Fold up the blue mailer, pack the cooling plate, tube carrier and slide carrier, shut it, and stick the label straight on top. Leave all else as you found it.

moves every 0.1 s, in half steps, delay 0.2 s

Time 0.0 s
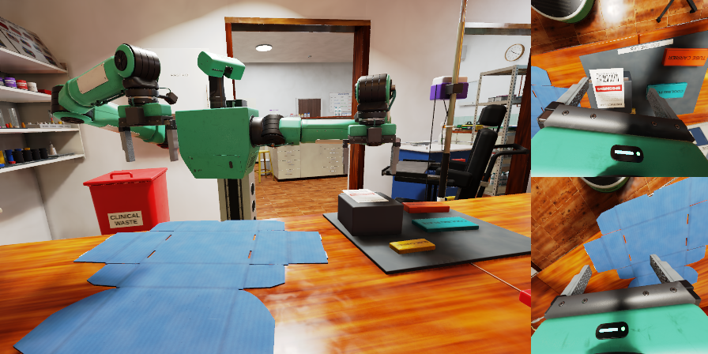C512 R429518395500600501598500479110e351477444 L570536412500600501598500479110e607510491

R498498503 L498498503
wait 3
L496498502
hold
L496498502499498502500
L494500501
L493500503e497504493
L493500503501500503500e496508491
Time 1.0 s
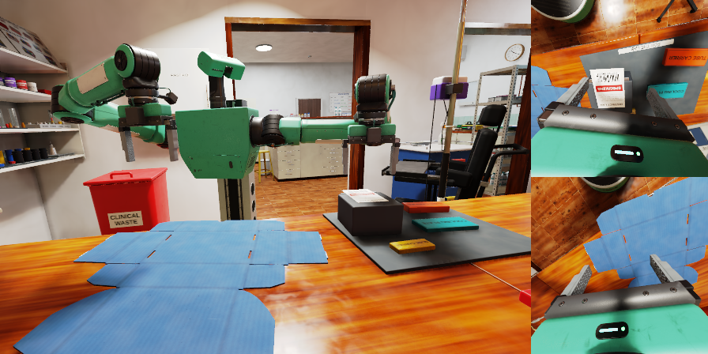C512 R429518395500600501598500479110e351477444 L569536412499600500598501480110e607510491

L492500502e499508494
L492502502501498503500e499504497
L491502504e499502494
L489500503501498503500e499504494
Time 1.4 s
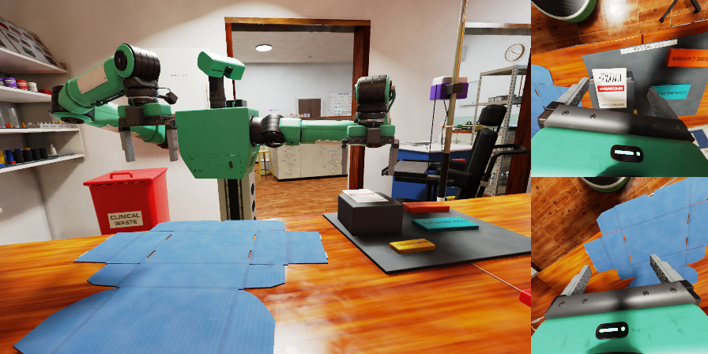C512 R429518395500600501598500479110e351477444 L568537412497600501598503480110e607512491

L489500503e499508494
L488500500500500504500e499508494
L487502501500500504500e496508491
L486502500501498503500e498508492
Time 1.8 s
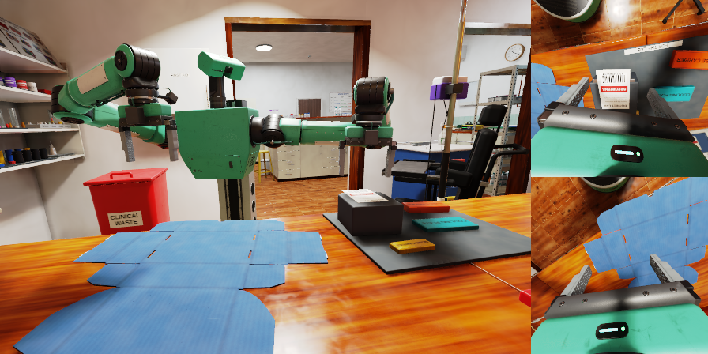C512 R429518395500600501598500479110e351477444 L566537411495600501598505481110e606513490

L483502501501498503500e497504489
L481502500500500504500e498504492
L481500500500500504500e498506492
L481500500e497506489
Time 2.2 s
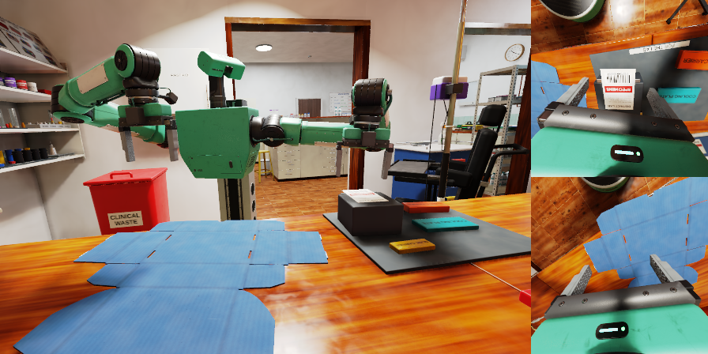C512 R429518395500600501598500479110e351477444 L563538411493600501598507482110e606515488

L479500499501500503500e497506486
L478498498501500506500e497504486
L478498498e497504486
L478498498501500503500e496502483
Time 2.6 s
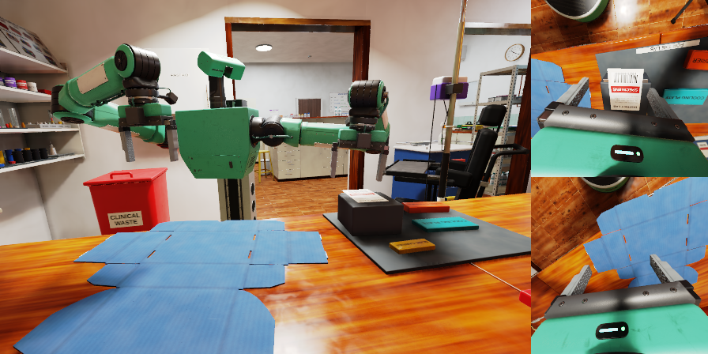C512 R429518395500600501598500479110e351477444 L559539410490599502598510482110e605517485

L476498497501500503500e496502483
L475496498501502503500e494502480
L473496497e496502483
L473496497499502502500e496496483
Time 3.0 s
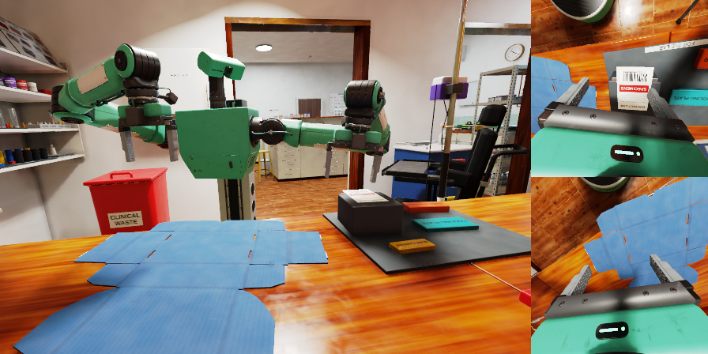C512 R429518395500600501598500479110e351477444 L554539409487599503597513482110e604519482

L473494497501502503500e496500483
L475492498
L475492498499502502500
L475490498e494498480
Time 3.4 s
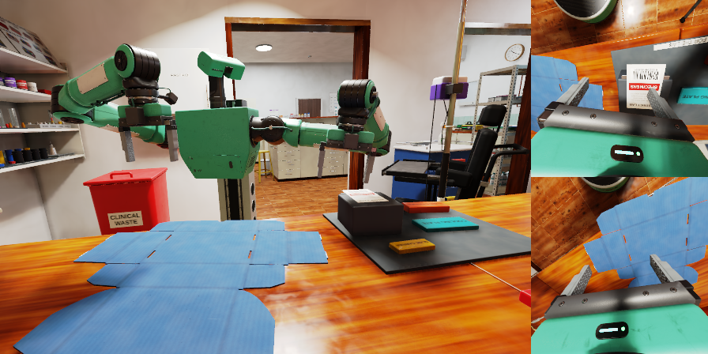C512 R429518395500600500598500479110e351477444 L548538408486599503597514480110e603518478

L475490498500502500500e493496477
L475488498e492496476
L475488498500502500500e490498475
L477488500e492494479
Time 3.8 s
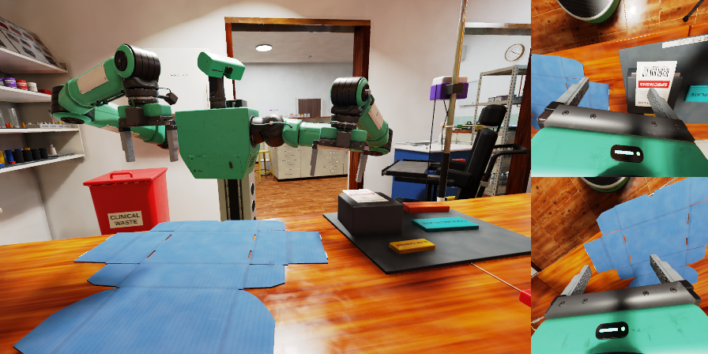C512 R429518395500600501598500479110e351477444 L543536407486599503597514479110e602517474

L479488499498502499500e492492479
L479486499499502497500e494490480
L479486499e492490479
L481484500499500497500e495488482
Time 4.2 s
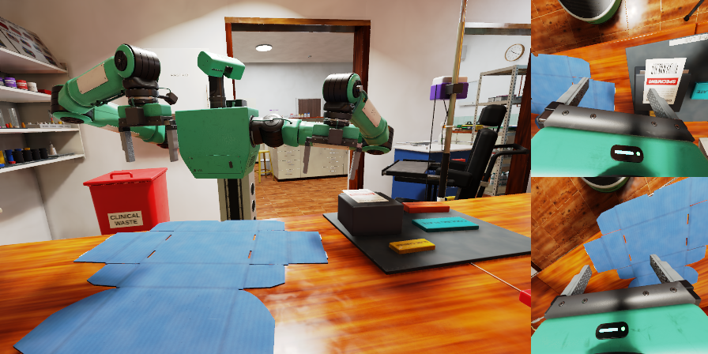C512 R429518395500600501598500479110e351477444 L538534406487599503597513477110e601514470

L483486501498500496500e493488481
L485486502498500496500e495488485
L485486502499500497500e495486485
L487484501499502497500e493484484
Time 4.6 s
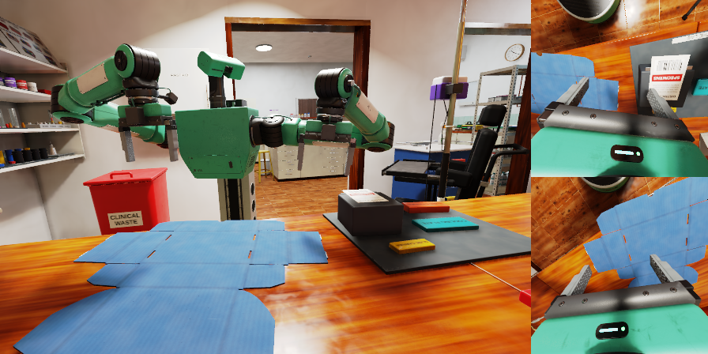C512 R429518395500600501598500479110e351477444 L535532405489599503597511477110e600512467

L489484503498500496500e496484488
L489486503498500496500e494484487
L491486504499500497500e496484488
L493488503500500496500e497484489
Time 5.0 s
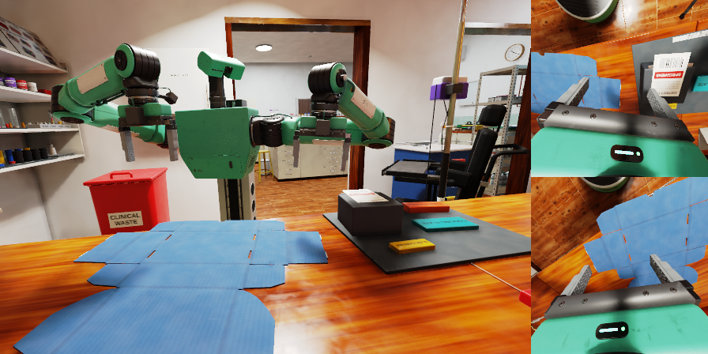C512 R429518395500600501598500479110e351477444 L532529405493600502597508477110e599508464

L494488501499498494500e496486491
Re504498498 L493488503e497486493
Re503502499 L495488504499498497500e498486496
L497488505499498497500e498490496
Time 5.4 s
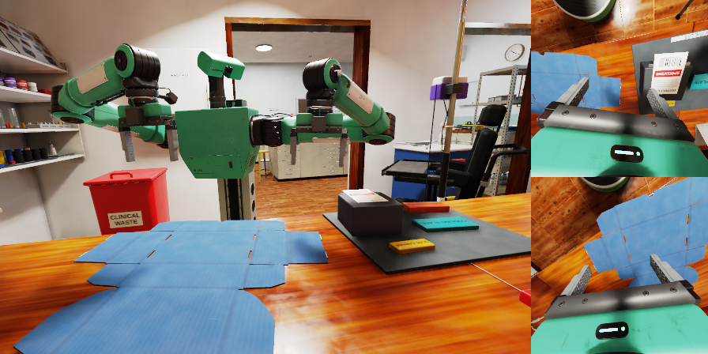C512 R429518395500600501598500479110e351477444 L531527405496600501597504477110e598504463

L496488502e496488495
L496490502499500497500e499490497
L498492503498498496500e498492496
L498492503e496490495
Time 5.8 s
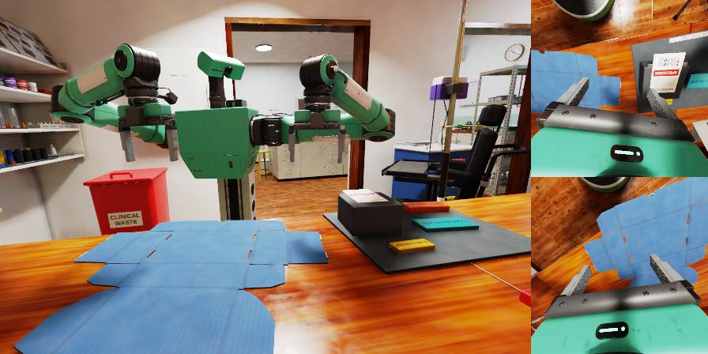C512 R429518395500600501598500479110e351477444 L531525405497600501598503478110e598502463

L498492503e496492495
L498494503e498492499
L498496503499500497500
L498494503
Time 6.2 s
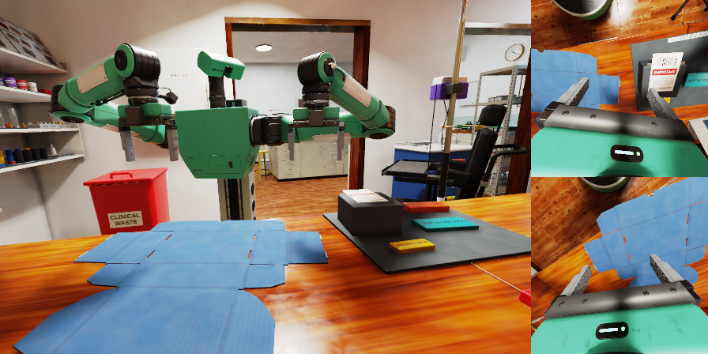C512 R429518395500600500598500479110e351477444 L531524405499600500598501479110e598500463

hold
hold
hold
hold
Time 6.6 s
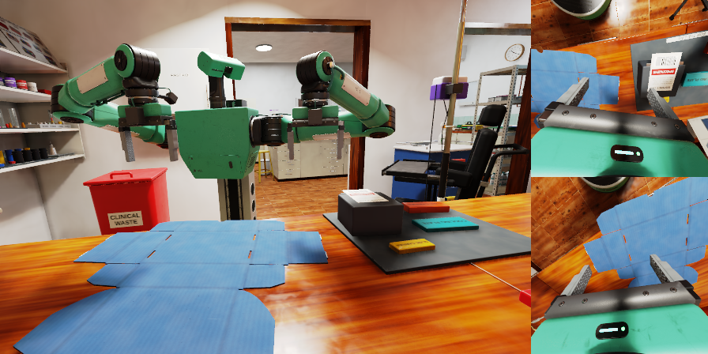C512 R429518395500600501598500479110e351477444 L531523406500600500598500479110e598500462

hold
L497496505
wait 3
B500504499
B500513497
B501525495
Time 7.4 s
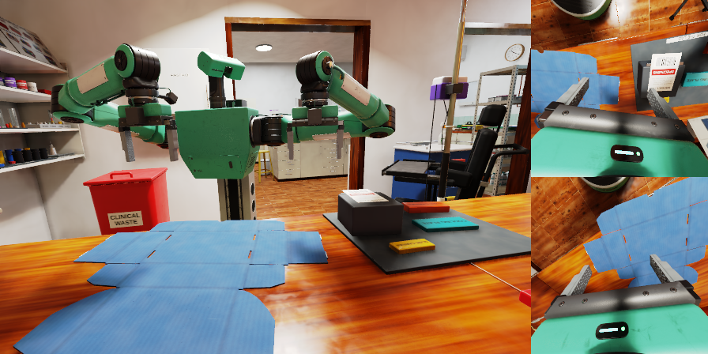C512 R429518395500600501598500479110e351477444 L530523406500600500598500479110e598499462

B502537493
B502547491
B502555489
B503560487
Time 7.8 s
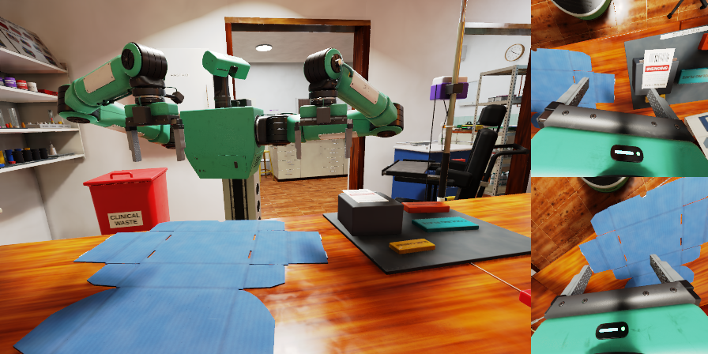C512 R438518392500600500597500477110e364477442 L539523402500600500597500478110e611500456

B503562487
B503560488
B502557489
B502551489
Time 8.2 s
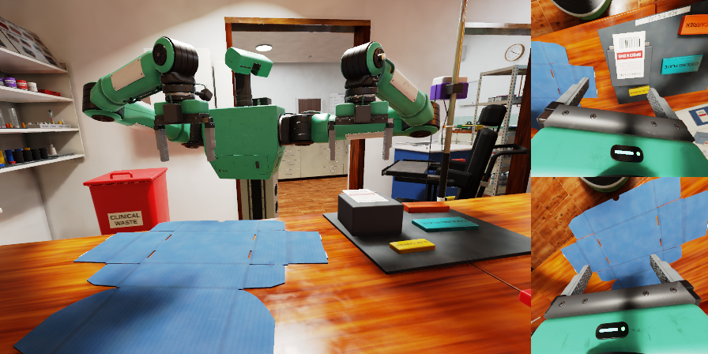C512 R458518386500600501596500474110e386477439 L560523392500600500597500474110e632500443

B502542491
B501532494
B500520496
hold
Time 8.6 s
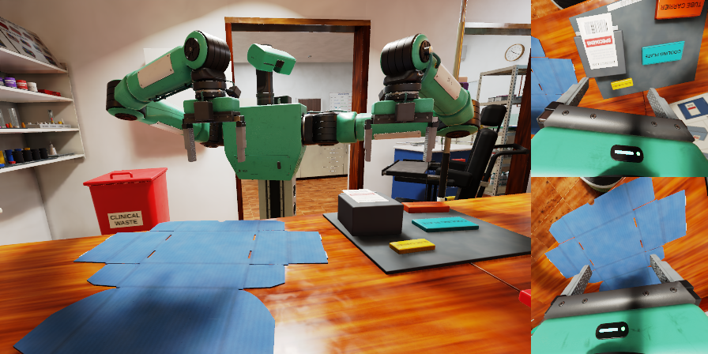C512 R473518381500600501596500471110e401477436 L576523383500600500596500471110e648499433

hold
hold
hold
hold
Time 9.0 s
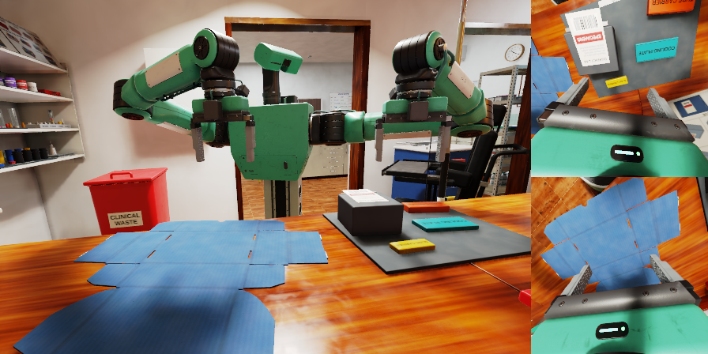C512 R475518380500600500595500470110e402477436 L577523382500600500596500471110e649499432

hold
hold
hold
hold
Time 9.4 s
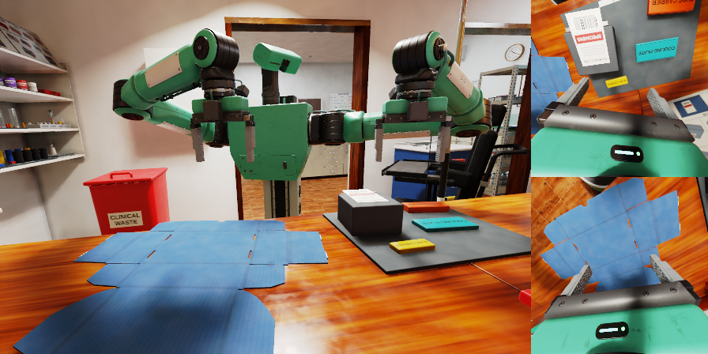C512 R476518380500600501595500470110e403477436 L578523382500600500596500471110e649500433

hold
R457514485499496497460 L452510479501496503460
R414530467499492494460 L403522456500492504460
R389540459499490494460 L374530445502490504460
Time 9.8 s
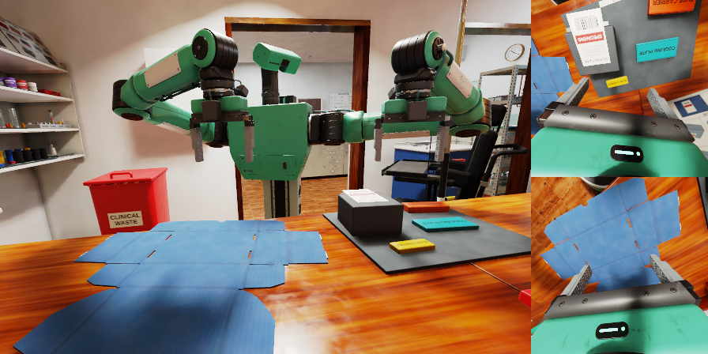C512 R475518380500600500596500471110e400478436 L577523382500600500596500471109e647499430

R391540460499490494500 L376528446501490506460
R400536463499490494500 L384528448499490506468e420498421
R402534464498490496460 L385528449499490506500
R400534463498490496460 L384526448499490506500
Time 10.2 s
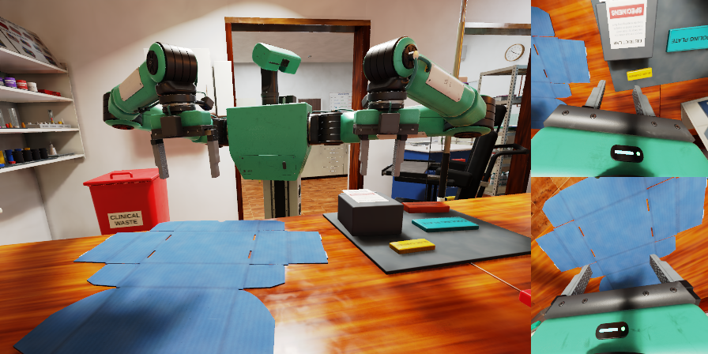C512 R455526372504600500597496477100e391484440 L554529371497600502597503477040e635499415

R396538463499490494470 L380528446500490507500
R394538462497490493500 L381528444500490507500
R399540462496490495500 L382530447499490506500e396510447
R410544467498490496500 L390534450499490506500e398506455
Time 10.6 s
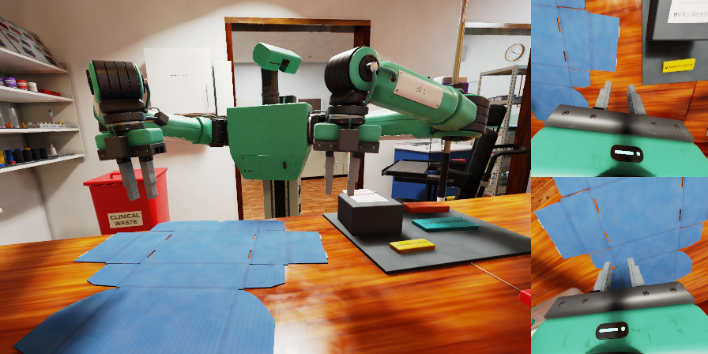C512 R431535362509600500599491485029e382493445 L527536359492600502599508485030e611501397

R425556472499492497500 L404546457500490504500
R454578483498496499500 L440576472498494503500
R481592493 L471596486
R497562501 L495568497
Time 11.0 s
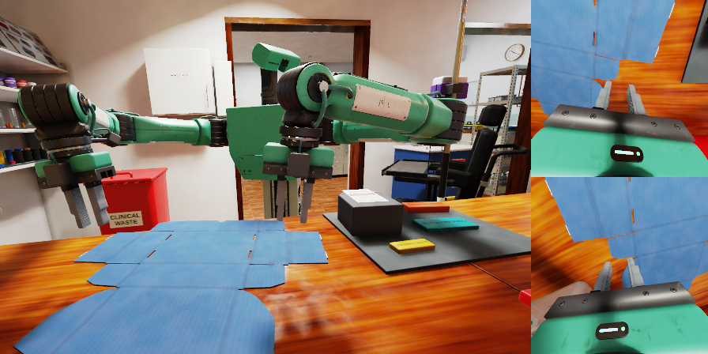C512 R414544356512599500599488491029e381498445 L506544349489599502599511491030e595502390

R502520504 L502522501
hold
hold
R499498502
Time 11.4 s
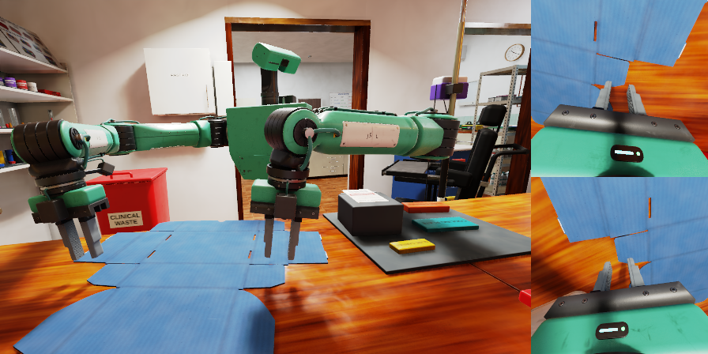C512 R411557355512599499599488492029e380504445 L503557347488599501599512492030e593509390

hold
hold
hold
R502496504
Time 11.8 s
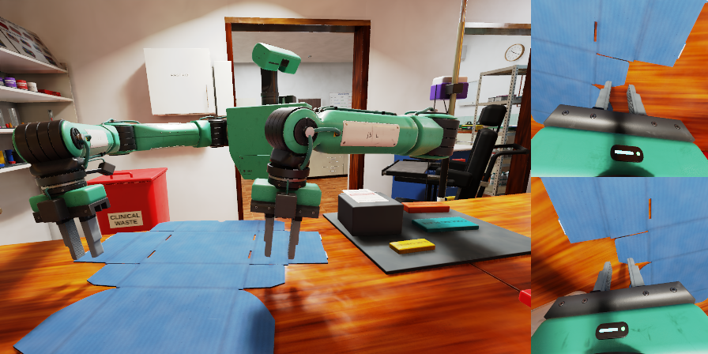C512 R411557355512599499599488492029e380504446 L503557347488599501599512492030e593509390

R501494506 L503498502
hold
hold
hold
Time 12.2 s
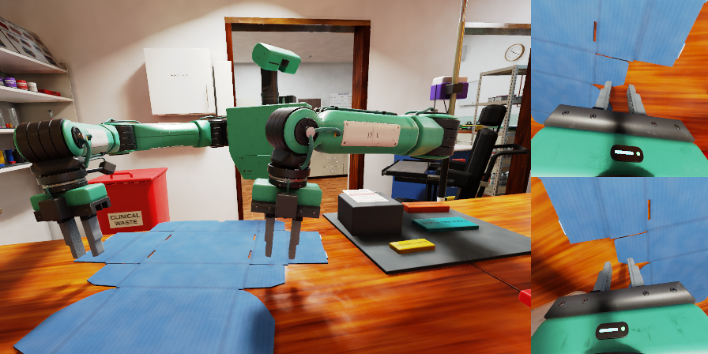C512 R411557355512599499599488492029e380504446 L503557347488599501599512492030e593509390

R506530509 L502530508
R510558514 L504558517
R509560513 L503560514500502500500
R504536505e504514493 L503538507e497516501
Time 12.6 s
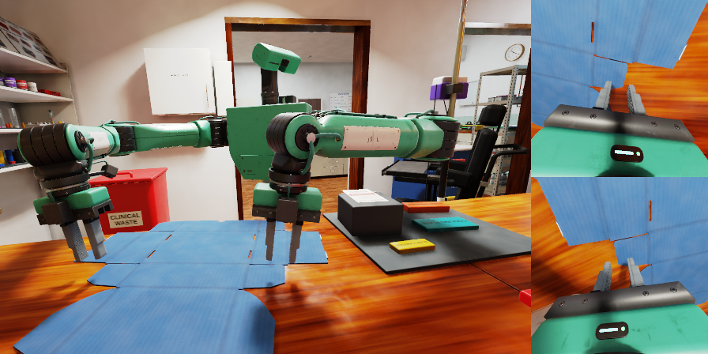C512 R413563357512599499599488492029e379507446 L503564349488599501599512492030e594512390

R501516503 L502518504e494506499
R501506503 Le494504499
R501506503501500498500
hold
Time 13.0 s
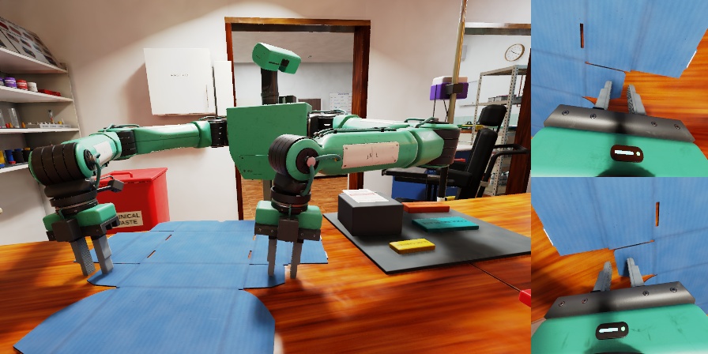C512 R413567357512599499599488492029e379508446 L504568350488599500599512491029e595514390

R503506502 L499506502
R512504500 L489504503
R523502498 L478502505
R524500499 L476500504
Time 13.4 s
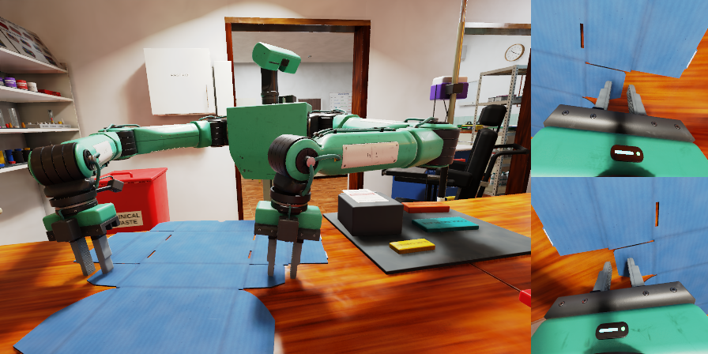C512 R413567357512599499599488492030e380508446 L503568350489599501599511491030e594514390

R517498499 L483498504
R512488500 L489486503501500503500
R513474501 L488474504
R518458502 L483458504
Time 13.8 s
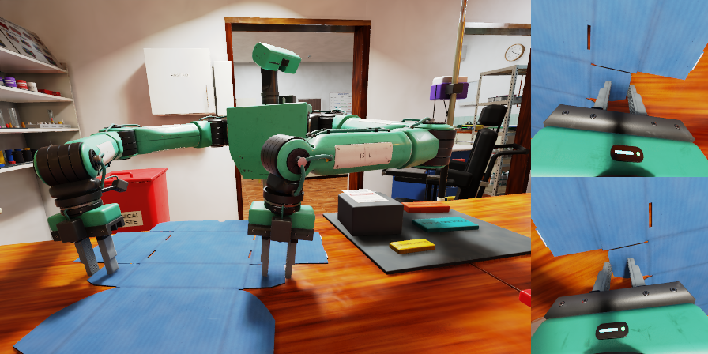C512 R416567356511599499599489491031e381508445 L501568350489599501599511491032e592514390

R524450503 L477450507500500504496
R532452501 L470450507e478480493
R538460500 L462458507e472478492
R543466499 L458466507
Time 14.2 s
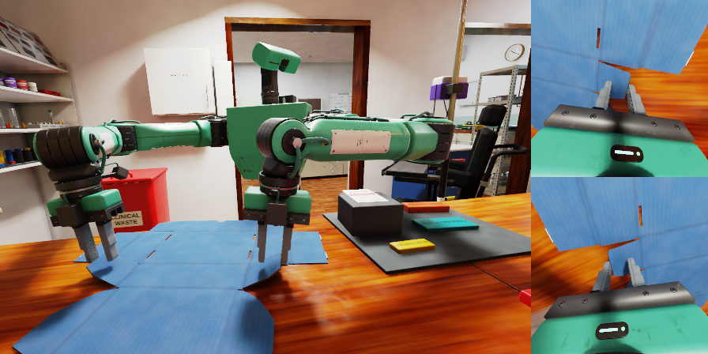C512 R417559356511599499599489491031e381504445 L499560350489599501599511492029e590511389

R540472499499500494500 L461472506501502506500
R506484501492500486500 L495484504500502514500
R464498505484498476500 L525496502501500522500
R441522508479498470500 L496514502501500513503
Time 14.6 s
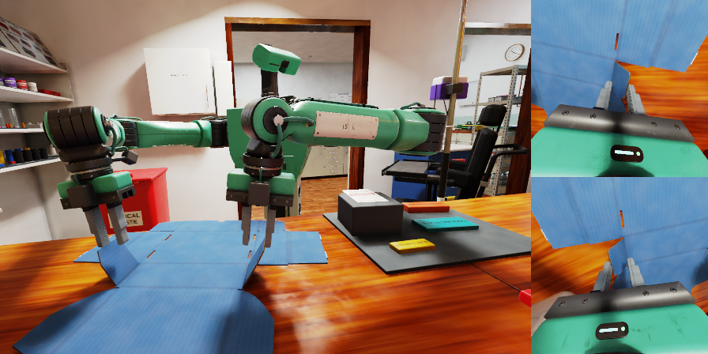C512 R424552356515599497599485492030e382502444 L493552350485599501599515491028e586507388

R444544510479498470500 L441530508499500497500
R462560507486498473500 L411552510499500487500
R489558503493498477500 L419564508500500486500
R517534499e503524502 L452556505
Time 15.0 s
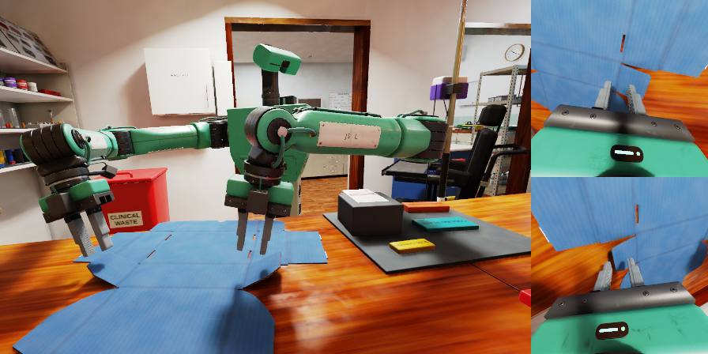C512 R413560357535593485593465497029e370512455 L485559351484599501598516491031e580511387

R532508499 L482538503
R547472501 L498518503
R557450500
R569444496 L501506503500500500500
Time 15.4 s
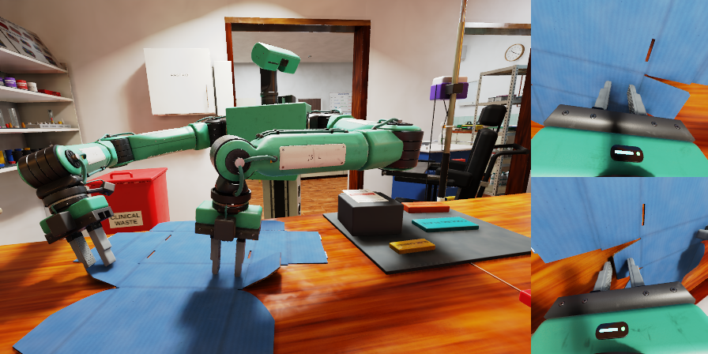C512 R418563356539590484591460497030e371514455 L478567352488599501599512491031e572514386

R580456493
R584480494
R577506494
R561532496
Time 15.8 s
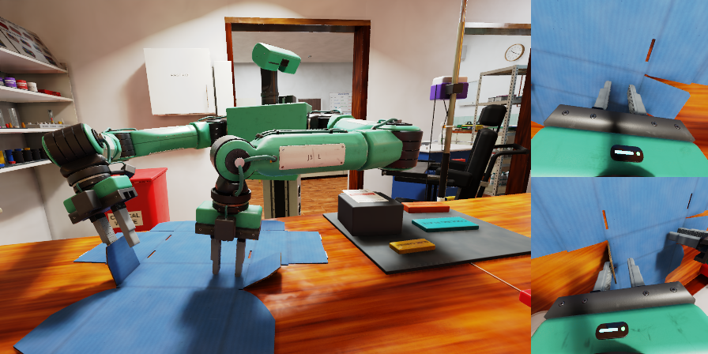C512 R434554355539591484592460498030e376511449 L478568352488599501599512491031e572514386

R546546498 L502500504
R526546500 L518468502502500508500
R511534502 L540434499501500517500
R505516503 L573424496501500522500e591482512
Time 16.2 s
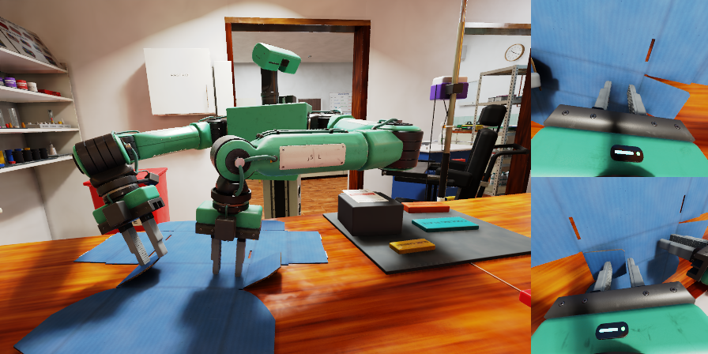C512 R444563354539591484592460498029e380515446 L479566352486599502599514491031e574513386

R502510504 L593444495502500523500e607494522
L600488492502500523500e610516531
L591530494502500520500
L553552498503500518500
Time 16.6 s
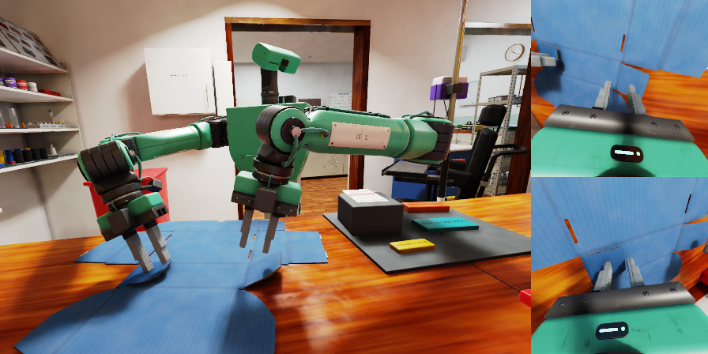C512 R444564354539591483592460498029e381515446 L497555350470595502595530492031e596512391

L512552500503500518500
L485536502
L473512502
L459476505
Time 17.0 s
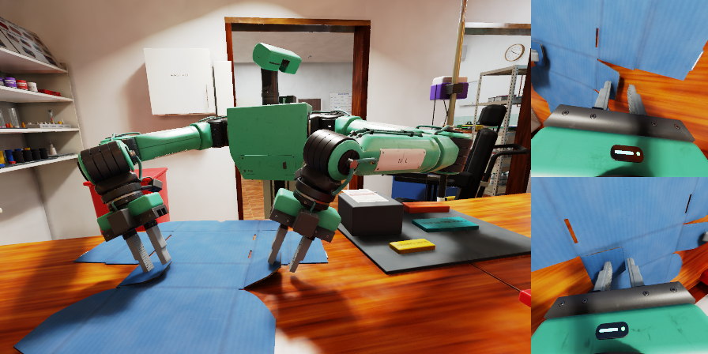C512 R444564354539591483592460498029e381515446 L503565350460591504591541492031e605519395

L446452506
L432444507e442474476
L419456508e429478474
L416480509e427492478
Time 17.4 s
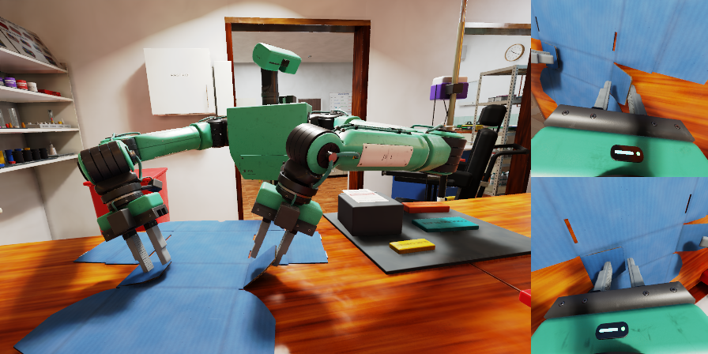C512 R444564354539591484592460498029e381515446 L492558351460591504591540492031e597517391

L424508509e431504483
L439532507e447516490
L457546504e463520495
L475546503
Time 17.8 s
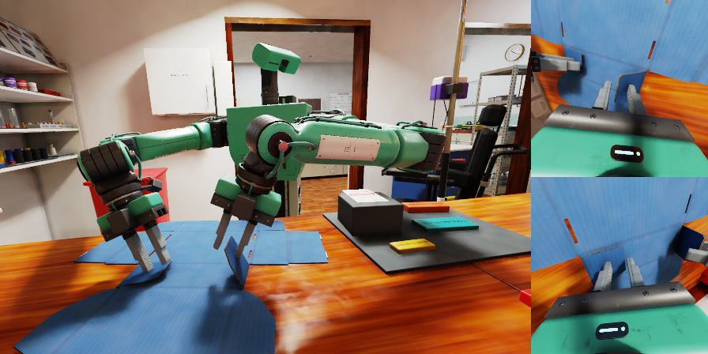C512 R444564354539591484592460498029e381515446 L476558352460592504591540492031e583516388

L489536503
L497518501
L500510500
hold
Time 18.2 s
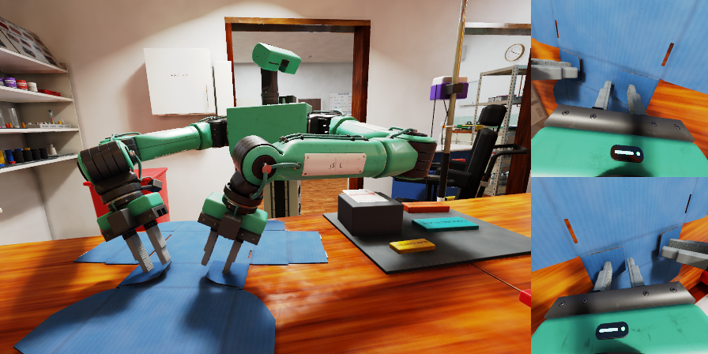C512 R444564354539591483592460498029e381515446 L472565352460591504591540492030e580519388

hold
R501480503504500509500e509472489 L502480501499500490500
R496450502508502521500 L504450500498500477500
R494420501516504531500 L506420501498500470500
R488416511522504533500 L514414511497500467500e453424492
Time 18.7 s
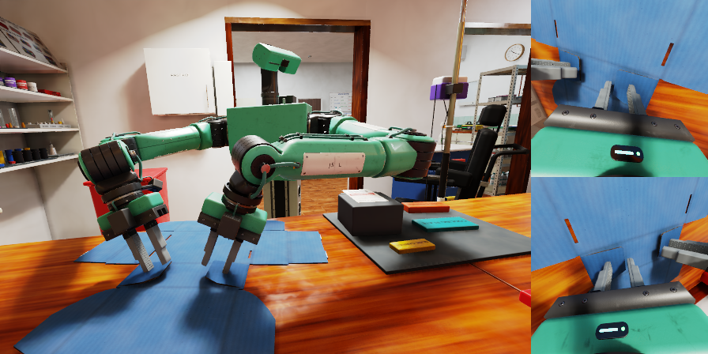C512 R444562354534593485594465497030e382510444 L472562352465594503593535492031e577515387

R461438539517502525500 L547438534498500473500e501446498
R430468567511500516500 L581468555499500483500e555474506
R409496577506500509500 L599496560498500492500e595496515
R406510571 L604510553499500494500
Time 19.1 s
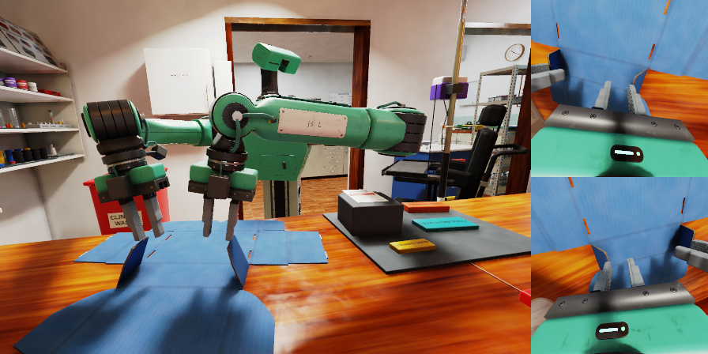C512 R440548357516599496598483492029e386498441 L477549355483599502598517492031e574505386

R401524563502500501500 L608524546
R399530559 L610530543
R400530558 L611530541
R403532557 L608532542
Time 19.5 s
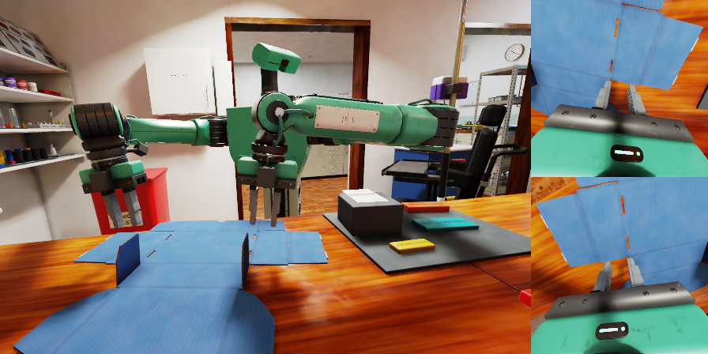C512 R420550372513599498599487492029e370499455 L499550366488599500599512492031e595505390

R413544549 L598544536e591514550
R426556539 L581558525
R454560521 L549560512
R481552507 L521554504
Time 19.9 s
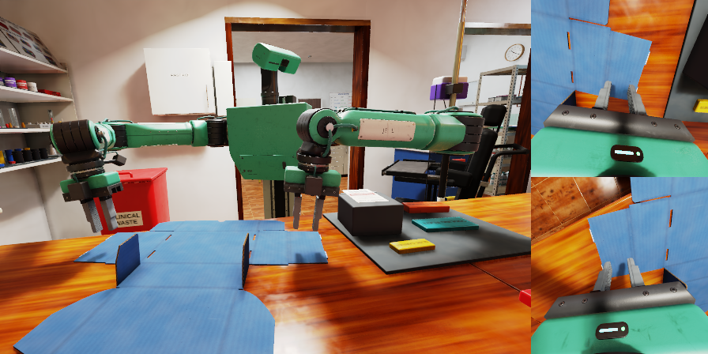C512 R398559384513599498599487492029e357505473 L523560374488599501599512492031e621510403

R497532501 L506532501
hold
L501506503
hold
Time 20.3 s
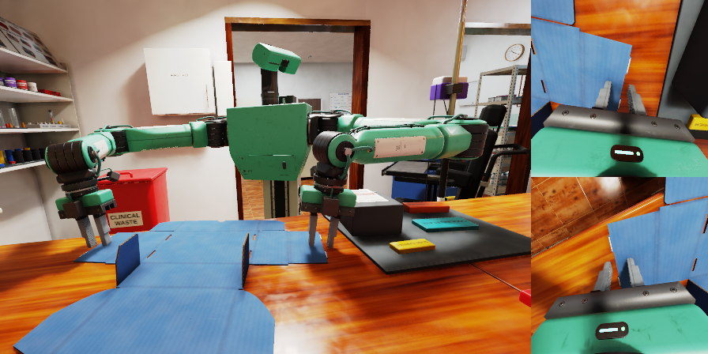C512 R394567386512599498599488492029e357508474 L527568375488599501599512491030e623512404

L499504502
R512504503 L489504503
R523502505501502498500 L477502502502502501500
R524502503 L475500503
R515498502 L482498503
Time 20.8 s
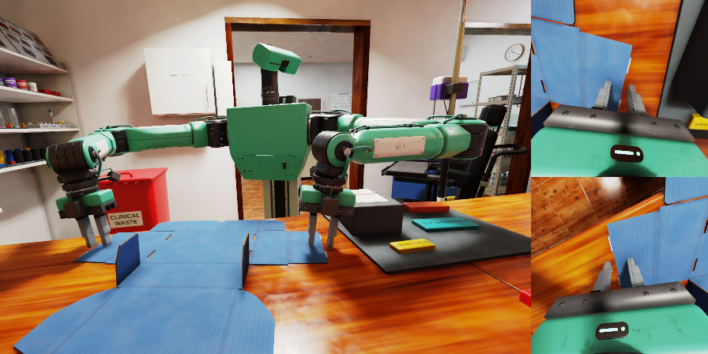C512 R394567386512599499599488491030e357508474 L527568375489599501599511492032e622513404

R511488502 L489488503
R513474501 L489474503
R518458502 L485458505
R525452502 L479450508
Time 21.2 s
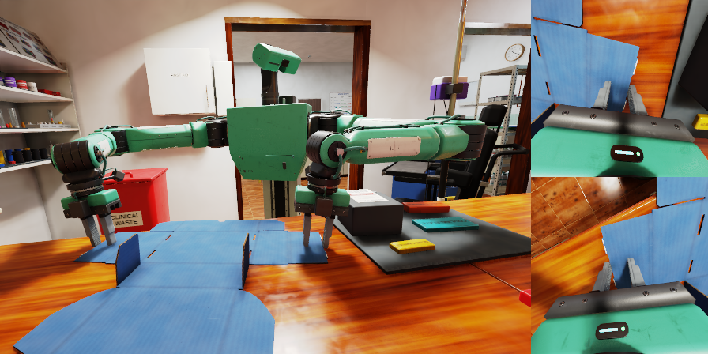C512 R396566386511599499599489490031e357507474 L524567375489599502599511491033e619512402

R532452499 L470450507
R539456498e511478483 L465456507
R546462498 L458464507
R547470496 L456470506e468484480
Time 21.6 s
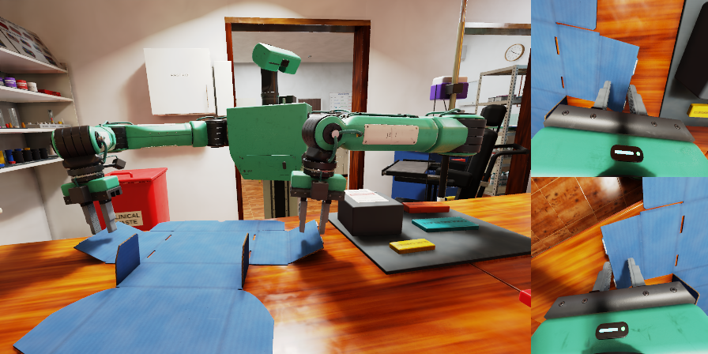C512 R400557386511599499599489490032e358502472 L521557375489599501599511491033e616508400

R530474498 L471472505
R513478506 L488476511
R517492541 L493492545
R531510583 L487512584499500502500
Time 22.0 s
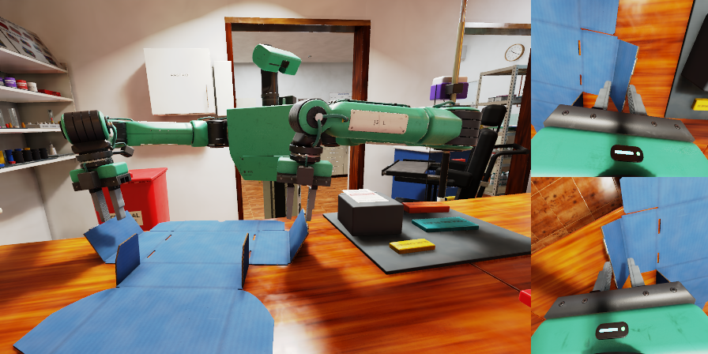C512 R406550385512599499599488491029e360500470 L515551376489599502599511491031e611505397

R538524602e470506555 L482524604
R538532597 L478530602
R535550579500500500500 L479550579
R531566560 L479568556
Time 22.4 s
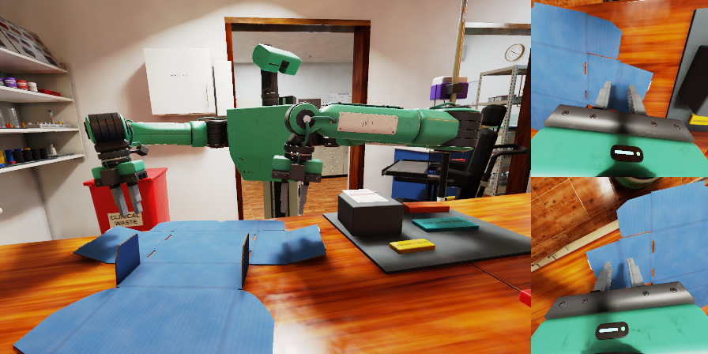C512 R412553402512599499599488491029e354501481 L512554393488599501599512491031e611507397

R523564535 L487566532
R513550517 L493550515
R505526508 L499526506
hold
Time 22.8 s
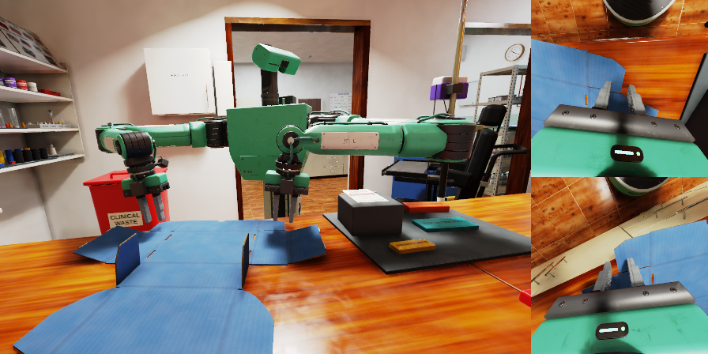C512 R418566412512599499599488491029e352507484 L508567404488599502599512491031e608514396

R502502501
hold
L500506504
R512498500500500496500 L489504507
R519496500500500493500 L478502510
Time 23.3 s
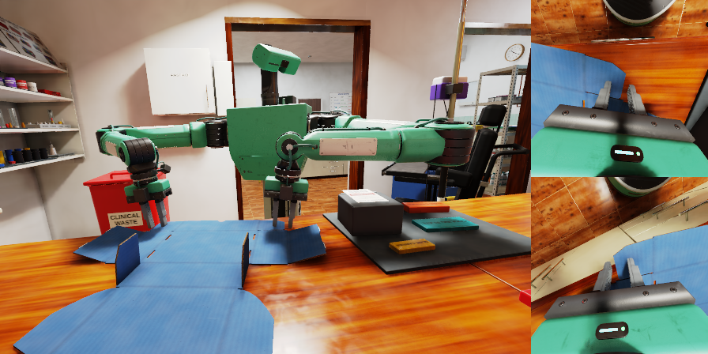C512 R418568413512599498599487491029e352507484 L508568404488599501599512491031e607514396

R516496501 L476500508
R509494501 L485498505
R511484502501498503500 L488488504
R513472501500498504500 L489474503500500504496
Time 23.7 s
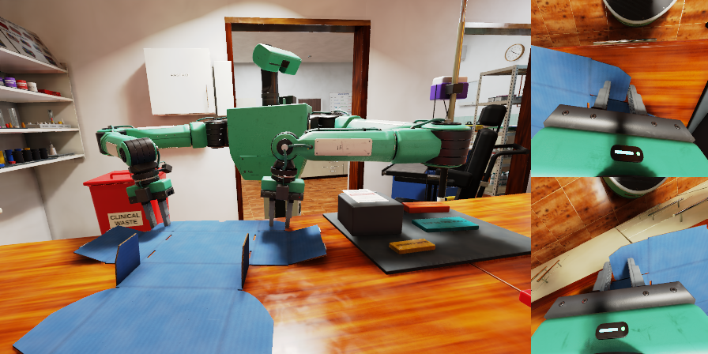C512 R420568412515599499598485490031e352508484 L505568405490599501599511491033e604515394

R518462502 L486460503e492476495
R523456500498500499496 L479454503
R532456499 L470454502
R539460498 L465458504
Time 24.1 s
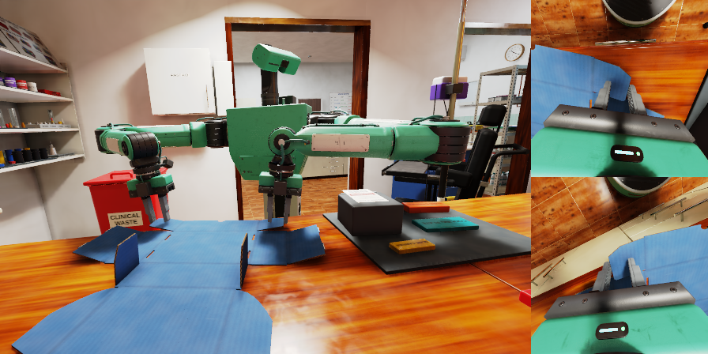C512 R421563413511599499599489491032e353505482 L505564405490599501599510491032e603512393

R543466499 L459464505
R533468500500500496500 L467468503500500504500
R498476503499500487500 L503476502500500514500
R459492505498500477500e474510557 L532490501502500520500
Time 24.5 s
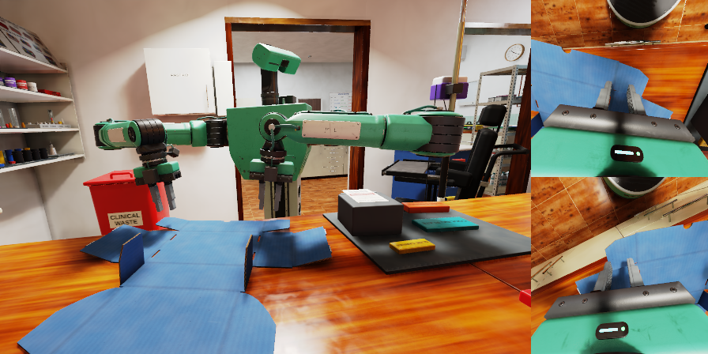C512 R428554412512599499599488491028e356501477 L497554405488599501599512491029e595507390

R443520509498500470500 L501514503501500510500
R445546508499500468500 L443534504500500496500
R461564502498500473500 L411556499499500487500
R489560498497500479500 L416564490499500487500
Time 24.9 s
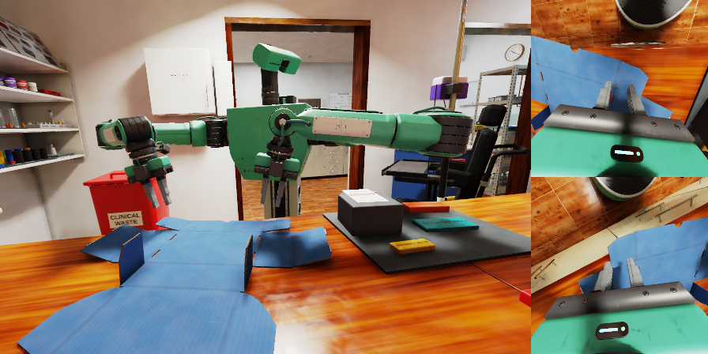C512 R421555413529596497595471491028e350507491 L497555406480598502598520491029e596510391

R516534501497500489500 L450554493498500492500
R532506501 L482538498e470512495
R545472500 L499520502
R556450497
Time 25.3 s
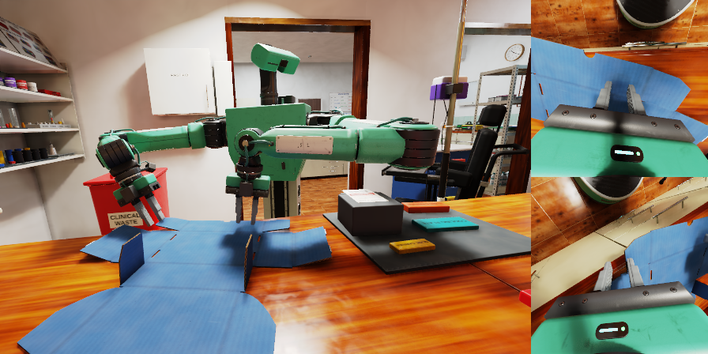C512 R418565412541591496591459492028e349511494 L482566404488599502599512491029e581514387

R567446495
R580456493e523484441
R582480493e524488439
R579508495e527498442
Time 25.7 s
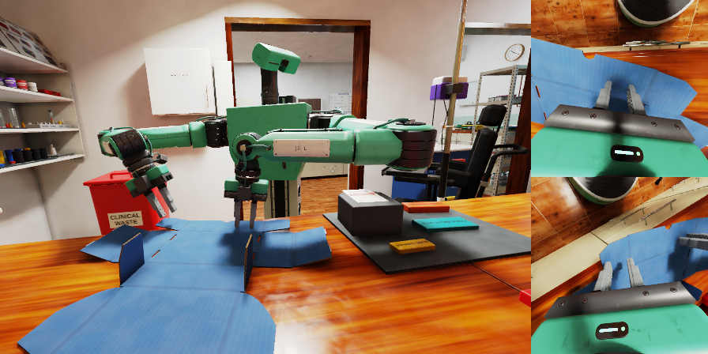C512 R432556412541591496591459492028e352508484 L482567404489599501599512491029e580513387

R563532497
R544542497 L505500503501500503500
R526544500 L522468509501500510500
R513534501 L544436516501500517500
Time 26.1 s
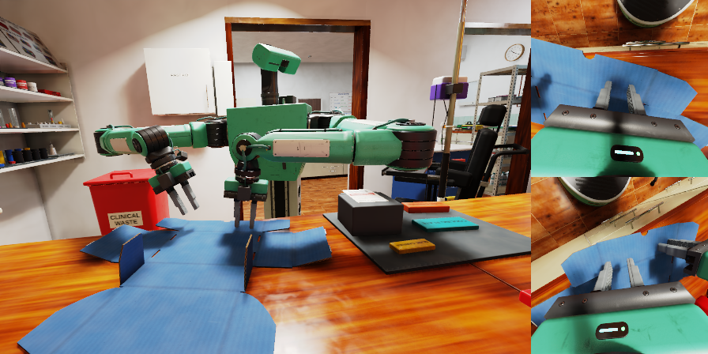C512 R446559410540591496591460492028e357510475 L482567404488599501599512491029e580514387

R506516501 L574426511501500522500
L594446500502500523500
L599490493503500521500
L590530493503500518500
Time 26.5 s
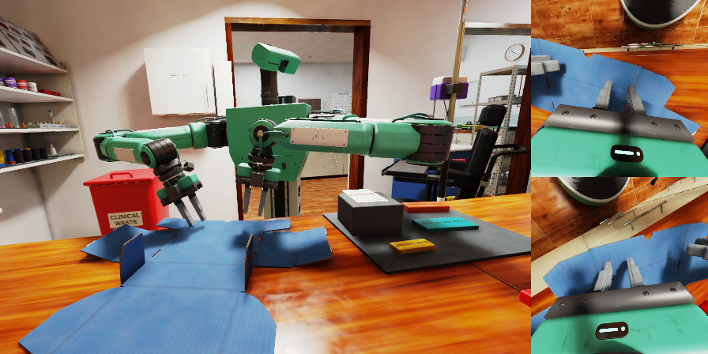C512 R449565410541591496591459492028e357512474 L493556406476597501597524491029e602512393

R501502503 L554552496503500518500e593530558
L514554500501500517500
L486536503501500510500
L473512505
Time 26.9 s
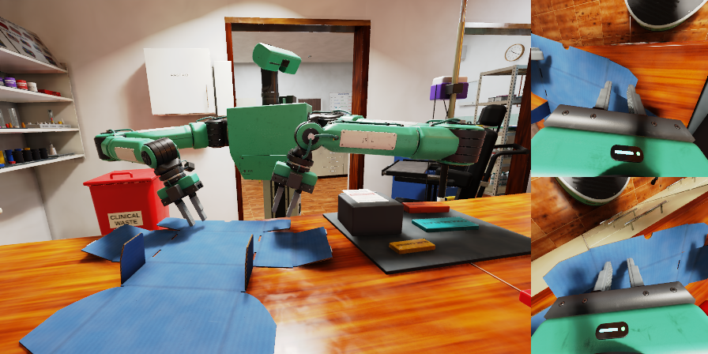C512 R449565410540591496591460492028e357512474 L508562404462592504592538491029e622518405

R499502502501500498503 L459476505
R499502502500500500503 L446452506
R499502502500500500500 L432444507
L422456508
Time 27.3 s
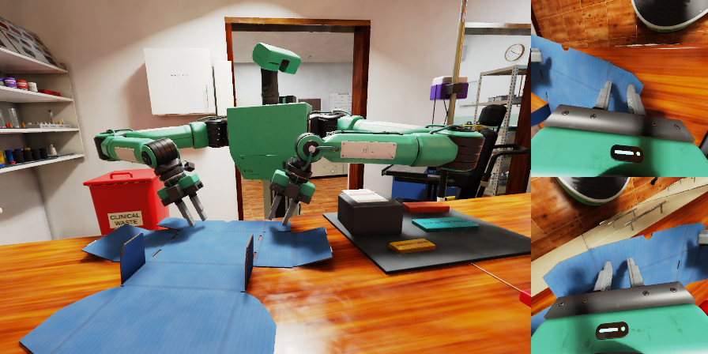C512 R449565410541591496591459492030e358512474 L501562405460591504591541492029e615518400

L419482508e414494460
L424506509e420502469
L438532508e437516480
L456546506
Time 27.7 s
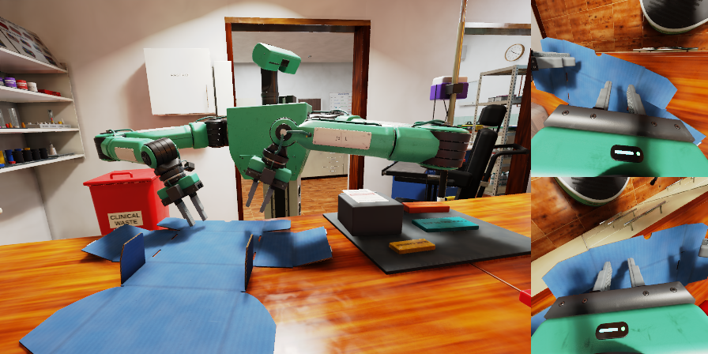C512 R449565410541591496591459492030e358512473 L485556406460592504591540492029e597516392

L477544502
L490532501
L498518503
R499498502501500503500 L501500503
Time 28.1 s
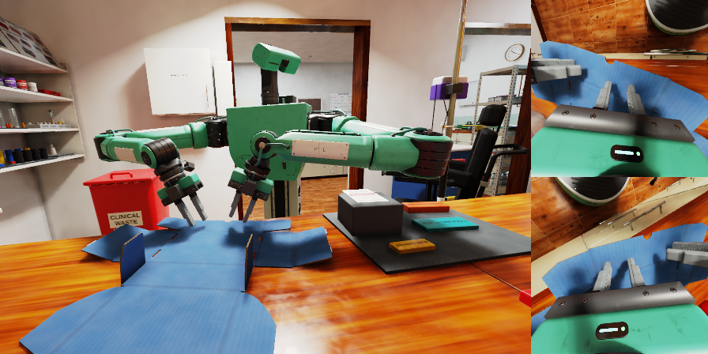C512 R449565410541591496591459492030e358512473 L477563407460592504591540492029e591520390

R496472502500500512500 L503472502499500490500
R494442501502500523500 L506444501498500477500
R493422503501500532500 L507422504499500468500
R493422503502500534500 L508420503497500467500
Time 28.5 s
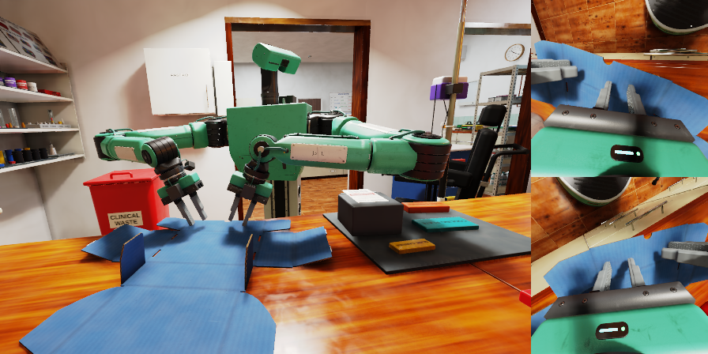C512 R448561410536593497593464491031e359507471 L477562407464593503593536491029e587516388

R496448502502500523500e524448470 L506446501498500477500
Re510480488 L503480502
hold
hold
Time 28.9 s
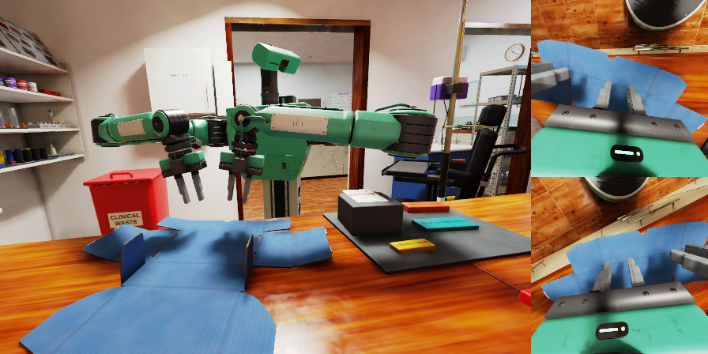C512 R447549410518598498598482491031e363497465 L478549407483598502598517491029e578506386

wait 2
L502500501
R502500501
L502500501
hold
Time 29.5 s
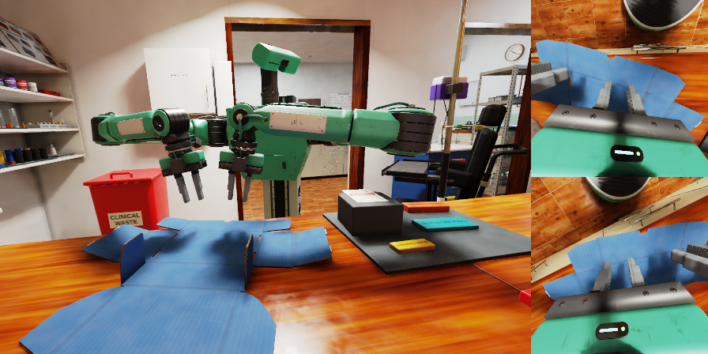C512 R447549410518598498598482491031e363498465 L478549407483598502598517491029e578506386

hold
R517476492500504504500 L527484498500502500500
R529462480499506509500 L556474493499502497500
R532502480500506507500 L588490487499502497500e581490518
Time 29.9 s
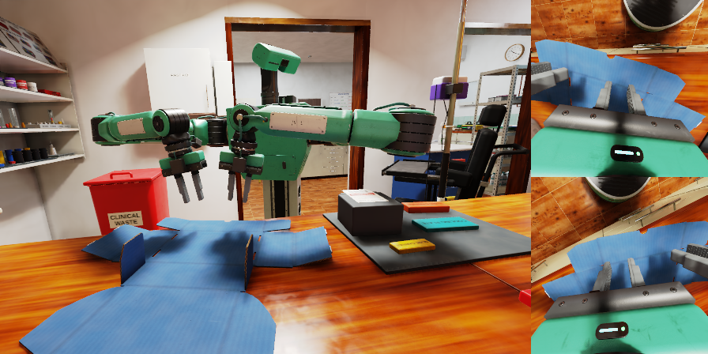C512 R448548409517599498598483490031e364497463 L480548407483599502598517490029e580506387

R519558488501504506500 L607516484500504496500
R508590495 L610530482499504494500
R503592499e503544492 L602538484499504494500
R501576503e499534497 L575560490
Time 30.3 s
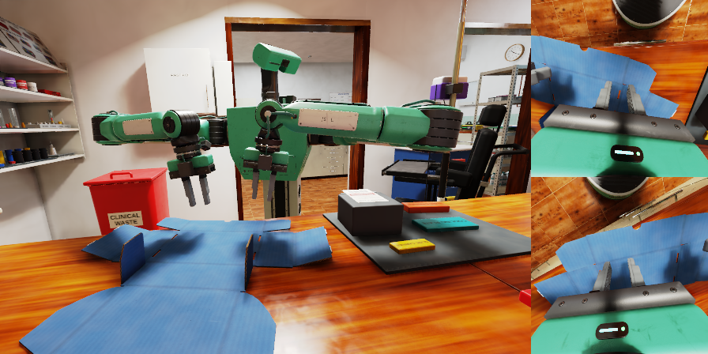C512 R453556406512599499598488487031e368500458 L501550403486599502598514488029e600506392

R500552504 L543578496499502497500
R498526503 L519578500
R499508502 L504560500
L500534500
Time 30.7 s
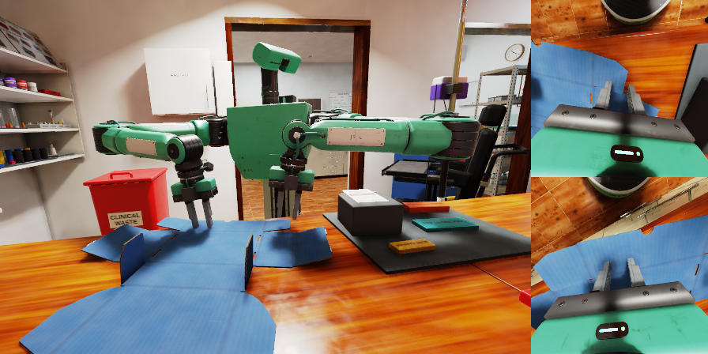C512 R453567406512599498598488487031e368504457 L512565401487599502598513486029e612513398

hold
hold
hold
L487506501
L476504504
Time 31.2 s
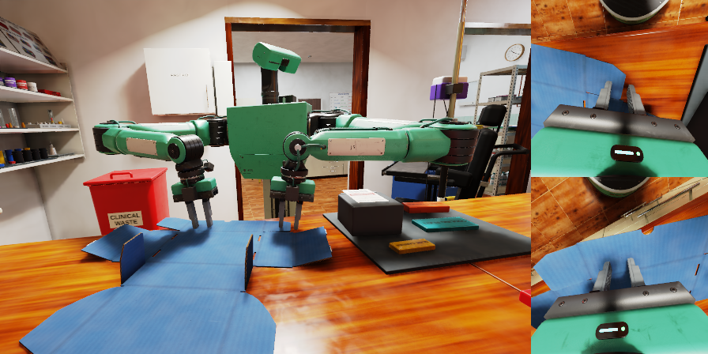C512 R453567406512599498598488487031e369504457 L512568401488599501598512486029e611515398

L473502505
L479500503501500503500
L487490501
L487476501
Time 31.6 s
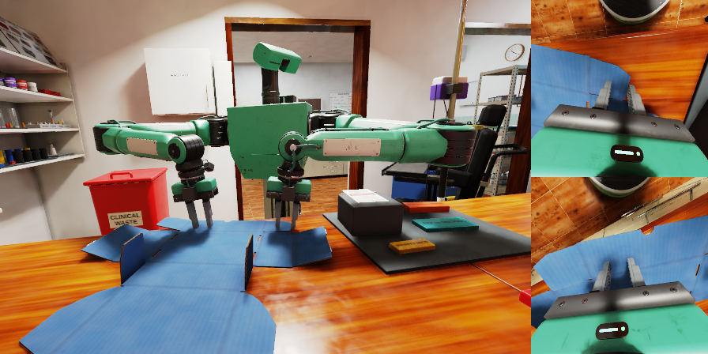C512 R453567406511599498598489487031e369504457 L509568402489599502599511487030e608515396

L483460504
L478452505e480474490
L471454505
L465458507
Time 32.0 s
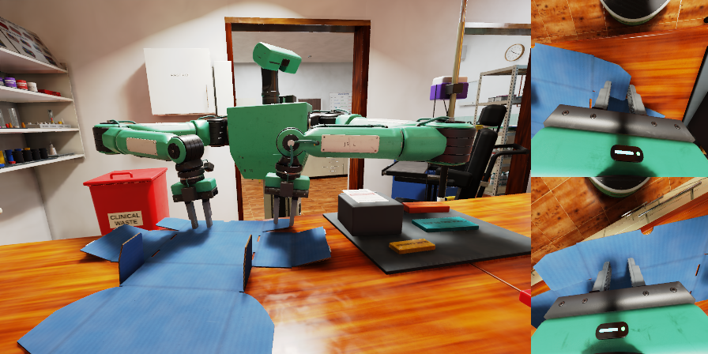C512 R452567406511599498598489487032e369504457 L508563402489599502598511487031e606512395

L458462507
L462466507500500504500
L501478503501500513500
L542494498504500524500
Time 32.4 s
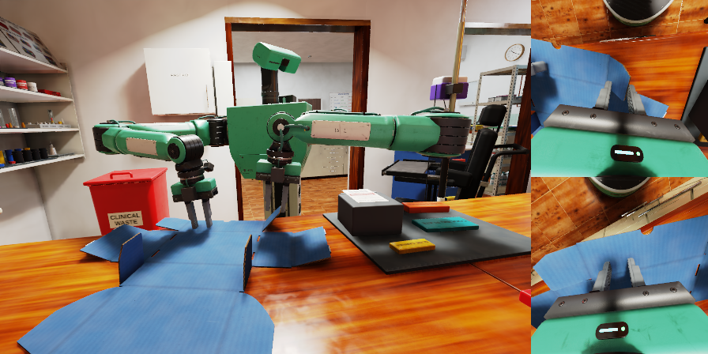C512 R452567406511599498598489487031e369504457 L502555402489599502598511487029e601508392

L561520493504500531500
L558546494503500533500
L533558497502500527500
L507556500502500520500
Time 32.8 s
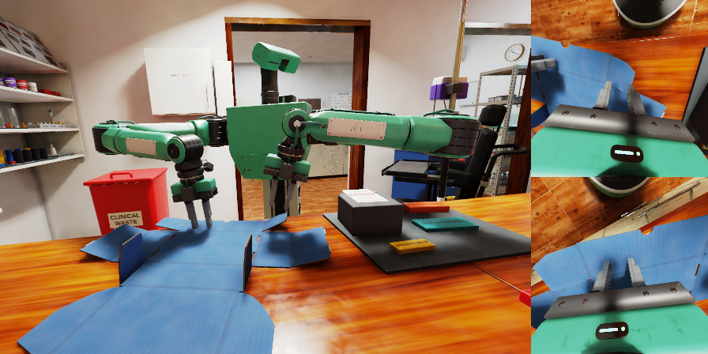C512 R452567406511599498598488487032e369504457 L507554402474597504596526487029e614512399

R501508503 L485536502503500511500
L473512505
L458476507e461492468
L447450509e446480459
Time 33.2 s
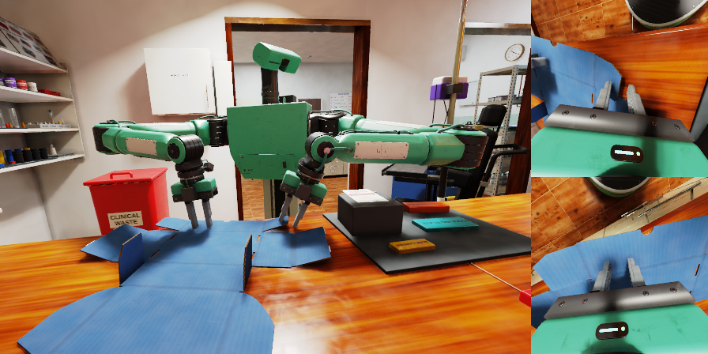C512 R452567406511599498598489487031e369504457 L510566402459591506590541488029e624520406

L433444510e428480453
L420456511
L417482512
L423508510
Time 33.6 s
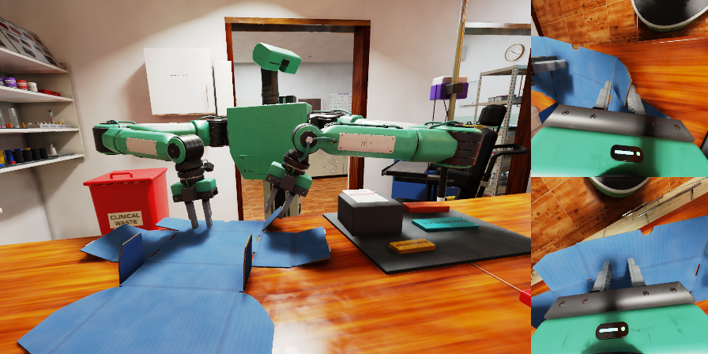C512 R452567406511599498598489487031e369505457 L498557403460591506591541488029e610516397

L440532509
L455546507
L475546506
L489536503
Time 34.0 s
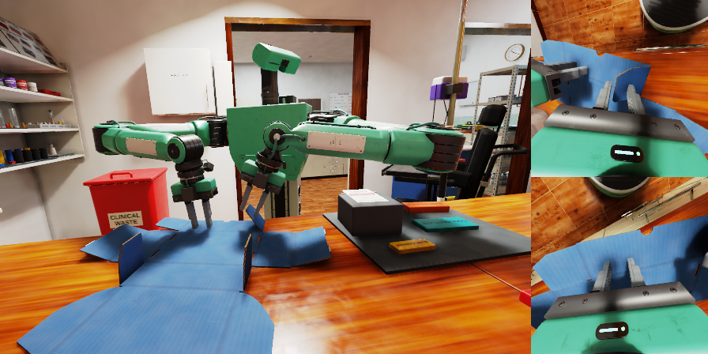C512 R452567406511599498598489487031e369505457 L484558405460592506591540488029e598518392

L499518502
L499508502501500498500
L502482501500500488500e483474489
L503450502497500479500
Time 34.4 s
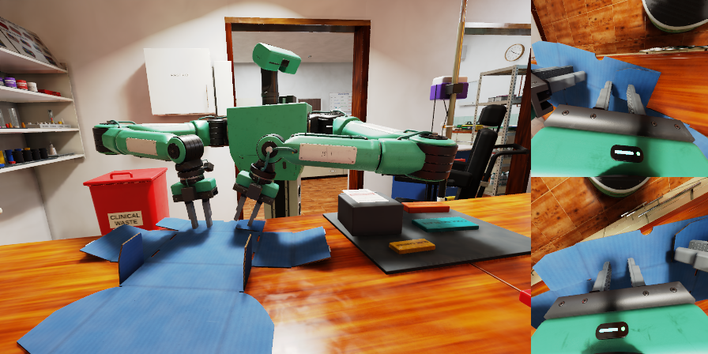C512 R452567406511599498598489487031e369505457 L481565405460591505591541488028e595522392

L506424501495500471500
R501500503 L506420501495500466500
R499466502500500496500 L504446500498500477500
R496424502500500493500
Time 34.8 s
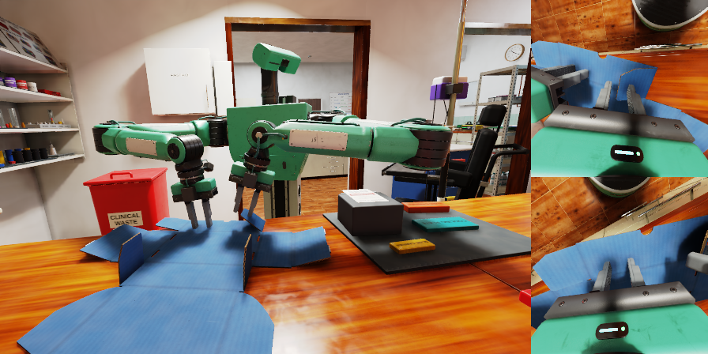C512 R452567406511599498598488487031e369505457 L482554405476597503596524487029e584509387

R496396502498500492500
R497400505498500492500e488456519
R498438503e494474510
Re499492502 L501498503
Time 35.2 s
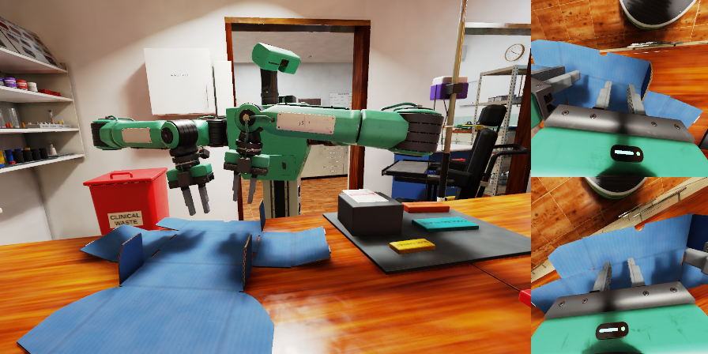C512 R451554406515599498598485487031e367500459 L482550405483598503598517487029e582506387

hold
hold
R462498512501500503500 L493492493499500494500
R420500523501500506500 L485496486497500489500
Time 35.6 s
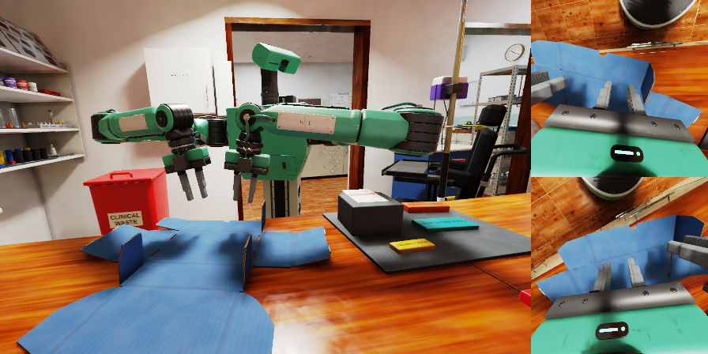C512 R451546406518598497598482487031e366496461 L482549405483598503598517487029e582506387

R389514530501500506500 L485542490
R385534529501498506500 L494592499e497544501
R407558524 L502600501
R436576519500500504500 L504574500500500500500
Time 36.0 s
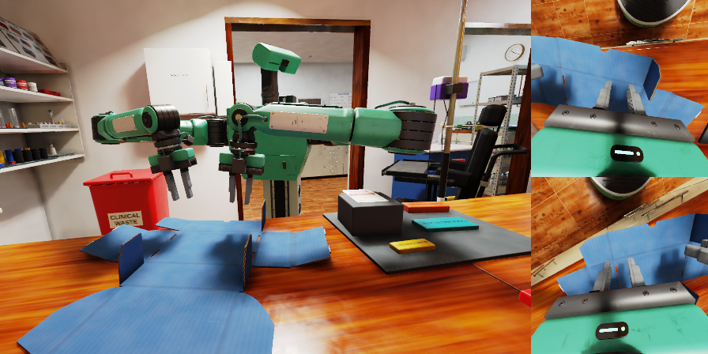C512 R433549411515599498598485487031e356499476 L479555403488599502598512487029e578509387

R466582512 L504538500
R490570505e498524503
R499544502
hold
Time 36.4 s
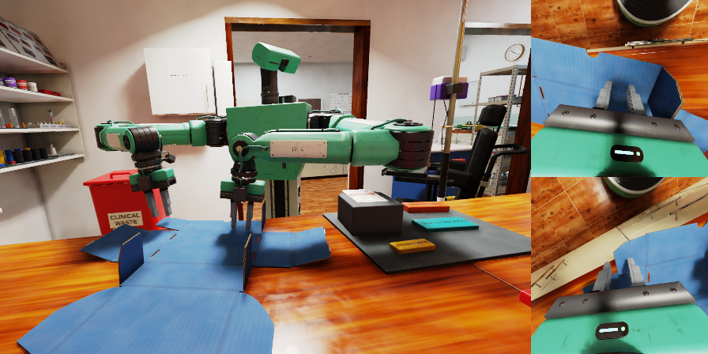C512 R422562414513599498598487487031e353504483 L480567403488599502598512487029e578514387

hold
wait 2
R503498499
R504498498
hold
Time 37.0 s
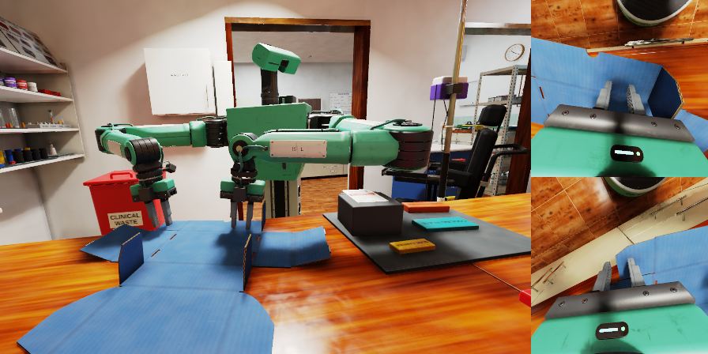C512 R421568414512599498598488487031e353506483 L480567403488599502598512487029e578514387

hold
hold
R513498499500500496500
R523498498500500493500
R522498499
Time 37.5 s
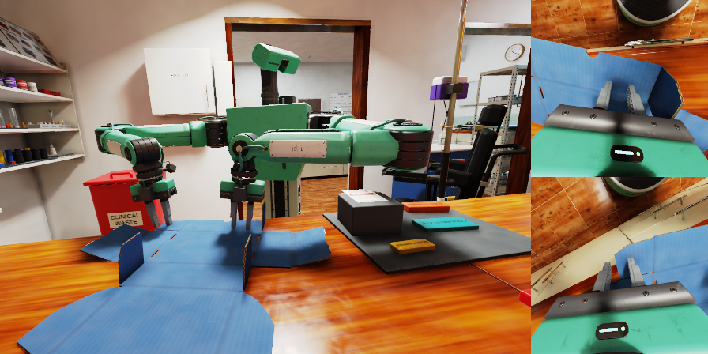C512 R421568414512599498598488487031e353506483 L480567403488599502598512487029e578514387

R514494500
R510486499501500503500
R510474499500500507500
R514462500
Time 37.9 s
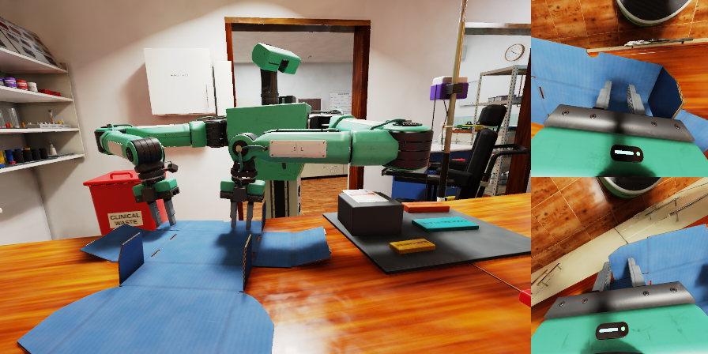C512 R424567413515599498598485487032e353506481 L480567403489599502598511487029e578514387

R520456498
R527456498
R533460497
R540464497
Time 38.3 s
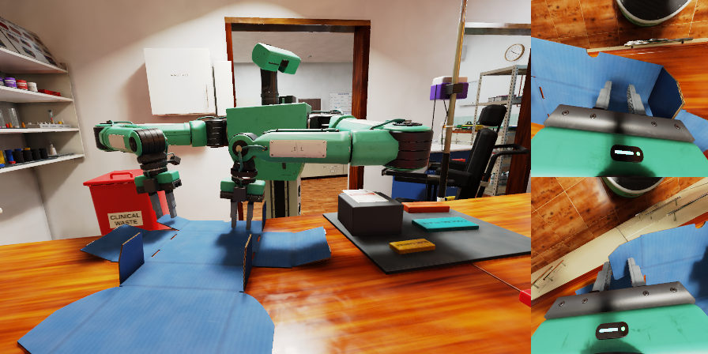C512 R426561413512599498598488487032e354503479 L480568403489599502598511487029e578514387

R535468496499500497500
R500478500499500487500e492496516
R461494506498500477500
R440522509496500469500
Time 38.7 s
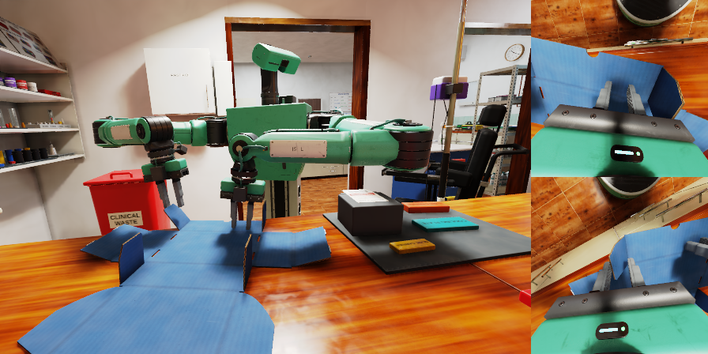C512 R433552412513599498598487487031e356500476 L480567403488599502598512487029e578514387

R444548510496500469500
R469558504495500473500
R496556500498500480500
R515536498500500488500
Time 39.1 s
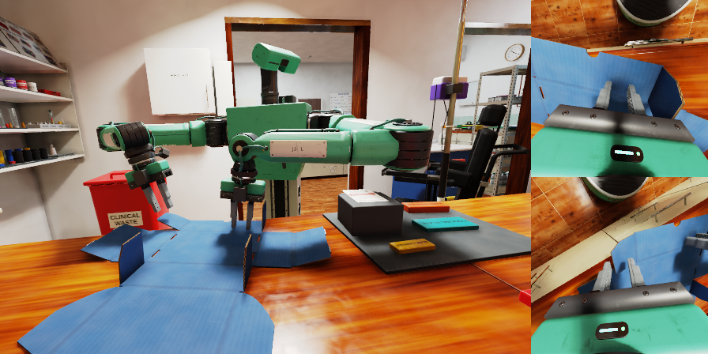C512 R422559414534594496593466488031e349508492 L480567403489599502598512487029e578514387

R527510498
R542474498
R555450495e514480459
R569444491e520476446
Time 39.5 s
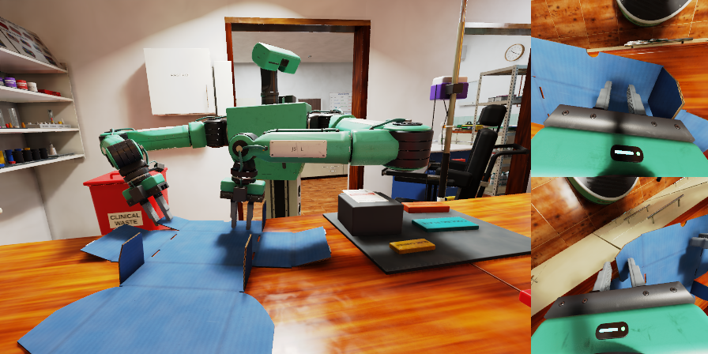C512 R425565413541591495590459488031e350510491 L480568403489599502598512487029e578514387

R582456490e524480439 Le500506500
R584482491e528492437
R578506492
R563532494
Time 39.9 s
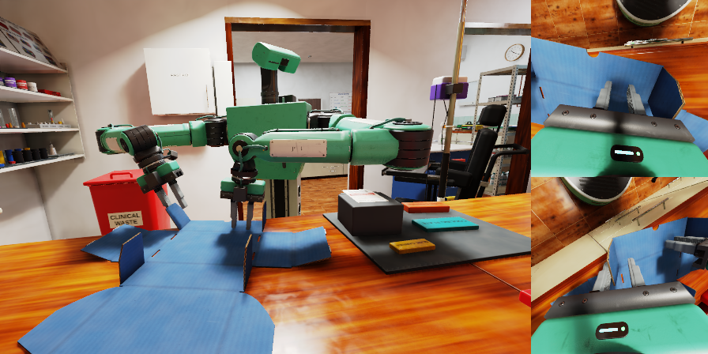C512 R440555411540591495591459488031e355506479 L480567403489599502598511487029e578514387

R547546496498500499500
R527546498
R513534499
R504520500
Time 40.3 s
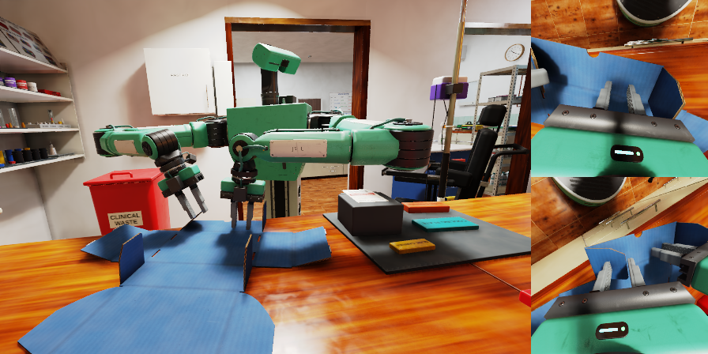C512 R452562410540591495591459488031e359510471 L480567403488599502598512487029e578514387

R502506501501500503500
R499480502503500511500
R497450501503500521500
R496424502504500531500e528428459
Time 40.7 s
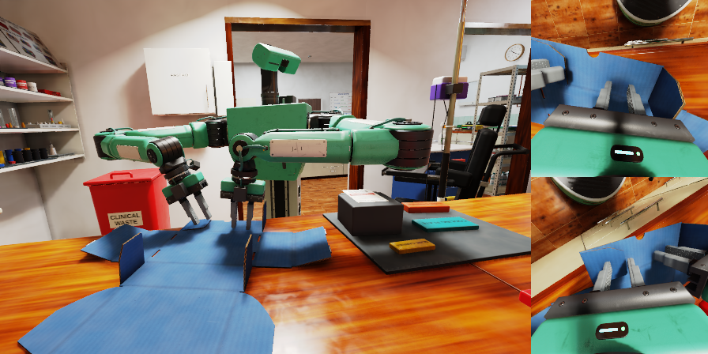C512 R452564410539592495591461488031e360509470 L480567403488599502598512487029e578514387

R496422502505500534500 L502500501
R497448501502500523500 L503464502500500504500
L506422501500500507500
R498496503 L506398501502500508500
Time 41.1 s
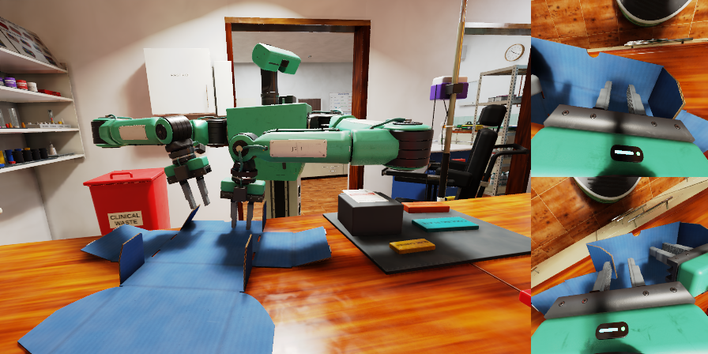C512 R451551410521598497597479487031e364498463 L480567403488599502598512487029e578514387

L505402503500500507500
R501498503 L503438502
hold
L502498501
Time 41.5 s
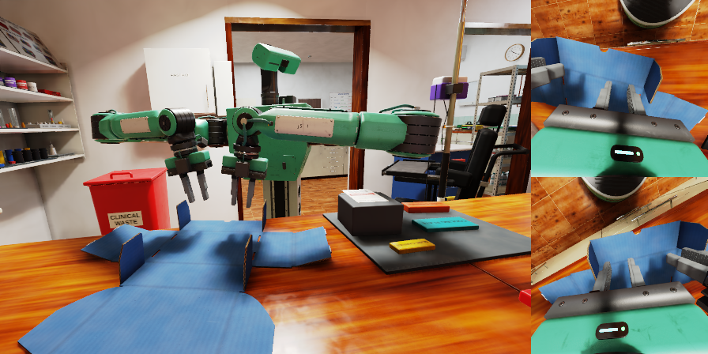C512 R451549410517598498598483487031e365496463 L481548403483598502598517487029e582505387

hold
hold
hold
hold
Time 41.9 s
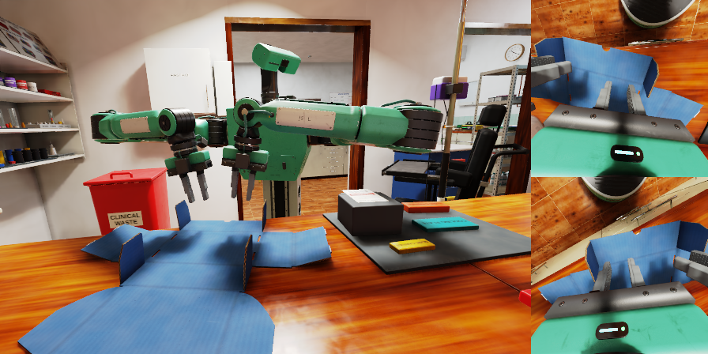C512 R451549410517598498598483487031e365496463 L481547403483599502598517487029e582505387

R500500504
hold
hold
R502498501
hold
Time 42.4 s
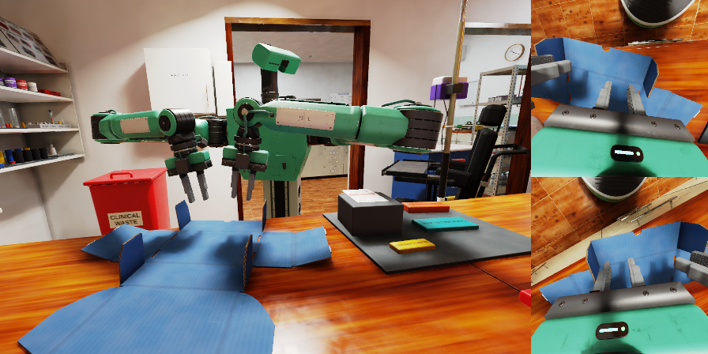C512 R451549410517598498598483487031e365496463 L481547403483599502598517487029e582505387

R503498507502518501500 L490494475506502490540
R505500515501550503500 L471488425519502470540
R504502519502576504500 L459496396527504465540e395484491
R502502523502586504500 L457522402530504479540e411504496
R505504522502586504500 L465542417529500492532
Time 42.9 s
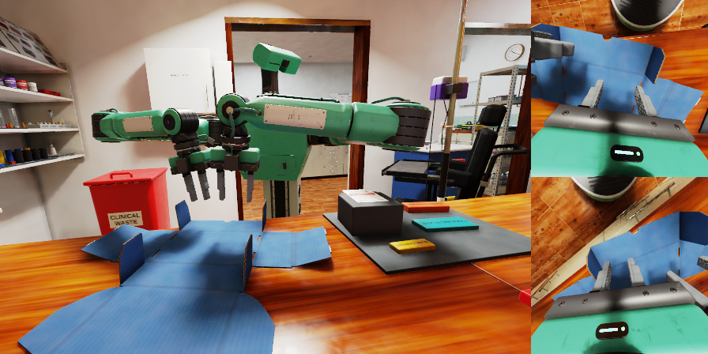C512 R452549412515599494592484464031e365495463 L477545392497599511599505487070e574503386

R509510520503586502500e507490493 L470550420527500495500
R508518517504588498500e507494493 L472556428523500498500
R507528516503588495500 L477572446515500498500
R507536511501584494500 L489576469507500500500
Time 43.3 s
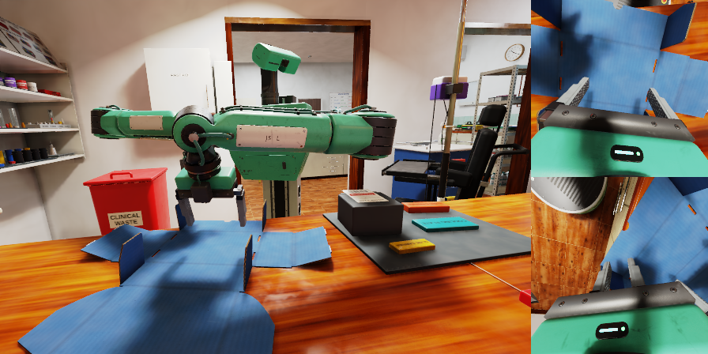C512 R453552416507599489545487411031e366491462 L468556372505594534599500486109e553508386

R508542510500578496500 L496560488
R508550510500562496500 L502538497
R506558506501532498500 L503518502
R502552501e503524492
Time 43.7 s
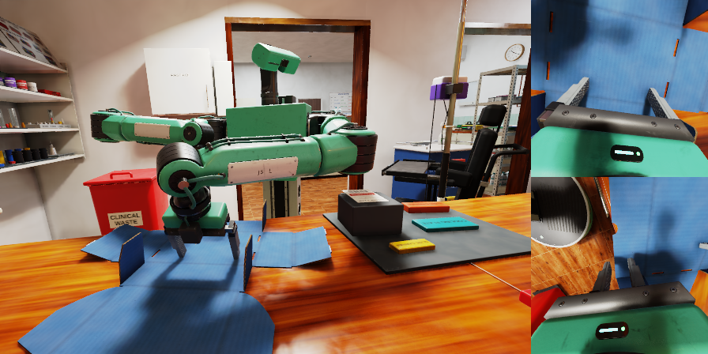C512 R454561418504599487491488401031e367496460 L466567368505593537599500486109e548515387

R501526498500500500500
R501504498
hold
hold
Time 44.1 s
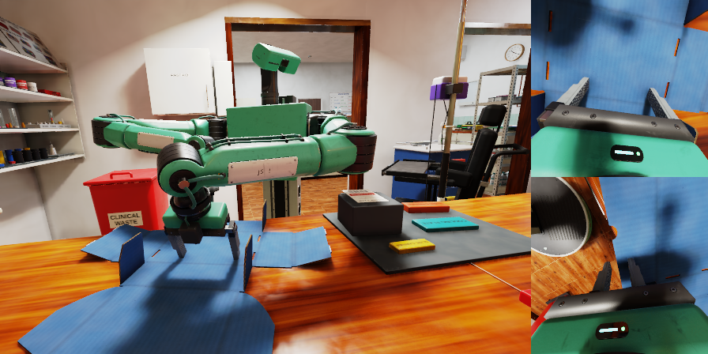C512 R454568418504599487487488402031e367499459 L466567368505593537599500486109e548515387

R499498487496500500500
R496498476493500500500
R497498479
R500494488
R500484488502500501500
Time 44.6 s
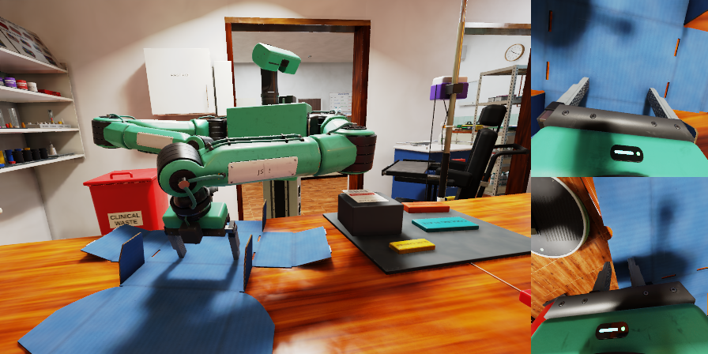C512 R453568415504599484487485402032e367499459 L466567368505593537599500486109e548515387

R501472487504500500500
R501460479503502499500
R500452474 L502516504
R500450467497500501496
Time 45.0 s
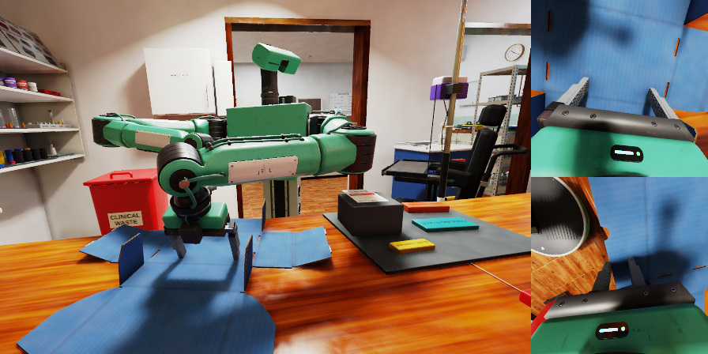C512 R453564414503599488487489401033e368497458 L466567367505593537599500486109e548515387

R499452460496500500500
R498458454
R498466458
R502480497486502500500
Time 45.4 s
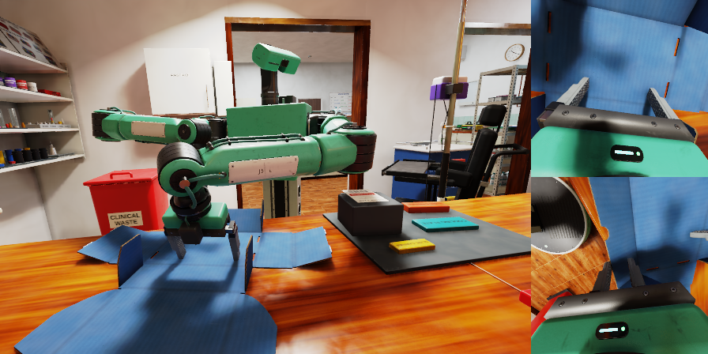C512 R452554408504599489487489401031e369492458 L466567367505593536599500487109e548515387

R508496540475502503500e483488523
R510524563469500504500
R509550560469500504500
R507562538472500504500
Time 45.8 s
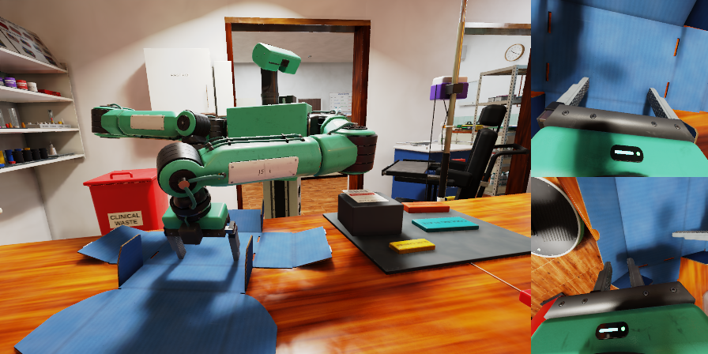C512 R452551409503598480486480403029e368490460 L466567367505593537599500487109e548515387

R504556509480500502500
R500538488490500501500
R498516477
R496492472503500499500
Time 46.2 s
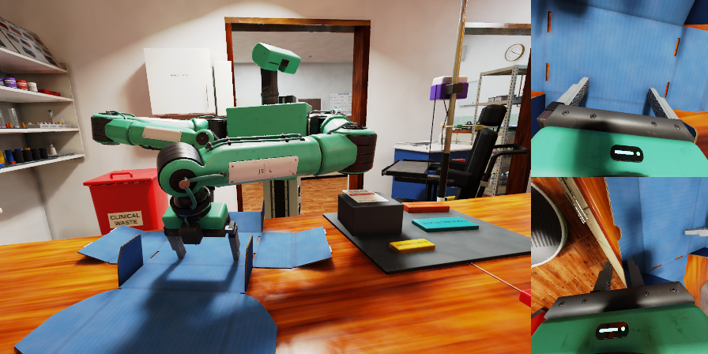C512 R453563417500592461487461409029e366497461 L466567367505593536599500487109e548514387

R498476470508500498500
R496468462518500497500
R494466454527500498500
R495472452533500497500e521474478
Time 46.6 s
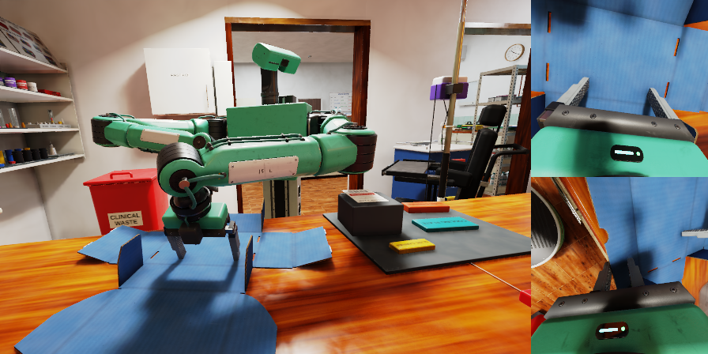C512 R452563411500593462487463408030e366497461 L466567367505593536599500487109e548514387

R497482460535500496500
R497490467535500496500
R498494477531500496500
R500498488518500497500
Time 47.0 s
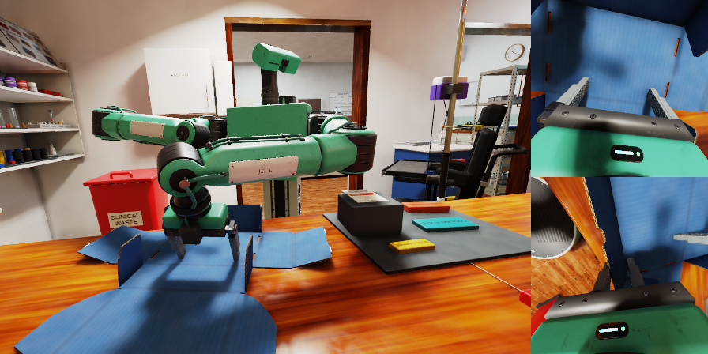C512 R451557403503599484487485402030e370493457 L466567367505593536599500486109e548515387

hold
hold
R500500500500500500500
hold
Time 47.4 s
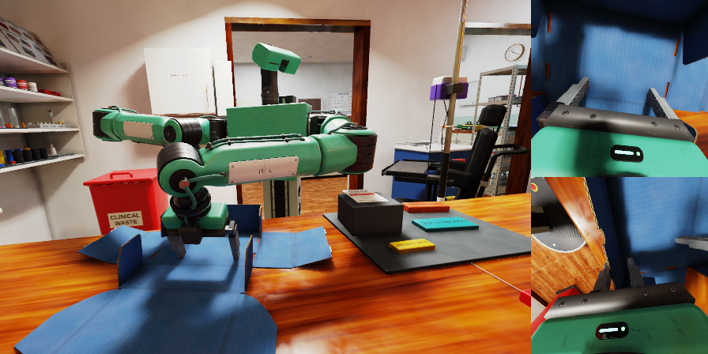C512 R451557400505600499487500401030e373493453 L466567367505593536599500486109e548515387

R500500500500500500470
R498500499
R499500497500498500500 L502508508
R498500499 L510464506503500499500
L522416499503498499500e515460495
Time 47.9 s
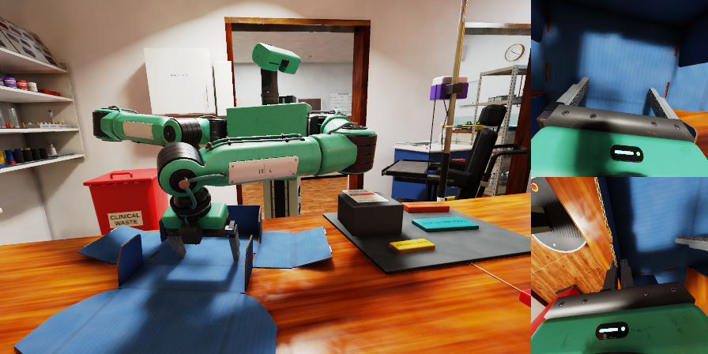C512 R451557400506600499487500401003e373493453 L466567367505593536599500486109e548515387

L537396478504498500500e519444496
Re501504498 L552412462507500500500e517444496
L568440441510500499500e510454499
Re503500495 L575468429512500500500e503464502
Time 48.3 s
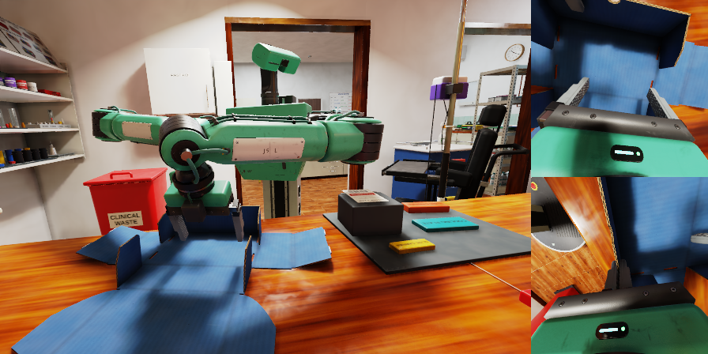C512 R451557399506600499488499401003e373493454 L472552364505592539599500487109e553504386

L568510437510500499500e496486500
R502500501 L551544452508500498500
L528566475
L509562494
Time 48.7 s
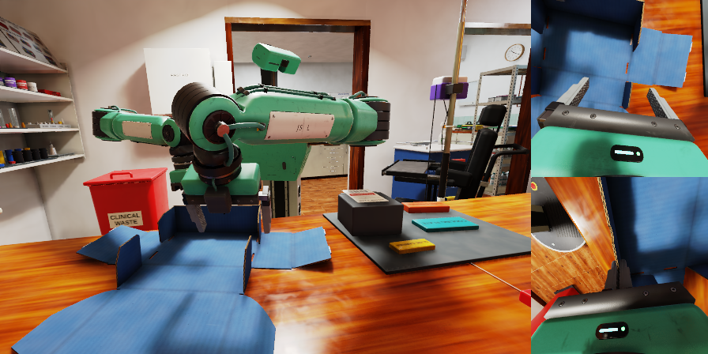C512 R451556399506600499488500401003e373493454 L484547351505589545599501488109e554499386

L501538503
L501512503
L501500503
hold
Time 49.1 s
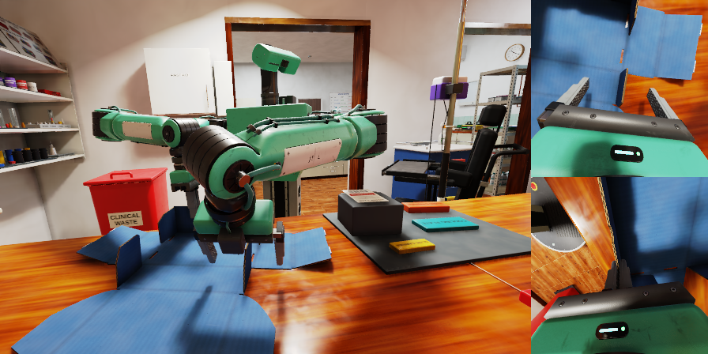C512 R451557399506600499488500401003e373493454 L488559348506588547599500487109e553506386

L501498503500500500460
L501498503500500500460
L501498503500500500460
L502498504500500500460
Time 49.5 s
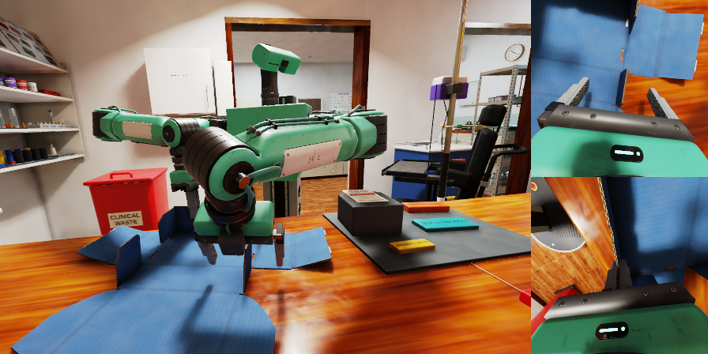C512 R451557399506600499488500401003e373493454 L488559348506588547599500487093e553506386

L502498504500500500460
L501498503500500500460
L502500501500500500476
hold
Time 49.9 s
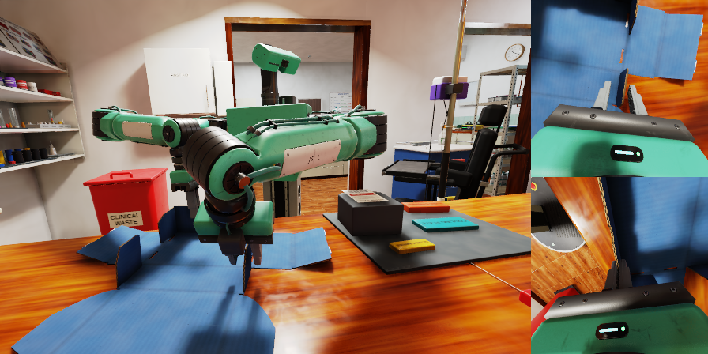C512 R451557399506600499488500401003e373493453 L488559348506588547599500487013e553506386

L501500503
hold
hold
L503494511477500502504
L503486521456498506500e584466494
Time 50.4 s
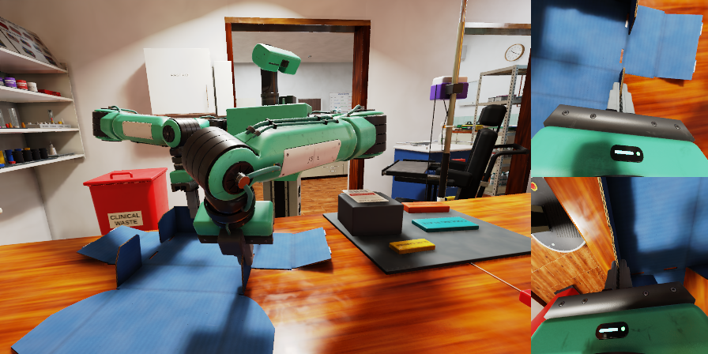C512 R451557399506600499488500401003e373493453 L488559348506588547599500487002e553506386

L505486527448500508500e596460501
L505486527448500508500
L502490527448500508500
L502492527449500506500
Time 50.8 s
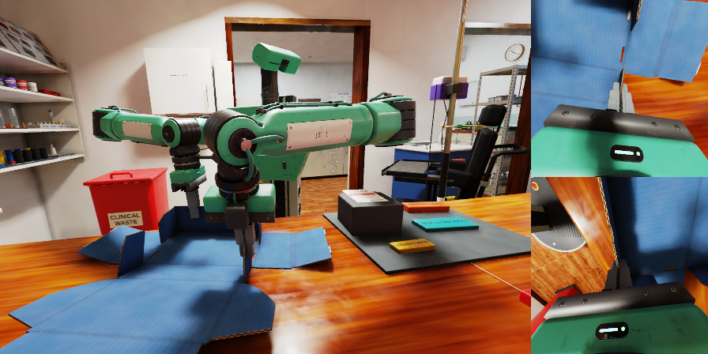C512 R451557399506600500488500401003e373493453 L489557352502599513599499488002e572498386

L502494527451502507500
L502498530451502507500
L502502530451502507500e526484507
L502506530451500507500
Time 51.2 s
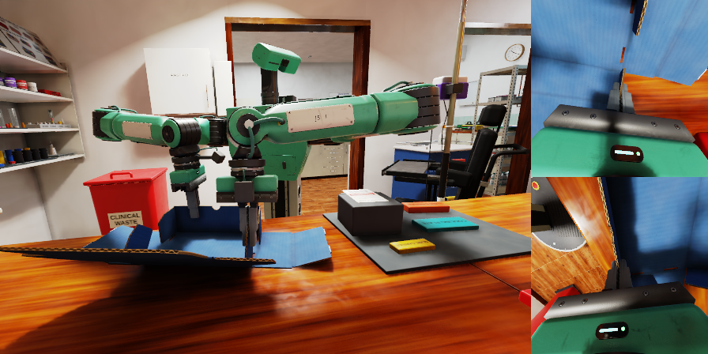C512 R451557399506600500488501401003e373493453 L489556357497597475599500488002e583493388

L502510530452500505500
L502514527452500505500
L502518527452502505500
L501520524457502504500e478520493
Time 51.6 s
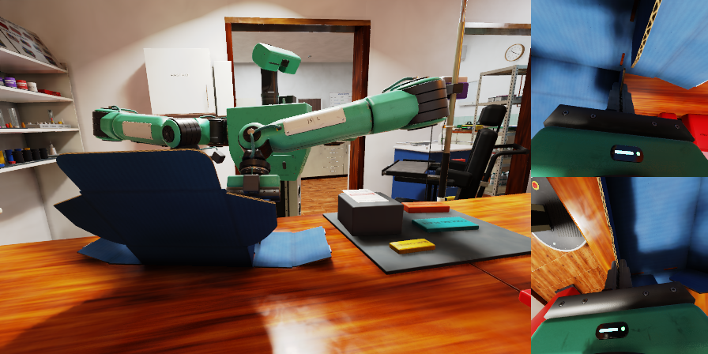C512 R451557399506600500488501401003e373493453 L490556362493582443599500488002e585491389

L499522516475500503500
L499522506
L499520502
hold
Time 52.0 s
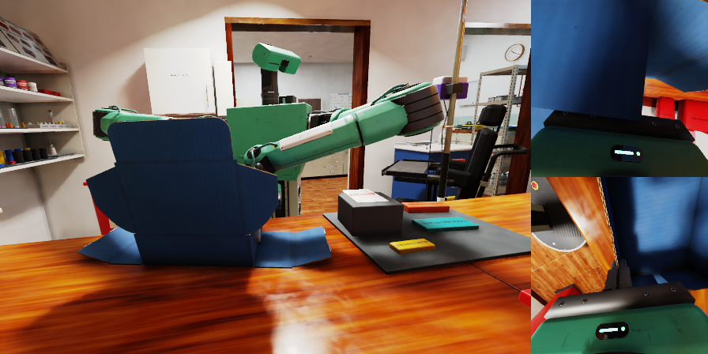C512 R451557399506600500488500401003e373493453 L490559366491563423599500488003e582494388

hold
hold
R501500498500500500510
hold
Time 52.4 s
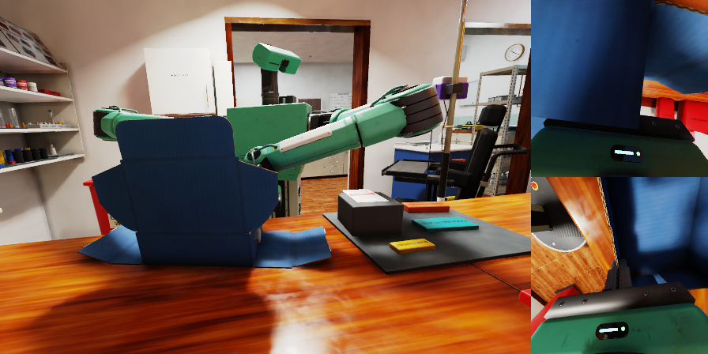C512 R451557400506600500488500401003e373493453 L490560366491563423599500488002e581495387

R500498500
hold
hold
R500498500
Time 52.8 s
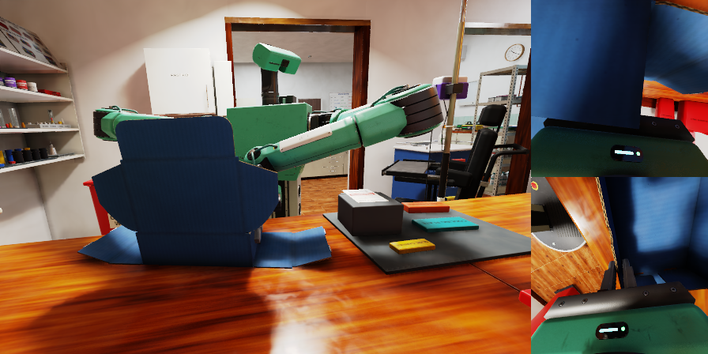C512 R451557399506600500488500401013e373493453 L490560366491563423599500488002e581495387

R498492499
R488458500499494502500
R471426501501484503500
R435434502501458506500
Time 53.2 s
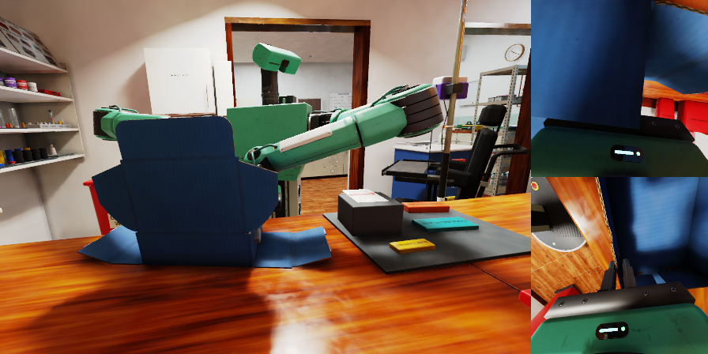C512 R450553399505600499490500401013e373492454 L490560366491563423599500488002e581495387

R398464500502434508500
R380484500501422510500
R380490496503418511500e461504551
R382500485504418512500e474500538
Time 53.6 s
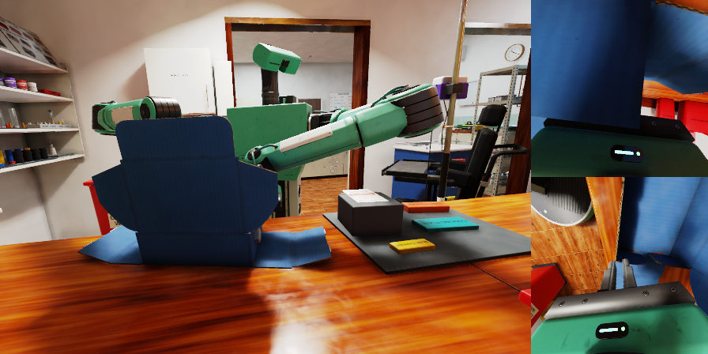C512 R434544399501600501524501403013e368489460 L490560366491563423599500488002e581495387

R387510474507418511500
R392522461509418513500
R395532453509418513500
R396538447510418511500
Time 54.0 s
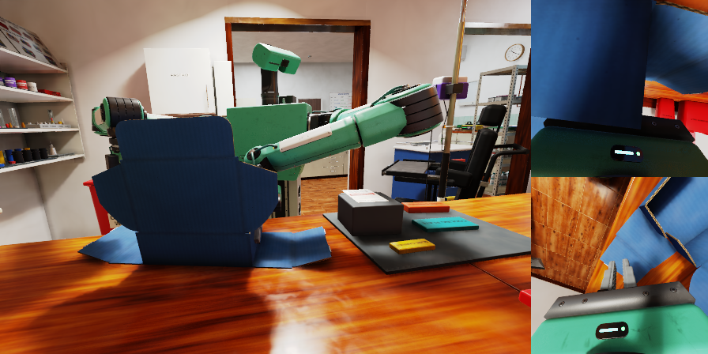C512 R409544395493600502575507434013e361490470 L490560366491563423599500488002e581495387

R403536451510424511500
R439522469506452509500
hold
R501500498
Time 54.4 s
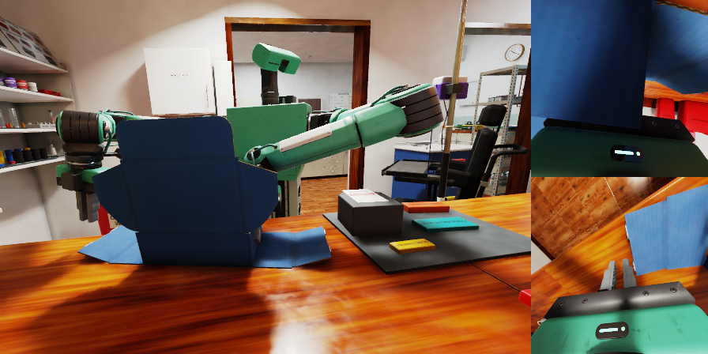C512 R387552385484599503598516487013e361494469 L490560366491563423599500488002e581495387

hold
hold
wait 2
R501500498
R502500497
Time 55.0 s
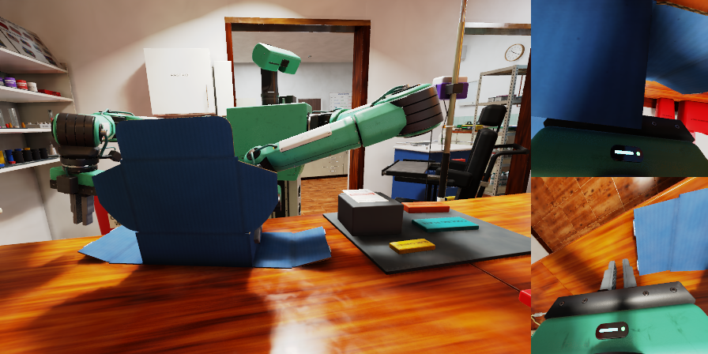C512 R387552385483599503598517488013e361494469 L490560366491563423599500488002e581495387

hold
hold
hold
R503530502
R506562501
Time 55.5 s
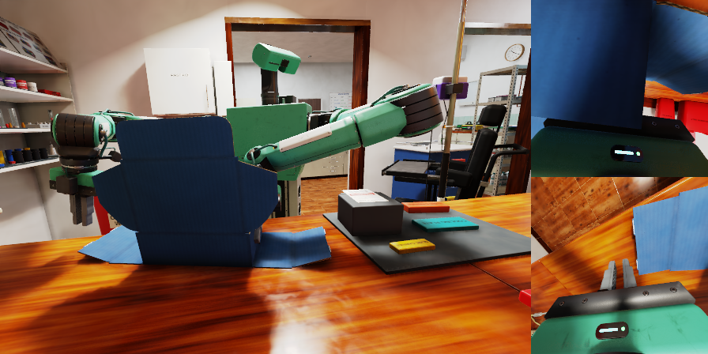C512 R387552384483599503598517488013e361494468 L490560366491563423599500488002e581495387

R504566500e503526492
R504550500e503516495
R503526502
R504508500498500499500
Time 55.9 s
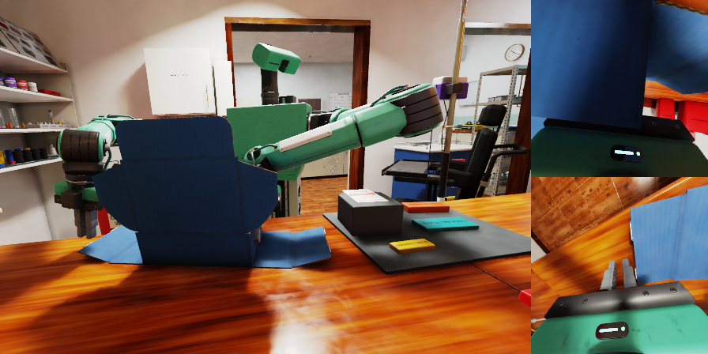C512 R388563384483599503598517488013e361499467 L490560366491564423599500488002e581495387

R515492498499500494500
R530488498499500487500
R534480495497500479500
R534476495496500472500
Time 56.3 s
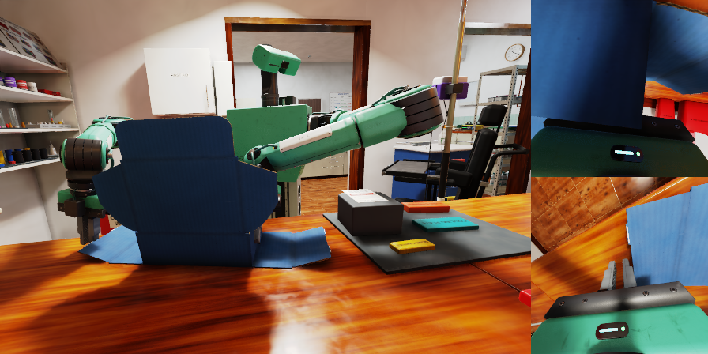C512 R391565384486599502598514488012e361500467 L490560366491564423599500488002e582496388

R541478495495500466500
R548482495495500466500
R556480493497500467500
R566474492498500470500
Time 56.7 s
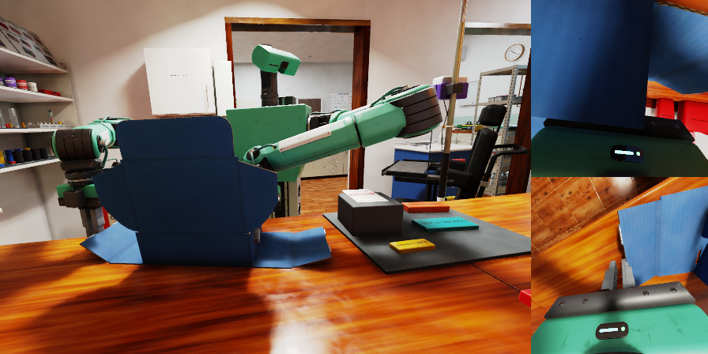C512 R395560384503600499599497487010e360500470 L490560366491564423599500488002e581496387

R565458491497500479500
R563444494497500486500
R563444494499500494500e516474475
R558452494500500500500
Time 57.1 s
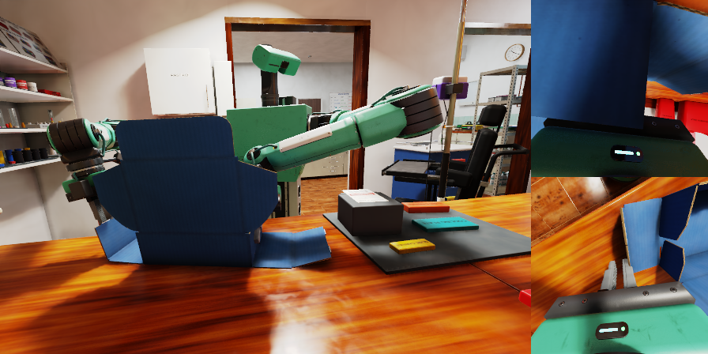C512 R407553382523597497597477488012e360502469 L490560366491564423599500488002e582496388

R538470496
hold
R502498501500500500500
hold
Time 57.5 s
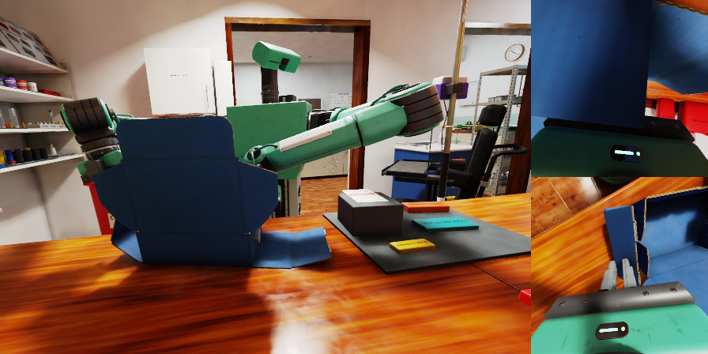C512 R418544381524597497596476488012e363497465 L490560366490564424599500488002e581494387

hold
R508496498495500492538
R518494497491500485500
R534500495487500480500
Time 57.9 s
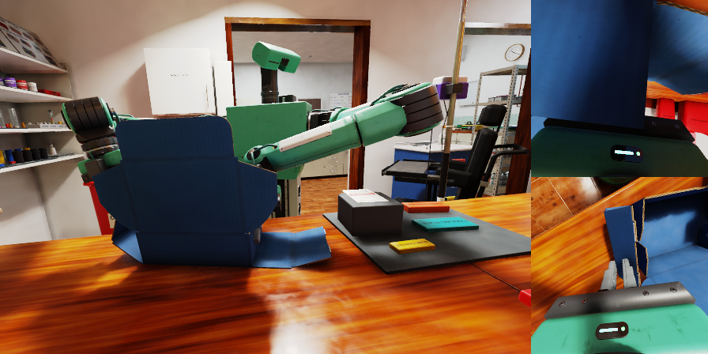C512 R418544381524597497596476488012e363497465 L490560366491564424599500488002e581494387

R549508493484498476500
R556514493483498478500
R556514493483498482500
R551514494485498490500
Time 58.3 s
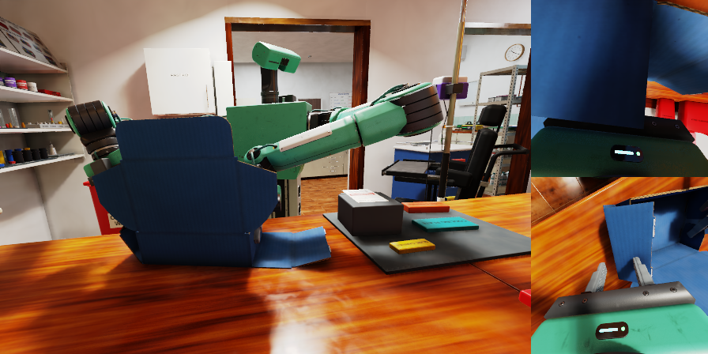C512 R426544379539591487591460492050e361503468 L490560366491564424599500488002e581494387

R541514495485498498500
R533518497485500505500
R524522499483502513500
R515526498479506527500e504484493
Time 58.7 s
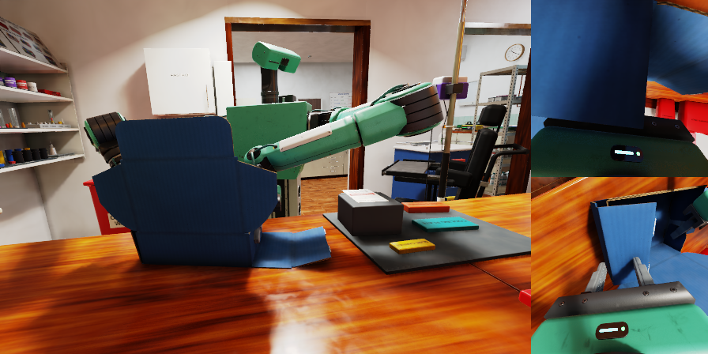C512 R435547378545587478589454497050e361506468 L490560366491564424599500488002e581494387

R508528498476510539500e510472485
R505530496478514543500
R503530495481516542500
R499530494484518537500
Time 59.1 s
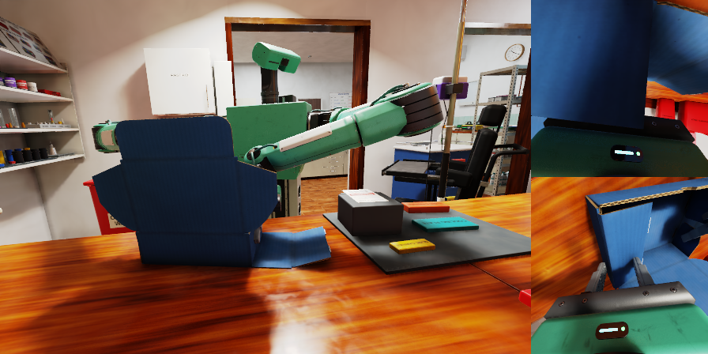C512 R438552378528589463595470499050e361503467 L490560366491564424599500488002e581494387

R496528495489516533500
R488522497494510520500
R483512501497504508500
R485506502
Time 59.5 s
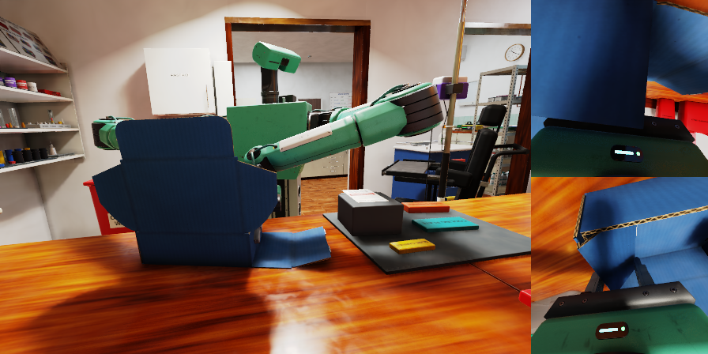C512 R438559376496587451599498488050e367501459 L490560366491564424599500488002e581494387

hold
R497500501
hold
R496500502502500501460
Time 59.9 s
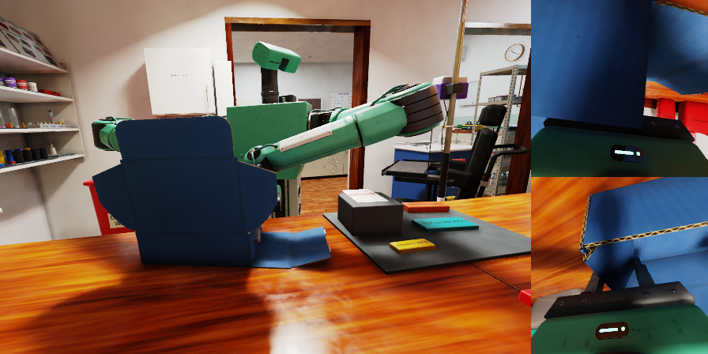C512 R436560376494586450599500488051e366501460 L490560366490564424599500487002e581494387

R489502503502500501460
R482504503500500500460
R485502502500500500469
hold
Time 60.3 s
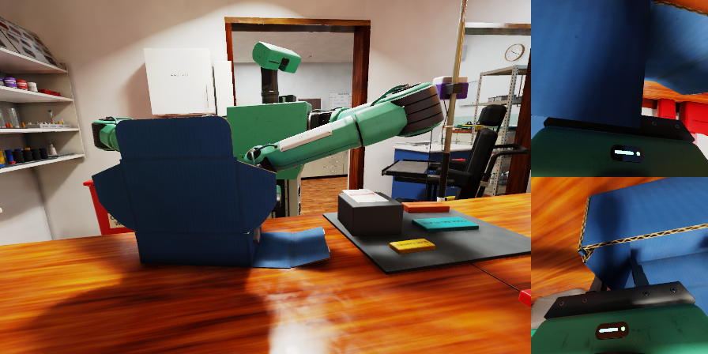C512 R434561377494587450599500487021e365501461 L490560366490564424599500487002e581494387

hold
hold
hold
R504518500500500500507 L504510493500500500510
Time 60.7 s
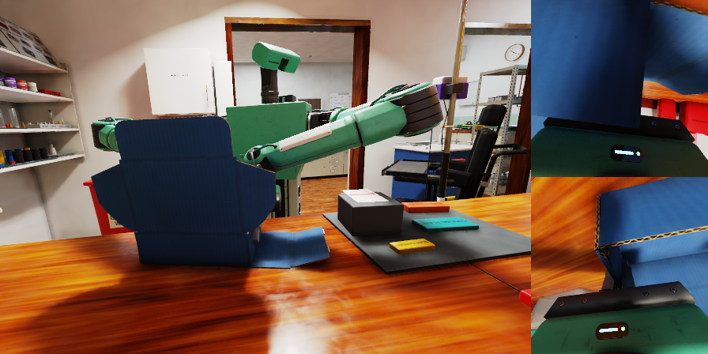C512 R433561377494587450599500488008e365501462 L490560366490564424599500487002e581494387

R504534500 L506508494
R504552500 L505508492
R504556500
R504548500 L503506492
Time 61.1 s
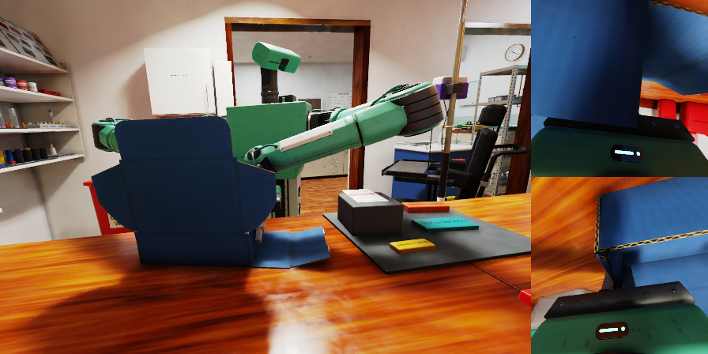C512 R433563377493586449599500487009e365503461 L490560366489565424599500487012e582495387

R503544499
hold
hold
hold
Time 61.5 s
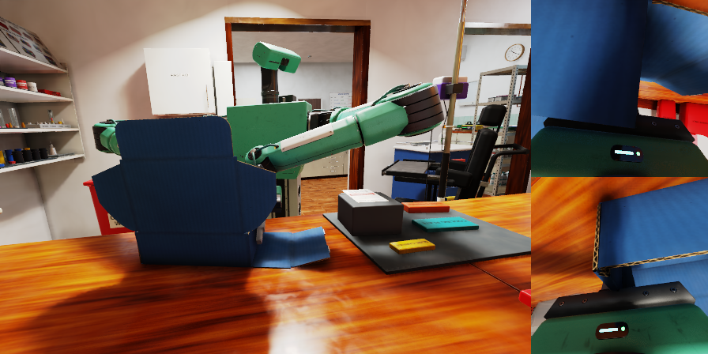C512 R433565377494587452599500487009e366504461 L490560366489565424599501487012e582495387

R502542497
R502546497
hold
L501504494
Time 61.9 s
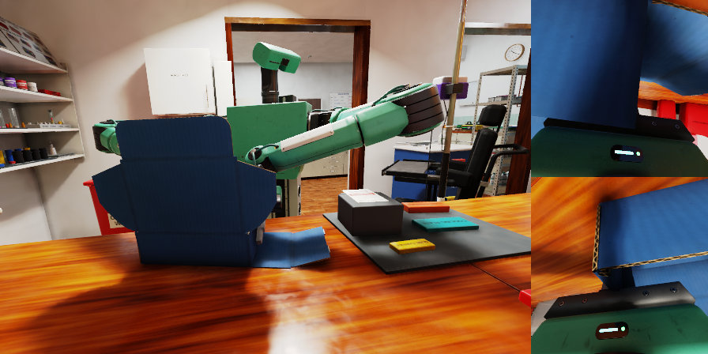C512 R433565377493588452599500487009e366504461 L490560366490565425599501487012e582495387

hold
hold
hold
R503524495493500500490 L505458510501500498500
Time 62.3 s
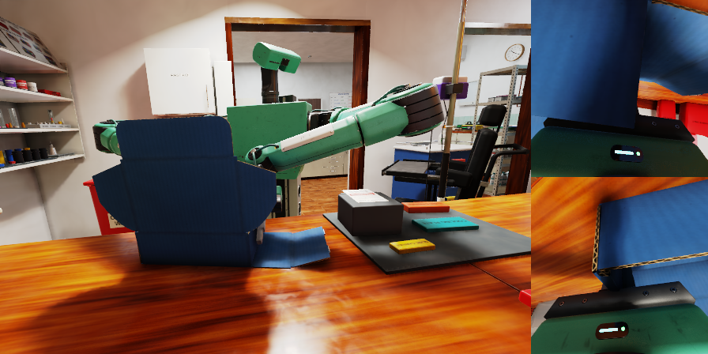C512 R433565377494588453599500487009e366504461 L490560366489565425599501487012e582495387

R502508497 L515416526504498498500e522448509
R502504497 L542414527520496494500e547438520
R503502495 L572438521541496488500
L599466512557494484500
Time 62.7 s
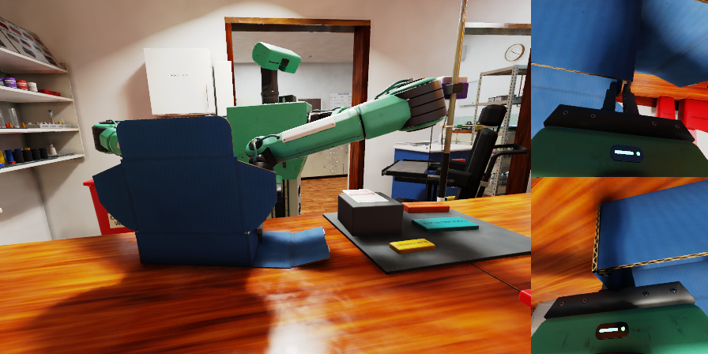C512 R433565377494588453599500487009e366504461 L492550369490567427599500487012e588487390

L616492504566494482500
L620514493567494480500
L617530483559496481500e561514527
L613540479555496480500
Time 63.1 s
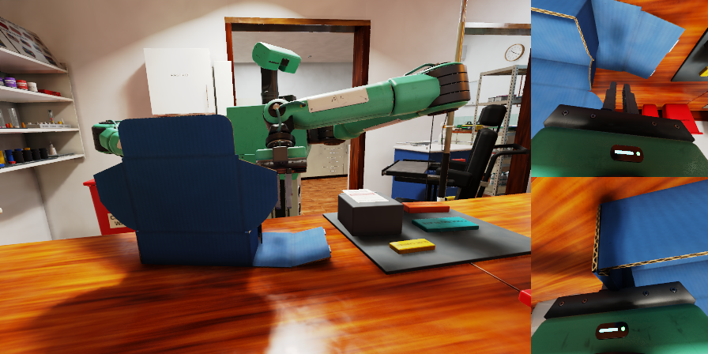C512 R433565377494587452599500487009e365504461 L514544371502592460599493489012e607485397

L604540478548496480500
L566528485529498488500
R500504500496500500500 L524510496510500495500
R500504500
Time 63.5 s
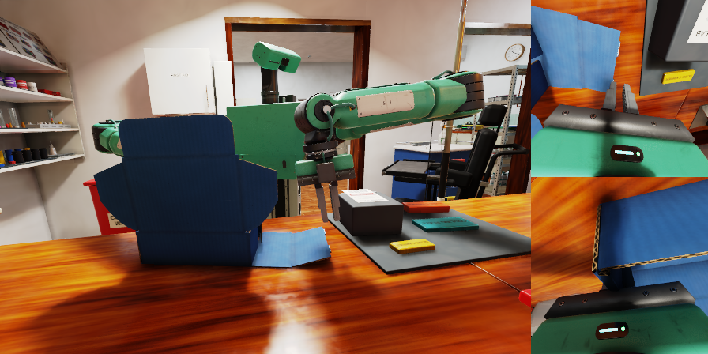C512 R433565377494588452599500488009e365503461 L536552367516599496598484488012e615489400

L499498502
hold
hold
hold
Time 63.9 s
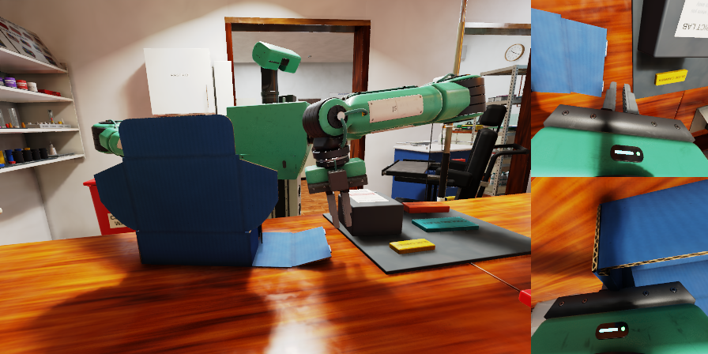C512 R433565377494588452599500488009e365503461 L537553366517599498598483487012e615489400

hold
hold
L497498501
hold
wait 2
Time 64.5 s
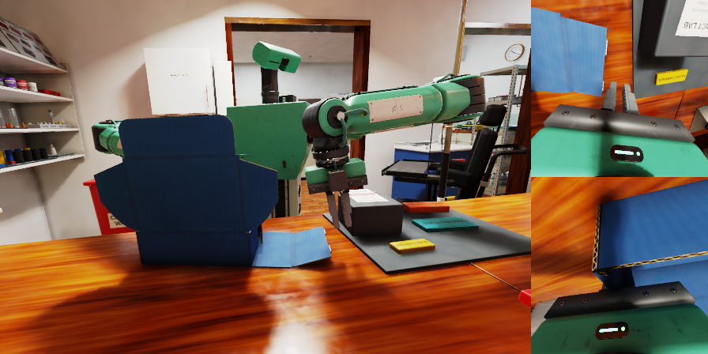C512 R433565377494588452599500488009e365503461 L537553366517599498598483487012e615489400

L497532508500498500500
L497562512500496500500
L499568509
L498550503e494516494
L498526503
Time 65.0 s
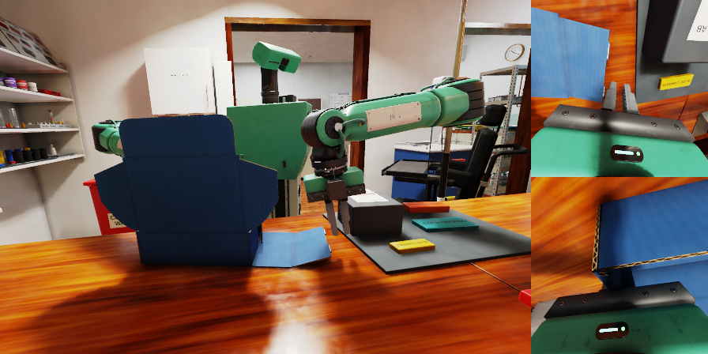C512 R433565377494588452599500488009e365503461 L536561367517599498598483489012e614494399

L496506502
L483494504501500506500
L471486505501500513500
L466480505501500522500
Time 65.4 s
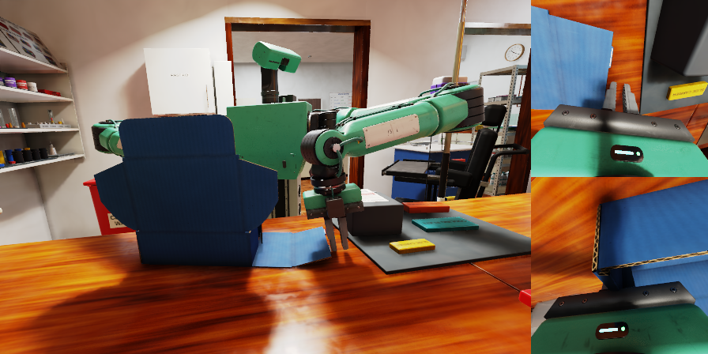C512 R433565377494588452599500488009e365503461 L536566368517599498598483489012e613494399

L465476507502500530500
L461476506503500533500
L455480507505500534500
L447478509503502533500
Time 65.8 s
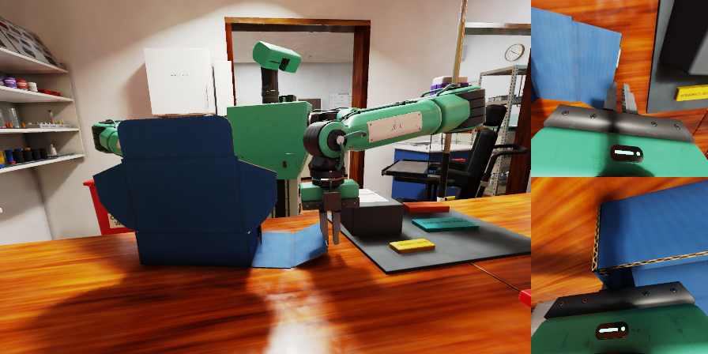C512 R433565377494588453599500487009e365503461 L531562368503600500599497489010e616495400

L440474509502500530500
L438456508502500523500e486494491
L438444508500500514500e470480484
L438442508e456474477
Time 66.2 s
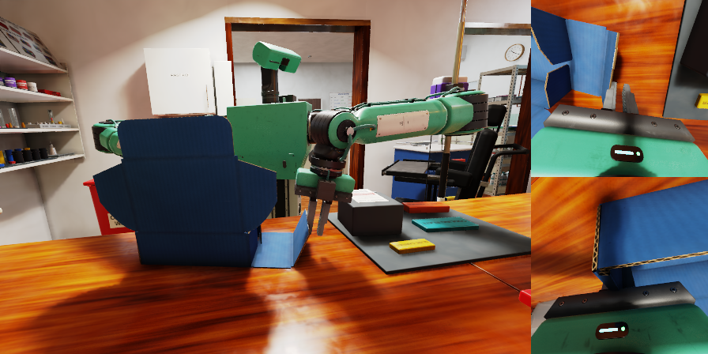C512 R433565377494588453599500487009e365503461 L519556369479598503597521489012e618496401

L443452509500500500500
L464470505
hold
hold
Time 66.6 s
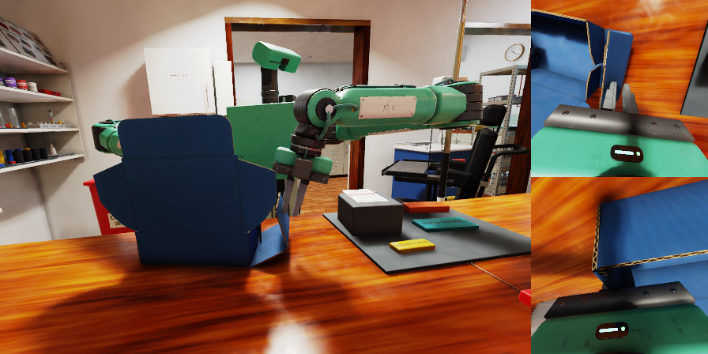C512 R433565377494588452599500487009e366503461 L507545371476597503596524489012e610492397

L502498501
hold
hold
L493496500497500508538
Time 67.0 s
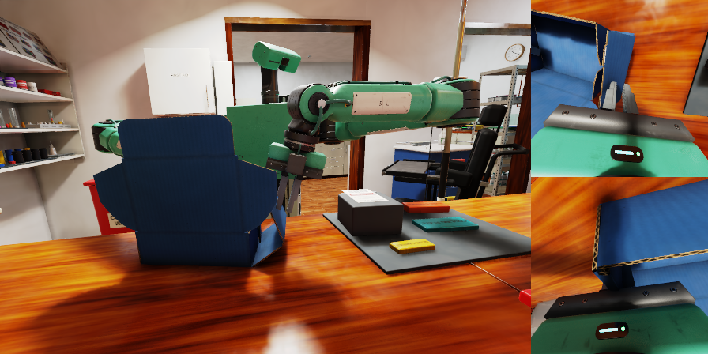C512 R433565377494588453599500487009e365503461 L507544371476597503596525489012e610491397

L485494502492500516500
L469500504491500522500
L452508505490500527500
L442512506489502526500
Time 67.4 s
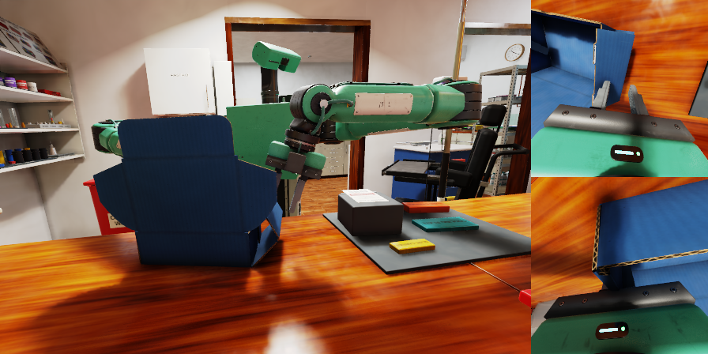C512 R433565377494588452599500487009e365503461 L503544371466594499593534487050e612493398

L442514506489502521500
L451514507487502513500e477510488
L461514506485500505500e477502488
L470516507484500499500e472496487
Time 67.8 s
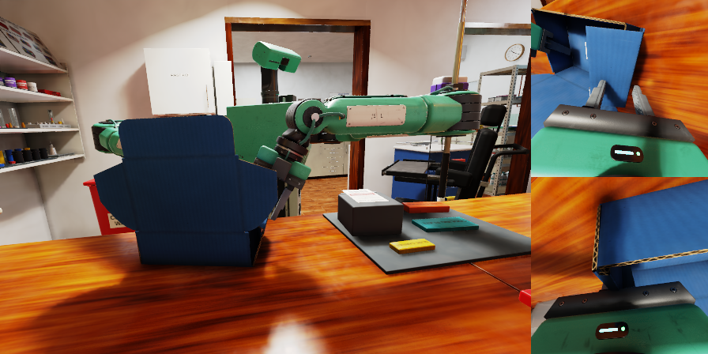C512 R433565377494588452599500488009e365503461 L493546372452588493587546484050e611497397

L476520504481498493500
L486526503473494479500
L493530500468488468500
L495528497468486464500
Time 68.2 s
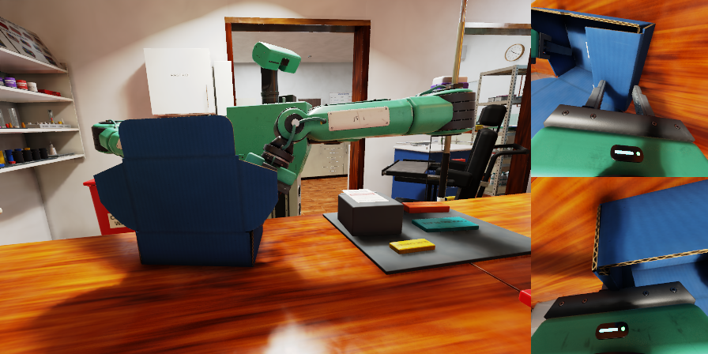C512 R433565377494588452599500488009e365503461 L487551373458588478590538478050e603495393

L496530495471484463500
L500530496475482465500
L505530496481482469500
L512522496490488482500e455492493
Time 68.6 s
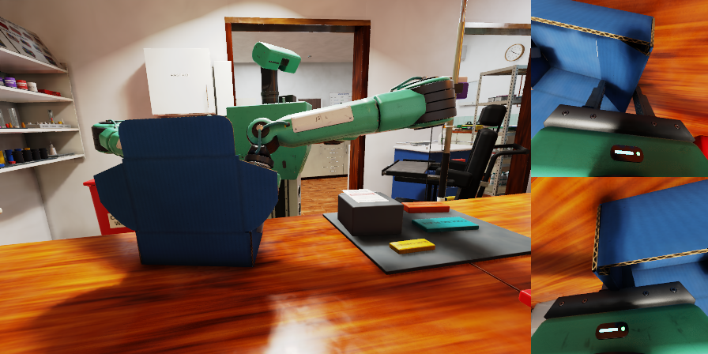C512 R433565377494588453599500488009e366503461 L486556372481588457598512482050e590491390

L517512499495496492500
L516504501
L509502501
hold
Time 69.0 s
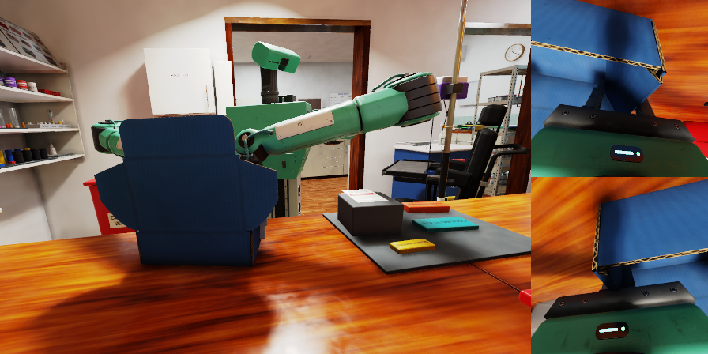C512 R433565377494588452599500488009e365503461 L488561371494586450599500489050e581489388

hold
L510502499500500500460
L517504499500500500460
L514504500500500500460
L513500499500500500473
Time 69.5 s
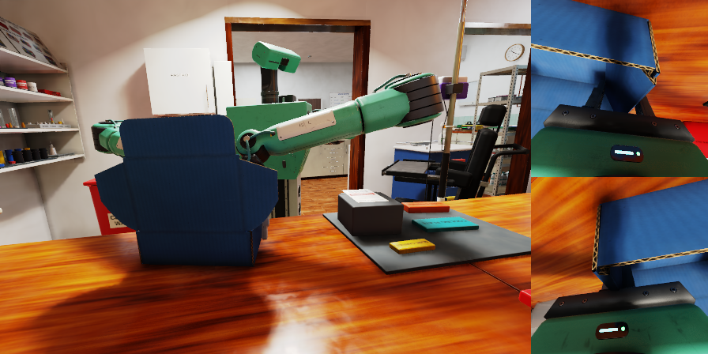C512 R434565377495588452599499488009e366503461 L489561371494587450599500488037e583490388

L501498503500500500500
hold
hold
hold
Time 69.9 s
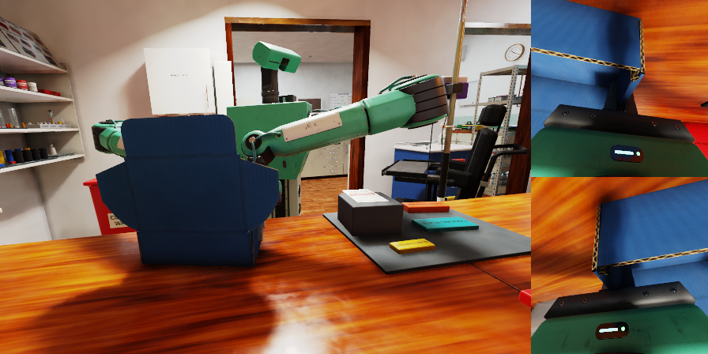C512 R434565377494588452599500488009e365503461 L491562371494587450599500488009e584490388

hold
hold
L496514502500500500507
L496532502
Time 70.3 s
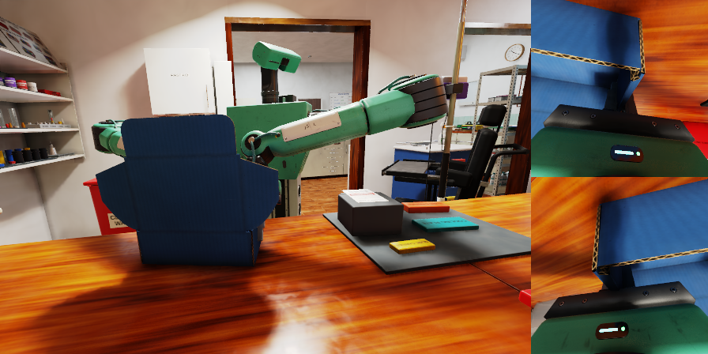C512 R434565377494588452599500488009e365503461 L491562371494587450599500488008e584490388

L499548502
L499554502
L499548502
L500540500499498502507
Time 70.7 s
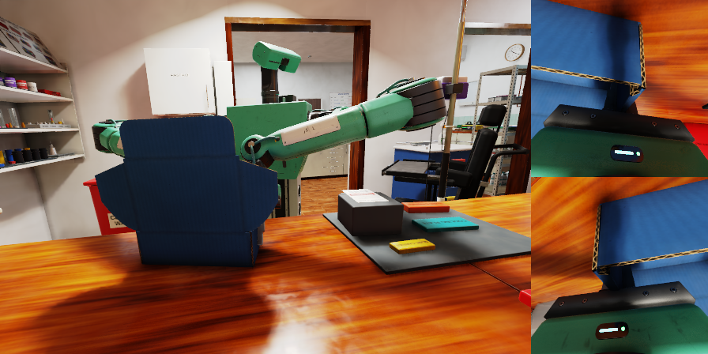C512 R433565377494588453599500487009e366503461 L491565371495587450599499488009e583493388

L498538499
hold
hold
hold
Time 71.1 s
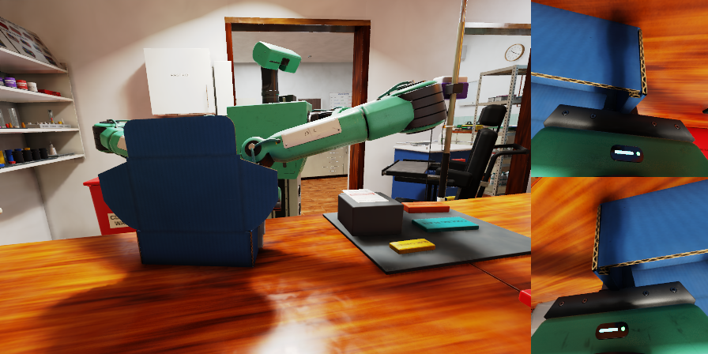C512 R433565377494588453599500487009e366504461 L491566371494588453599500488010e584493388

R499492497493500500531 L499524497493500500540e489508498
R498476499493498500500 L499512497493500500540e491500499
R498442511496498500500 L499500497490498501540
R495410527503498499500 L499486497492498502534
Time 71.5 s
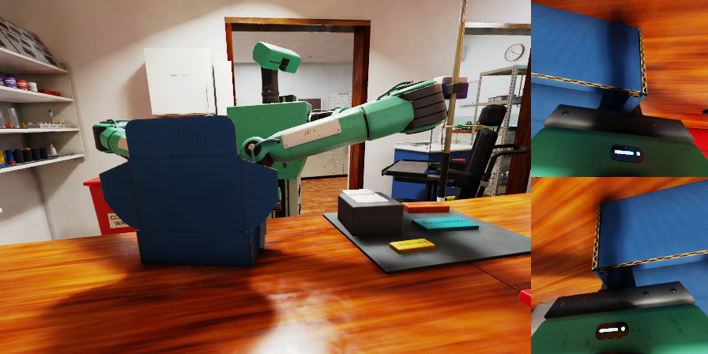C512 R433564377494588452599500488032e365503461 L491566372494589454599500488041e584493388

R479398541519498500500 L501460506
R460398548534498498500 L507428519497500501500
R441410560542492498500 L526404523514500497500e531450515
R430428570540484499500 L548398518531502496500e556450523
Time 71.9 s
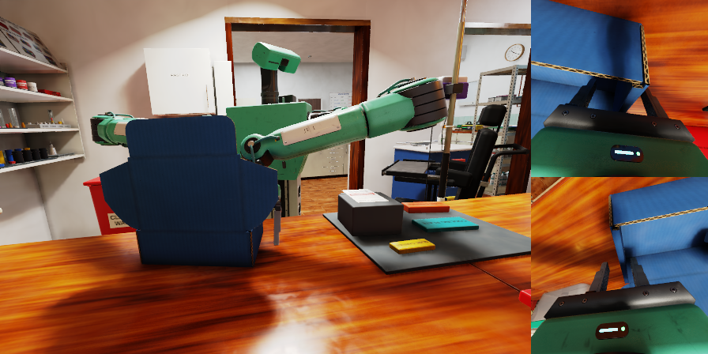C512 R430547383495591460599500489040e362492467 L491560372494587452599501488084e585489389

R418444578537474502500 L574416513536512495500e584468532
R416458577531470503500 L600446513530524493500e603494539
R446476551521480501500 L620474516521536492500e620512549
L630492518511546493500e629524562
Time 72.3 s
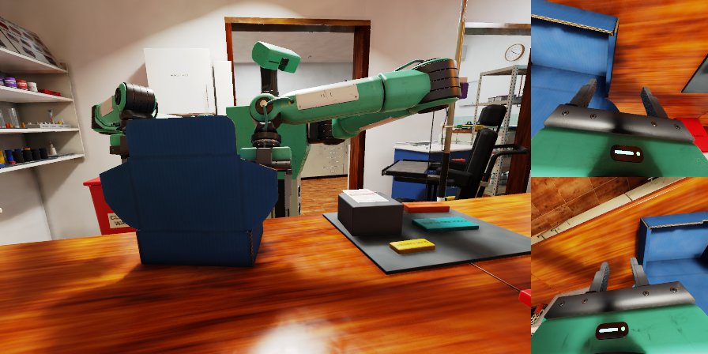C512 R416533396499598483600502500040e358487475 L500543375495594468599500485084e596482393

L635500518506550494500e630532575
R502500501 L634502520503550495500e619532584
L633502522506550494500
L633502522506550494500
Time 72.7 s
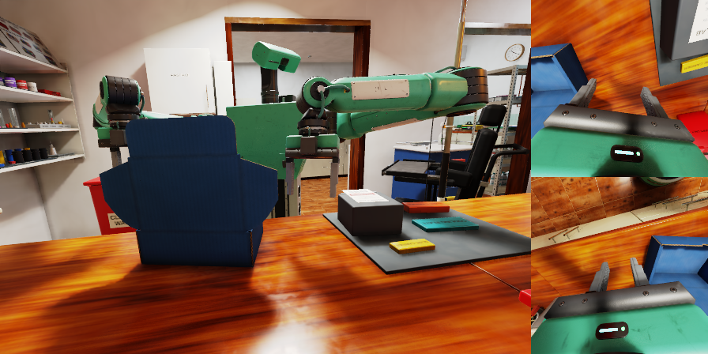C512 R410530402500600491600501509040e355487481 L526540378492597479589498455084e623486406

L635502521504550493500
L635502521504550493500
L635502521506550494500
L633502522506550494500
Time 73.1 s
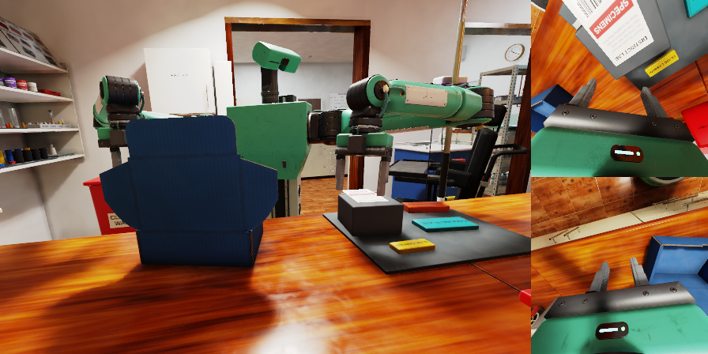C512 R410530402499600491600501509040e355487481 L558540383489598487563497423084e650496434

R499500502 L634500520504550493500
L633500522504550493500
L631504521504548493500
L622514520504544493500e517530570
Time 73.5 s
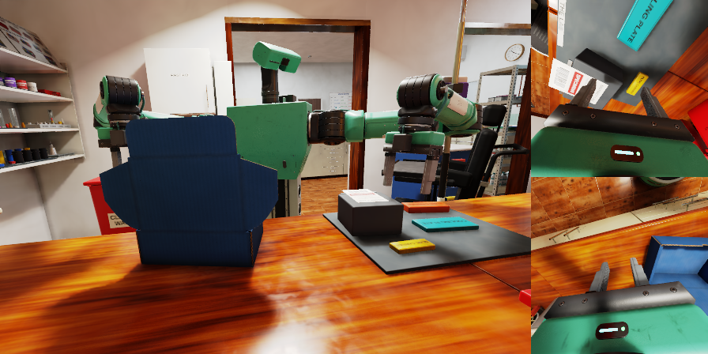C512 R410530402499600491600501509040e355487481 L586540386489599494531498405084e660504455

Re502496497 L586550514503532495500e513526551
L545580507502516497500
L517560503501506498500
L504522505
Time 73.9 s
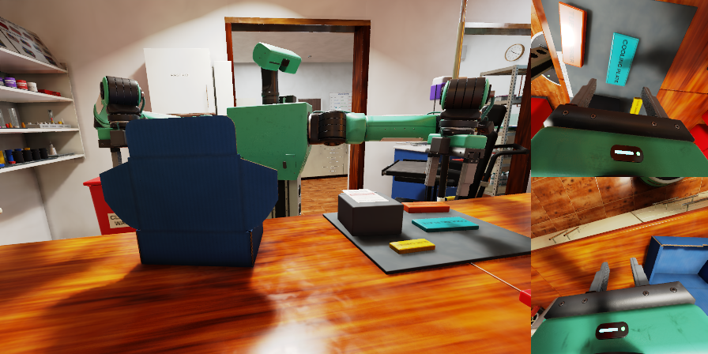C512 R410530402499600492600501509040e355487481 L607545389491600499505500400084e663509466

hold
hold
hold
hold
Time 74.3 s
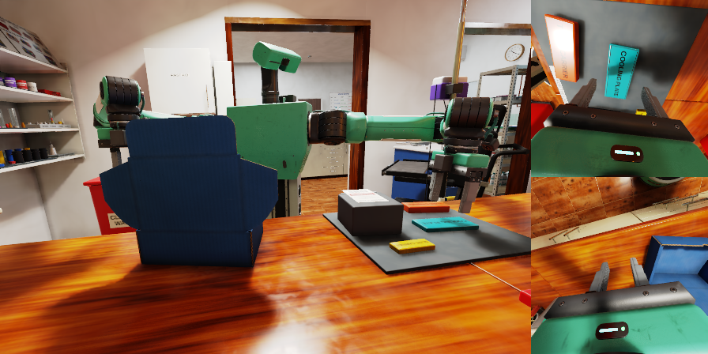C512 R410530402499600492600501509040e355487481 L609553390491600500503500400084e663509469

hold
L499498502
R497498505
R495498504
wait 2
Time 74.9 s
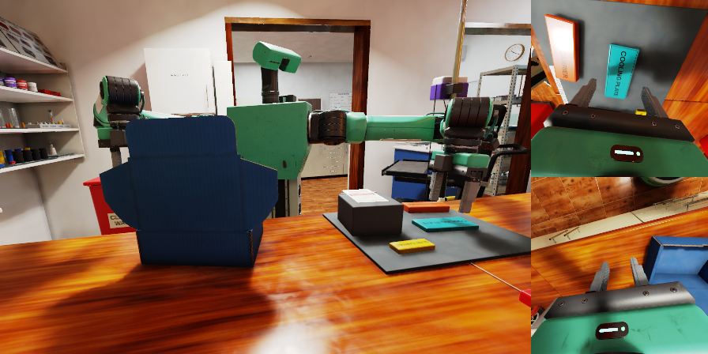C512 R410530402499600491600501509040e355487481 L609553389491600500503500400084e663509469

hold
L495532504
L493562507
L496564507
L498546503
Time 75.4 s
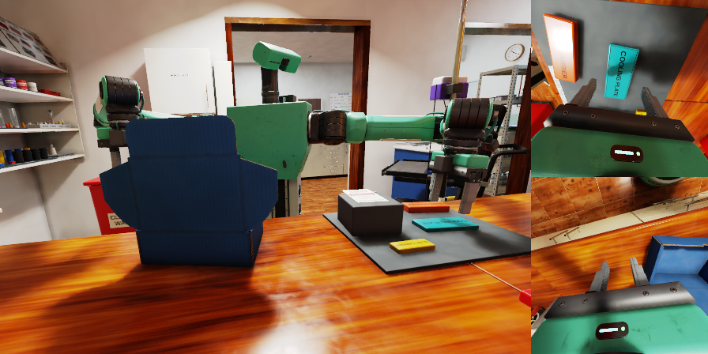C512 R409530402499600491600501509040e355487481 L608558390491600500503501400084e663509469

L499524502
L499506502
hold
hold
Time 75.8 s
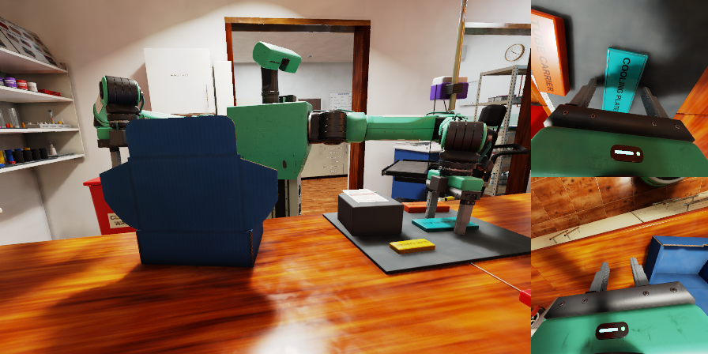C512 R409530402499600491600501509040e355487481 L608566390491600500503501400084e663508469

hold
hold
L498496503
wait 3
L499498502500500500467
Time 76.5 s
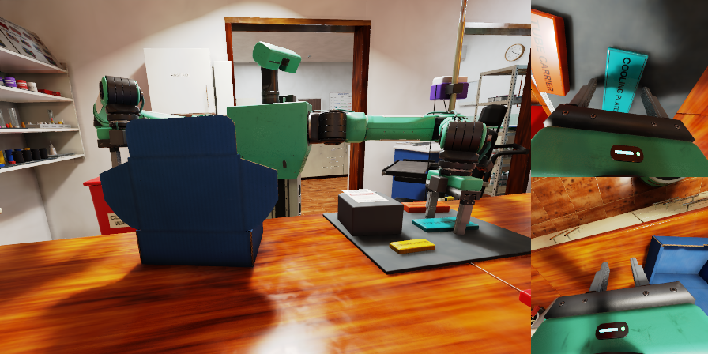C512 R409530402499600491600501509040e355487481 L608566390491600500503500400084e663508469

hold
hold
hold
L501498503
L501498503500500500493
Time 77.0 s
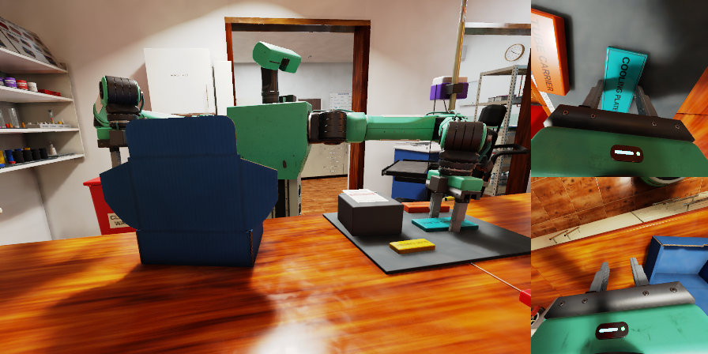C512 R409530402499600491600501509040e355487481 L608566390491600500503500400057e663508469

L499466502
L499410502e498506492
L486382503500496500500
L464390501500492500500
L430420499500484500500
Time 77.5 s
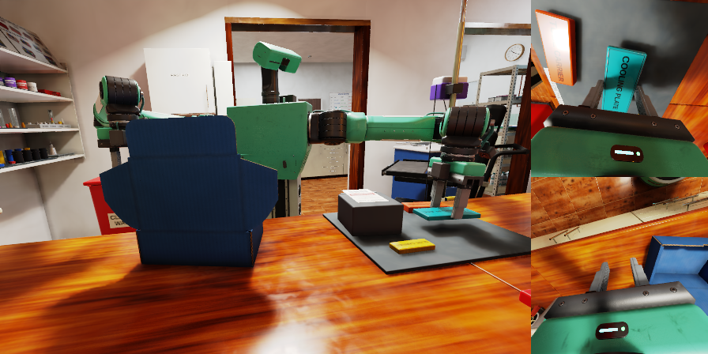C512 R409530402499600492600501509040e355487481 L607551390491600500504500400058e663509468

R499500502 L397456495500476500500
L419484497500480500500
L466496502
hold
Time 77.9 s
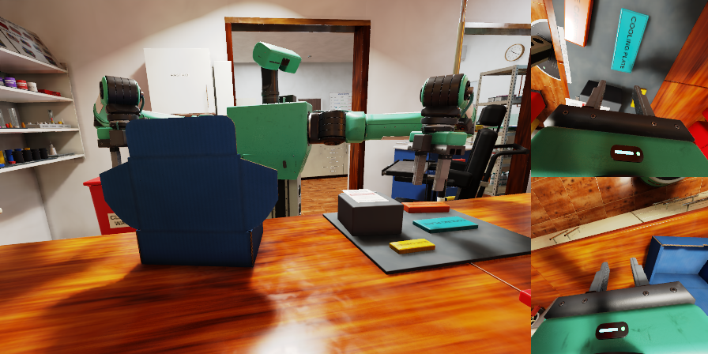C512 R409531402499600492600501509040e355487481 L591540389492600498518500402050e660504455

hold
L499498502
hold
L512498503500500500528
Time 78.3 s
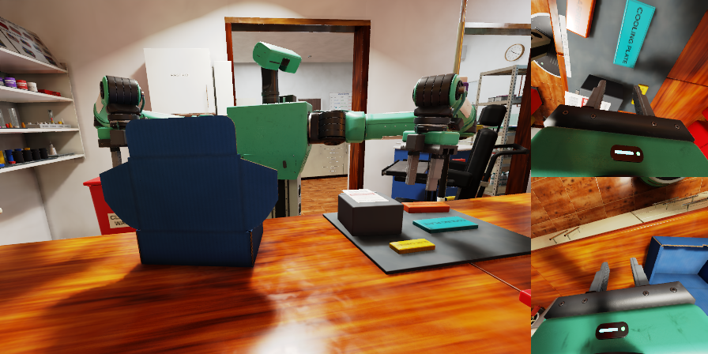C512 R410530402499600491600502509040e355487481 L591540389491600498518500402050e660504455

L568498505500504500500
L610510505500506500500
L595552507
L554582503499502497500
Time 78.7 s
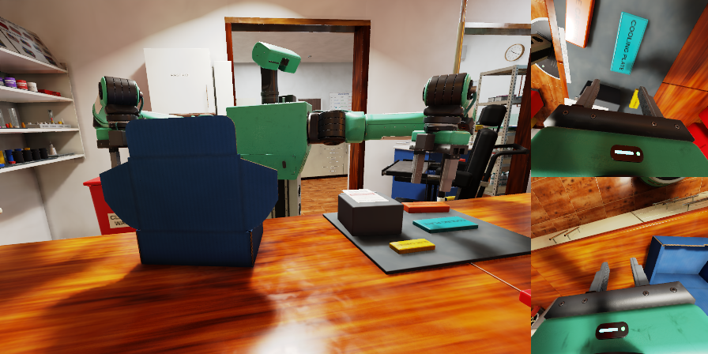C512 R409531402499600492600501509040e355487481 L599540389491600499516500401078e661506459

R497500501 L519558500499502497500
L503518502
L498498503
hold
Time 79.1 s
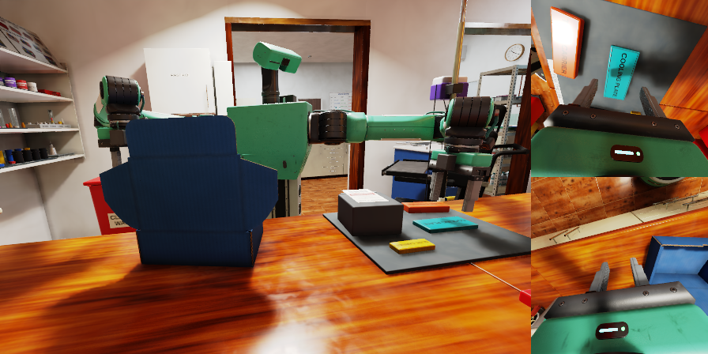C512 R409530402499600492600501509040e355487481 L610553389491600499515500401078e663508470

hold
hold
L492532502500504500506
L486562503500508500500e499502494
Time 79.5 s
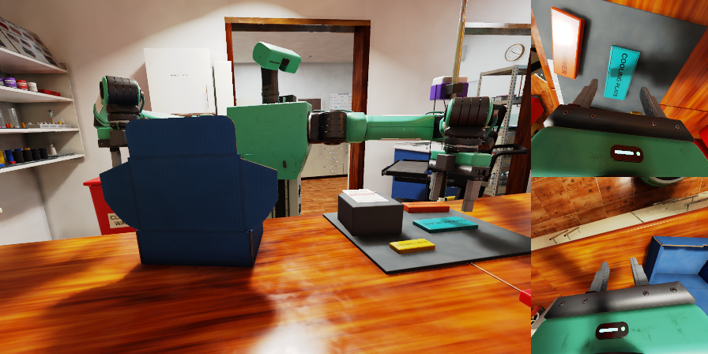C512 R409530402499600491600501509040e355487481 L610553390492600499515500401078e663508470

L488562504e499504494
L496546502
L499524502
hold
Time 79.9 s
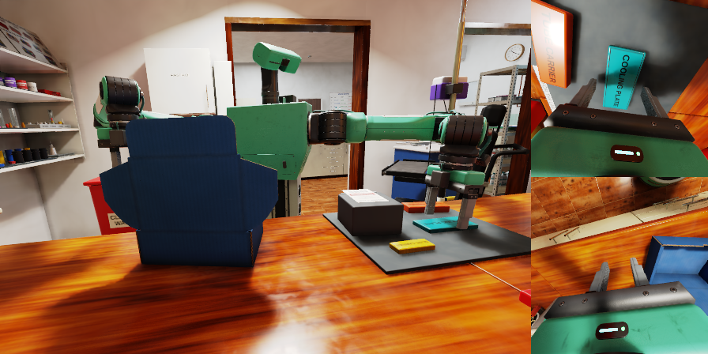C512 R409530402499600491600501509040e355487481 L608565390491600499511500401084e663508469

hold
L498496503500502500500
hold
hold
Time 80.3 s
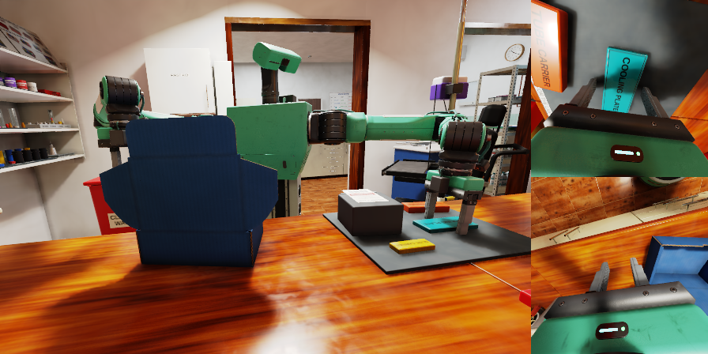C512 R409530402499600491600501509040e355487481 L608566390491600499511500401084e663508469

L501498503500500500465
hold
hold
hold
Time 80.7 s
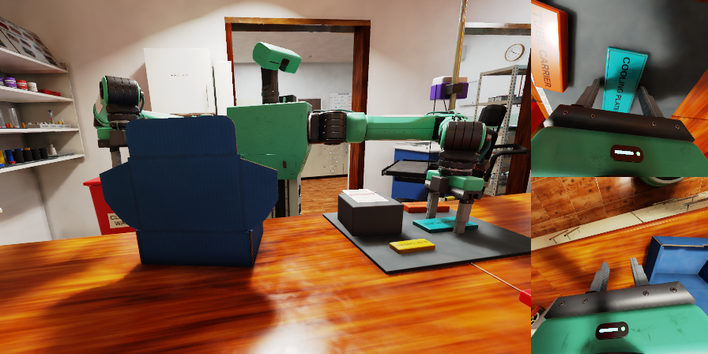C512 R409530402499600491600501509040e355487481 L608566390491600499510500401057e663508469

L499496502
L499480502
L499458502500500500490
L496418502
L489386503500498500500
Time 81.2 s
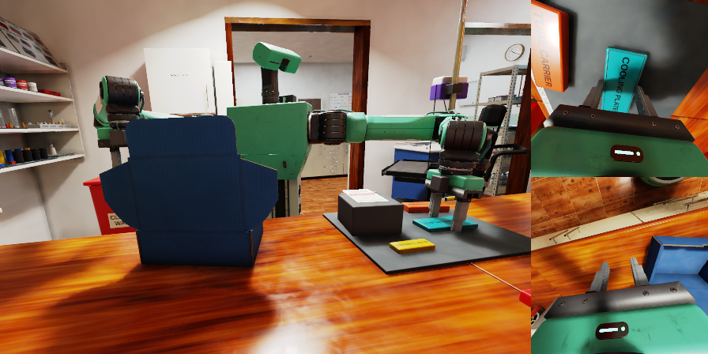C512 R409530402499600492600501509040e355487481 L608565390491600499510500401057e663508469

L464392501500492500500
L433422498500484500500
L397458495500476500500
L372484493500470500500
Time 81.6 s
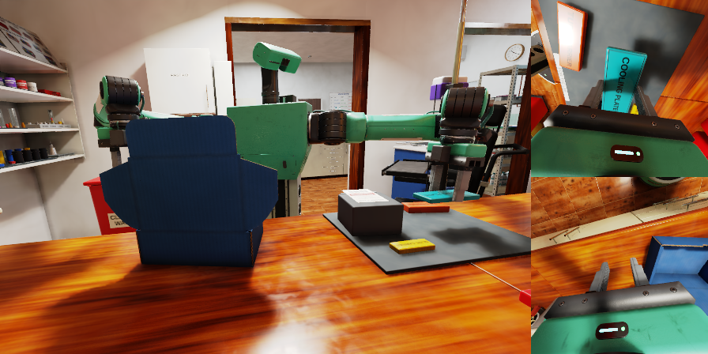C512 R409530402499600491600502509040e355487481 L605545390491600499513500401057e663507466

L361496493500466500500
Re501498498 L359496494499466502500e450462388
L359498494499466502500e437456385
L359496494499466502500e424454384
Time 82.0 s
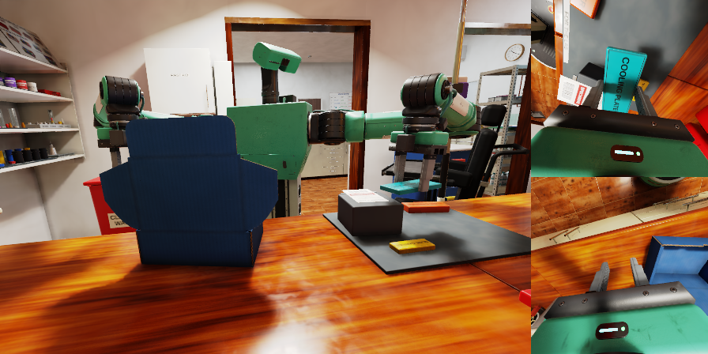C512 R409530402499600492600502509040e355487481 L576540388493600497537500407057e654500441

L359498494501466503500
L359496492501466503500
L358496493499466502500
L359496494499468502500
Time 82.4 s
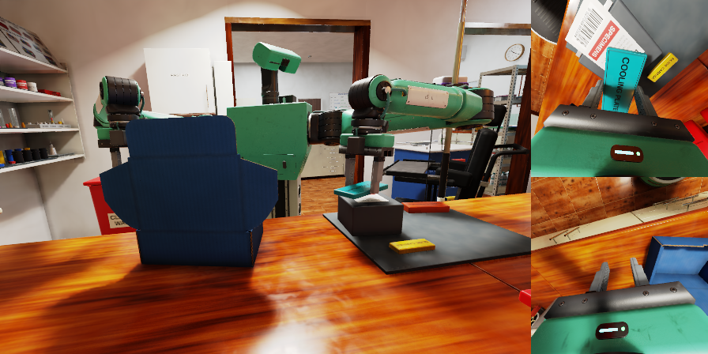C512 R409530402499600491600501509040e355487481 L547540386493600495559500419057e636491417

L359498494499468502500e372466415
L361498493499466502500
L361496493499466502500
L361498493499466502500
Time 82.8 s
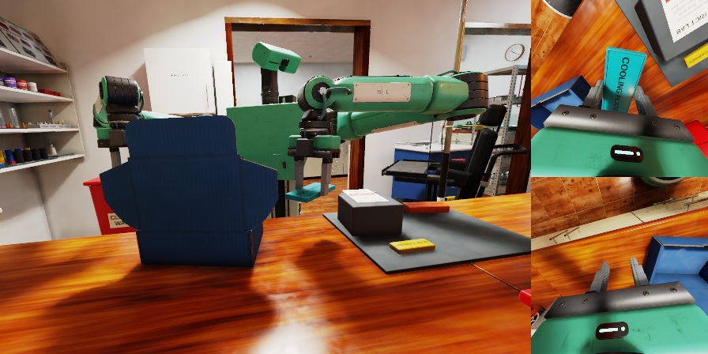C512 R409530402499600492600501509040e355487481 L521540385495600494575500433057e616486402

L360496490499466502500e357484460
L362496491499466502500e354484472
L363496492499466502500e357490483
L363498492499466502500e358496493
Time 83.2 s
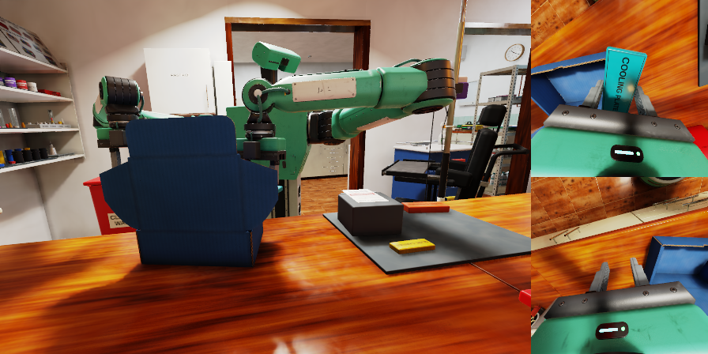C512 R409531402499600492600501509040e355486481 L487540383497600493590499457057e578480389

L368506493499468502500e361502503
L382518492499472502500
L419552489499480502500
L455586488499488502500
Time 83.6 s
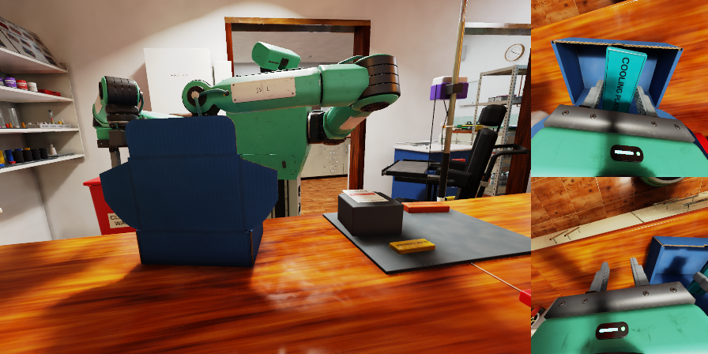C512 R409531402499600491600501509040e355486481 L458541382499600492598499480057e549481389

L484598488e474554496
L498590492e486546496
L503572495
L504552498
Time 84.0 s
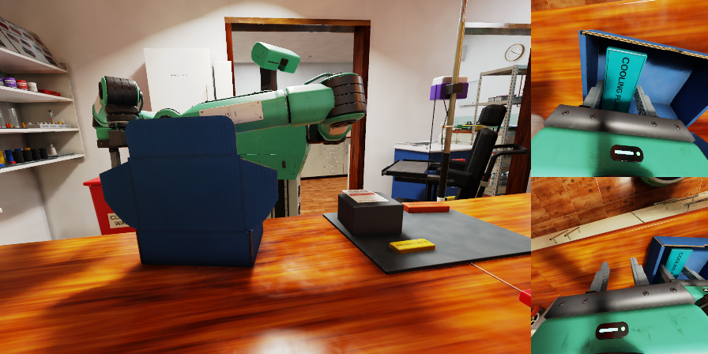C512 R409531402499600491600501509040e355486481 L449559380500600492599499488057e542491389

L503526499
hold
hold
hold
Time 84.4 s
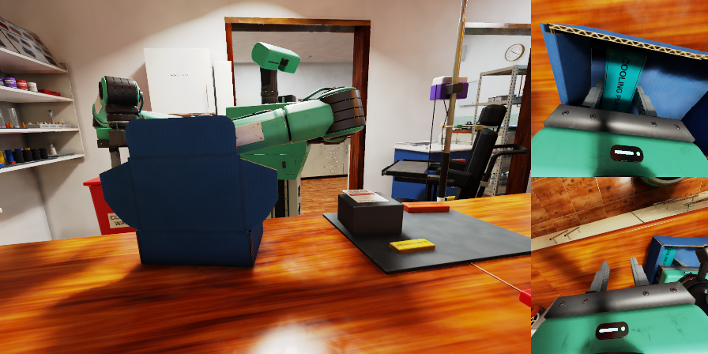C512 R409530402499600491600501509040e355486481 L449568380499600492599500488057e541495389

L502498501
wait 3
L504498500500500500510
L504498500500500500509
hold
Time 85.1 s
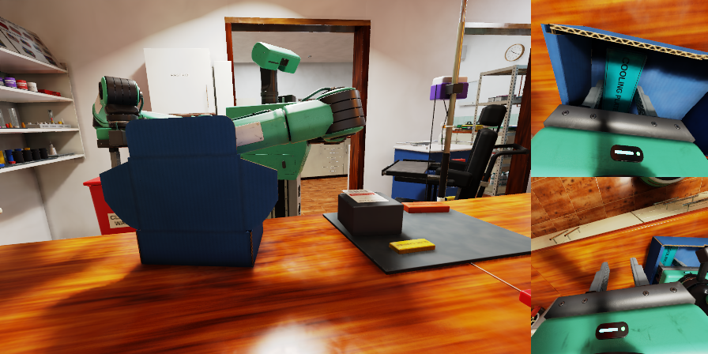C512 R409531402500600491600501509040e355486481 L449568380499600492599500487059e541495389

L502498501
L502478504
L503426507499500502500
L510384511499502502500e513438506
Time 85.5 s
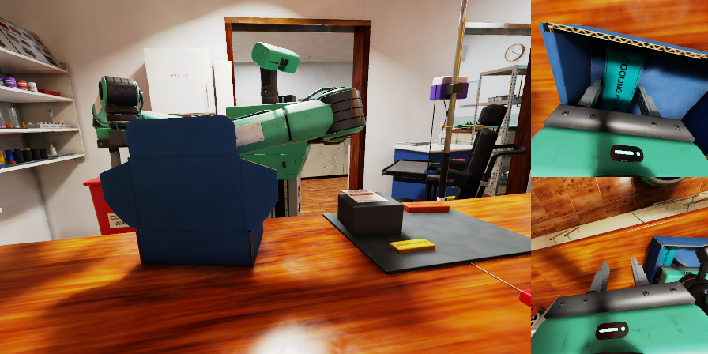C512 R409530402499600491600501509040e355486481 L449567380499600492599500487066e541494389

L525380516500506500500
L551406520500514500500
L585442523500522500500
L612470525500528500500
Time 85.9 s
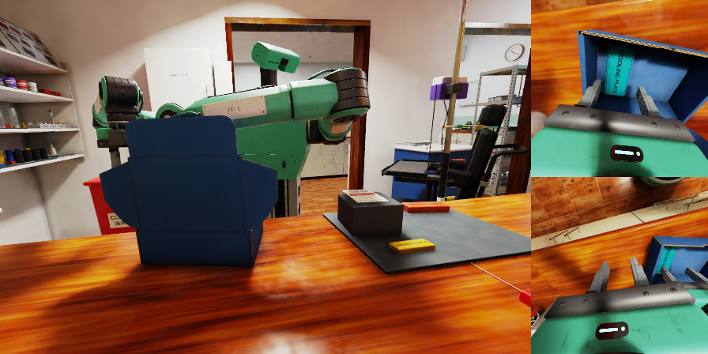C512 R409530402500600491600501509040e355486481 L451548382499600491599500485066e545484389

L631490528500532500500e626494499
L639498531501534498500
L641500532501536498500
L638500532501536498500
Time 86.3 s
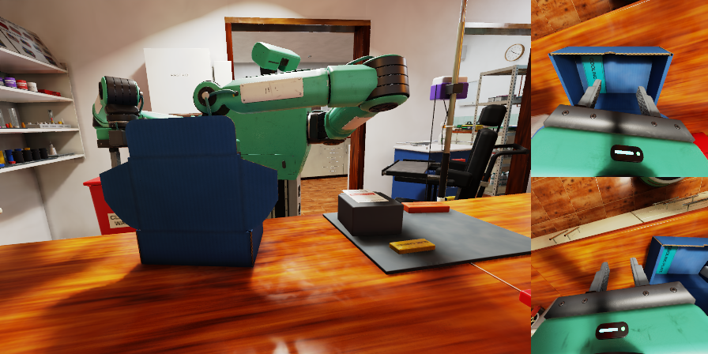C512 R409531402500600491600501509040e355486481 L472540386497600491594500467066e568480389

L641502532501534498500e642516537
L641502532501534498500e639516549
L642500533501536498500e640526562
L642502533501536498500e641532577
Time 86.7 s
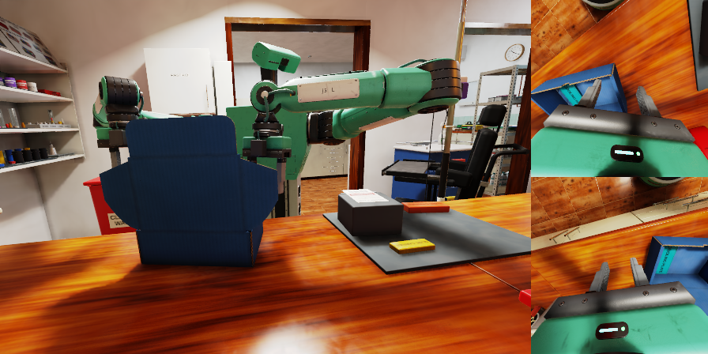C512 R409530402500600491600501509040e355486481 L505540394494600493581500441066e606483397

L641502532501534498500e637534591
L640502533501534498500e630538605
L640500533501536498500e619540619
L640500533501536498500
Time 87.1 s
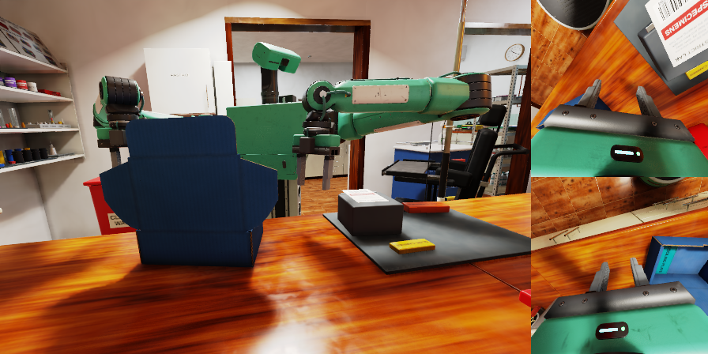C512 R409530402499600491600501509040e355486481 L532540399493600494565500424066e629488410

L640500533499536497500
L640500533499536497500
L640502533501534498500
L640502533501534498500
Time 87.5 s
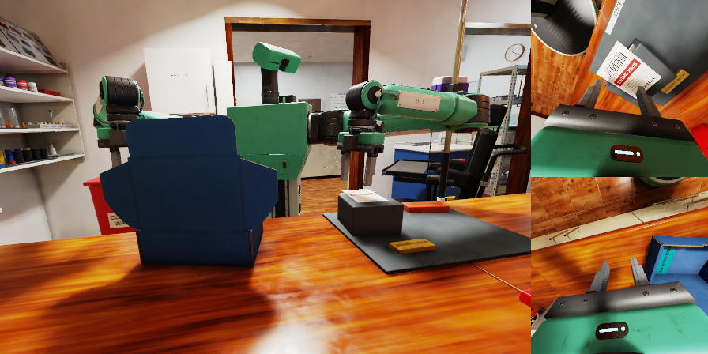C512 R409530402499600491600501509040e355487481 L565540406491600496540500408066e657501447

L640500533501536498500
L640500533501536498500e514548636
L637504534501534498500e503526627
L618522529499530497500e497496614
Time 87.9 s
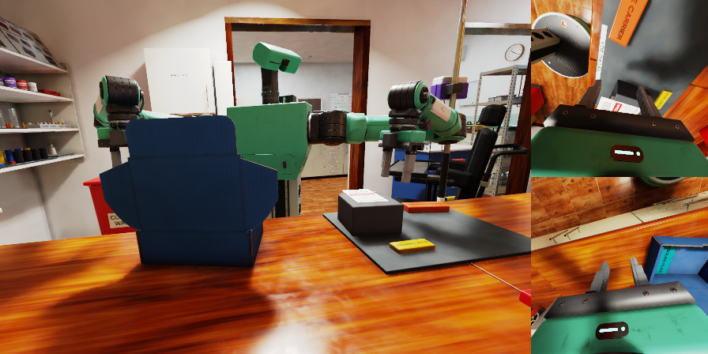C512 R409530402499600491600501509040e355487481 L594540413491600499515500401066e664513480

L580562519499520497500e495488587
L541578509499510497500e496494552
L516550505e498498522
L505514503e500500504
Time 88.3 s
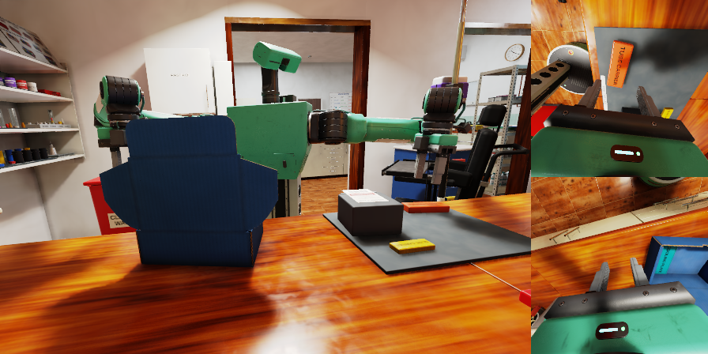C512 R409530402499600491600501509040e355487481 L615549418490600500496500400066e663512499

hold
hold
hold
hold
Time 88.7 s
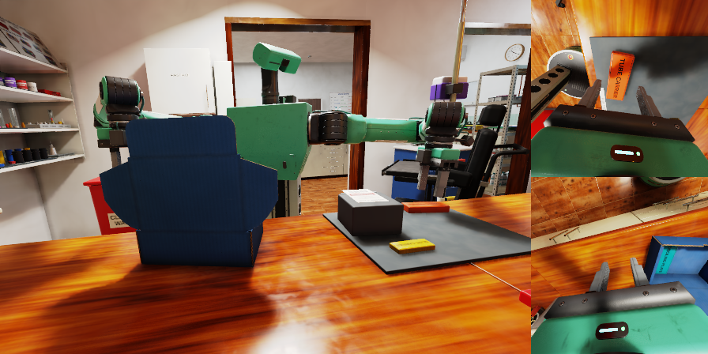C512 R409530402499600492600501509040e355487481 L617553418491600500496500400066e663513500

L491528504500500500505
L484554507500502500500
L487554506
L495538504
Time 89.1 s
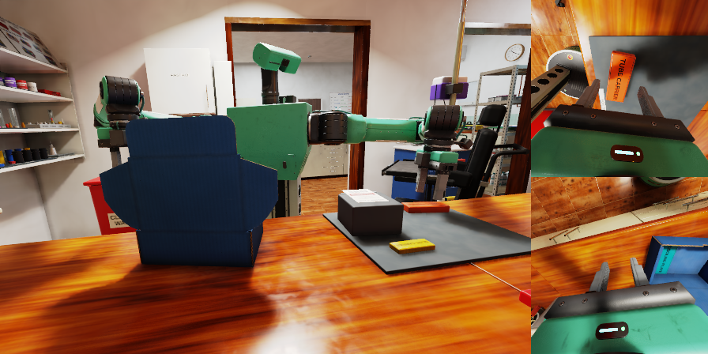C512 R409530402499600491600501509040e355487481 L615557418491600500496500400071e663512500

L499520502
Le499506497
hold
hold
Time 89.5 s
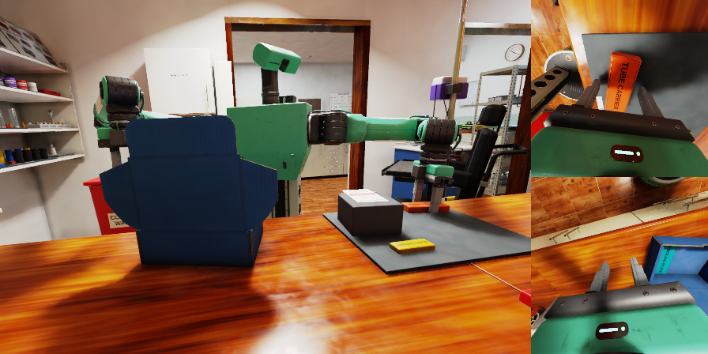C512 R409530402499600491600501509040e355487481 L614564418491600500495500400071e663511501

L500498504500500500465
hold
hold
hold
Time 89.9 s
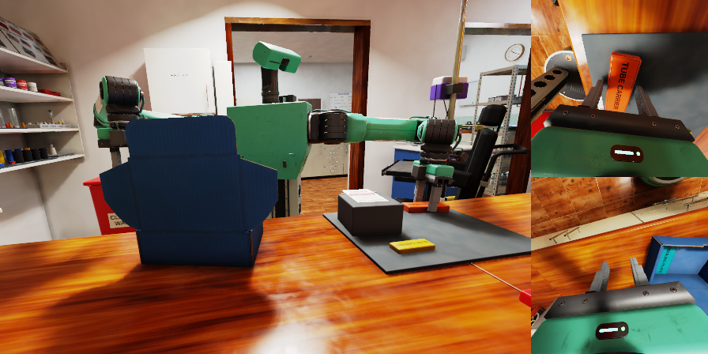C512 R409530402499600492600501509040e355486481 L614564418491600500495500400048e663512501

L499496502
L499482502
L499458502500500500490
L496418502e502504485
L488390500500498500500e503506464
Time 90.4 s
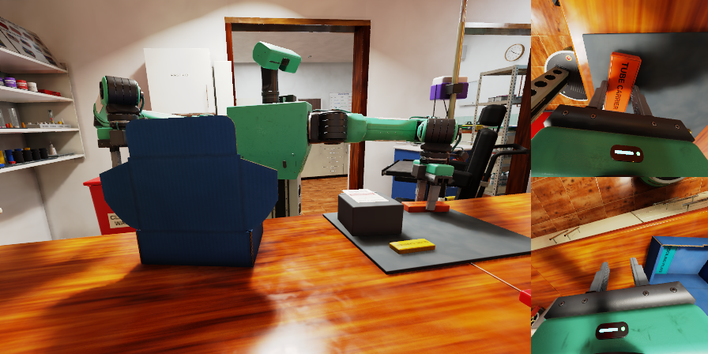C512 R409530402499600491600501509040e355486481 L614562418491600500495500400044e663512501

L458402492500488500500e505494435
L423434480500478500500e509482411
L390468471500470500500e503478382
L372488467502464501500
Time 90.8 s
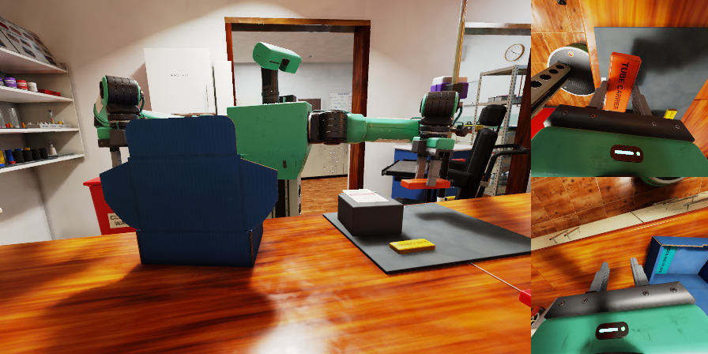C512 R409530402499600491600502509040e355486481 L609543417492600499501499400044e664511489

L364496464502462501500
L361498465499460502500
L361498465499460502500
L363498466499462502500
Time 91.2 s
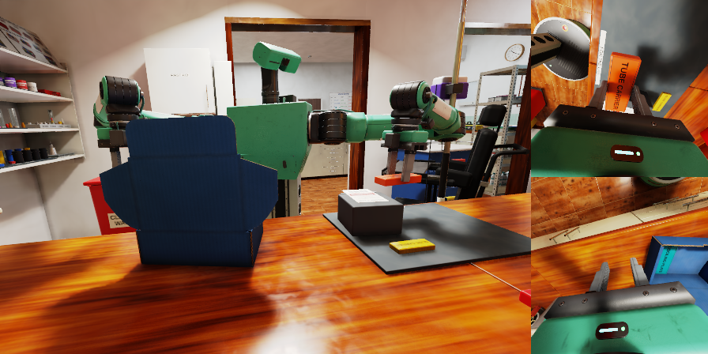C512 R409530402499600492600502509040e355486481 L582540409493600498527500404044e661504457

L361498465499462502500e413466342
L361498465499460502500e399466352
L361496465499460502500
L363498466499460502500
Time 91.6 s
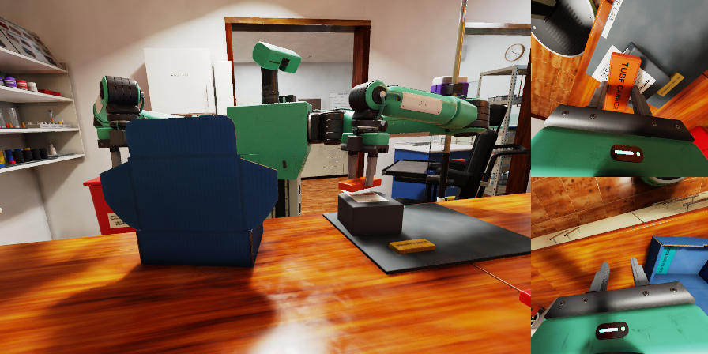C512 R409530402499600492600502509040e355486481 L553540402494600496554500416044e643497424

L364498464499460502500
L364496464499462502500e366478409
L364496464499462502500e362480423
L364498464498460503500e364480438
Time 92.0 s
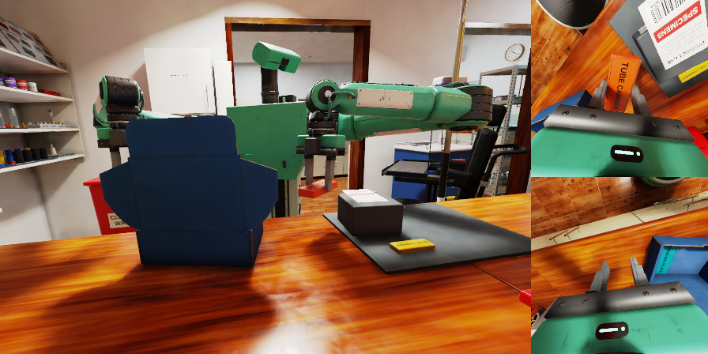C512 R409530402499600492600501509040e355486481 L524540394495600494576500435044e615492400

L364498464498460503500e359486450
L364496464499460502500e357490460
L367498464499462502500e360496471
L373504465497462501500e367496483
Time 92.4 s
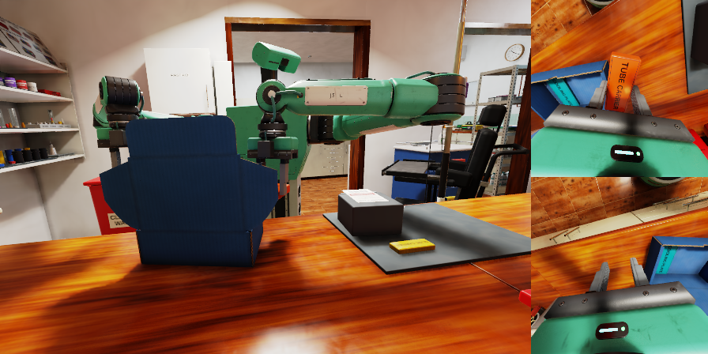C512 R409530402499600491600501509040e355486481 L494540387497600493591500459044e586489389

L396528470497468501500
L424556474499478502500
L461588480499488502500
L488606485e484556495
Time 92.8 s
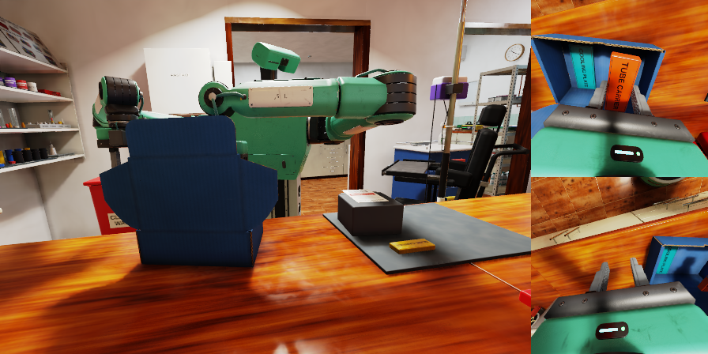C512 R409531402500600491600501509040e355486481 L469544380500600492599499483044e562491386

L503592492e495546497
L505564496499500502500
L503532499
L503508499
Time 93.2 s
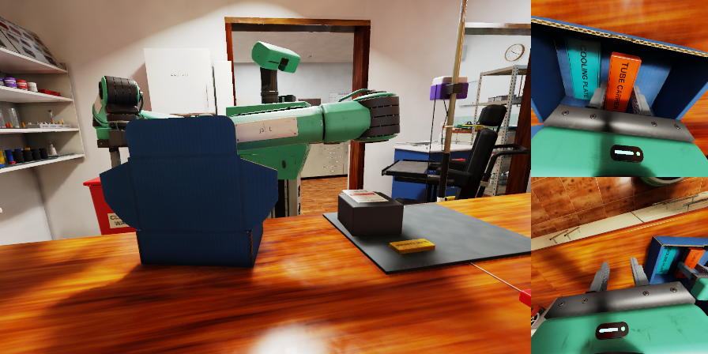C512 R409531402499600491600501509040e355487481 L466564378499600492599499487044e559500386

hold
hold
L502498501
hold
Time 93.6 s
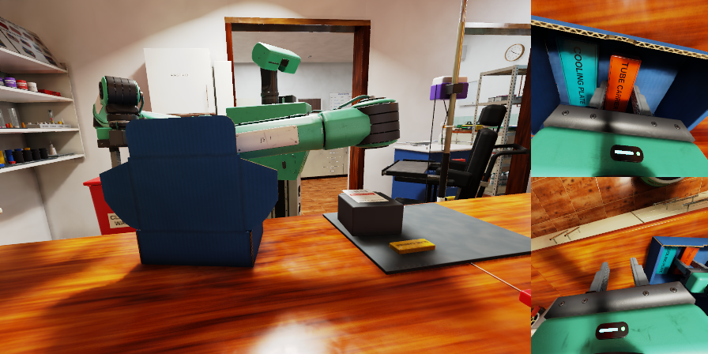C512 R409530402499600491600501509040e355487481 L466566378499600492599500487044e559501386

hold
hold
L503498499500500500510
L503498499500500500509
L503496502
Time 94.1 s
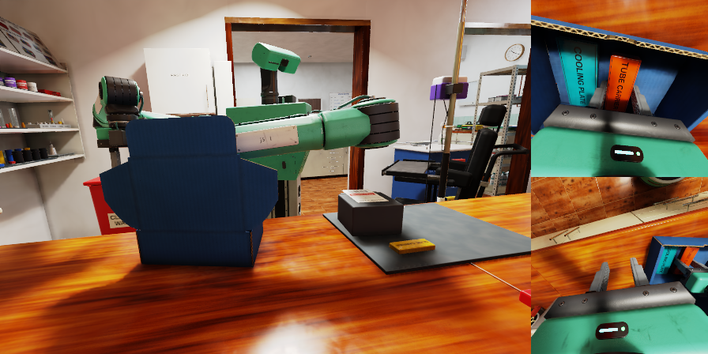C512 R409530402499600491600501509040e355487481 L466566378499600492599500487054e559501386

L504454505
L505402508
L516384508499504502500e516440505
L538398507500510500500
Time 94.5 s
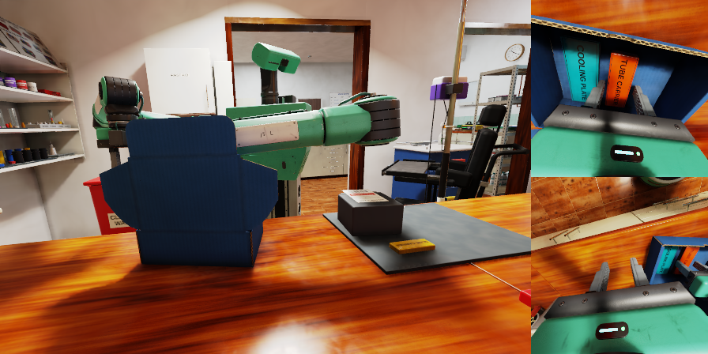C512 R409531402500600492600501509040e355487481 L466559378499600492599500487053e560499386

L573430501500522500500
L605464495500534500500
L627486490500542500500
L636494491500546500500e633508525
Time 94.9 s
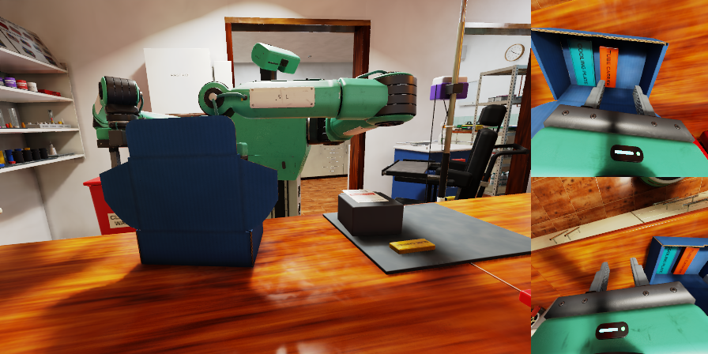C512 R409530402500600491600501509040e355487481 L476541378498600491597500475053e569489387

L639500493501548498500
L640500491501548498500
L638502490501548498500
L638502487501548498500e620520561
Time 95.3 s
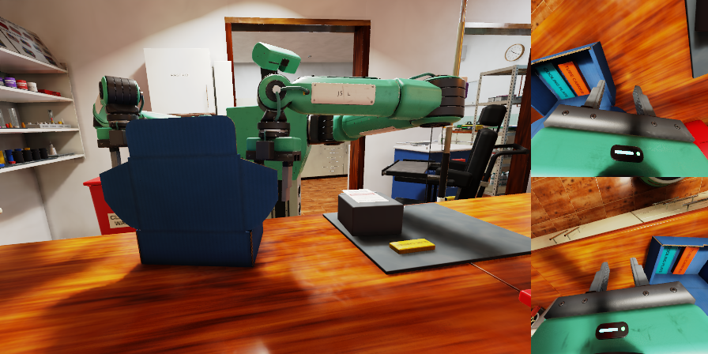C512 R409530402499600491600501509040e355487481 L509540376494600493580500440053e604492394

L638502483501546498500e607514567
L638500480500546500500
L637500477498548499500
L635498476499548497500
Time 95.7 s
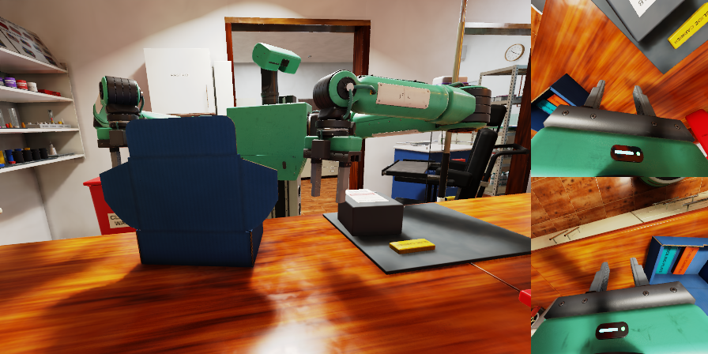C512 R409531402499600491600501509040e355487481 L538540372492600495555501416053e629496409

L632502474501546498500e563514565
L626506475500544500500e552512561
L593542483498534499500e537514547
L552580492499518497500
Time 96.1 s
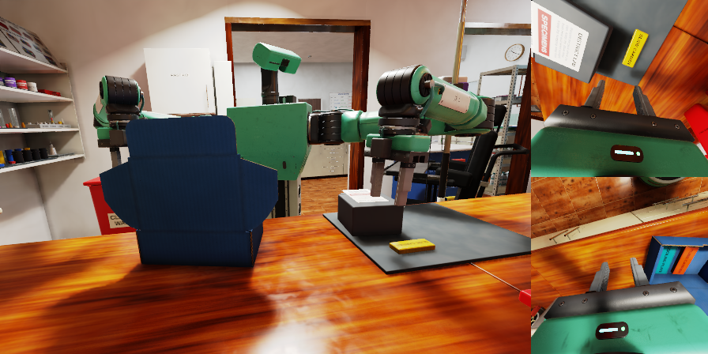C512 R409530402499600491600501509040e355487481 L563540366491600498528501404053e641499421

L519568496499508497500
hold
hold
L500496504
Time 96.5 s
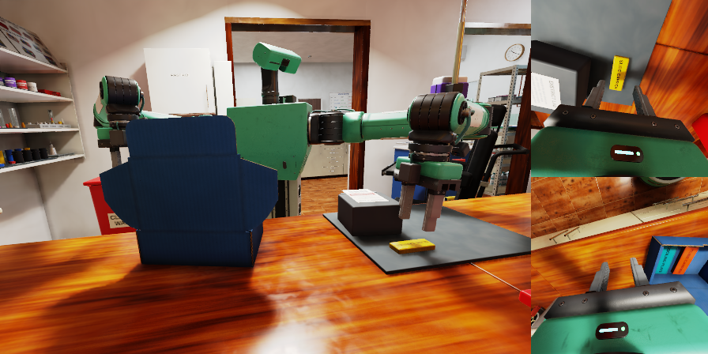C512 R409530402499600492600501509040e355487481 L573553364491600499515500401053e647503429

hold
hold
hold
hold
L497530505500502500505
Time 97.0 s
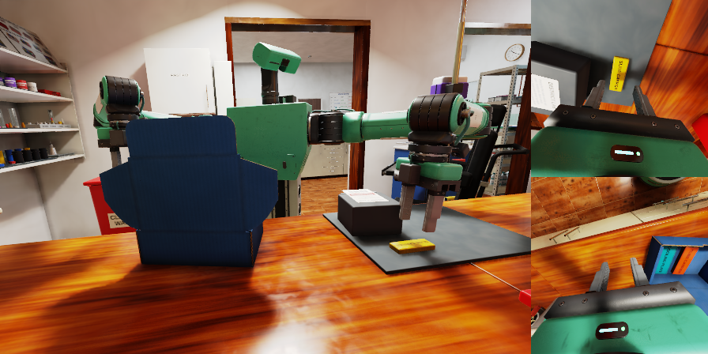C512 R409530402499600491600501509040e355487481 L574553364492600499515500401053e647503429

L495562508
L496564507
L498546503
L499522502
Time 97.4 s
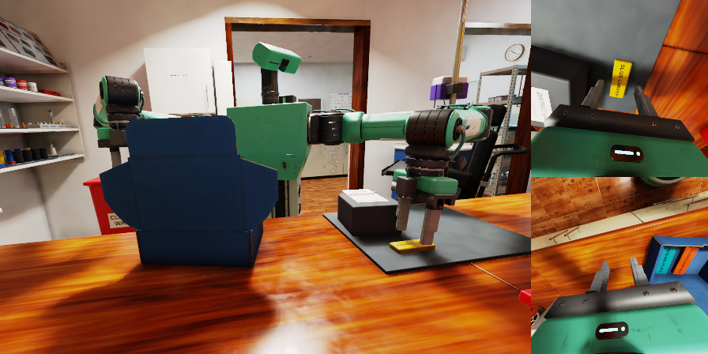C512 R409530402499600491600501509040e355487481 L573562365492600499514500401058e647504429

L501506503
hold
hold
L499498502500500500465
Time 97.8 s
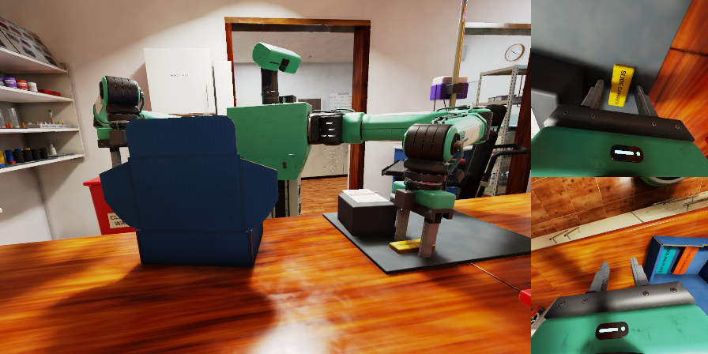C512 R409530402499600491600501509040e355487481 L573566365492600499514500401058e647506429

hold
hold
hold
L499494502
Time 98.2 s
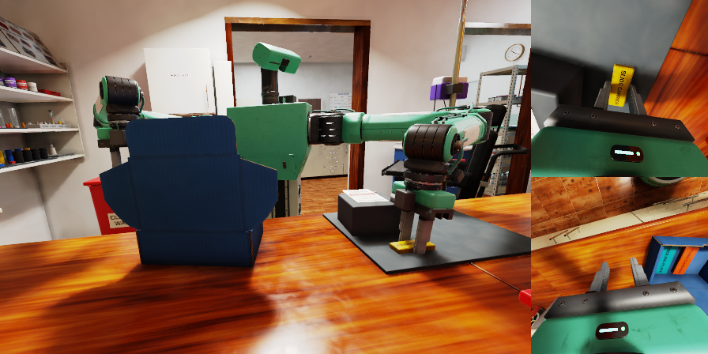C512 R409530402499600491600501509040e355487481 L573566365492600499514500401031e647506429

L499480502
L499458502500500500490
L498420503
L492388505500498500500e494472494
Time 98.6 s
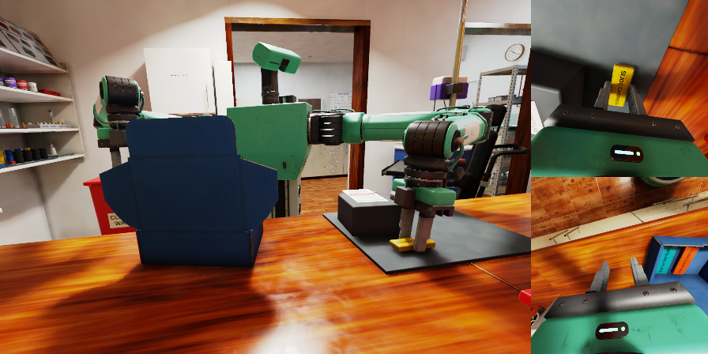C512 R409530402499600492600501509040e355487481 L573562365492600499514500401031e647505429

L469394509500488500500
L441422515500476500500
L406458519500464500500
L381482524500452500500
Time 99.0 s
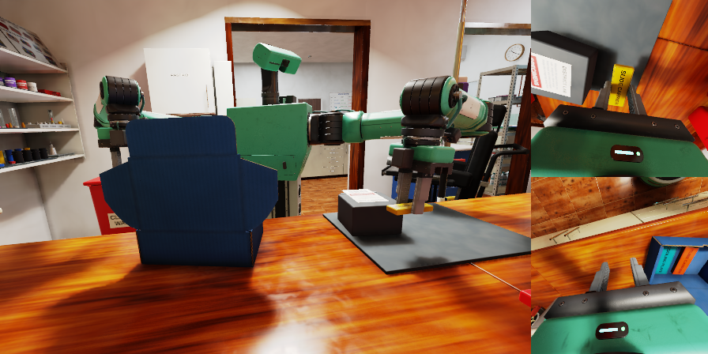C512 R409530402499600491600501509040e355487481 L568544366491600498520500402031e646501427

L368496526500448500500e427482424
L367498528500446500500e417482422
L366496525499446502500e404478423
L367498523501446503500
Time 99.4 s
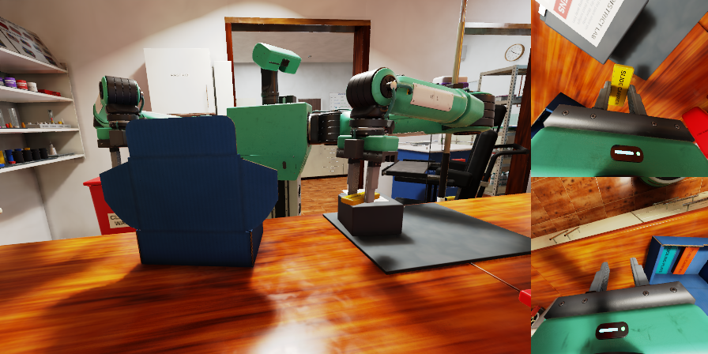C512 R409530402499600492600501509040e355486481 L540540371494600495557499418031e629496410

L366498518501446503500
L367496513499446502500
L368498511500446500500e373478446
L369500513499446502500
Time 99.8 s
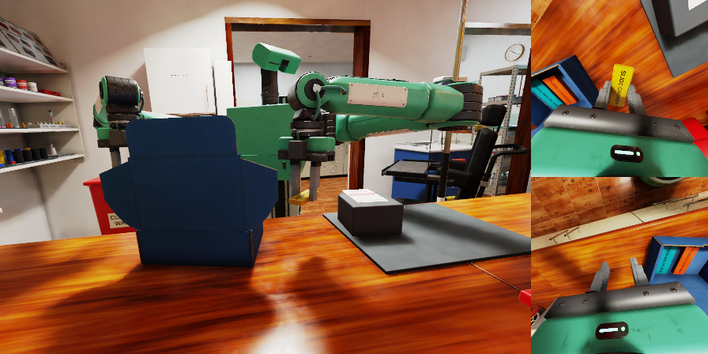C512 R409530402499600491600501509040e355487481 L515540375495600493581500442031e612493398

L378508511499450502500
L394524507499456502500
L427558499499468502500
L463588495499484502500e457542490
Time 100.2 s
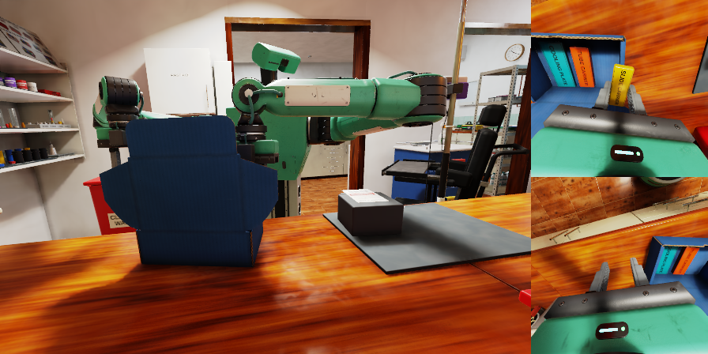C512 R409531402499600491600501509040e355487481 L485543377499600492598499480031e579490388

L490596494499494502500e483544494
L501588494
L504570498
L504550500
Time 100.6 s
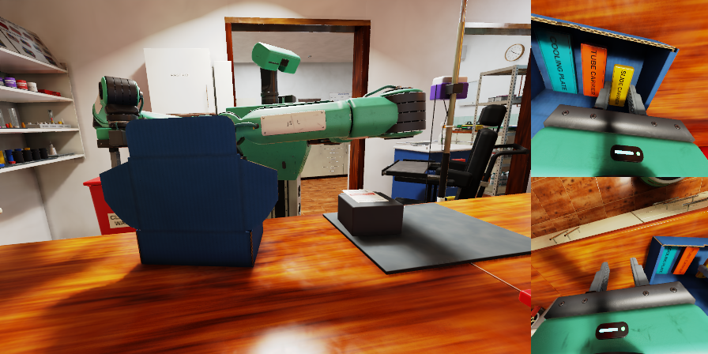C512 R409531402499600491600501509040e355487481 L479559376500600491599499488031e573496386

L503526502
hold
hold
hold
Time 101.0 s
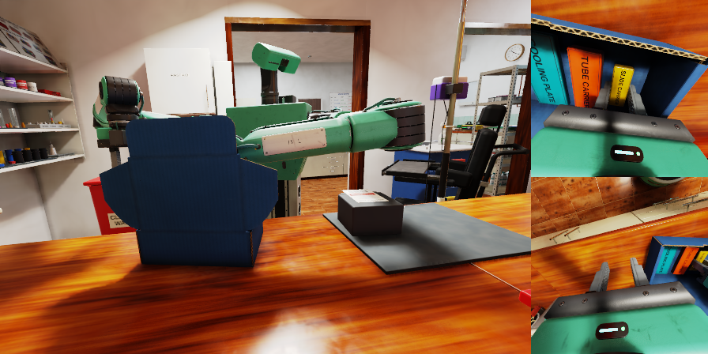C512 R409530402499600491600501509040e355487481 L479568376499600491599500488031e573502386

L502498501
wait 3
R516456479503516499495 L502498501500500500510
R529416457504532498500 L503490502500500500509
R538398443506538499500 L505448503
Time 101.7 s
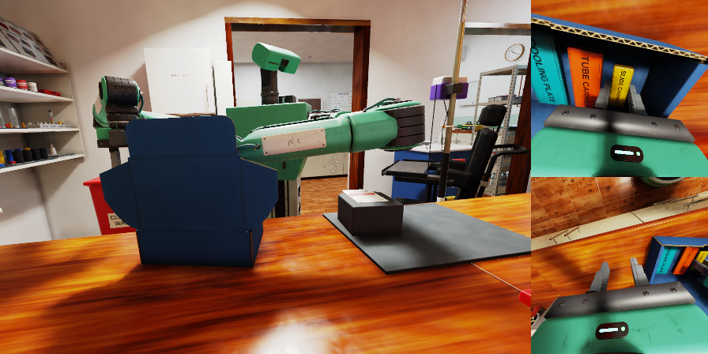C512 R410527401499600492600501505035e357485479 L479568376499600491599500488031e573502386

R537398445506538499500e558444435 L507402507
R535398449506538499500e563438441 L514384509501504503500
R536400450504538498500e569440442 L528390508502512504500
R545412448504534498500e577432449 L554412501503524507500
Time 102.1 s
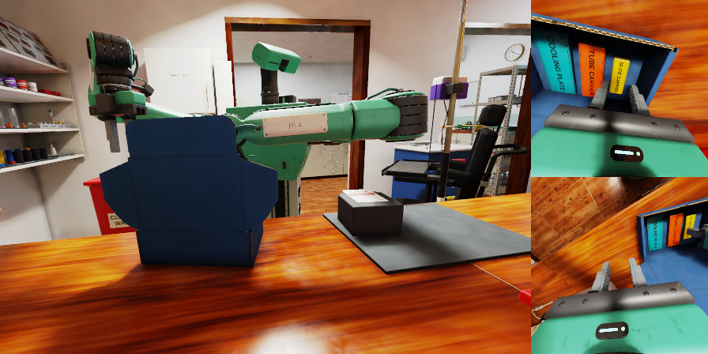C512 R417506388499600497597500477035e368473466 L481551377498600491599500487040e575495387

R556428445503528499500e582438448 L578432492504536509500
R572448446502520501500e586458443 L599448489504546512500
R585470447502512501500e588480439 L608458485503554514500
R594488448e590492439 L597456481500562514500
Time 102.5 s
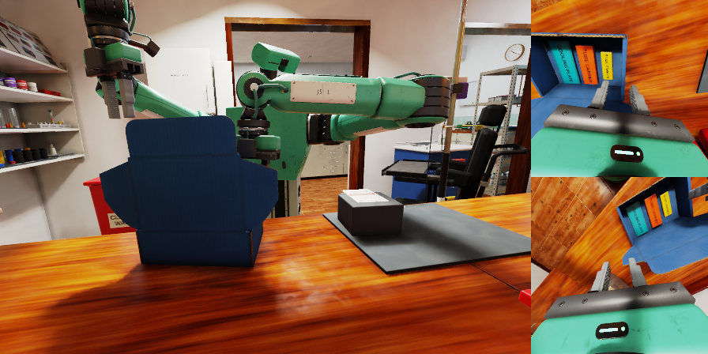C512 R428490377500600500590500457035e385461455 L496536375490599495592507463040e594491391

R600500447e595498439 L577446475497570517500
R594508452498500499500 L552434469489576517500
R582512459 L533426462483580520500
R551522475 L512428458478582524500
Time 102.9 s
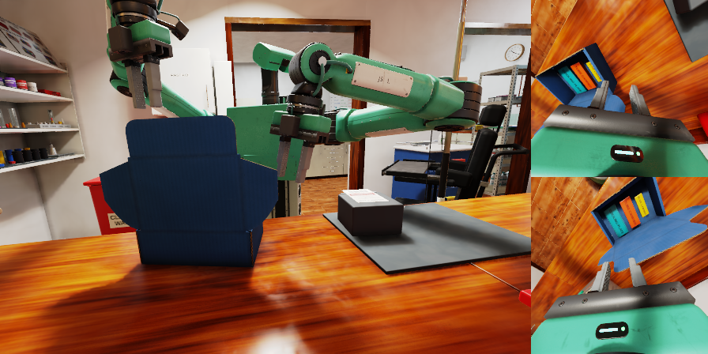C512 R446489366500600501589501455035e400459445 L512526370478598501567516427040e609493397

R521530492 L495438455475580532500e504512500
R502524504 L475462449472574544500e501526498
R499510513 L462482448474562550500
R501508522 L475494465482536536500
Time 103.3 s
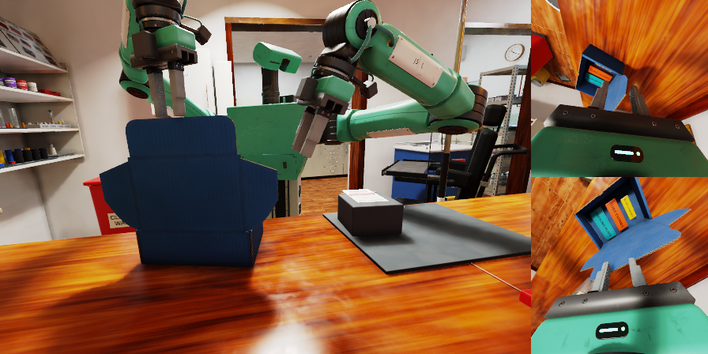C512 R456494361500600500589500454035e410461439 L513512359454589505505508400040e614496399

R502510527 L490498486493512515500
R503516537
R503524544
R503538544e464508513
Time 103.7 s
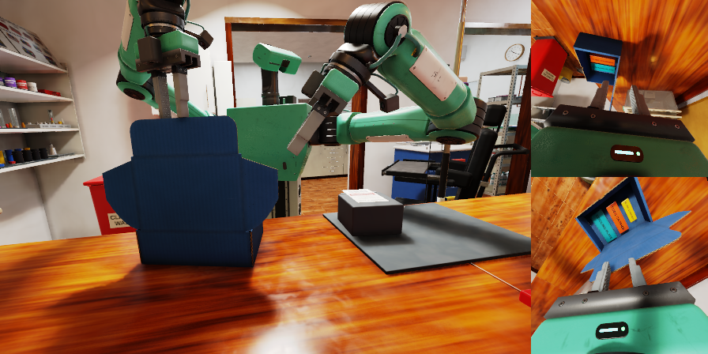C512 R457494365501600499589499454034e407461440 L510511354442581507488500401040e614501399

R503552540e466512509
R500570533
R501572524
R500558519
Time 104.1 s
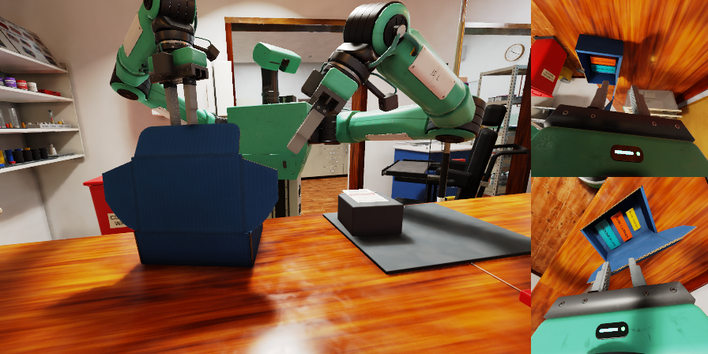C512 R458502375501600499589499454035e398463444 L510512355442581507488500401040e614501399

R499546516
R500528512
hold
hold
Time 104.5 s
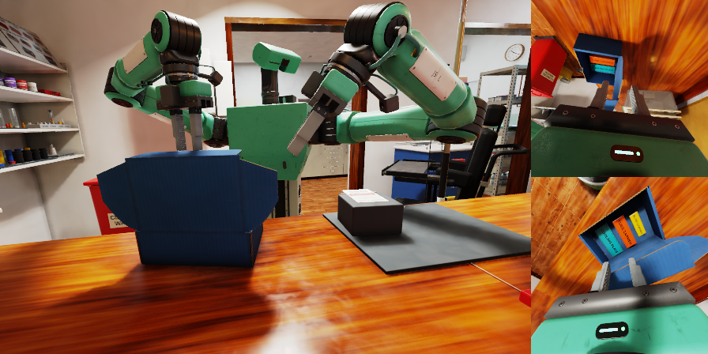C512 R458512377500600500589500454035e394467444 L510512354442581507488500401040e615500399

hold
hold
L498498503
L497498505
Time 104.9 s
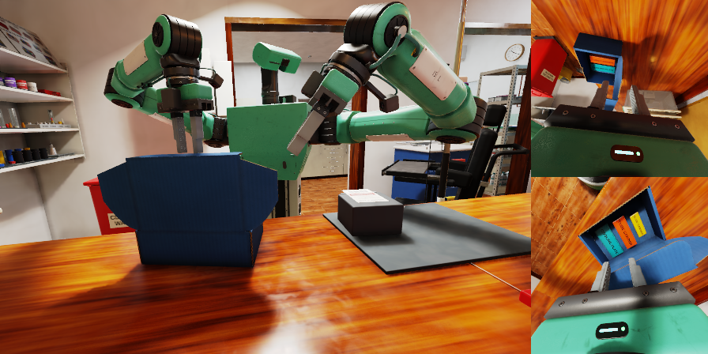C512 R458512377500600500589500454035e394467444 L510512354442581507488500401040e614500399

hold
L496500502
hold
hold
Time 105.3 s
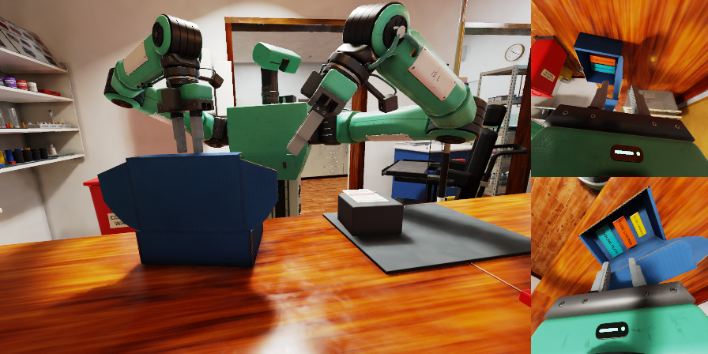C512 R458512377500600500589500454035e394467444 L509512354442581507488500401040e614500399

R491484541501502498500 L500498504500500500495
R478470573500508496500 L500500504
R441470564499520490500e432494556 L491504506
R406480533502532485500e427508560 L484512507
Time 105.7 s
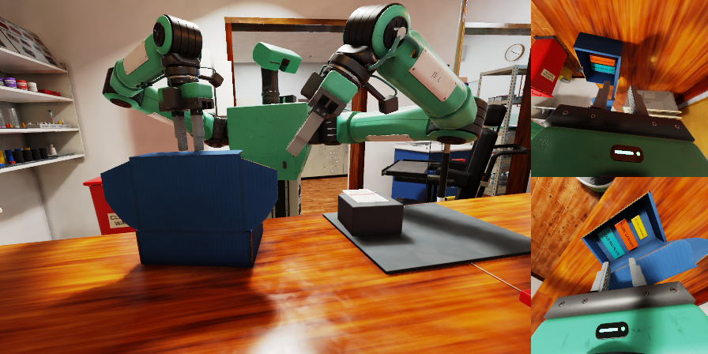C512 R458510382501600500588499453035e392466446 L510512354442581507488500401035e614501399

R388486510503540481500e427520560 L482518503
R387488500503542481500e433526557 L485520502
R400492489504548482500e450526542 L485518505
R418496477509554482500e472520522 L487518506
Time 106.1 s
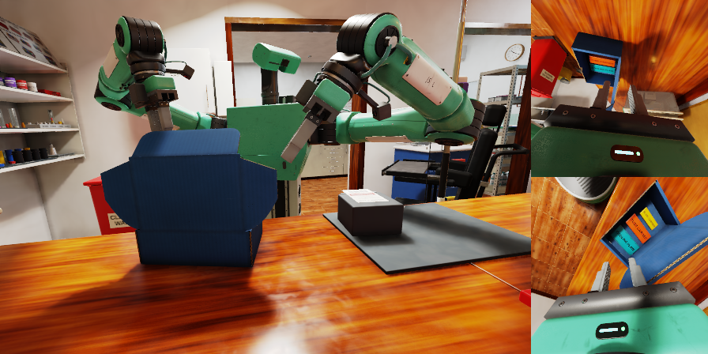C512 R435506388515599499571489431035e373468462 L506516355442581507488500401035e613502398

R440506453513564482500e496516495 L488518504
R460516432518572483500e515514472 L487518501
R475524423518574486500 L487518501
R485530427517570487500 L486518503
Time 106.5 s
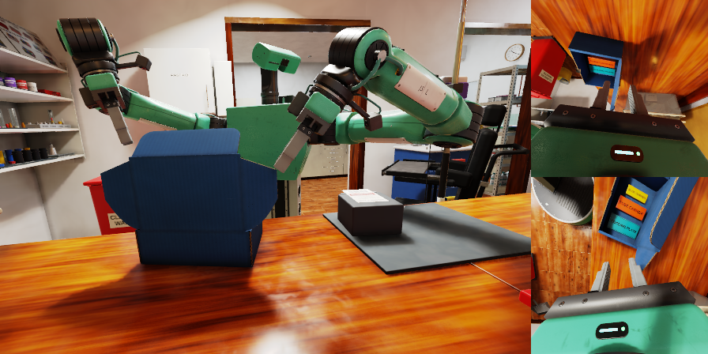C512 R421507378527596499530490405035e371472463 L503520355442581507488500401035e612504398

R496542443514554490500 L487516506
R508554465507534493500 L487516506
R521566482502516497500 L485518505
R525568494500506500500 L485516505
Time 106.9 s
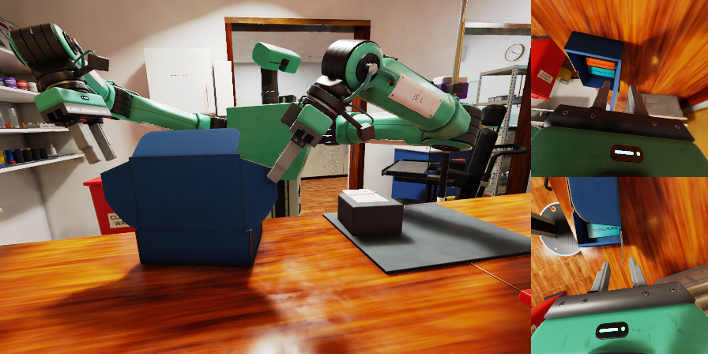C512 R420516366534594497490500400035e375476456 L500524356442581507488500401035e611505397

R517546499 L491508504
hold
hold
hold
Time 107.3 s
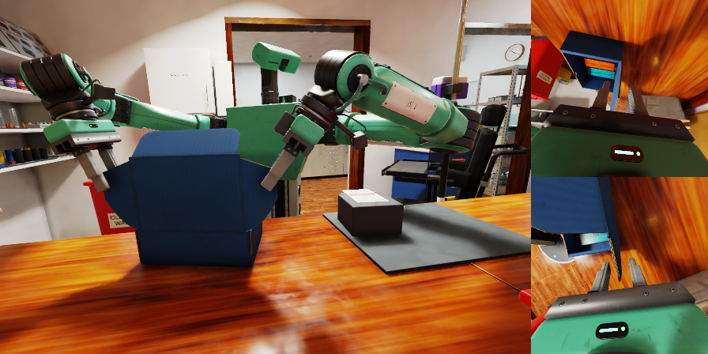C512 R423526364534594496488500401035e375481455 L498527356442581507488500401035e610506396

hold
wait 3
L502498501
hold
hold
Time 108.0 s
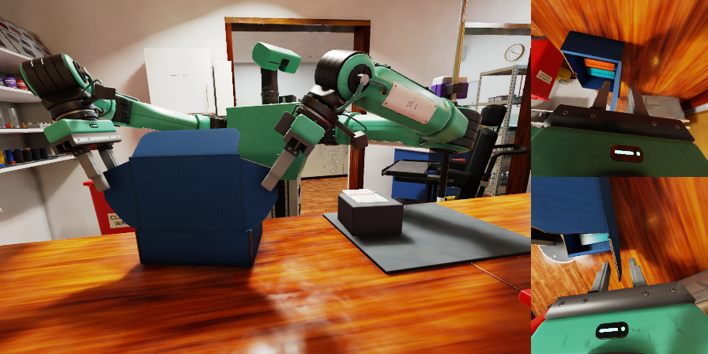C512 R423526364534594496488500401035e375481455 L498527356442581507488500401035e610506396

hold
R500498507500500500465 L500498504500502500465
R501498510 L501498506
R502498508500504500500 L500498507500496500500
R502498508500510500500e500494504 L500498507500490500500
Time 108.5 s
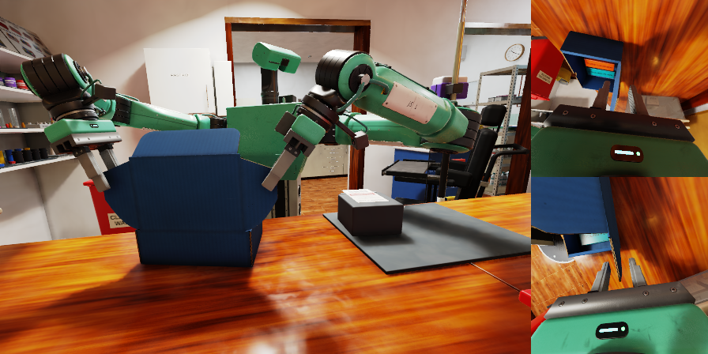C512 R423526365534594496488500401018e374481455 L499527356442581507487500401018e610507396

R503498511500524500500e492486516 L499498513500476500500
R505498518500540500500e483490523 L499498521500460500500
R508498524500558500500e478484531 L497498527500442500500
R514498527500570500500e482472536 L493498531500430500500
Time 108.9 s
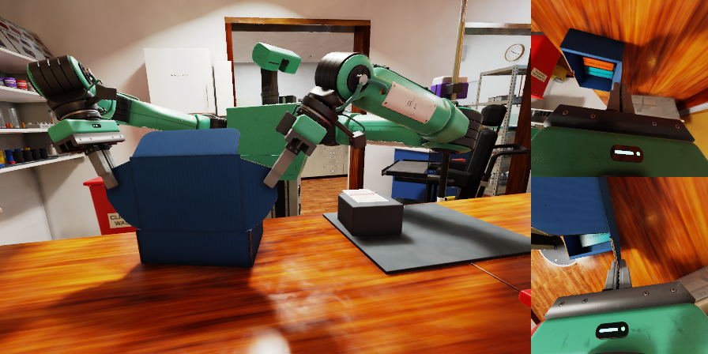C512 R423526366533594492475500403002e371478459 L499527358441581500501500400002e613505398

R518498528500578500500 L487500532502422501500
R522498525500582500500 L482500533503418499500
R526498523500586500500 L475500532500414500500
R529500521497588501500 L472500530497412501500
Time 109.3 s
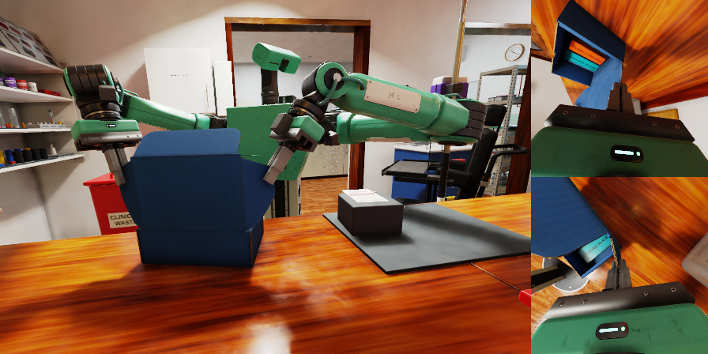C512 R426526371526594477435500424002e368473466 L498527363447580473544500410002e616502400

R532500517494586499500e536440495 L469502528496416502500
R531502515492580497500e543442487 L468504525495422504500
R528504515485566498500 L473506523489434507500
R523508517479550499500 L479510522481448507500
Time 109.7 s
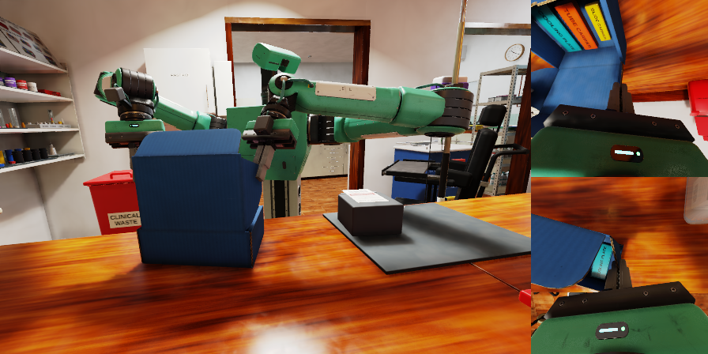C512 R432526375507593464402500479002e372462468 L493527369473579445589499455002e599496392

R516514524471532501500 L487516528471470508500
R508518529464514501500 L495522530462488507500
R506524532458504502500 L501528532459496505500e471514494
R504528531457500504500 L502530530457498504500e463514495
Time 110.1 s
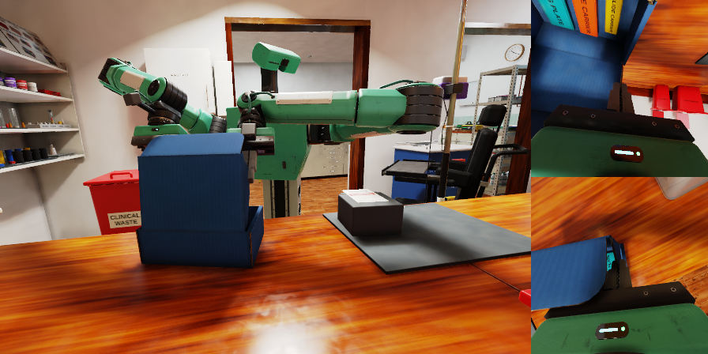C512 R436529379491584446402501519002e377453470 L488530374494566425600502493002e580495387

R505530527459498505500e480536494 L503530525457500504500e465518495
R505528522464496505500 L505530522461504502500e470518495
R504524517471494505500e474560486 L507526516467506500500
R503520514477492507500e467572493 L504520512473506497500
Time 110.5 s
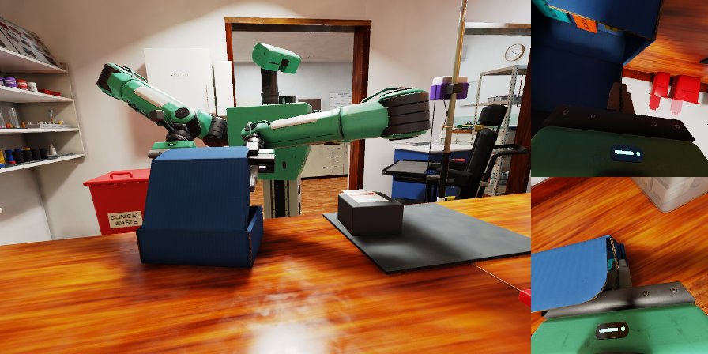C512 R437534384488565425402503518002e373458470 L489535379492543410600504493002e574497386

R501512510486494503500e477552500 L502512508483504497500
Re490520501
hold
hold
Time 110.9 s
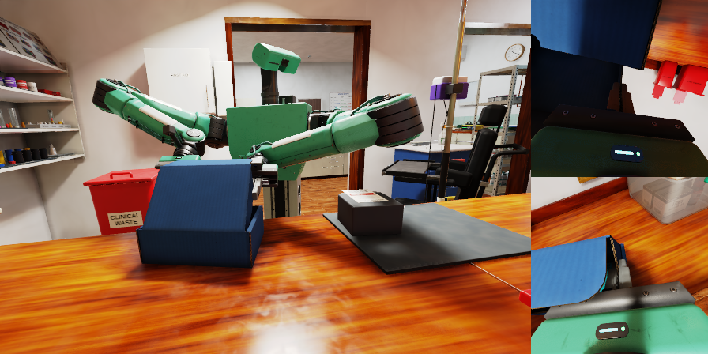C512 R437538387488549414401501514002e368470468 L489540382489524404599502489002e570499386

R503500502503498499540
R502500501503498499540
R502498501500498500540
R500498500500500500540
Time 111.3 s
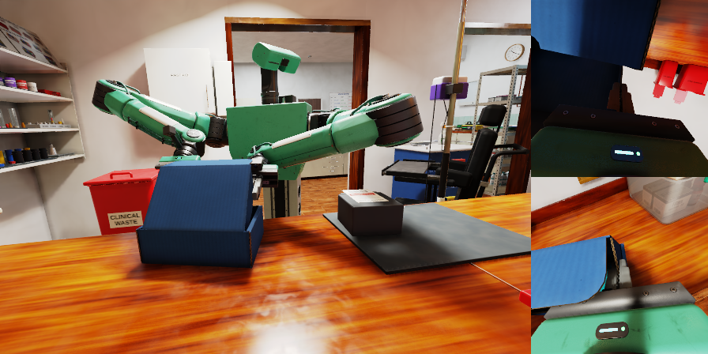C512 R437539387488550414401501514019e368470468 L489540382489524404599502489002e570499386

R500498500500500500537
R502498501
R501498506503500499500
R504490531512498500500
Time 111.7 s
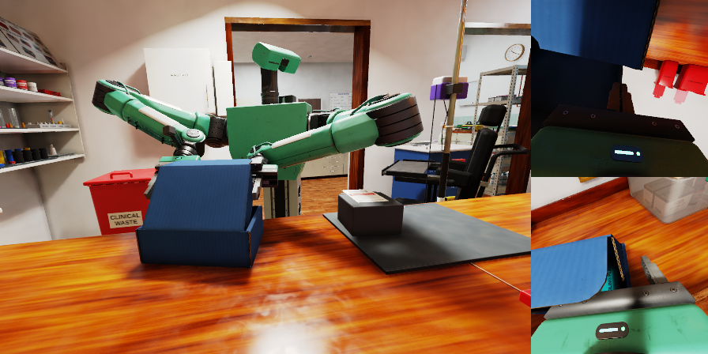C512 R437538387489550414401501514085e368470468 L489540382489525404599501489002e570499386

R505480560522498499500e495462537
R508470571527498498500e499446547
R506468565530500498500
R483474546530500498500
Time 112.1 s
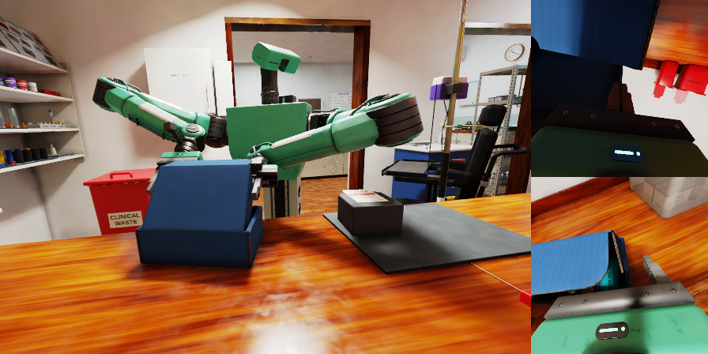C512 R438536395490559420401501513085e367463475 L489540382489524404599501489002e570499386

R455484526528500496500
R427494506528500496500
R417496493532498499500e463530552
R440472483537478509500e483512527
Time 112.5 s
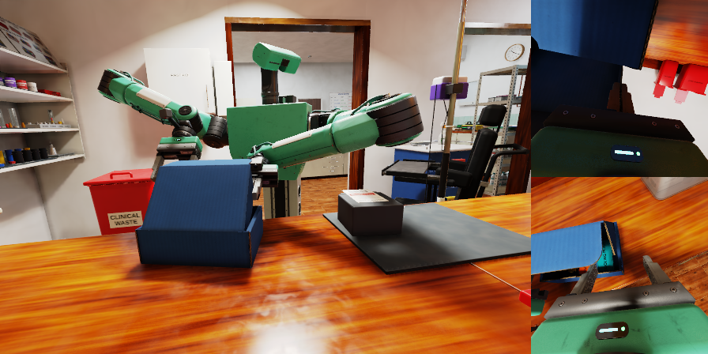C512 R432532403492574434401500512085e362459488 L489540382489525404599501489002e570499386

R471444479541452521500
R496424476542434527500
R508424479542430527500
R532434480540426523500
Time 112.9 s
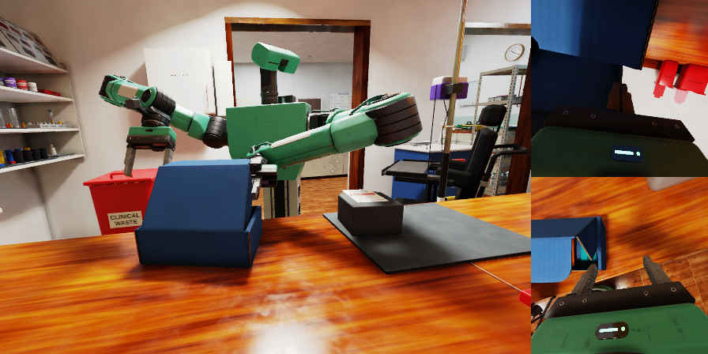C512 R421526400496588452400493495085e361460492 L489540382489525404599501489002e570499386

R560450479535424520500
R589464478528420515500
R605472479526420511500e576486406
R613484479522424509500e583492406
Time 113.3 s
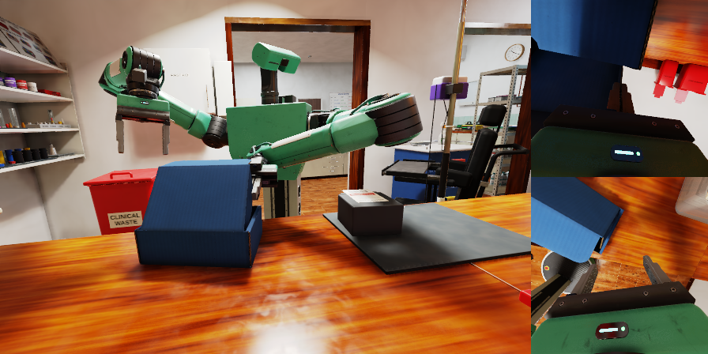C512 R427512395500598478420487441085e370454480 L489540382489524404599501489002e570499386

R615496475517430506500e585502409
R605514476512444503500
R591528479509456501500
R561542486504472500500
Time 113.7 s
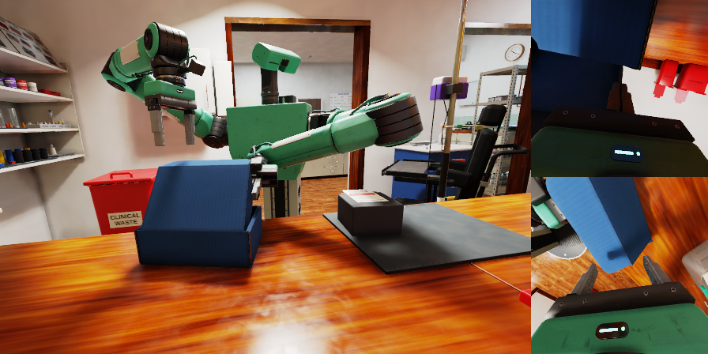C512 R453509389500600497470497405085e391452456 L489540382489524404599501489002e570499386

R529552495501488498500
R507538500500496500500
hold
R501500503
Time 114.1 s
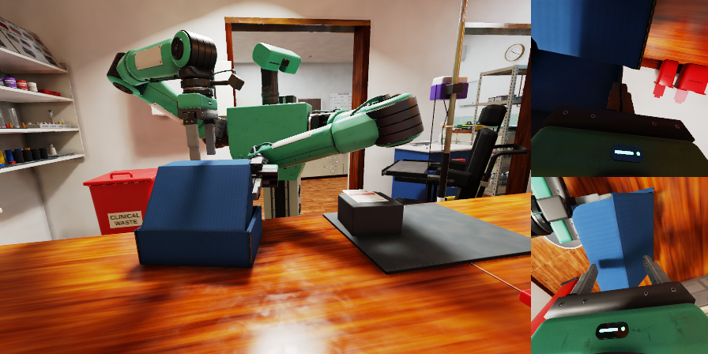C512 R464518386500600500487500401085e396457449 L489540382489524404599501489002e570499386

hold
L502498501499500502528
hold
hold
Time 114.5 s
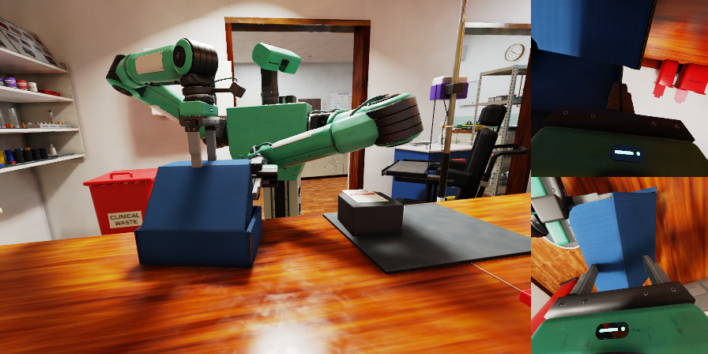C512 R464519386500600500488500401085e396457449 L489540382489524404599501489002e570499386

hold
L500498504
L504492528509502496500
L506482558522502495500e490470501
L509472572528502496500e486446503
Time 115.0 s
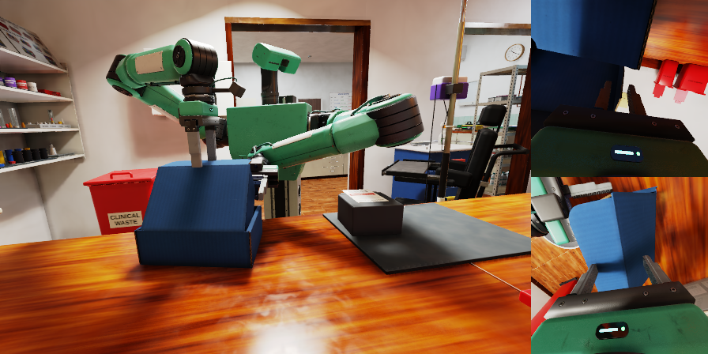C512 R464519386500600500488500401085e396457449 L490540382489525404599501489030e570499386

L510466567531502496500e493442507
L526474545528500496500e525440509
L549484516525500497500e565438517
L569492491528500496500e613454523
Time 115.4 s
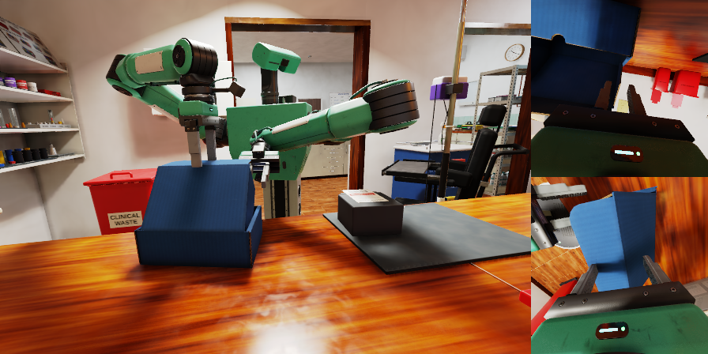C512 R464519386500600500488500401085e396457449 L492535394488542410599500487030e568491386

L580498474533500497500e648488531
L562506442549504500500e668516544
L533510414570512506500e654534552
L511510400578514511500e608534542
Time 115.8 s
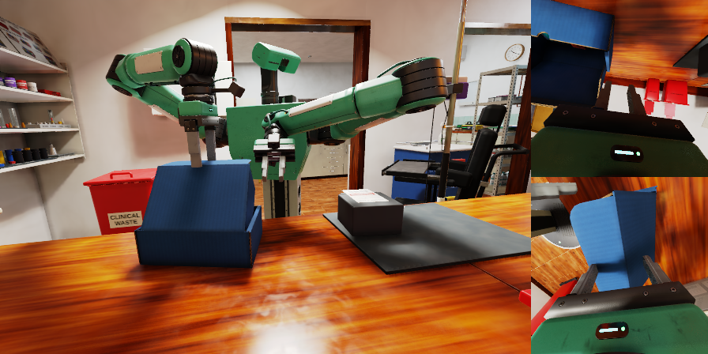C512 R464519386500600500488500401085e396457449 L506533392489564424599500487030e598483394

L498510397575512512500
L484512398566508508500
L474514399559504504500
L464518407554502501500
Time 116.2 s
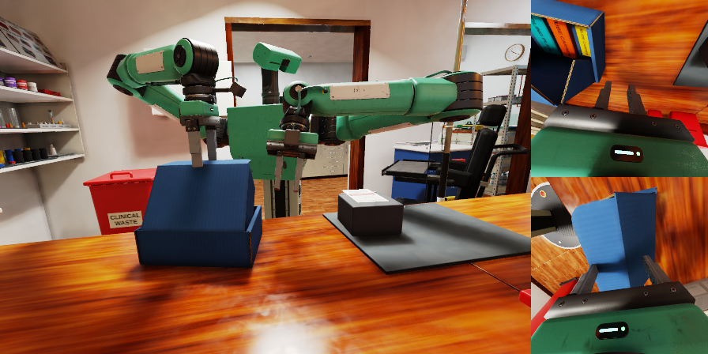C512 R464519386500600500488500401085e396457449 L508536371480593469597515483030e611490398

L456520416549500500500
L435526442542500508500
L411532473535498515500e401536469
R500508504 L394538500530496519500e403538474
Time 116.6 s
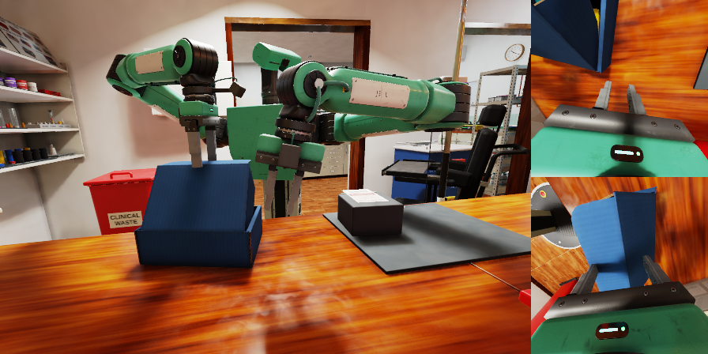C512 R464519386500600500488500401085e396457449 L500540351478597508597523490030e592496390

R500520507 L383538514529494521500
R499528506 L383540521527494521500
R499528502 L388540524527494521500
R499532497 L420540533518494516500
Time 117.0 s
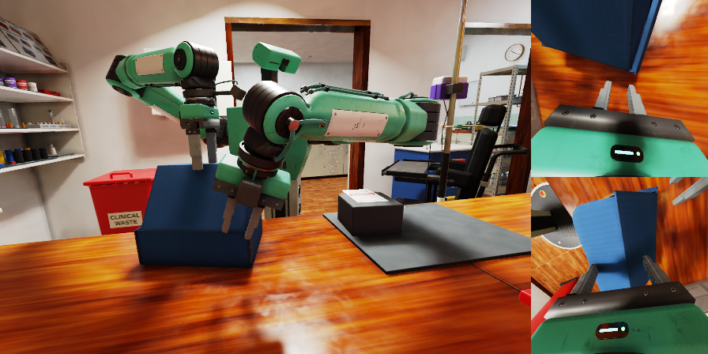C512 R464522386500600500488500401085e395459448 L478548350464588530593538500030e573505386

R499534494e502516489 L459538543509496508500
R500534493e505516489 L489524533502498504500
R500534488498500499500e504520486
R499534487 L497502508
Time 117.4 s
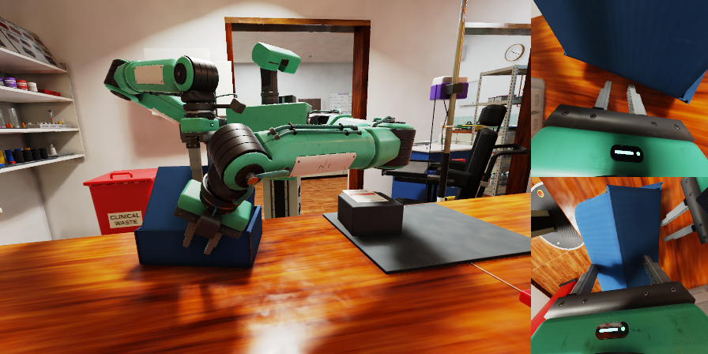C512 R463529385500600501488501401086e396461446 L464557357455580538588546508030e568514386

R496534491 L499502506
R498534496
R499534502
R501534506490500501500
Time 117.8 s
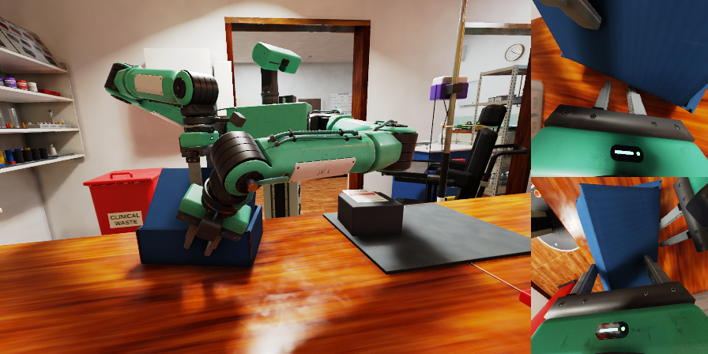C512 R463535383500600501488501401086e396464445 L463557357454580538588547508030e569514386

R501538510482500503500
R500536512477500502497
R500532512476500504509
R501524510486500503500
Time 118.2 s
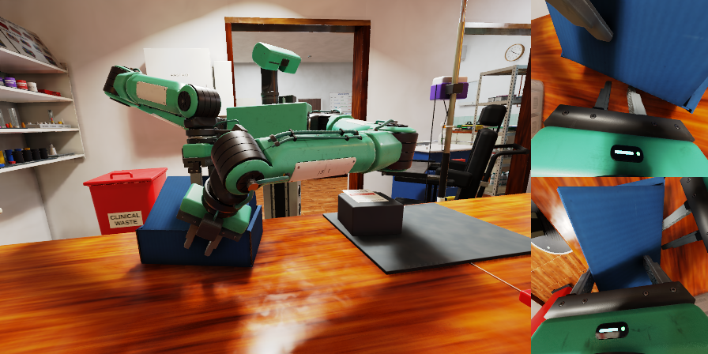C512 R463542383499600493487493401086e394465445 L464557357454580538588547508030e569514386

R500512507
hold
hold
hold
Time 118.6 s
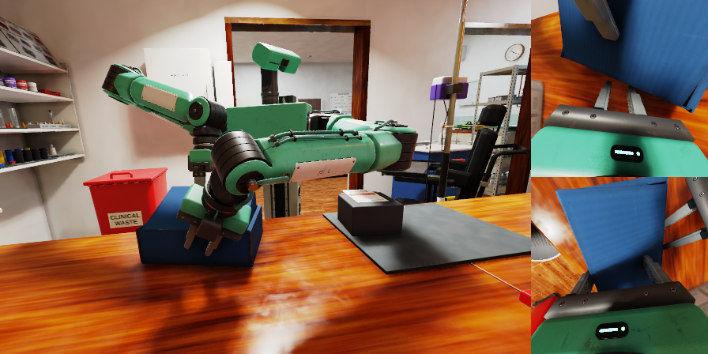C512 R464546385497598479488479403086e393464447 L464557357454580538588547508030e569514386

hold
R501498503500500500500
hold
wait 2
R501498503500500500500
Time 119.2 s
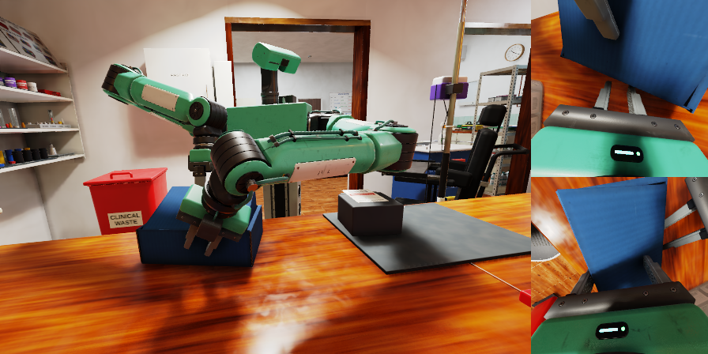C512 R464545385497598479488479403086e393464447 L464557357454580538588547508030e569514386

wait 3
R499500502500500500524 L509460482497502498540
R500498504 L525426464494502494540
R501496524503500499500 L562424468484502488539
R505494541506500499500 L598444486475504480500e562442503
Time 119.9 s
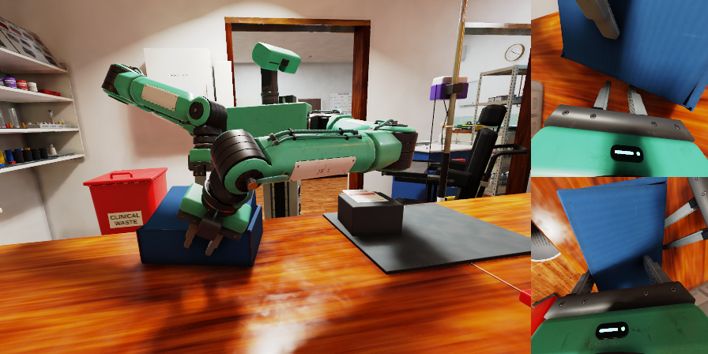C512 R464545385497598479488479403100e393464447 L465552355455581537589546506053e568510386

R507504538510500499500 L619450494472506477500e579438509
R506518525515500498500 L623450499472506477500
R500534514518500497500 L618452508473506479500
R499534506515500498500 L610450517477506481500
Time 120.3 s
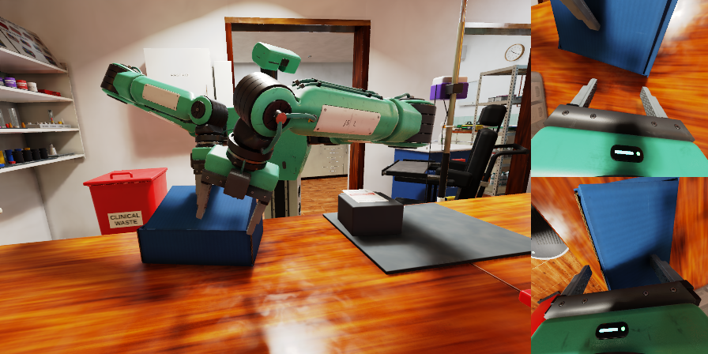C512 R464545391498599484488484402110e391465448 L486540351468592523594533497081e585497388

R500522504510500499500 L605450533481504486500
R499510502 L601448547485502490500e592472539
L596446558488500493500e588472544
L587450561492500495500
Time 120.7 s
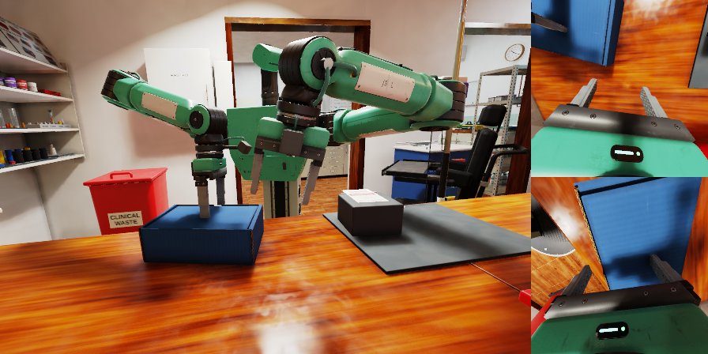C512 R465550392499600492487492401110e392468446 L506531354479597509597522489081e600492393

R499504502503500499500 L553470540495500497500
hold
L499498502
L496500502
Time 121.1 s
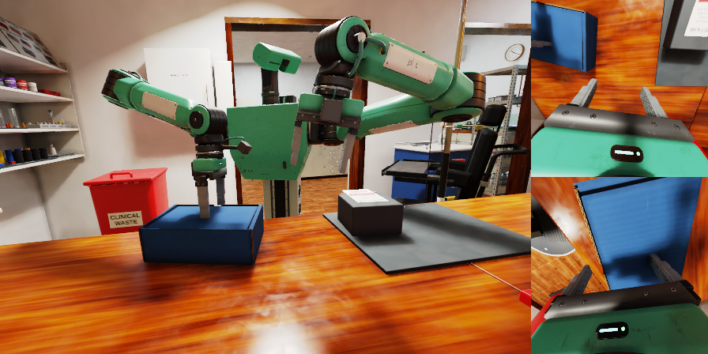C512 R465550392499600493487493401110e392468446 L524521365483598501598518488081e616488402

hold
hold
R496452488504500500500
R495402471
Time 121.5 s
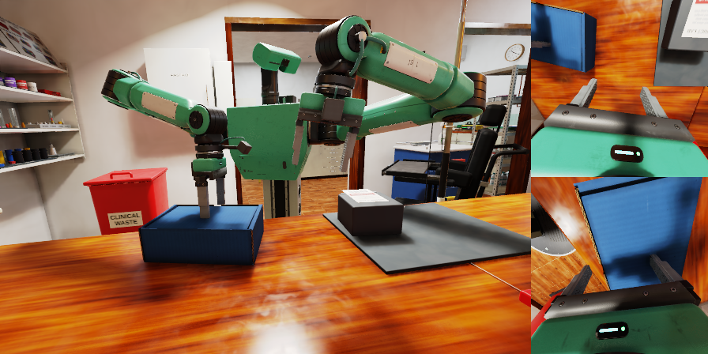C512 R465550392499600493487493401110e392468446 L524521365483598502598517488081e616488402

R494380449508500498500e526466500
R492392438511500497500
R494434456508500498500
R496478483
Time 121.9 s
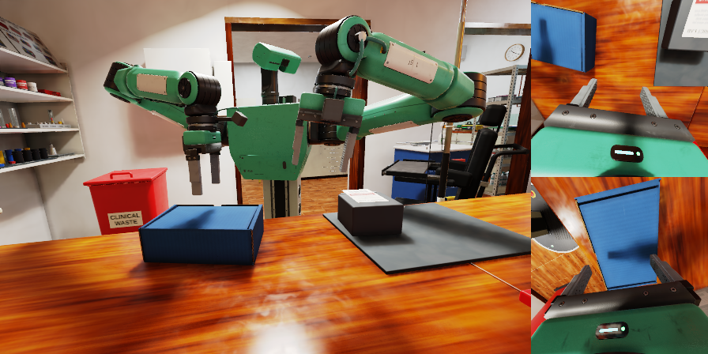C512 R463531384500600497487497401110e394463447 L524521365483599502598517488081e616488402

hold
hold
hold
hold
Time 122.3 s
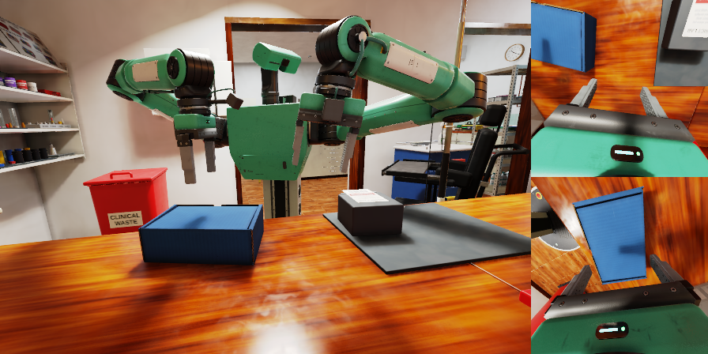C512 R463526379501600500487500401110e397461445 L524521365483598502598517488081e616488402

B498500504
B492500517
B484499535
B476498551
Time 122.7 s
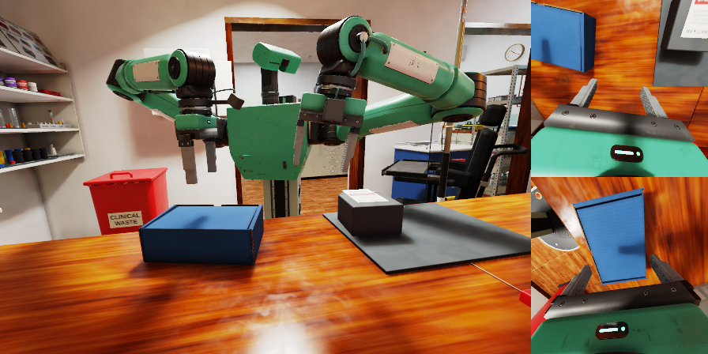C512 R466526379501600500489500401110e399461444 L527522366483599502598517490081e619488405

B472498560
B471498563
B472498560
B477498551
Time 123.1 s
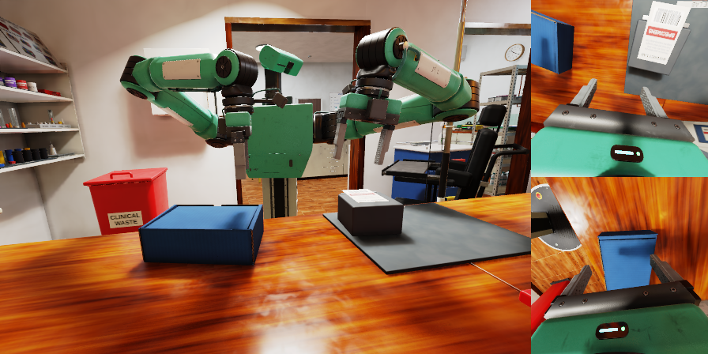C512 R493525386500600500506500400110e416461438 L556521383483598499598517507081e639488436

B483499537
B492500519
hold
hold
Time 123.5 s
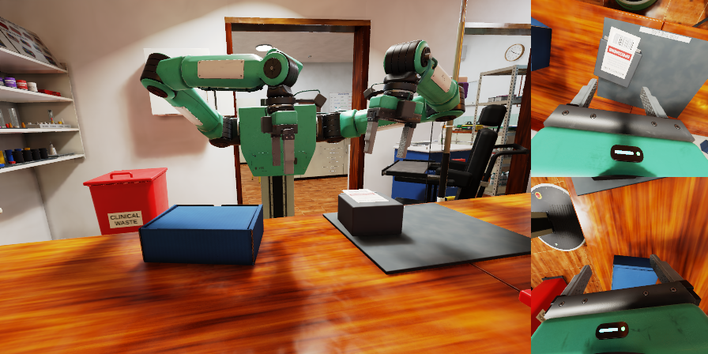C512 R509526392500600500517500401110e427462435 L572521396483598497597518517081e649488458

hold
hold
hold
hold
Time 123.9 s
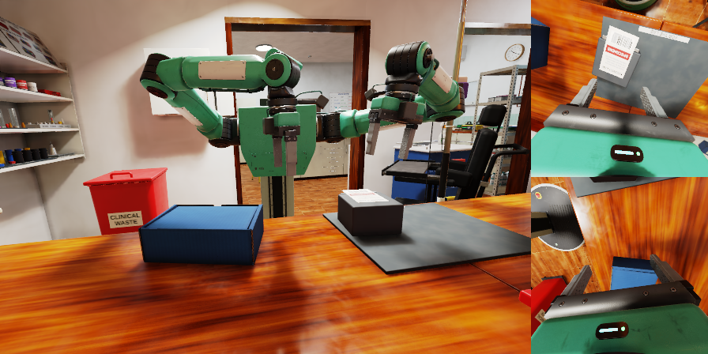C512 R509526391501600500517500401110e427461435 L572522395483598497597517518081e649488458

hold
R453500489500508500500 L492504521496542481500
R407498479500516500500 L488508542490584463500
R381496475500520500500 L480508551485602455500e477480481
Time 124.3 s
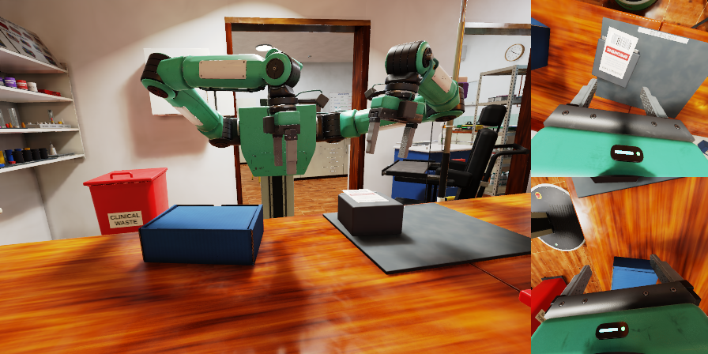C512 R506526391500600500515500401110e425462435 L572522397487599498599513506081e648487457

R383498476500520500500 L481506549483602456500e482482487
R388498475500520500500 L486506545478600460500e495488497
R391498474500520500500 L484508540472600466500e505492508
R391498474499520502500 L479506537465600473500
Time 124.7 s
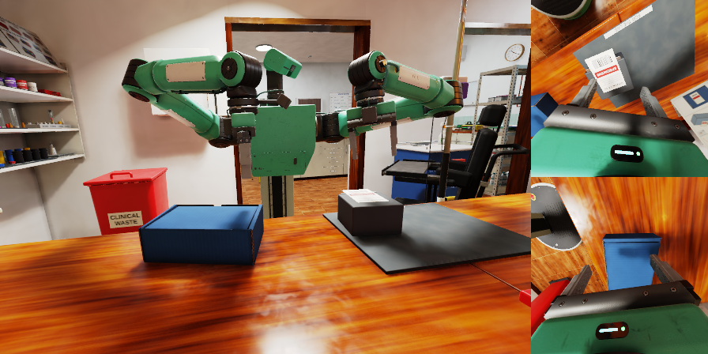C512 R484526386501600500502500400110e412463440 L568524406511598487581483444081e645484455

R396498477499520502500e454508525 L475510536462598478500
R435498487 L477532533466582483500
R477498495500504500500 L482552524475560487500
R501500498 L491540514488532493500
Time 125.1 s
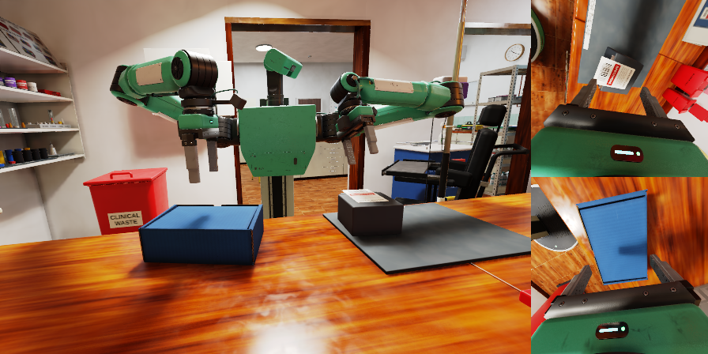C512 R462526380501600500488500401110e398465446 L564526413507588453520453414081e649485459

hold
hold
hold
hold
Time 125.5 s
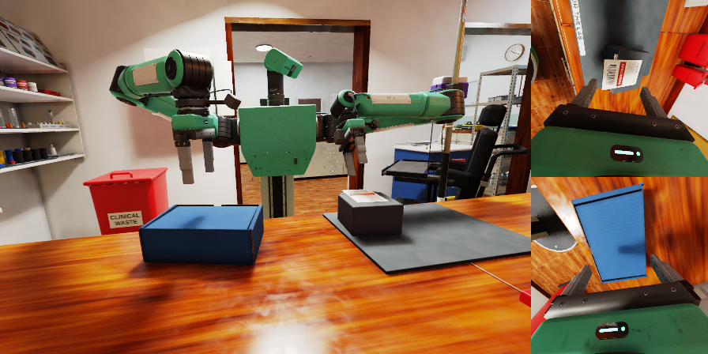C512 R462526380501600500487500401110e397465447 L562533415501584446500446416081e653490462

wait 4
R501498503
hold
hold
hold
L495534485
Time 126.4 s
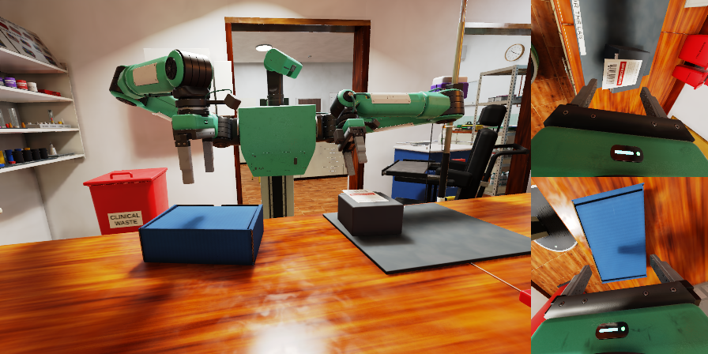C512 R462526380501600500487500401110e397465447 L562533415501584446501446416081e653490462

L492566467
L495570464e488530481
L498550473
L500524486
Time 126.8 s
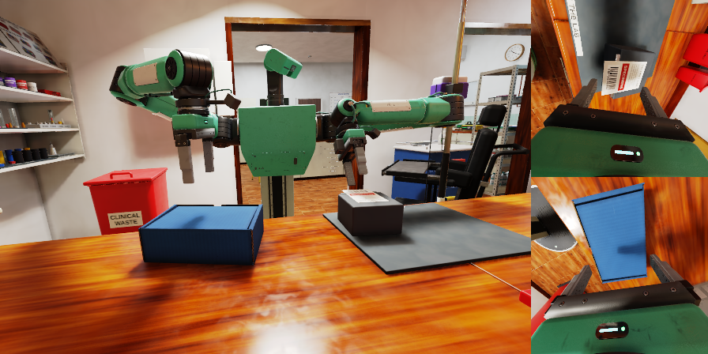C512 R462526380501600500487500401110e397465447 L561544410501584446500446416081e652495459

L499506497
hold
hold
hold
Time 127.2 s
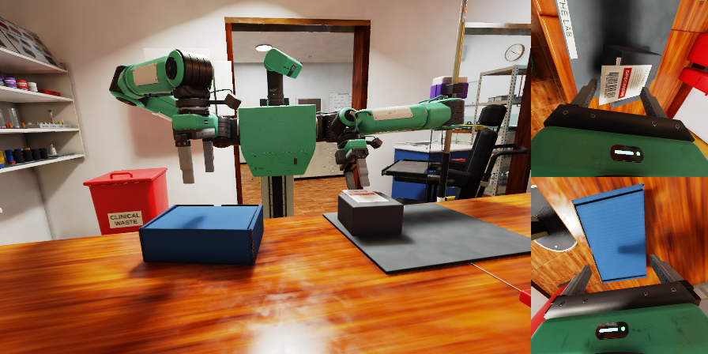C512 R462526380501600500487500401110e397465447 L561547408501584446500446416081e651496459

R501498503500500500460 L500492507500500500460
R501498503500500500460 L500484512500500500460
R501498503500500500460 L500484512499500502460
R499498502500500500460 L500488504499500502460
R499500502500500500460 L500496500500500500466
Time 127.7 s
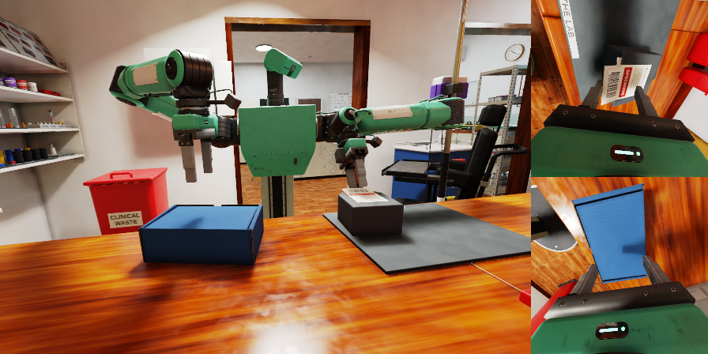C512 R462526380501600500487500401070e397465447 L561545409501584446500446416041e652495460

R498500499500500500460 L499494502
R499498487504500500476 L499480509
R500496474510500499500 L498454511
R500498467514500500500 L494418510
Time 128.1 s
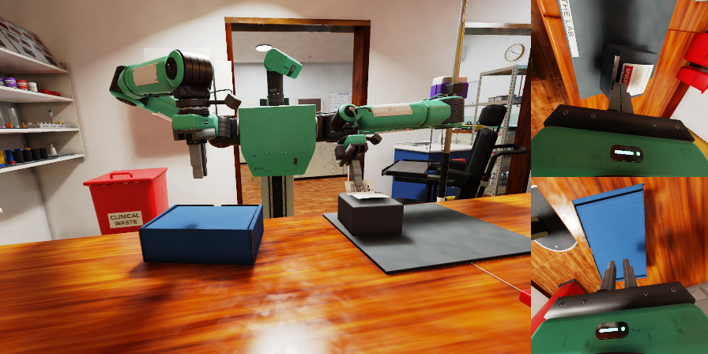C512 R462526380501600500487500401003e397465447 L561544409500584445501445416000e652495460

R498498466514500500500 L480396509
R499498468513500499500 L443418493500502500500e449450456
R497498467513500499500 L403458474500504500500e415458425
R496500465513500499500 L378486461500504500500e391470410
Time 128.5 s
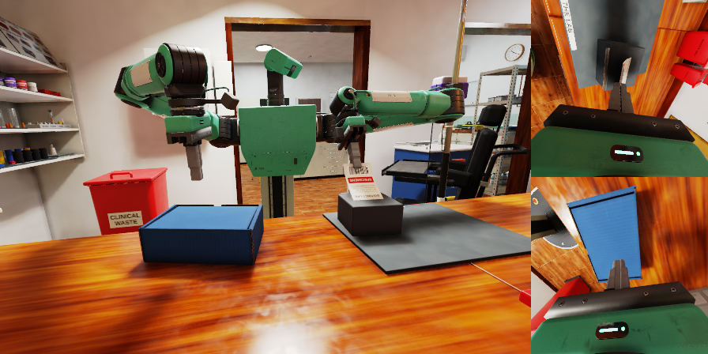C512 R462526373501600510487510401000e404468441 L560529411500584446501446416000e650488459

R498498466513500499500 L367496457500504500500e381482411
R498498480 L367500457500506500500e376488422
L366500458500506500500e374494433
R499496506500500500500 L367498459497506501500e372498444
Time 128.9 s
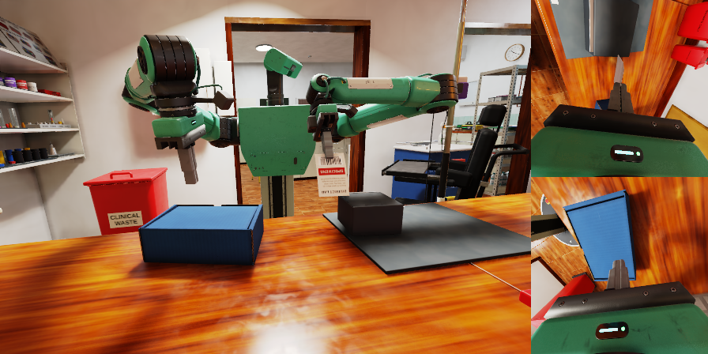C512 R461526365502598520487520403000e413471435 L536523403499584446498446416000e629480442

L366500458497506501500e373500454
L368502455499506502500e374504464
R502500501 L368500455499506502500e373508472
L368500455499506502500e372510481
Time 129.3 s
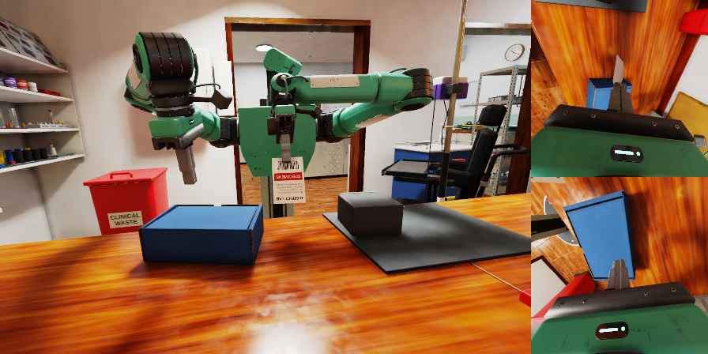C512 R461525364503598521488521403000e415472435 L504524393497584446494446416000e595479428

L368500455499506502500e370512489
L369500456497506501500e366514499
L378504461497506501500e375518507
L426524489e429524505
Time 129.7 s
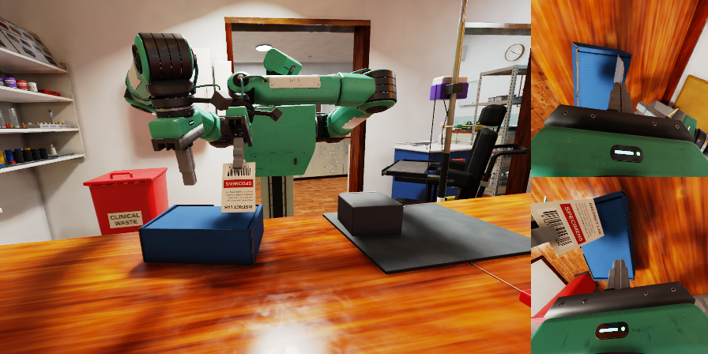C512 R461526364502598521488521403000e415472435 L475524383495585447491447416000e566480426

L479546518e483528497
L509556534e510528492
L512554541
L505556536499500502500
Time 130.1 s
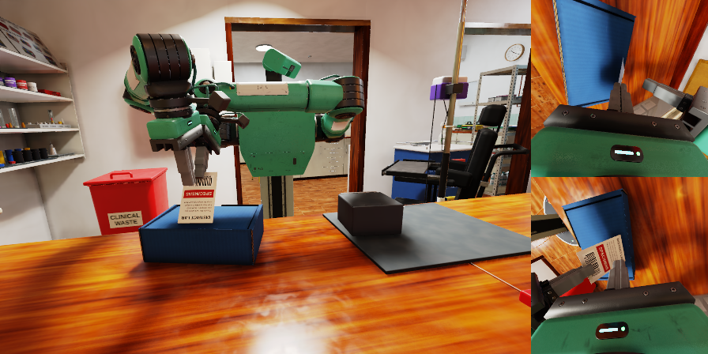C512 R460526364503598521488521403000e415472434 L461530381494584446489446416000e557483427

L503556525
L501542513
L503526507
L504510505
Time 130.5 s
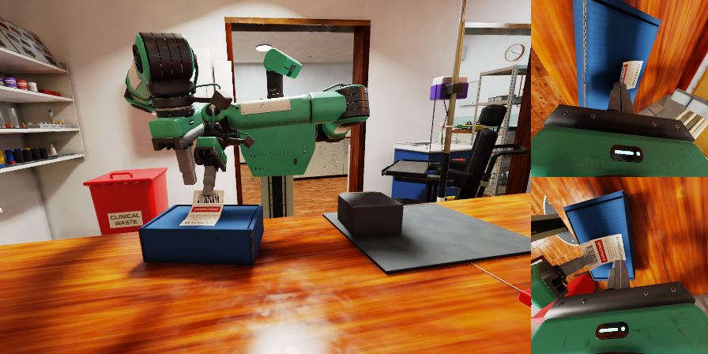C512 R461526364503598521488521403000e415472435 L463543389493584446490445417000e559490425

hold
hold
hold
hold
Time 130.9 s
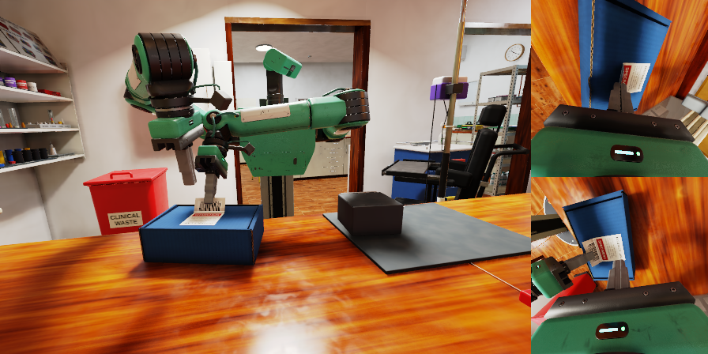C512 R461526364503598521488521403000e415472435 L463545389493584446490445417000e559491425

hold
R504496505 L506498501
hold
hold
R502498501 L503498502
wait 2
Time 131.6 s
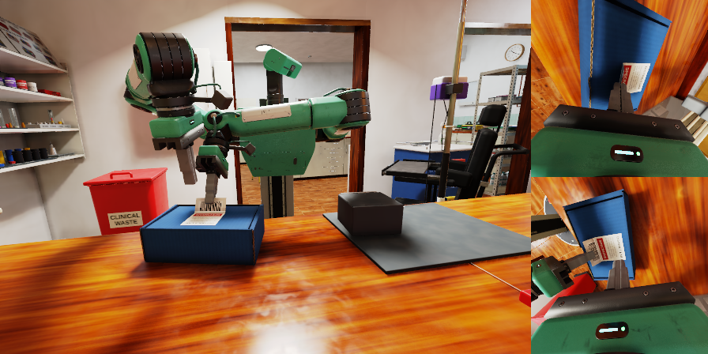C512 R461525364503598521488521403000e415472435 L463545389493584446490446417000e560491425

R505538522 L503498502500500500510
R507578542 L503498502500500500509
R505590545
R504578535e477526502 L501496503
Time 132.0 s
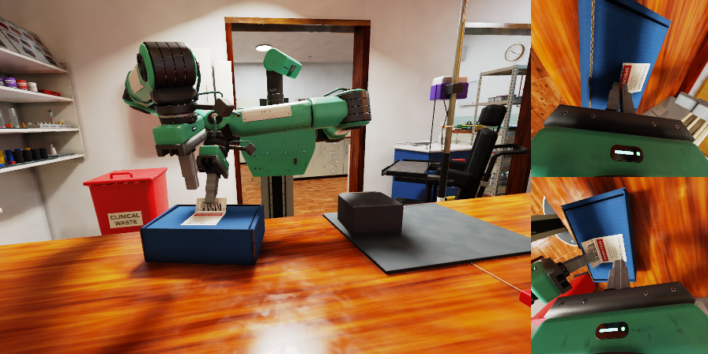C512 R462531367502598521488521403000e413472435 L464545389493584446490446417010e560491425

R504564524
R503548511 L502494504
R502526504 L502486508
L505474515
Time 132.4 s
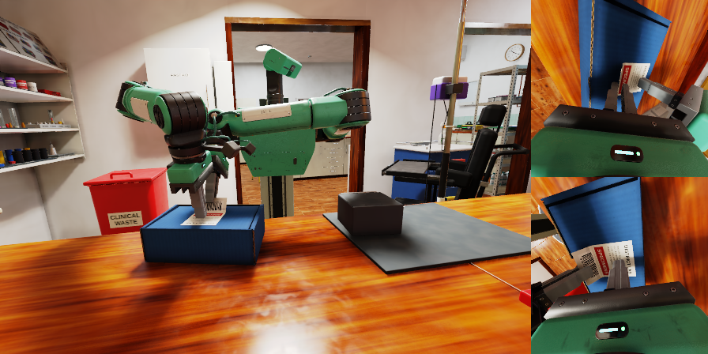C512 R462547373502598521488521403000e407478436 L463545389493584446490446417008e560491425

L517448525502498501500e512470503
R502506504 L534430528506496501500e531462503
R503490511 L567438509512492503500e564472500
R503476521 L599460482517488503500
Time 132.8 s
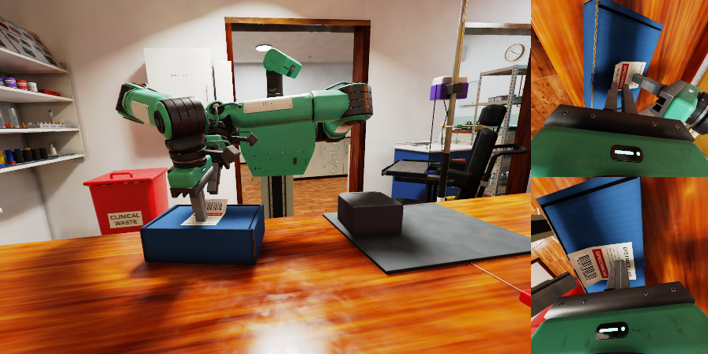C512 R462548373503598520488520403000e406479436 L467535394494585447491447416008e564485425

R508478543 L616470466521486504500
R509492560 L618470466521486504500
R505514545 L615470468521484504500e587502508
R503526518 L613472470521484504500e584500513
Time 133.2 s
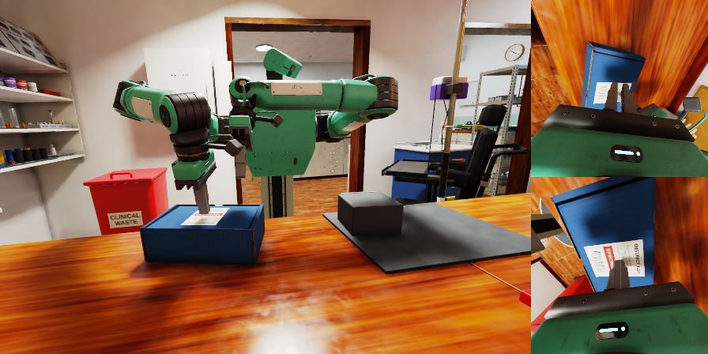C512 R463546381502598521487521403000e402477439 L489528387496591459501459409008e584484425

R502522504 L614472465519486503500e580504515
R503506502 L608474466518486504500e569504515
R502490508 L569484480512492503500
R504476519
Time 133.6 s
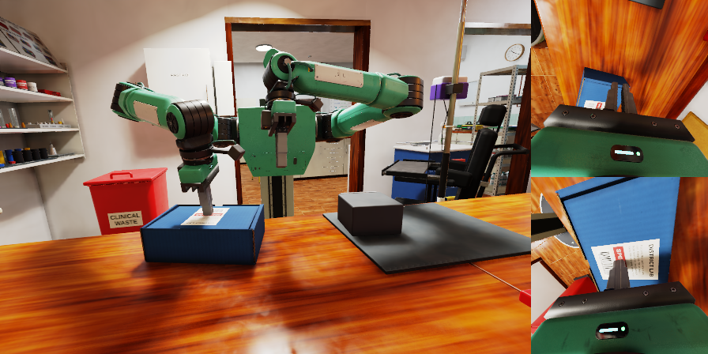C512 R463549383502598520487521403000e401478439 L510523381497596471510471405008e597484427

R506478544
R506494563e479488518 L497494505
R505514545
R504526517
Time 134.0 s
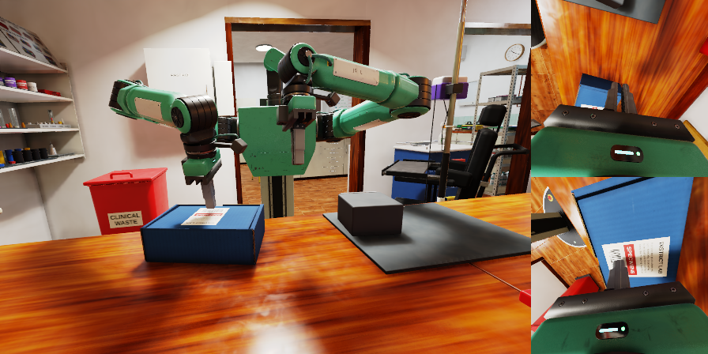C512 R464546391502598521487521403000e397475443 L515521379496597474513475404008e603484429

R502522501
hold
hold
L502500501
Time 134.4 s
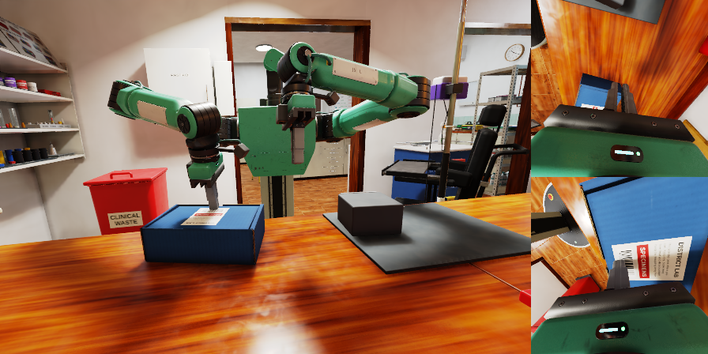C512 R465549393502598521488521403000e396476443 L516521379496597474513475404008e603484429

hold
hold
L500500500
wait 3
R499468497497502501540 L501480506500498500540
R499428490493502500540 L503464511500498500540
R500404477486500500540 L501470513500500500540
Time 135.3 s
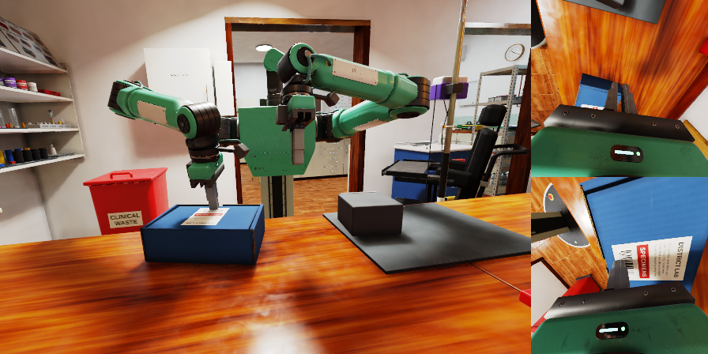C512 R465549393502598521488521403000e396476443 L515522379496597474513475404008e603484429

R498404466479498503537e515454510
R499406457476500504500e517454511
R499414457476500504500e515462510
R498446473485500502500
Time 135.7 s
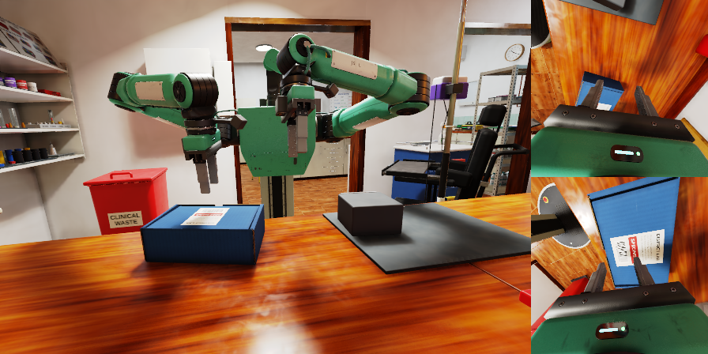C512 R464530387501600509487509401060e397465446 L515517381497597474513475404060e602482429

hold
hold
hold
hold
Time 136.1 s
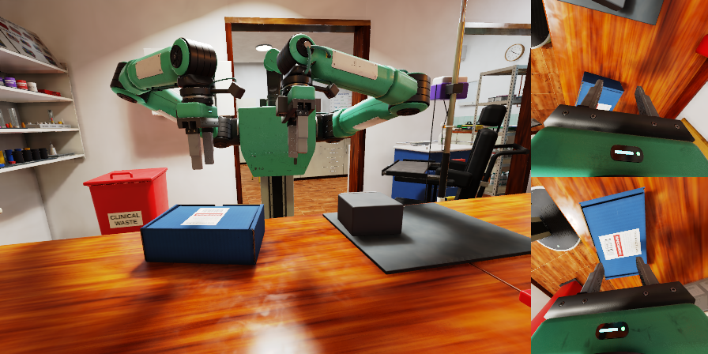C512 R464520382500600500487500401060e398463448 L516517380497597475513475404060e602482429

R503498502
hold
hold
L501496503
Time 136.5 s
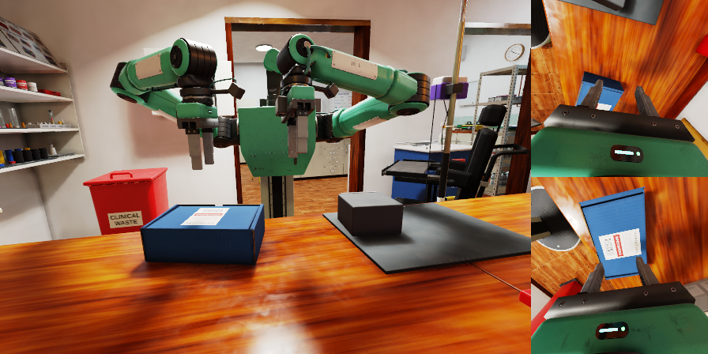C512 R464521382500600500487500401060e398463447 L516517380497597475513475404060e602482429

hold
R501498503
hold
hold
hold
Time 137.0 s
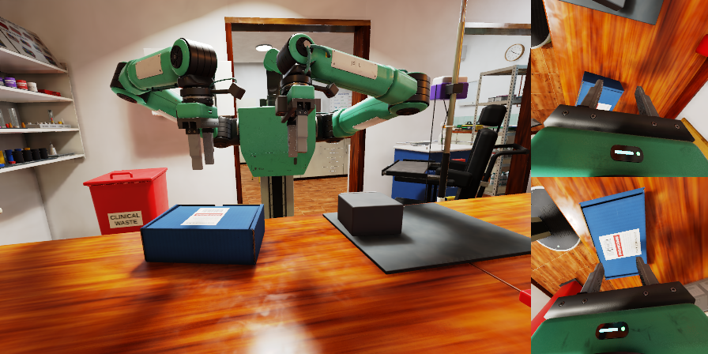C512 R464521382500600500487500401060e398463447 L515517380497597475513475404060e602482429

hold
hold
hold
hold
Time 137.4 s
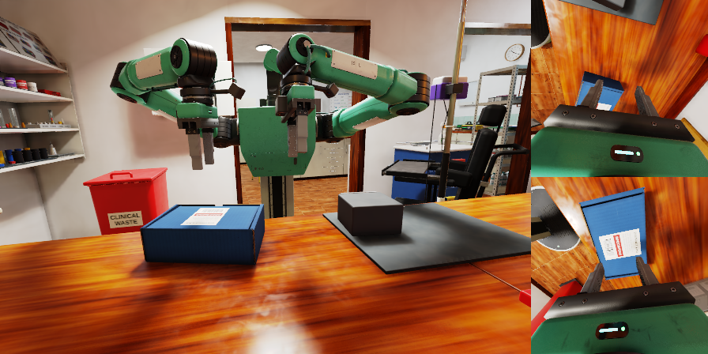C512 R464521382500600500487500401060e398463447 L515517380497597475513475404060e602482429

hold
hold
hold
hold
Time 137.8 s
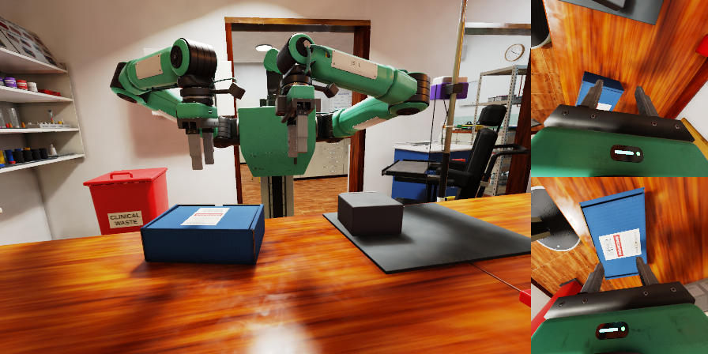C512 R464521382500600500487500401060e398463447 L515517380497597475513475404060e602482429

done
